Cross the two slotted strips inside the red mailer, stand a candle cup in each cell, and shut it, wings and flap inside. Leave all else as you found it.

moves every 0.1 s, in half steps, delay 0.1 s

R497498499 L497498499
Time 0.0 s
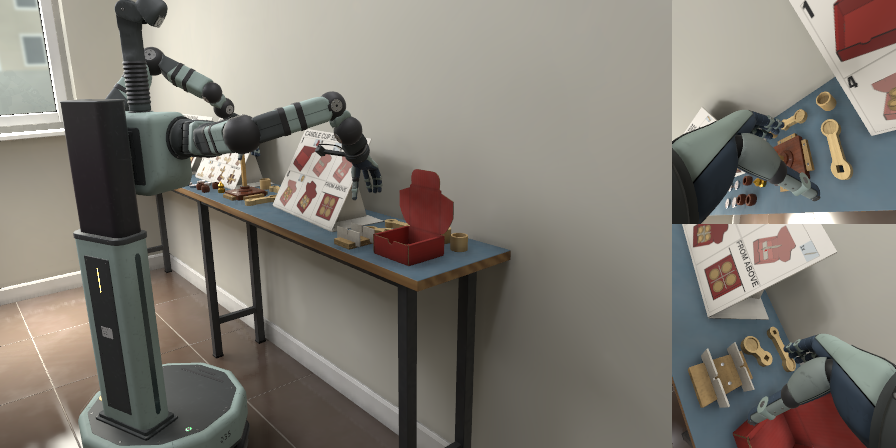C515 R513581619500600501551500586081t513490603i518589604m503590605r489590602e442535580 L417573754499600500449500414081t513510603i518411604m503411605r489410602e347489732

R497494499 L497494499
R497480499e503482501 L497482499e502484499
R496464500e503466501 L496466500e502466499
R496452500e503456501 L496452500e501456497
R496448500e503454503 L496446500e500456496
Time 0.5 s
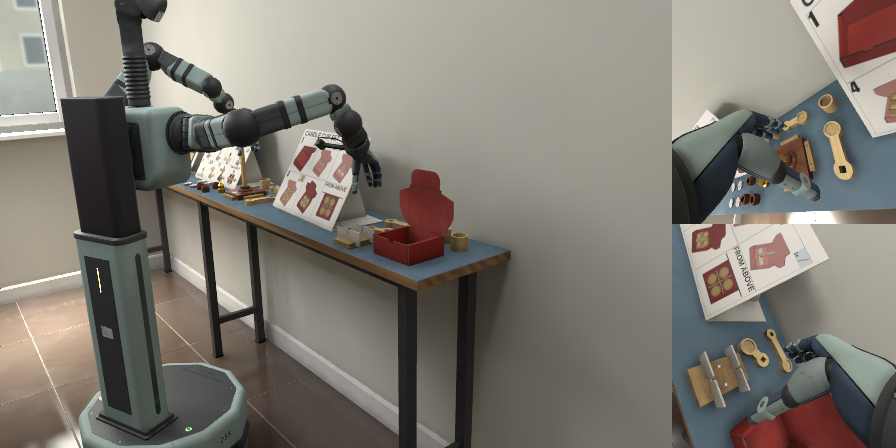C515 R513575619499600501551500586081t513490603i518589604m503590605r489590602e442531580 L417567754499600500449500414081t513510603i518411604m503411605r489410602e347485732

R497450499e503456503 L498450501e501458497
R498456501e503458501 L498456501e504460499
R498460501e503460501 L497462499e504462499
R497460499e503462501 L497464499e504464499
R497460499e503462501 L497462499e504462499
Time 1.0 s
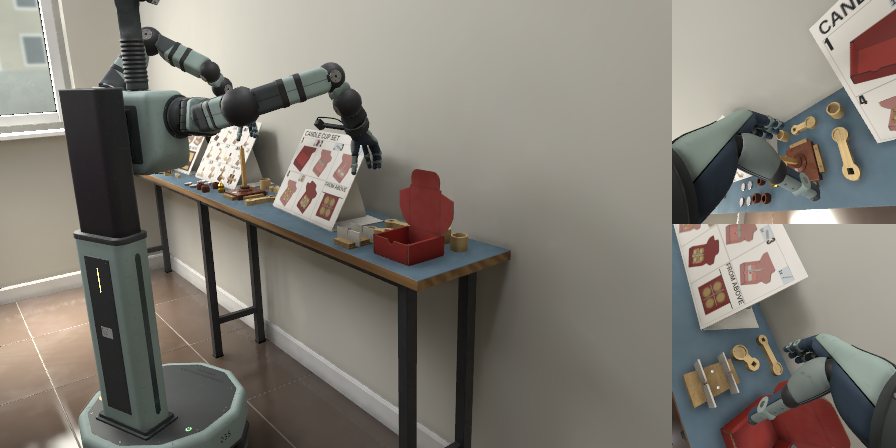C515 R514562619499600501551500586081t513490603i518589604m503590605r489590602e442517580 L418554754499600500449500414081t513510603i518411604m503411605r489410602e346471732

R496470500e500466500 L496470500e507464502
R496484500e500480500 L496486500e508480503
R497496499 L497496499
hold
hold
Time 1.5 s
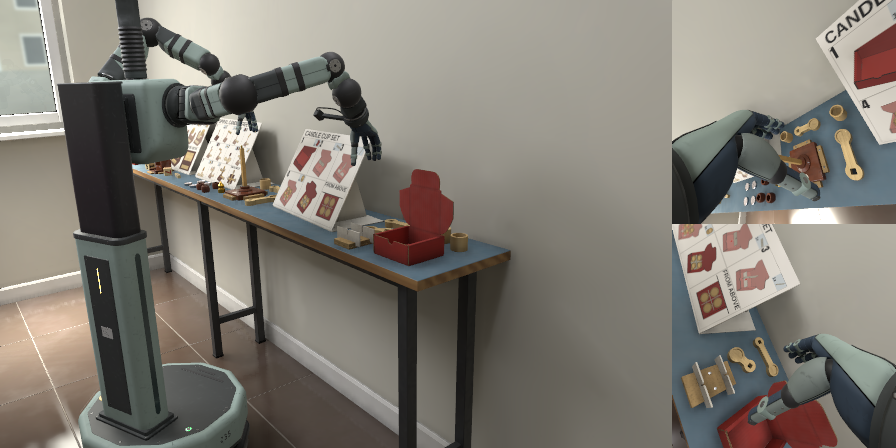C515 R513558619499600501551500586081t513490603i518589604m503590605r489590602e442512580 L417550754499600500449500414081t513510603i518411604m503411605r489410602e347466732

hold
hold
B499498499
B498494498
B497489496
B496484494
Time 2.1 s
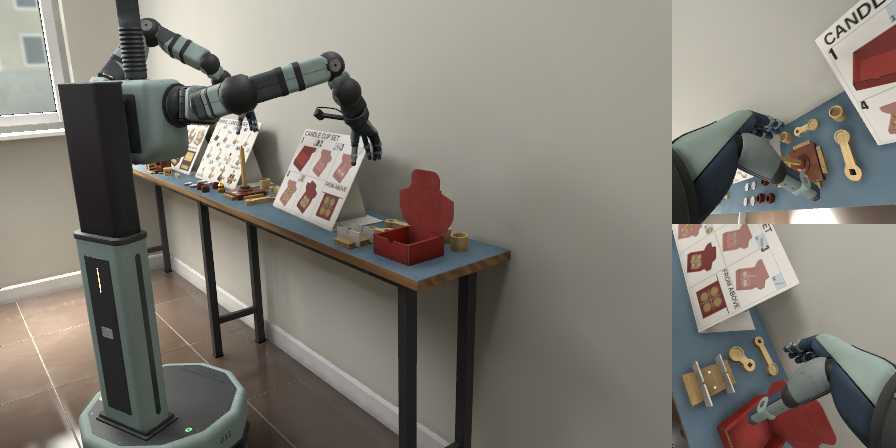C515 R514558618500600501551500586081t513490603i518589604m503590605r489590602e443512577 L419550753499600500449500414081t513510603i518411604m503411605r489410602e349466730

B494479492
B493475490
B492471489
B491467488
B489463486
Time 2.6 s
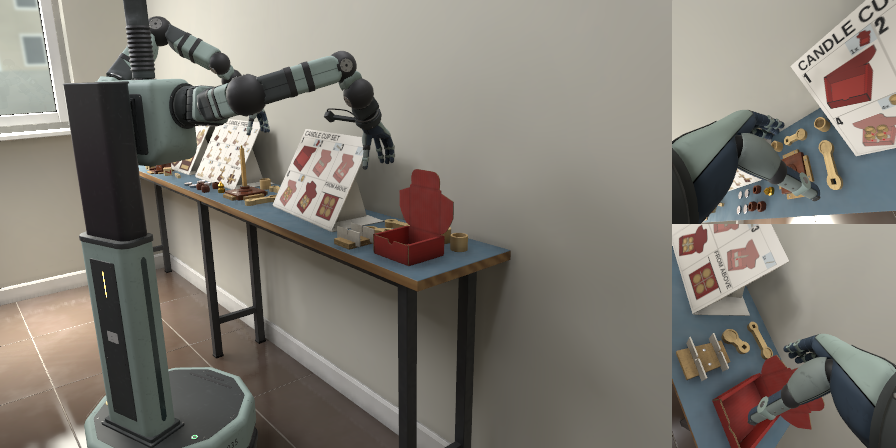C515 R523558601499600501554500584081t513490603i518589604m503590605r489590602e451512563 L432550740499600500446500416081t513510603i518411604m503411605r489410602e362466719

B488460485
B487456483
B487453482
B486450481
B485448480
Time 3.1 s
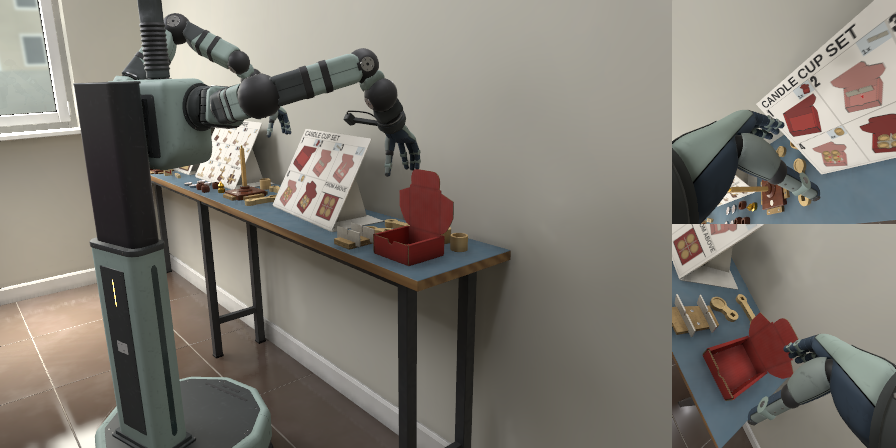C515 R536558572500600501559500581081t513490603i518589604m503590605r489590602e462512537 L454550716499600500441500420081t513510603i518411604m503411605r489410602e384466699

B484446480
B483444479
B483444478
B483443478
B483442478
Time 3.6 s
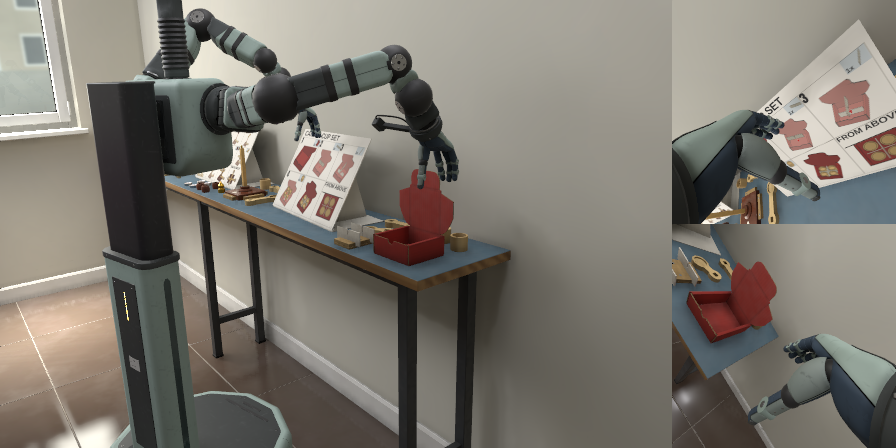C515 R548558537499600501565500576081t513490603i518589604m503590605r489590602e471512511 L477550687499600501435500424081t513510603i518411604m503411605r489410602e404466678

B483442478
B484443478
B483442478
B484444479
B484446479
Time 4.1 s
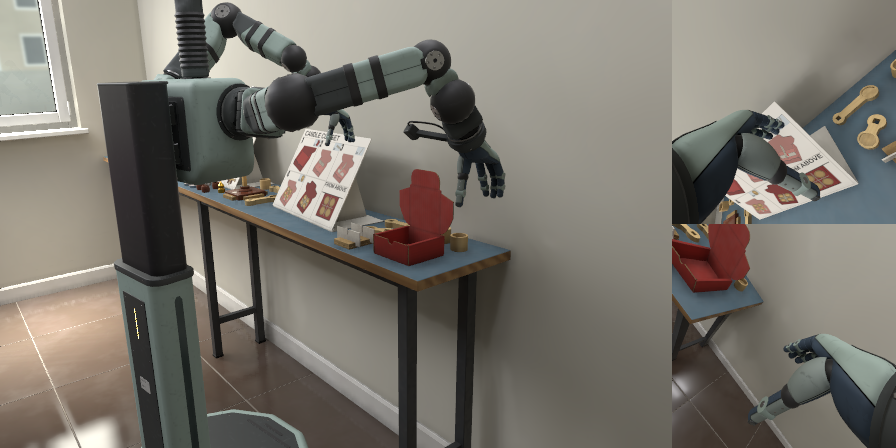C515 R560558497500600501571500570081t513490603i518589604m503590605r489590602e480512477 L502550651499600501429500430081t513510603i518411604m503411605r489410602e427466649

B484448480
B485450481
B486452482
B487455483
B488458484
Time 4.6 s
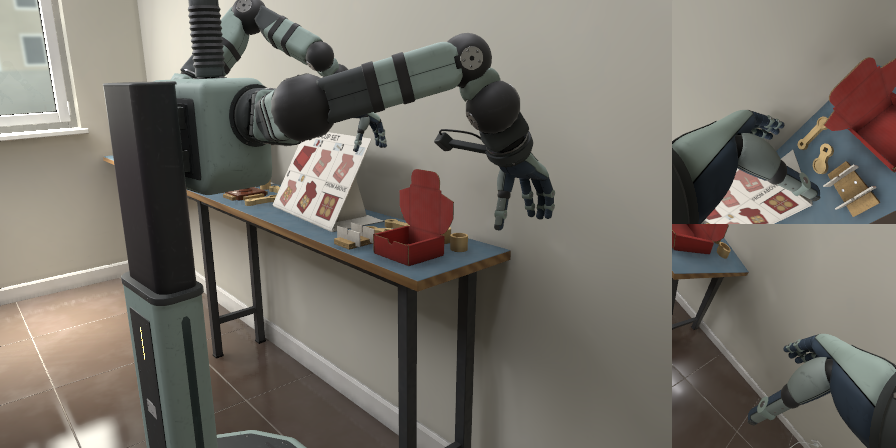C515 R567558459500600501576500565081t513490603i518589604m503590605r489590602e486512445 L520550617499600501424500435081t513510603i518411604m503411605r489410602e446466621

B489462486
B491467487
B492470488
B493474490
B494478492
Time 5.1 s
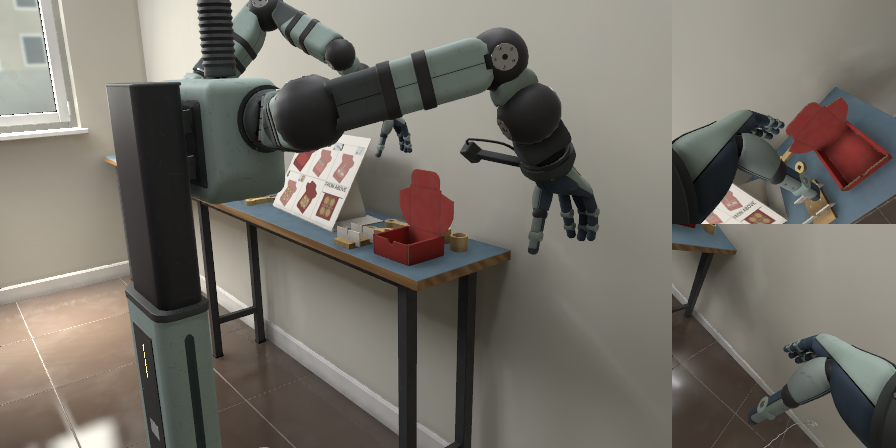C515 R570558430500600501580500560081t513490603i518589604m503590605r489590602e489512420 L533550591499600501420500440081t513510603i518411604m503411605r489410602e460466597

B495483494
B496488496
B498492497
hold
hold
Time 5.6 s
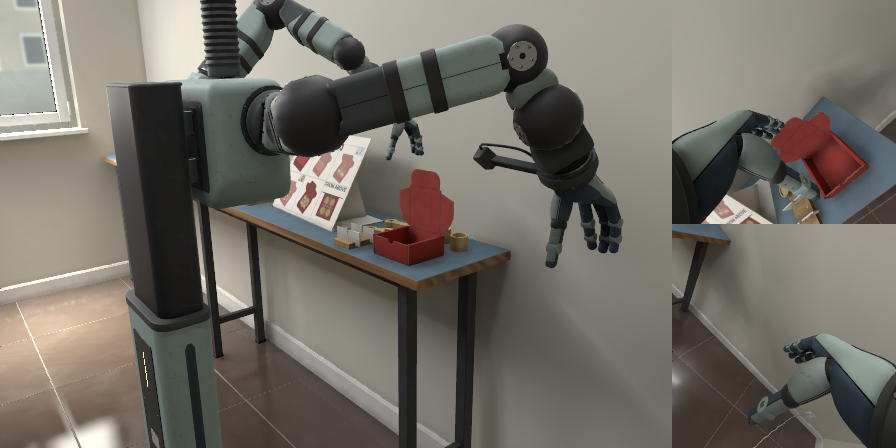C515 R571558420500600501581500559081t513490603i518589604m503590605r489590602e490512413 L537550582500600501419500441081t513510603i518411604m503411605r489410602e464466591

hold
hold
hold
hold
hold
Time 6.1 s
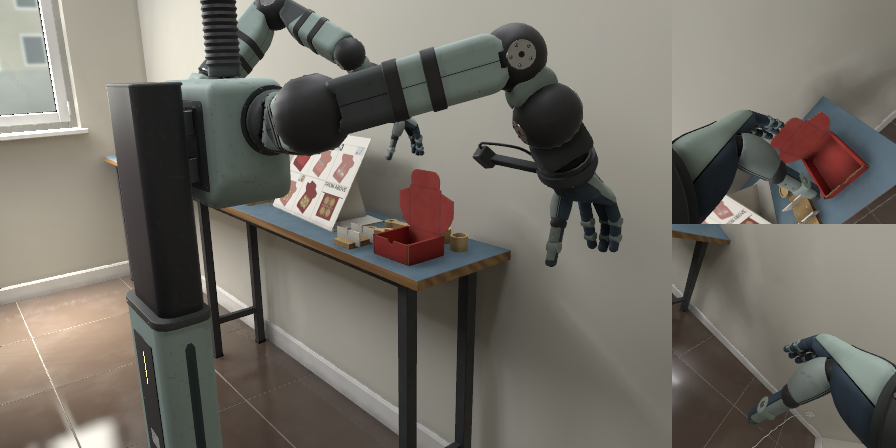C515 R571558421500600501581500559081t513490603i518589604m503590605r489590602e490512413 L537550582499600501419500441081t513510603i518411604m503411605r489410602e464466591

hold
hold
hold
Li501500500r500507501
Lm501500500r500532497
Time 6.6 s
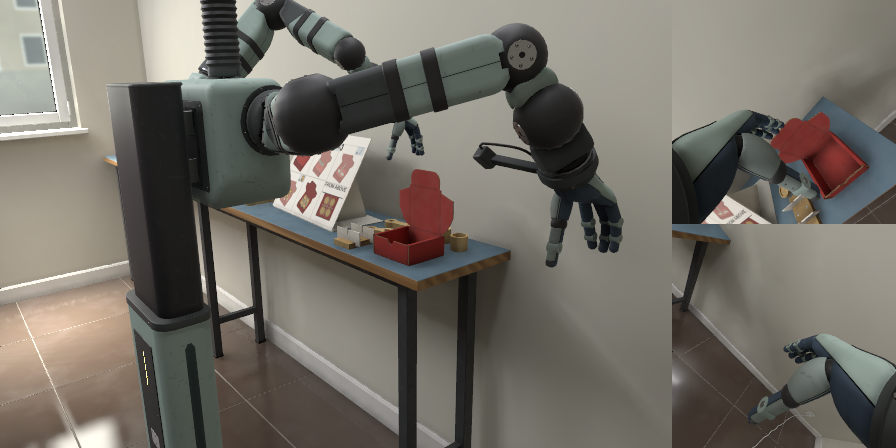C515 R571558421500600501581500559081t513490603i518589604m503590605r489590602e490512413 L537550582499600501419500441081t513510603i518411604m503411605r489410602e464466591

Li502500500m502500500r501553476
Lr502545460
Lr501522459
hold
Lr501500492
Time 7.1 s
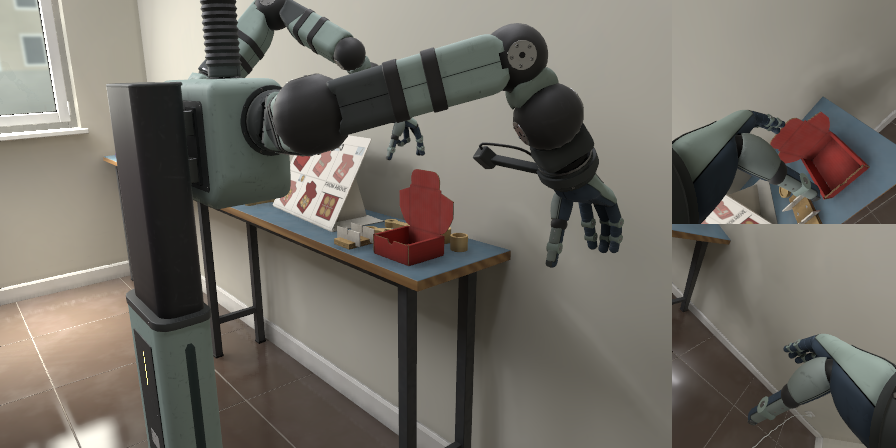C515 R571558421500600501581500559081t513490603i518589604m503590605r489590602e490512413 L537550582499600501419500441081t513510603i520411604m505411605r491467561e464466591

Lr500500497
hold
Ri501500500r500493501
Rm501500500r500468497
Ri502500500m502500500r501447475
Rr502456458
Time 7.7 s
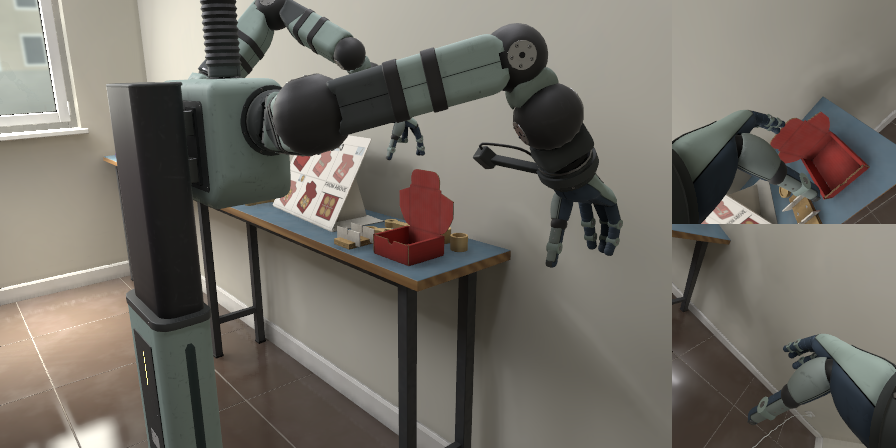C515 R571558420500600501581500559081t513490603i519589604m504590605r490567602e490512413 L537550582499600501419500441081t513511603i520411604m505411605r491467555e464466591

Rr501478462
hold
Rr501499494
Rr501500495
Rr500501496 L495502504t500497501i500506501m500503500
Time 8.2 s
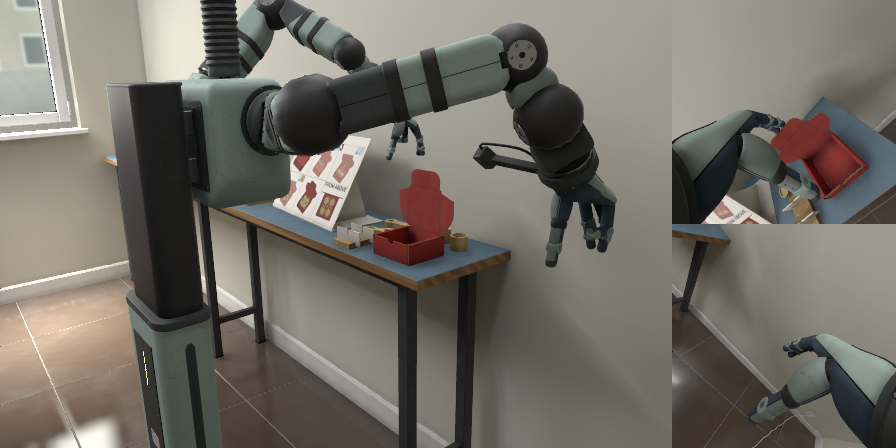C515 R571558420500600501581500559081t513489603i520589604m505590605r492533558e490512413 L537550582499600501419500441081t513511603i520411604m505411605r491467555e464466591

L490510513t500493501i500510501m500507500
L483524528t500490501i500511500m500510500
L474538544t500490500i500510500m500511500
L467550558t500490500i500510500m500511500
L461560571t500490500i500511500m500511500
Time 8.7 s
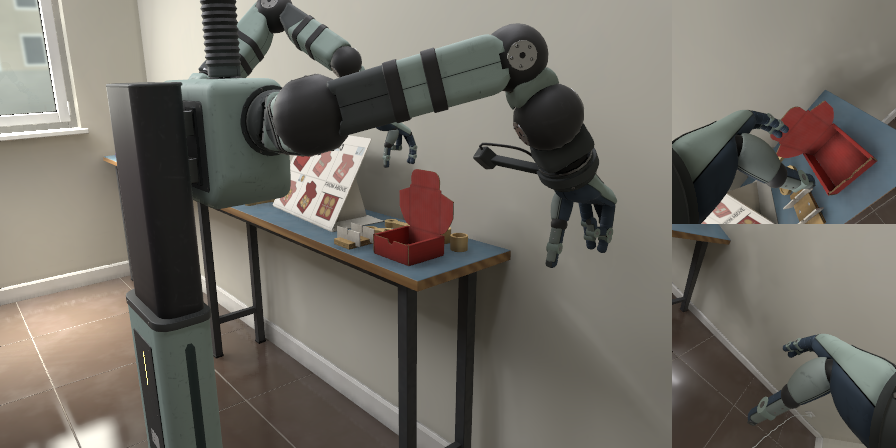C515 R571558420500600501581500559081t513489603i520589604m505590605r491534555e490512413 L534557590499600501419500442062t513499604i520426605m505423605r491467555e463468596

L459566576t500489500i500511500m500511500
L457568577t500488500i500511500m500511500
L458564574499500498500t500489500i500511500m500511500
L458564574t500490500i500505500m500511500
L458566574t500492500i500504500m500505500e480546564
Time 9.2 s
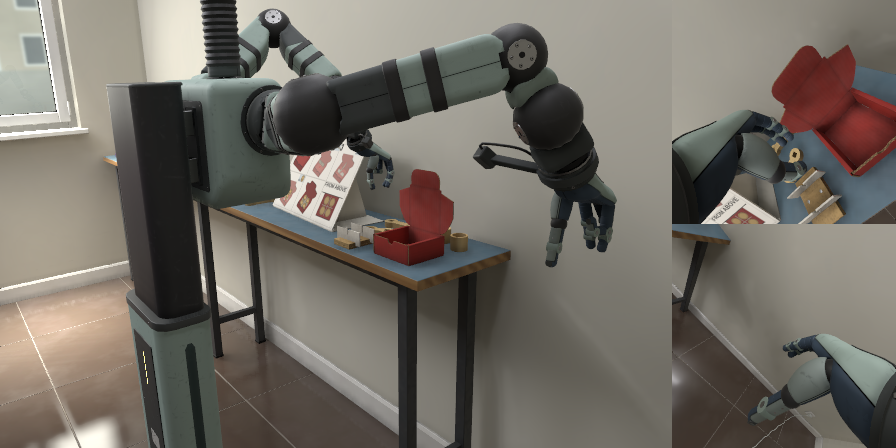C515 R571558421500600501581500559081t513489603i520589604m505590605r491534555e490512413 L522577612500600500419500442026t513481605i520443605m505442605r491467555e459477615

L459568576t500497500m500504500e474550566
L462566573i500501500m500501500
L467566563t500493498i500504499m500505499r500499499
L472562550t500499500i500501500m500501500r500499500
L481554533t500499500
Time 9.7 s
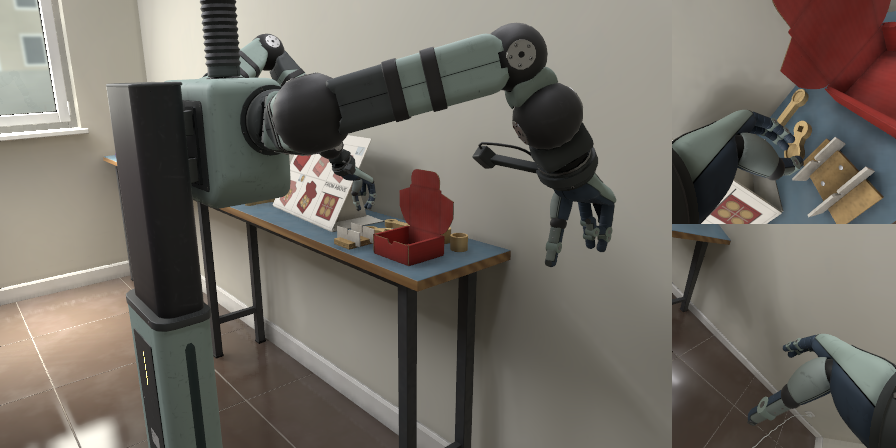C515 R571558421500600501581500559081t513489603i520589604m505590605r491534555e490512413 L513594629500600500419500442016t513475604i520447605m505447605r491466555e454488628

L488540518m500498500
L494526507i500499500
L496514501
L497506499500498500500
hold
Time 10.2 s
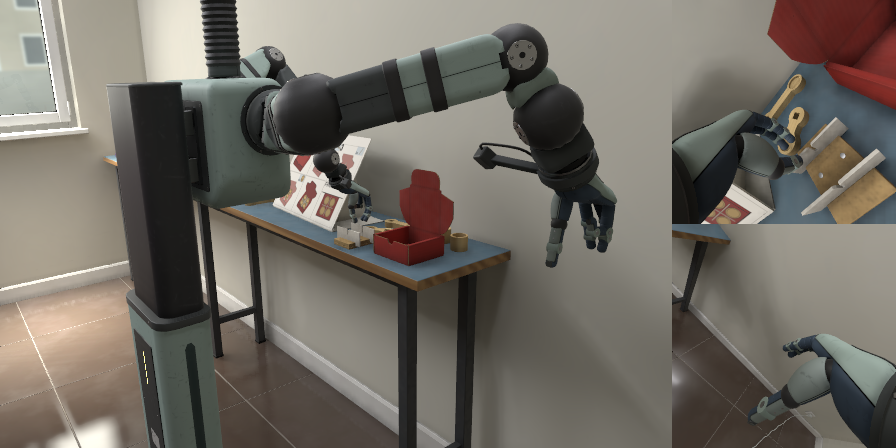C515 R571558421500600501581500559081t513489603i520589604m505590605r491534555e490512413 L511602632500600500419500442018t513476604i520445605m505445605r491466555e454496632

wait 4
L496500501
L496498501
hold
L496498501
hold
hold
L495504504
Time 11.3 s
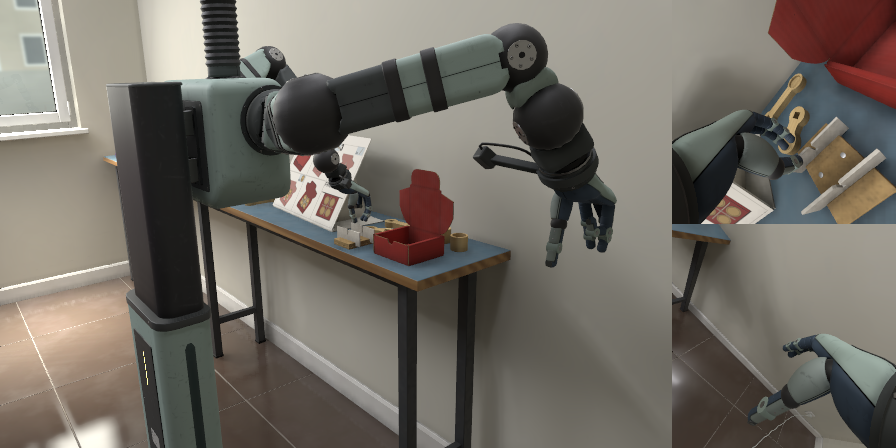C515 R571558421500600501581500559081t513489603i520589604m505590605r491534555e490512413 L511602632500600500419500441018t513476604i520445605m505445605r491466555e454496632

L492512507
L491522510
L493530509
L493528505
L496518501
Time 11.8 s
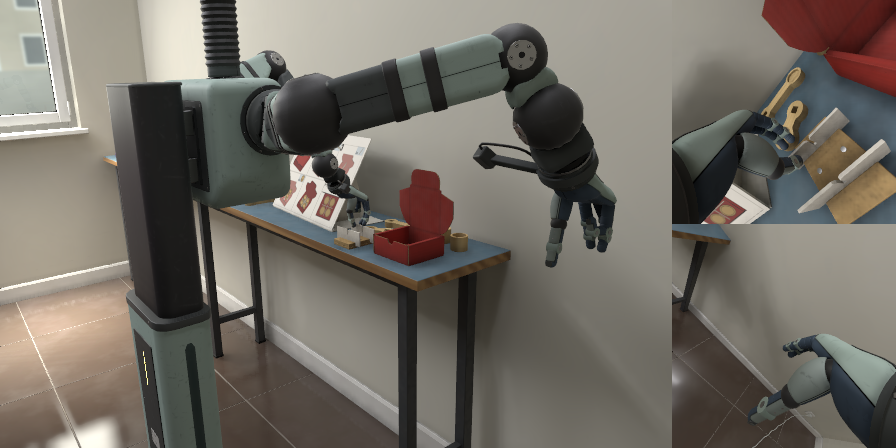C515 R571558421500600501581500559081t513489603i520589604m505590605r491534555e490512413 L510607634500600500419500441018t513476604i520445605m505445605r491466555e454499633

L498508501
hold
hold
Lt500499500i500502500m500501500
Lt500496500i500505500m500504500
Lt500496500m500504500
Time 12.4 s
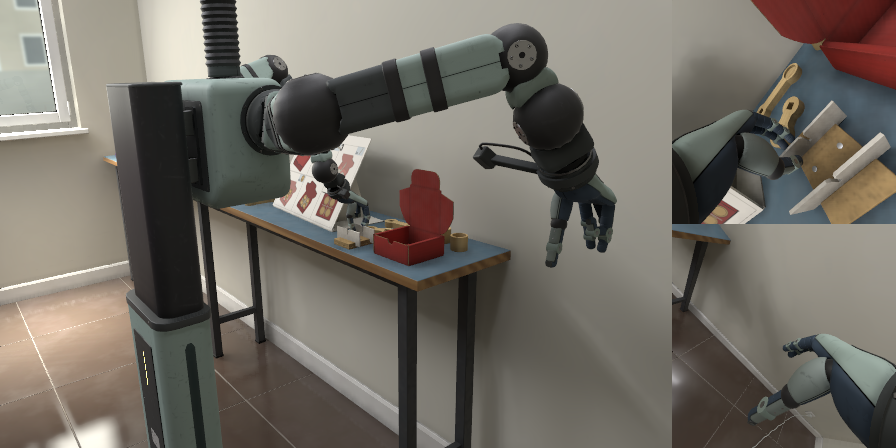C515 R571558421500600501581500559081t513489603i520589604m505590605r491534555e490512413 L510609634500600500419500441016t513475604i520446605m505446605r491466555e455501633

Lt500496500i500505500m500505500
Lt500496500i500505500m500505500
Lt500496500i500505500m500505500
Lt500496500i500506500m500505500
Lt500496500i500505500m500505500
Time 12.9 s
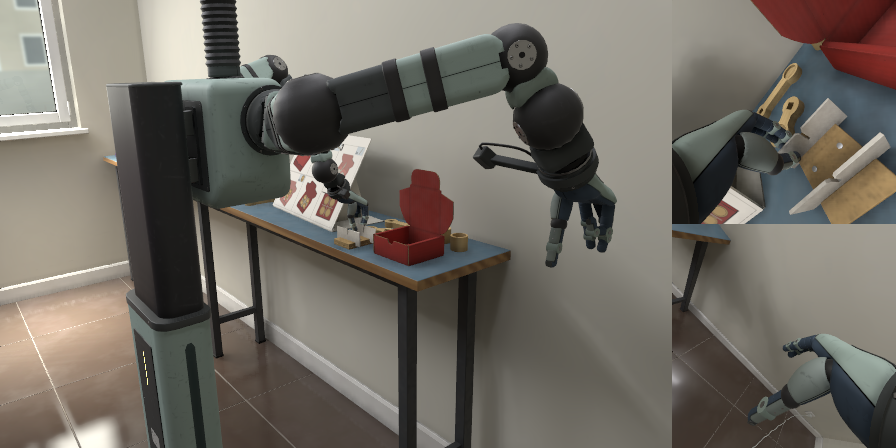C515 R571558421500600501581500559081t513489603i520589604m505590605r491534555e490512413 L510609634500600500419500441004t513470604i520453606m505453605r491466555e455501633

Lt500499499i500501499m500500499
L498494501t500494498i499503498m500501499r500500499
L498484501t501491497i499503498m500502498r500500497
L499472498t501490497i499501499
L500460496t501488497i499503499m500504499
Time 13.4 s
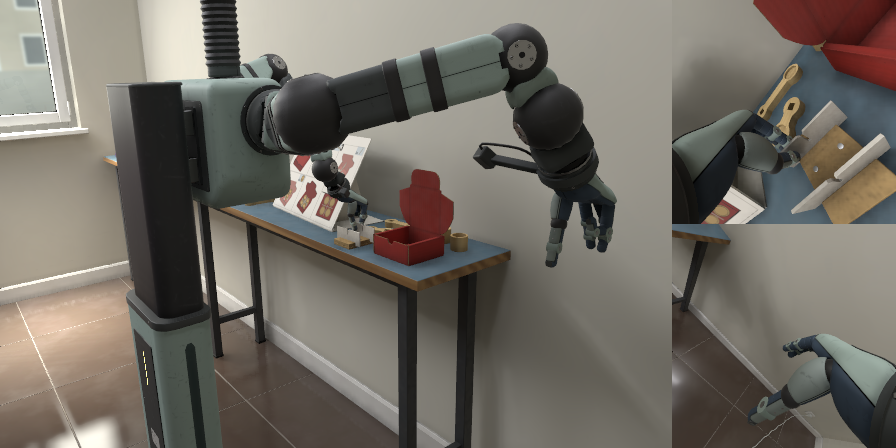C515 R571558421500600501581500559081t513489603i520589604m505590605r491534555e490512413 L510607634500600500419500441000t512469605i520458605m505456604r491466553e454499633

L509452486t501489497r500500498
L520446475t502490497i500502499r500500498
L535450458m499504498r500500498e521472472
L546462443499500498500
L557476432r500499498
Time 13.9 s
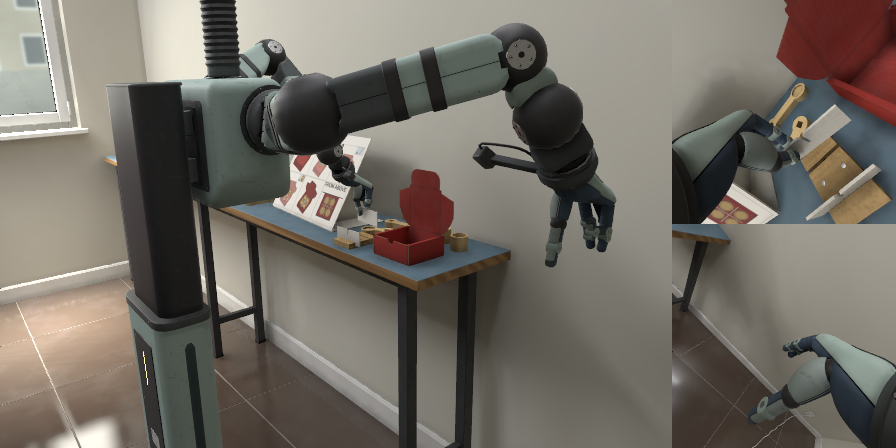C515 R571558420500600501581500559081t513489603i520589604m505590605r491534555e490512413 L515595628500600500419500441000t512468605i520458605m506456605r491466551e455491629

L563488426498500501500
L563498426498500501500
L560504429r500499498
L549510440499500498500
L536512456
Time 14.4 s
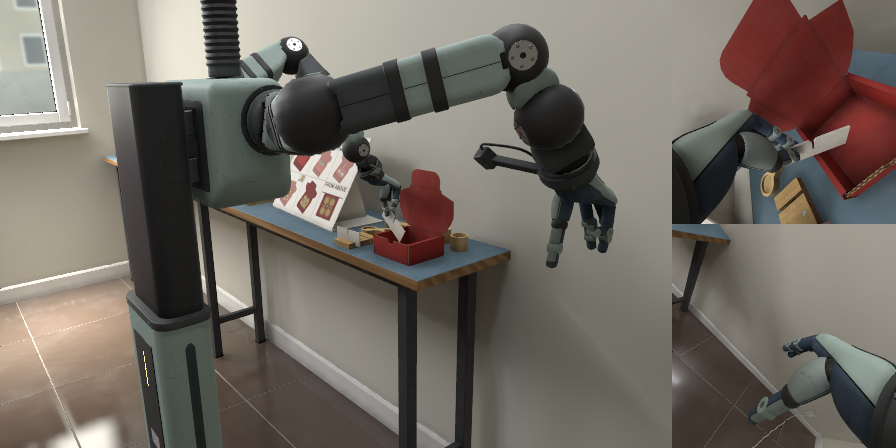C515 R572558420500600501581500559081t513489603i520589604m505590605r491534555e490512413 L534593607500600499419500441000t512469605i520458605m505456605r491464548e474493611

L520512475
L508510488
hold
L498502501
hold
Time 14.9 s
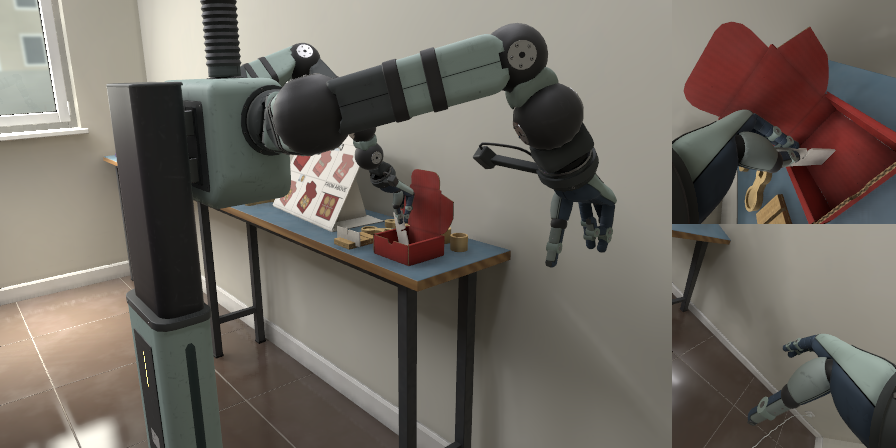C515 R571558421500600501581500559081t513489603i520589604m505590605r491534555e490512413 L538595602501600499419500441000t512469605i520458605m505456605r491464547e477496608

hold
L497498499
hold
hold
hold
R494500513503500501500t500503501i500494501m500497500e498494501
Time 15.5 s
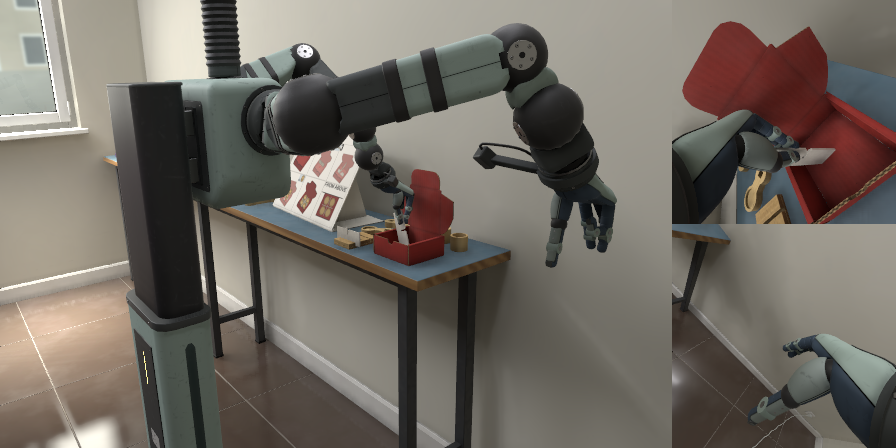C515 R571558420500600501581500559081t513489603i520589604m505590605r491534555e490512413 L538596602501600499419500441000t512469605i520458605m505456605r491464547e477496608

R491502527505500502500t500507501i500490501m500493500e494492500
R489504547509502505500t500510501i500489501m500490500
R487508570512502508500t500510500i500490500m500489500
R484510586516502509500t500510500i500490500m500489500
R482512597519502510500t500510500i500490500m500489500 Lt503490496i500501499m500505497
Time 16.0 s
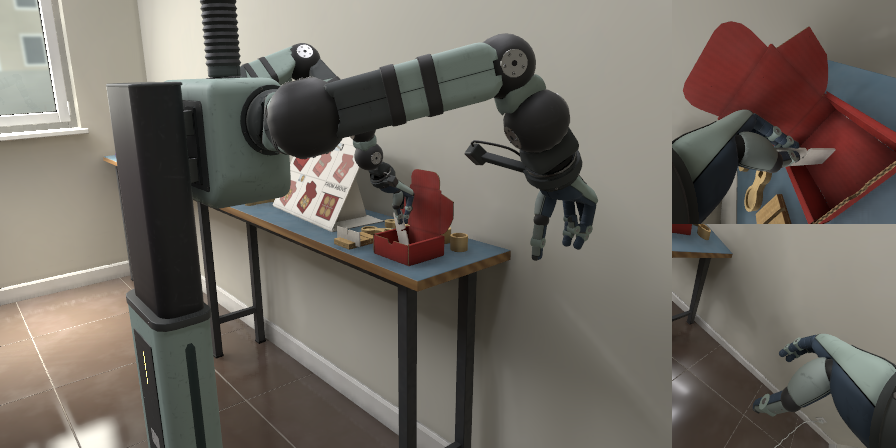C515 R568560436494599510582499558059t513502604i520573606m505576605r491534555e488515412 L538596602501600499419500441000t512469605i520458605m505456605r491464547e477496608

R480512602520502512500t500511500i500489500m500489500
R478514603520502514500t500512500i500489500m500489500 L498498501
R478514603520502512500t500511500i500489500m500489500 L498492501
R480514602520502512500t500510500i500494500m500495500 L498486501
R480514602520502512500t500503500i500496500m500495500 L496476501
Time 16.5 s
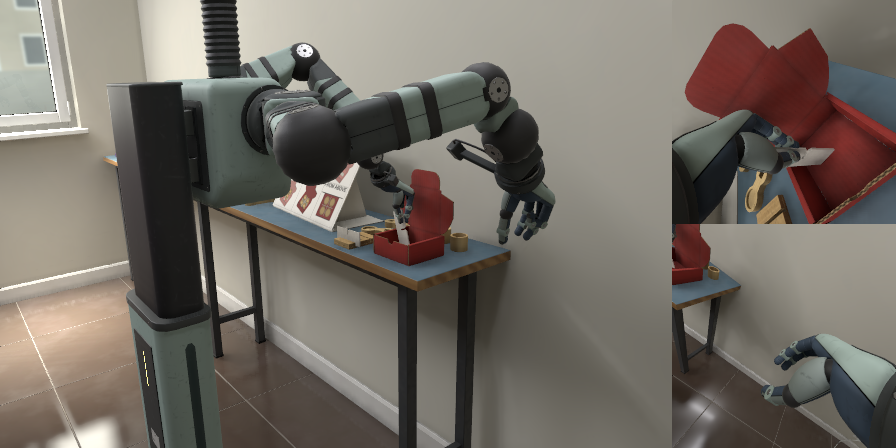C515 R563564465482594528583499556027t513519605i520557606m505560605r491534555e491522413 L538594602501600499419500441000t513469604i520458605m506457604r491464547e477495608

R480514602520502512500t500503500m500496500 L496466501
R480514602520504512500i500498499m500498499 L497460499
R480514602520504512500t500507499i500497499m500497499r500500498 L497456499
R478514603520502512500t500502500i500501500m500499500r501500500 L492458497
R478516603520502512500t500503499i500499500m500499500r501500500 L486462492
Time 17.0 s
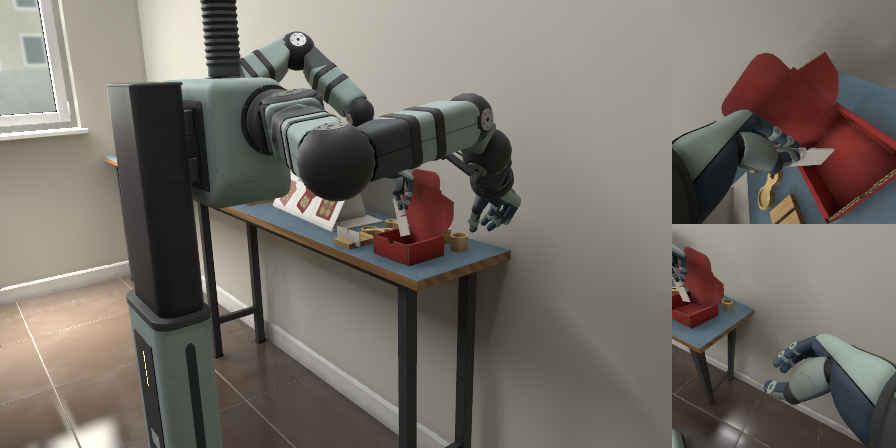C515 R558568491473586543584499554018t513524604i520554605m505556605r491534554e496526414 L538585602501600499419500441000t513469604i520458605m506457604r491464547e474489608

R481516604520502512500t500499500i500502500r500500501 L480466488
R480516602519504510500i500501500 L474472484
R478516603519504510500 L473476480e487484501
R478516603521502511500 L474478482e489486500
R480516602521502511500 L480484488
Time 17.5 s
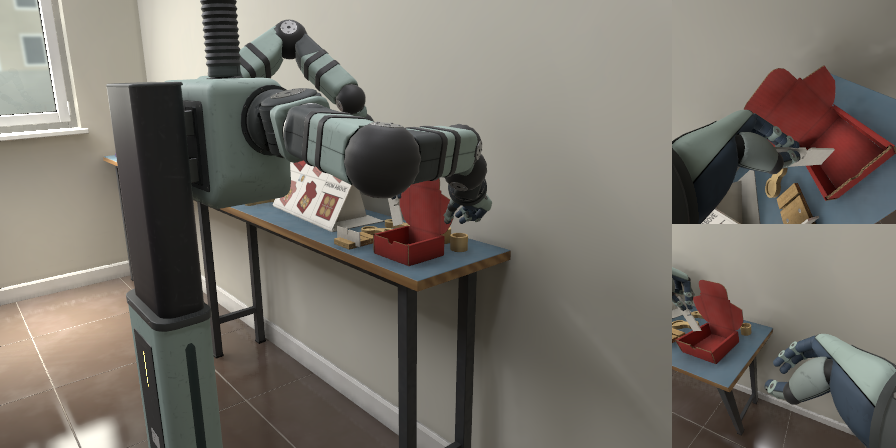C515 R552572520465573559585500552019t513524604i520555605m505555605r492534555e510527418 L533577598501600499419500441000t513469604i520458605m506457604r491464547e470482607

R480516602519504510500 L486490492
R480518602519504510500
R479518605520502512500
R480518607520502512500 L498498501
R479518605519504510500
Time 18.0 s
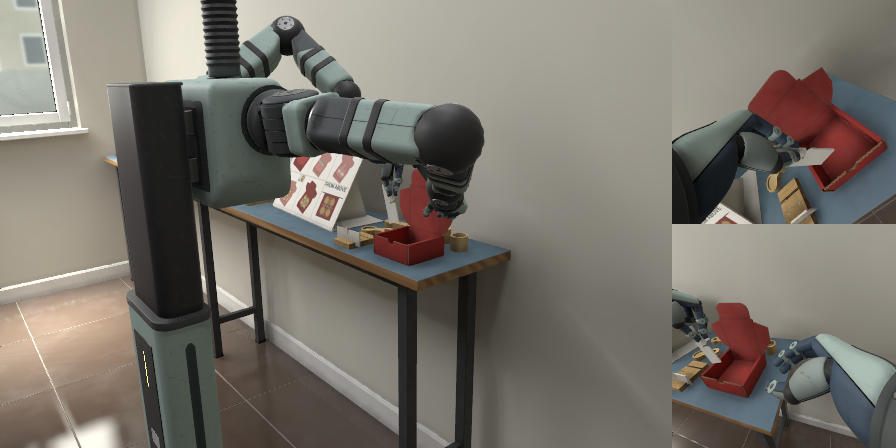C515 R546576548458556571586501550019t513523604i520555605m505555605r492534555e533523434 L531576596501600499419500441000t513469604i520458605m506457604r491464547e469480607

R476516604519504510500
R476516602519502510500 Lt503489497i499500500
R476518598516502509500e538544603
R476518587514502508500
R476516570510502505500
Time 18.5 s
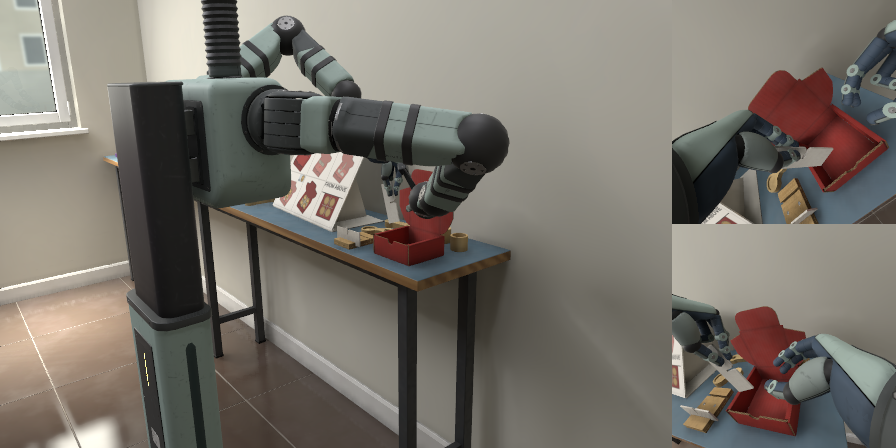C515 R540581578454538580587503548019t513523604i520555605m505555605r492534555e551532467 L531576596501600499419500441000t514468605i520457606m506457604r491464547e469480607

R477512552 Li500503499
R481510533503500501500
R488506518
R493502509
hold
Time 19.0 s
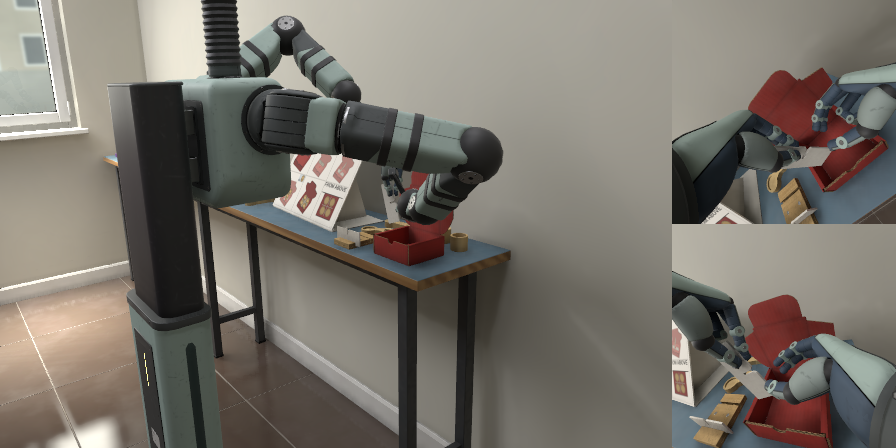C515 R536584587454535582588502548019t513523604i520555605m505555605r492534555e552536477 L531575596501600499419500441000t514468605i520457606m506457604r491464547e469480606

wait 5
R494498500
Lt501490496i499502499m499504498
hold
hold
R496500506500496500500t500501500
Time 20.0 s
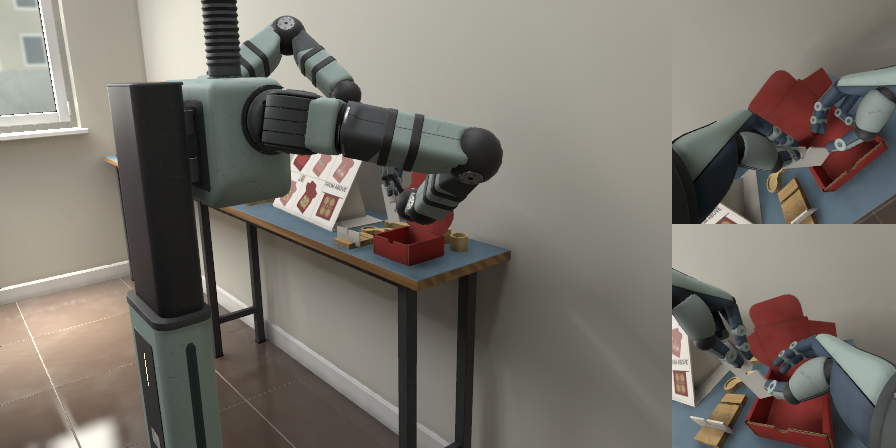C515 R536584587454535582588502548019t513523604i520555605m505555605r492534555e552536477 L531576596501600499419500441000t513468604i520457606m505457604r491464547e469480606

R494502511499490503500t500505499i500498500m500498500r500500499
R491504514498484507500t500501500i500501500m500501500r500499500
R486506520498480507500t500504500i500498500m500499500r500500499
R483508524500486504500t500498500i500500501r500500501
R481508523501494502500t500498500i500499500
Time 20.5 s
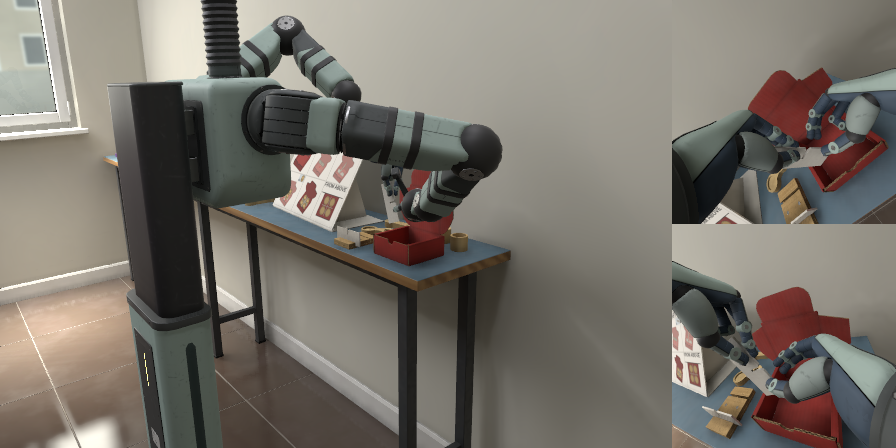C515 R534585590444533576581506558016t513526604i520555605m505555605r492533555e552535480 L531576596501600499419500441000t513468604i520457606m505457604r491464547e469480606

R483506517500498500500m500500501
R487504511
Ri500501500
R496500501500500500500
hold
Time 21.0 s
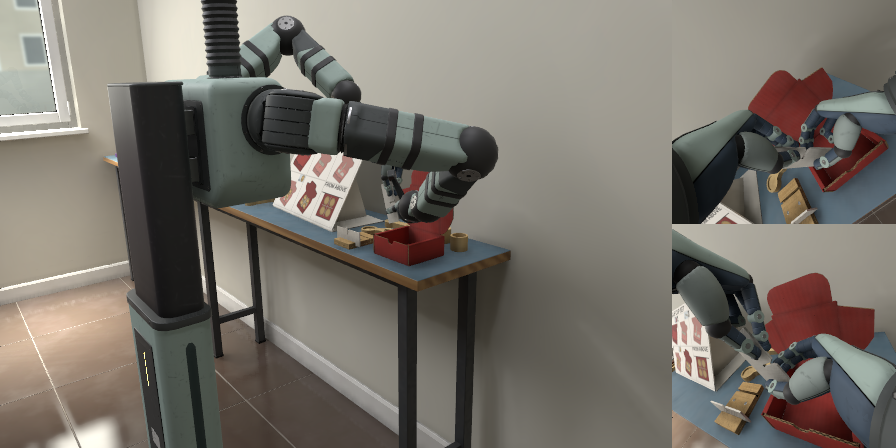C515 R531587594441533574580507560018t513524604i520555605m505555606r492534556e552536485 L531575596501600499419500441000t513468604i520457606m505457604r491464547e469480606

Rt500502500i500497500m500496499
Rt500504501i500495500m500494500
Ri500495500
Rt500504500i500495500m500495500
Rt500506500i500495500m500494500
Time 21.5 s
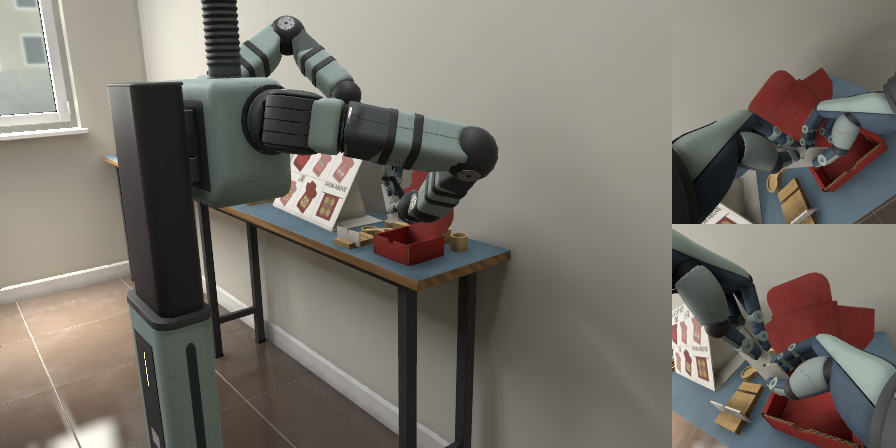C515 R531587594441533574580507560008t513528605i520549605m505548606r492534556e552536485 L531575596501600499419500441000t513468604i520457606m505457604r491464547e469480606

Ri500495500m500494500
Rt500505500i500494500m500495500 Lt500490497
Rt500503499i500499500m500499499
Rt500507497i499498498m500497497r500500498
Rt501510496i499497497m500496497
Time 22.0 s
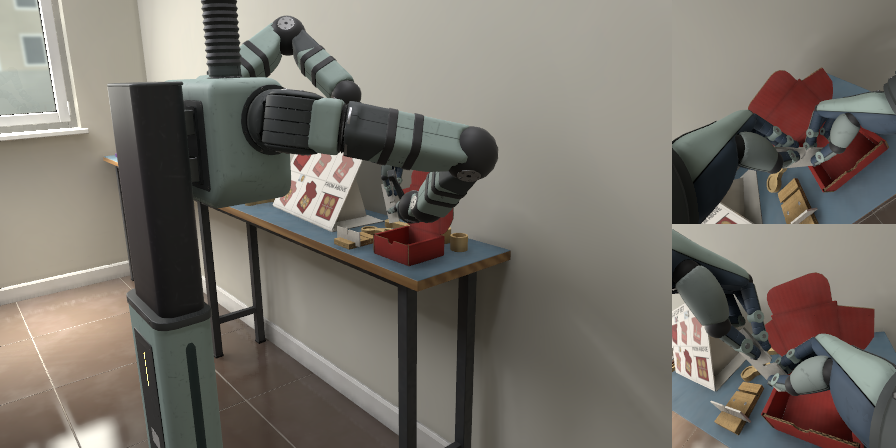C515 R531587594441533574580507560000t513532605i520544606m505544605r492534555e552536485 L531576596501600499419500441000t512468604i520457606m505457604r491464547e469480606

Rt501509497i499498498r500500497 Lt501495498i500501500m500502499
Rt501510497i499497499m499495498 Lt500500499i500499500m500501500
Rr500500498 Lt500501500m500499500
Rt501509497m499494498r500500498 Li500499500
Rr500500498 Lt500501500i500498501m500498500
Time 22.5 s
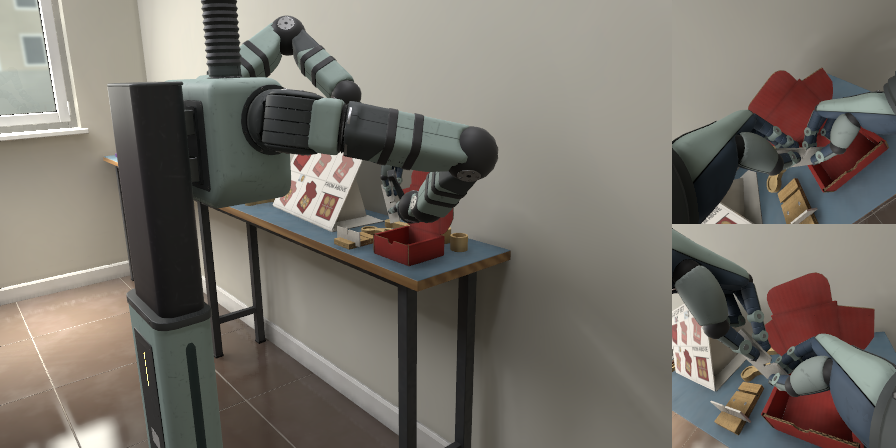C515 R531587594441533574580507560000t512532604i519544605m505544605r492534552e552536485 L531575596501600499419500441001t512471605i519458605m505456604r491464547e469480606

Li500497501m500498500
Ri500497499r500500498 Lt500504500i500492501m500495500
Lt500507500i501487499m500491501r500501504
Li500487500m500491501
Rr500501498 Li500493498r500501504
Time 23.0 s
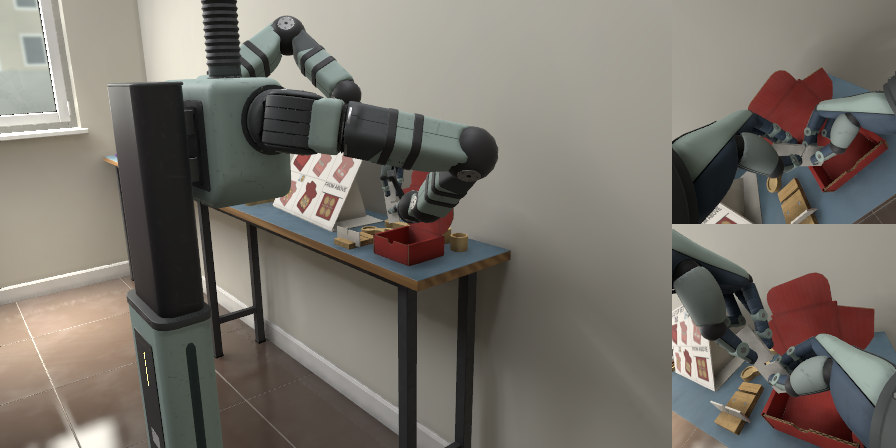C515 R531587594441533574580507560000t513532604i520544605m505543606r492534549e552536485 L531576596501600499419500441017t512477605i520446606m505447605r491465550e469480606

Lt501500500i500498499r500501504
Lr500501504
R497498499 L496496501
R499498498r500501499 L493490505
R502498495 L489482511
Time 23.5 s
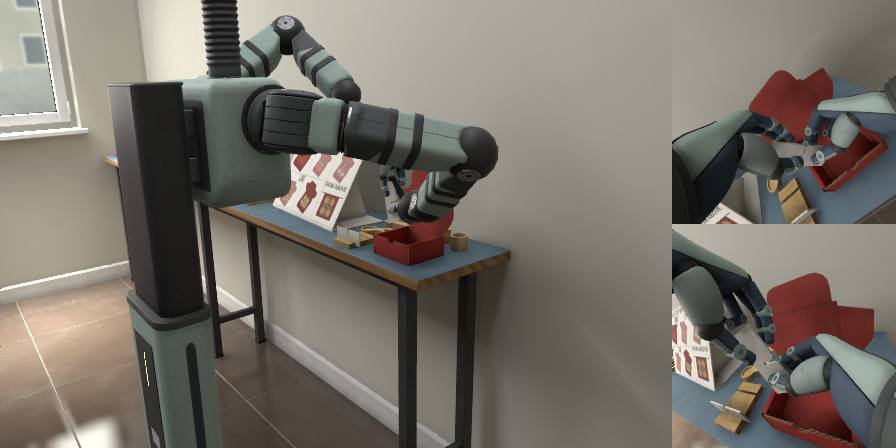C515 R531587594441533574580507560000t513532604i520544605m505543606r492535547e552536485 L531575597501600499419500441020t513477605i520444605m505444605r491466555e468479607

R503498492 L483472517
R505498490 L476468527
R505498490 L470466538
R507498491495500498500 L463476547
R508496493491500493500 L456496547
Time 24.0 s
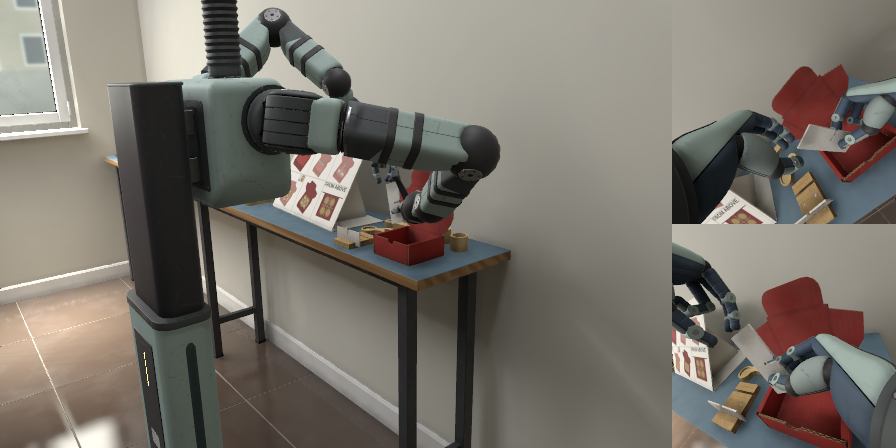C515 R533587591441534573580507560000t513532604i520544605m505543606r492536547e552535482 L524567605501600499419500441020t513477605i520444605m505444605r491466555e458474613

R507496497484500487500 L455520544i500501500m500501500
R506498500478500483500 L454546537
R507498502475498480500 L454566531
R507498502474498478500e504462520 L455580526503500501500
R505496502472500479500 L459584522
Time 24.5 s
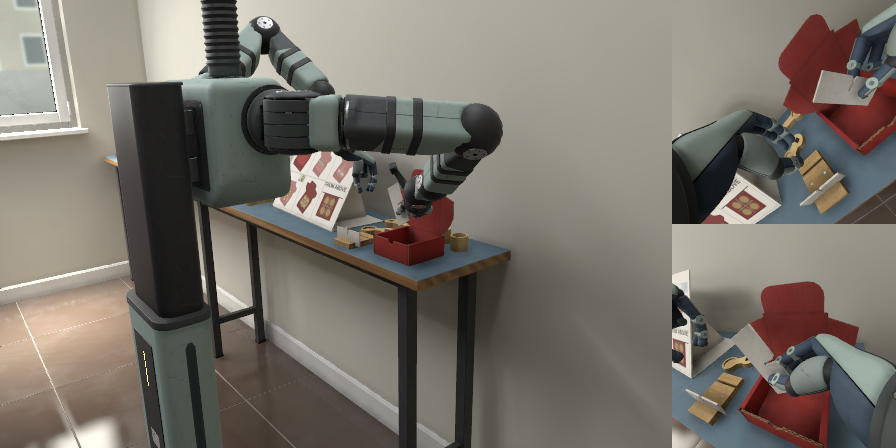C515 R536587591447554565580506560000t513532604i520544605m505543606r492536547e554527484 L513579614501600499419500441019t513477605i520445605m505445605r491466555e453478622

R504496505472500477500 L463582516e511562534
R504496505472500477500 L471572514e510560531
R503498503472500477500 L480562510500498500500e511550522
R506496504472500477500 L488544503
R506498504472500477500 L494528500
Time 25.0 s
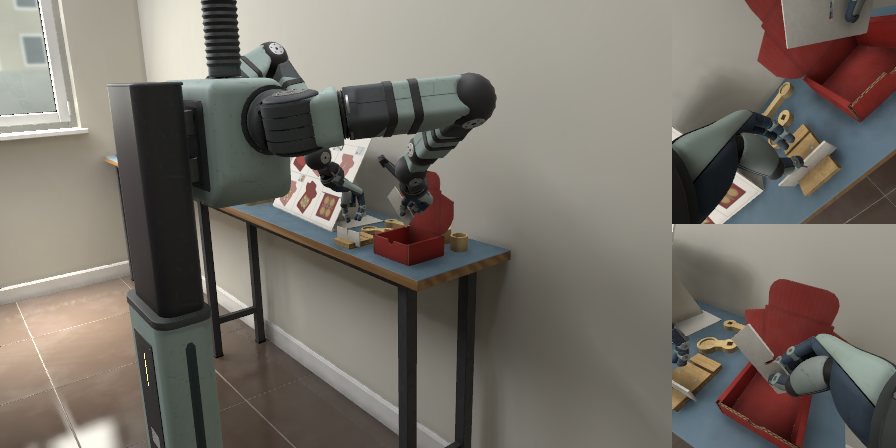C515 R538588591462579547581504558000t513532604i520544605m505543606r492536547e553515494 L506599618500600500420500440019t513477605i520445605m505445605r491466555e456493629

R505498502472500477500t500509497i499497499m500495497 L497514499
R503498503472500477500 L499504498
R502498506472500477500
R504500505472500479500
R504502505472500479500
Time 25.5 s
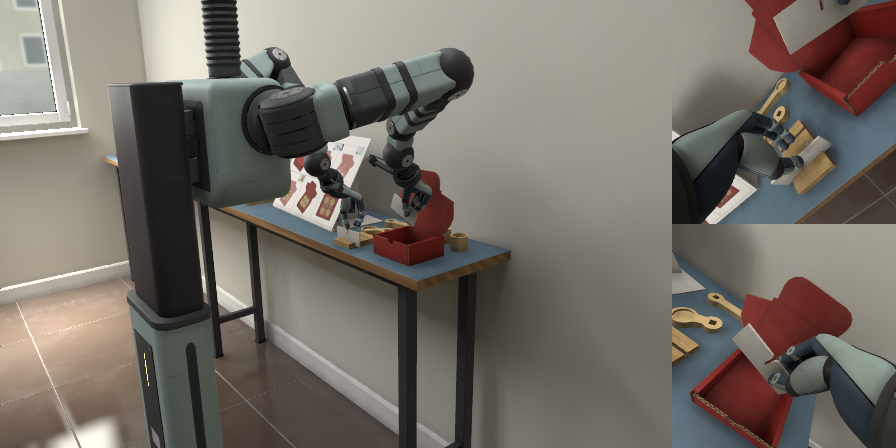C515 R540589592483596521582502558000t513532604i520545606m505543605r492536547e546503514 L506602619500600500420500440019t513477605i520445605m505445605r491466555e457496630

R503504503472500479500
R503506503475500480500
R501508502481500484500
R500510500487500490500
R499512498493500494500
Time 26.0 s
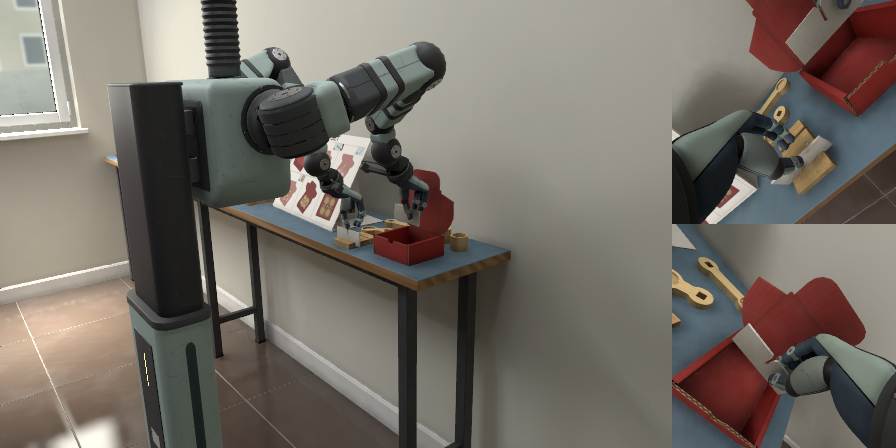C515 R542592592498600501582501558000t513532604i520545606m505543605r492536547e537501528 L506602619500600500420500440019t513477605i520445605m505445605r491466555e457496630

R499508498
R499504498
hold
hold
hold
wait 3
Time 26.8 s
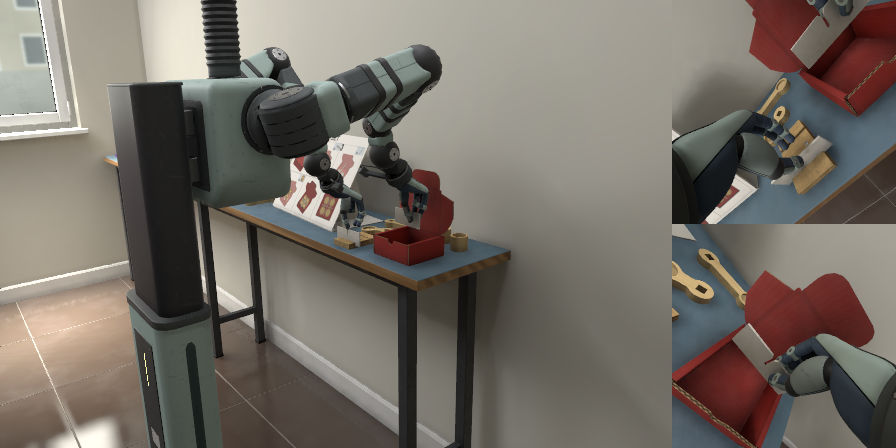C515 R542593592500600500582500558000t513532604i520545606m505543605r492536547e537502529 L506602619500600500420500440019t513477605i520445605m505445605r491466555e457496630

R500498496 L500498496
hold
hold
hold
R499504496501498497500 L499506498
R500512494501494497500 L499514498
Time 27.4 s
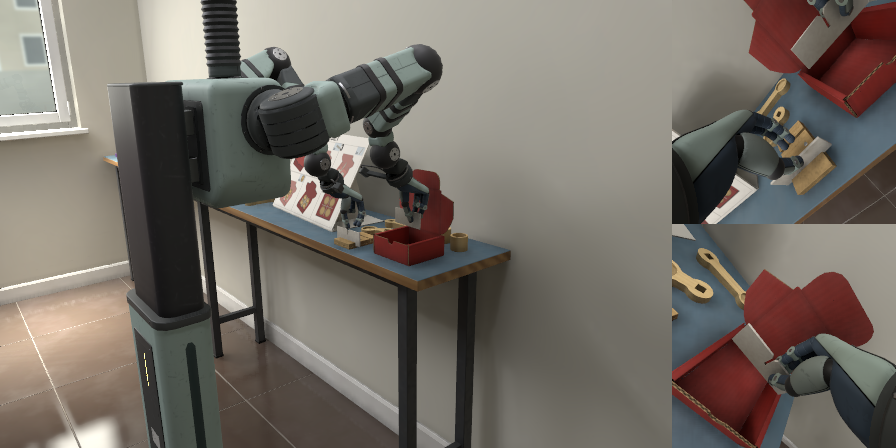C515 R542593592500600500582500558000t513532604i520545606m505543605r492536547e537502529 L506602618500600500420500440019t513477605i520445605m505445605r491466555e457496630

R498524490503490497500t499509497i500497499e513522490 L499522498
R500532489505490496500 L501528497
R501540491503492497500 L500526496
R500544494501494497500 L499518498t500498500i500502500m500502500
R497542497 L497508499t500495500i500505500m500505500
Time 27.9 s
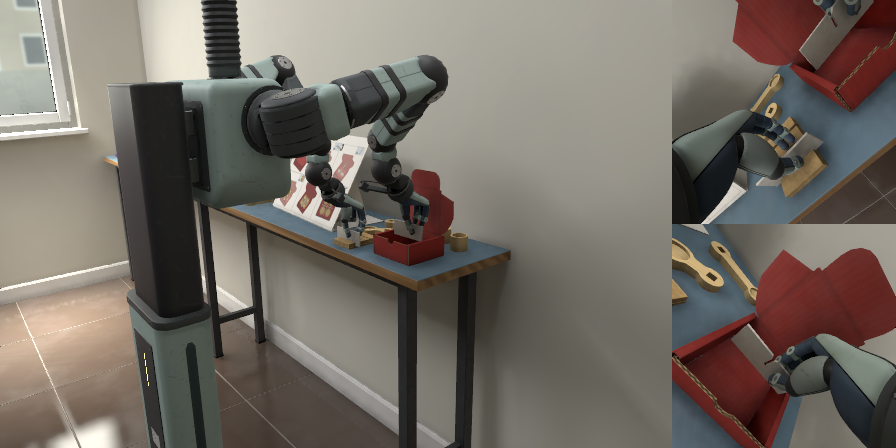C515 R543603590503600502577496564000t512533604i520545606m505543605r492536547e539508528 L506609618500600500420500440018t513476605i520446605m505446605r491466555e460502630

R497538499 Lt500495500i500505500m500505500
R499530498 Lt500495500i500506500m500505500
R499522498 Lt500495500i500506500m500505500
R499512498 Lt500495500i500506500m500505500
R499506498 Lt500495500i500506500m500505500
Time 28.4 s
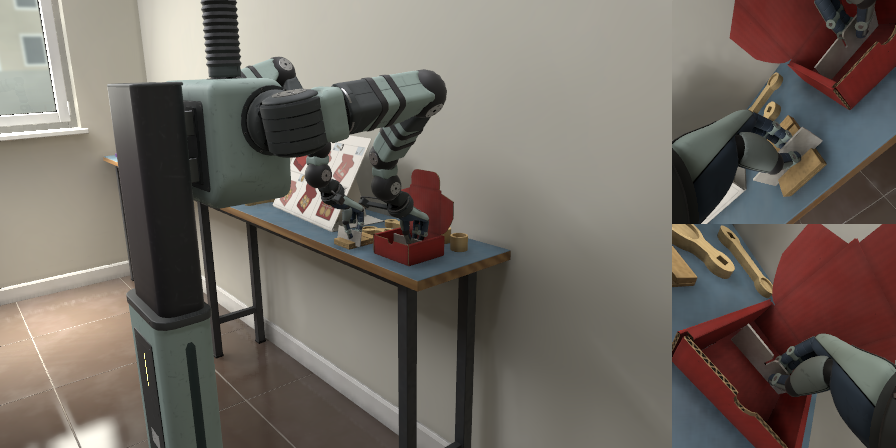C515 R542611590503600503576496564000t512533604i520545606m505543605r492536547e539514529 L506609618500600500420500440002t513469605i520454606m505454606r491466555e460502630

Lt500499499i500502499m500501499
Lt500495497i499503498m500502498
Lt501491496i499503498m500503498r500500497
hold
Lt501492498
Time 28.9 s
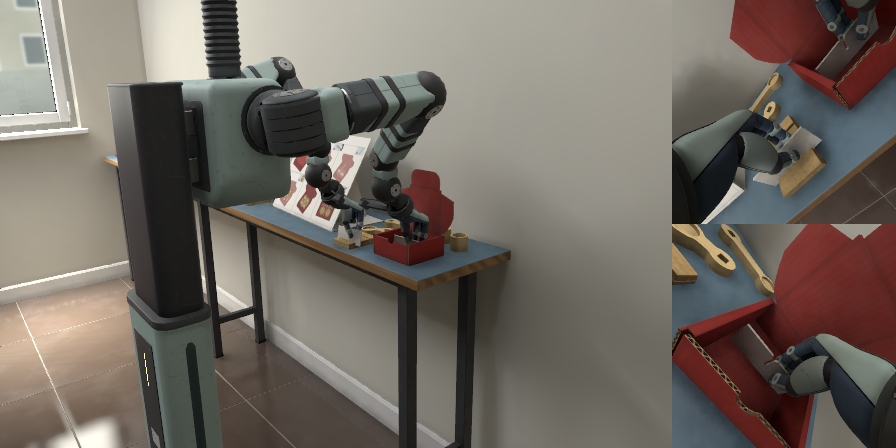C515 R542611590503600503576496564000t512533604i520545606m505543605r492536547e539514529 L506609618500600500420500440000t513468604i520456605m505455605r491466553e460502630

Lr500500498
Lr500500498
Li499504499r500500498
hold
Lr500499498
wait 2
L499492498r500499498
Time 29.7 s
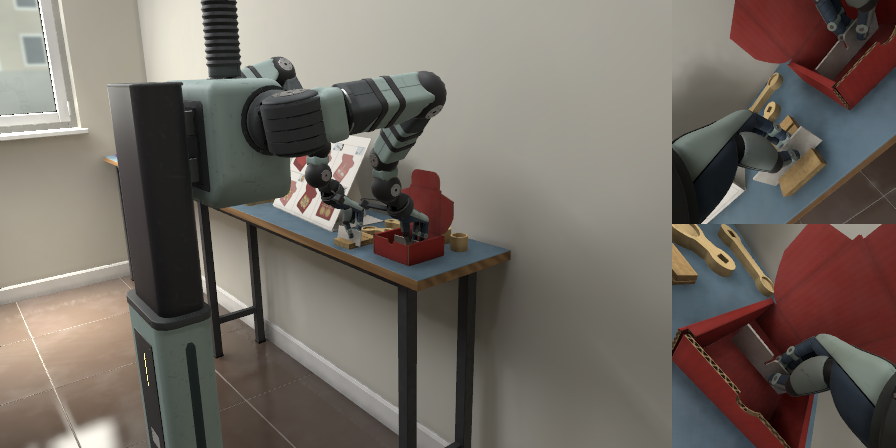C515 R542611590503600503576496564000t512533604i520545606m505543605r492536547e539514529 L506609618500600500420500440000t513467604i520456606m506455605r491465549e460502630

R499500498t500507498i499498499m500496498 L499484498
Rt500502499i500499499m500499499 L501474497
Rt500499500i500501500m500501500 L502466495497502499500
L506460489493502494500
Rt500499500i500501500m500501500 L509458484487500490500
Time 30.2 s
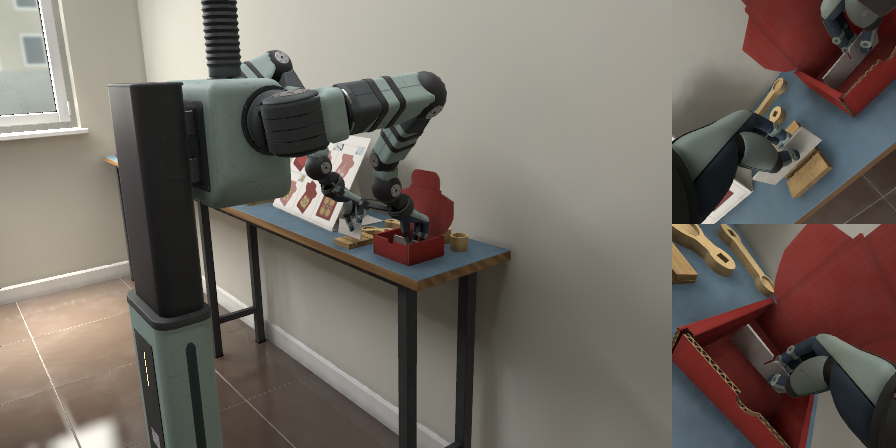C515 R543611590503600503576496564002t513531605i520546605m505545606r492536547e539514529 L507602617502600497419500441000t513467604i520456606m506455605r491464547e457497630

R497494499i500501500 L515460479482500486500
R499488498t500497500i500503500m500503500 L520466475476500482500
R499478498t500494500i500507500m500508500r500499502 L521470472473500480500
R499468498i500507500r500499504 L523470472473500480500
R499454498t500497500r500500505 L524470469472500479500e461524526
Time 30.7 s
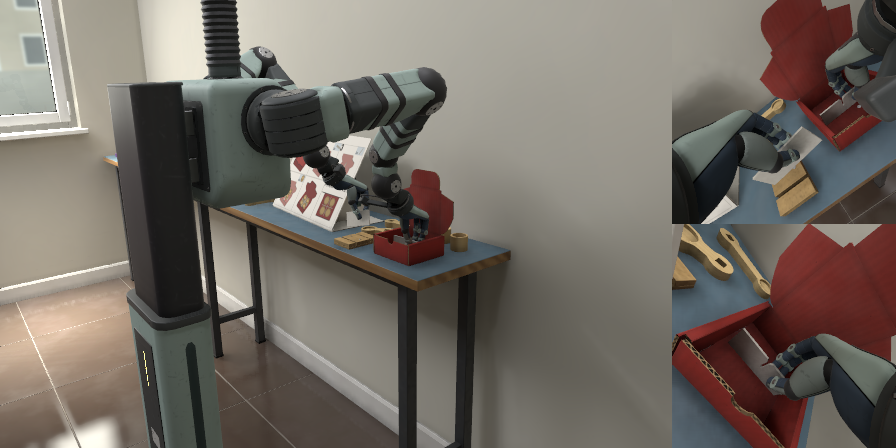C515 R542607590503600503576496565013t512526605i520552605m505552605r492535549e539511529 L513593610518595475419500441000t513467604i520456606m506455605r491464547e445496636

R499446496503500501500m500502500r500499505 L524472467472500479500e465528525
R499444492506500504500r500499504 L522472470470500479500e469528521
R502448489509500507500t500499500m500501500r500499503 L524470469470500479500e476526516
R506460483514500514500t500498500i499502500m500502500r500500502 L524472469473500480500e484532513
R506470478520500518500e537498425 L524472469472500479500
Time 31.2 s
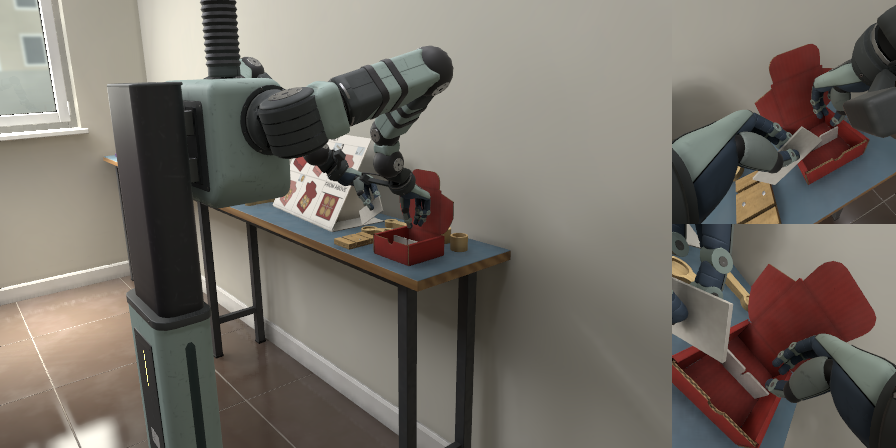C515 R543594589497599510577496564017t513524605i520554605m505554605r492534555e543502519 L520585601535580452419500441000t513467604i520456606m506455605r491464547e438503641

R508480476525500520500 L526472468472500479500
R509486473528500521500 L524474469472500479500
R508490471528502521500 L524474469472500479500
R506490472528502523500 L524474467472500479500
R507490474527500524500 L524472467472500479500
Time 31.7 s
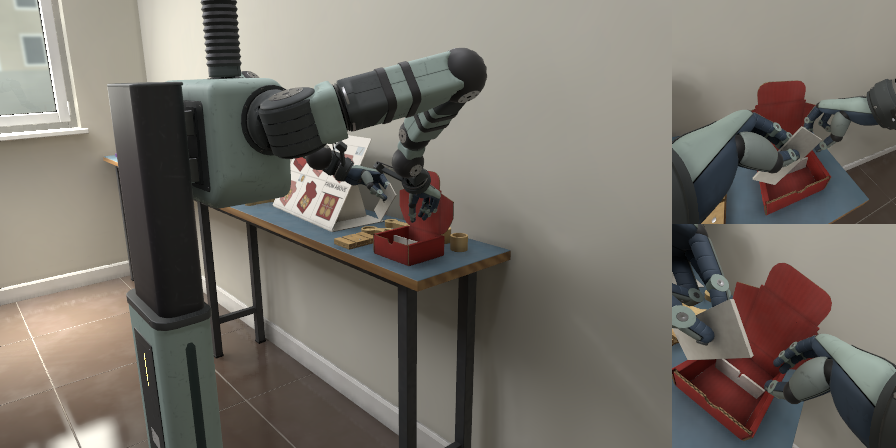C515 R544589584480593532578496562020t512523605i519556605m505555605r492534555e550505500 L528577593548559435419500441000t513467604i520456606m506455605r491464547e436511643

R509490473526500522500 L524474469473500480500
R507492474528500521500 L524474469473500480500
R505492474528500523500 L522474470472500479500
R505492474528500523500 L521476472473500480500
R505490474528500523500 L517482476479500485500
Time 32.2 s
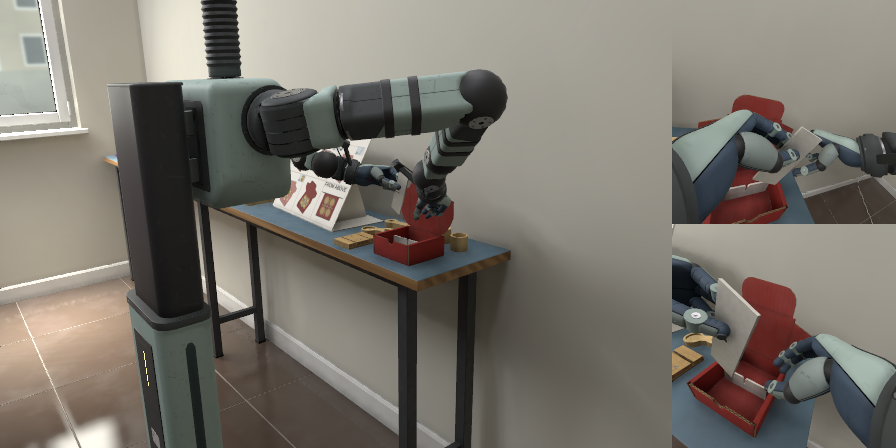C515 R546586577460573556579497561020t512523605i519556605m505555605r492534555e553516475 L536569584557528422419500441000t513467604i520456606m506455605r491464547e441523642

R506490476528500523500 L512486482485500489500
R506492476528500523500 L506490489491498493500
R504492477528500521500 L502494493494498496500
R504490477528500521500e489536466
R502490478528500523500
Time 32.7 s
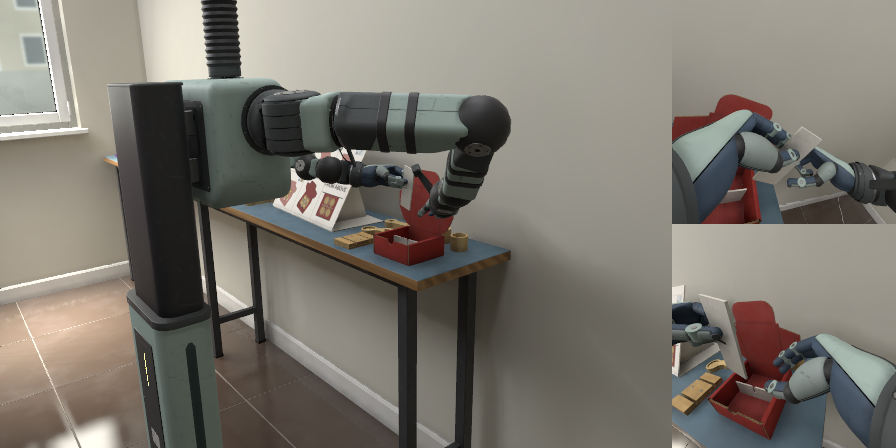C515 R548582571447545572580498560020t512523605i519556605m505555605r492534555e550525463 L538566581559517421420500440000t513467604i520456606m506455605r491464547e444527641

R502492478528502523500
R503492480528502521500
R502492482528500521500
R494492491524500518500
R488494503518500514500
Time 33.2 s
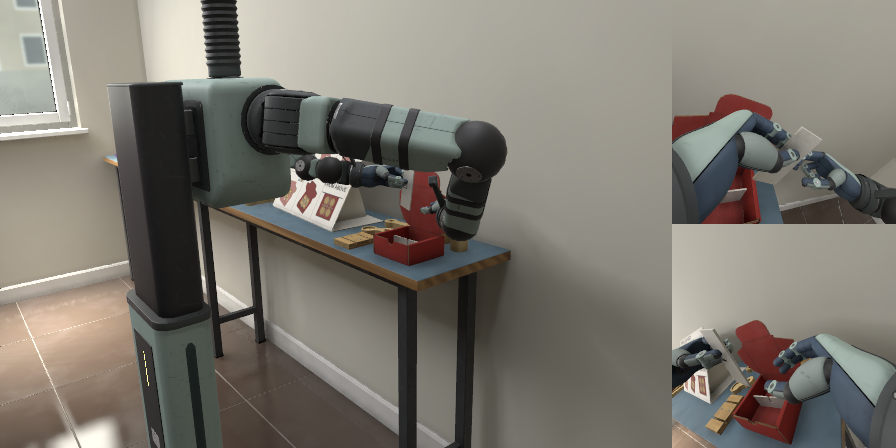C515 R549579567442517580581499559020t512523605i519556605m505555605r492534555e548532459 L538566581559517421420500440000t513467604i520456606m506455605r491464547e444527641

R482498515513500510500
R479500523507500506500
R483500522
R486500514
R492498507
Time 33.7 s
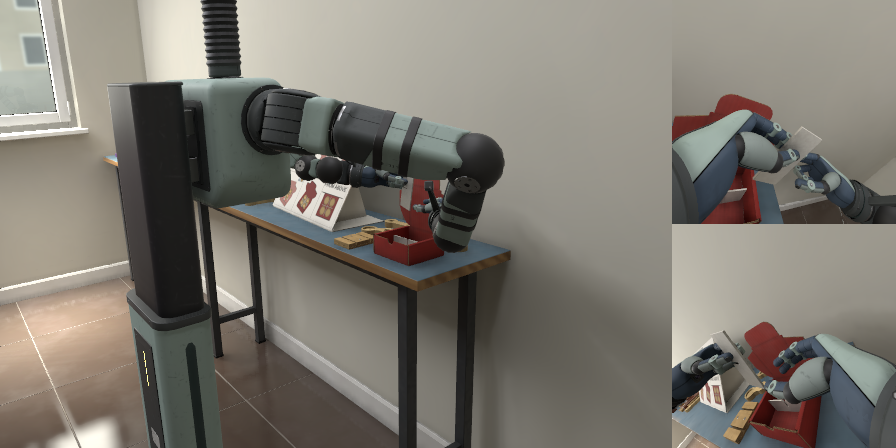C515 R545579571441507581581500559020t512523605i519556605m505555605r492534555e549537464 L538566581559517421420500440000t513467604i520456606m506455605r491464547e444527641

R494498502
hold
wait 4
R496498501 L496500501
hold
Lt502493498i499504498
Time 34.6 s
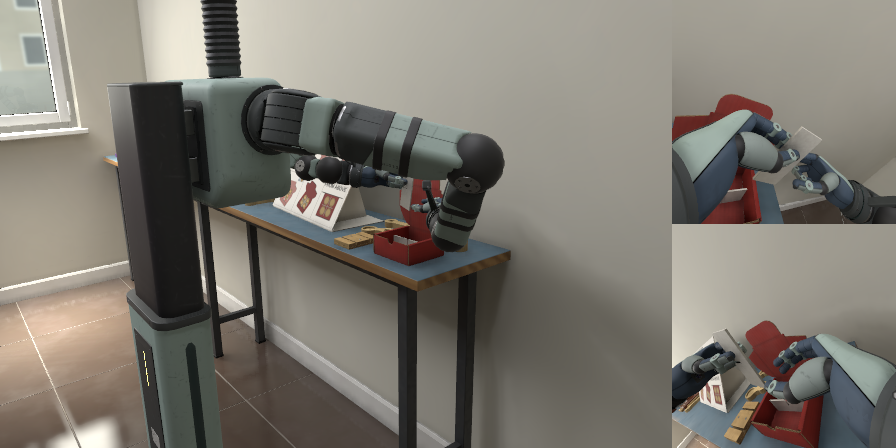C515 R544579572441507581581500559020t512523605i519556605m505555605r492534555e549537465 L538567581559517421420500440000t513467604i520456606m506455605r491464547e444527641

hold
hold
R491496506500506500500t500503500i500499500m500499500
R485494510501512502500t501507498i500497499m500497498r500500499
R478490515501518502500t500502500i500499500m500499500r500500501
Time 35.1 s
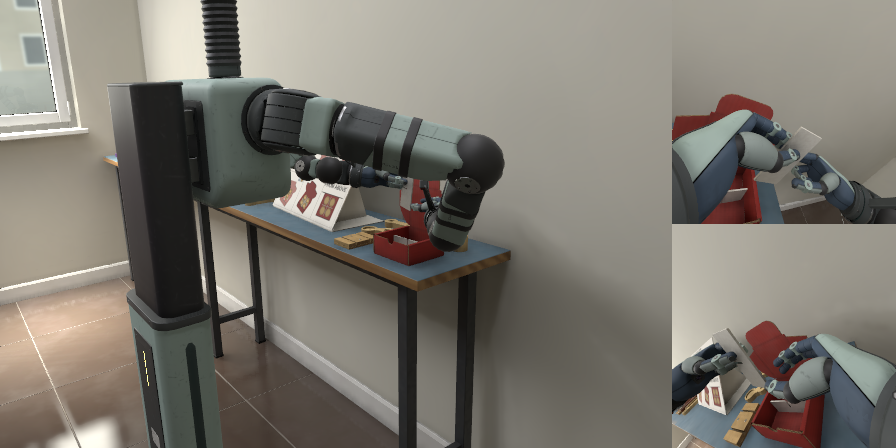C515 R543578573445506583583500555016t513526604i519554605m505554605r492534555e549538465 L538567581559517421420500440000t513467604i520456605m506455605r491464547e444527641

R476490520498520501500t500499500i500499500
R475494525498514501500r500500501
R480496525500508500500
R486498520
R491500514
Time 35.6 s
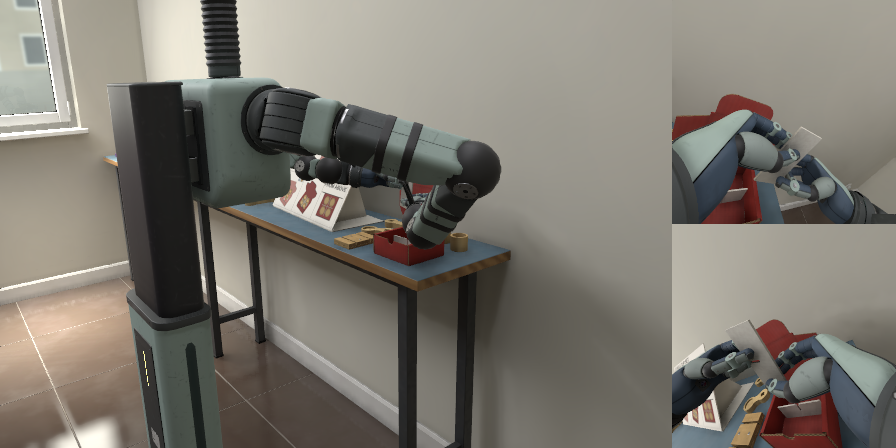C515 R538577579454507589589501546016t513525604i519554605m505554605r492534556e549541470 L538567581559517421420500440000t513467604i520456605m506455605r491464547e444527641

hold
hold
R497498499t500501500i500499500m500498500
Rt500504500i500496500m500495500
Ri500496500m500494500
Rt500504500i500495500m500494500
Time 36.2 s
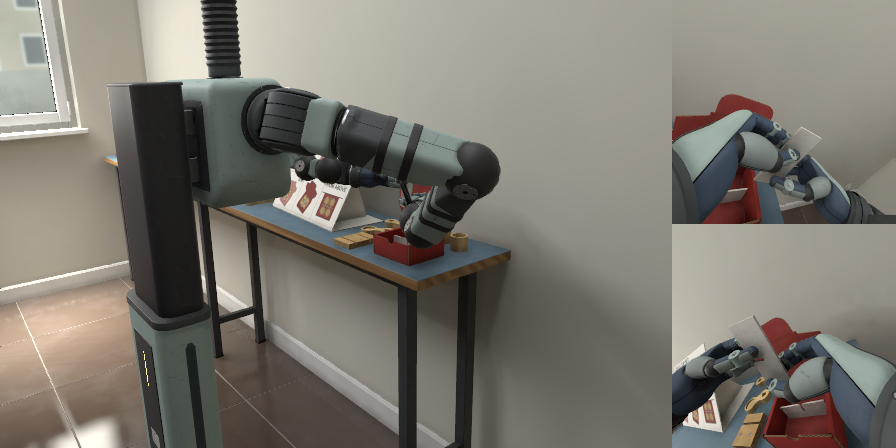C515 R538577580455507589589501545013t513526604i519552605m505552606r492534556e549541471 L538567581559517421420500440000t513467604i520456605m506455605r491464547e444527641

Rt500504500i500495500m500494500
Rt500504500i500495500m500494500
Rt500504500i500495500
Rt500501500i500498500m500498499
Rt500505498i500499499m499497498r500500499
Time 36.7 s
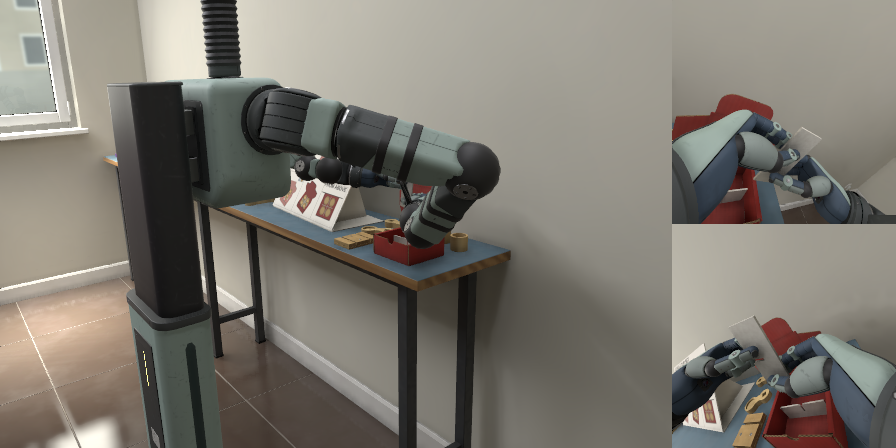C515 R538577580454507589589501546001t513531605i520545606m506544606r492534556e549541471 L538567581559517421420500440000t513467604i520456605m506455605r491464547e444527641

Rt501508497i499498498m499496497r500500497
Lt501495498i499503499
Rt501508497i499497499m500495498r500500498 Lt500498500i500501500m500501500
Rr500500498 Lt500501500i500499500m500499500
Rr500500498
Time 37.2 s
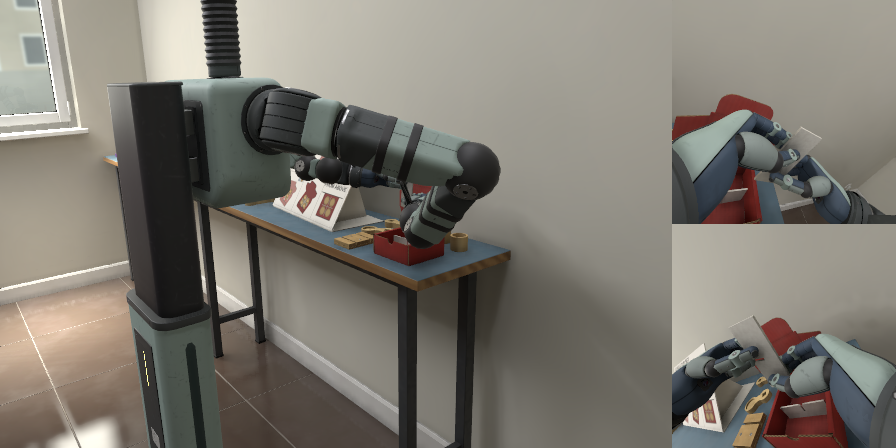C515 R538577580454507589589501546000t513532604i519544605m505544605r492534553e549541471 L538567581559517421420500440001t513468605i520455605m506455605r491464547e444527641

Ri500497499r500500498 Lt500501500i500499500m500499500
Lt500501500i500499500m500499500
Rr500500498 Lt500503500i500497500m500497500
Lt500507500i500493500m500493500r500501502
Li500492500m500493500r500502505
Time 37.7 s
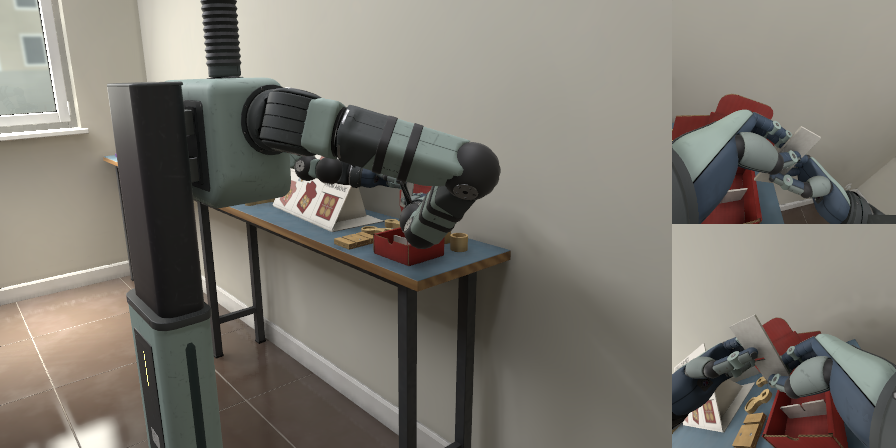C515 R538577580454507589589501546000t513532604i520544605m506543606r492534550e549541471 L538567581559517421420500440008t513472605i520451605m506450605r491464547e444527641

Rr500501498 Lr501502505
Lr500501505
Lr500500504
hold
R499498496t500508498r500501499 L493498505
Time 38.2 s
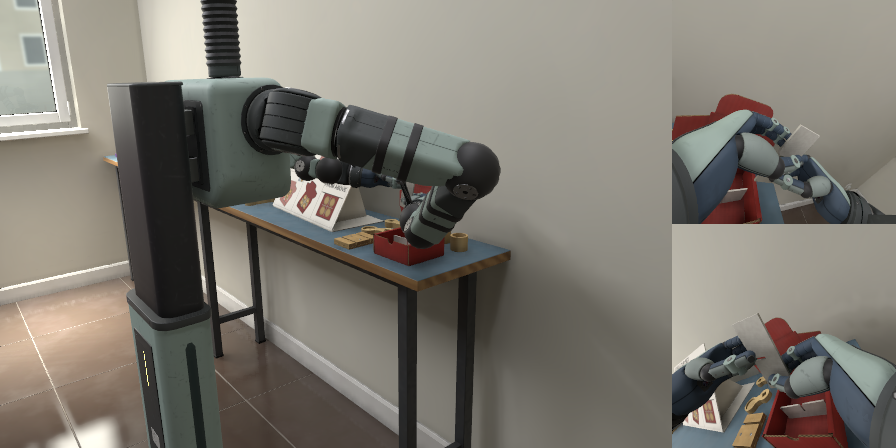C515 R538577580454507589589501546000t513532604i520544605m505543606r492535548e549541471 L538567581559517421420500440018t513476604i520445605m506446605r491466554e444527641

R500498496 L487496511
R502498493 L482494520502502499500
R503500490499498498500 L477494528504502500500
R504500494497494493500 L473496530509500505500
R506500498497490486500 L470500529512500508500t500499500i500501500m500501500
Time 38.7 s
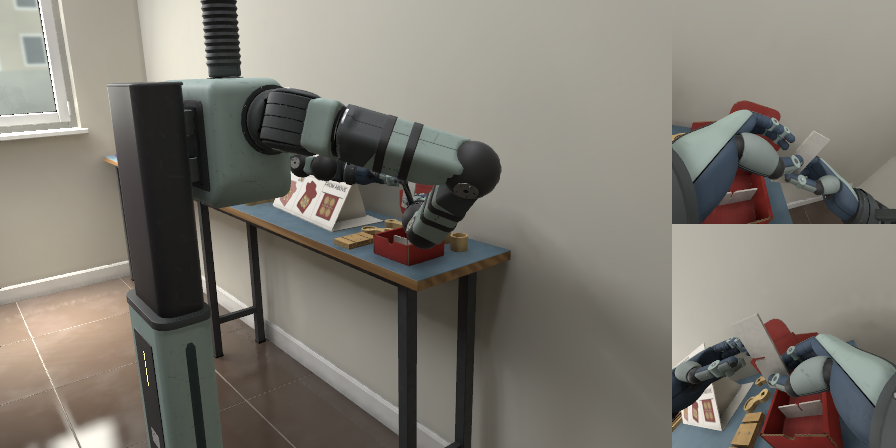C515 R539577579453508588588501547000t513532604i520544605m506543606r492536547e549540470 L534566586558520421419501441018t513476605i520445605m506446605r491466555e439525643

R505502502496488478500 L473506525520502512500
R506504509494484472500 L477512518526504516500e474466506
R504502511493480471500 L482514514528504517500
R504504511493480471500 L481514512529504519500
R503504514493480471500 L481514512531504518500
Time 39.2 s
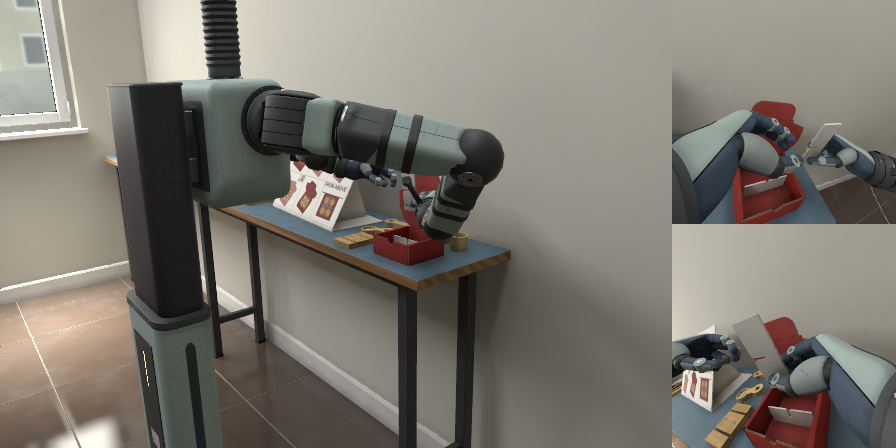C515 R540579580445524580579484559000t513532604i520544605m506543606r492536547e551536471 L527570592552543426418502443016t513475605i520446605m506447605r491466555e431516645

R503504514492480469500 L480516510531504518500
R503502514492480469500e505484519 L480516510529504519500
R503502514492480469500 L480516510529504519500
R503502512492482469500 L480516510531504518500
R503502512493482471500 L480516510531504518500
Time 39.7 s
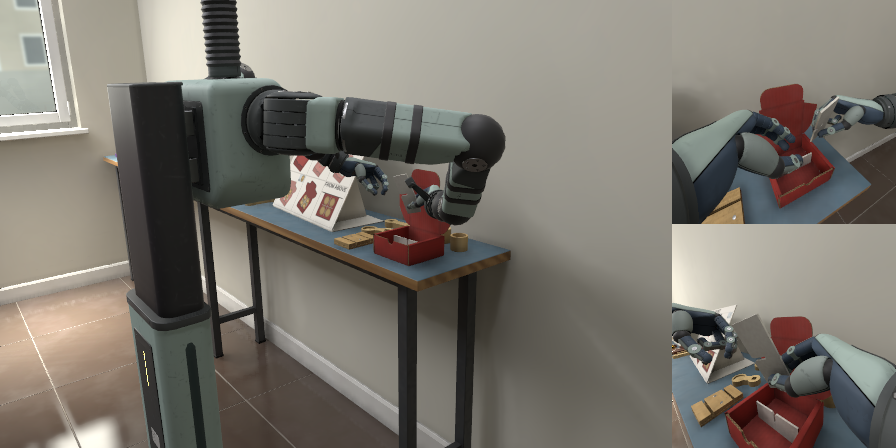C515 R541581584442548565557467575000t513532604i520544605m506543606r492536547e553529477 L521576596538573443415503447016t513475605i520446605m506447605r491466555e432503642

R503504514491480471500 L480516508531504518500
R503504514490480469500 L480518508529504519500
R501502513492480469500 L482518509529504519500
R501504513492480469500 L482518509531504518500
R501504513492480469500 L480518508531504518500
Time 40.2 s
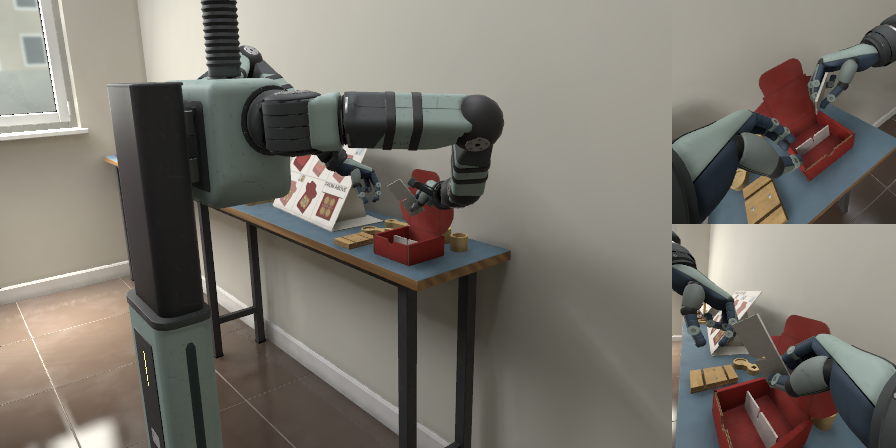C515 R542583587447567552533460586000t513532604i520544605m506543606r492536547e554524484 L516581600524590463413503451016t513475605i520446605m506447605r491466555e438494638

R501502514492480469500 L480518508531504518500
R500502515493480471500 L482518509529504519500
R499504513492480469500 L482518509528502517500e552482462
R499504513492480469500 L483516507527502515500e548488464
R499504513492480469500 L485514506522504513500e544490464
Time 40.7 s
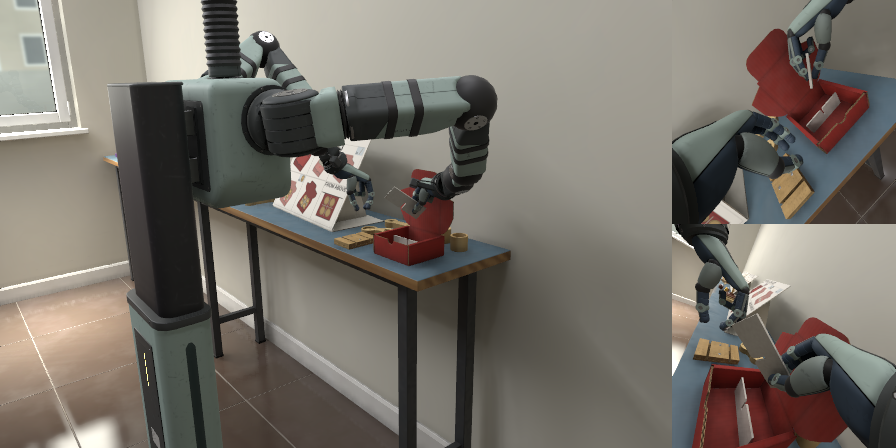C515 R543586591462585536501461592000t513532604i520544605m506543606r492536547e553514495 L511587604506599491411501455016t513475605i520446605m506447605r491466555e453486627

R501504513492482469500 L489510504517502511500e532494472
R499504513492482469500 L493506503511500506500e523498482
R497506514492480469500
R500504515492480469500i499498499m499495497 L496500500
R499504513492480469500
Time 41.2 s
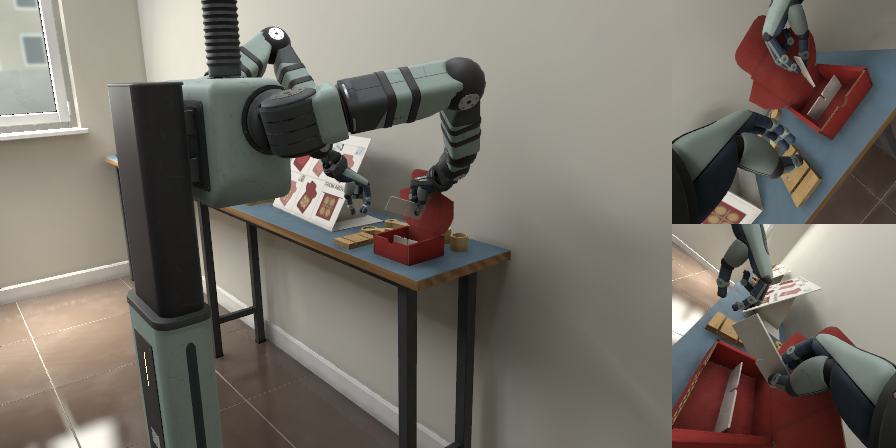C515 R544588594483596524474472592000t513532604i520544605m505543605r492536547e550507505 L509589605500600500411500455016t513475605i520446605m506447605r491466555e458485622

R497504514493480471500
R498506511493480471500
R498506511492480469500
R498506511492482469500
R498510511493482471500
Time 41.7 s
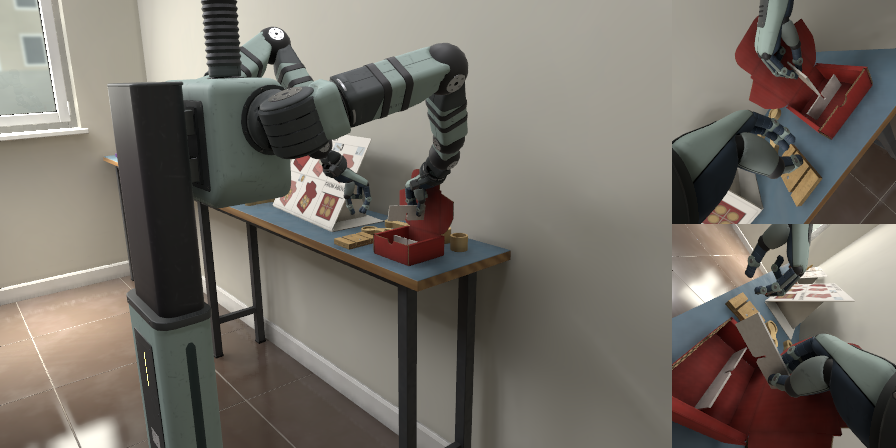C515 R545591598508598517451489586000t513532604i519545605m505543605r492536547e544501516 L509589605500600500411500455016t513475605i520446605m506447605r491466555e458485622

R497512510495486476500
R498514507495490483500
R499512503498494490500
R498512501500496496500
R497506499499498498500
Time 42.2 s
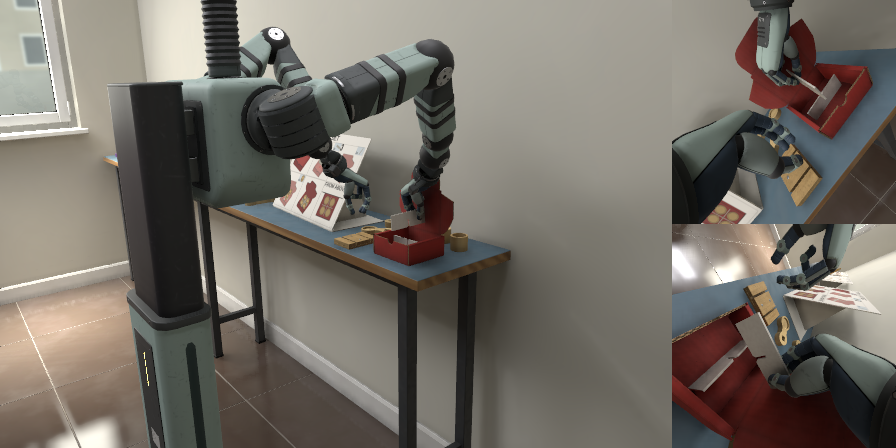C515 R546595600520597515442499582000t513532604i519545605m505543605r492536547e541500522 L509589605500600500410500455016t513475605i520446605m506447605r491466555e458485622

R499502498
hold
hold
Rt499508497m500496498
hold
hold
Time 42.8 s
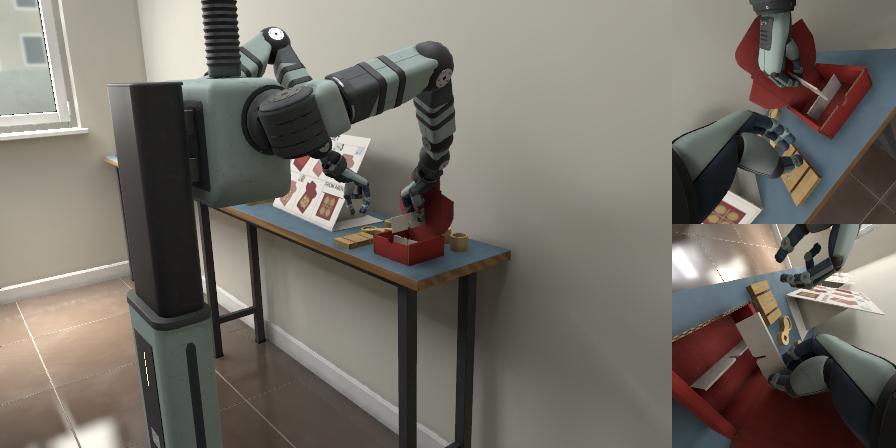C515 R546595600520597515442500581000t513532604i519545605m505543605r492536547e541501522 L509589605500600500411500455016t513475605i520446605m506447605r491466555e458485622

R495502498500496500500 L499500503502504499500
R492506497499490503500 L496500506504510499500
R492512497498482505500 L494502511504516499500
R490518497496478506500 L493502516506522498500
R491522499498484505500 L492502518506528498500
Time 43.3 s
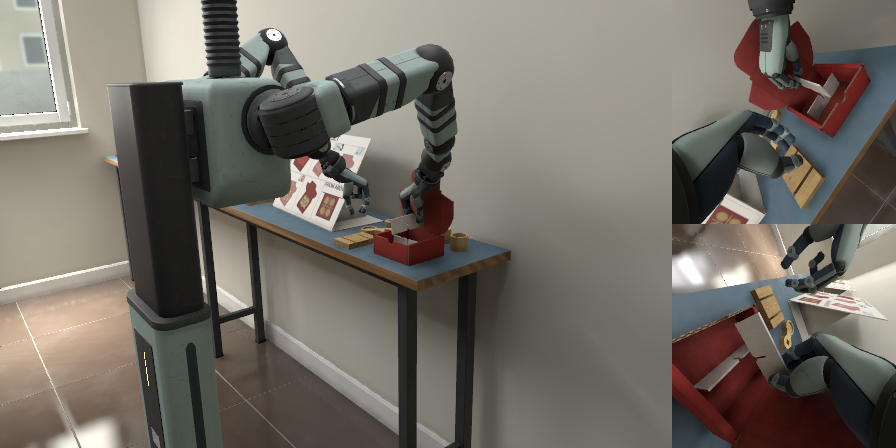C515 R545597599516597515434499575000t513532604i519545605m505543605r492536547e541504524 L508589607501600502407502464016t513475605i520446605m506447605r491466555e453486627

R495522498499492503500 L490504519505530496500
R497522497500496500500 L491504521507530495500
R497522497 L491504521507530497500
R499522496 L491502521507532497500
R501520497 L491502521507532495500
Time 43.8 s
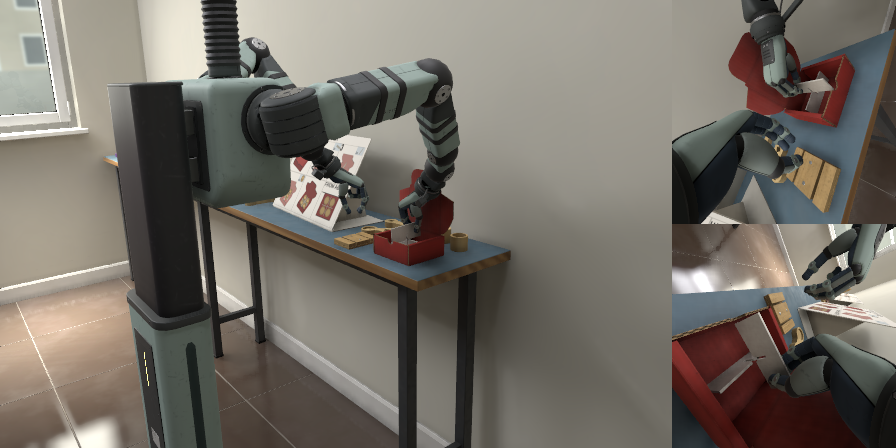C515 R543603599514598516430499571000t513532604i519545605m505543605r492536547e541509525 L507590612505600507401506489016t513475605i520446605m506447605r491466555e442490635

R499516498 L492502518507528495500
R497514499 L491504516507524497500
R499514498 L494502511506518498500
R501514497 L496500506502512499500
R501514497500502500500 L499498503502506499500
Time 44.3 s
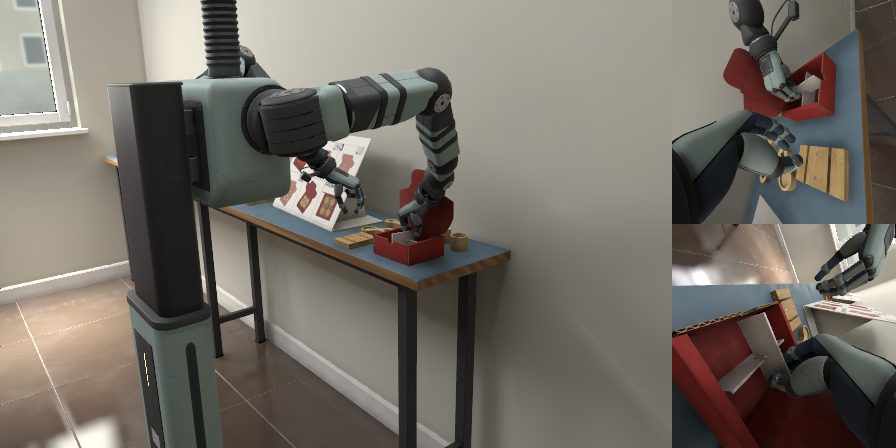C515 R544608599514598516430499571000t512532604i519545605m505543605r492536547e541513526 L505592618510599511401509514016t513475605i520446605m506447605r491466555e432494640

R499512498
R500508500500502500500 L499500498500500500500
hold
R499502498
hold
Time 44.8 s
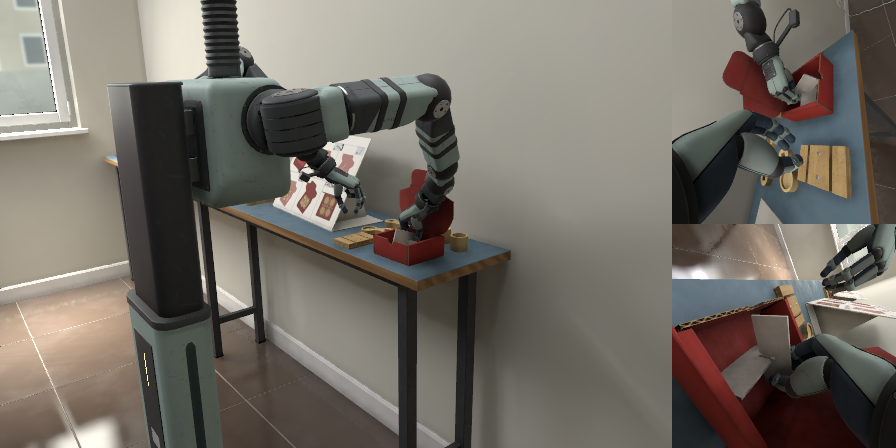C515 R544611600514598515431499572000t512533604i519545605m505544606r492536547e541515527 L505592618511599511402509516016t513475605i520446605m506447605r491466555e432494640

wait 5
L500498496
hold
hold
hold
R500500496503500497500e506506493
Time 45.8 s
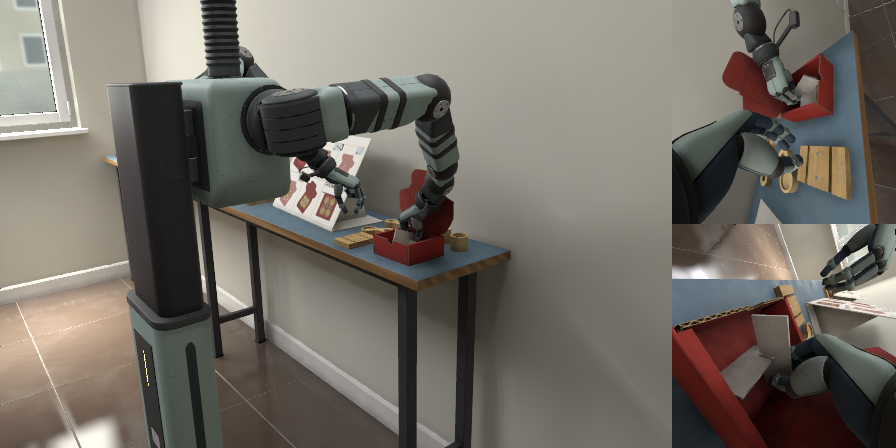C515 R544611600514598515431499572000t512533604i519545605m505544606r492536547e541515527 L505592618511599511402509516016t513475605i520446605m506447605r491466555e432494640

R500498496506500493500
R499494496507500491500
R497488497510500487500
R497486497512500487500 L499498498
R498490494512500487500
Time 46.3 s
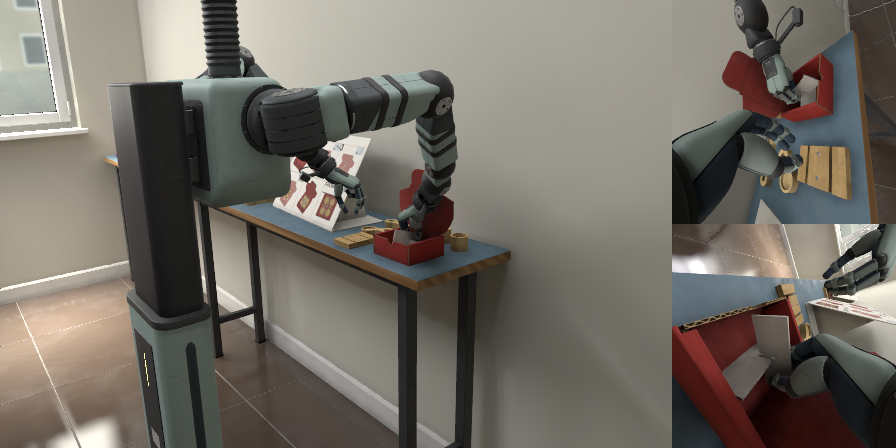C515 R544609600521596521431499572000t512533604i519545605m505544606r492536547e542513525 L505592618511599511402509516016t513475605i520446605m506447605r491466555e432494640

R499490496511500485500
R499492496509500486500
R497494497510500487500
R497494497512500487500
R499494496511500485500t501508497m500495497
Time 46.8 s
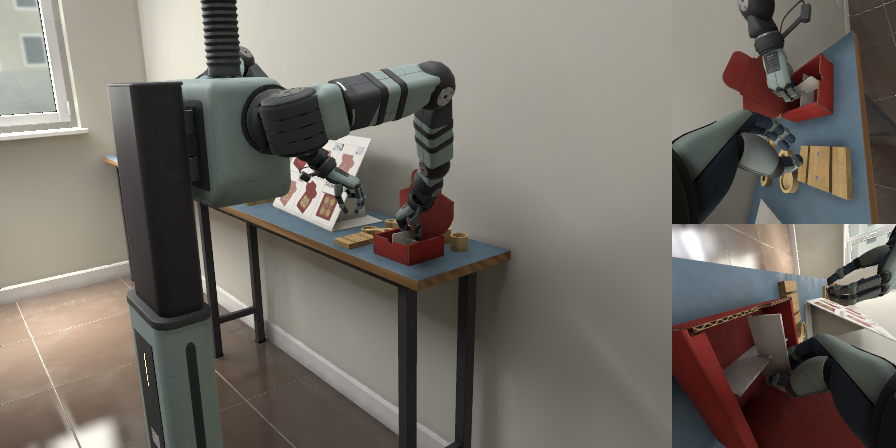C515 R544607600532590530431501572000t512533604i519545605m505544606r492536547e542509524 L505592618511599511402509516016t513475605i520446605m506447605r491466555e432494640

R499496496510500487500
R497496497507500491500
R497498497506500493500
R499498498505500496500
hold
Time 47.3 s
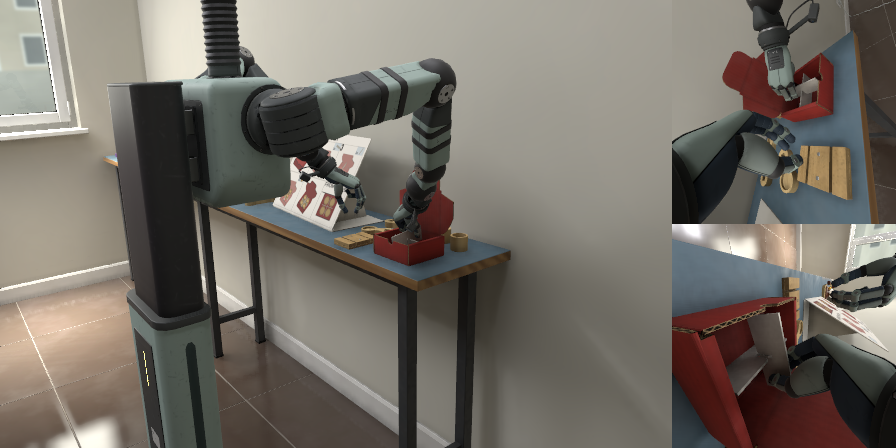C515 R544606600542583538431502573000t512533604i519545605m506543605r492536547e543509523 L505592618511599511402509516016t513475605i520446605m506447605r491466555e432494640

hold
hold
hold
hold
hold
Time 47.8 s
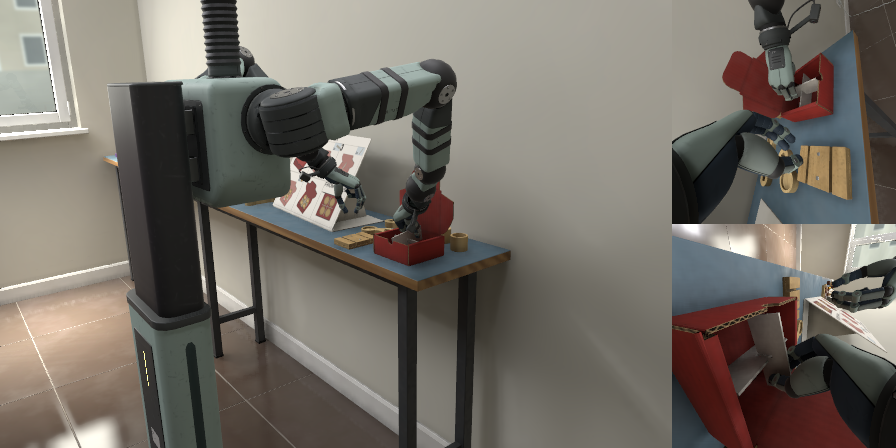C515 R544606600542582538431501573000t512533604i519545605m506543605r492536547e543509523 L505592618511599511402509516016t513475605i520446605m506447605r491466555e432494640

R500498496
hold
hold
hold
R499498498498500501500
R499498498495500504500
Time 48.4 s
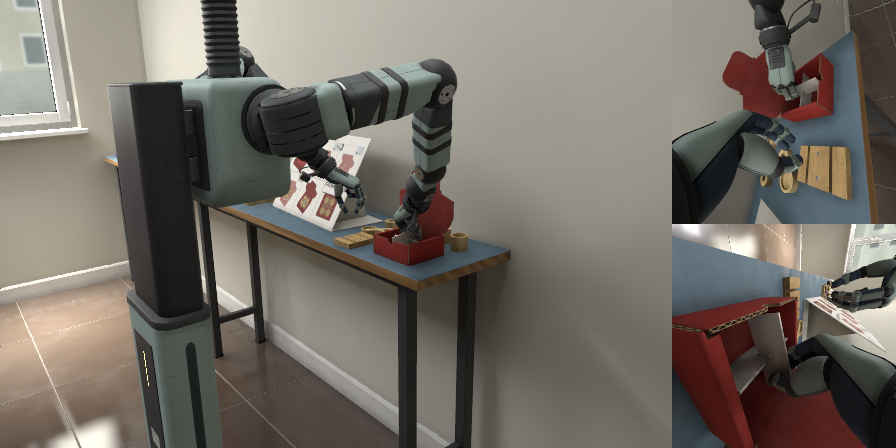C515 R544606599542582538431501573000t512533604i519545605m506543605r492536547e543508523 L505592618511599511402509516016t513475605i520446605m506447605r491466555e432494640

R500498500493500509500
R500498500492500512500
R501498497494500511500
R500500496497500508500
R502500495
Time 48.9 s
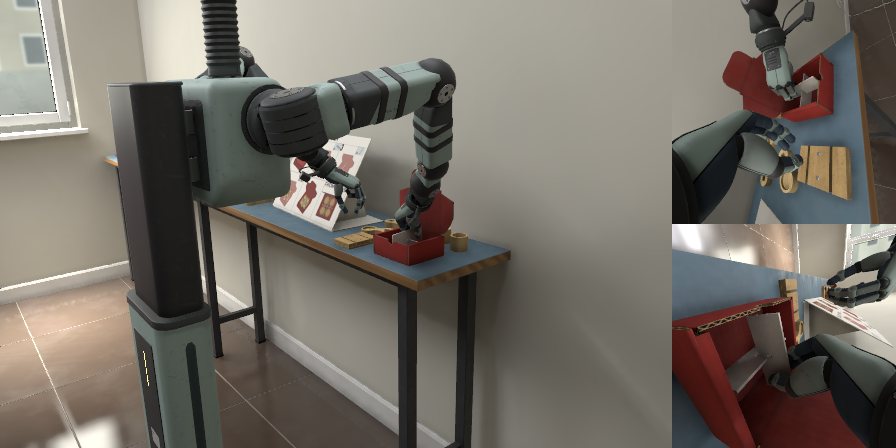C515 R544606599535588533431501572000t512533604i519545605m506543605r492536547e542508523 L505592618511599511402509516016t513475605i520446605m506447605r491466555e432494640

R502498495498500501500
R502498493
hold
hold
hold
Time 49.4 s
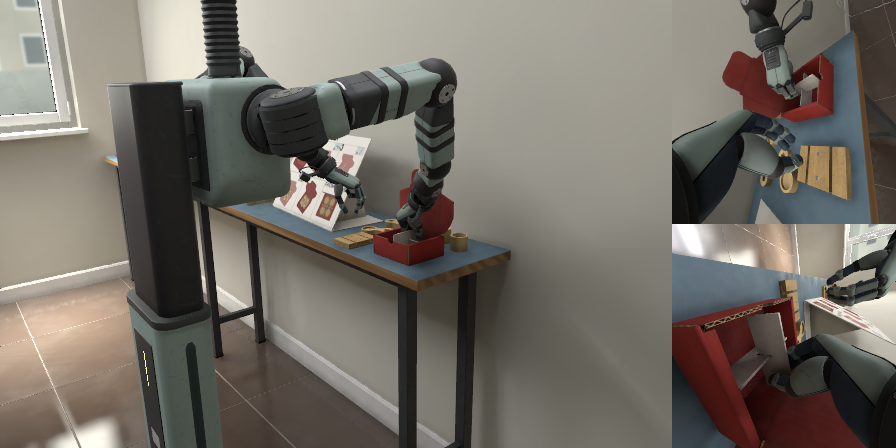C515 R545606598534589532431501572000t512533604i519545605m506543605r492536547e543508523 L505592618511599511402509516016t513475605i520446605m506447605r491466555e432494640

hold
hold
hold
R501500497
R501504497
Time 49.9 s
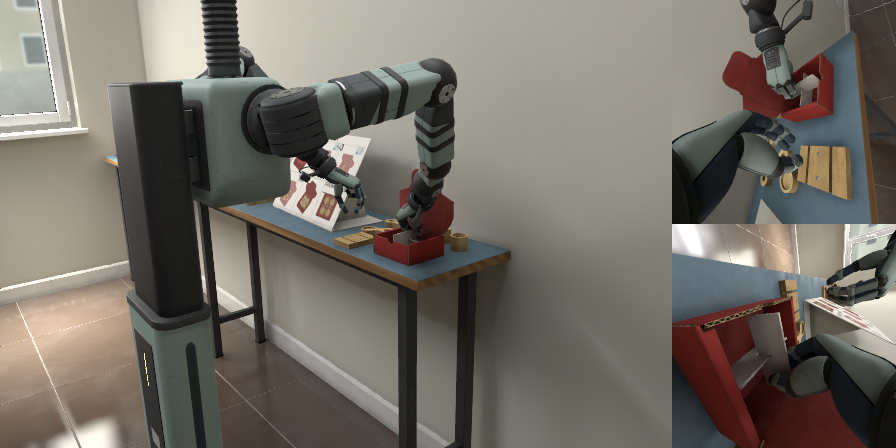C515 R545607598534589532431501572000t513533604i519545605m506543605r492536547e543508523 L505592618511599511402509516016t513475605i520446605m506447605r491466555e432494640

R499506498
R500508500501500502500
R500508500499500503500
R502508499497500503500
R500506500495500509500
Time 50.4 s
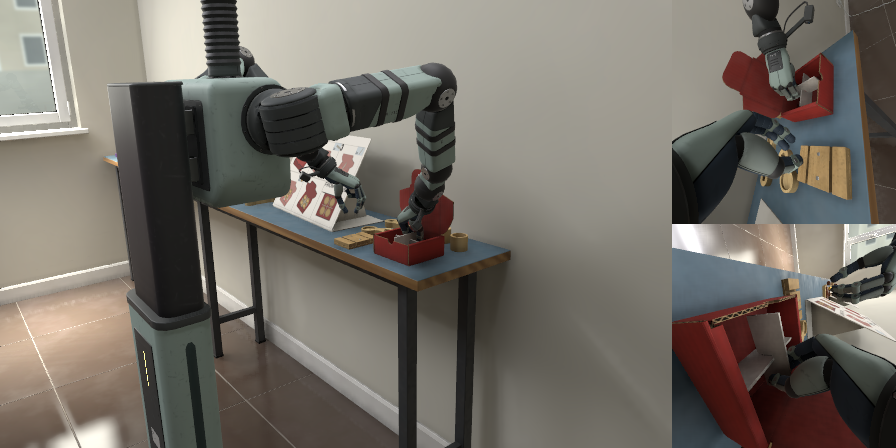C515 R545609599532590531431500572000t513533604i519545605m506543605r492536547e543511523 L505592618511599511402509516016t513475605i520446605m506447605r491466555e432494640

R500506500492500514500
R500504500489500515500
R500504500487500516500
R499504498489500517500
R499504498489500517500
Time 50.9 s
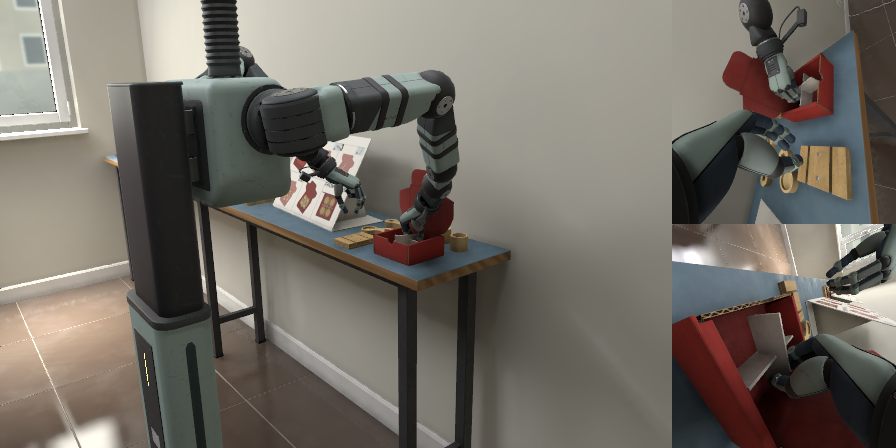C515 R545611599521595522431498572000t513533604i519545605m506543605r492536547e542513525 L505592618511599511402509516016t513475605i520446605m506447605r491466555e432494640

R499502498492500512500
R499504498494500507500t502508497i500497499
R499504498497500503500
R499502498499500503500
hold
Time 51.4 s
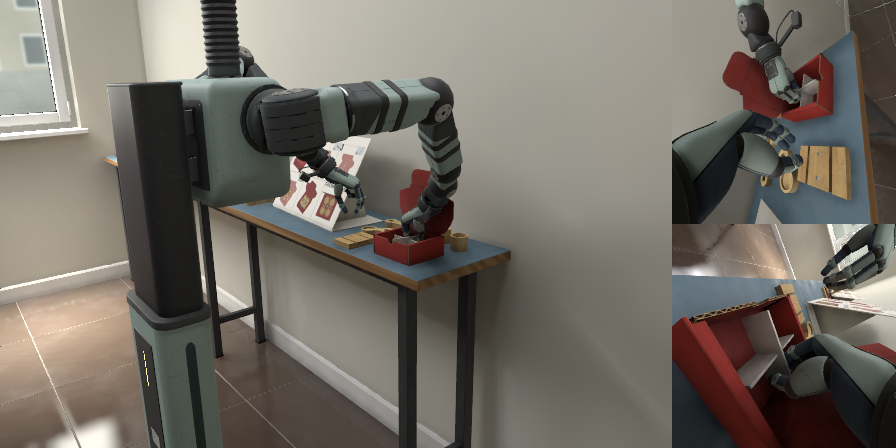C515 R545612599512598516431497572000t513533604i520545605m506543605r492536547e542517526 L505591618511599511402509516016t513475605i520446605m506447605r491466555e432494640

hold
hold
hold
R500504496t500506498i499497499m499497499
Rt500502500i500499500m500499500
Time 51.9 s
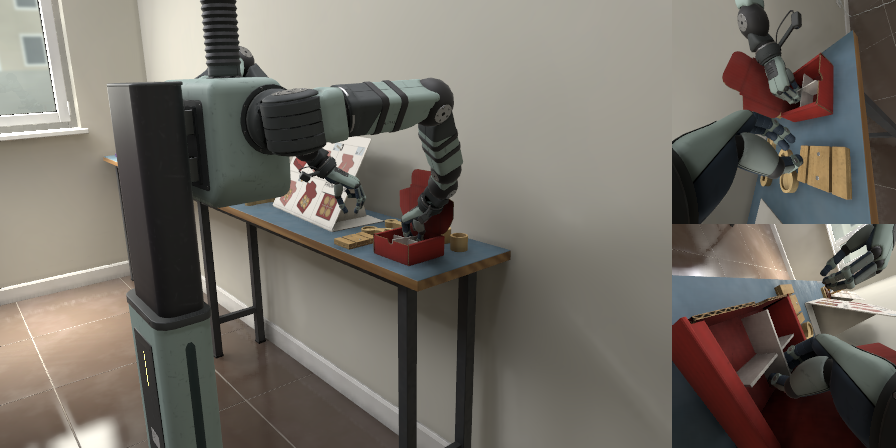C515 R545612599512598516431496572000t514533604i520546605m506543605r492536547e542517526 L505592618511599511402509516016t513475605i520446605m506447605r491466555e432494640

R501500497t500499500i500501500m500501500
hold
R499496498t500499500i500501500
R497492497i500501500m500501500
R499486496t500497500i500503500m500503500
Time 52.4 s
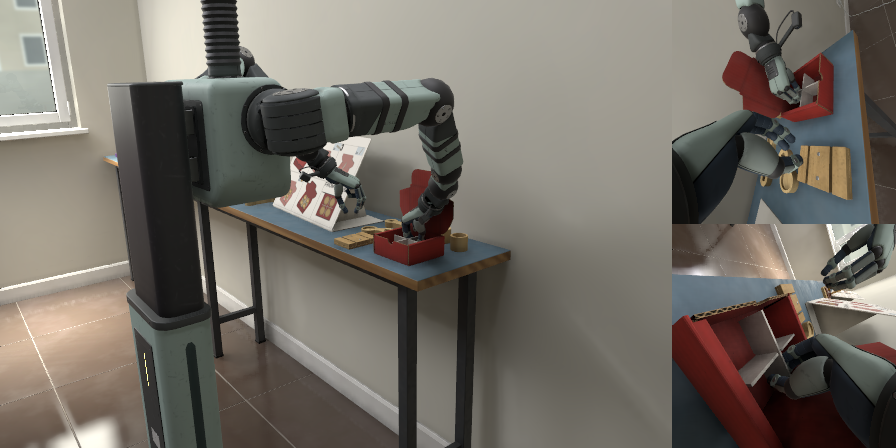C515 R545612599512598516431496572002t514531604i520547606m506545605r492536547e542517526 L505592618511599511402509516016t513475605i520446605m506447605r491466555e432494640

R499476498t500494500i500506500m500508500r500499502
R499466498t499494500m500508500r500498505
R499456496r500498505
R498446494500502500500t499499501r500499505
R499444486501506502500r500500504e506460476
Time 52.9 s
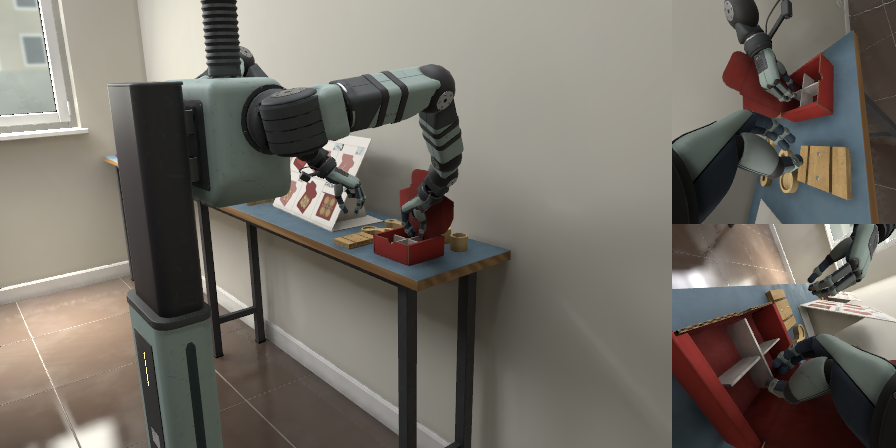C515 R545602598512598516432497573016t513525604i520553606m506553605r492534552e542508524 L505592618511599511402509516016t513475605i520446605m506447605r491466555e432494640

R501448474501510502500e510460464
R505460457501518502500
R508472443501526504500
R512486431501532504500
R512494427500534504500
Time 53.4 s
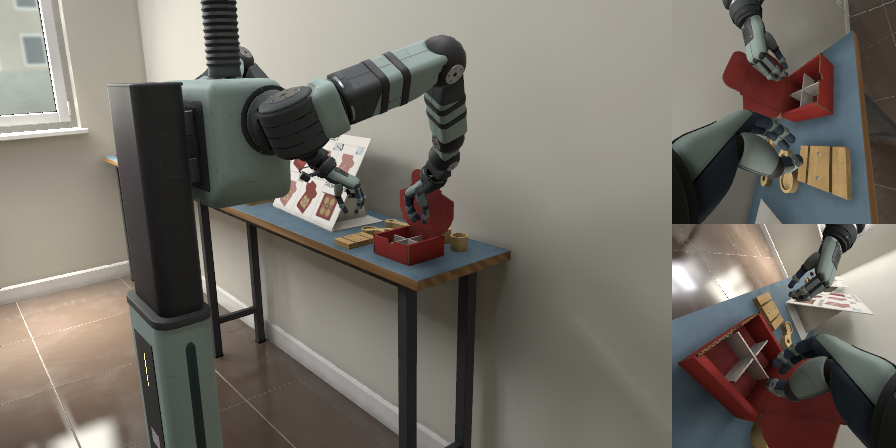C515 R547592586513598515448494585015t512525605i520553606m506553605r492534555e545497510 L505591618511599511402509516016t513475605i520446605m506447605r491466555e432494640

R511498425500536506500
R511498425502536506500
R512498422501538504500
R511496425501536504500
R510496432501532504500
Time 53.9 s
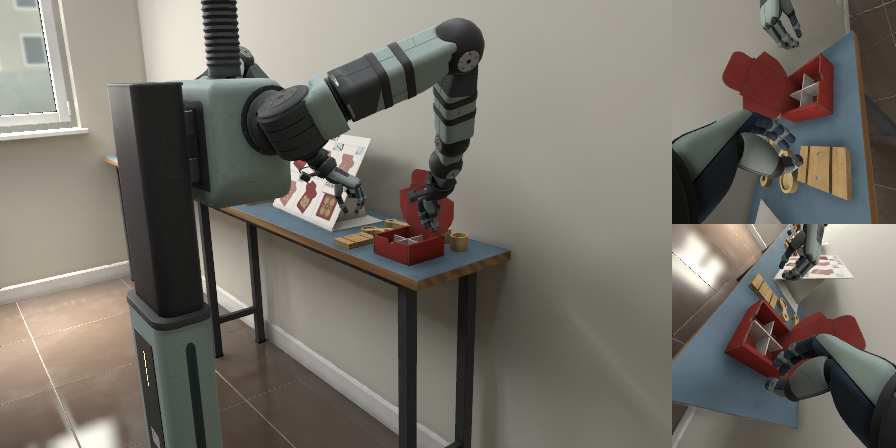C515 R550592566513599511480491598015t512525605i520553606m506553605r492534555e548492491 L505591618511599511402509516016t513475605i520446605m506447605r491466555e432494640

R508498443500526504500
R506498461499518503500
R504498477500512500500
R500498489500506500500
R498500494
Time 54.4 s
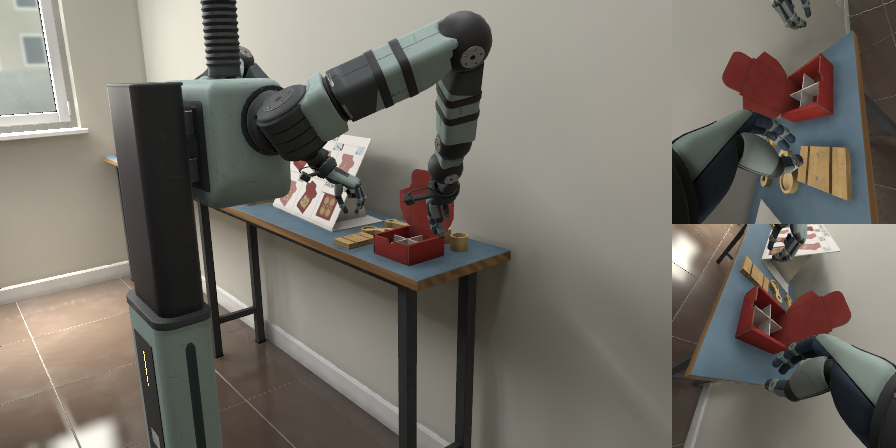C515 R552591557512599509497491600015t512525605i520553606m506553605r492534555e547491483 L505591618511599511402509516016t513475605i520446605m506447605r491466555e432494640

R499500496
hold
hold
hold
B503500500
R497498499500502500500 B513500500
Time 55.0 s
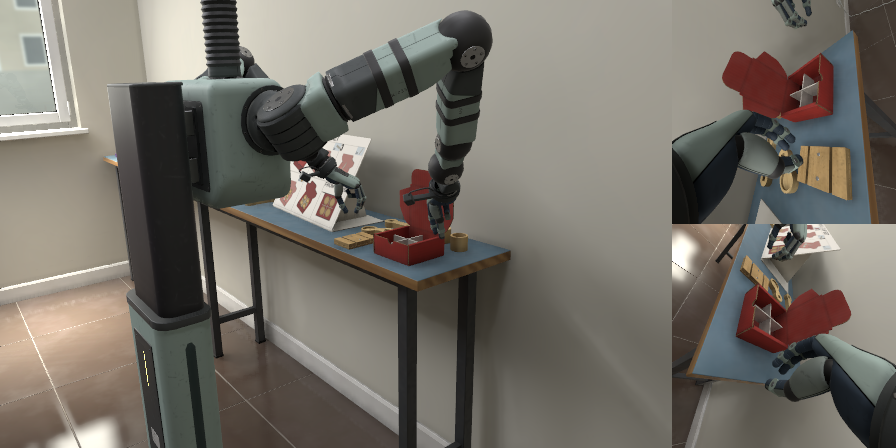C515 R552591556512599509496491600015t512525605i520553606m506553605r492534555e548491483 L505591618511599511402509516016t513475605i520446605m506447605r491466555e433494640

B525500501
B535500501
B537500501
B534500501
B524500501
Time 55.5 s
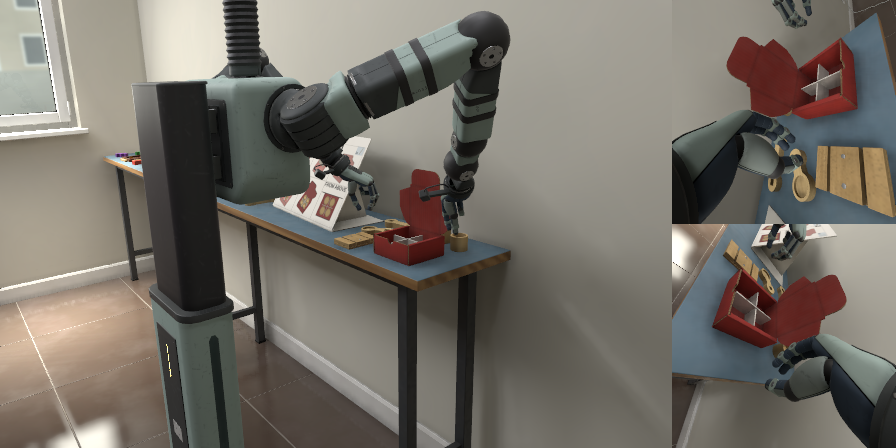C515 R563592565512599509497491600015t512525605i520553606m506553605r492534555e559492491 L517592626510599511402509516016t513475605i520446605m506447605r491466555e443495648

B511500501
hold
hold
hold
hold
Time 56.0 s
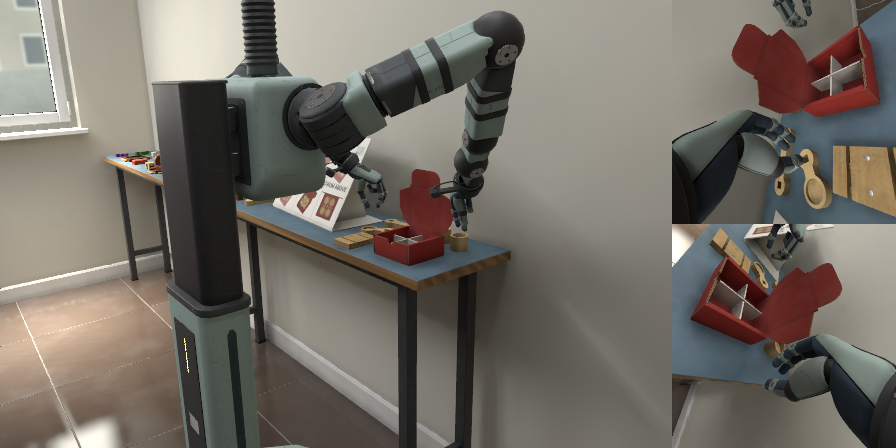C515 R567591568513599509497491600015t512525605i520553606m506553605r492534555e564491494 L520591629511599511402509516016t513475605i520446605m506447605r491466555e447494651

hold
hold
hold
hold
hold
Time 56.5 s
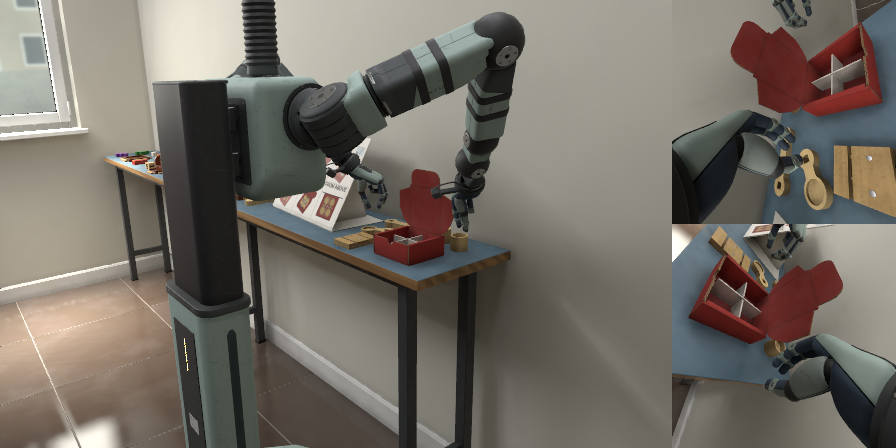C515 R568591569512599509497491600015t512525605i520553606m506553605r492534555e564491495 L521591630511599511402509516016t513475605i520446605m506447605r491466555e448494651

R510500494500498500500 L511502506500502500500
R523500487 L525504514500506500500
R531502490500496500500 L543506522500510500500
R533502502500492500500 L559510531500514500500
R527506526500490500500 L573512538500518500500
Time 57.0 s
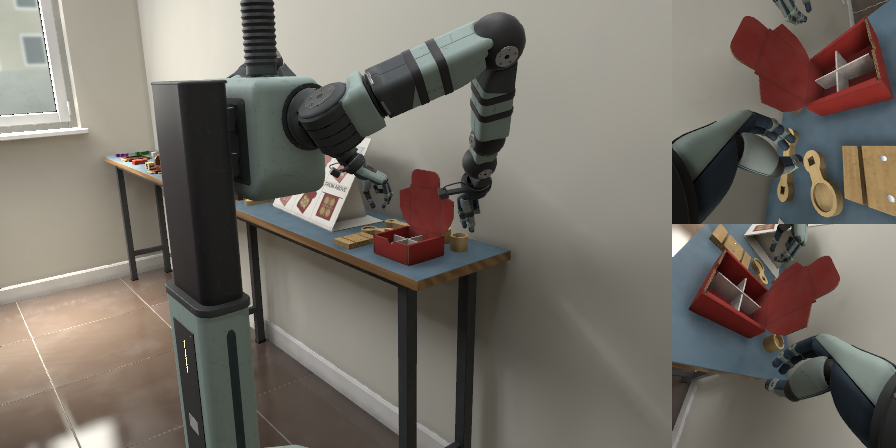C515 R573592567512599509494491599015t512525605i520553606m506553605r492534555e564492494 L528593634511599510403509521016t513475605i520446605m506447605r491466555e454496650

R516508552500490500500 L577514538500520500500
R501510579500490500500 L572512525499524498500
R490510596500490500500 L562508510499530498500
R484512596500490500500 L546504493501532497500
R484516586502490499500 L537502479502534499500
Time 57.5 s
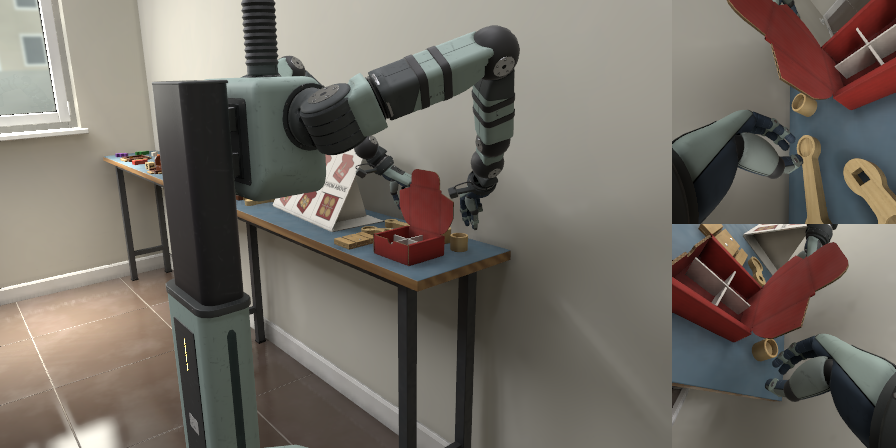C515 R575595586510599510484492598015t512525605i520553606m506553605r492534555e565498513 L548596640513599507410509543016t513475605i520446605m506447605r491466555e469504647

R488520563502494499500 L534500472500536500500
R493522542502496499500 L535500469500538500500
R495520521 L534500467500536500500
R497514508 L535500469499536498500
R499506498500500500500 L531504471499534498500
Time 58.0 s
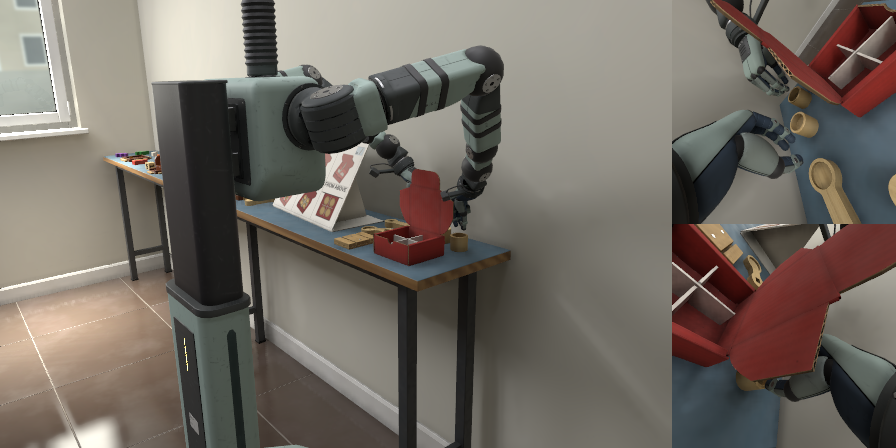C515 R573601599510599511480491598015t512525605i520553606m506553605r492534555e564504523 L558597633514599502431509571016t513475605i520446605m506447605r491466555e480510641

L527508475502532499500
L522512479502526499500
R497500499 L515514483500518500500
L507514491500510500500
L500512496500504500500
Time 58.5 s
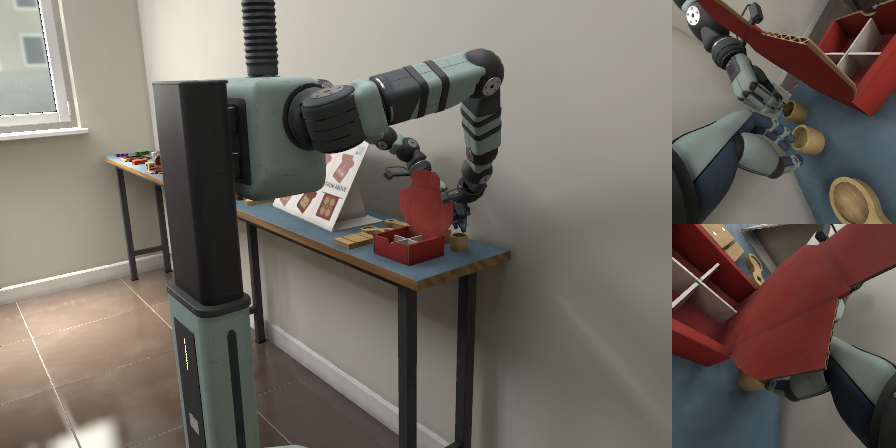C515 R573602599510599511480491598015t512525605i520553606m506553605r492534555e564505523 L565600627515599499450509586016t513475605i520446605m506447605r491466555e487520635

L497506497
hold
hold
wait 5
L496498500
hold
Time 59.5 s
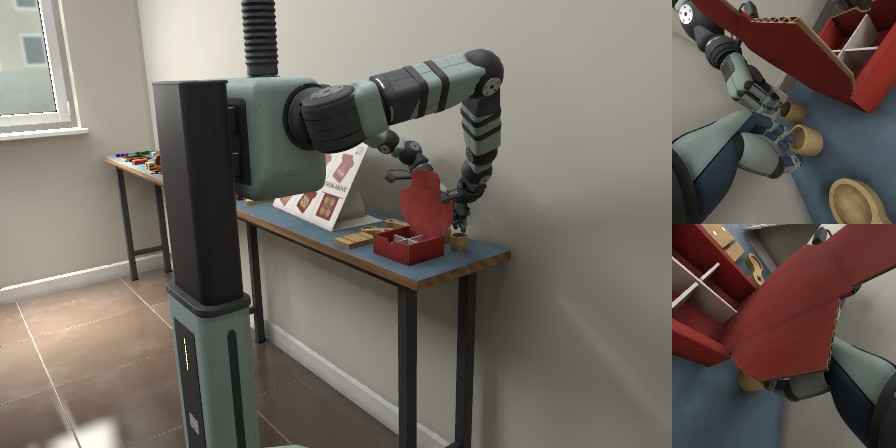C515 R573602599510599511480491598015t512525605i520553606m506553605r492534555e564505523 L565601627515599499451509587016t513475605i520446605m506447605r491466555e488521634

hold
L497498499
hold
R500504496 L502502493
R501510491 L504504488
R500518489 L506510483
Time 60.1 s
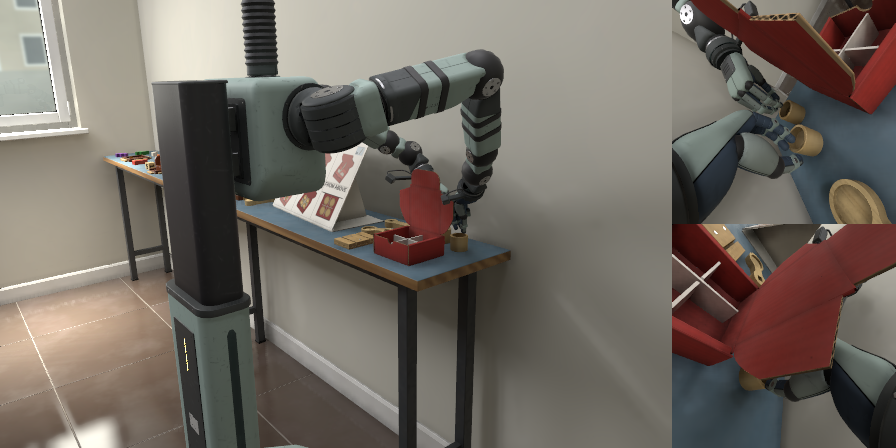C515 R574603598510599511480491598015t512525605i520553606m506553605r492534555e564506522 L565602626515599498451509587016t513475605i520446605m506447605r491466555e488521634

R499524492 L507516480
R500520496 L505520485
R499514498t500504500i500497500m500499501 L500520496
Rt500507500i500494500m500496501 L497516497
Ri500494500m500495500 L497510497
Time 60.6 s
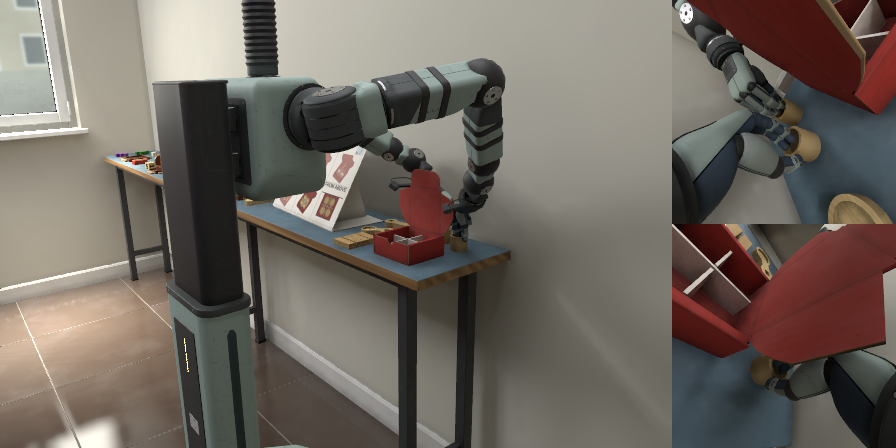C515 R574608597510599511480491598011t512528605i520551606m506552606r492534555e565509523 L567607624515599498451509587016t513475605i520446605m506447605r491466555e490526631

Rt500507499i500494499m500494499
Rt500507499i500493499m500494499 L496500500
Rt500503499i499498500m499499500 Lt499498500i500502500m500502500
Rt501509497i498497498m499497498 Lt499495500i500505500m500505500
Rt502514495i498495498m499495497r500500497 Li500505500m500505500
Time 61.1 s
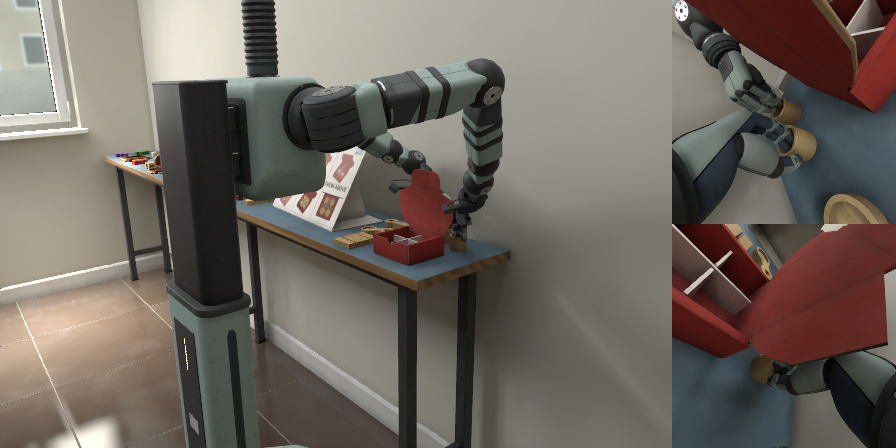C515 R574607597510599511480491598004t512531605i521546606m506548606r492534555e565509523 L567608624515599499451509587014t513474605i520447605m506448605r491466555e490527631

Rt502517493i498493497m499493496 Lt500495500i500506500m500506500
Rt502515494 Lt500495500i500506500m500506500
Ri498491497r500500498 Lt500495500i500506500m500506500
Rm500493497r500500498 Lt500497499i499502499m499502499
Lt501491496i498503498m499504497r500500499
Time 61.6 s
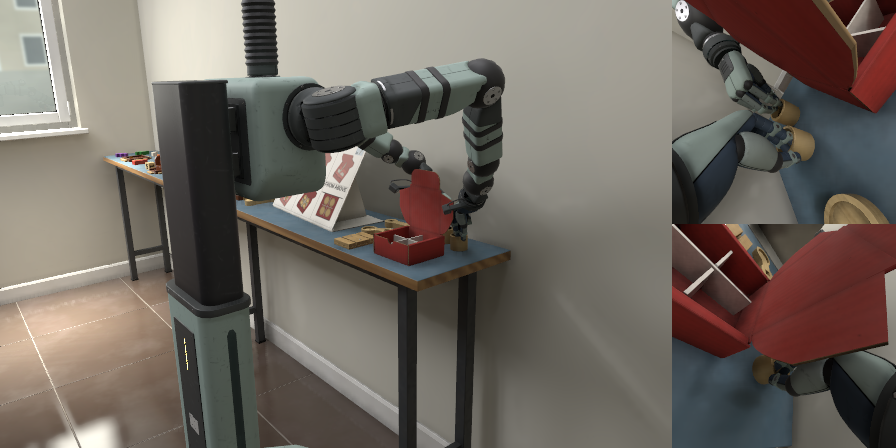C515 R574608597510599511480491598002t512533604i519547606m505548605r492534551e565509523 L567608624515599499451509587003t512470606i521454606m506454607r491466555e490527631

Rr500500498 Lt502485494i498505497m499506496r500500497
Lt502484494i499506497
Lm499507497
R497490499m500494497r500501498 L497498497i499507498r500500498
R497480499 L497496497m500507496r500500498
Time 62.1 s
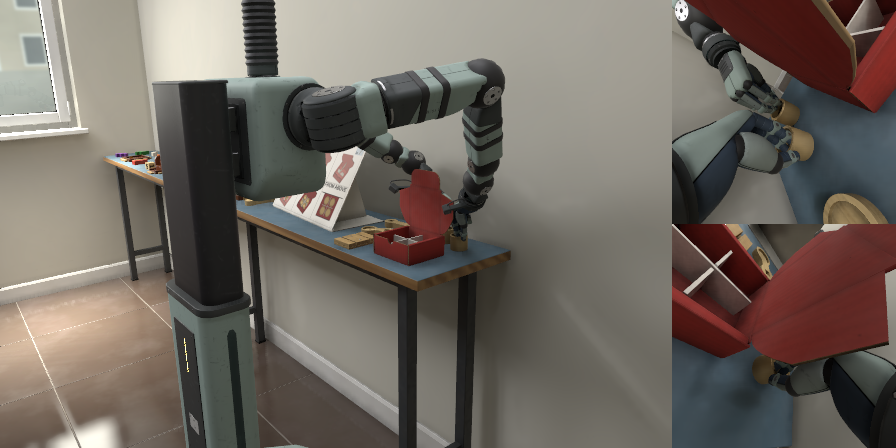C515 R574607597510599511480491598002t512533604i519546606m505547605r492534549e565508523 L567608624515599499451509587002t512469604i520454605m505454606r491466552e490527631

R499464498e500482489 L497490499r500500498
R502452495 L497480499
R511446485500502500500r500501499 L496468500r500499498
R522444470500504500500 L493458503500496500500
R537452451500508500500 L485456506500490500500
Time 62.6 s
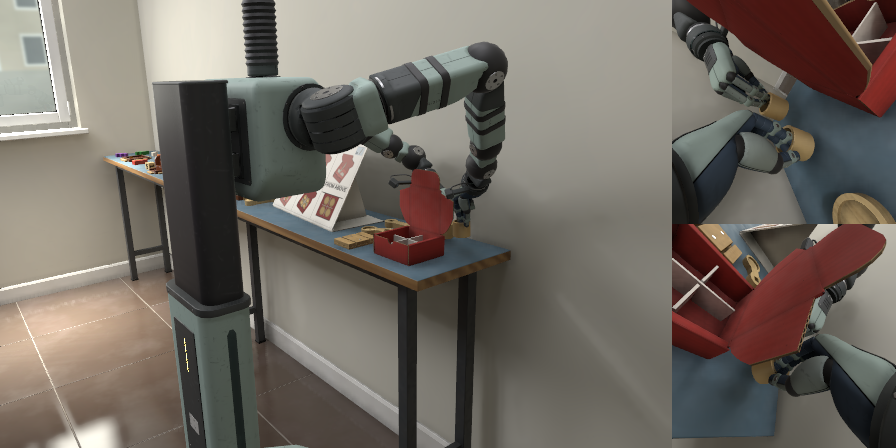C515 R577595594510599511481491598002t512533604i519546606m506547605r492536547e564499516 L567602624515599499450509586002t512469604i520455606m506454605r491465549e489521633

R546462437500510500500 L481460512500484500500r500499498
R534472429500512500500 L474472521500476500500
R516478425500514500500 L466484528500470500500e463468532
R482486427500514500500 L461490532500468500500e457476534
R452492433500512500500 L461492532499466498500
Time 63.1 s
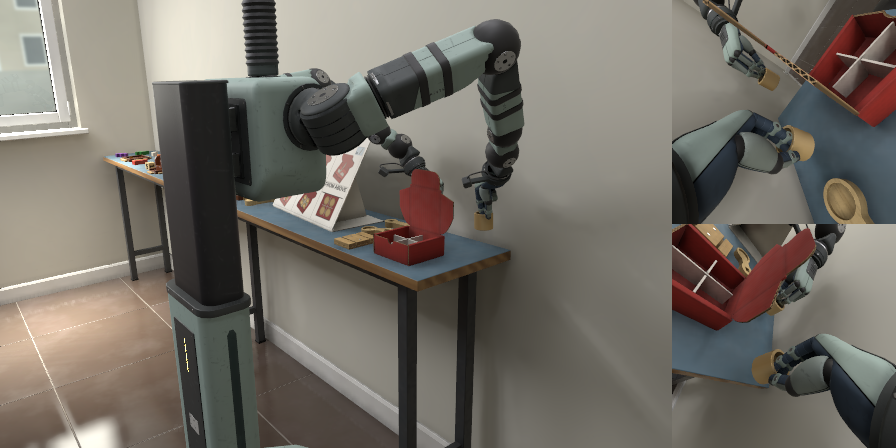C515 R583588575511599510493491599002t512533604i519546606m506547605r492536547e564492499 L559596630514599502431508572002t512469604i520455606m506454605r491464547e480509641

R427496439500512500500e491482443 L461492532499464498500
R414498446500512500500e490486452 L459494533500464500500
R416500466498514501500e492490480 L461494532500466500500
R421500496498514501500 L460494529501466502500
R431502533499512498500 L454492520500468500500
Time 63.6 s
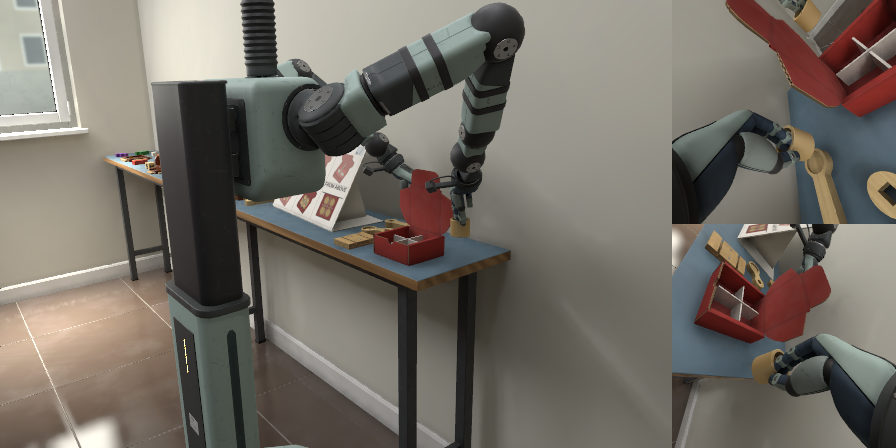C515 R562587565512599508505491599002t512533604i519546606m506547605r492536547e562488491 L549594639513599507411509545002t512469604i520455606m506454605r491464547e468503647

R438502565500512500500 L443494507500470500500
R441502585500512500500 L429492489500474500500
R443500595502512499500 L420490471500476500500
R445502595502512499500 L415488458500480500500
R448504591503512501500 L413488448501480502500
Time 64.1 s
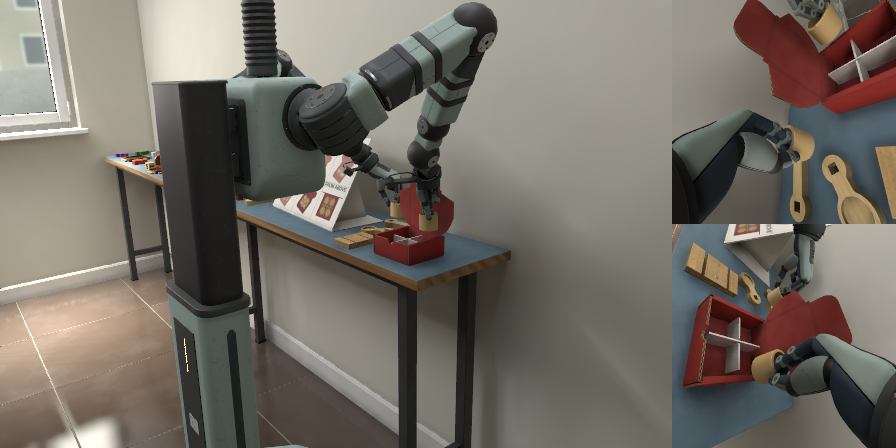C515 R547589587514599506517492598002t512533604i519546606m506547605r492536547e556485522 L530592635512599510403509522002t512469604i520455606m506454605r491464547e453496650

R456506575503510501500 L424490448501482502500
R468508555502508499500 L439490453500486500500e470494505
R482508531500506500500 L460494464500490500500
R490506513 L478496476
R497504503 L488498485501498502500
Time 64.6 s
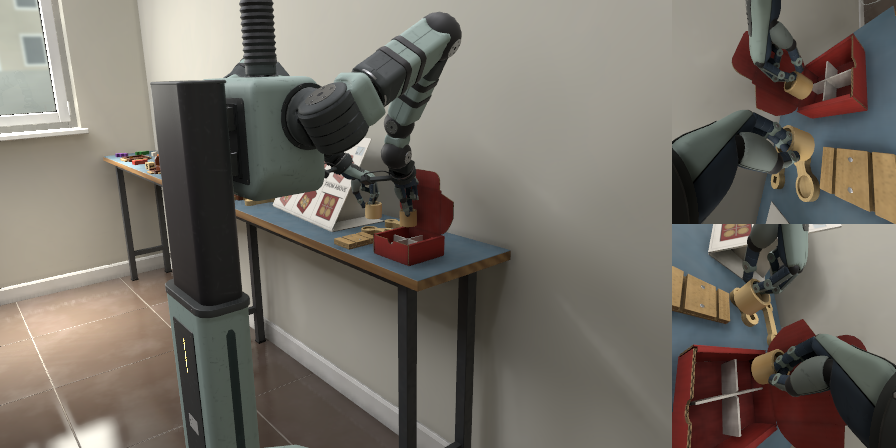C515 R539591600514599505523492597002t512533604i519546606m506548605r492536547e548487539 L515590625510599511401509510001t512469604i520455606m506454605r491464547e446493651

R500500500502500499500 L494498491
hold
hold
hold
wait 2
L502498495
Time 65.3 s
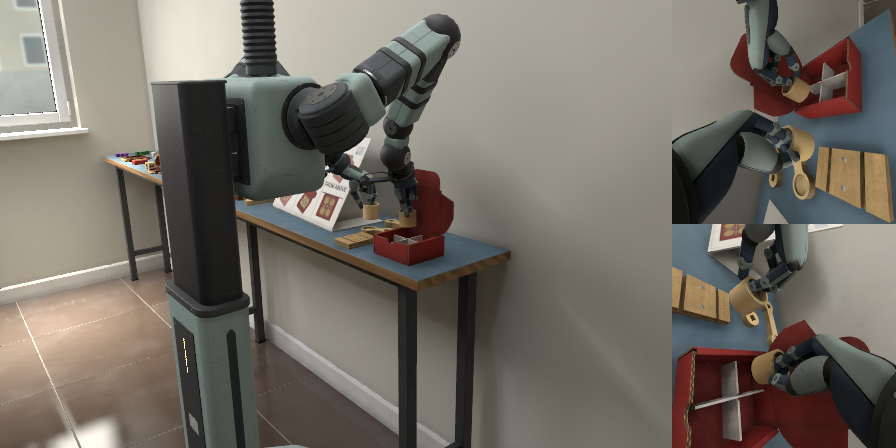C515 R539591600514599505523491597002t512533604i519546606m506548605r492536547e548487539 L515590624510599512401509510001t512469604i520455606m506454605r491464547e446493651

hold
hold
R499500498
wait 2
R499504498
R501510497499500503500
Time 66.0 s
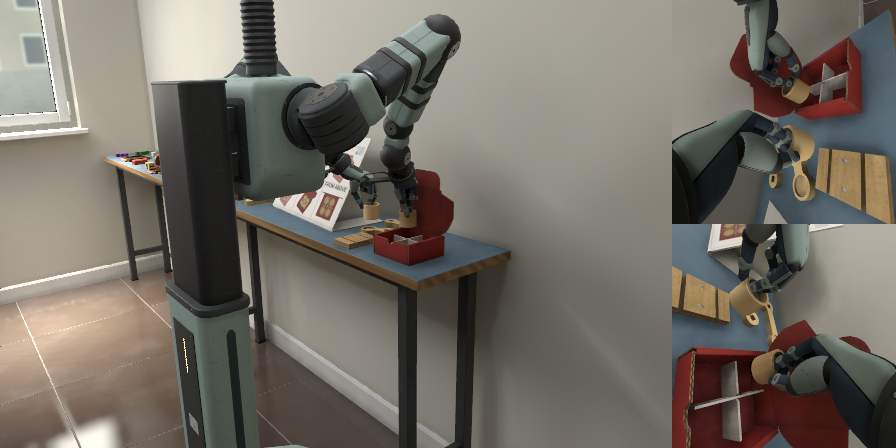C515 R539592600514599505523491597002t512533604i519546606m506548605r492536547e548488539 L515590624510599512401509510001t512469604i520455606m506454605r491464547e447493651

R501520497497498503500
R501528497497498503500
R503532497
R502534495e516534502
R504528494
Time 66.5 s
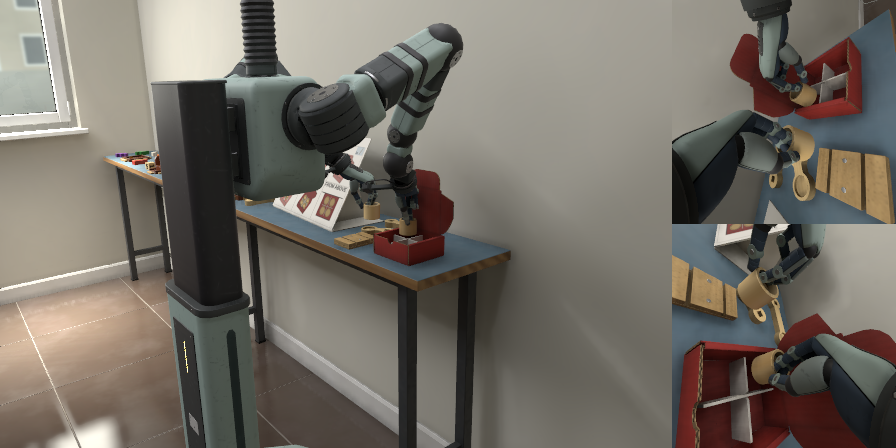C515 R540598600512599504523494597002t512533604i519546606m506548605r492536547e549493541 L515590624510599512401509510001t512469604i520455606m506454605r491464547e447493651

R506522493t501514495
R504522494
R499520498
R498516501
R498514501
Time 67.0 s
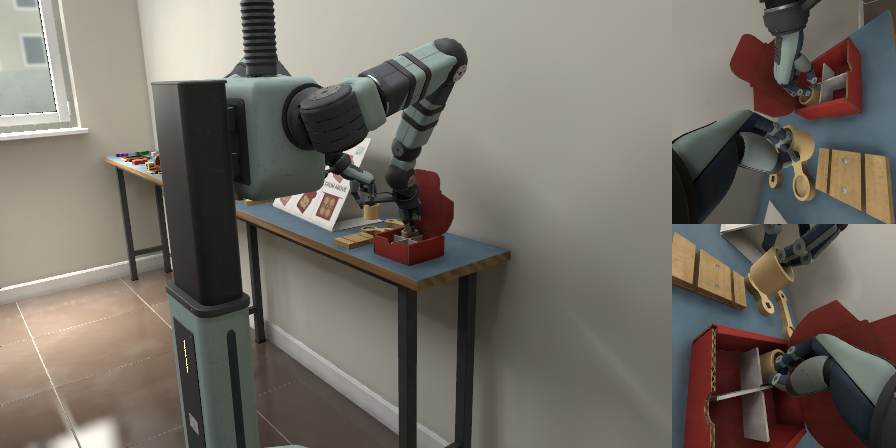C515 R541605600512599504523494597002t512532605i519546606m506547605r492536547e552500542 L515590624510599512401509510001t512469604i520455606m506454605r491464547e447493651

R499510498
R499506498t501511496i499494497m499495498
Rt500504499i500498499m500499499
R501504497t500499500i500501500m500501500
hold
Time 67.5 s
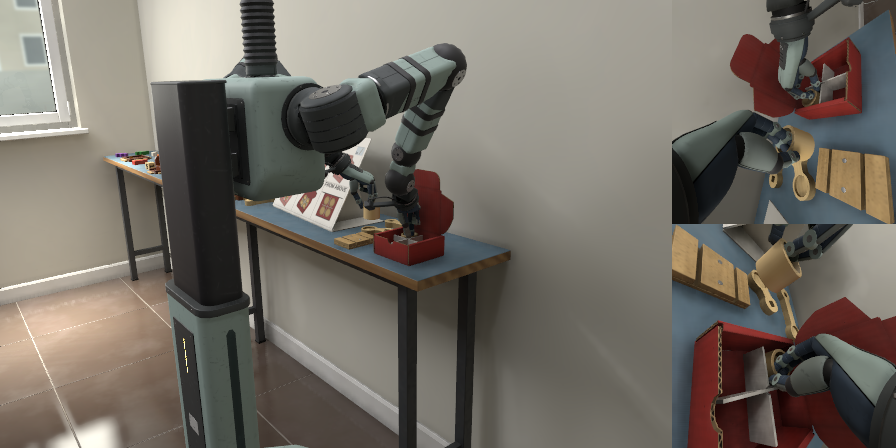C515 R541607600512599504523493597003t511532605i519546605m506548605r492536547e552501543 L515590623510599512401509510001t512469604i520455606m506454605r491464547e447493651

Ri500501500m500501500
Rt500499500i500502500m500501500
R497498497t500498500i500503500m500503500
Rt501497500
Rt501498500i500502500r500499501 Lt503486495i498506497m498507497r500499500
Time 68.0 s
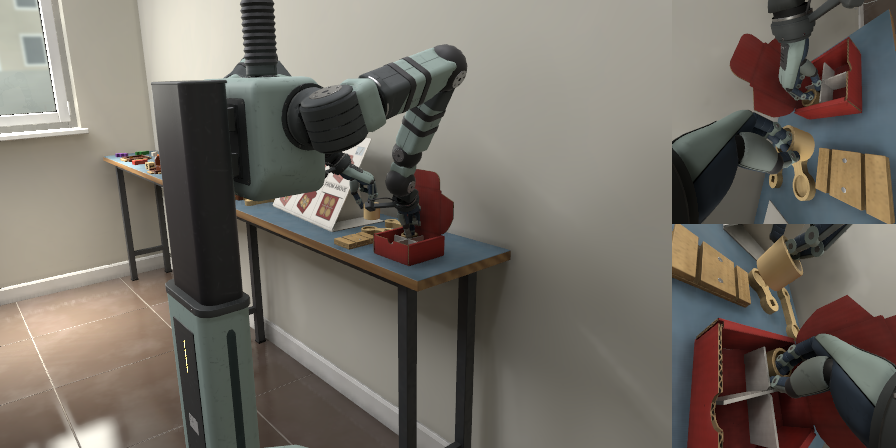C515 R541608600512599504523494597008t511529605i519549605m506551605r492536547e552502543 L515590624510599512401509510001t512469604i520455606m506454605r491464547e447493651

Rm500499500r500499504
Rr500499504
Rr500499505
Rr500499505
Rm499500500
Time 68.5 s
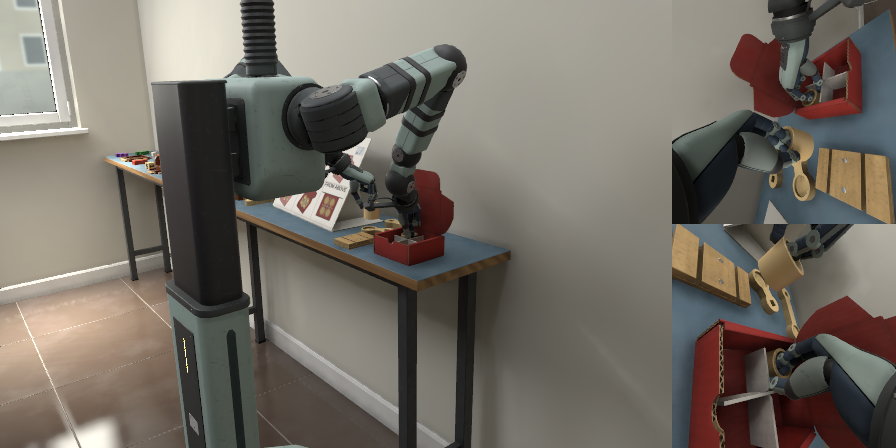C515 R541608600512599504523494597010t512528605i519551605m506550605r492534552e552502543 L515590624510599512401509510002t513469604i520454605m505454605r491463547e447493651

R499496498
R499492498r500500501
R499488496i501500500 L500498496
R498478494t501500500 L508498488
R496466491 L520500479
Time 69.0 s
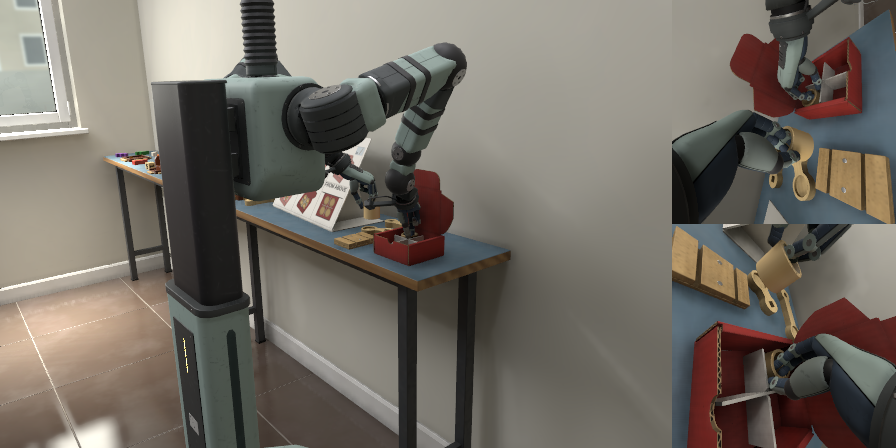C515 R540606600512599504523494597010t512528605i520551606m505550605r492534555e551499542 L515590623510599511401509510002t513469604i520454605m505454605r491463547e448492650

R498458477 L537498464
R503454464500498500500t500499500i500501500m500502501 L555498448
R513458445t500497500i500503500m500503501 L569498434t501486495m500506497
R519464428m500503500 L579498426
R525472417501498497500 L580500424e594506438
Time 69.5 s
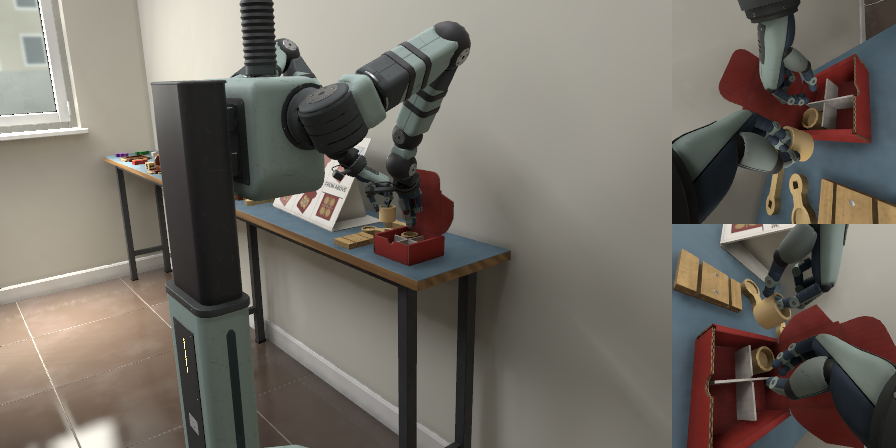C515 R541596593512599504522494597012t513527605i520552605m505552606r492534555e553490534 L527590613510599512401508510002t513469604i520454605m505454605r491463547e466490643

R530476411e535486403 L574500430499500498500
R531478408e533492388 L559504442
R530478411499498498500e524496381 L545506456
R525480421 L527506475
R521484434 L508506488
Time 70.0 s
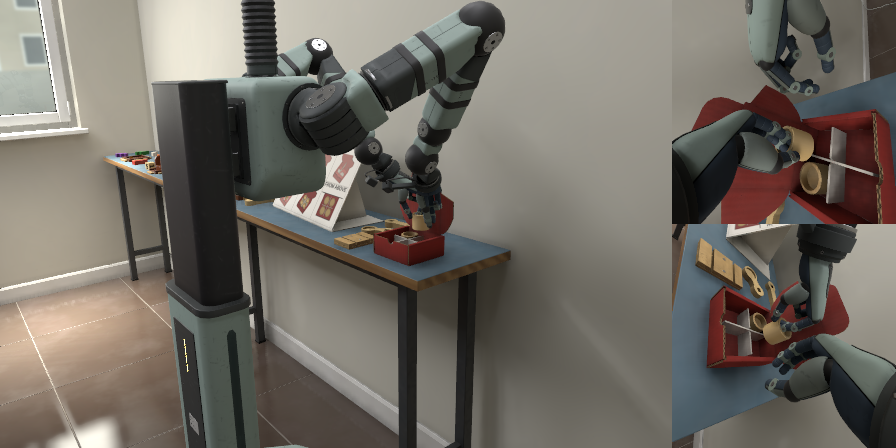C515 R550588567513599506520492598016t513525605i520553606m505554605r492534555e561485500 L547592596510599512401509510002t512469604i520454605m505454606r491463547e487493627

R514488454 L501504497
R507492474
R502496489
R500498496
R499498498
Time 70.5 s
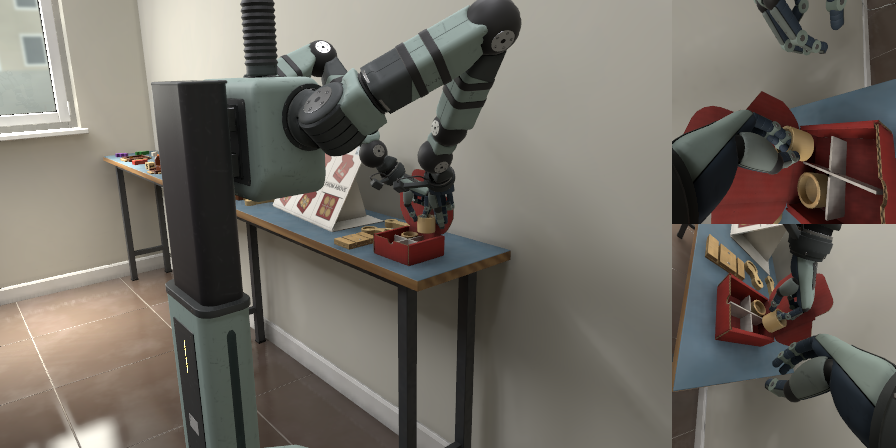C515 R553586558513599506520492598016t513525605i520553606m505554605r492534555e560485489 L548593595510599512401509510002t512469604i520454605m505454606r491463547e487494626

L497498499
R497498499
hold
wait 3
R496498501 L496500501
R495498504 L494500502
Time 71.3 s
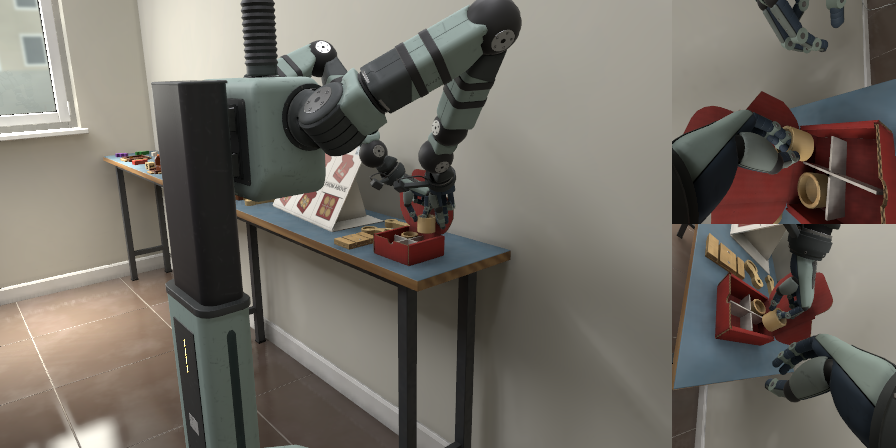C515 R554586558513599506520492598016t513525605i520553606m505554605r492534555e560485489 L548593595510599512401509510002t512469604i520454605m505454606r491463547e487494626

L494498502
hold
hold
hold
L497502497
L496508495499500498500
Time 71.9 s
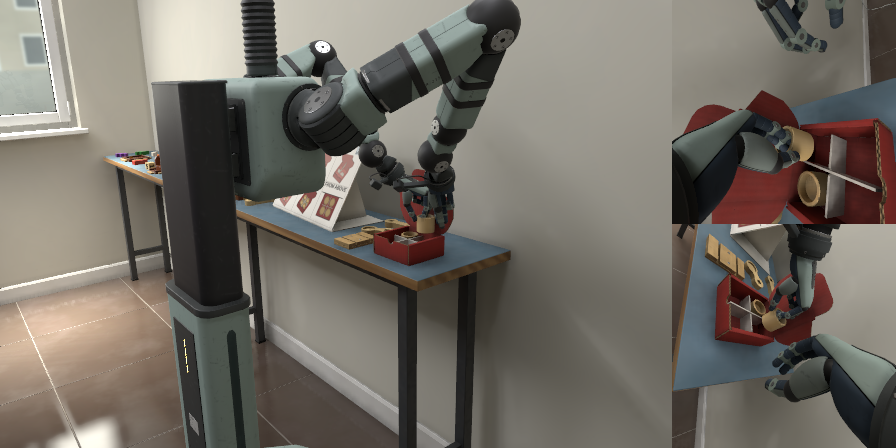C515 R553586559513599506520492598016t513525605i520553606m505554605r492534555e560485490 L547593595510599512401509510002t512469604i520454605m505454606r491463547e487494627

L493512494499500496500t500486495i499506498
L493516494500500496500
L496516495
L497516497
L498518501
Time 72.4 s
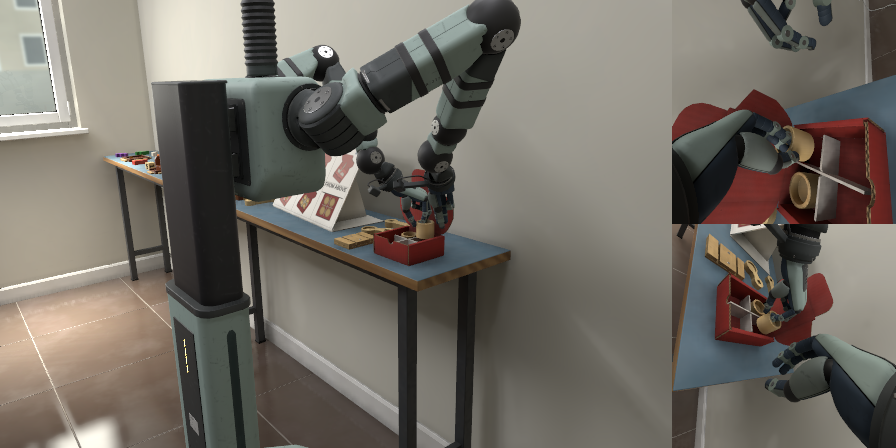C515 R553586559513599506520492598016t513525605i520553606m505554605r492534555e560485490 L547597593512599512401511510002t511468604i520454605m505454606r491463547e489498626

L497520503
L496522506
L495524509
L497522508
L500520504
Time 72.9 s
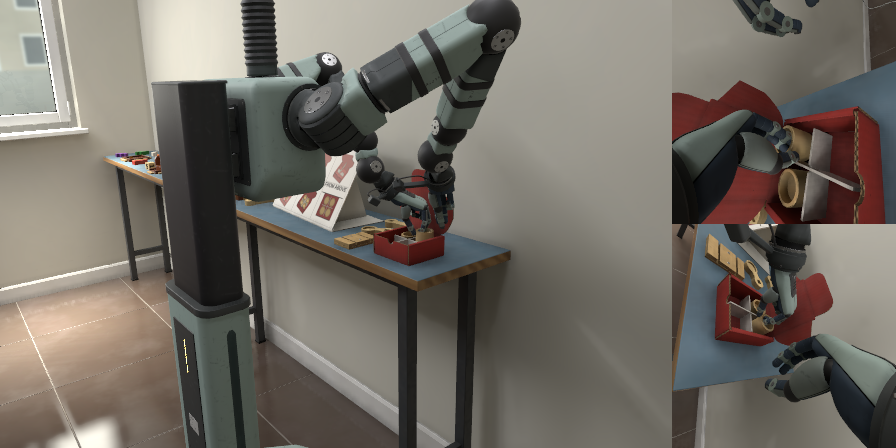C515 R553586559513599506520492598016t513525605i520553606m505554605r492534555e560485490 L546602595512599512401511510002t511468604i520454605m505454606r491463547e490501627

L500518500
L499516496
L499510498
L498506501t501490496i499505498m500506497
L496504500t500496499i500502499m500502499
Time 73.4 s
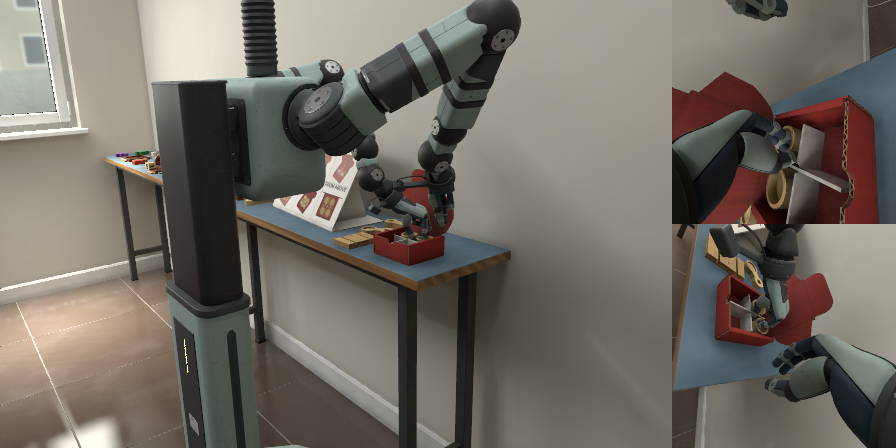C515 R553586559513599506520492598016t513525605i520553606m505554605r492534555e560485490 L547608595512599512401511510002t511468604i520454605m505454606r491463547e492506627

Lt500501500i500499500m500499500
hold
Lt500501500i500499500m500499500
Lt500501500i500498500m500499500
Lt500502500i500496500m500497500
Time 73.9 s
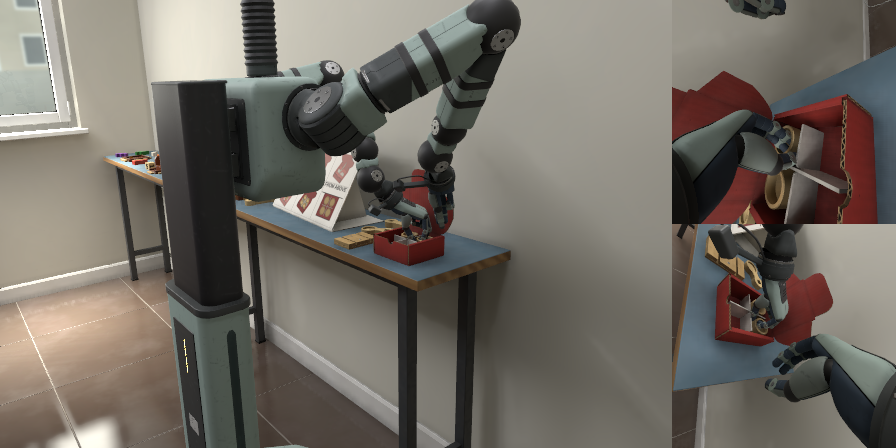C515 R553586559513599506520492598016t513525605i520553606m505554605r492534555e560485490 L547608595513599512401511510005t511471604i520453605m505452606r491463547e492506627

Lt500502500
Li500496501
L498500501
hold
hold
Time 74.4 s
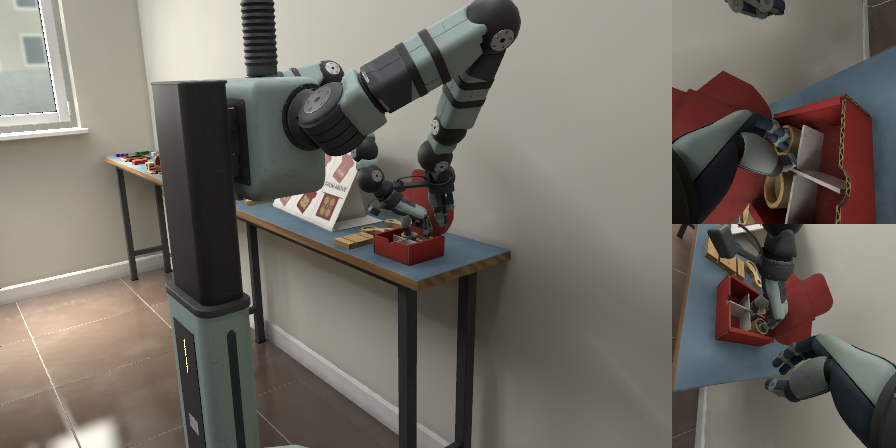C515 R553586559513599506520492598016t513525605i520553606m505554605r492534555e560485490 L547608595512599511401511510010t511472604i520451605m505449606r491463547e492506627

Lt500499500
hold
L498498501
L498494501
L498488501i501498500
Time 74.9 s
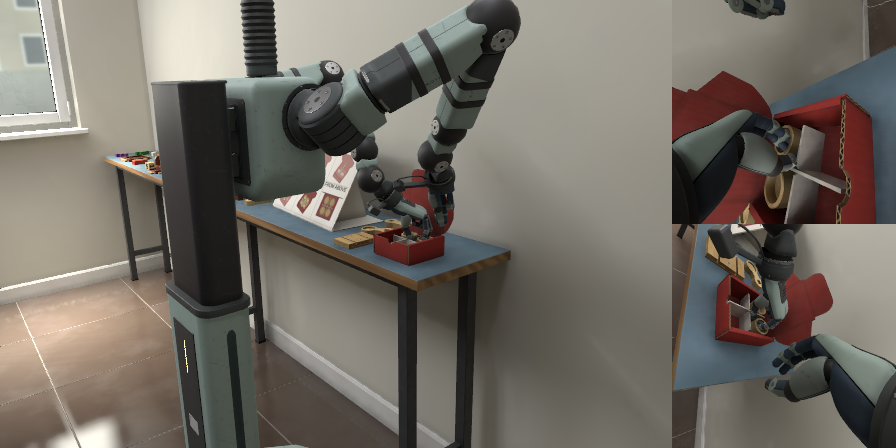C515 R553586559513599506520492598016t513525605i520553606m505554605r492534555e560485490 L547608595512599512401511510009t511472604i520450605m505449606r491463547e492506627

L495474498t501500500r500501503
L490462497500498500500i500501500r500502505
L484458502500492500500r500502505
L477456507500486500500t501502500i499500500m500499499r500501505
L470464516500480500500t501503500i500497499m500497499r500501504
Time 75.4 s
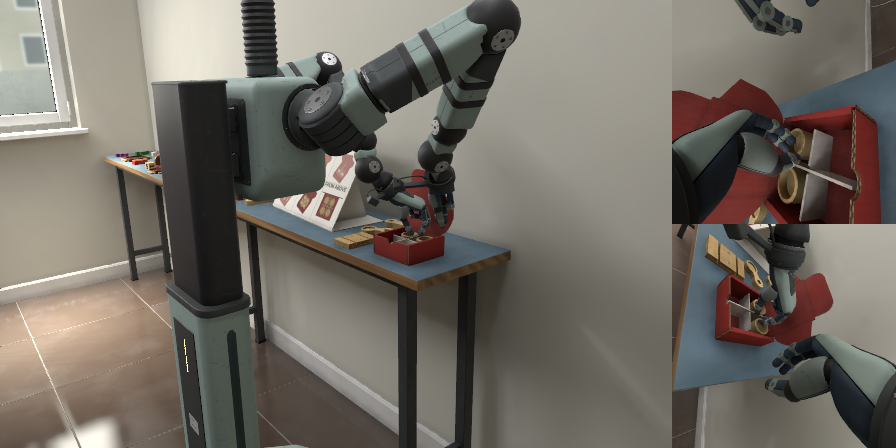C515 R553586559513599506520492598016t513525605i520553606m505554605r492534555e560485490 L544600595512599512401511506010t512472604i520449606m505449606r491466552e489497627

L465474525498472501500i500497500
L462480528498468501500t500502500
L463484532501466502500
R497500499 L463486532501466502500
L462486534501464502500e504490488
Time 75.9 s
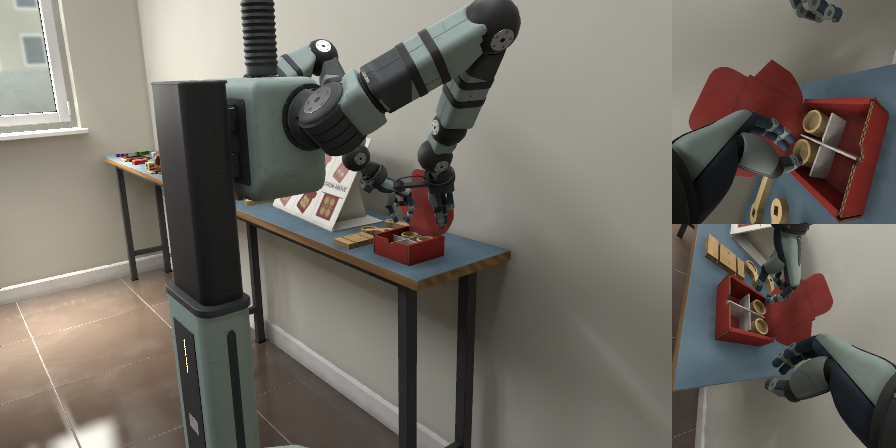C515 R553586559513599506520492598016t513525605i520553606m505554605r492534555e560485490 L535593602507599514403510478016t512475604i520446606m505446605r491466555e488491624

L460486535500466500500e504492488
L460486535500466500500
L461486532499464503500
L461486532499464503500
L462486534500464500500
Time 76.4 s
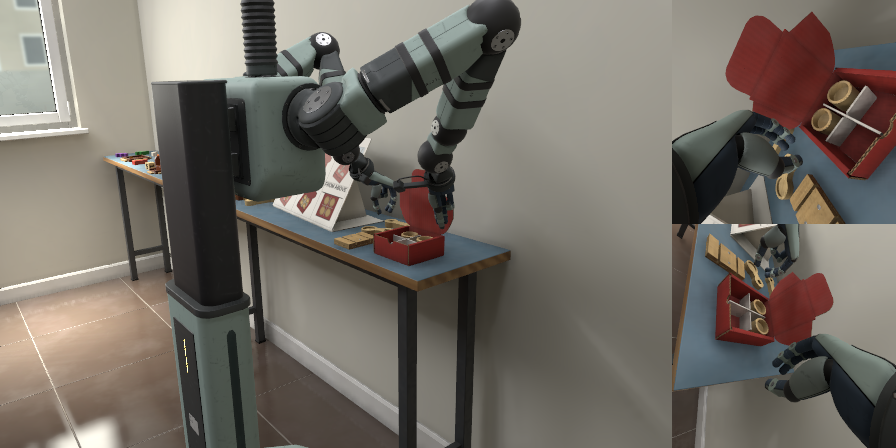C515 R553586558513599506520492598016t513525605i520553606m505554605r492534555e560485490 L525589612501599515415509447016t512475604i520446606m505446605r491466555e489488620

L460488535500464500500
L465488531501468502500
L469490525501474502500
L477494518500482500500e499486487
L487496510500490500500e500484483
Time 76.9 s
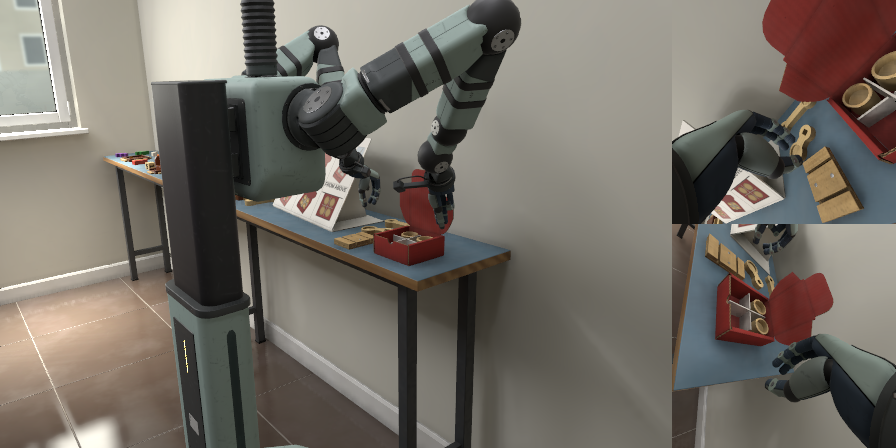C515 R553586558513599506520492598016t513525605i520553606m505554605r492534555e560485490 L516587620497599515434509425016t512475604i520446606m505446605r491466555e488484617

L493496505500494500500
L494498502
hold
hold
hold
hold
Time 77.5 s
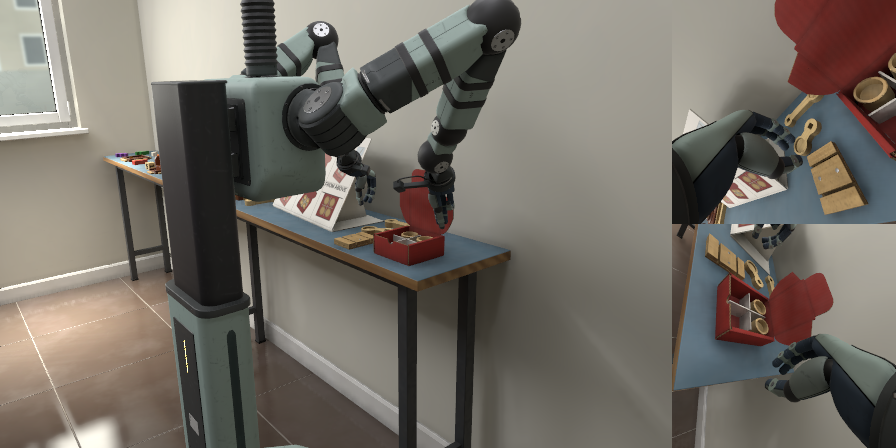C515 R553586559513599506520492598016t513525605i520553606m505554605r492534555e560485490 L514586621496599514437509423016t512475604i520446606m505446605r491466555e488483616

B500503500
B500508500
B499515500
B499521500
B499526500
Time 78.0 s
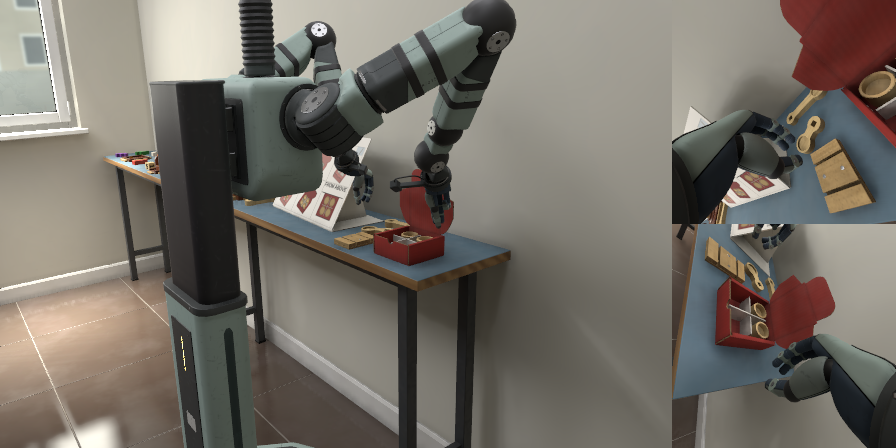C515 R551586562513599506520492598016t513525605i520553606m505554605r492534555e558485493 L512586624496599515437509423016t512475604i520446606m505446605r491466555e486483618

B499532500
B499537500
B498542500
B498547501
B498551501
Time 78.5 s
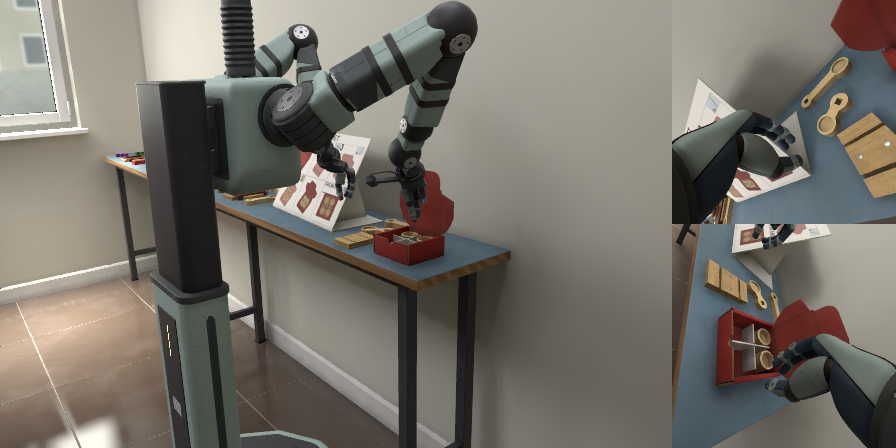C515 R537586580513599506520492598016t513525605i520553606m505554605r492534555e544485511 L498586642496599515437509423016t512475604i520446606m505446605r491466555e471483637

B498556500
B498560500
B498563500
B497565500
B497568500
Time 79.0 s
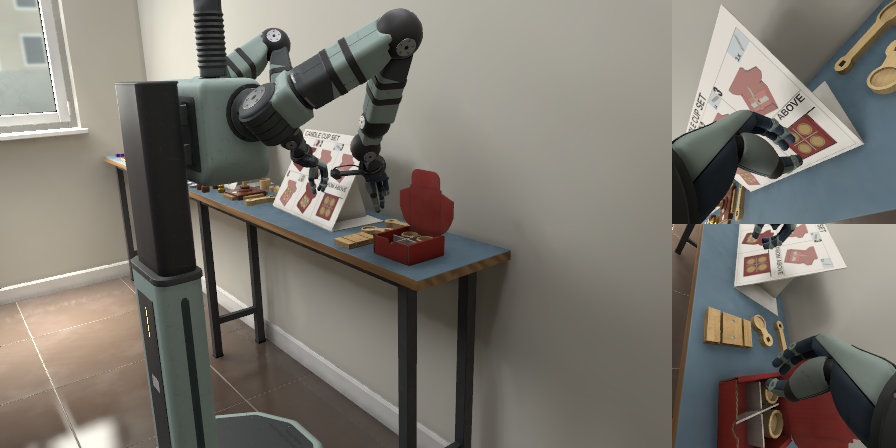C515 R516586606513599506520492598016t513525605i520553606m505554605r492534555e523485537 L477586669496599514437509423016t512475604i520446606m505446605r491466555e451483663

B497569501
B497572501
B498572500
B498573500
B497572500
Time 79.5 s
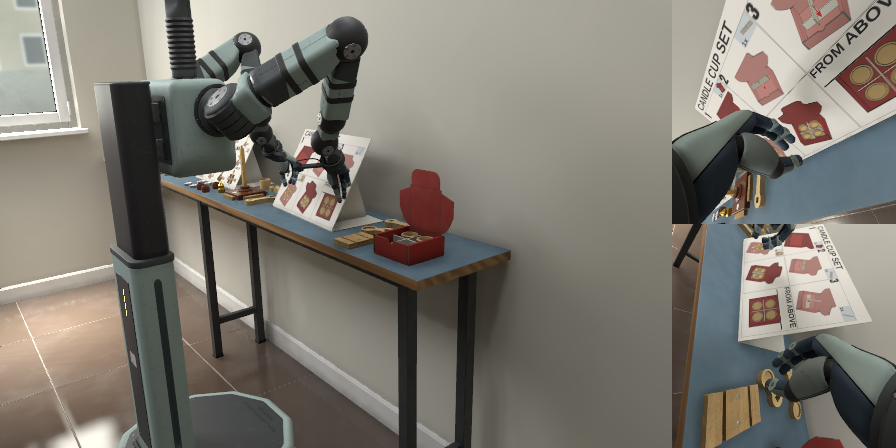C515 R491586637513599506519492598016t513525605i520553606m505554605r492534555e499485569 L452586700496599514437509423016t512475604i520446606m505446605r491466555e426483694

B497571500
B497570500
B497569501
B497568501
B498564500
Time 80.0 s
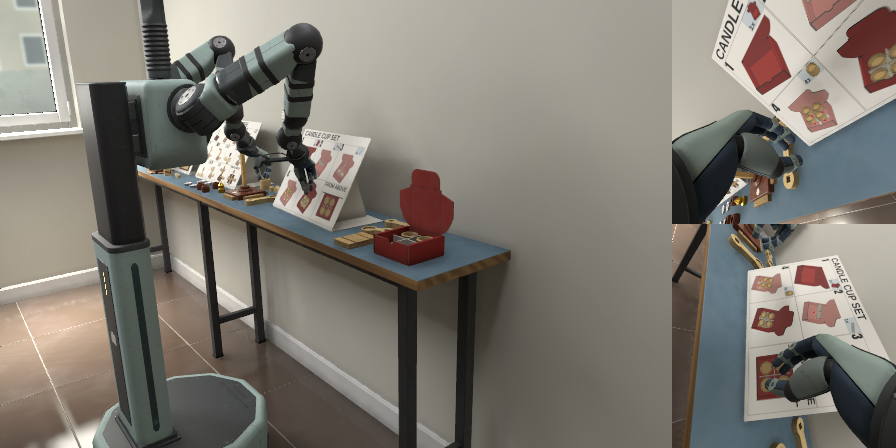C515 R467586668513599506519492598016t513525605i520553606m505554605r492534555e474485599 L428586730496599514437509423016t512475604i520446606m505446605r491466555e402483724

B498561500
B498558500
B498555500
B498550500
B498546501
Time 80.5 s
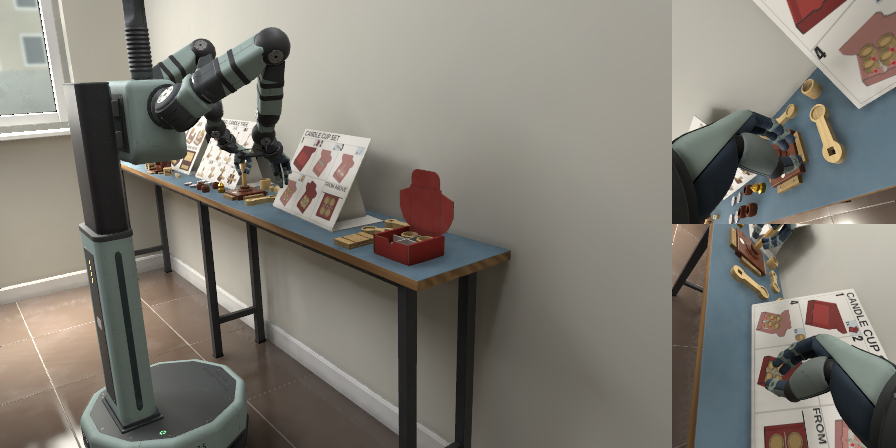C515 R449586691513599506519492598016t513525605i520553606m505554605r492534555e458485619 L410586753496599514437509423016t512475604i520446606m505446605r491466555e386483745

B498541500
B499536500
B499530500
B499525500
B499519500
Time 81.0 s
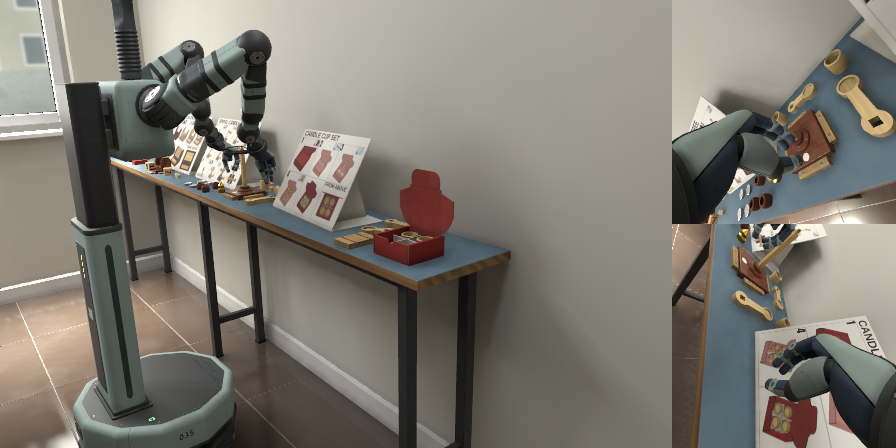C515 R436586708513599506519492598016t513525605i520553606m505554605r492534555e443485638 L397586770496599514437509423016t512475604i520446606m505446605r491466555e371483764

B500513500
B500507500
hold
hold
hold
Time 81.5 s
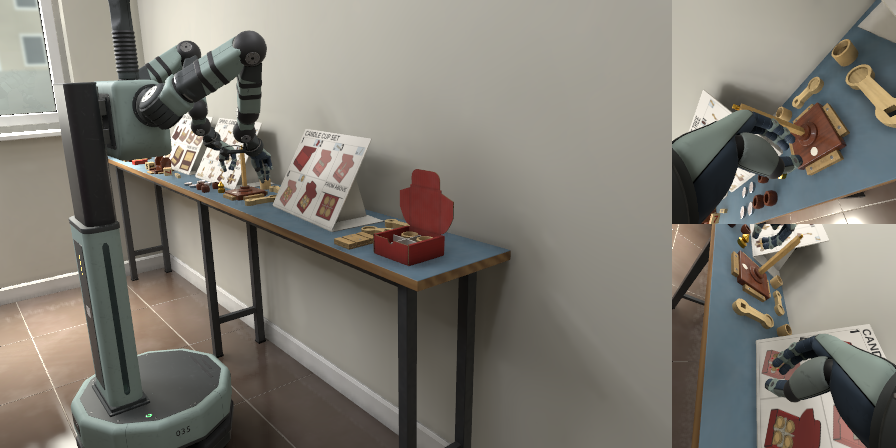C515 R434586710513599506519492598016t513525605i520553606m505554605r492534555e441485641 L394586772496599514437509423016t512475604i520446606m505446605r491466555e368483767

hold
hold
L501500504500496500500
L510500505500490500500
R495500510500504500500 L521500505500484500500
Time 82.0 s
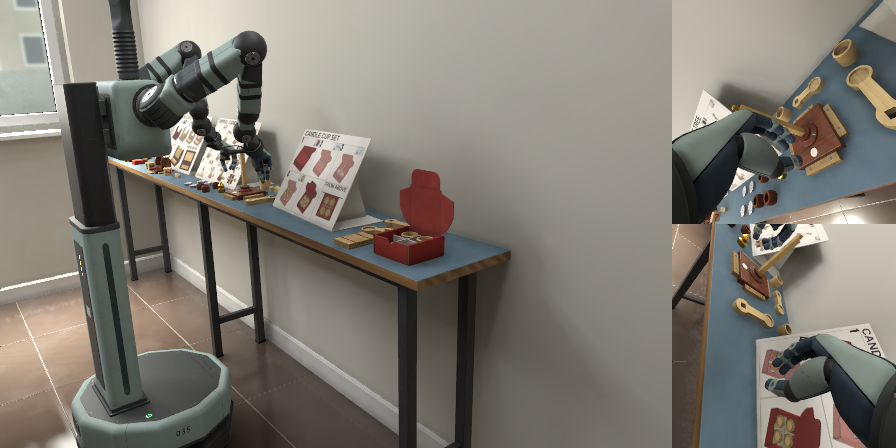C515 R433586710513599506519492598016t513525605i520553606m505554605r492534555e441485641 L396586773496599514440509421016t512475604i520446606m505446605r491466555e369483766

R492502523500510500500 L532502509500478500500
R484504541500516500500 L538504515500472500500
R476504559502522499500 L543504522500468500500
R469504574502528499500 L545504527500466500500
R466506582502532499500 L545504532500466500500
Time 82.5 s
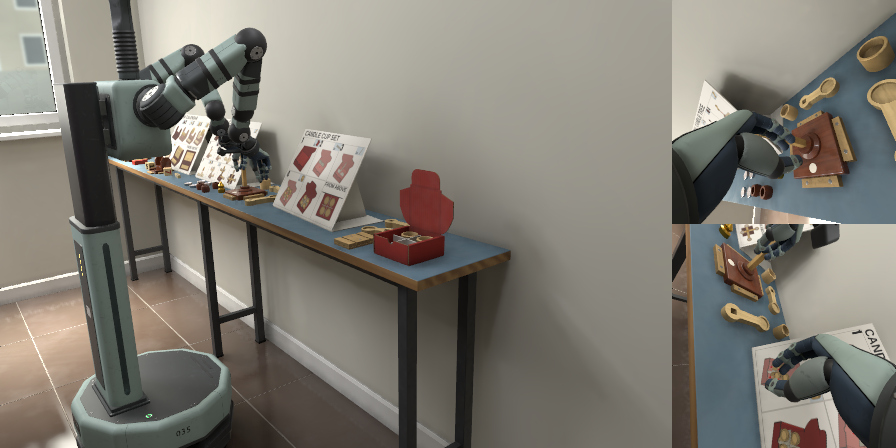C515 R430588722514599503536492593016t513525605i520553606m505554605r492534555e435480669 L407587777491599512463509407016t512475604i520446606m505446605r491466555e373488763

R464506585502534499500 L546504540499468498500
R467506586503536501500 L547504548499468498500
R483508582503534501500 L548506552502468499500
R503510578502530499500e467536558 L547508555502468499500
R528510573502524499500e505546530 L539510560500472500500
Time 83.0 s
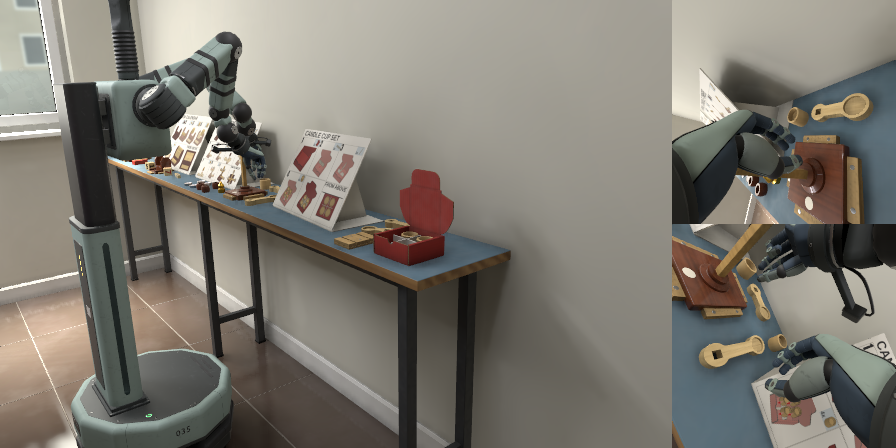C515 R425591745515599499563492577016t513525605i520553606m505554605r492534555e415484700 L420589791488599509494508401016t512475604i520446606m505446605r491466555e379499761

R551510570500520500500e517546517 L526512571500476500500
R567510566500516500500 L511514582502482499500
R571512567502514499500 L498516589502486499500
R567514562502512499500 L491520587502490499500
R560516554499510498500e508558520 L489524577501492497500
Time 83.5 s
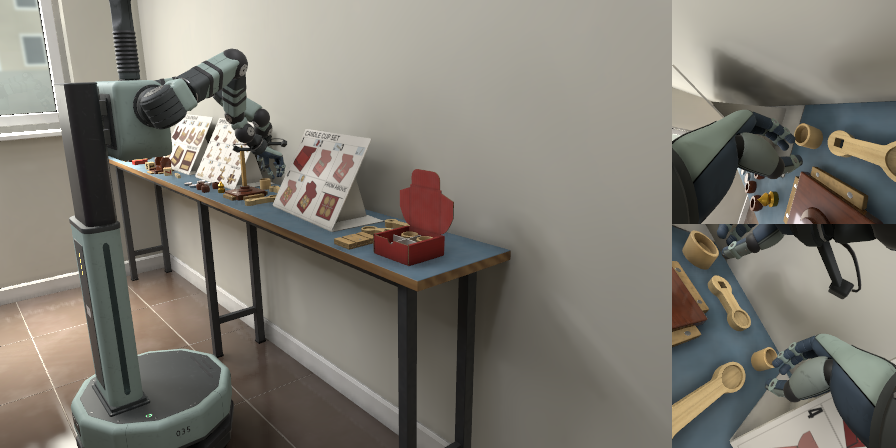C515 R440594762514599497573492567016t513525605i520553606m505554605r492534555e418493704 L423593811487599507510508401016t512475604i520446606m505446605r491466555e381510763

R548520541499508498500e514562514 L491526559
R534524527502506499500e511556511 L494526539500496500500
R518520512 L497520519
R505512502 L497512503502500499500
R499506498 L495506498
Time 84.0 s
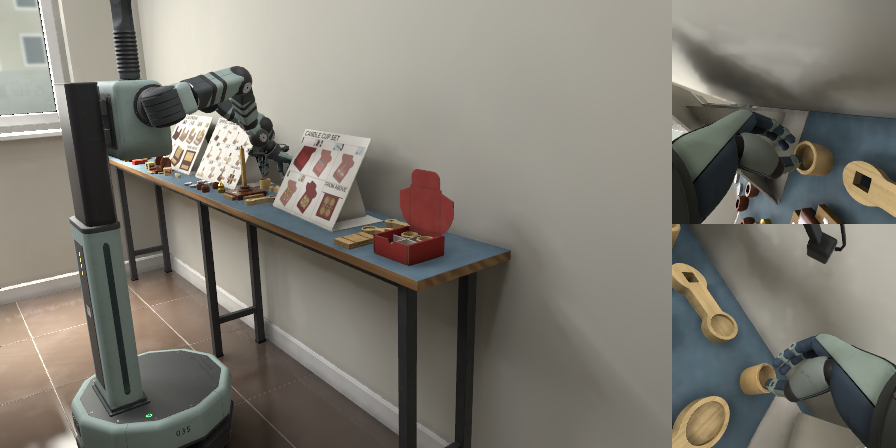C515 R450601771514599496577492563016t513525605i520553606m505554605r492534555e419507708 L423601823487599507514508401016t512475604i520446606m505446605r491466555e381523766

hold
R499500498
hold
hold
hold
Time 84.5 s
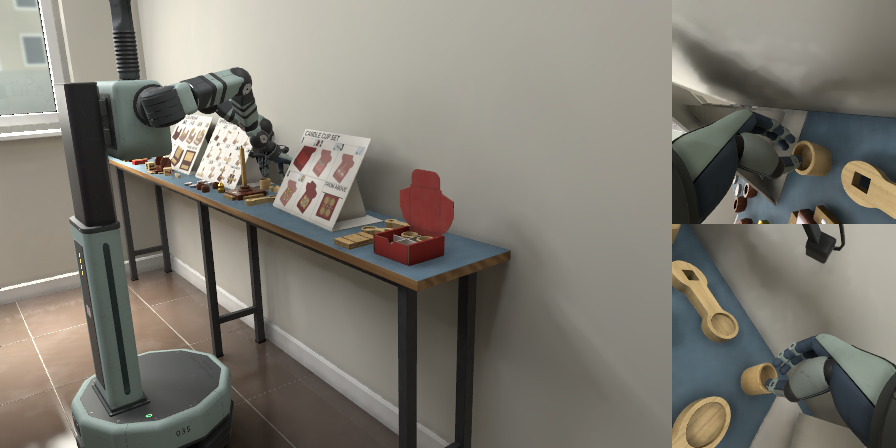C515 R450601771514599496577491563016t513525605i520553606m505554605r492534555e420507708 L423601823487599507514509401016t512475604i520446606m505446605r491466555e381524766

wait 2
L494498496
R499498496 L494496496
L494496496
R499498496
hold
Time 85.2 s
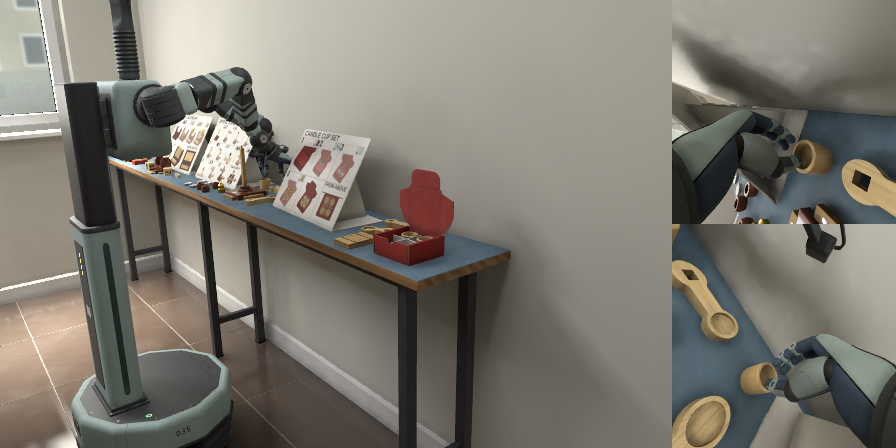C515 R450601771514599496577491563016t513525605i520553606m505554605r492534555e420507708 L422601823487599507514509401016t512475604i520446606m505446605r491466555e381523766

L497498497
R500500496 L496500495
R501504491 L494502490
R501512487 L492506484
R502520484 L491512482
R503522486 L492516484
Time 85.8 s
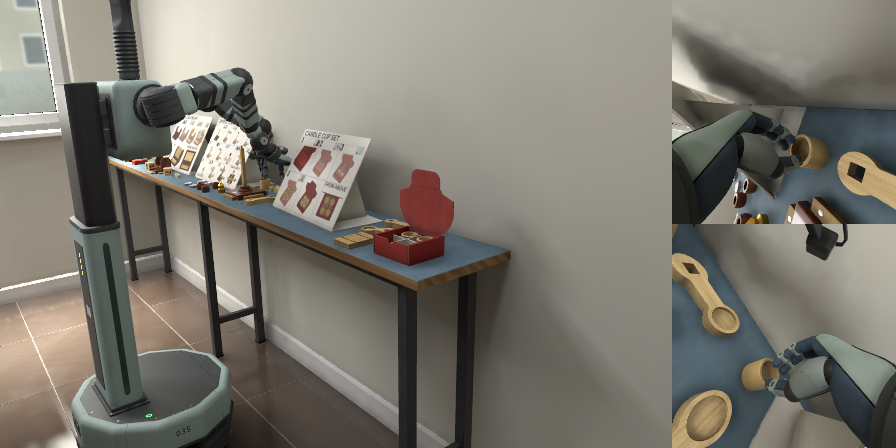C515 R451604769514599496577491563016t513525605i520553606m505554605r492534555e421508707 L421603820487599507514509401016t512475604i520446606m505446605r491466555e381522766

R503522492 L494520490
R500520496 L495518493
R497514499 L495514498
R497508499 L496506500
hold
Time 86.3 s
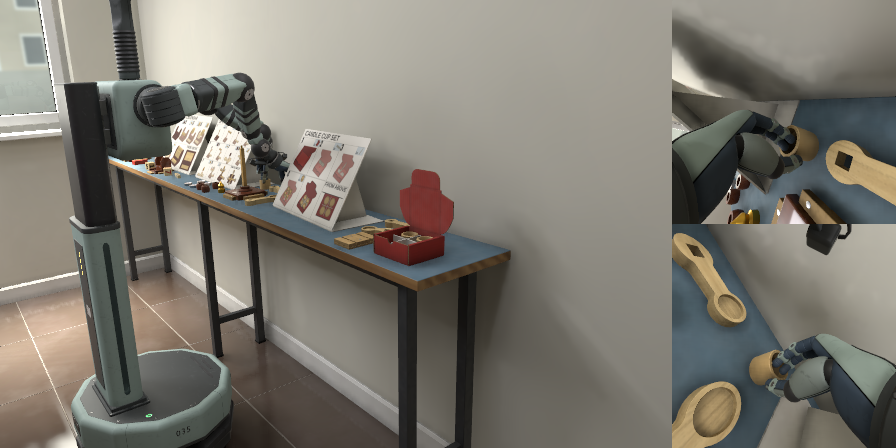C515 R451609768514599496577491563016t513525605i520553606m505554605r492534555e421512708 L421607819487599507514509401016t512475604i520446606m505447605r491466555e381525766

L497500497
Rt500503500i500498500m500499500 Lt500498500i500502500m500500501
Rt500506500i500494500m500495500 Lt500495500i500506500m500504501
Rt500506500 Lt500495500
Rt500506500i500494500m500495500 Lt500495500i500506500m500506500
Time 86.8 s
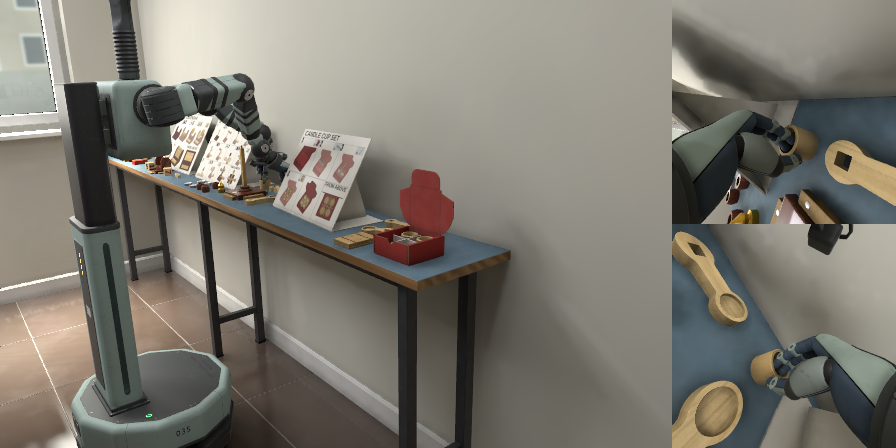C515 R451609768514599496577491563007t513529605i520549606m505550605r492534555e421512708 L421608819487599507514509401009t512472605i520451606m505449606r491466555e381526765

Rt500506500i500494500m500495500 Lt500495500i500506500m500506500
Rt500501500i499496500m500495500 Lt500495500i500506499m500506499
Rt500505498i499497498m500499499 Lt500498499i499503499m500502499
Rt501512495i498495497m500497497r500500499 Lt501492497i499504498m500503498r500500499
Rt502517493i498494497m500496497r500500497 Lt502486494i498505497m499505496r500500497
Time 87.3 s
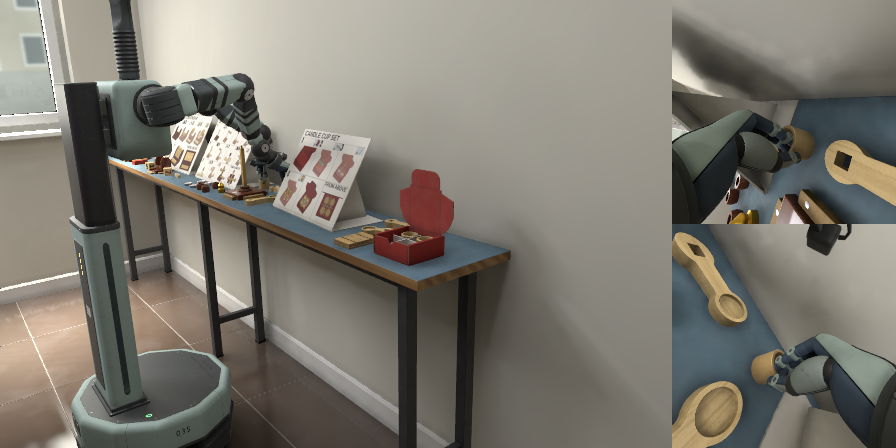C515 R451609768514599496577491563003t512531605i520546605m505548605r492534555e421512708 L421608819487599507514509401003t512470605i520455606m506453606r491466555e381526765

Rt502516494i498493497m500494497 Lt502484494i498506497m499507496
Rt502514495 Li498507498
R499490498i499492497r500500498 Lt502487495i499508497r500500498
R497482499m499493497r500500498 Lr500500498
R495470498 Lr500500498
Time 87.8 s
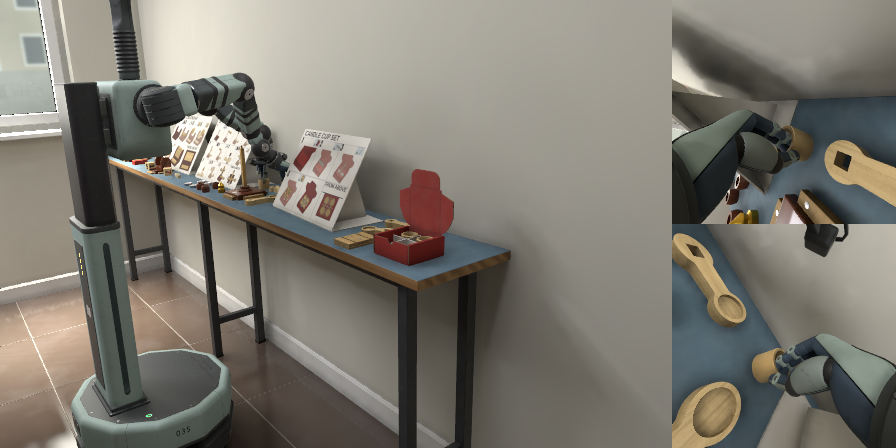C515 R452607768514599496577491563001t512533604i520546605m506548605r492534551e421511707 L421608819487599507514509401001t512468604i520455605m505453605r491466551e381526765

R492458497r500500498
R483450489500498500500 L495490498t502486495r500499498
R470450479500494500500 L495480498
R454456464500492500500r500501498 L496466495
R440464451500488500500 L498454490r500499498
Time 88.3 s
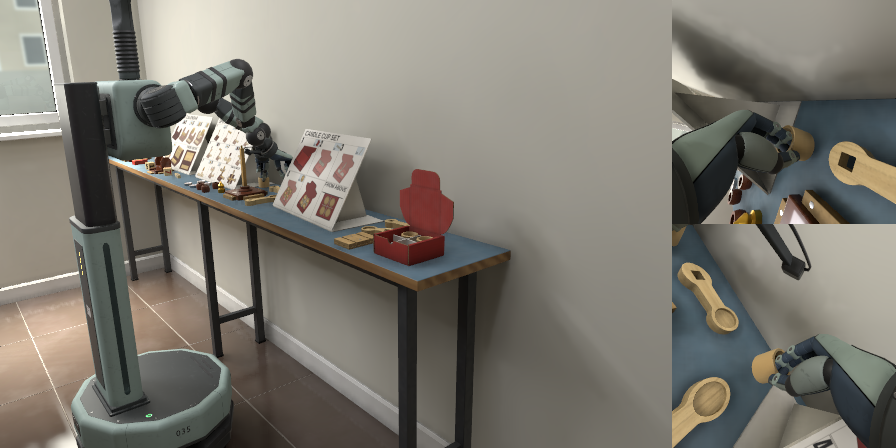C515 R445595764515599497574491566001t512533604i520546605m506547605r492534549e421498704 L421604819487599507514509401001t512468604i520455605m505453605r491465549e381522766

R430472442500486500500 L501448476500502500500
R426476437498486501500 L503448458500506500500
R428478436498484501500i498493498r500501499e498464479 L505454436500508500500
R435478438500482500500 L507464418500510500500
R454482438500480500500 L508470406500512500500
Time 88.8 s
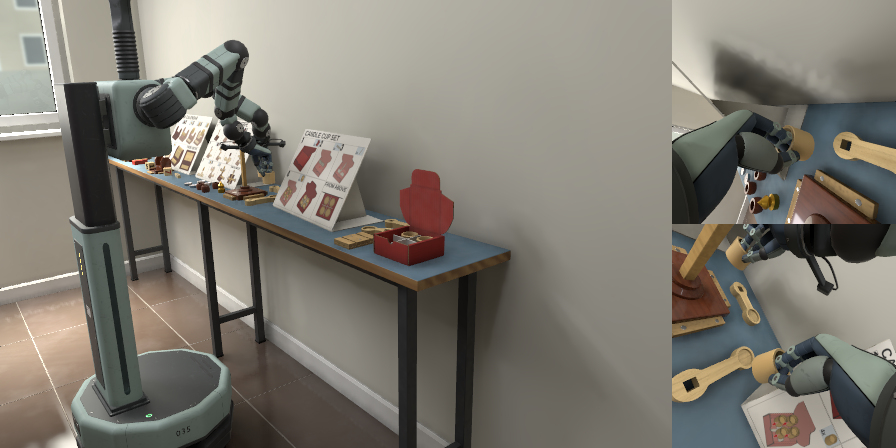C515 R426588747515599499564491577001t512533604i520546606m506547605r492536547e420485698 L422592806488599508508509401001t512468604i520455605m505453605r491465547e380507764

R476488439498476501500 L507474403500514500500
R497494439498472501500 L495478405498520501500
R516498438498468501500 L482484415498524501500e493454477
R525502439497466499500 L466490423500528500500
R526502440499466498500e579526366 L453494430500532500500
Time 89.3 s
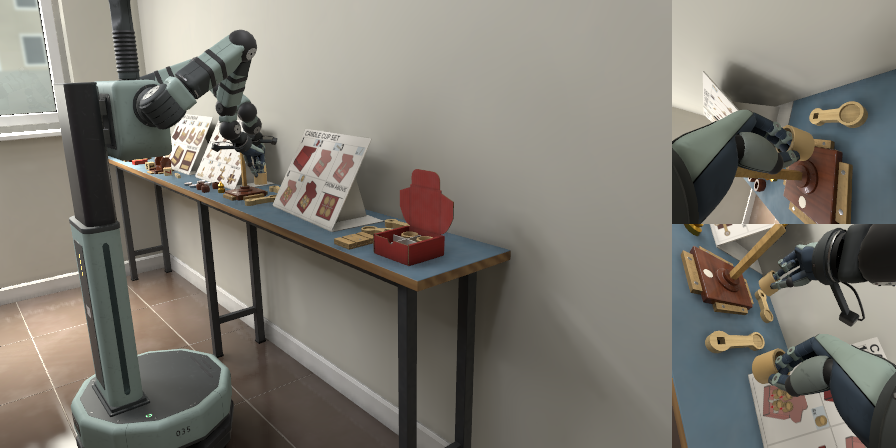C515 R427587731515599502540492591001t512533604i519546606m505547605r492536547e433482677 L420587782489599510488509401001t512468604i520455605m505453605r491465547e379494757

R524500446500470500500e566532367 L447496441500534500500
R519500454498474501500e542530387 L444498451500534500500
R513500467497480499500 L444500466498534501500
R507500480499486498500 L447500480498536501500
R503498492500492500500 L448500494500536500500
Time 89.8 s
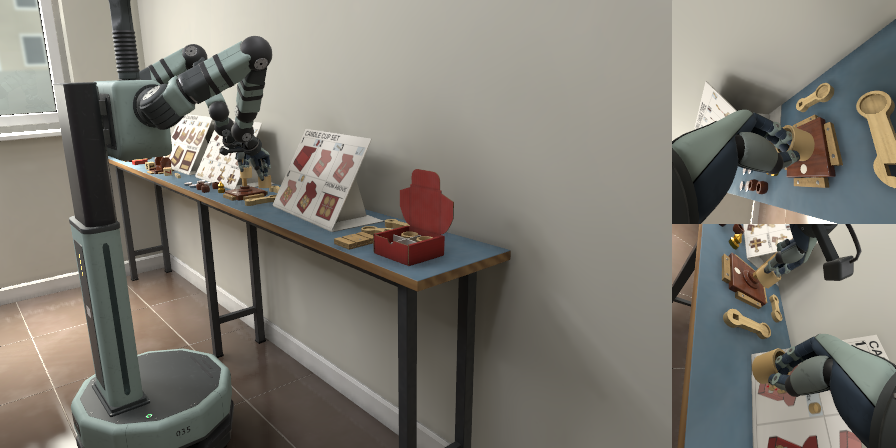C515 R432587720514599506519491598001t512533604i519546606m505547605r492536547e443488651 L406587770493599513456509411001t512468604i520455605m505453605r491465547e374485758

L451500502500534500500
L457500504498532501500
L463498504498528501500
L471498503500518500500
L481500501500510500500
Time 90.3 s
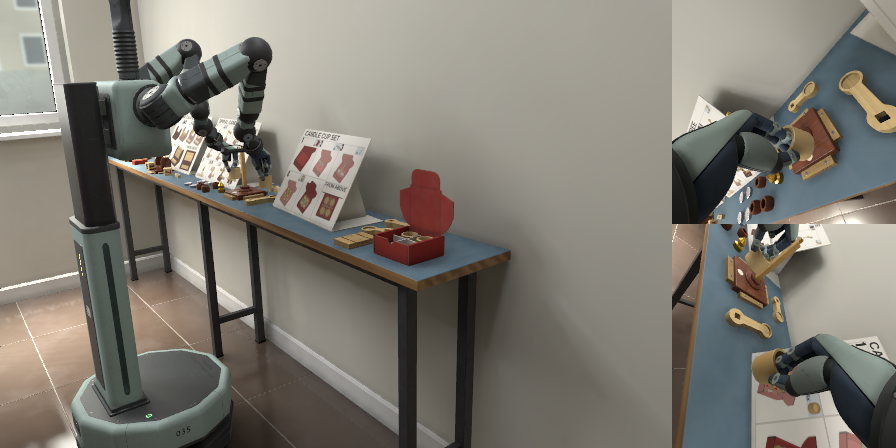C515 R432587720513599506518491598001t512533604i519546606m505547605r492536547e443489649 L396587771497599514433508426001t512468604i520455605m505453605r491465547e369482764

L491500499500506500500
L496498501m500506498r500499500
L496498501
hold
hold
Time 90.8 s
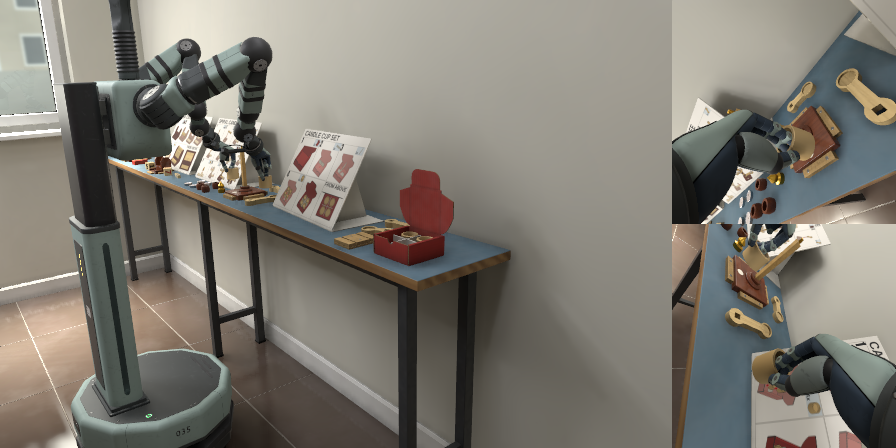C515 R432587720513599506518491598001t512533604i519546606m505547605r492536547e443489649 L395587771497599514431508428001t512468604i520455605m506453606r491464547e368481765

hold
L497500499500502500500
R496500501
hold
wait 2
B500499500
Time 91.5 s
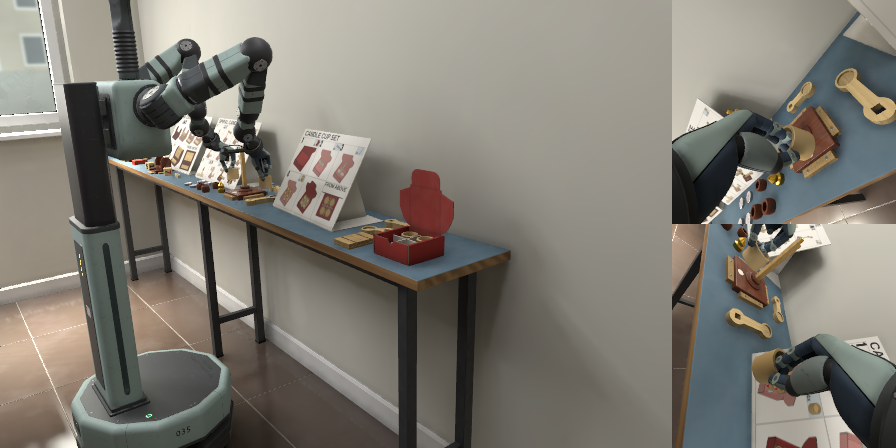C515 R432587721513599506518491598001t512533604i519546606m505547605r492536547e443489650 L395587771497599514431508428001t512468604i520455605m506453606r491464547e368481765

B500496500
B499491500
L499498498 B499486500
B499481500
B498476500
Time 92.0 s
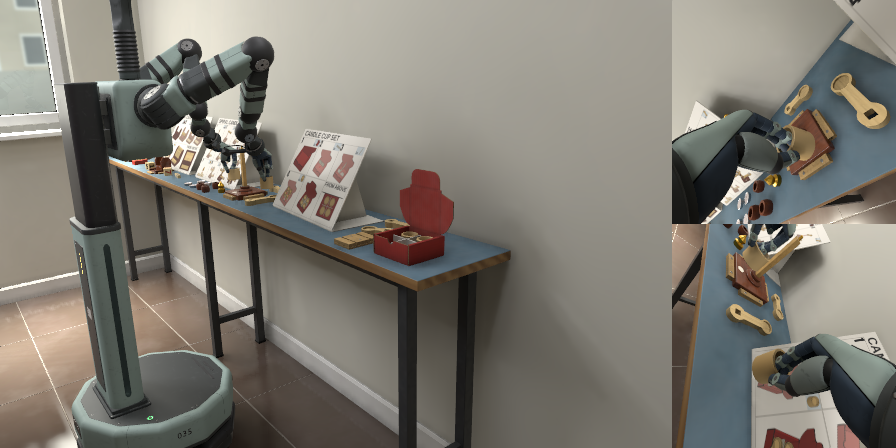C515 R434587717513599506518491598001t512533604i519546606m505547605r492536547e445489647 L397587767497599514431508428001t512468604i520455605m506453606r491464547e370481762

B498471500
B498467500
B498463499
B497459499
B497455500
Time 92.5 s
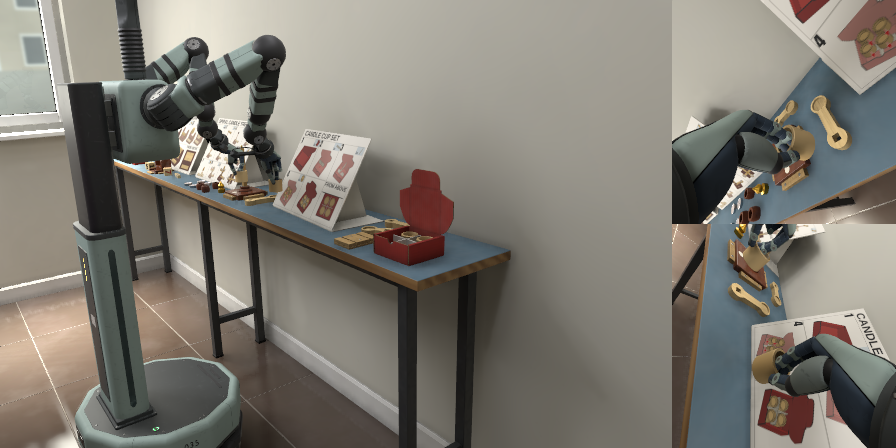C515 R445587700513599506518491598001t512533604i519546606m505547605r492536547e457489629 L408587750497599514431508428001t512468604i520455605m506453606r491464547e382481744

B496451500
B496448500
B496445500
B496443500
B496440499
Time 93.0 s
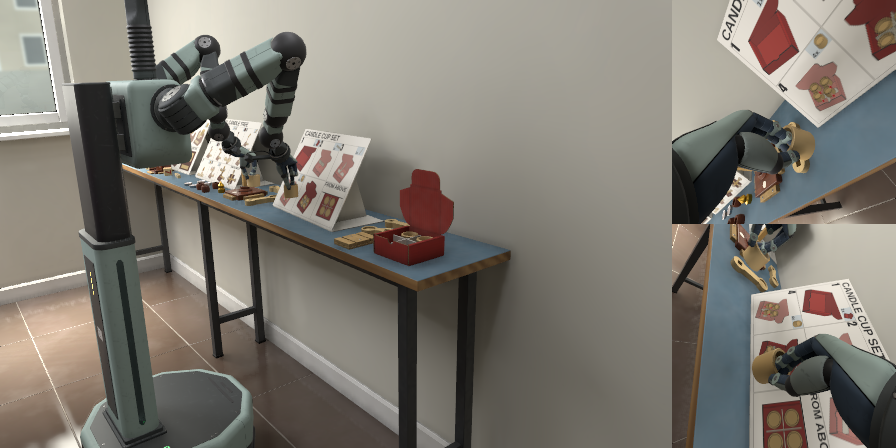C515 R459587678513599506518491598001t512533604i519546606m505547605r492536547e469489610 L422587728497599514431508428001t512468604i520455605m506453606r491464547e394481725

B496438499
B496436500
B496436500
B495434499
B495433499
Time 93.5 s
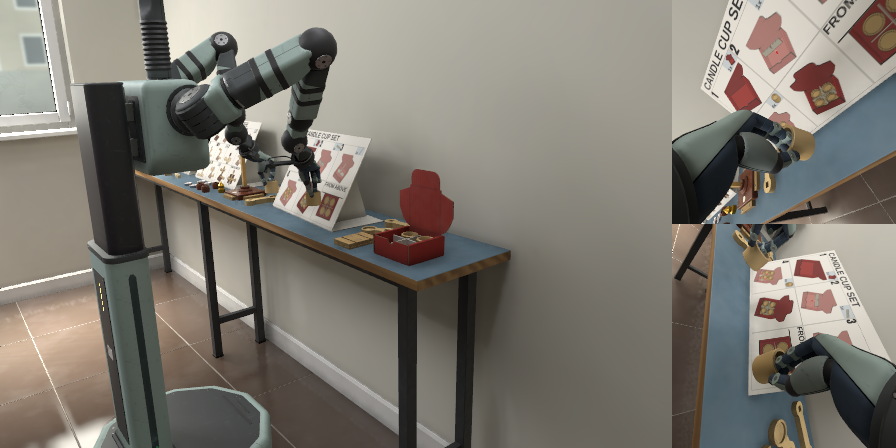C515 R480587645513599506519491598001t512533604i519546606m505547605r492536547e491489574 L443587695497599514430508429001t512468604i520455605m506453606r491464547e416481689

B496434500
B496435500
B495434500
B495436500
B496438499
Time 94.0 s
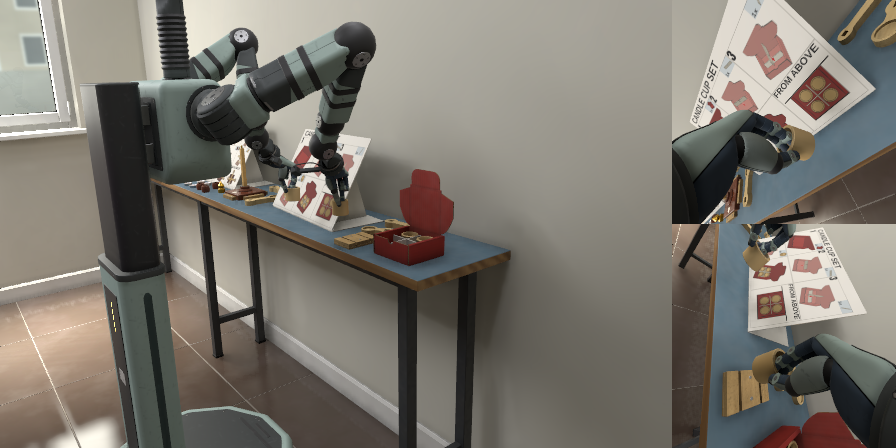C515 R499587614513599506519491598001t512533604i519546606m505547605r492536547e510489543 L462587664497599514430508429001t512468604i520455605m506453606r491464547e436481658

B496440499
Lt503485495m499507497 B496441500
B496443500
B496446500
B497450500
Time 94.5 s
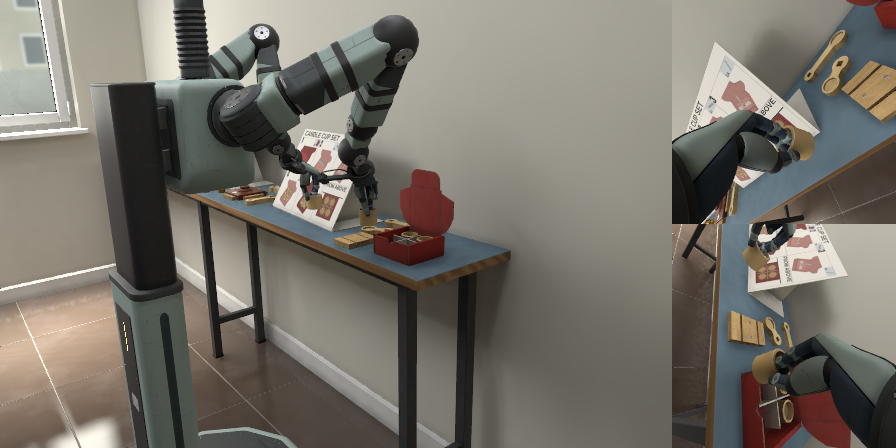C515 R516587586513599506519491598001t512533604i519546606m505547605r492536547e527489516 L480587637497599514430508429001t513468604i520455605m505453606r491464547e453481632

B497453499
B497457499
B497461500
B498465500
B498470500
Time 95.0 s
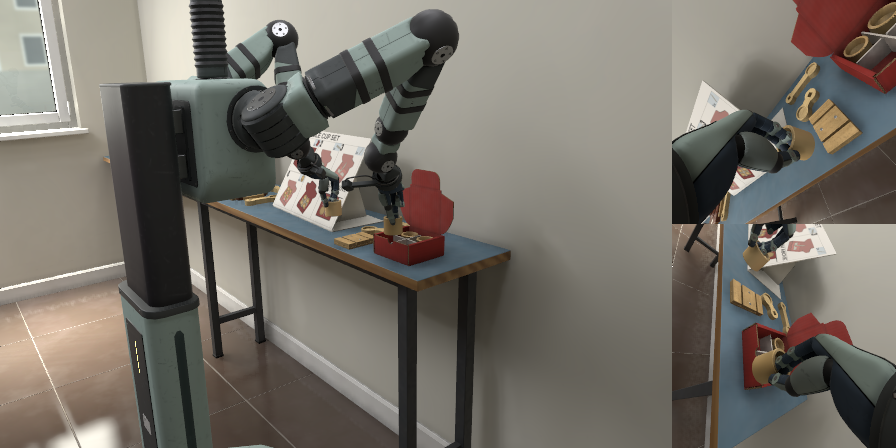C515 R528587567513599506519491598001t512533604i519546606m505547605r492536547e540489496 L492587617497599514430508429001t513468604i520455605m505453606r491464547e465481612

B498474500
B498479500
Rt502513495i499493497 B499483500
B499489500
B500493500
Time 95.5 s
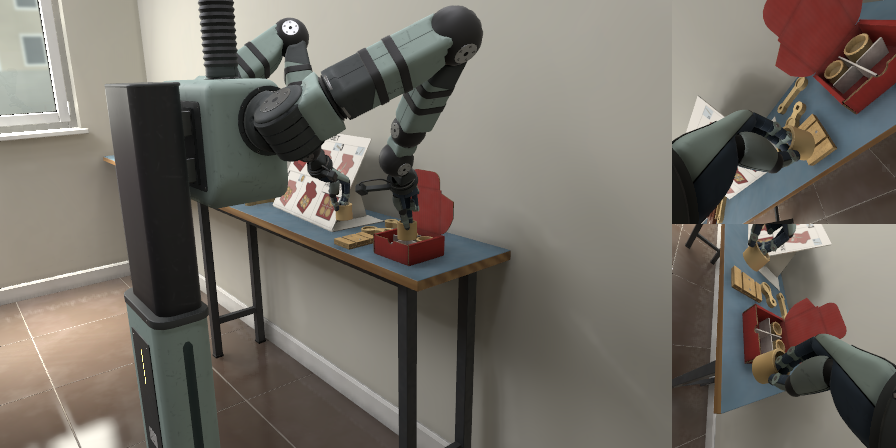C515 R534587558513599506519491598001t512533604i520546606m505547605r492536547e545489488 L497587608497599514430508429001t513468604i520455605m505453606r491464547e470481604

hold
hold
hold
hold
hold
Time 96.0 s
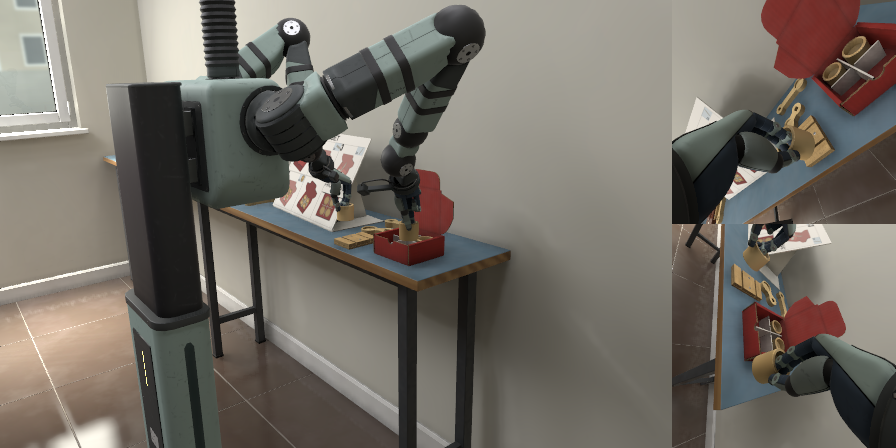C515 R534587557513599506519491598001t513533604i520546605m505547605r492536547e546489486 L498587608497599514430508429001t513468604i520455605m505453606r491464547e471481602

hold
hold
hold
R496500512 L499500503500504500500
R493500526 L500498504500510500500
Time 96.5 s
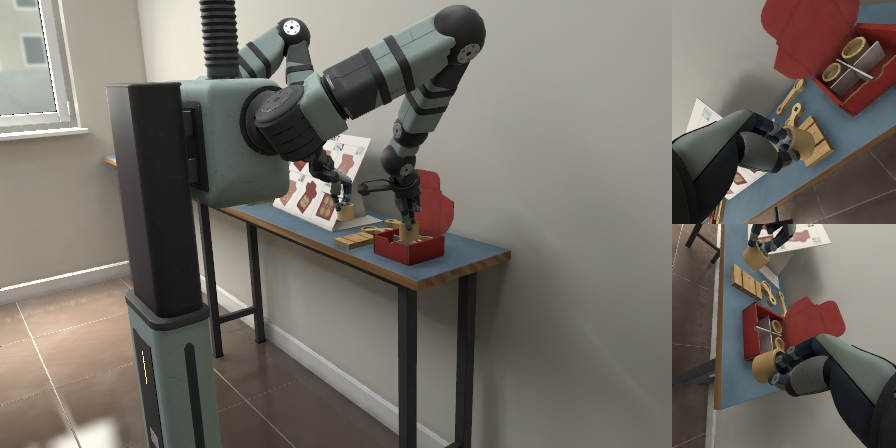C515 R534587558513599506519491598001t513533604i520546605m505547605r492536547e546489488 L498587608497599514429508430001t513468604i520455605m505453606r491464547e471481603

R490500545 L502500510499518498500
R486502563500498500500 L503500514499526498500
R485504581 L504500516500530500500
R482504591502498499500 L505500517500532500500
R482504591502498499500 L507500517500534500500
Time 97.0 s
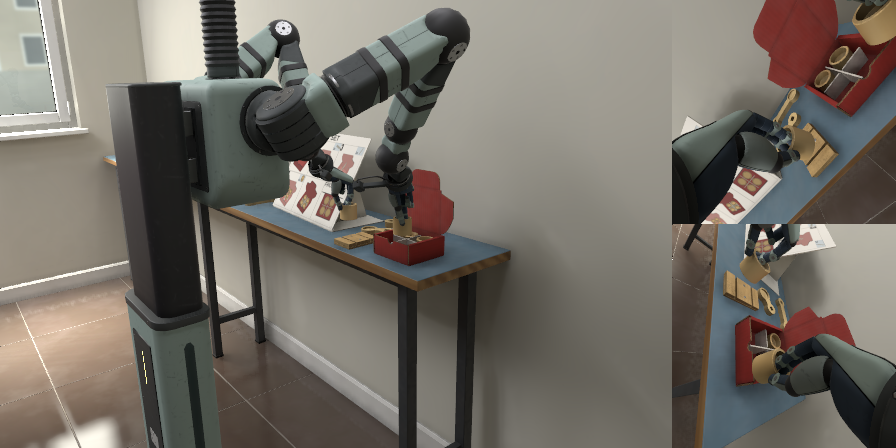C515 R532588576513599506518491598001t513533604i520546605m505547605r492536547e542489507 L500587611501599514415508448001t513468604i520455605m505453606r491464547e461482616

R483508584 L504500516502536499500
R486508568 L506498515502534499500
R489510549502498499500 L508498516500534500500
R494510528 L508498516500536500500
R498508511 L508500514499536498500e431534544
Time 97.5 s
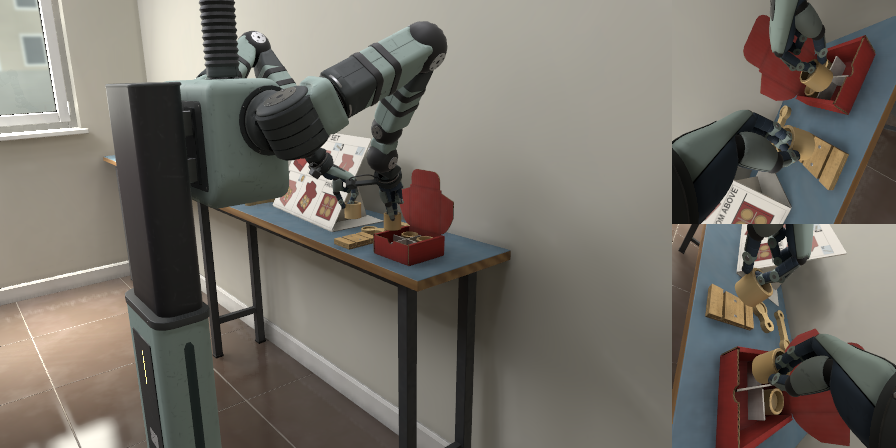C515 R529591593513599507516491598001t513533604i520546605m505547605r492536547e538492521 L502587616505599513403508475001t513468604i520455605m505453606r491464547e445486631

R499504503500500500500 L507498512501532497500e446530532
L506498510502528499500e459524522
L505498507500520500500e475516514
L503498503500512500500
R500498496 L500500500500508500500
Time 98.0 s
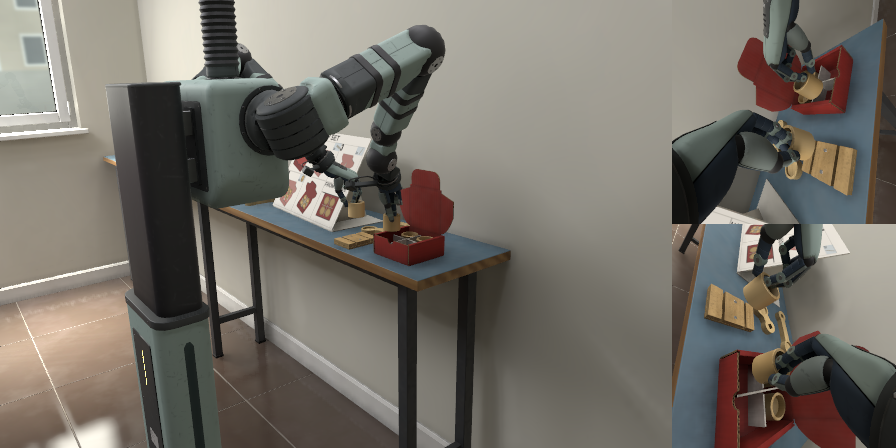C515 R529592594513599506516491598001t513533604i520546605m505547605r492536547e537493523 L504587619509599512400509501001t513468604i520455605m505453606r491464547e430492639

Lt502485494i498506498m499507496
hold
L499498498
hold
hold
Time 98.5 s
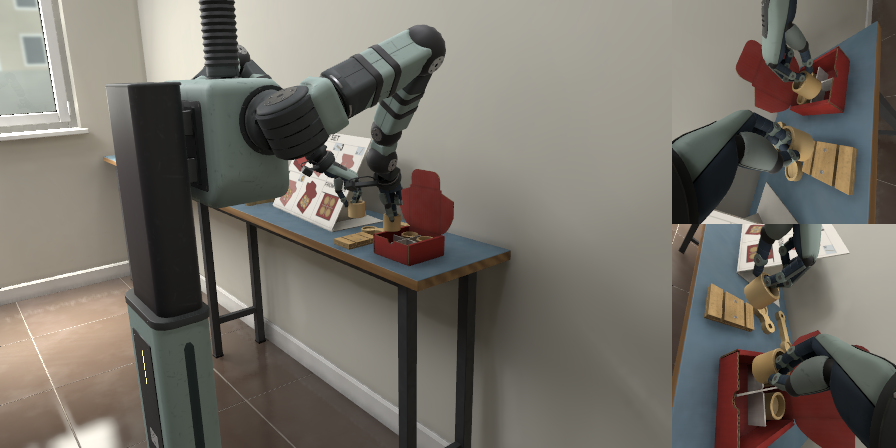C515 R529592594513599507516491598001t513533604i520546605m505547605r492536547e537493523 L504588620509599511400509502001t513468604i520454606m505454605r491464547e430493640

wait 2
R500498496 L503500497
hold
L501498497
hold
Lt501486495i498508497
hold
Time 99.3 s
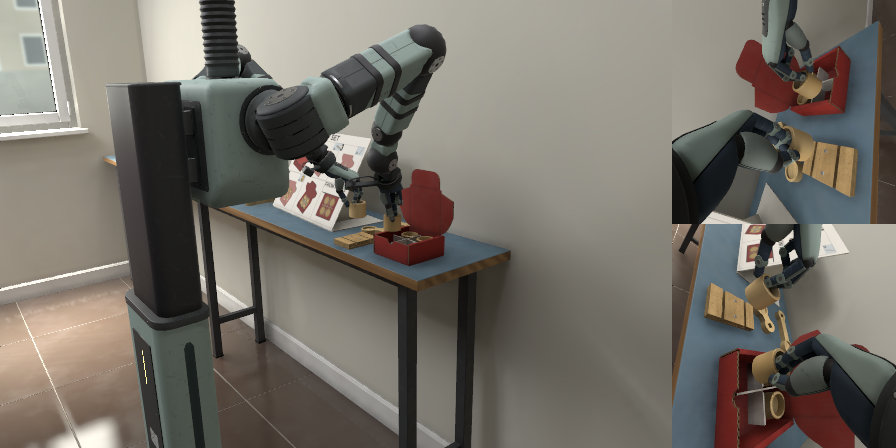C515 R529592593513599507516491598001t513533604i520546605m505547605r492536547e537493522 L505588619509599511400509502001t513468604i519454606m505454605r491464547e430493639

R499504496
R497510493499500498500
R494520491
R494528491501498497500e510528503
R499532492
R504532494
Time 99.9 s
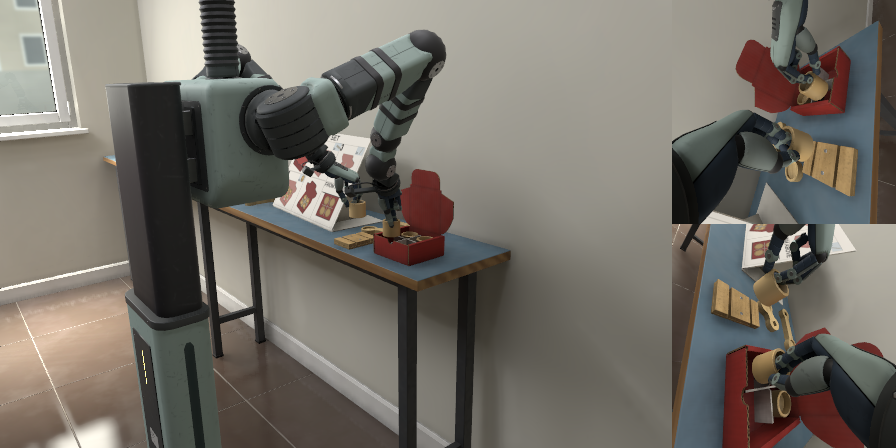C515 R528597592515599507516491598001t513533604i520546605m505547605r492536547e539498523 L505588620509599511400509502001t512468604i519454606m505454605r491464547e430493639

R507528495
R507526495
R503520497
R497520499
R496518500
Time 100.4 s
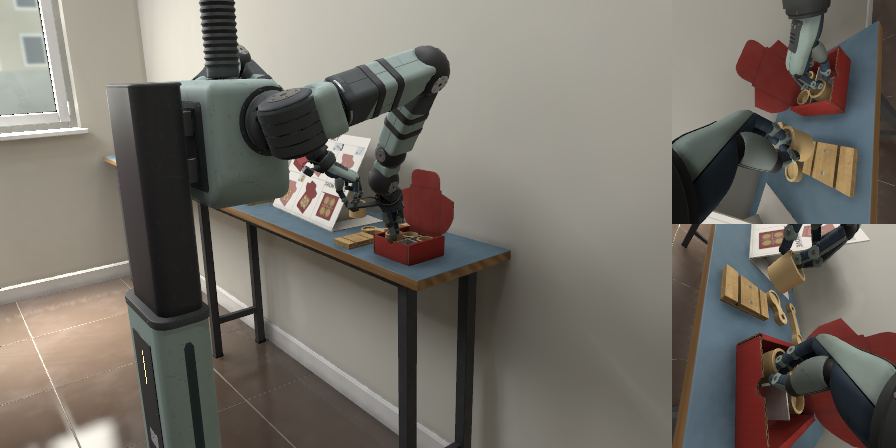C515 R529605592515599507516491598001t513533604i520546605m505547605r492536547e540504525 L505588619509599511400509502001t512468604i519454606m505454605r491464547e430493639

R497516497
R499510496 Lt500486494i499508497m500506497
R499506498t501509497i500496498m499495497
Rt500503499i500499499m500498499
Rt500501500i500501500m500501500
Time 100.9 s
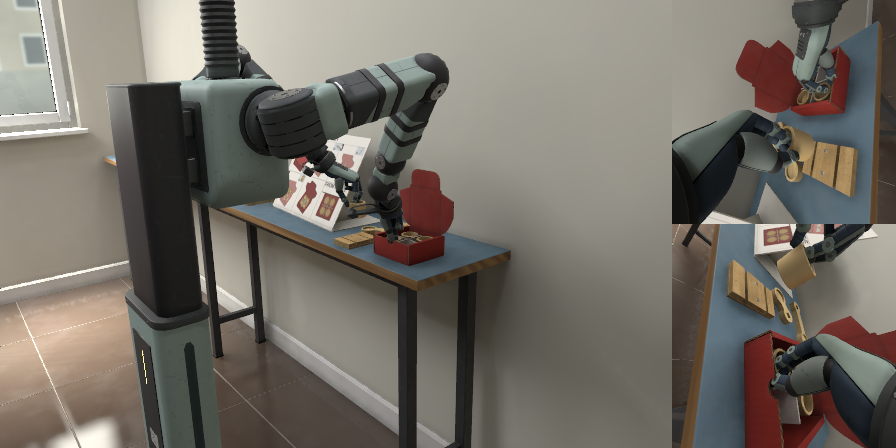C515 R529608592515599507516491598002t512532605i520546605m505547605r492536547e540506526 L505588619509599512400509502001t512468604i519454606m505453605r491464547e430493639

R499504498t501500500
Rt500500499i500501500m500501500
Rt500499499i500501500m500502500
Rt500498499i500503500m500503500
Ri500504500m500503500
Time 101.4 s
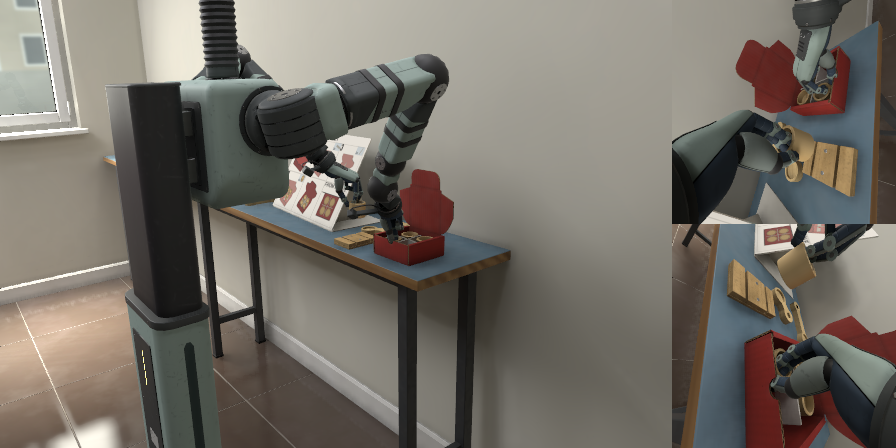C515 R529608592515599507516491598005t512530604i520547605m505549605r492536547e540506526 L505588619509599511400509502001t512468604i520455606m505453605r491464547e430493639

Rt500499500m500501500
R499500496i500504501m500499500
hold
hold
R499498498i500503501
R499494498
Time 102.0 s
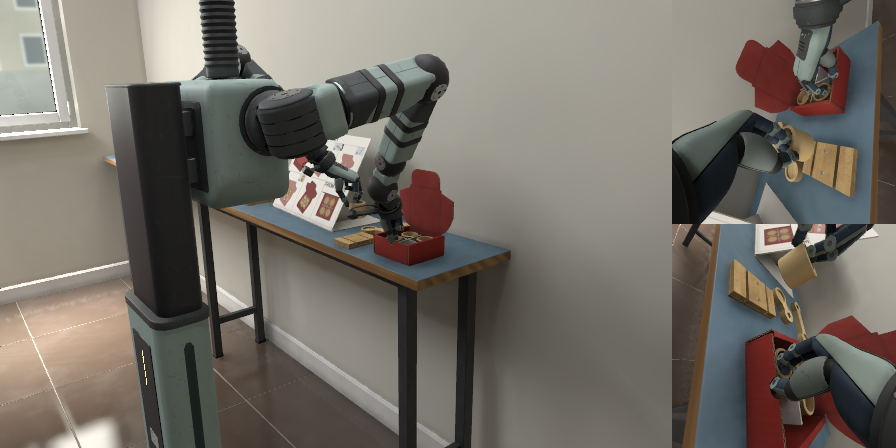C515 R529608592515599507516491598008t512529604i519550605m505550605r492536547e540506526 L505588619509599512400509502001t512468604i520455606m505453605r491464547e430493639

R499488498t501500501i500502501 L501498497
R497476497i500499500 L506498489
R496466491r500499504 L514500480500502500500
R501460480r500498505 L528500468500504500500t502486495
R505456468500502500500t500499500i501500500m500502501r500498506 L543500455502506499500
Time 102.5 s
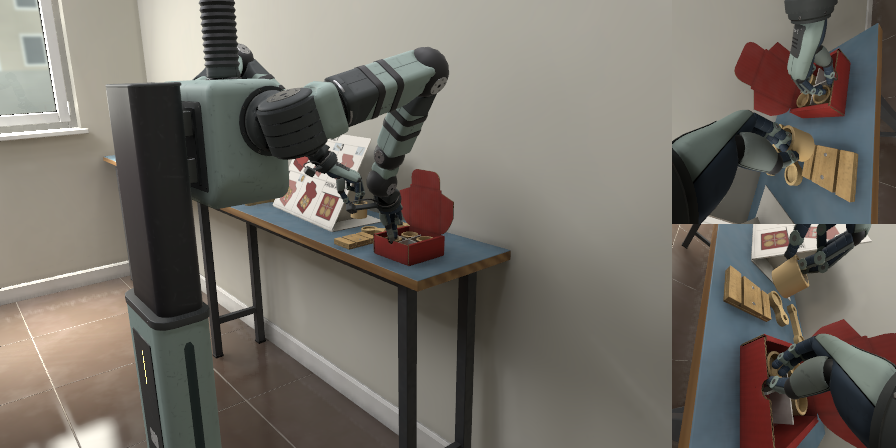C515 R529603591515599507515491598009t513529605i519551606m505550605r492535549e540500523 L507588617509599511400509503001t512468604i520455606m505453605r491464547e436492638

R515458451t500496500i500503500m500504501r500499505e513464452 L553502443502508499500
R526464436498502501500e521470434 L560502434500508500500
R535472426m500502500 L563502430500508500500
R540478420500504500500r500500501 L562502433500508500500
R541478417 L559502436500508500500
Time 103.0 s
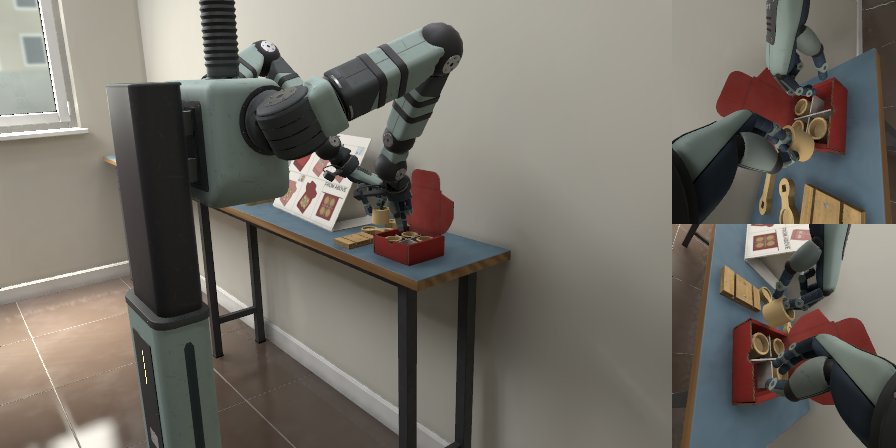C515 R534594577515599506517491598016t513525605i519554606m505553606r492534555e543493509 L521589603510599511401509510001t512468604i520455606m505453605r491464547e453492630

R541478417501504502500 L554504440499508498500
R536482428499504503500 L543506451499506498500
R531484441 L531510464500504500500
R521488460 L518508480e520518490
R509492475e499504466 L506506493e508516499
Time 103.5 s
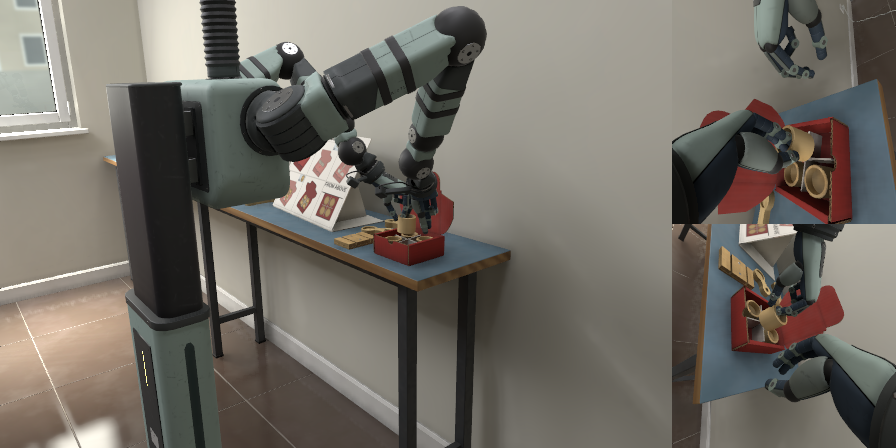C515 R545589557514599506520491597016t513525605i519554606m505554605r492533555e546489485 L535591588510599511402508516001t512468604i520455606m505453605r491464547e467495619

R504496488e501508480 L501502502499502498500
R500498496e500502496 L496502501
R499498498500502500500e501500502
hold
hold
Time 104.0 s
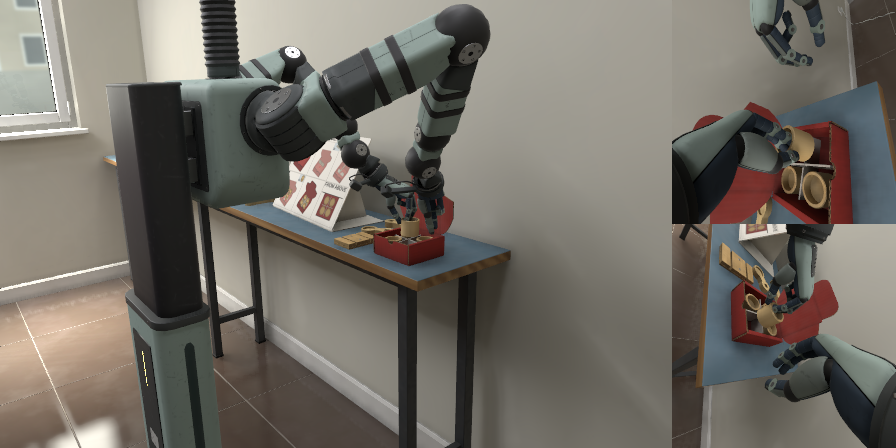C515 R547588554514599506521491597016t513525605i519554606m505554605r492533555e546489479 L536592588511599510402509517001t512468604i520455606m505453605r491464547e468497620

R498498501
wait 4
R496498501
R494498502 L496498501
hold
hold
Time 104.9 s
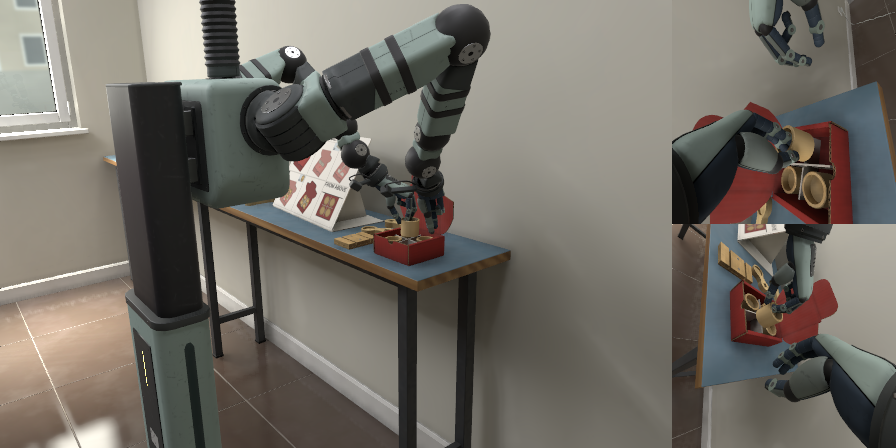C515 R547588554514599506521491597016t513525605i519554606m505554605r492533555e546489480 L536592588511599510402509517001t512468604i520455606m505453605r491464547e468496620

hold
R500494504501502502500t500498500i500502500m500502500 L495502498498500501500
R504490509505506507500 L491506495
R509482518507510512500 L491516493496500500500
R511476523508512516500 L491524493494500500500
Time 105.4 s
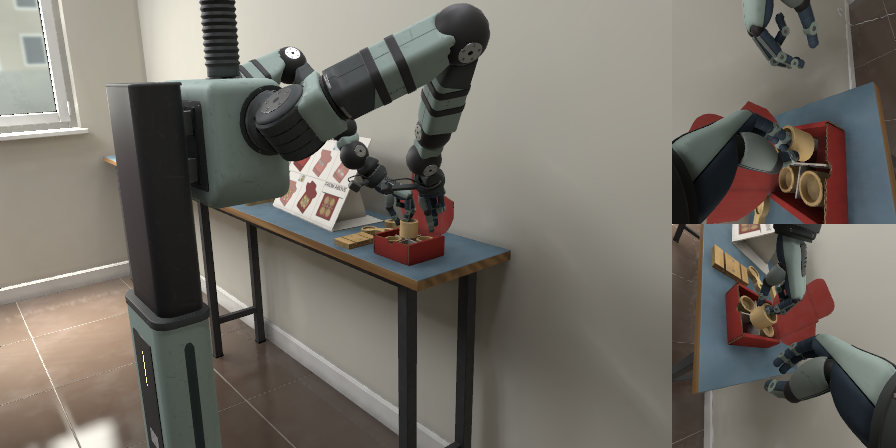C515 R548586556509599508526490596020t513523605i519556606m505555605r492533555e545489480 L535594587510599508402509517001t512468604i520455606m505453605r491464547e468498620

R514470531512516521500 L493530498
R516466535514520525500 L497532503
R518464534514520525500 L498530505
R518464536514520525500 L497524508
R516466535515520526500 L495520504499498498500
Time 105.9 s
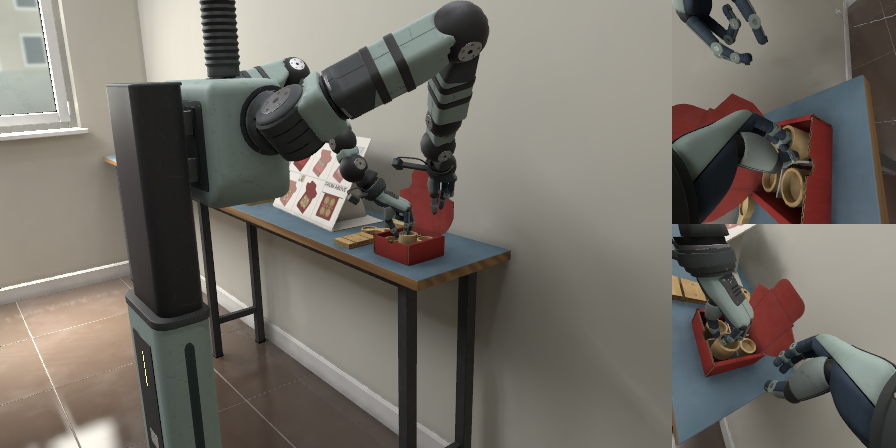C515 R552577566489597520545487589020t512523605i519556606m505555605r492533555e545488479 L535602587510599507402509517001t512468604i520455606m505453605r491464547e470504621

R516466537517520526500 L496518500
R516466537516520524500 L497518497500500500500
R516466535514520525500 L499516496
R516464535515520526500 L499510498
R516466535515520526500 L497506499t502489496i499506498m500505498
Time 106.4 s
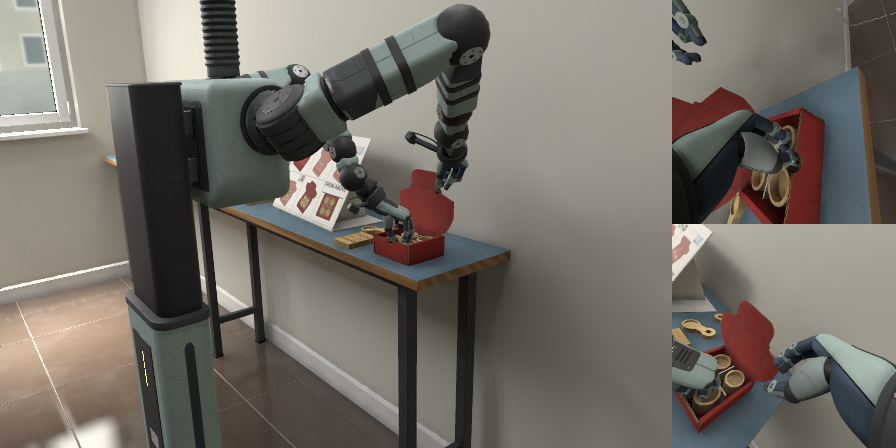C515 R557567576471588537564489576020t512523605i519556606m505555605r492533555e546490480 L535607587510599506402509516001t512468604i520455606m505453605r491464547e471508621

R516466535514520525500 Lt501496499i500502499m500502499
R514466535516520524500 Lt500501500i500499500m500499500
R512472536515520522500
R509478535512518521500 Li500499500m500499500
R503486531511514517500 Lt500501500i500499500m500499500
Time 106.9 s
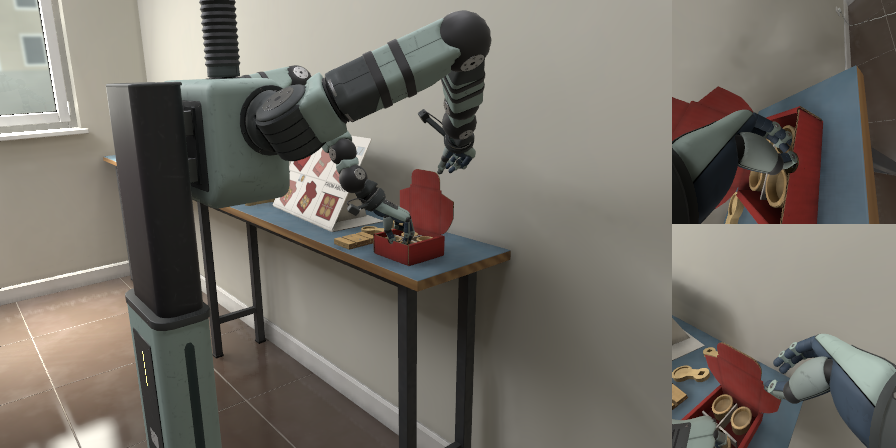C515 R561560586461576552577496563020t512523605i519556606m505555605r492533555e547491483 L535607587510599506402509516005t512470604i520453606m505452606r491464547e471508621

R498496527507510512500 Lt500502500i500497500m500497500
R495502519 L497492499
R492506512501502502500 L496486500r500500501
R494504507 L493474498i500498500r500501504
L491460499497498499500r500501504
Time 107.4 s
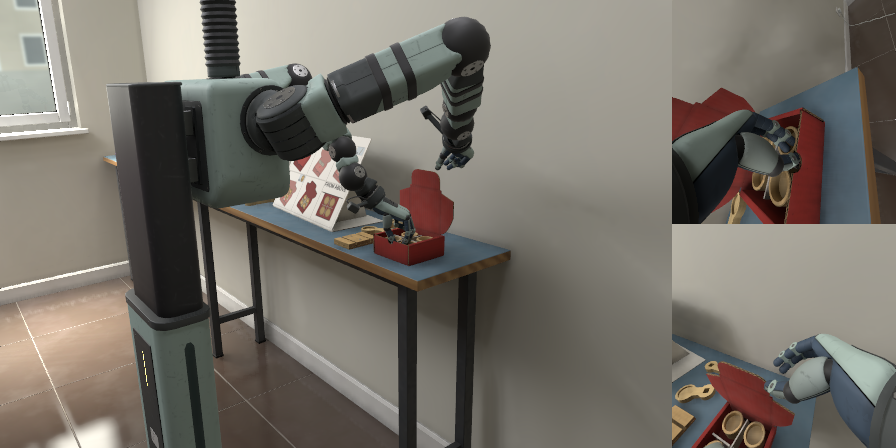C515 R561560591459571557581500558020t512523605i519556606m505555605r492533555e548493487 L534605587510599506402509516010t512472604i520450606m505449606r491464548e470506621

R496498500 L488448507496494500500r500501504
L486442518491488499500t501501500i500499500m500499500r500501504e464466523
L485442532485482500500t501505500i500496500m500496500r500501504
L483446543480478499500i500496500m500496500r500501503
L482448552480476497500t500504500
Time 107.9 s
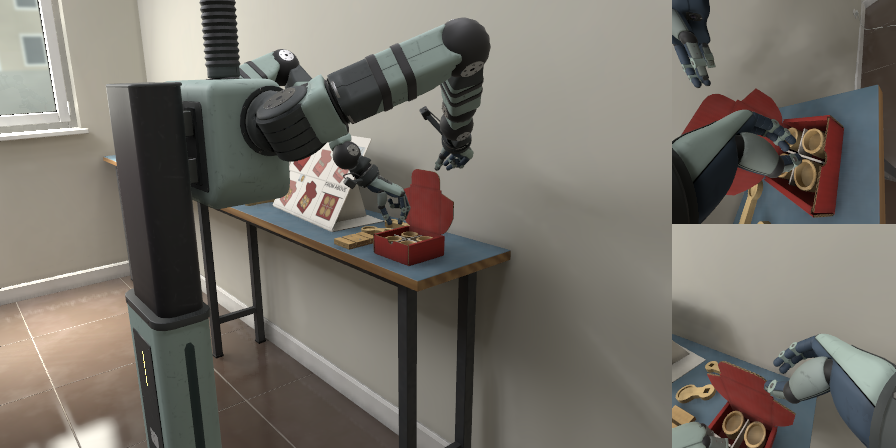C515 R560560591459571558581500558020t512523605i519556606m505555605r492533555e548494487 L531591591511599499401511504015t513474604i520447606m505447606r491466554e463498625

L482450559478474498500
L484454558476472499500
L486456557478472498500
L494462560478472498500
L503472561478472498500
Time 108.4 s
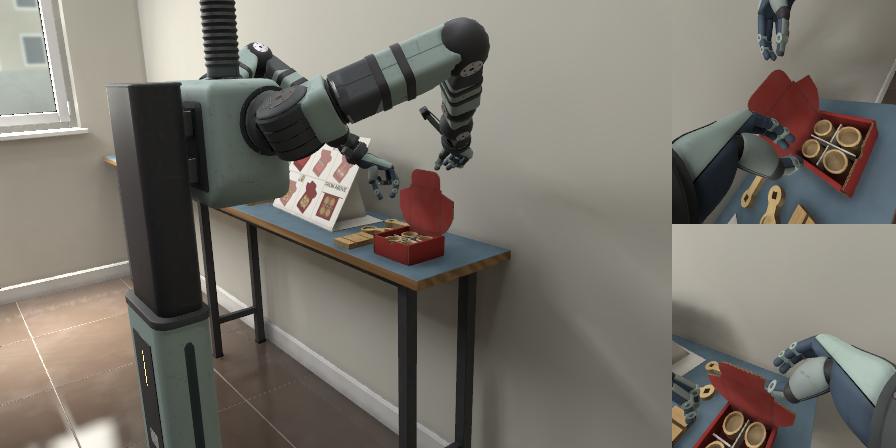C515 R560560592459571557581500558020t512523605i519556606m505555605r492533555e548494487 L528578608516596479404511474019t513477604i520445606m505445606r491466555e443493635

L513482566478472498500
L520492567478472498500
L526500561478474498500
L527504554480476497500
L524508540484480498500
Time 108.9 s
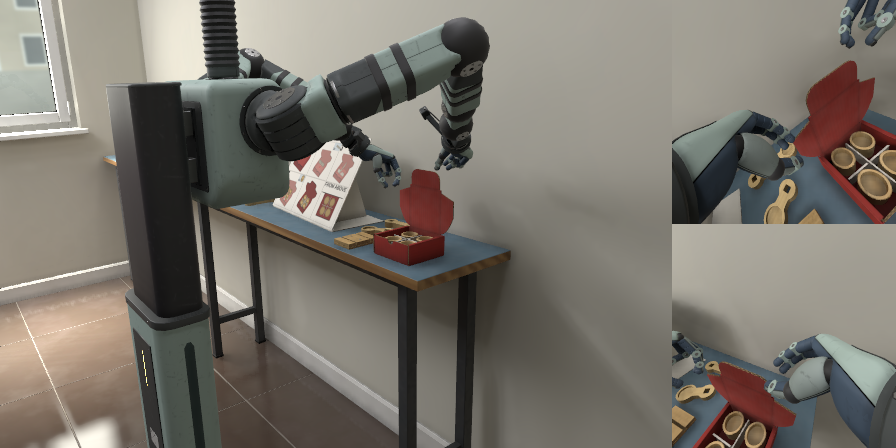C515 R560560592459571557581500558020t512523605i519556606m505555605r492533555e548494487 L534576625525590464414504449019t513477604i520445606m505445606r491466555e440497639

L520510524489484500500
L516508507496492500500
L509506496497496499500
hold
L499500496
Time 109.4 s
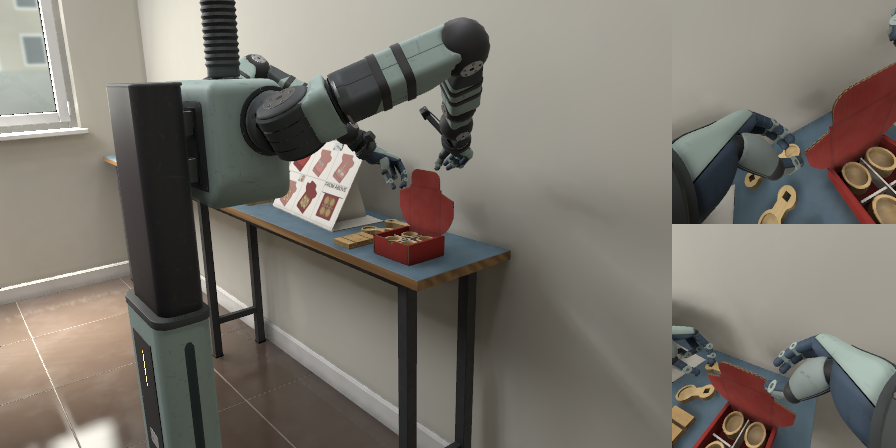C515 R560560592459571557581500558020t512523605i519556606m505555605r492533555e548493487 L538578628529588461419501442019t513477604i520445606m505445606r491466555e443500638

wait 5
L499500498
hold
hold
hold
R498504501t500501500i500499500m500499500
R498512505
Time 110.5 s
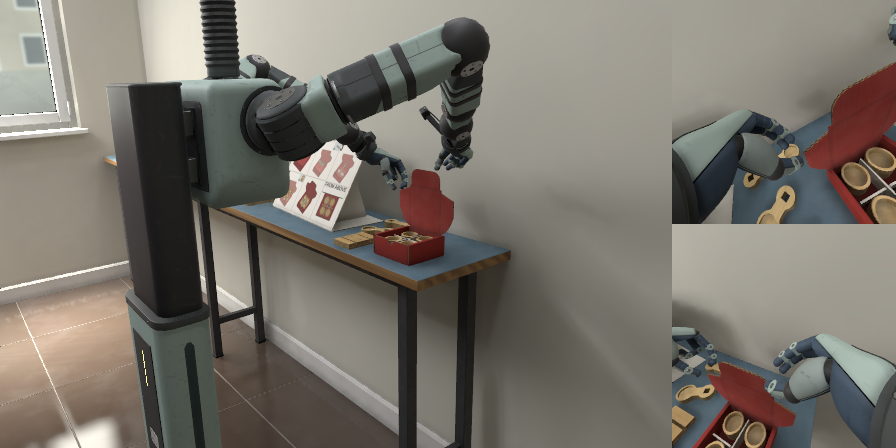C515 R560560592459571557581500558020t512523605i519556606m505555605r492533555e548494487 L538578628529588461419501442019t513477604i520445606m505445606r491466555e443500638

R494520511499500503500
R489526517
R484526519
R481524518
R486516514
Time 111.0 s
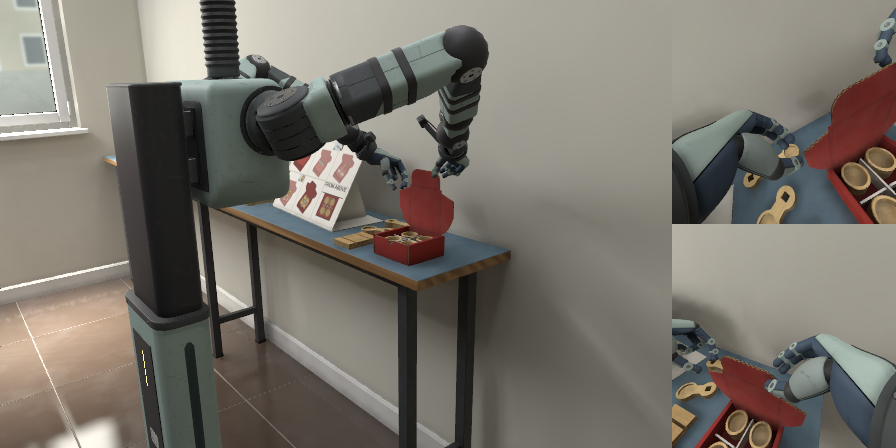C515 R558566596458571557581502558018t513524605i519555606m505555605r492533555e549497493 L538578628529588461419501442019t513477604i520445606m505445606r491466555e443500638

R491512510
hold
R497502499
Rt500503500i501497500m500498500
Rt500506500i501494500m500495500
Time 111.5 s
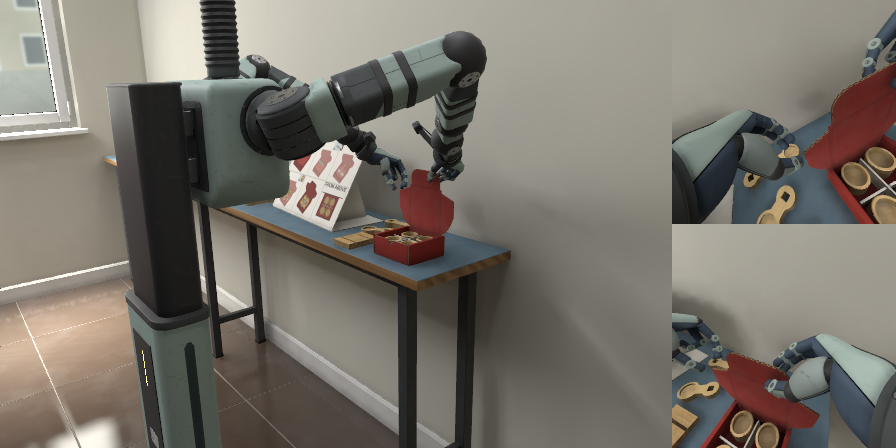C515 R557569598458570557581501558018t513524605i519555606m505554605r492533555e549498495 L538578628529588461419501442019t513477604i520445606m505445606r491466555e443500638

Rt500506500i500493500m500494500
Rt500506500i500493500m500494500
Rt500506500i500493500m500494500
Rt500506499i500494499m500494499
Rt500503499i499497499m500499499
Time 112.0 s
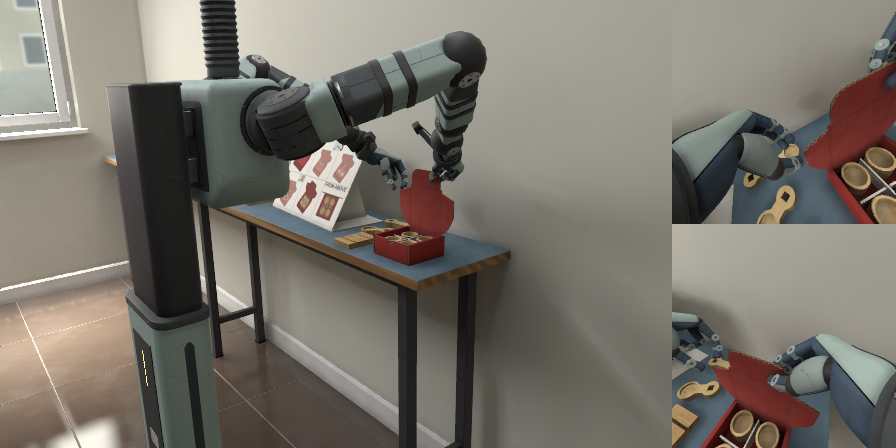C515 R557569598458571557581501558001t513532605i521546606m506546606r492533555e549498495 L538578628529588461419501442019t513477604i520445606m505445606r491466555e443500638

R497498497503500497500t501513495i498493497m499495497r500500499
R497498497505500491500t503525488i496488494m499490494r500500498
R494498496508500486500t504531483i496484492m499487492r500500497
R493498494512500482500
R491500493515500479500i497482492m499487493r500500498
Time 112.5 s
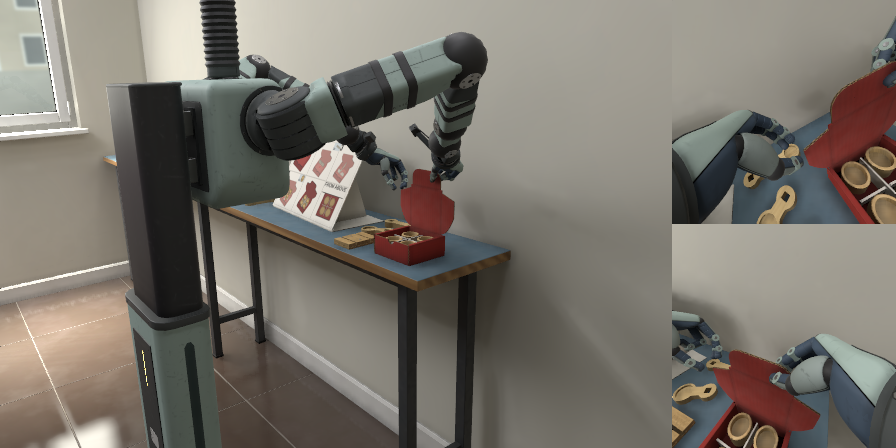C515 R556569598462571560581495558000t512535604i518545606m505544604r492534553e549499495 L538578628529588461419501442019t513477604i520445606m505445606r491466555e443500638

R491500493517498476500r500500498e510530487
R489502494518498474500i497482491r500500498 Le501508502
R488504492520500473500
R486506492521500470500r500500498
R486508492521498470500
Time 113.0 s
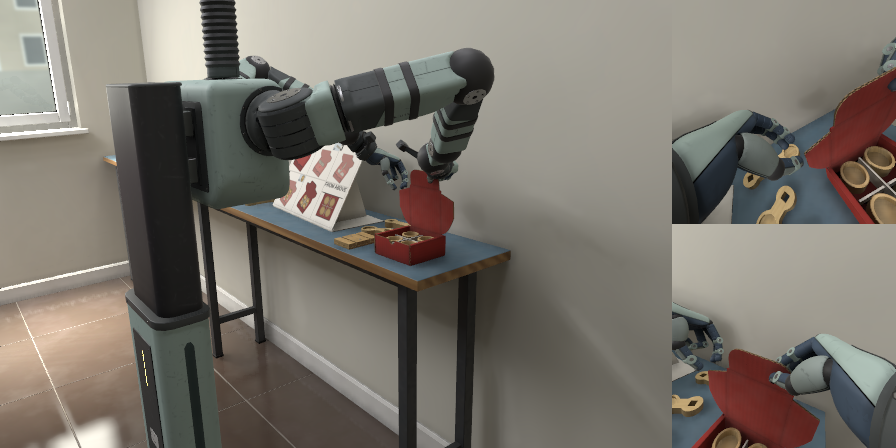C515 R554569596479566572576464554000t513535604i520545606m503543604r492534550e552508491 L538578627529588461419501442019t513477604i520445606m505445606r491466555e443501639

R486510492519498471500
R488512492519500471500i496481491r500501499
R486516492521500470500t502528485
R486520492521498470500
R487524494521498470500t501527485i495479490r500501499
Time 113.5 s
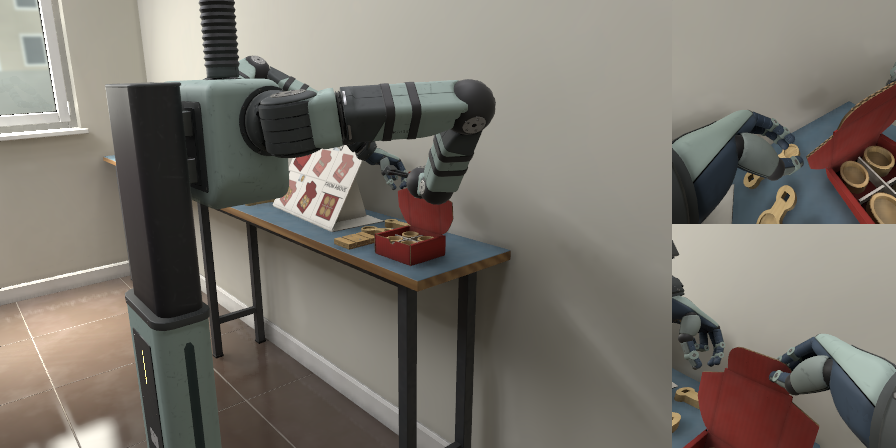C515 R552569595495555583564438545000t514536604i520546606m503543605r492534548e553519493 L538578627529588461419501442019t513477604i520445606m505445606r491466555e443501639

R488528496519498471500e490582523
R488532496518498469500e486584514 L500500500
R489536498518500469500e480588510
R492538501517500472500t500525486m500485491r499501499e476586509
R494536502517498472500e471582509
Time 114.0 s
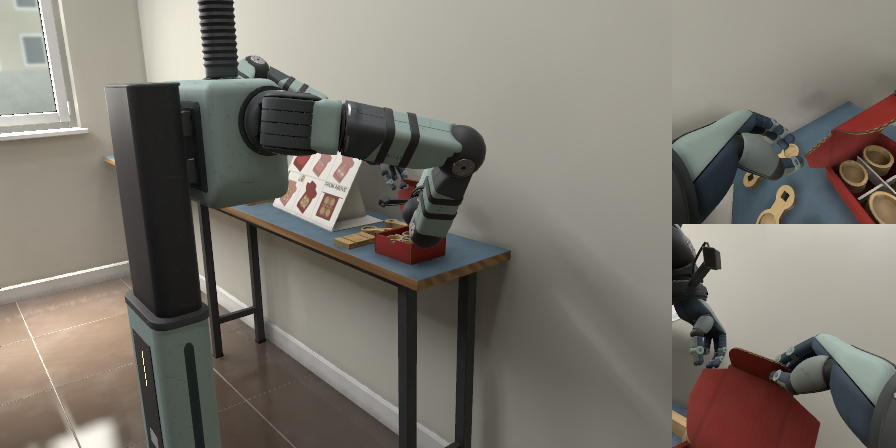C515 R551573593509534594541413527000t513536604i521545606m504547606r492535547e549544497 L538578627529588461419501442019t513477604i520445606m505445606r491466555e443501639

R494532502515498477500i494482491m499482490e472568506
R493528503509498484500e475554503
R493524503503498490500e484536498
R495522504e491520495
hold
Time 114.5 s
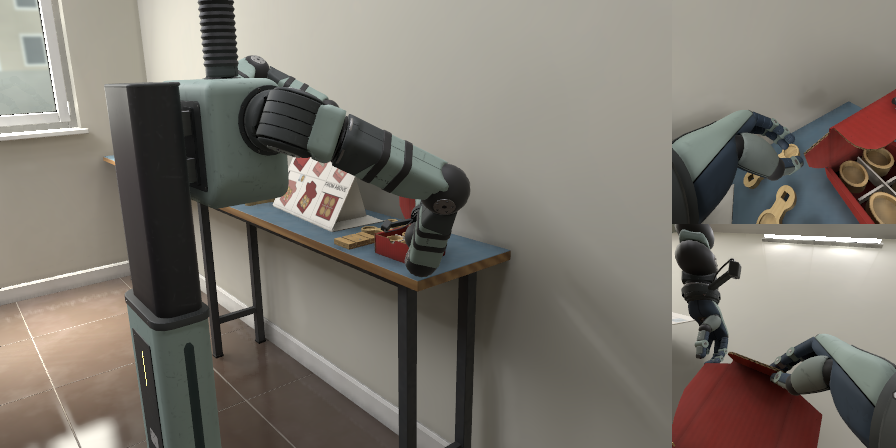C515 R551576593514519597525404515000t511536604i521544606m507548606r491536547e544555497 L538578627529588461419501442019t513477604i520445606m505445606r491466555e443501639

hold
Rt504526486i495483491m497480489
hold
R500500500500500500500
hold
hold
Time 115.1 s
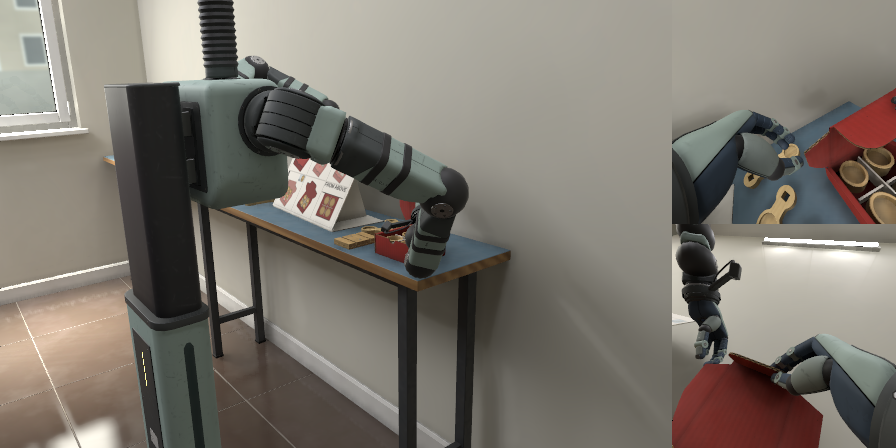C515 R551575593515517597525404513000t511535604i520544605m505547606r491536547e544556497 L538578628529588461419501442019t513477604i520445606m505445606r491466555e443501639

hold
Rt506527485
R499498498500500500500
hold
hold
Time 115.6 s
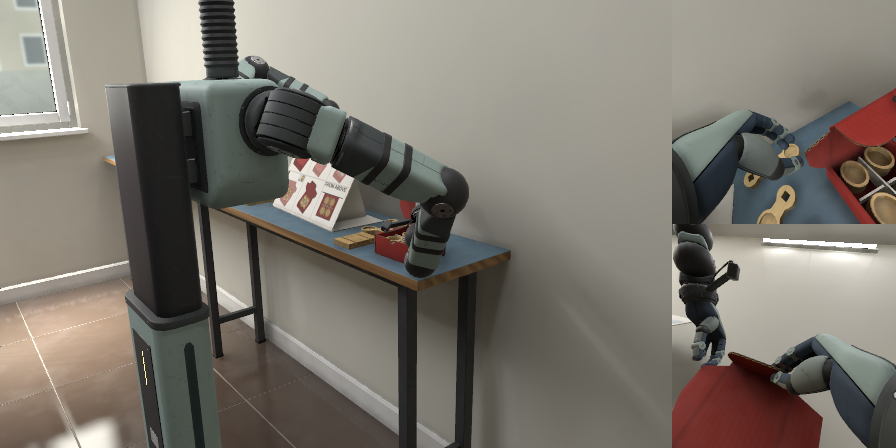C515 R551575593515517597525404513000t512535604i520544605m505546605r491536547e544556497 L538578628529588461419501442019t513477604i520445606m505445606r491466555e443501639

hold
hold
R499498498500500500500
hold
hold
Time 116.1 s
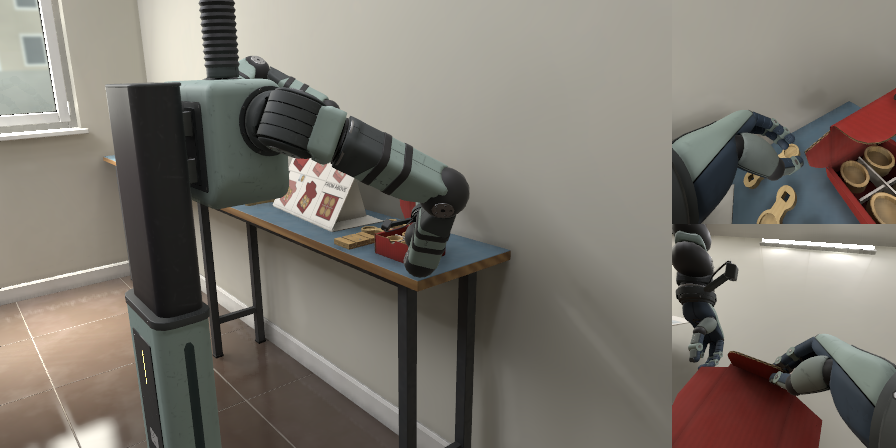C515 R551574593516517597525404512000t512535604i520544605m505545605r491536547e544555497 L538578628529588461419501442019t513477604i520445606m505445606r491466555e443501639

hold
Rt503519492i497489496m499489494
Rt501505499i499497499m500497499
Rt500499500i500500499m501500500
Rm502500500
Rt500499499i500500499m501500499
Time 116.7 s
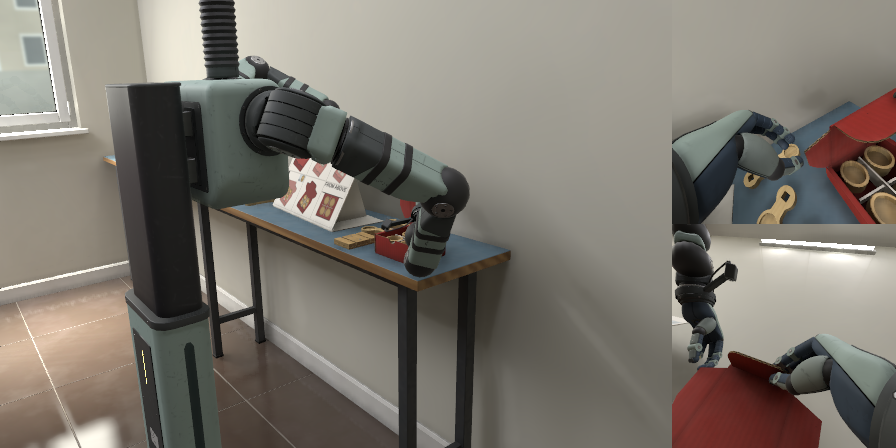C515 R551574593516517597525404512001t512533605i520546606m504547606r491536547e544555497 L538578628529588461419501442019t513477604i520445606m505445606r491466555e443501639

Ri499500500m500500499
Rt500496500i500503500m500503499
Rt500493500i500508499m500507499r500499503
Rt501491501i500511500m500510499r501498505
Ri499509499r501498506
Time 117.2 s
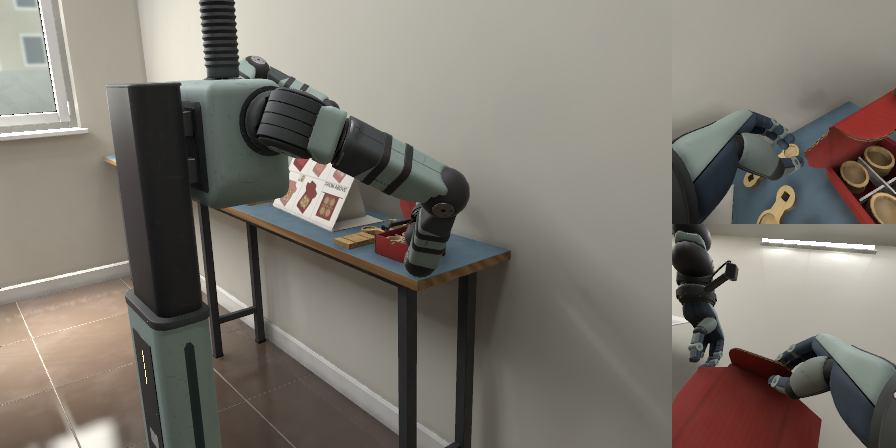C515 R551575593516517597525404513012t512528604i520553605m505553605r491536548e544555497 L538578628529588461419501442019t513477604i520445606m505445606r491466555e443501639

Rm500502500r500499505
Rm500498501r500500504
Ri500499500
Ri500497500
Ri500496501
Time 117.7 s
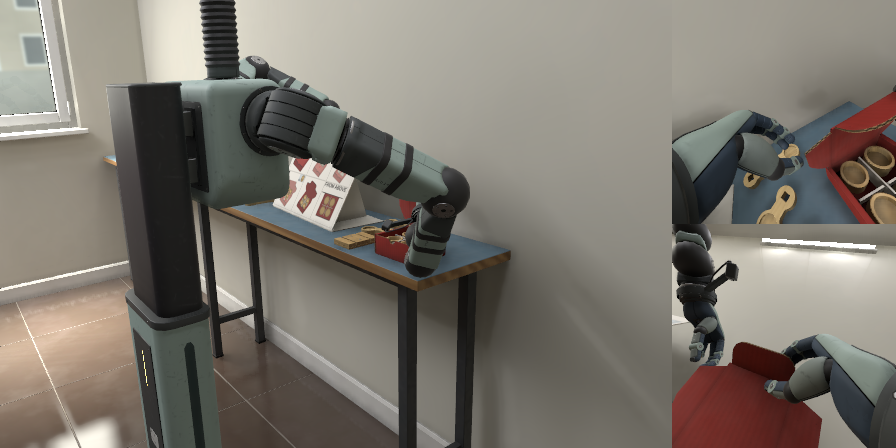C515 R551575593515517597525404513022t512523605i519560605m505557606r492534555e544555497 L538578628529588461419501442019t513477604i520445606m505445606r491466555e443501639

hold
Ri500496500
R496504500
R494518500495500504500i500496499
R492524501491498510500e498508490
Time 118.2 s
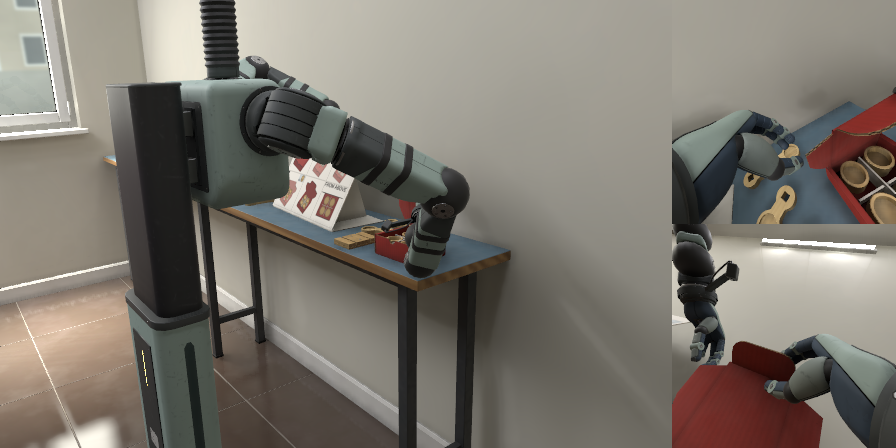C515 R551576593515518597526404514021t512523605i520557606m505556606r492534555e544556497 L538578628529588461419501442019t513477604i520445606m505445606r491466555e443501639

R492514501485498517500i500496499e507494474
R494504500478498521500e515478466
R496498501477498524500i500495499m500496499
R497496503478498526500i500495499
R501492502480498525500m500495498
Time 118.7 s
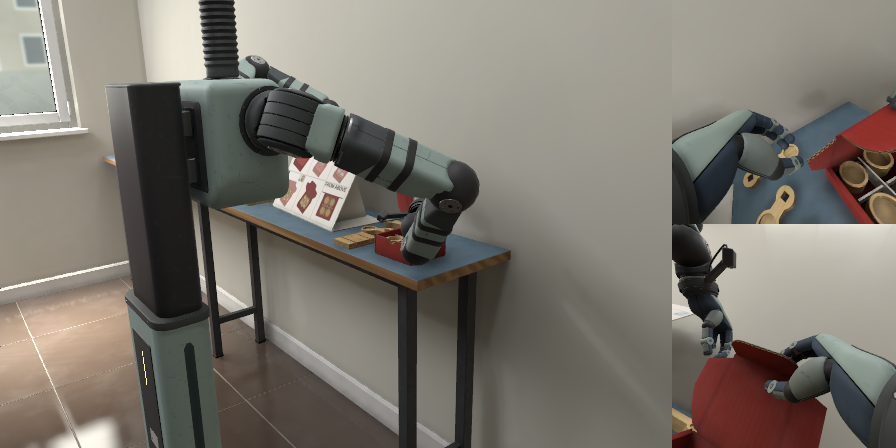C515 R550577593508536593543415529021t512523605i521556605m505558606r492534555e548549490 L538578627529588461419501442019t513477604i520445606m505445606r491466555e443501639

R501492502481498523500i499496499m500495498
R502492499486500518500m500495498
R501494497492500512500
R499496498495500504500i499499500
R499498498
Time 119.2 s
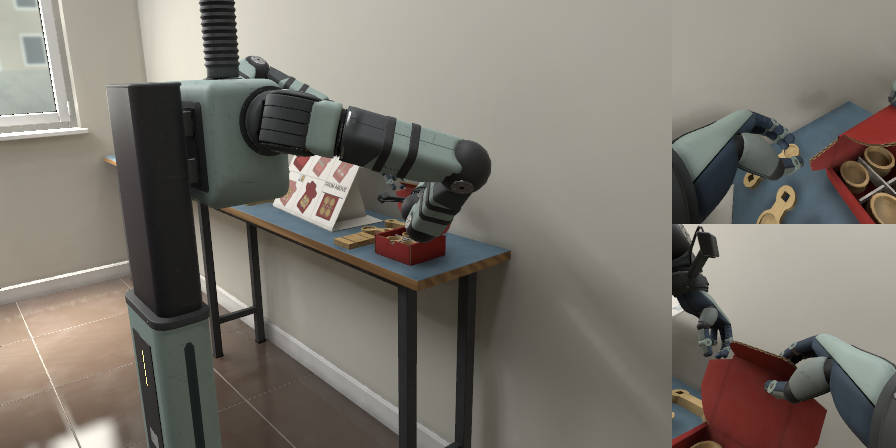C515 R550575594501547588554425539018t512523605i520553605m505555604r492534555e550542486 L538578628529588461419501442019t513477604i520445606m505445606r491466555e443501639

Ri500501500m500498500
R499500498501500502500
Ri500501500
Ri500501501m500499500
hold
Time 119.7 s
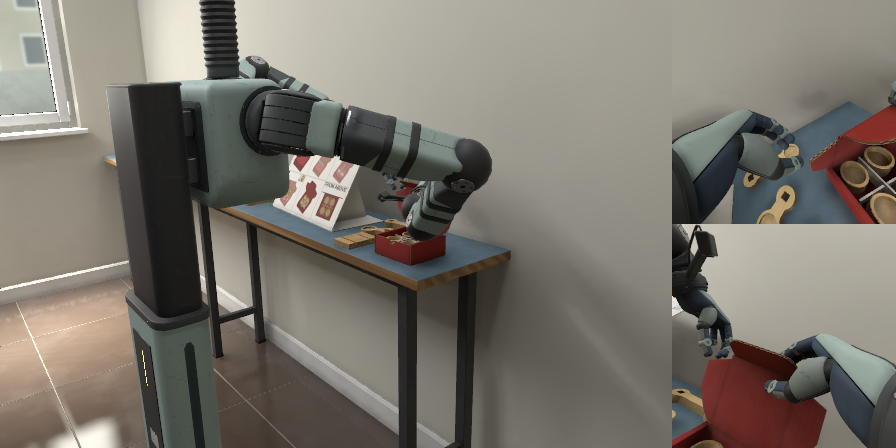C515 R550575593501547588555426539019t512523605i520555605m506555605r492534555e550542486 L538578628529588461419501442019t513477604i520445606m505445606r491466555e443501639

Ri500501500
hold
R499498498t500499500i500502500m499500500
R499494498498500501500t500498500m500501500
R501488497497500503500m500501500
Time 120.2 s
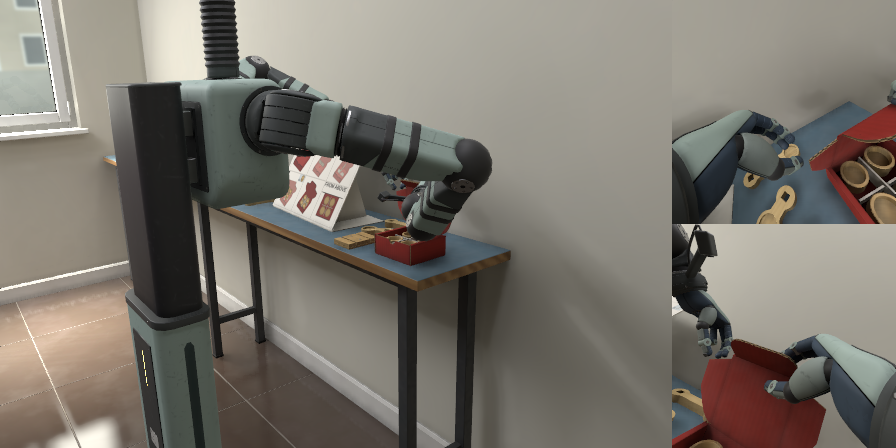C515 R550575593501547588555426539022t512522605i520557605m505556606r492534555e551541486 L538578628529588461419501442019t513477604i520445606m505445606r491466555e443501639

R503480497497500503500i500501500
R501478497497500503500
R501482497497500503500m500501500
R502488499
R500492500501500502500
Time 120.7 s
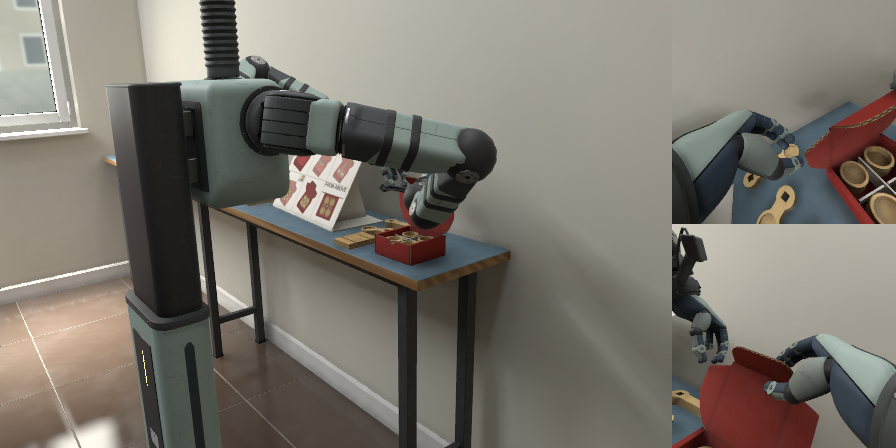C515 R551571593499550587557429541023t512521605i520557605m505557605r492534555e551537484 L538578627529588461419501442019t513477604i520445606m505445606r491466555e443501639

hold
hold
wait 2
R499494492498500501500t500501500i500499500m500499500
R500488485497500503500
R502482473496500506500
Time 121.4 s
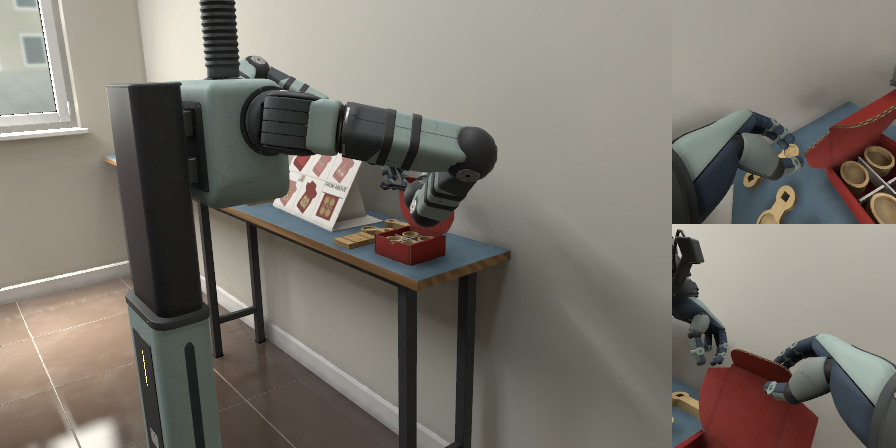C515 R551570593499550587558430541023t512521605i520557605m505558606r492534555e552536483 L538578628529588461419501442019t513477604i520445606m505445606r491466555e443501639

R507480467493500509500t500501500
R514486464489500517500i500499500m500499500
R519494467487500522500
R527508475486500525500e495470465
R531520481483500528500e498478479
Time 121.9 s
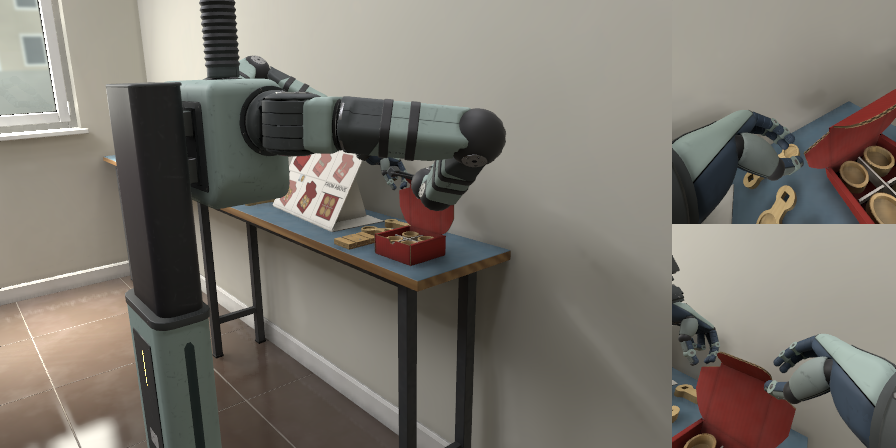C515 R554567585492556582566441547021t513523605i520556605m505556606r492534555e552527472 L538578627529588461419501442019t513477604i520445606m505445606r491466555e443501639

R537526484482500531500
R535530486481498533500
R536528488483498533500
R534530487482500531500
R531530490481500529500
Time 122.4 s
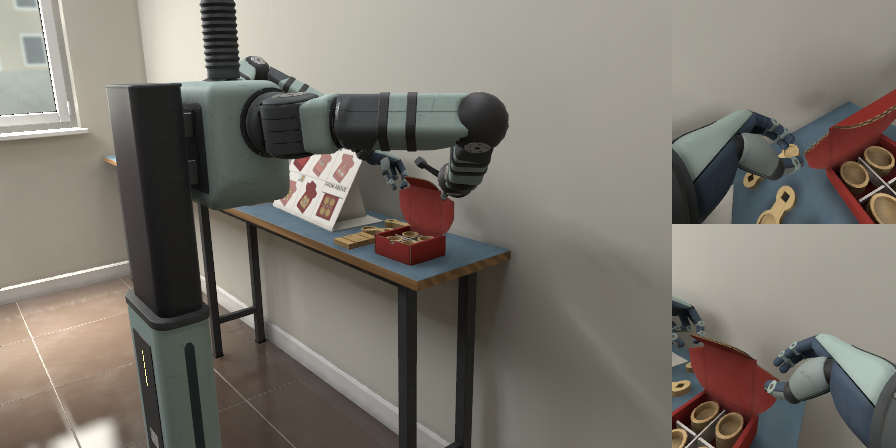C515 R564576580471564571579474556020t513523605i520556605m505556605r492534555e551521470 L538578627529588461419501442019t513477604i520445606m505445606r491466555e443501639

R526528494483500528500
R515526500487500522500
R505522507491498514500
R499514509495498509500
R495508509
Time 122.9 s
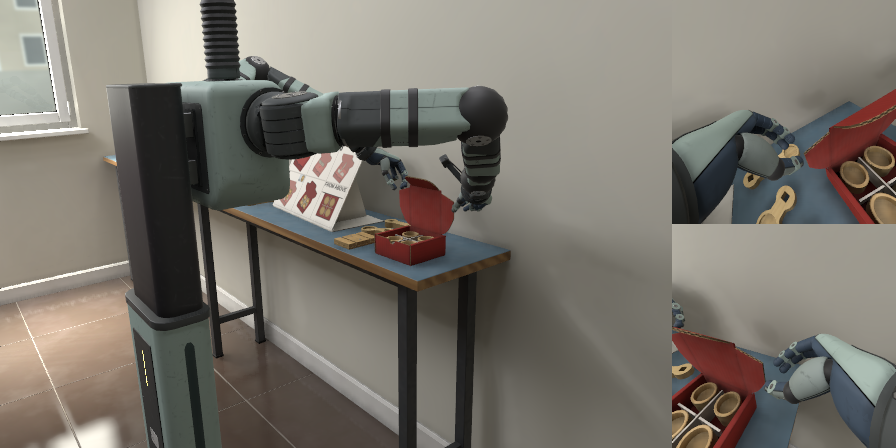C515 R569584580457565562581498559020t513523605i520556605m505556605r492534555e552520475 L538578627529588461419501442019t513477604i520445606m505445606r491466555e443501639

hold
R496500501
hold
hold
hold
R497498503t500501500i500499500m500499500 L497502499502502499500t500499500
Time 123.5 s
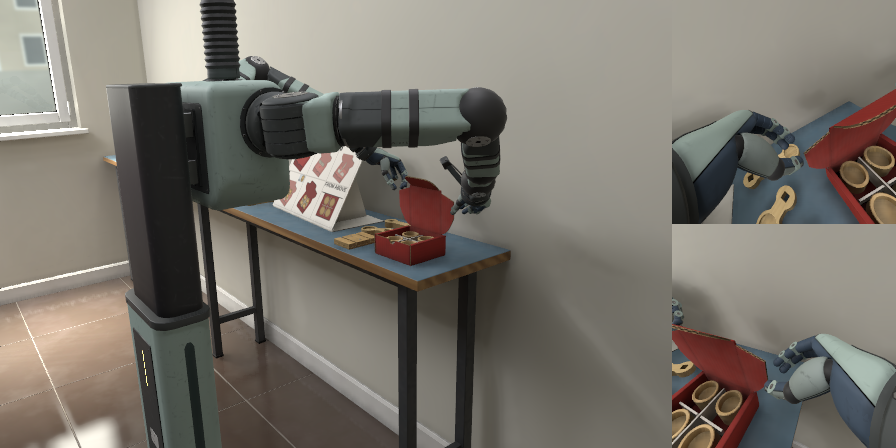C515 R568585581456565562581499559020t513523605i520556605m505556605r492534555e552520476 L538578627529588461419501442019t513477604i520445606m505445606r491466555e442501639

R496500506 L499504496
R494502511501502497500 L500510496501504497500
R491504514 L502514493500506496500
R485506521 L506516487
R483508524 L510516481
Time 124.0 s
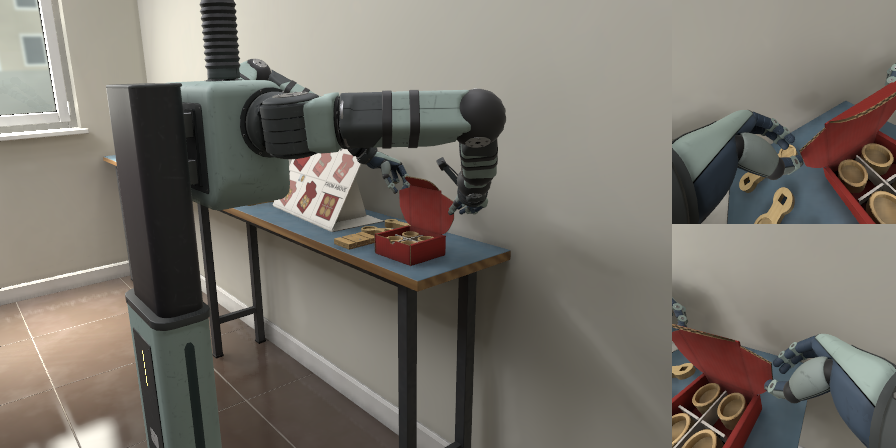C515 R567586584457565562582498558019t513524605i520555605m505555605r492534555e553521478 L539581626529587461417503445019t513476604i520445606m505445606r491466555e443503639

R486508518502500499500 L510512481
R489504511 L506506487
R493500505 L502502493
hold
hold
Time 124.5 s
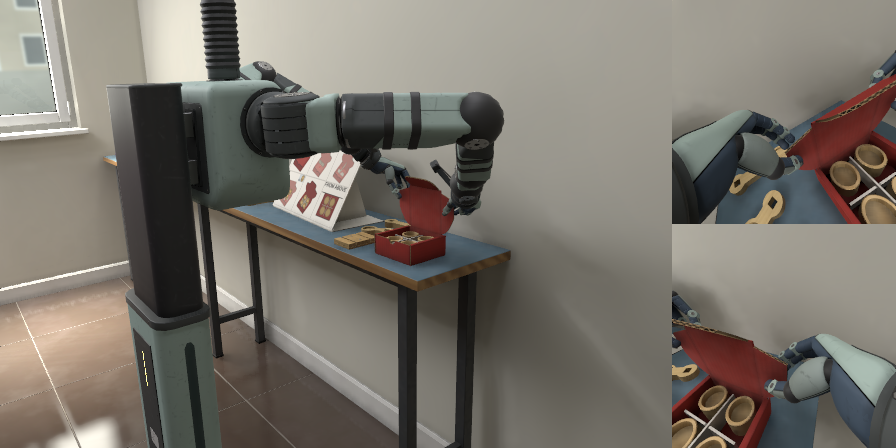C515 R565587588458565563582497558019t513524605i520555605m505555605r492534555e553522482 L541584623529587461417503445019t513476604i520445606m505445606r491466555e447505638

R497500499
hold
hold
R499500496
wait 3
Rt500504500i500496500m500496500 Lt500497500i500505499m500504499
Rt500506500i500495500m500495500 Lt500496500i500506499m500506499
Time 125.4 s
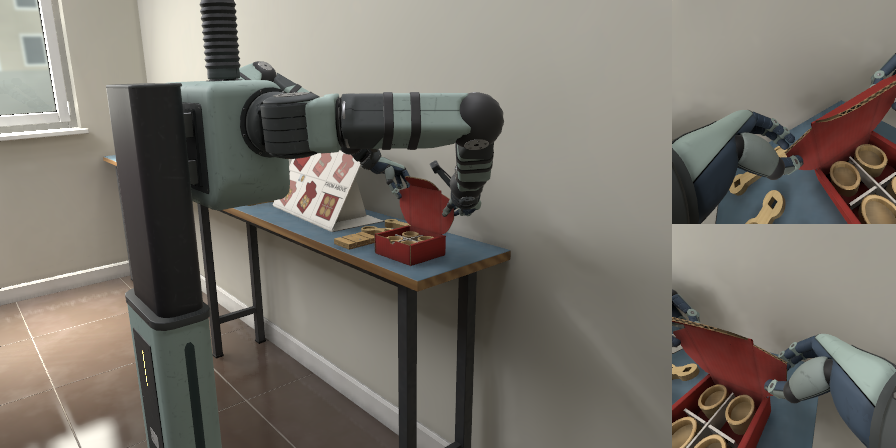C515 R565588587457565563582497558019t513524605i520555605m505555605r492534555e553523482 L541584623529587461417503445019t513476604i520445606m505445606r491466555e447505638

Rt500506500i500494500m500494500 Lt500496500i500506500m500505500
Rt500506500i500494500m500494500 Lt500496500i500504500m500504500
Rt500506500i500494500m500494500 Lt500496500i500504500m500505500
Rt500506500i500494500m500494500 Lt500496500i500505500m500505500
Rt500503499i500497499m500499499 Lt500495500i500505500m500505500
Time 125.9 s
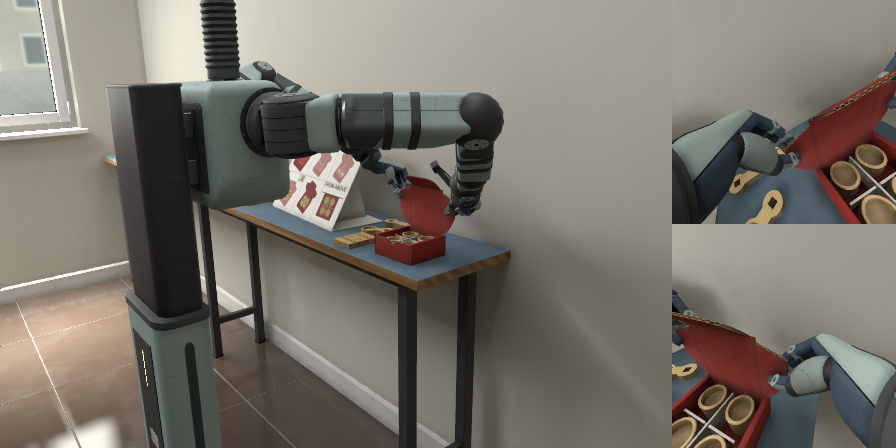C515 R565588587457565563582497558002t513532605i520547606m505547606r492534555e553523482 L541584623529587461417503445006t513471605i520453605m505452605r491466555e447505638

Rt501511495i499494497m499495497r500500499 Lt500499500i500502500m499500500
Rt502522490i497490495m499491494r500500497 Lt501492497i499503498m499503498r500500499
Rt504527486i497487494m499488493 Lt502482492i498507496m499507495r500500498
Lt503474487i497512494m499511493r500500497
Ri497486493m499488493r500500498 Li497512494
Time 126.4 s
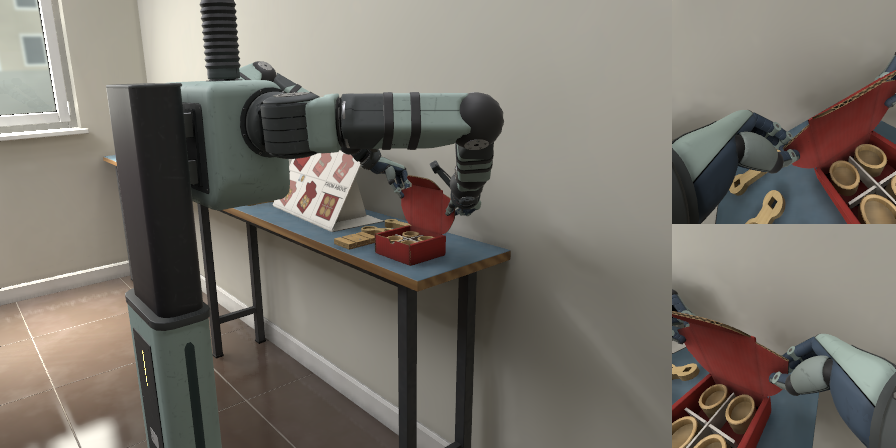C515 R565588587457565563582497558000t513535604i521545605m505545605r492534553e553523482 L541584623529587461417503445000t513466604i520456605m504456604r491466554e447505638

R497498499500502500500r500500498 L497498499502496499500i497513494m501511494r500500498
R497498499500508500500r500500498 L496498500502492499500r500500498
R495496498500518500500 L495496498500484500500r500500498
R493498498500526500500i493488494r500500498 L496498495497474499500t501479490i494510495m503509495r500500498
R493498498502530499500e500514500 L495498493497468499500t500482492i494508496m503508496r500500498
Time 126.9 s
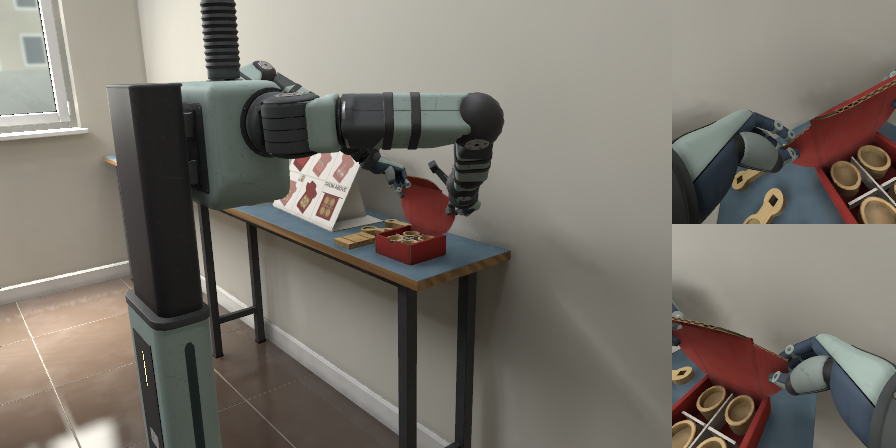C515 R565588587464565566587498550000t513534604i523543605m506544605r492534550e553522481 L541584623533588464422504437000t514466604i524457604m502457604r492466551e447504637

R492498497502532499500 L495498493497466499500t500480490i494510495r500499498
R492498497502534499500r500501498 L495498493500464500500t501477489i495511495m498510495r500499498
R491500499502536499500 L493500494500464500500t502476488m498512494
R490500497501536502500 L494500496499466498500m498512493r500499499
R490498497501534502500 L494500496499466498500m500514492r500499499
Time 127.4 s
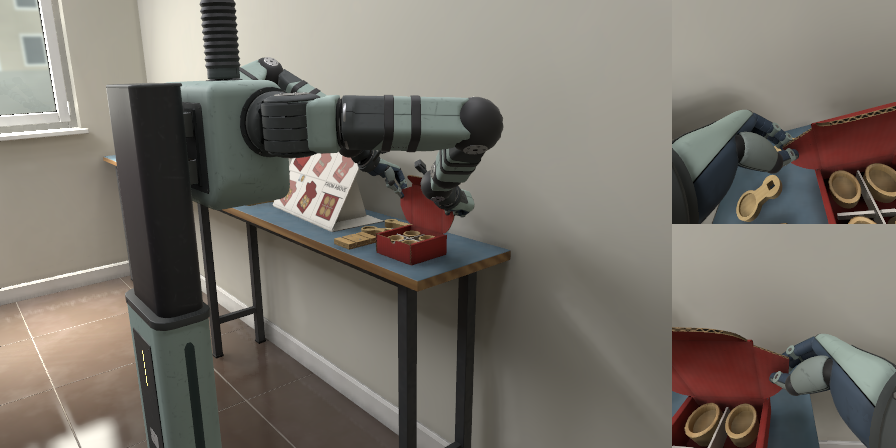C515 R564588587486564575598498520000t512535604i521544605m506546605r492535547e553525484 L540584622543587476447503416000t511466603i517457604m502455605r491465548e454502633

R492498497502534499500m498485492r500501500 L494500496498466501500m503515491r500499499
R490500497502536499500 L494500496498466501500
R489498498500536500500 L494500496500466500500
R486498497500532500500t506524487m498483490 L493500494500466500500
R484498498500528500500 L494500491497468499500
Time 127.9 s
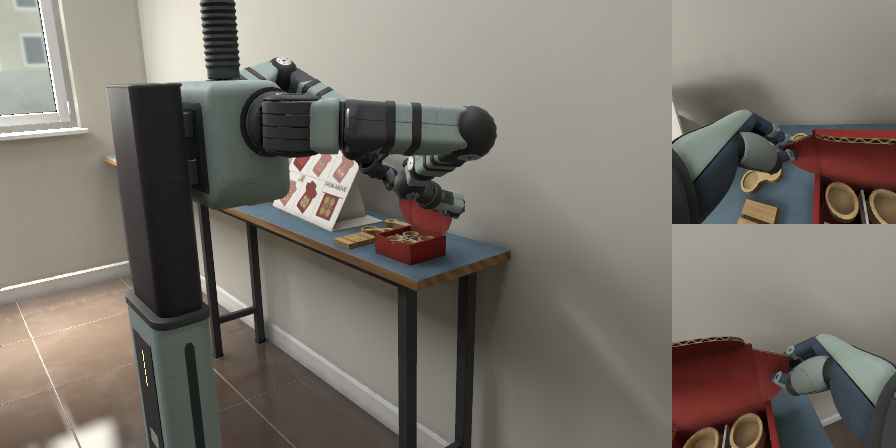C515 R562588587511564576599499487000t511536603i521543605m506547606r492536547e552533493 L539584622549587490475503403000t510466603i517458604m505453606r491464547e465503625

R482500498500526500500 L494500490499470498500
R482500498500520500500t508524488 L493500488499472498500t507477489i500508496m498517490e539506461
R481500501500512500500 L494500485498476501500e536494456
R479500502 L494500485498482501500m498518489e529488459
R478500504 L495500483499490498500e520490469
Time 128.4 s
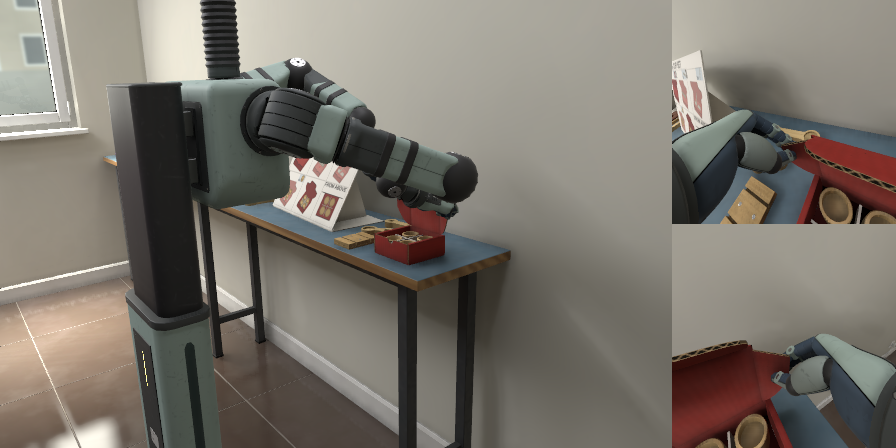C515 R560588586525564573595498469000t511536603i521543605m507548606r492536547e546552497 L538584620551586503501503400000t509465603i518458604m507452606r491464547e474502615

R477498507500496500500t508523488i495487494m497481489 L496500480499498498500e513492478
R478498509500494500500 L498500479498504501500t508479489m498519488e509492484
R480498510500494500500 L501500480498510501500t507479490i498512495m499517490e504488488
R484498508501494502500i492486493 L501500480500514500500e500488494
R488498507 L502500482500516500500t503478489i499515493m499512492e497490499
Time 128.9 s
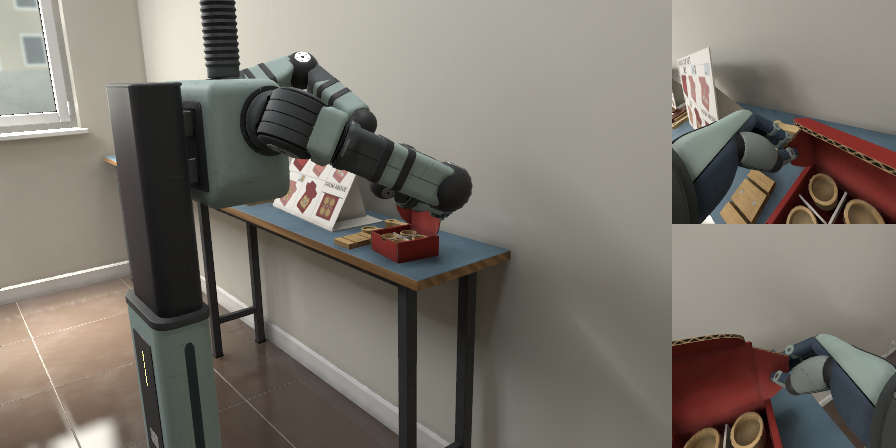C515 R557588586523564573596498472000t513536603i524543605m506547606r492536547e545553498 L537584616551586502500503400000t514465604i517454605m505457604r491464547e476499611

L501500487498514501500
L501500491498512501500
R491498506500500500500 L500500496497514499500t499477488m499509495
R490498506500504500500 L500500500497522499500
R486498508500506500500t509523488 L500500504498530501500
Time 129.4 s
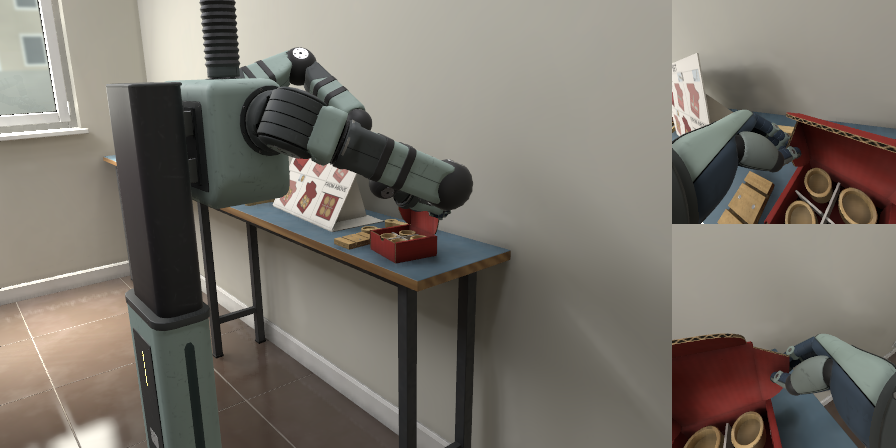C515 R556588586523564574596498472000t512536603i521544605m506547606r492536547e544555499 L538584615551586497488503401000t517467604i517454605m506459603r491464547e473497614

R486498508500508500500 L498498507498534501500
R487500510501508502500 L498498507500536500500t496476488
R487500510501508502500 L500498506500538500500
R487500510500508500500 L502498506497536499500
R485500512500510500500 L504498505497534499500t495476488
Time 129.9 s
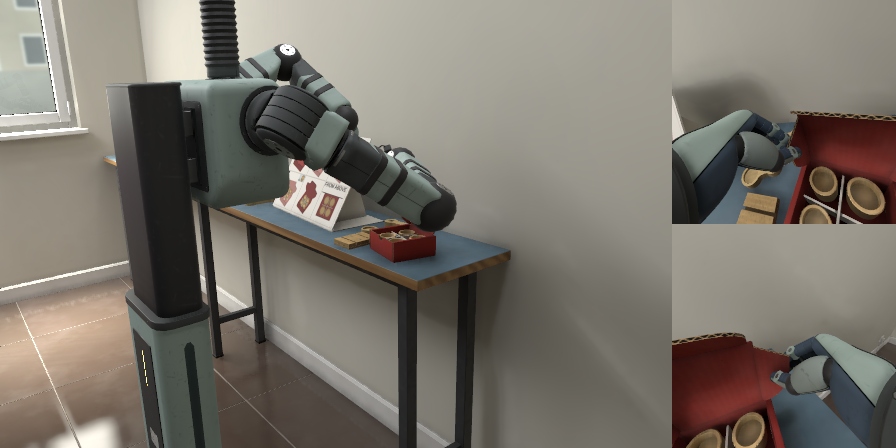C515 R555588587529564572593498464000t512536603i521544605m506547606r492536547e538564501 L537584618546587485462504408000t517467604i517454605m506459603r491464547e464495623

R486500514501512502500 L504498505497534499500
R485500517501512502500 L505498502497532499500
R484500519500510500500 L507498502499532498500t494476488m498508496
R485500521501508502500t505512495i497492496m499490495 L506498500499530498500i500514494
R487500522501508502500t499500500i500499500m500501501 L506498498497528499500t493476487m498507496
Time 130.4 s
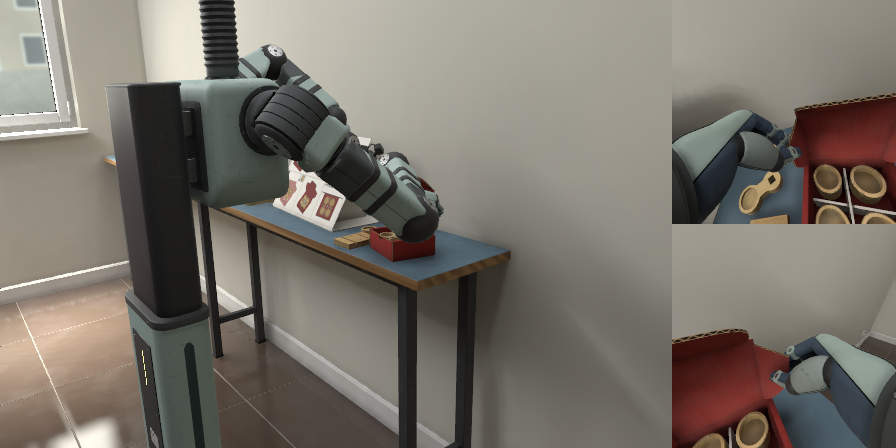C515 R554588589538564567588498452000t514536604i521545606m506545605r492536547e531570507 L538584622540587472437505423000t517467604i517454605m506459603r491464547e454495631

R489498521500506500500i500499499m500503501 L506498493498524501500
R492498523500504500500t498501499i500498499 L506498493498522501500t493476487i499513494
R493500520500502500500t498501499i499497498m500503500 L505498491497518499500m501504498
R494498517502500499500t498500499 L505498490499514498500
R494498511t498497499i498496497m500505500 Lt493476487i498512495
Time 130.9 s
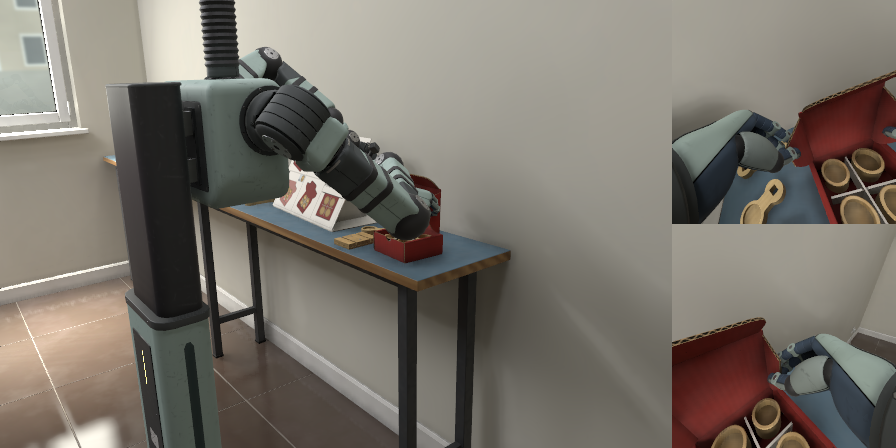C515 R553588593542564564584499446005t514533604i523554607m506548606r492536547e529570512 L539584623534588466426503433000t516467604i520453605m504460602r491464547e451496633

R494498502501494502500t498494500i497495497r500499504 L503496486497502499500t492476487i497513495m499505497
R494498491501490502500t498494500i497493497m500502500 L501496487497496499500
R498500484500486500500t499496501i497491498r500499504 L502496489499490498500
R502500478498484501500t500499501i498491498r500499504 L500496489499484498500e509506496
R505498479498480501500r500499504 L500496489499478498500
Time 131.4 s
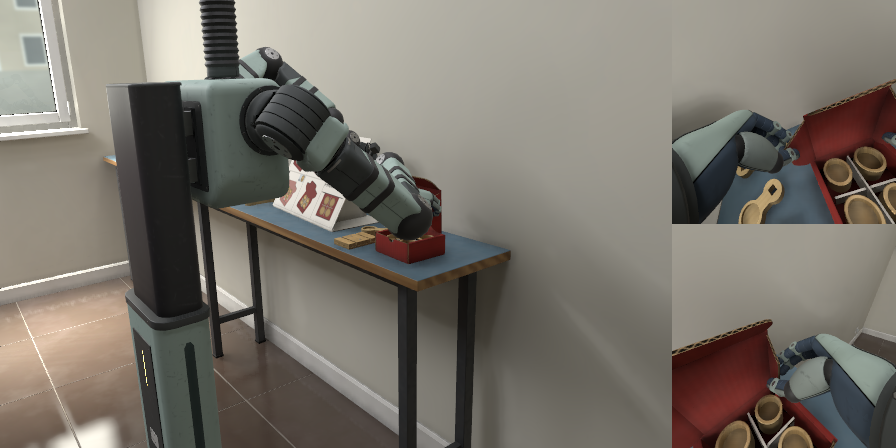C515 R553588591539563567587499451014t512526604i520553605m506552606r492535552e531570507 L539584623536588468429503430000t513466604i520455605m504457604r491464547e453496632

R509498484500476500500t501503500i500501500m500496500r500499503 L497496488499474498500t496477488m500509495
R512496487500470500500t501506500i501504501m500494500 L496496489499470498500
R513496489500470500500t501506500m500494500r500500501e576392464 L496498489497468499500
R513496489499472498500t500506500m500494500e573366467 L495498487497470499500
R515498490498472501500t500506500m500500499e557360471 L495498487499470498500
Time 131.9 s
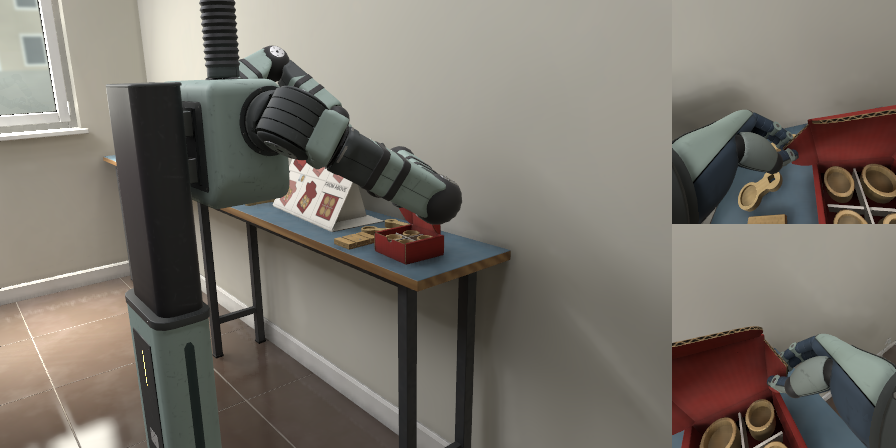C515 R555588588522563574596498473005t513532605i520554605m506546606r492534555e547548497 L539584621544587478451503413000t512466603i520456605m506456604r491464547e459495627

R515500490498470501500t500505498i500497499m499497498e538370470 L495498487499468498500
R513498490498468501500t502515493i499492497m499492495r500500498e521392470 L495498487499468498500
R514498492498466501500t503523488i498487496m499486493 L497498486500468500500
R511498496499472498500t503524487i498489496m499485492r500500497 L497498488500472500500t498478488i497508496m498511494
R506496498499486498500
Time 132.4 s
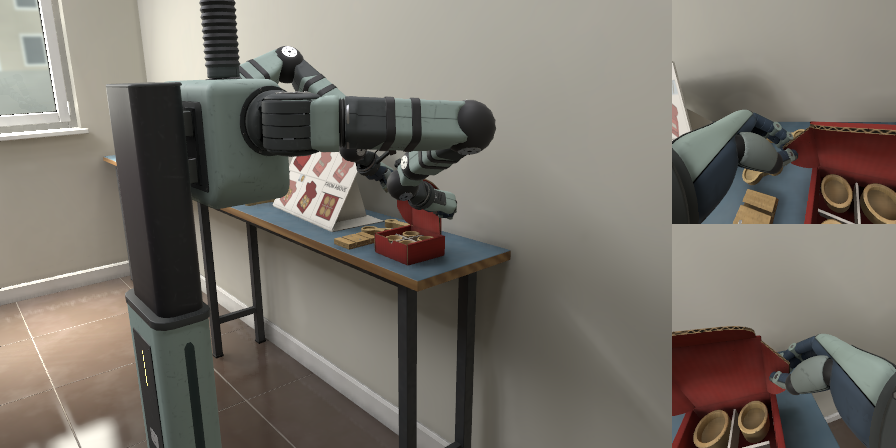C515 R558588586501564577600499499000t513536604i519548604m504545605r492534554e553524491 L538584619549586490476503403000t511466603i520457605m507456604r491464547e468497620

Rr500500498 L496500500500496500500
Rr500500498 Lt501478489i498509496m503510495
R497500499500500500500m501486492r500500498
hold
Rt503523488r500500498 Li499510495m497512493
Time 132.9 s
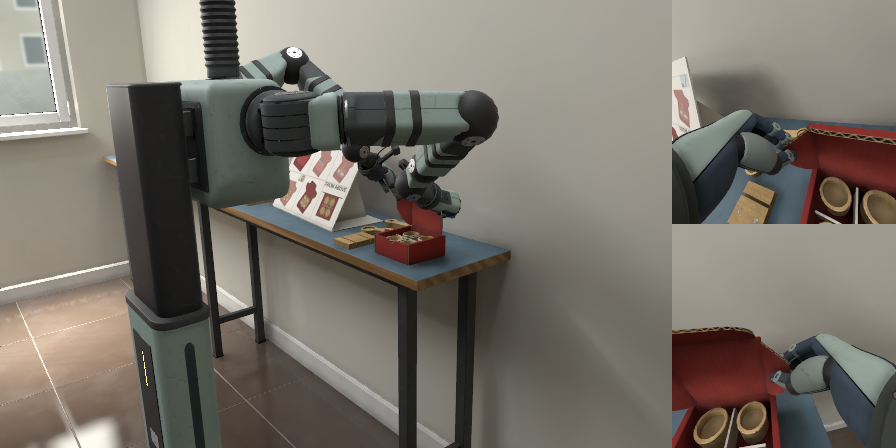C515 R559588586497564576600498506000t513536604i519547604m504545605r492534551e553522489 L538584618550586493483503402000t510466603i518457604m507455604r491464547e470497618

hold
Li498509496m496513492
R500498500500494500500t501523487i499493497r500501498 L499498496499496498500t502478489i498506497
R504498500500482500500 L498498490499484498500
R509498501500472500500 L500500483500474500500i498508497
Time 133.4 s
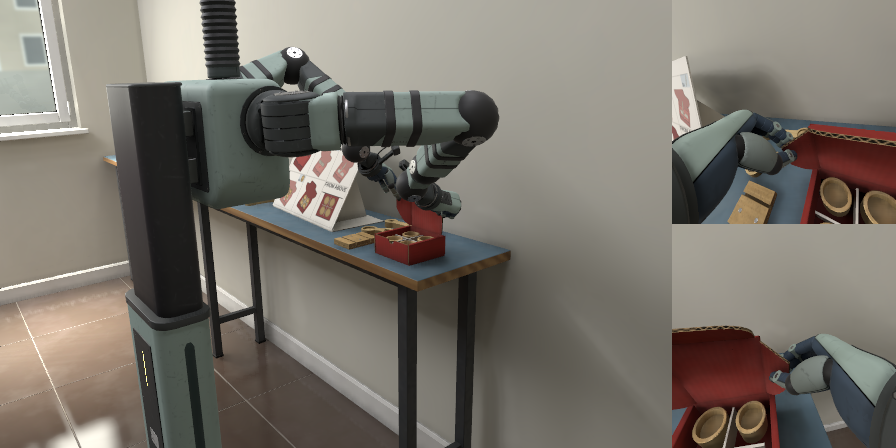C515 R559588586496565576600498508000t513536604i519547604m506545605r492534548e553522489 L538584618550586494484502401000t510466603i520457604m507456604r491464547e470497617

R511498500500466500500 L502500478500472500500
R511498500500464500500t501523488m498486492r500501499 L503500475499472498500e537510447
R510498503500466500500 L506502476497474499500e535500437
R508498503500466500500 L508502477498474501500t502478489m497513493e533502436
R506496504498470501500 L510502477500476500500e528506440
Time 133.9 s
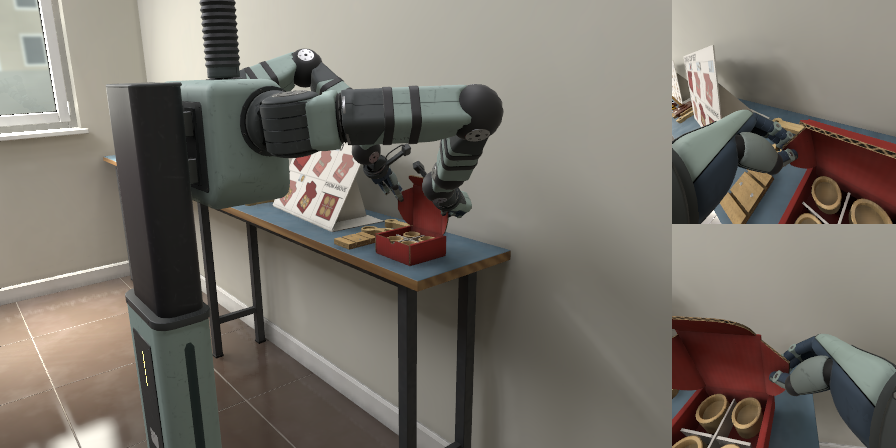C515 R562588586472565571592497539000t514535603i519547604m506545605r492536547e553519483 L539583614550586508512502401000t512466603i521455605m507456604r491464547e481499601

R504496505500478500500 L513502478499480498500t501486494i498507497m498508496e524508446
R500498504500486500500 L517502483497486499500t499497499i500502499m500501499e518512459
R496498506500490500500 L519502488498488501500t499500500i500501500m501499500
L518502491500490500500t498500500i500501500
R494498507501496502500 L517502489499492498500t498500499i499501499m501498500
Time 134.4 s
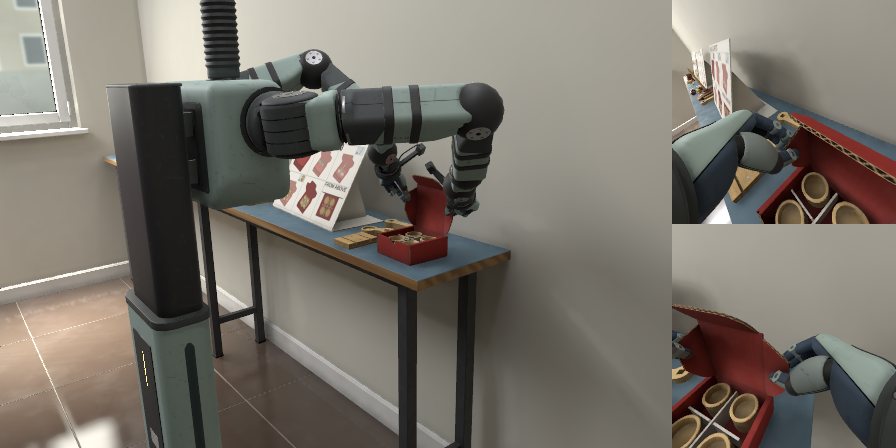C515 R564588586461566565585497553000t514535604i519547604m507545605r492536546e553519483 L543583610549586516529502404002t514468604i522451606m507456604r491464547e485501591

R494498507501496502500 L513502490497494499500t498501499m500498500
L506502493498498501500t498503499i499500498m500496500
R491496504500504500500 L496502500500504500500t497503499
R488496503500512500500t499523488m498487493 L487502505500512500500
R487498501501520502500 L478502509500518500500i499503499
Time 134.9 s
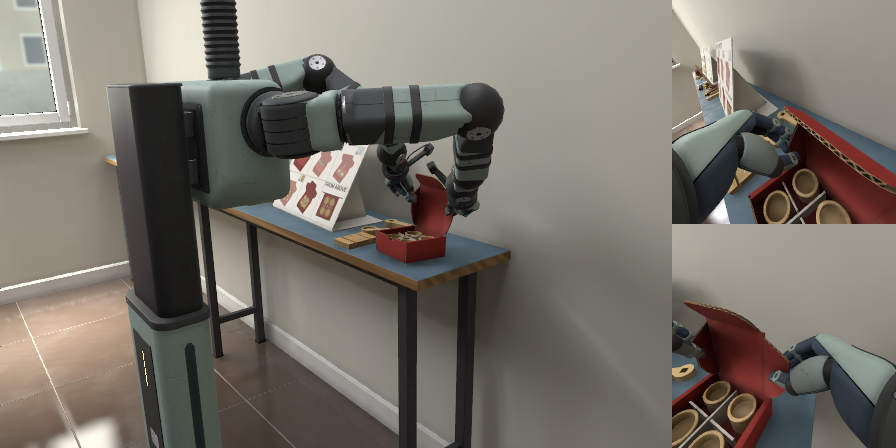C515 R564588586461565565584497554000t514535604i519548604m507544605r492536546e553518483 L545583609548586518532502405008t512471603i522448605m507452604r491464547e486503589

R485500500501526502500 L475500512500522500500t501503501i498501499m500499500r500501504
R484500498502528499500 L475500514500526500500t502497500i498503499m498501500r500502508
R484500498502530499500 L479500512500528500500t503490498i498506499m498504499r500501505
R485500500500530500500 L484498513500528500500t503482494i498509497m498508497r500500501
R485500500500528500500t500522489i499492497m502487492 L488498513501528502500t500504502i500498501m500496502r500500502
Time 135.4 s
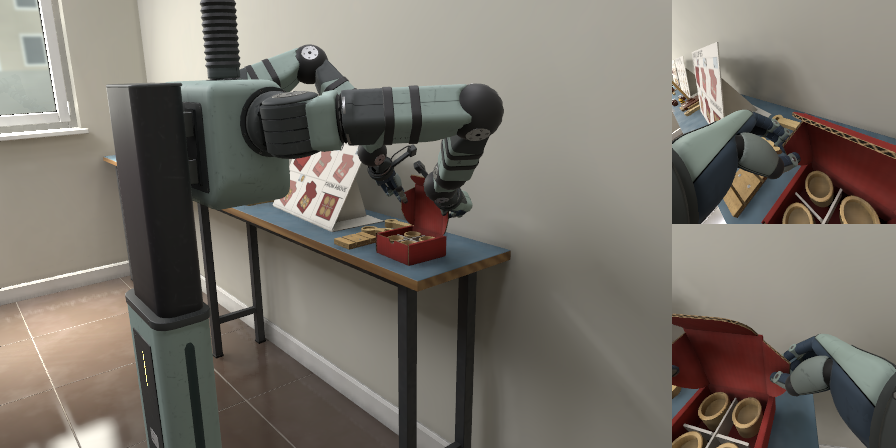C515 R561587586479564574595497530000t512536603i519548604m502544605r492536546e553519485 L539584612551586506508502400002t513467602i519452604m505454603r492466553e480495601

R483500500501526502500 L491498514501528502500t499508503i501496501m500493502r500501503
R485500500501524502500 L492496514500524500500t499509503i501495501m501492502
R487498501500518500500 L494496511499518498500t500504501i501498501m500497501
R492498501500510500500t500514494i500495498m501492496 L494498507502514499500t500503500i500498500m500498500
R494498500500504500500t500503499i500499500m500499499 L497498503502512499500t500505500i500496500m500496500
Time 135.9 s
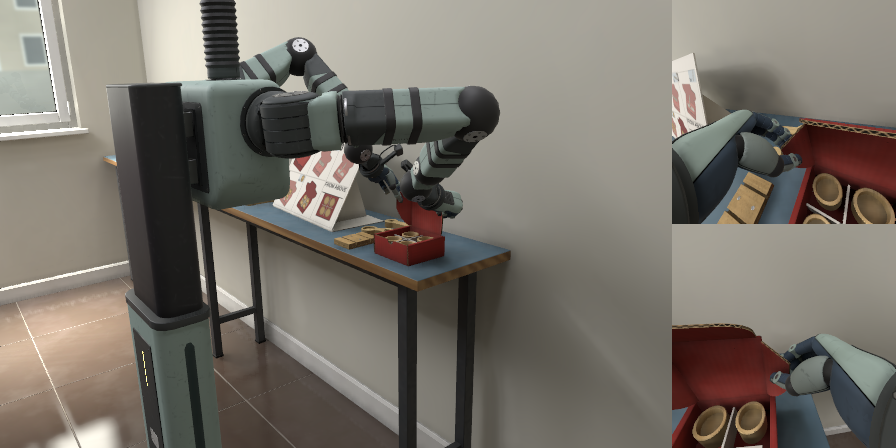C515 R559588586494564576600498509000t512535604i518547604m504544605r492536546e553520489 L538584615550586495486502401014t512474605i520447606m505447606r492466555e474492608

R495498498t500499500i500501500m499500500 L496500501499514498500t500506500i500494500m500494500
R493498498500498500500m499501500 L494500502499518496500i500495500
R492496501497496499500i500501500 L494500502499524496500
R492496501497494499500t500500499i500502500m500501500 L493500505499526496500
R493496498498488501500t500497499i500505500m499504499 L493500505499528496500
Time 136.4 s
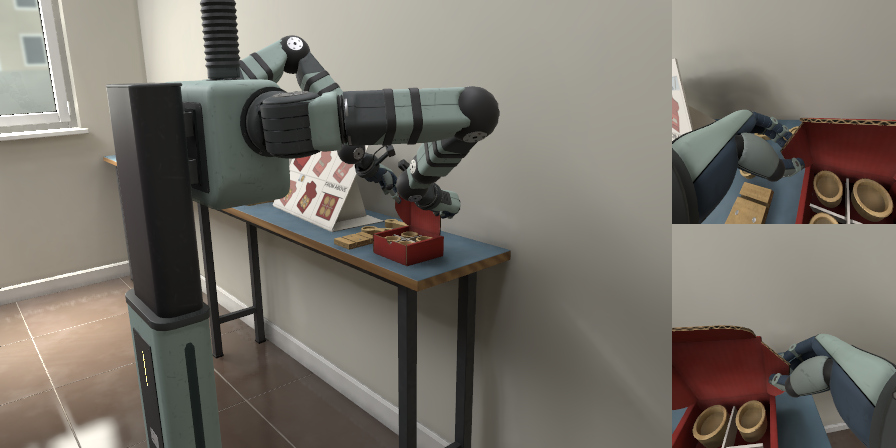C515 R558588586494565576599498510002t512533604i519549604m503546605r492536546e553520489 L537584615551585487471503404026t512480605i520441605m505441606r492466555e470491614

R496496495498482501500t500489500i500510501m500511500r500499504 L493500505499530496500
R500496494497476499500t500487501i501512501m501512500 L493500503498530494500
R502498493497472499500m502509500r500499504 L491500504498530494500
R503496490497470499500i501504500m502504500r500499505 L489500504498532494500
R503494486497468499500i501500500 L485502506496532495500
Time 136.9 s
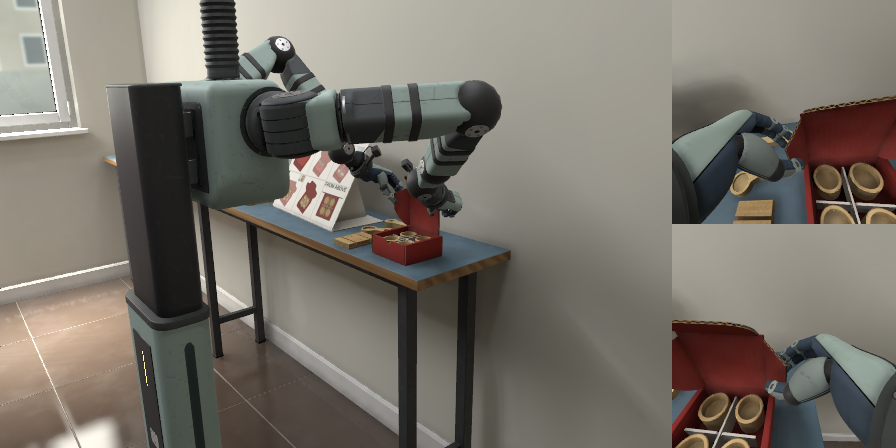C515 R557587584478567571595498531027t512521604i519562605m504559605r492535551e553517483 L535585616548583471444503417026t512480605i520441605m505441606r492466555e458491626

R504496483497468499500i500498500r500499504e498498468 L482502509495532493500
R505496481497468497500r500500502 L480502514495532493500
R509494479497468497500i500498500 L481502518494532491500
R515492483500470494500 L488500520496532489500
R516494492505472490500t500496500i500503500m500504500 L495498521499530486500t500502500i500498500m500498500e474540527
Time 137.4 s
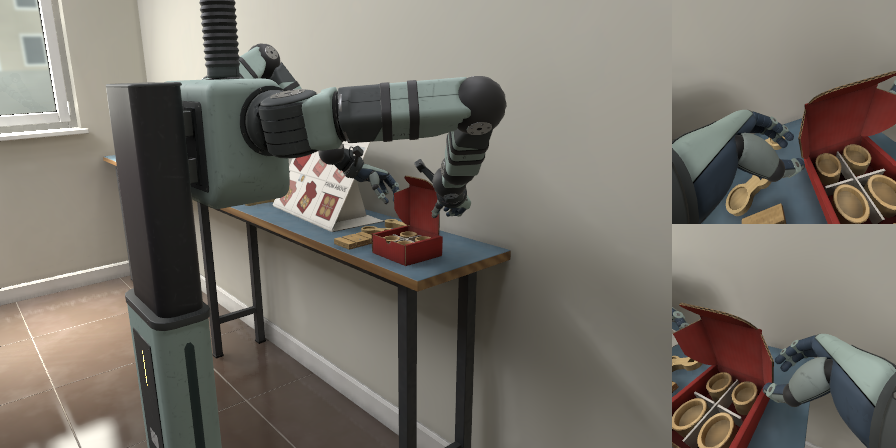C515 R559586579460569561581496558027t512519604i520560605m505559605r492534555e552515476 L531585619541578454422504438026t512480605i520441605m505441606r492466555e447496635

R516490502511476485500t500493500i500507500m500507500 L505496517501526480500t500505500i500495500m500495500
R514490509515478483500t500492500i500508500m500508500 L513496512503524475500t500509500i500492500m500492500
R512490515517478483500 L516494509505522474500i500493500m500493500
R512492515517480483500 L516494509507522474500
R512492515519480482500 L515494511507522474500
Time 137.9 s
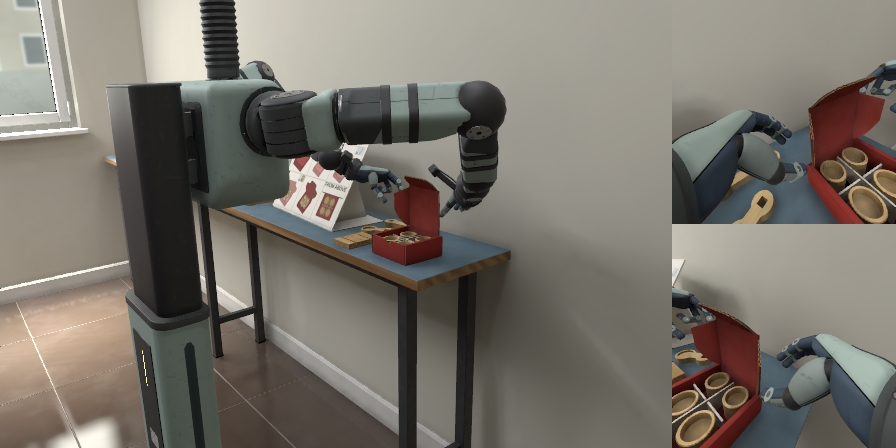C515 R563583581457568560565477573043t512512604i520568605m505568605r492534556e553519478 L534584623544571446412523458042t512488605i520433605m505433606r492466555e445508639

R511490513517482483500 L513496510504518477500
R506492509511488489500 L509496505502512484500
R502496506506492493500 L504496500503508490500
R501496502 L502498499502504495500
R499496498502500499500
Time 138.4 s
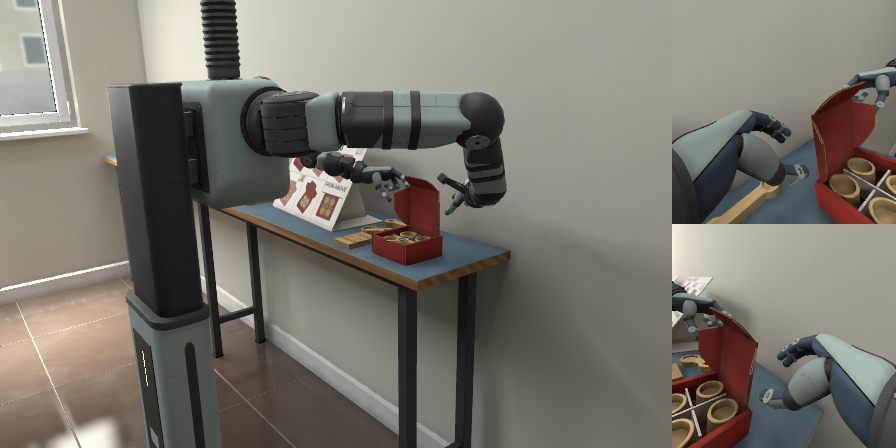C515 R566582584457566561552462577044t512511604i520568605m505568605r492534556e553523481 L537583625548566442412538472044t512489605i520432605m505432606r492466555e446515640

hold
hold
hold
R492498501500502500500 L502496493500502500500
R486496503500504500500 L506496487500504500500
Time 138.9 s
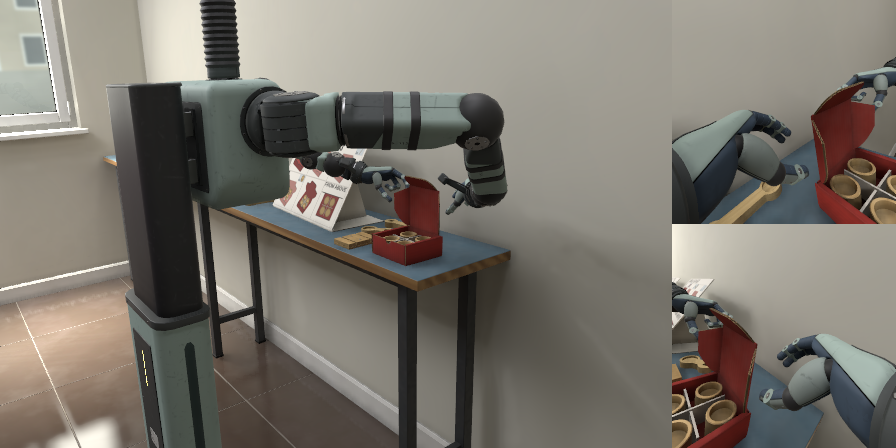C515 R565582584457566562552462576044t512511604i520568605m505568605r492534556e553523481 L538583625547566442412539472044t512489605i520432605m505432606r492466555e447515640

R481494505502508499500 L510494481500506500500
R475494508502508499500 L510494477500506500500
R478494509501506497500 L508494477
R478496511 L505496479
R478498511t501500500 L503498481
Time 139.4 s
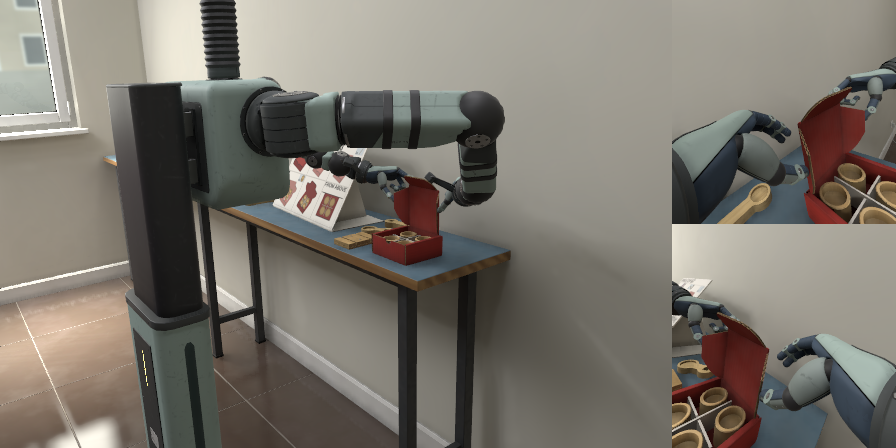C515 R560581587462566565556461573045t512510604i520568605m505568605r492534556e553522481 L541582619545566440411539476044t512489605i520432605m505432606r492466555e450515638

R479498512t501500500 L503498481t501500500
R482498514 L505498481
R484498515i500498500m500498500 L506500483t501498500i500502500m500502500
R488500513t501505500 L506500487t501494500
R491500510t501509499i500496500m500497499r500500498 L505502490t501488499i500505500m500505499r500500498
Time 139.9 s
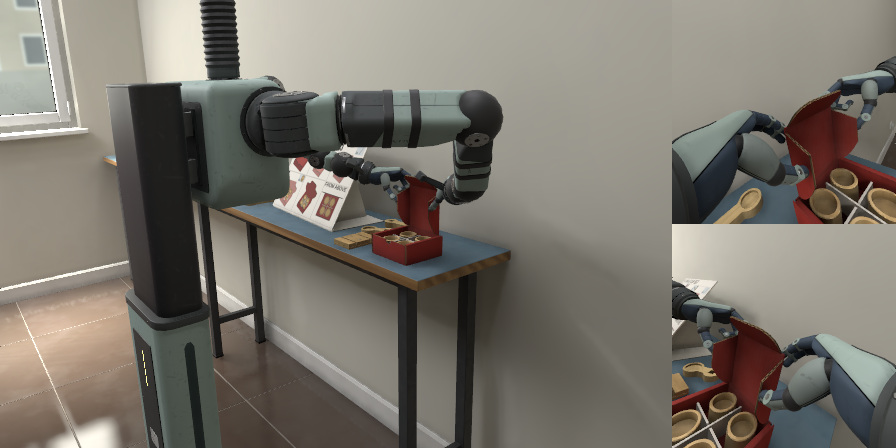C515 R556581590462566565556461573044t512510604i520567605m505567605r492534556e553522484 L542582615545566440411539476042t512489605i520434605m505433606r492466555e452514637

R496502506t501509499m500497499 L504502494t502480496i499509499m500509498
R499502503t501509499i500494500m500497499r500500498 L504500499t503471492i499514497m500514496r500500497
R501500502t501509499i500494500m500496500r500500498 L503500501t503479494
R503500501t501510499i499494500m500496500 L501500502t501493498i499509498m500505499r500500498
Rt501510499i499494500m500495500r500501498 L501500502t500504502i500504500m500499502r500500498
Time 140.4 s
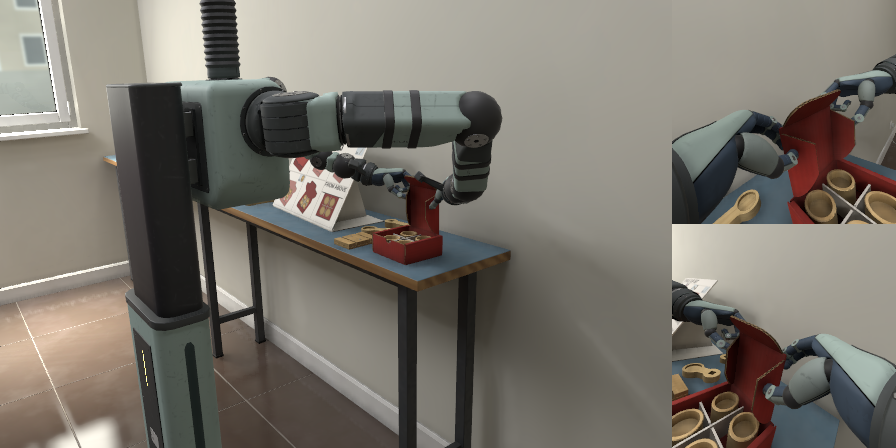C515 R557581591461566565556461573028t512521603i520562605m505561604r492534552e553522485 L544583615545566440411539476010t513467601i519442604m505447602r492466552e453515637

R500500500t501510498i499493499m500494499 Lt499506502m500498502r500500498
Rt502510498i500493499m500494499r500501498 Lt499506502i500501500m500497501r500500498
Rt502511497i500492498m500494499 Lm500498501r500499498
Rt502511497i500492498m500495499r500500498 Lr500499499
Rt502507499i500493499m500497500r500500498 L499500498r500499500
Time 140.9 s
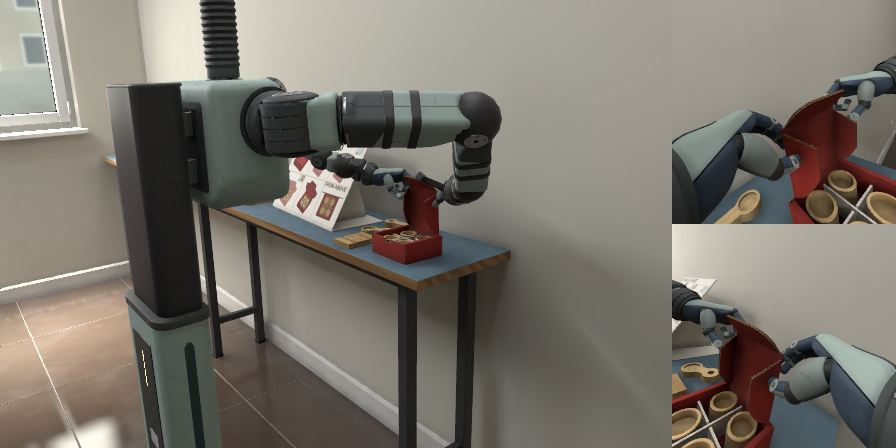C515 R557582591462566565556461573013t512529602i520557605m505553603r492535550e553522485 L544583615545566440411539476018t512475603i519444604m505444604r492466549e453515637

Rt502502500i500496500m500500501 Li500499500m500499500r500500501
Rt501500501r500501498 Lt501506501i501497501m500497501r500501505
Rt501498501m500502501r500501499 Lt501507501
Rt501498501r500500501 Lt501507501r500500505
Rt501498501i500498500m500501501r500499502 Lt501505501
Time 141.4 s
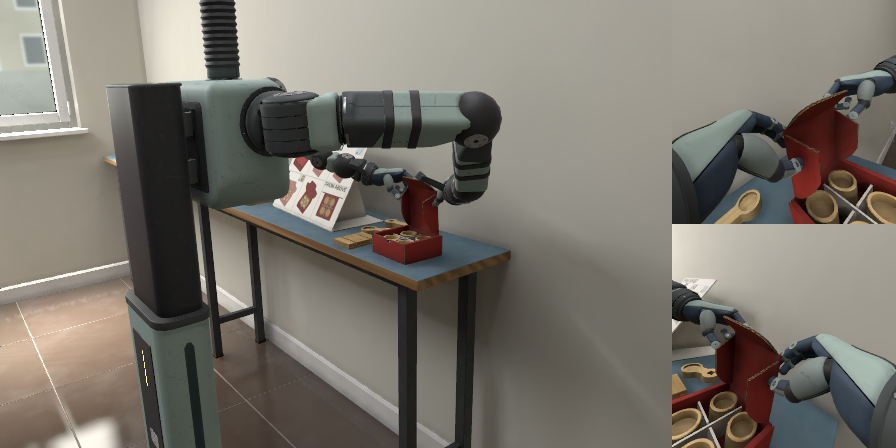C515 R557581591462566565556461573013t511528603i520554605m505553604r492536548e553522485 L544583615545566440411538476027t512481604i520441605m505441606r492466554e453515637

R497498499i500499500r500499503 L497498499
Rt501497500i500502500m500502500r500499503
Rt502496500i500505500m500504500 Lt501500500
Lt502499500
Rr500500501 Lt502498500
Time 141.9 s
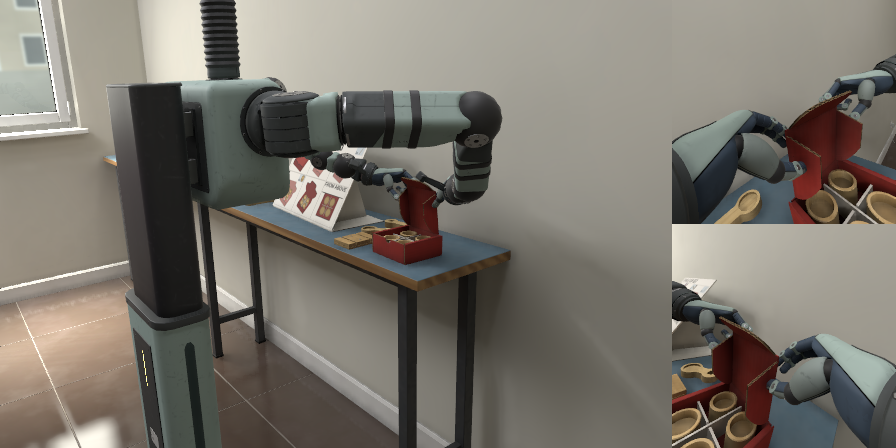C515 R557581591462566565556461573021t511524604i520557605m505557605r492534552e553522485 L544583615545566440411538476030t512484605i520441605m505441606r492466556e453515637

Rt502497501r500499504 Lt502497500
Rt502496501m500501500
R494502500t502493501i500503500m500503500 L495500498t502496500
R489504500501500497500t503494500 L492502497503502497500
R482508498502500495500t503495500i500502500 L484504493504504494500t502497500
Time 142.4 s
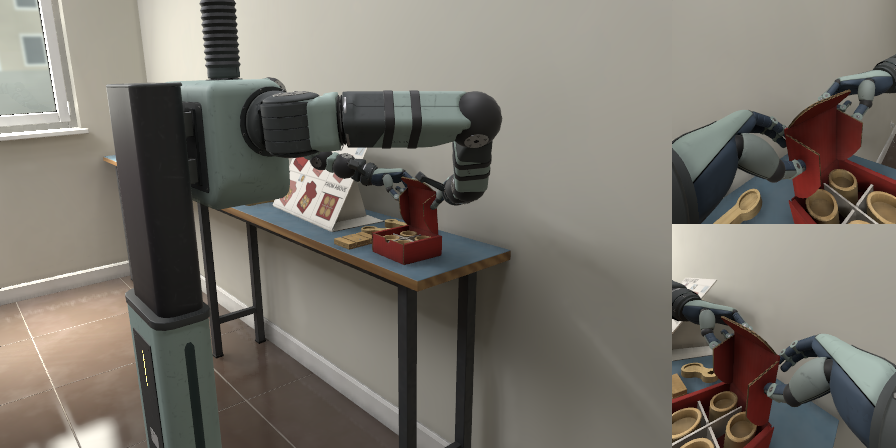C515 R557582591462566565556460573028t511519604i520560605m505559605r492533555e553522485 L543583615545566440411539476028t512482605i520441605m505441606r492466556e453515637

R474510495502502495500 L477508490503504492500t502497499
R471514492504502494500 L474512489505502491500
R474518489505500491500t502500501 L475516486506500493500
R475520486505500491500t502501501 L477520485506500493500t501500500
R475522486503500492500 L479522485505500491500t500501501i499501500
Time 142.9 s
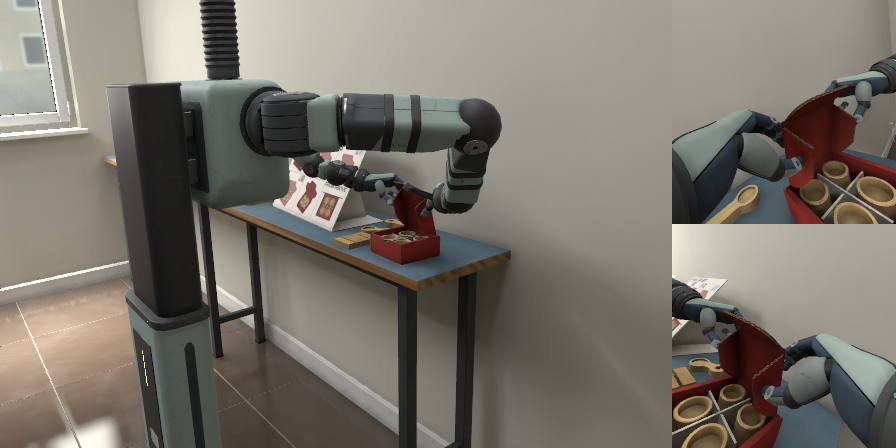C515 R551585589466566567553454571033t513515605i520561605m505561605r492533555e553525484 L538587613548566443413546480025t514478604i520440606m505441606r492466556e451517638

R478526487503500492500t501502500 L480524486505500491500
R480528488505500491500 L480526488505500491500t500502501
R483526489507500491500t501502500 L483528489505500491500t500502500
R486526491505500491500t500502500 L486528492503500492500
R489522494504500494500 L489522494504500494500i500503499
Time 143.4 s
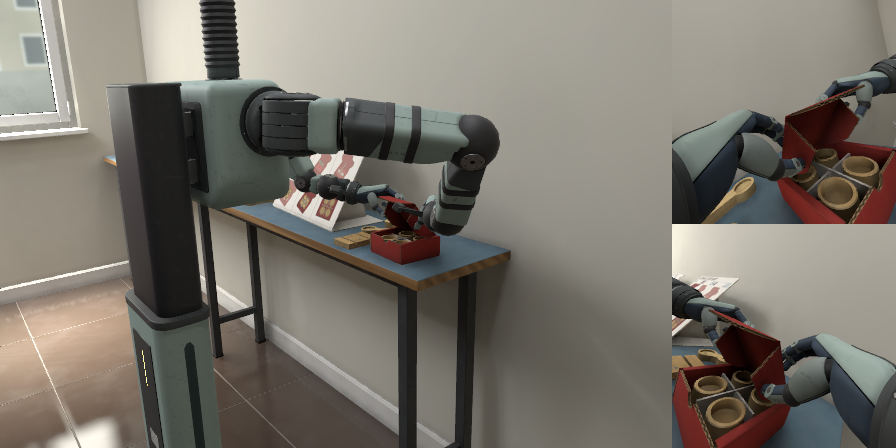C515 R546592586471565571550447569031t514517605i520561605m505561605r492533555e552532484 L533594610554565446417554483028t513480605i520440606m505441606r492466556e450524638

R492514497503500497500 L491514495503500497500
R497506497 L495508498t500500499m500501499
R497502499502500499500
Lt500499500
Rt500502499 L497500499500500500500
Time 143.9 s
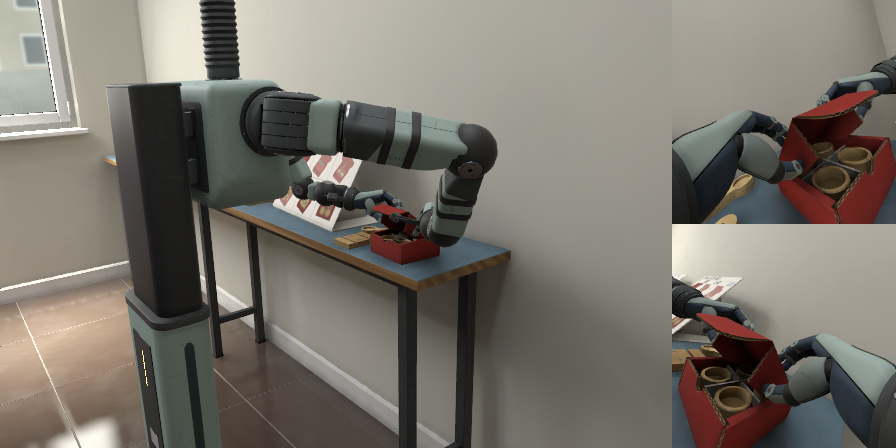C515 R545595585473564572548444568031t513517605i520561605m505561605r492533555e552535484 L532596609555564447419556483029t512481604i520441605m505440605r492466556e450529638

Lm500502500
hold
Lt501498500
Li499503500
Rt501502500 Lm499503499
hold
Li500503500
Lt502498500
hold
Rt501503500
L499502498
Lm500503500
Rt501501500i500501500m500501500 L497502499501502502500t501500500i500501499m501501500
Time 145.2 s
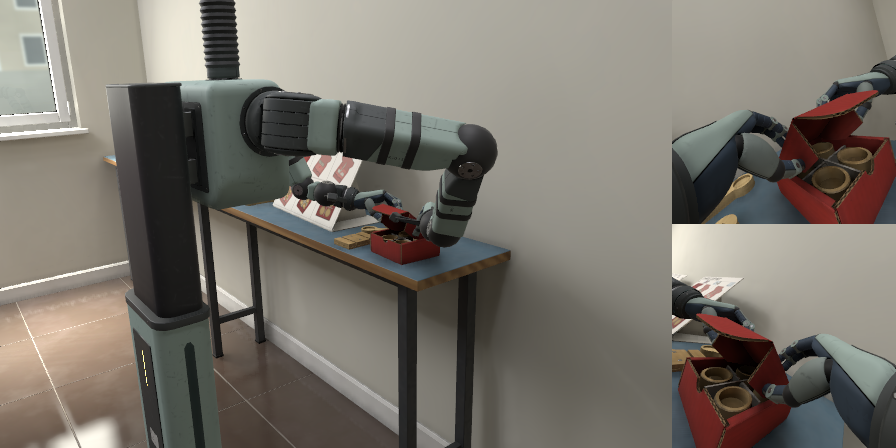C515 R545595585473564572548444568030t512518604i520561605m505561605r492533555e552535485 L532596609555564447419556483028t513481605i520441606m505440605r492466556e450529638

R500498500496496501500 L498502501501506504500t501501500i500500499m501500500
R500498500491494504500 L500502500501510508500i499499499
R501500502485490506500 L500502500501516514500t501501500
R503500497483488507500 L501504502502522521500m499500500
R508494486484488508500t502501500 L501504504501522523500t501501499
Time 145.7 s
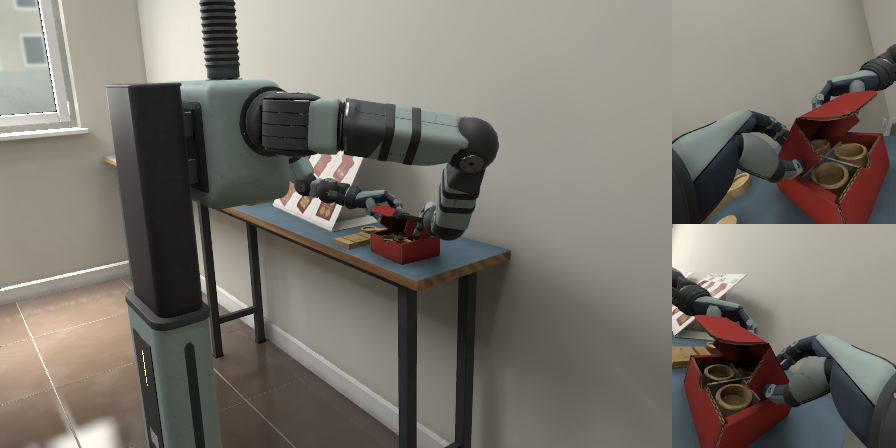C515 R545596585468568566546450573031t512518605i520562605m505562605r492533555e552532485 L532597610547568444415551490030t513482605i520439605m506439605r492466556e451526638

R509490475487492510500 L501504502500520522500
R503488464492498507500t500499500 L503504501500520522500i500500501m500502499
R491488461500506506500 L503504501499518520500t500500501m500502499
R474494465510516505500t499499500 L502502499500514515500i501499500
R457498472516524502500e492540462 L499504498498510511500m499503500
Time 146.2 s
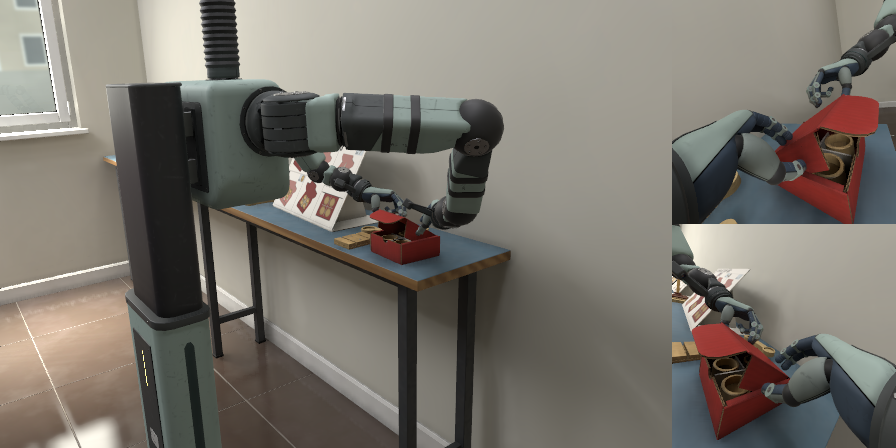C515 R545593578461570560548459578031t513518605i520562605m505562605r492533555e552526477 L532598611521575437406533508032t513483604i519439606m506437605r492466556e456523635

R449502475518528502500 Lt499500500
R447502475518530502500
R446500478518530502500 L497502499501500502500
R444502479519530503500
R444502479520528503500 Lm500502501
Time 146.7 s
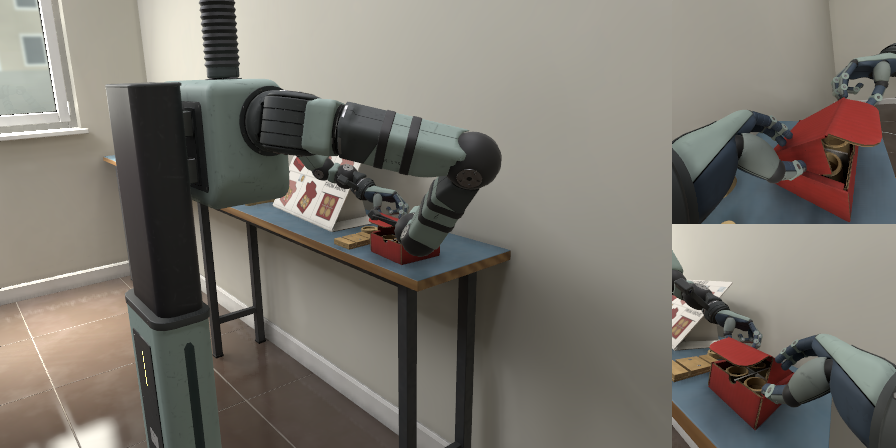C515 R533593571479557579568450554032t513517605i520562605m505562605r492533555e549544473 L532598611516575436405530511032t513483605i520438605m505438605r492466556e457523635

R445502481520528501500e457604506
R442504488516524502500e444606500
R437504499511518502500e438598505
R437504520506510500500e441582514
R441504540e445568524
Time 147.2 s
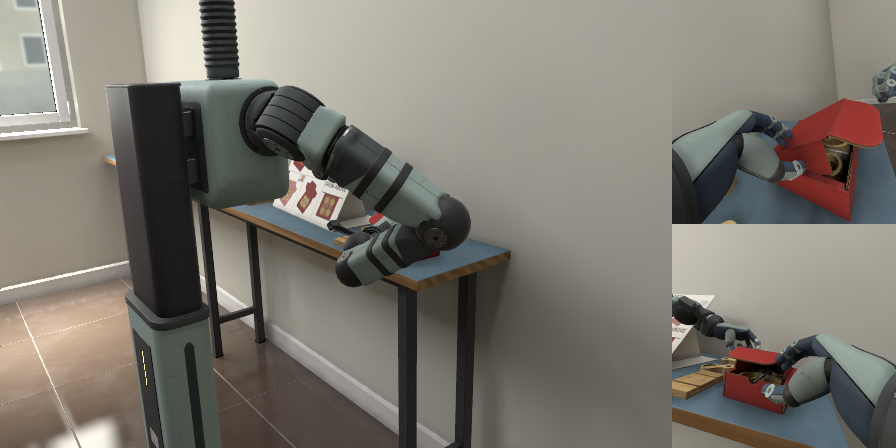C515 R518594569497546589578446531032t513517605i520562605m505562605r492533555e534570475 L532598611516575436405530511032t512483605i520438605m505438605r492466556e457523635

R455502554502502499500e452554530
R469500557e459542531 Lm499502500
R481498544e473528524
R488498529e482516514
R492500514e489508504
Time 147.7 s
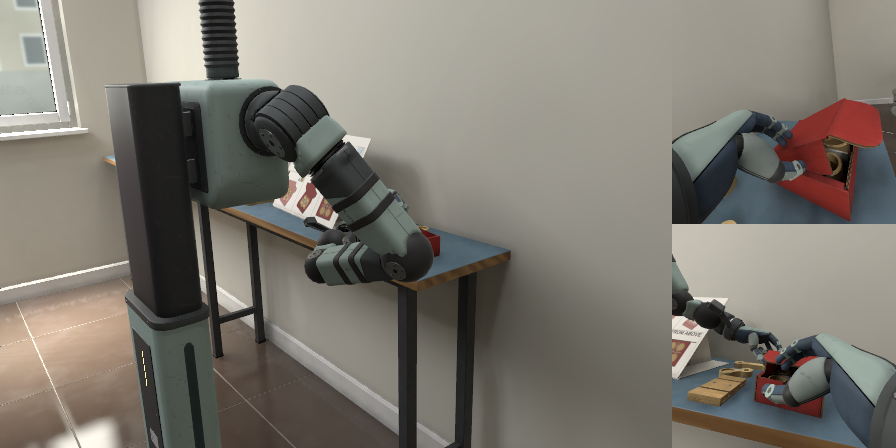C515 R509594582498545589578445529032t513517605i520562605m505562605r492533555e525580481 L532598611516575436405530511032t512483605i520438605m505438606r492466556e457523634

Re493504498
hold
hold
R500498500
hold
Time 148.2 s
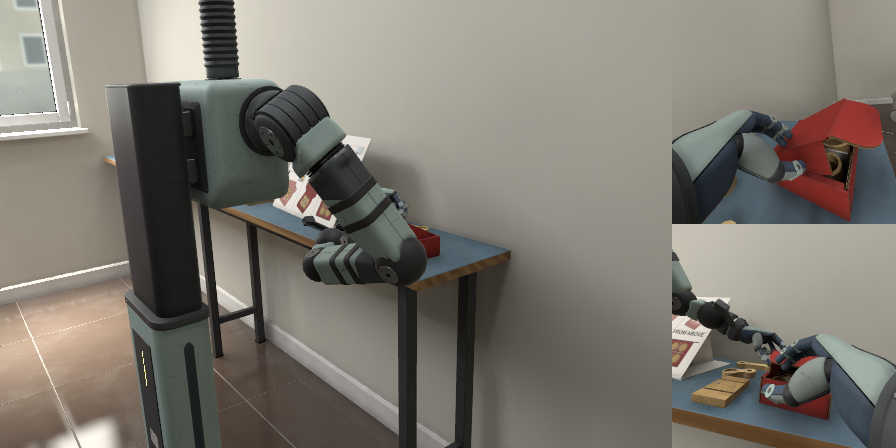C515 R509594583498545589578445529032t513517605i520562605m505562605r492533555e523581481 L532598611516575436405530511032t512483605i520438605m505438606r492466556e457523634

Lm500502499
hold
R499500498
R504504500500502500500e494504496
R510510503500504500500e489508494 L497502497
R512514504500504500500e487510494 L497502497500500500500
R515516505499504498500e491506499 Lm499502500
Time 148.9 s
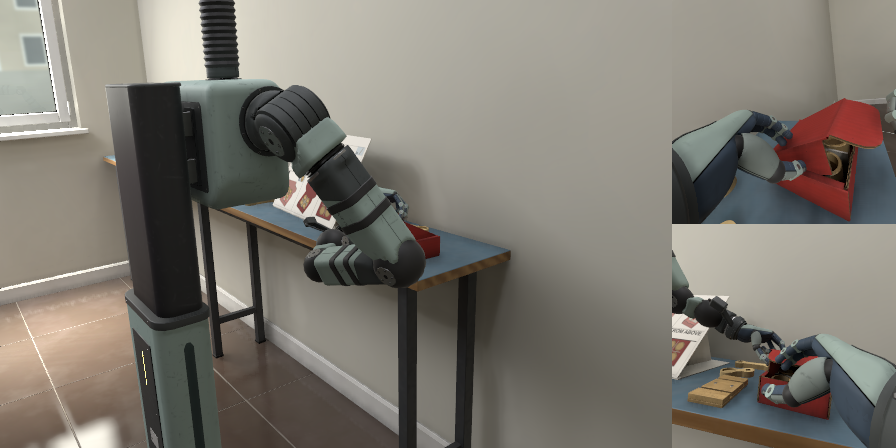C515 R510595584499545589579445528032t513517605i520562605m505562605r492533555e522582480 L532598611516575436405530511032t512483605i520438605m505438605r492466556e457523634

R517518504499504498500
R515518505 L497502499500500500500
R515518505 Lm500502500
R516516507m500502501
R518514508
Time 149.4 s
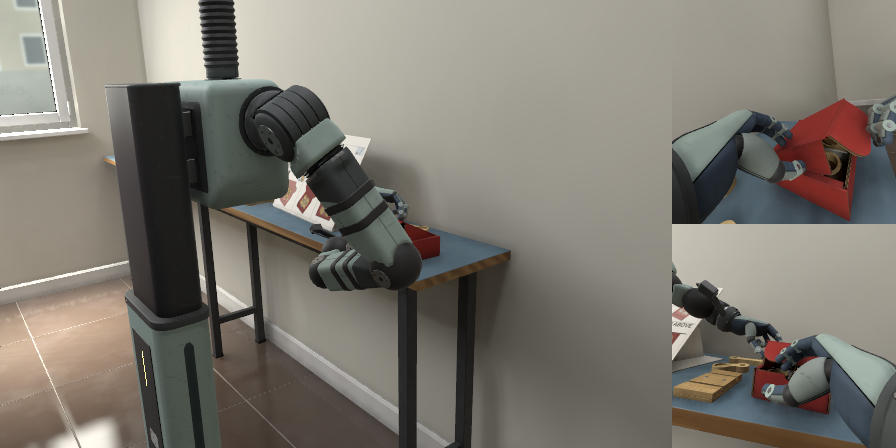C515 R515601586502545589579445526031t513517605i520562605m505560605r492533555e521583481 L532598611516575436406531512032t512483605i520438605m505438605r492466556e457524635

R518508508m500503501 Lm500503500
R519504510
R521502509
R516498507
R510498505m500504501
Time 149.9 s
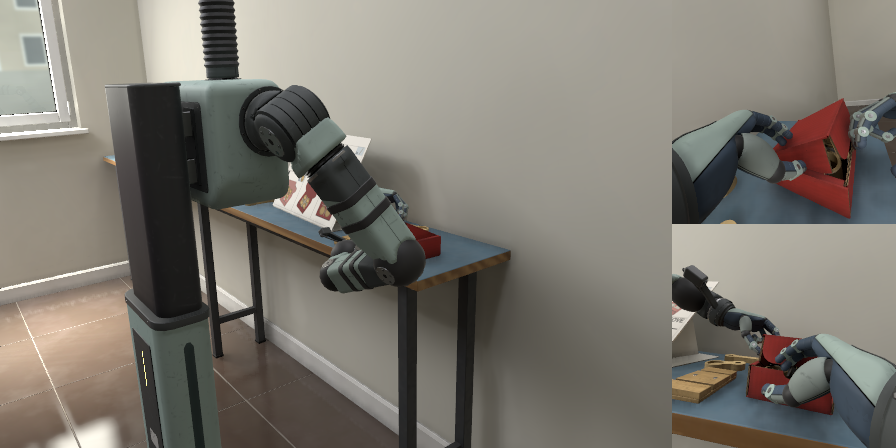C515 R520603588502545589579444526031t513517605i520562605m505560605r492533555e523581482 L532598611516575436406531511033t512483605i520438605m505437605r492466556e457524635

hold
Lm499504500
R500498500m500504501
hold
Rm500505501 L497504497
Lm500505499
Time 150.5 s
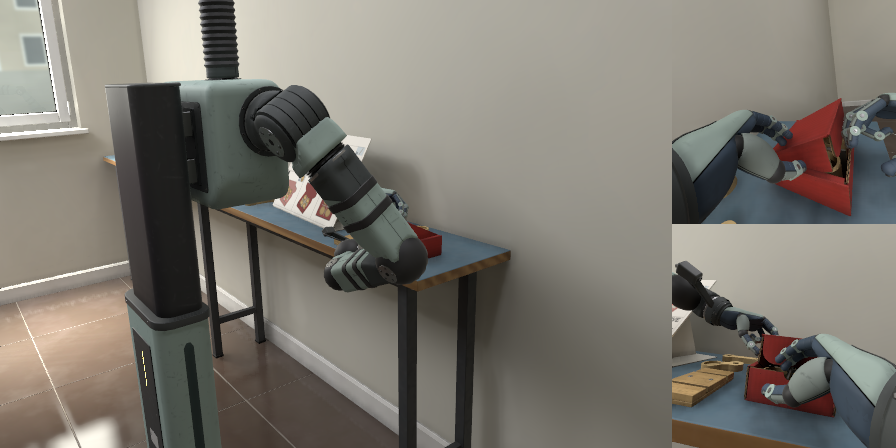C515 R520603589502545589579445526031t513517605i520562605m505561606r492533555e523581482 L532598611517575436406531511033t512483605i520438605m505437606r492466556e457524635

hold
Rm500504500
hold
hold
R499498498500498500500 L497504497497496503500
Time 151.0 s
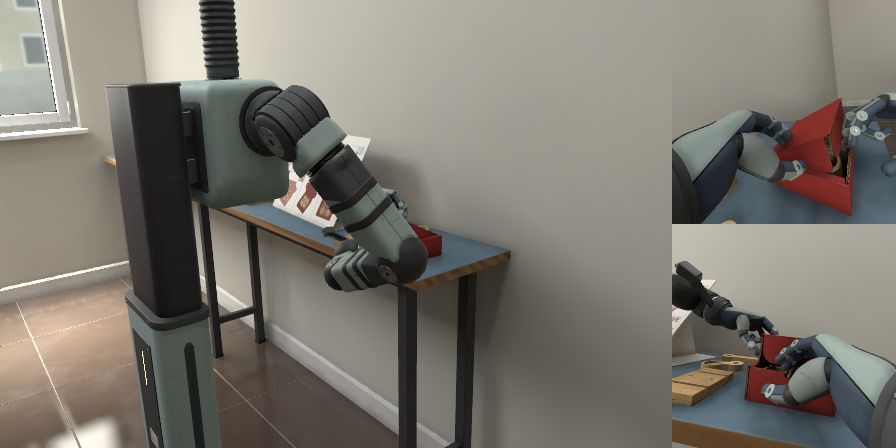C515 R521603589502545589579445526032t513517605i520562605m505562605r492533555e523581483 L532598611517575436406531511032t512483605i520438605m505438606r492466556e457524635

R501496497500494500500 L496506495496494506500
R501496497500492500500 L496508495497494508500m500505499
R500498496501492502500 L494510496497494508500
L494510496495494510500m499506499
R499496498502498499500 L496508495495498510500
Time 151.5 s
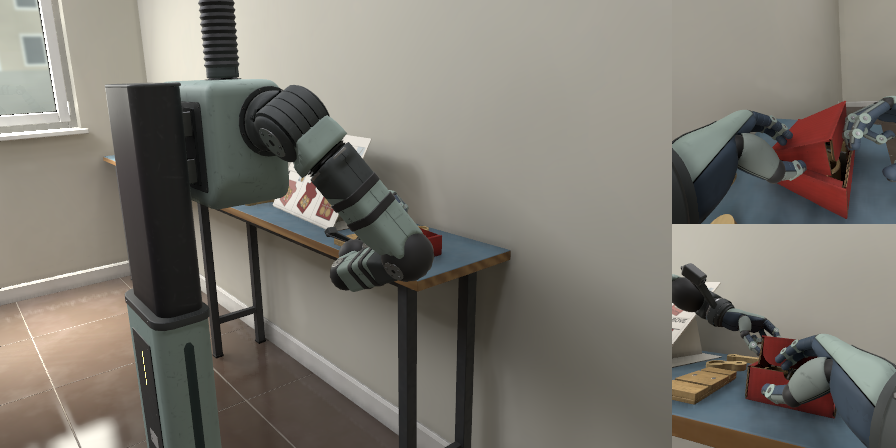C515 R521602588497545589578445530032t513517605i520562605m505562605r492533555e526579481 L532598611517573434404528505033t512483605i520438605m506437605r492466556e456523635

R497496499 L496510495495500510500
R497498499 L496512495495500509500
R497498497 L494512496495500509500
R495498498 L494512496495500510500m499506499
L494512496497500510500
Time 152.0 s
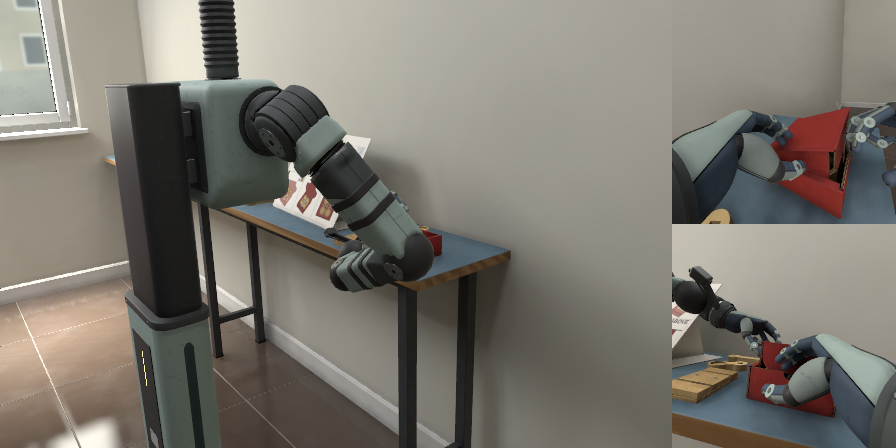C515 R520602588497545589578445530032t513517605i520562605m505562605r492533555e526579481 L532598610514571431403522504032t512483605i520438605m506438605r492466556e457524635

R497496499
L494510496498500505500m498507499
hold
hold
L495510498
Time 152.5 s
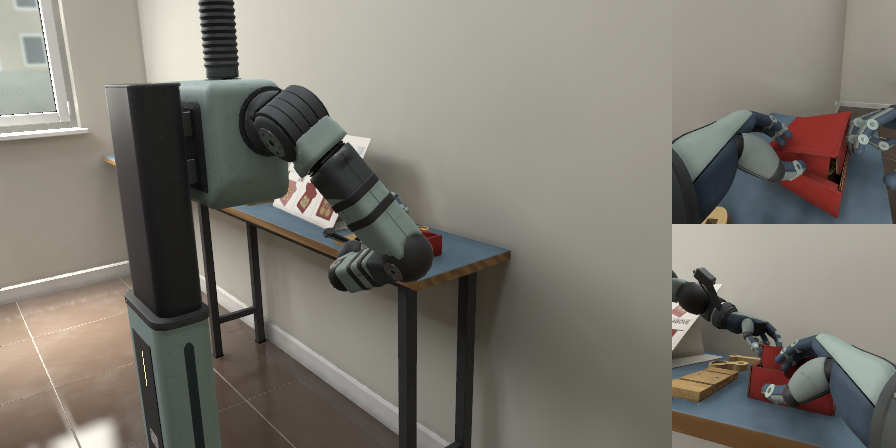C515 R519602588497545589578445530031t513517605i520562605m505561605r492533555e525579480 L532599610512570430402520503032t512483605i520438605m505438605r492466556e457524635

hold
hold
Rm501505501
R500498500 L495510498500500504500m499507500
R497496499 L495512498497500510500
R491496495 L495512498493500516500
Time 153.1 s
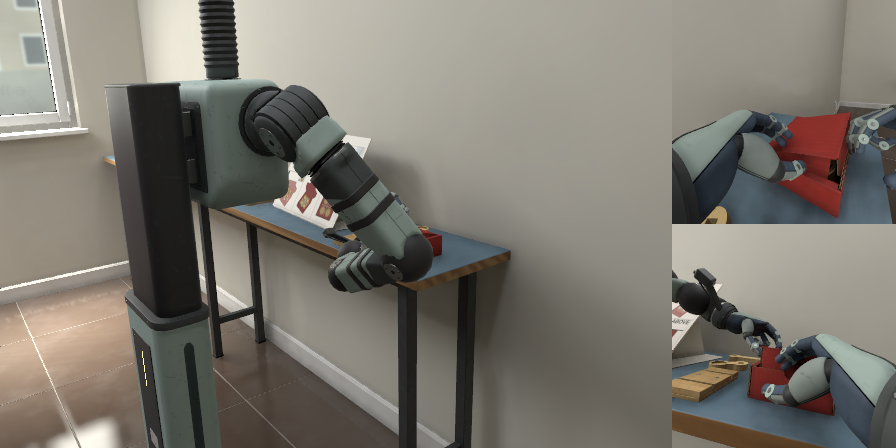C515 R519602587497545589578445530031t513517605i520562605m506561605r492533555e525579480 L532599610511570429402519503032t512483605i520438605m505438606r492466556e457524634

R486494491m500505501 L495512498488500520500m499507499
R485490482t500497500i500502500m499504500 L495512498485500523500
R488478470t500494500i500506500m499503499 L495510498484500526500
R495466461t500494500 L497508497484500526500m500503499
R503454454500498500500 L497508499485500523500
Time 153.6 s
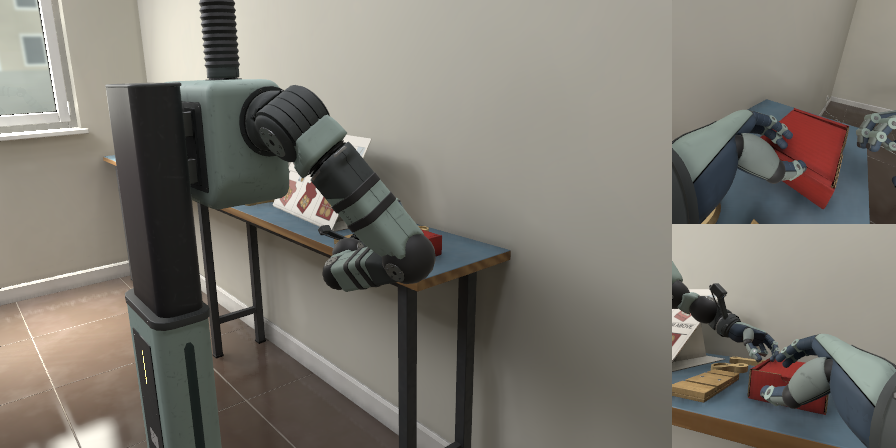C515 R517598583497545589578445530040t513514605i520566605m505568605r492533555e526579477 L532601610499562422400501502030t512483605i520438605m505443605r492466556e458528634

R510448449 L497510499488500520500m500499500
R512448448t500499500 L497512497491500514500
R510454453 L495514498494500511500m499498501
R508464467 L493516498495500510500m499496502
R505476479 Lm499495503
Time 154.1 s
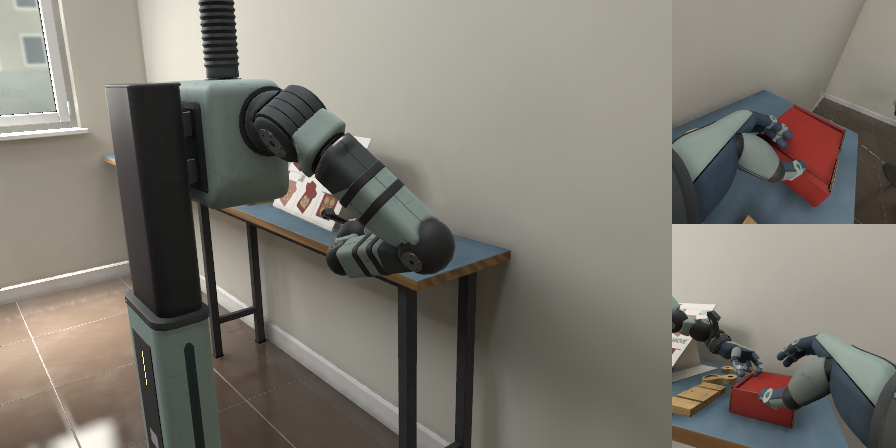C515 R520585569496545589577445531044t513511605i520568605m505568605r492533555e532568463 L532601610491554416401489503030t512483605i520438605m506443603r492466556e458534632

R501490491 L494516496498500507500
L494516496m498494503
Lm498493504
Lm498492504
R500498500 Lm498491504
Lm497490504
L494514496m497489504
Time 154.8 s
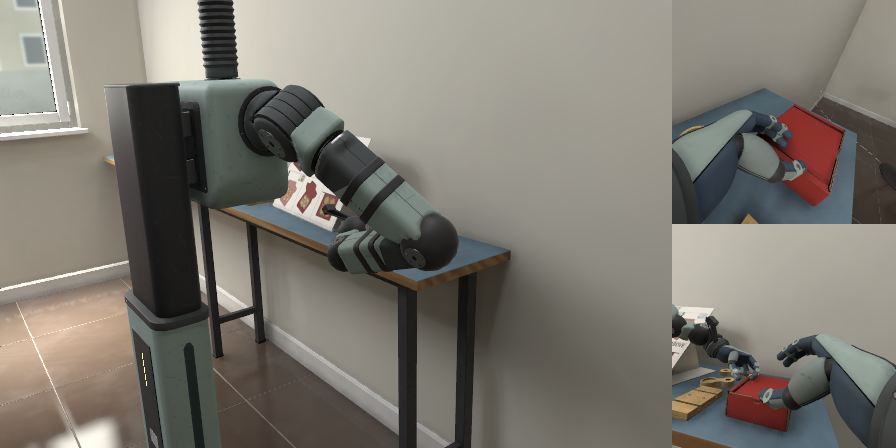C515 R520583568496545589577445531044t513511605i520568605m505568605r492533555e532567462 L532601610491553416401488503030t512483605i520438605m506443604r492466556e459534632

L494508496m497488504
L494500496m496487504
L494488496m496487504
L490472497t500504500i500496501m497483503
L483456500t500507500i500494501m497483501
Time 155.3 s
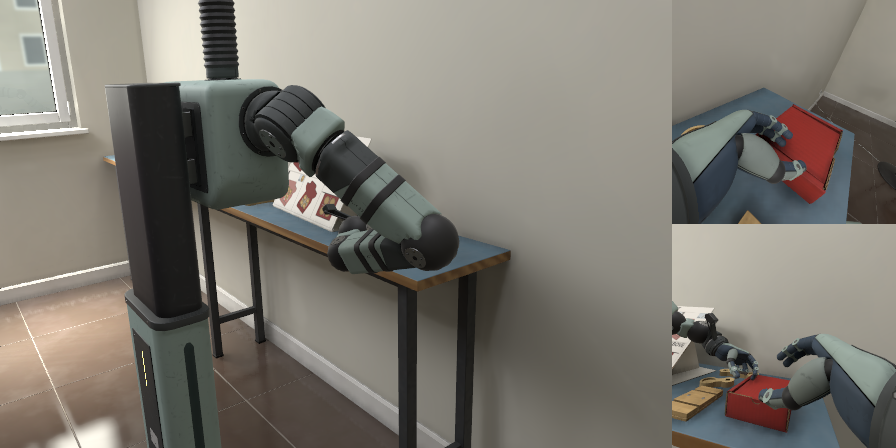C515 R520583568496545589577445531044t513511605i520568605m505568605r492533555e532567462 L531598610490553416401486503037t512484605i520437605m502430608r492466556e458529633

L472442505t500506500i500495500m502497498
L462434506m503506498
L459430510m503508498
L461432509
L468446506
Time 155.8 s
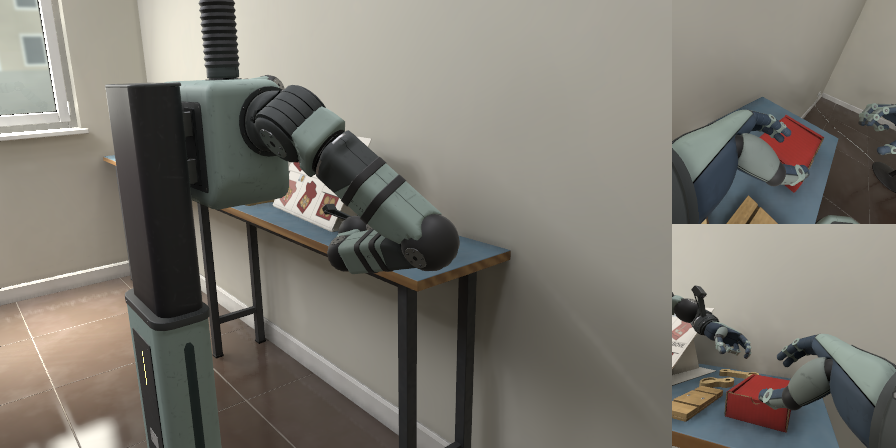C515 R520583568496545589577445531044t513511605i520568605m505568605r492533555e532567462 L521581612490553416401486503045t512489605i520432605m505431605r492466556e450510638

L476462505
L486478503
hold
hold
hold
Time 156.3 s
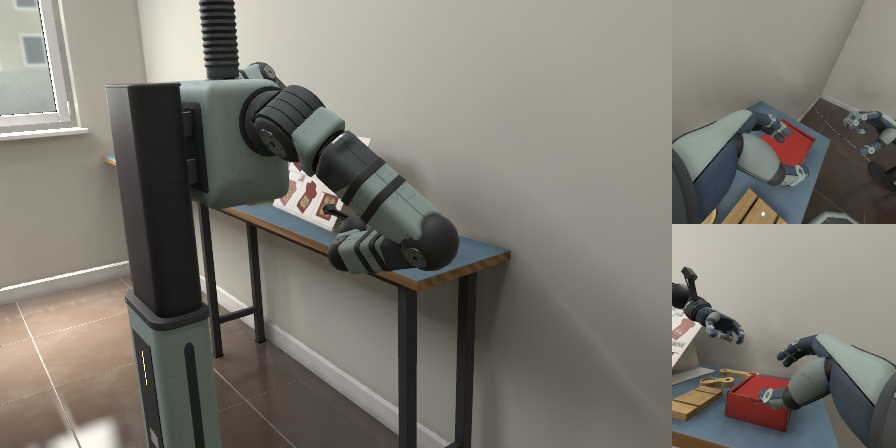C515 R520583568496545589577445531044t513511605i520568605m505568605r492533555e532567462 L518576613490553416401486503045t512490605i520432605m505431605r492466556e446505638

hold
hold
R497500499
hold
hold
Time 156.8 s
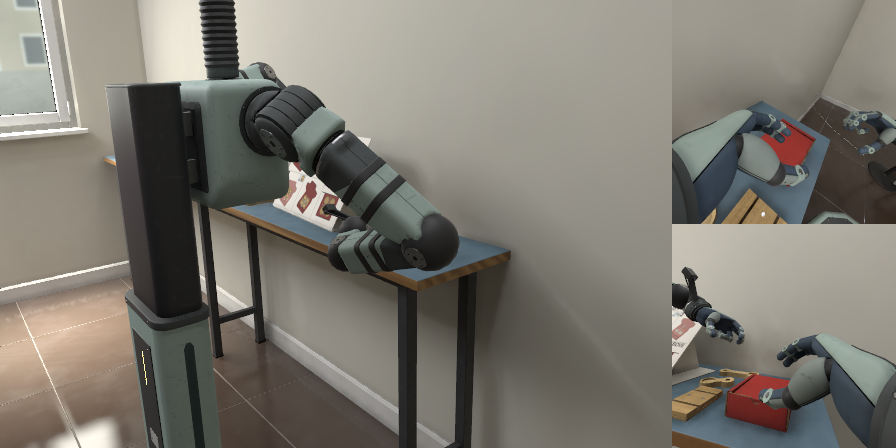C515 R520583568496545589577445531044t513511605i520568605m505568605r492533555e532567462 L518576613490553416401486503045t512490605i520432605m505431605r492466556e446505638

hold
hold
hold
hold
hold
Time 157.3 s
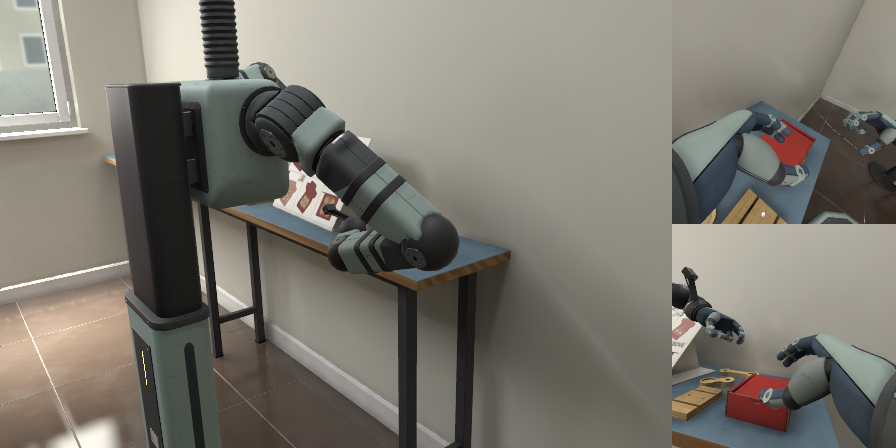C515 R520583568496545589577445531044t513511605i520568605m505568605r492533555e532567462 L518576613490553416401486503045t512490605i520432605m505431605r492466556e447505638

done
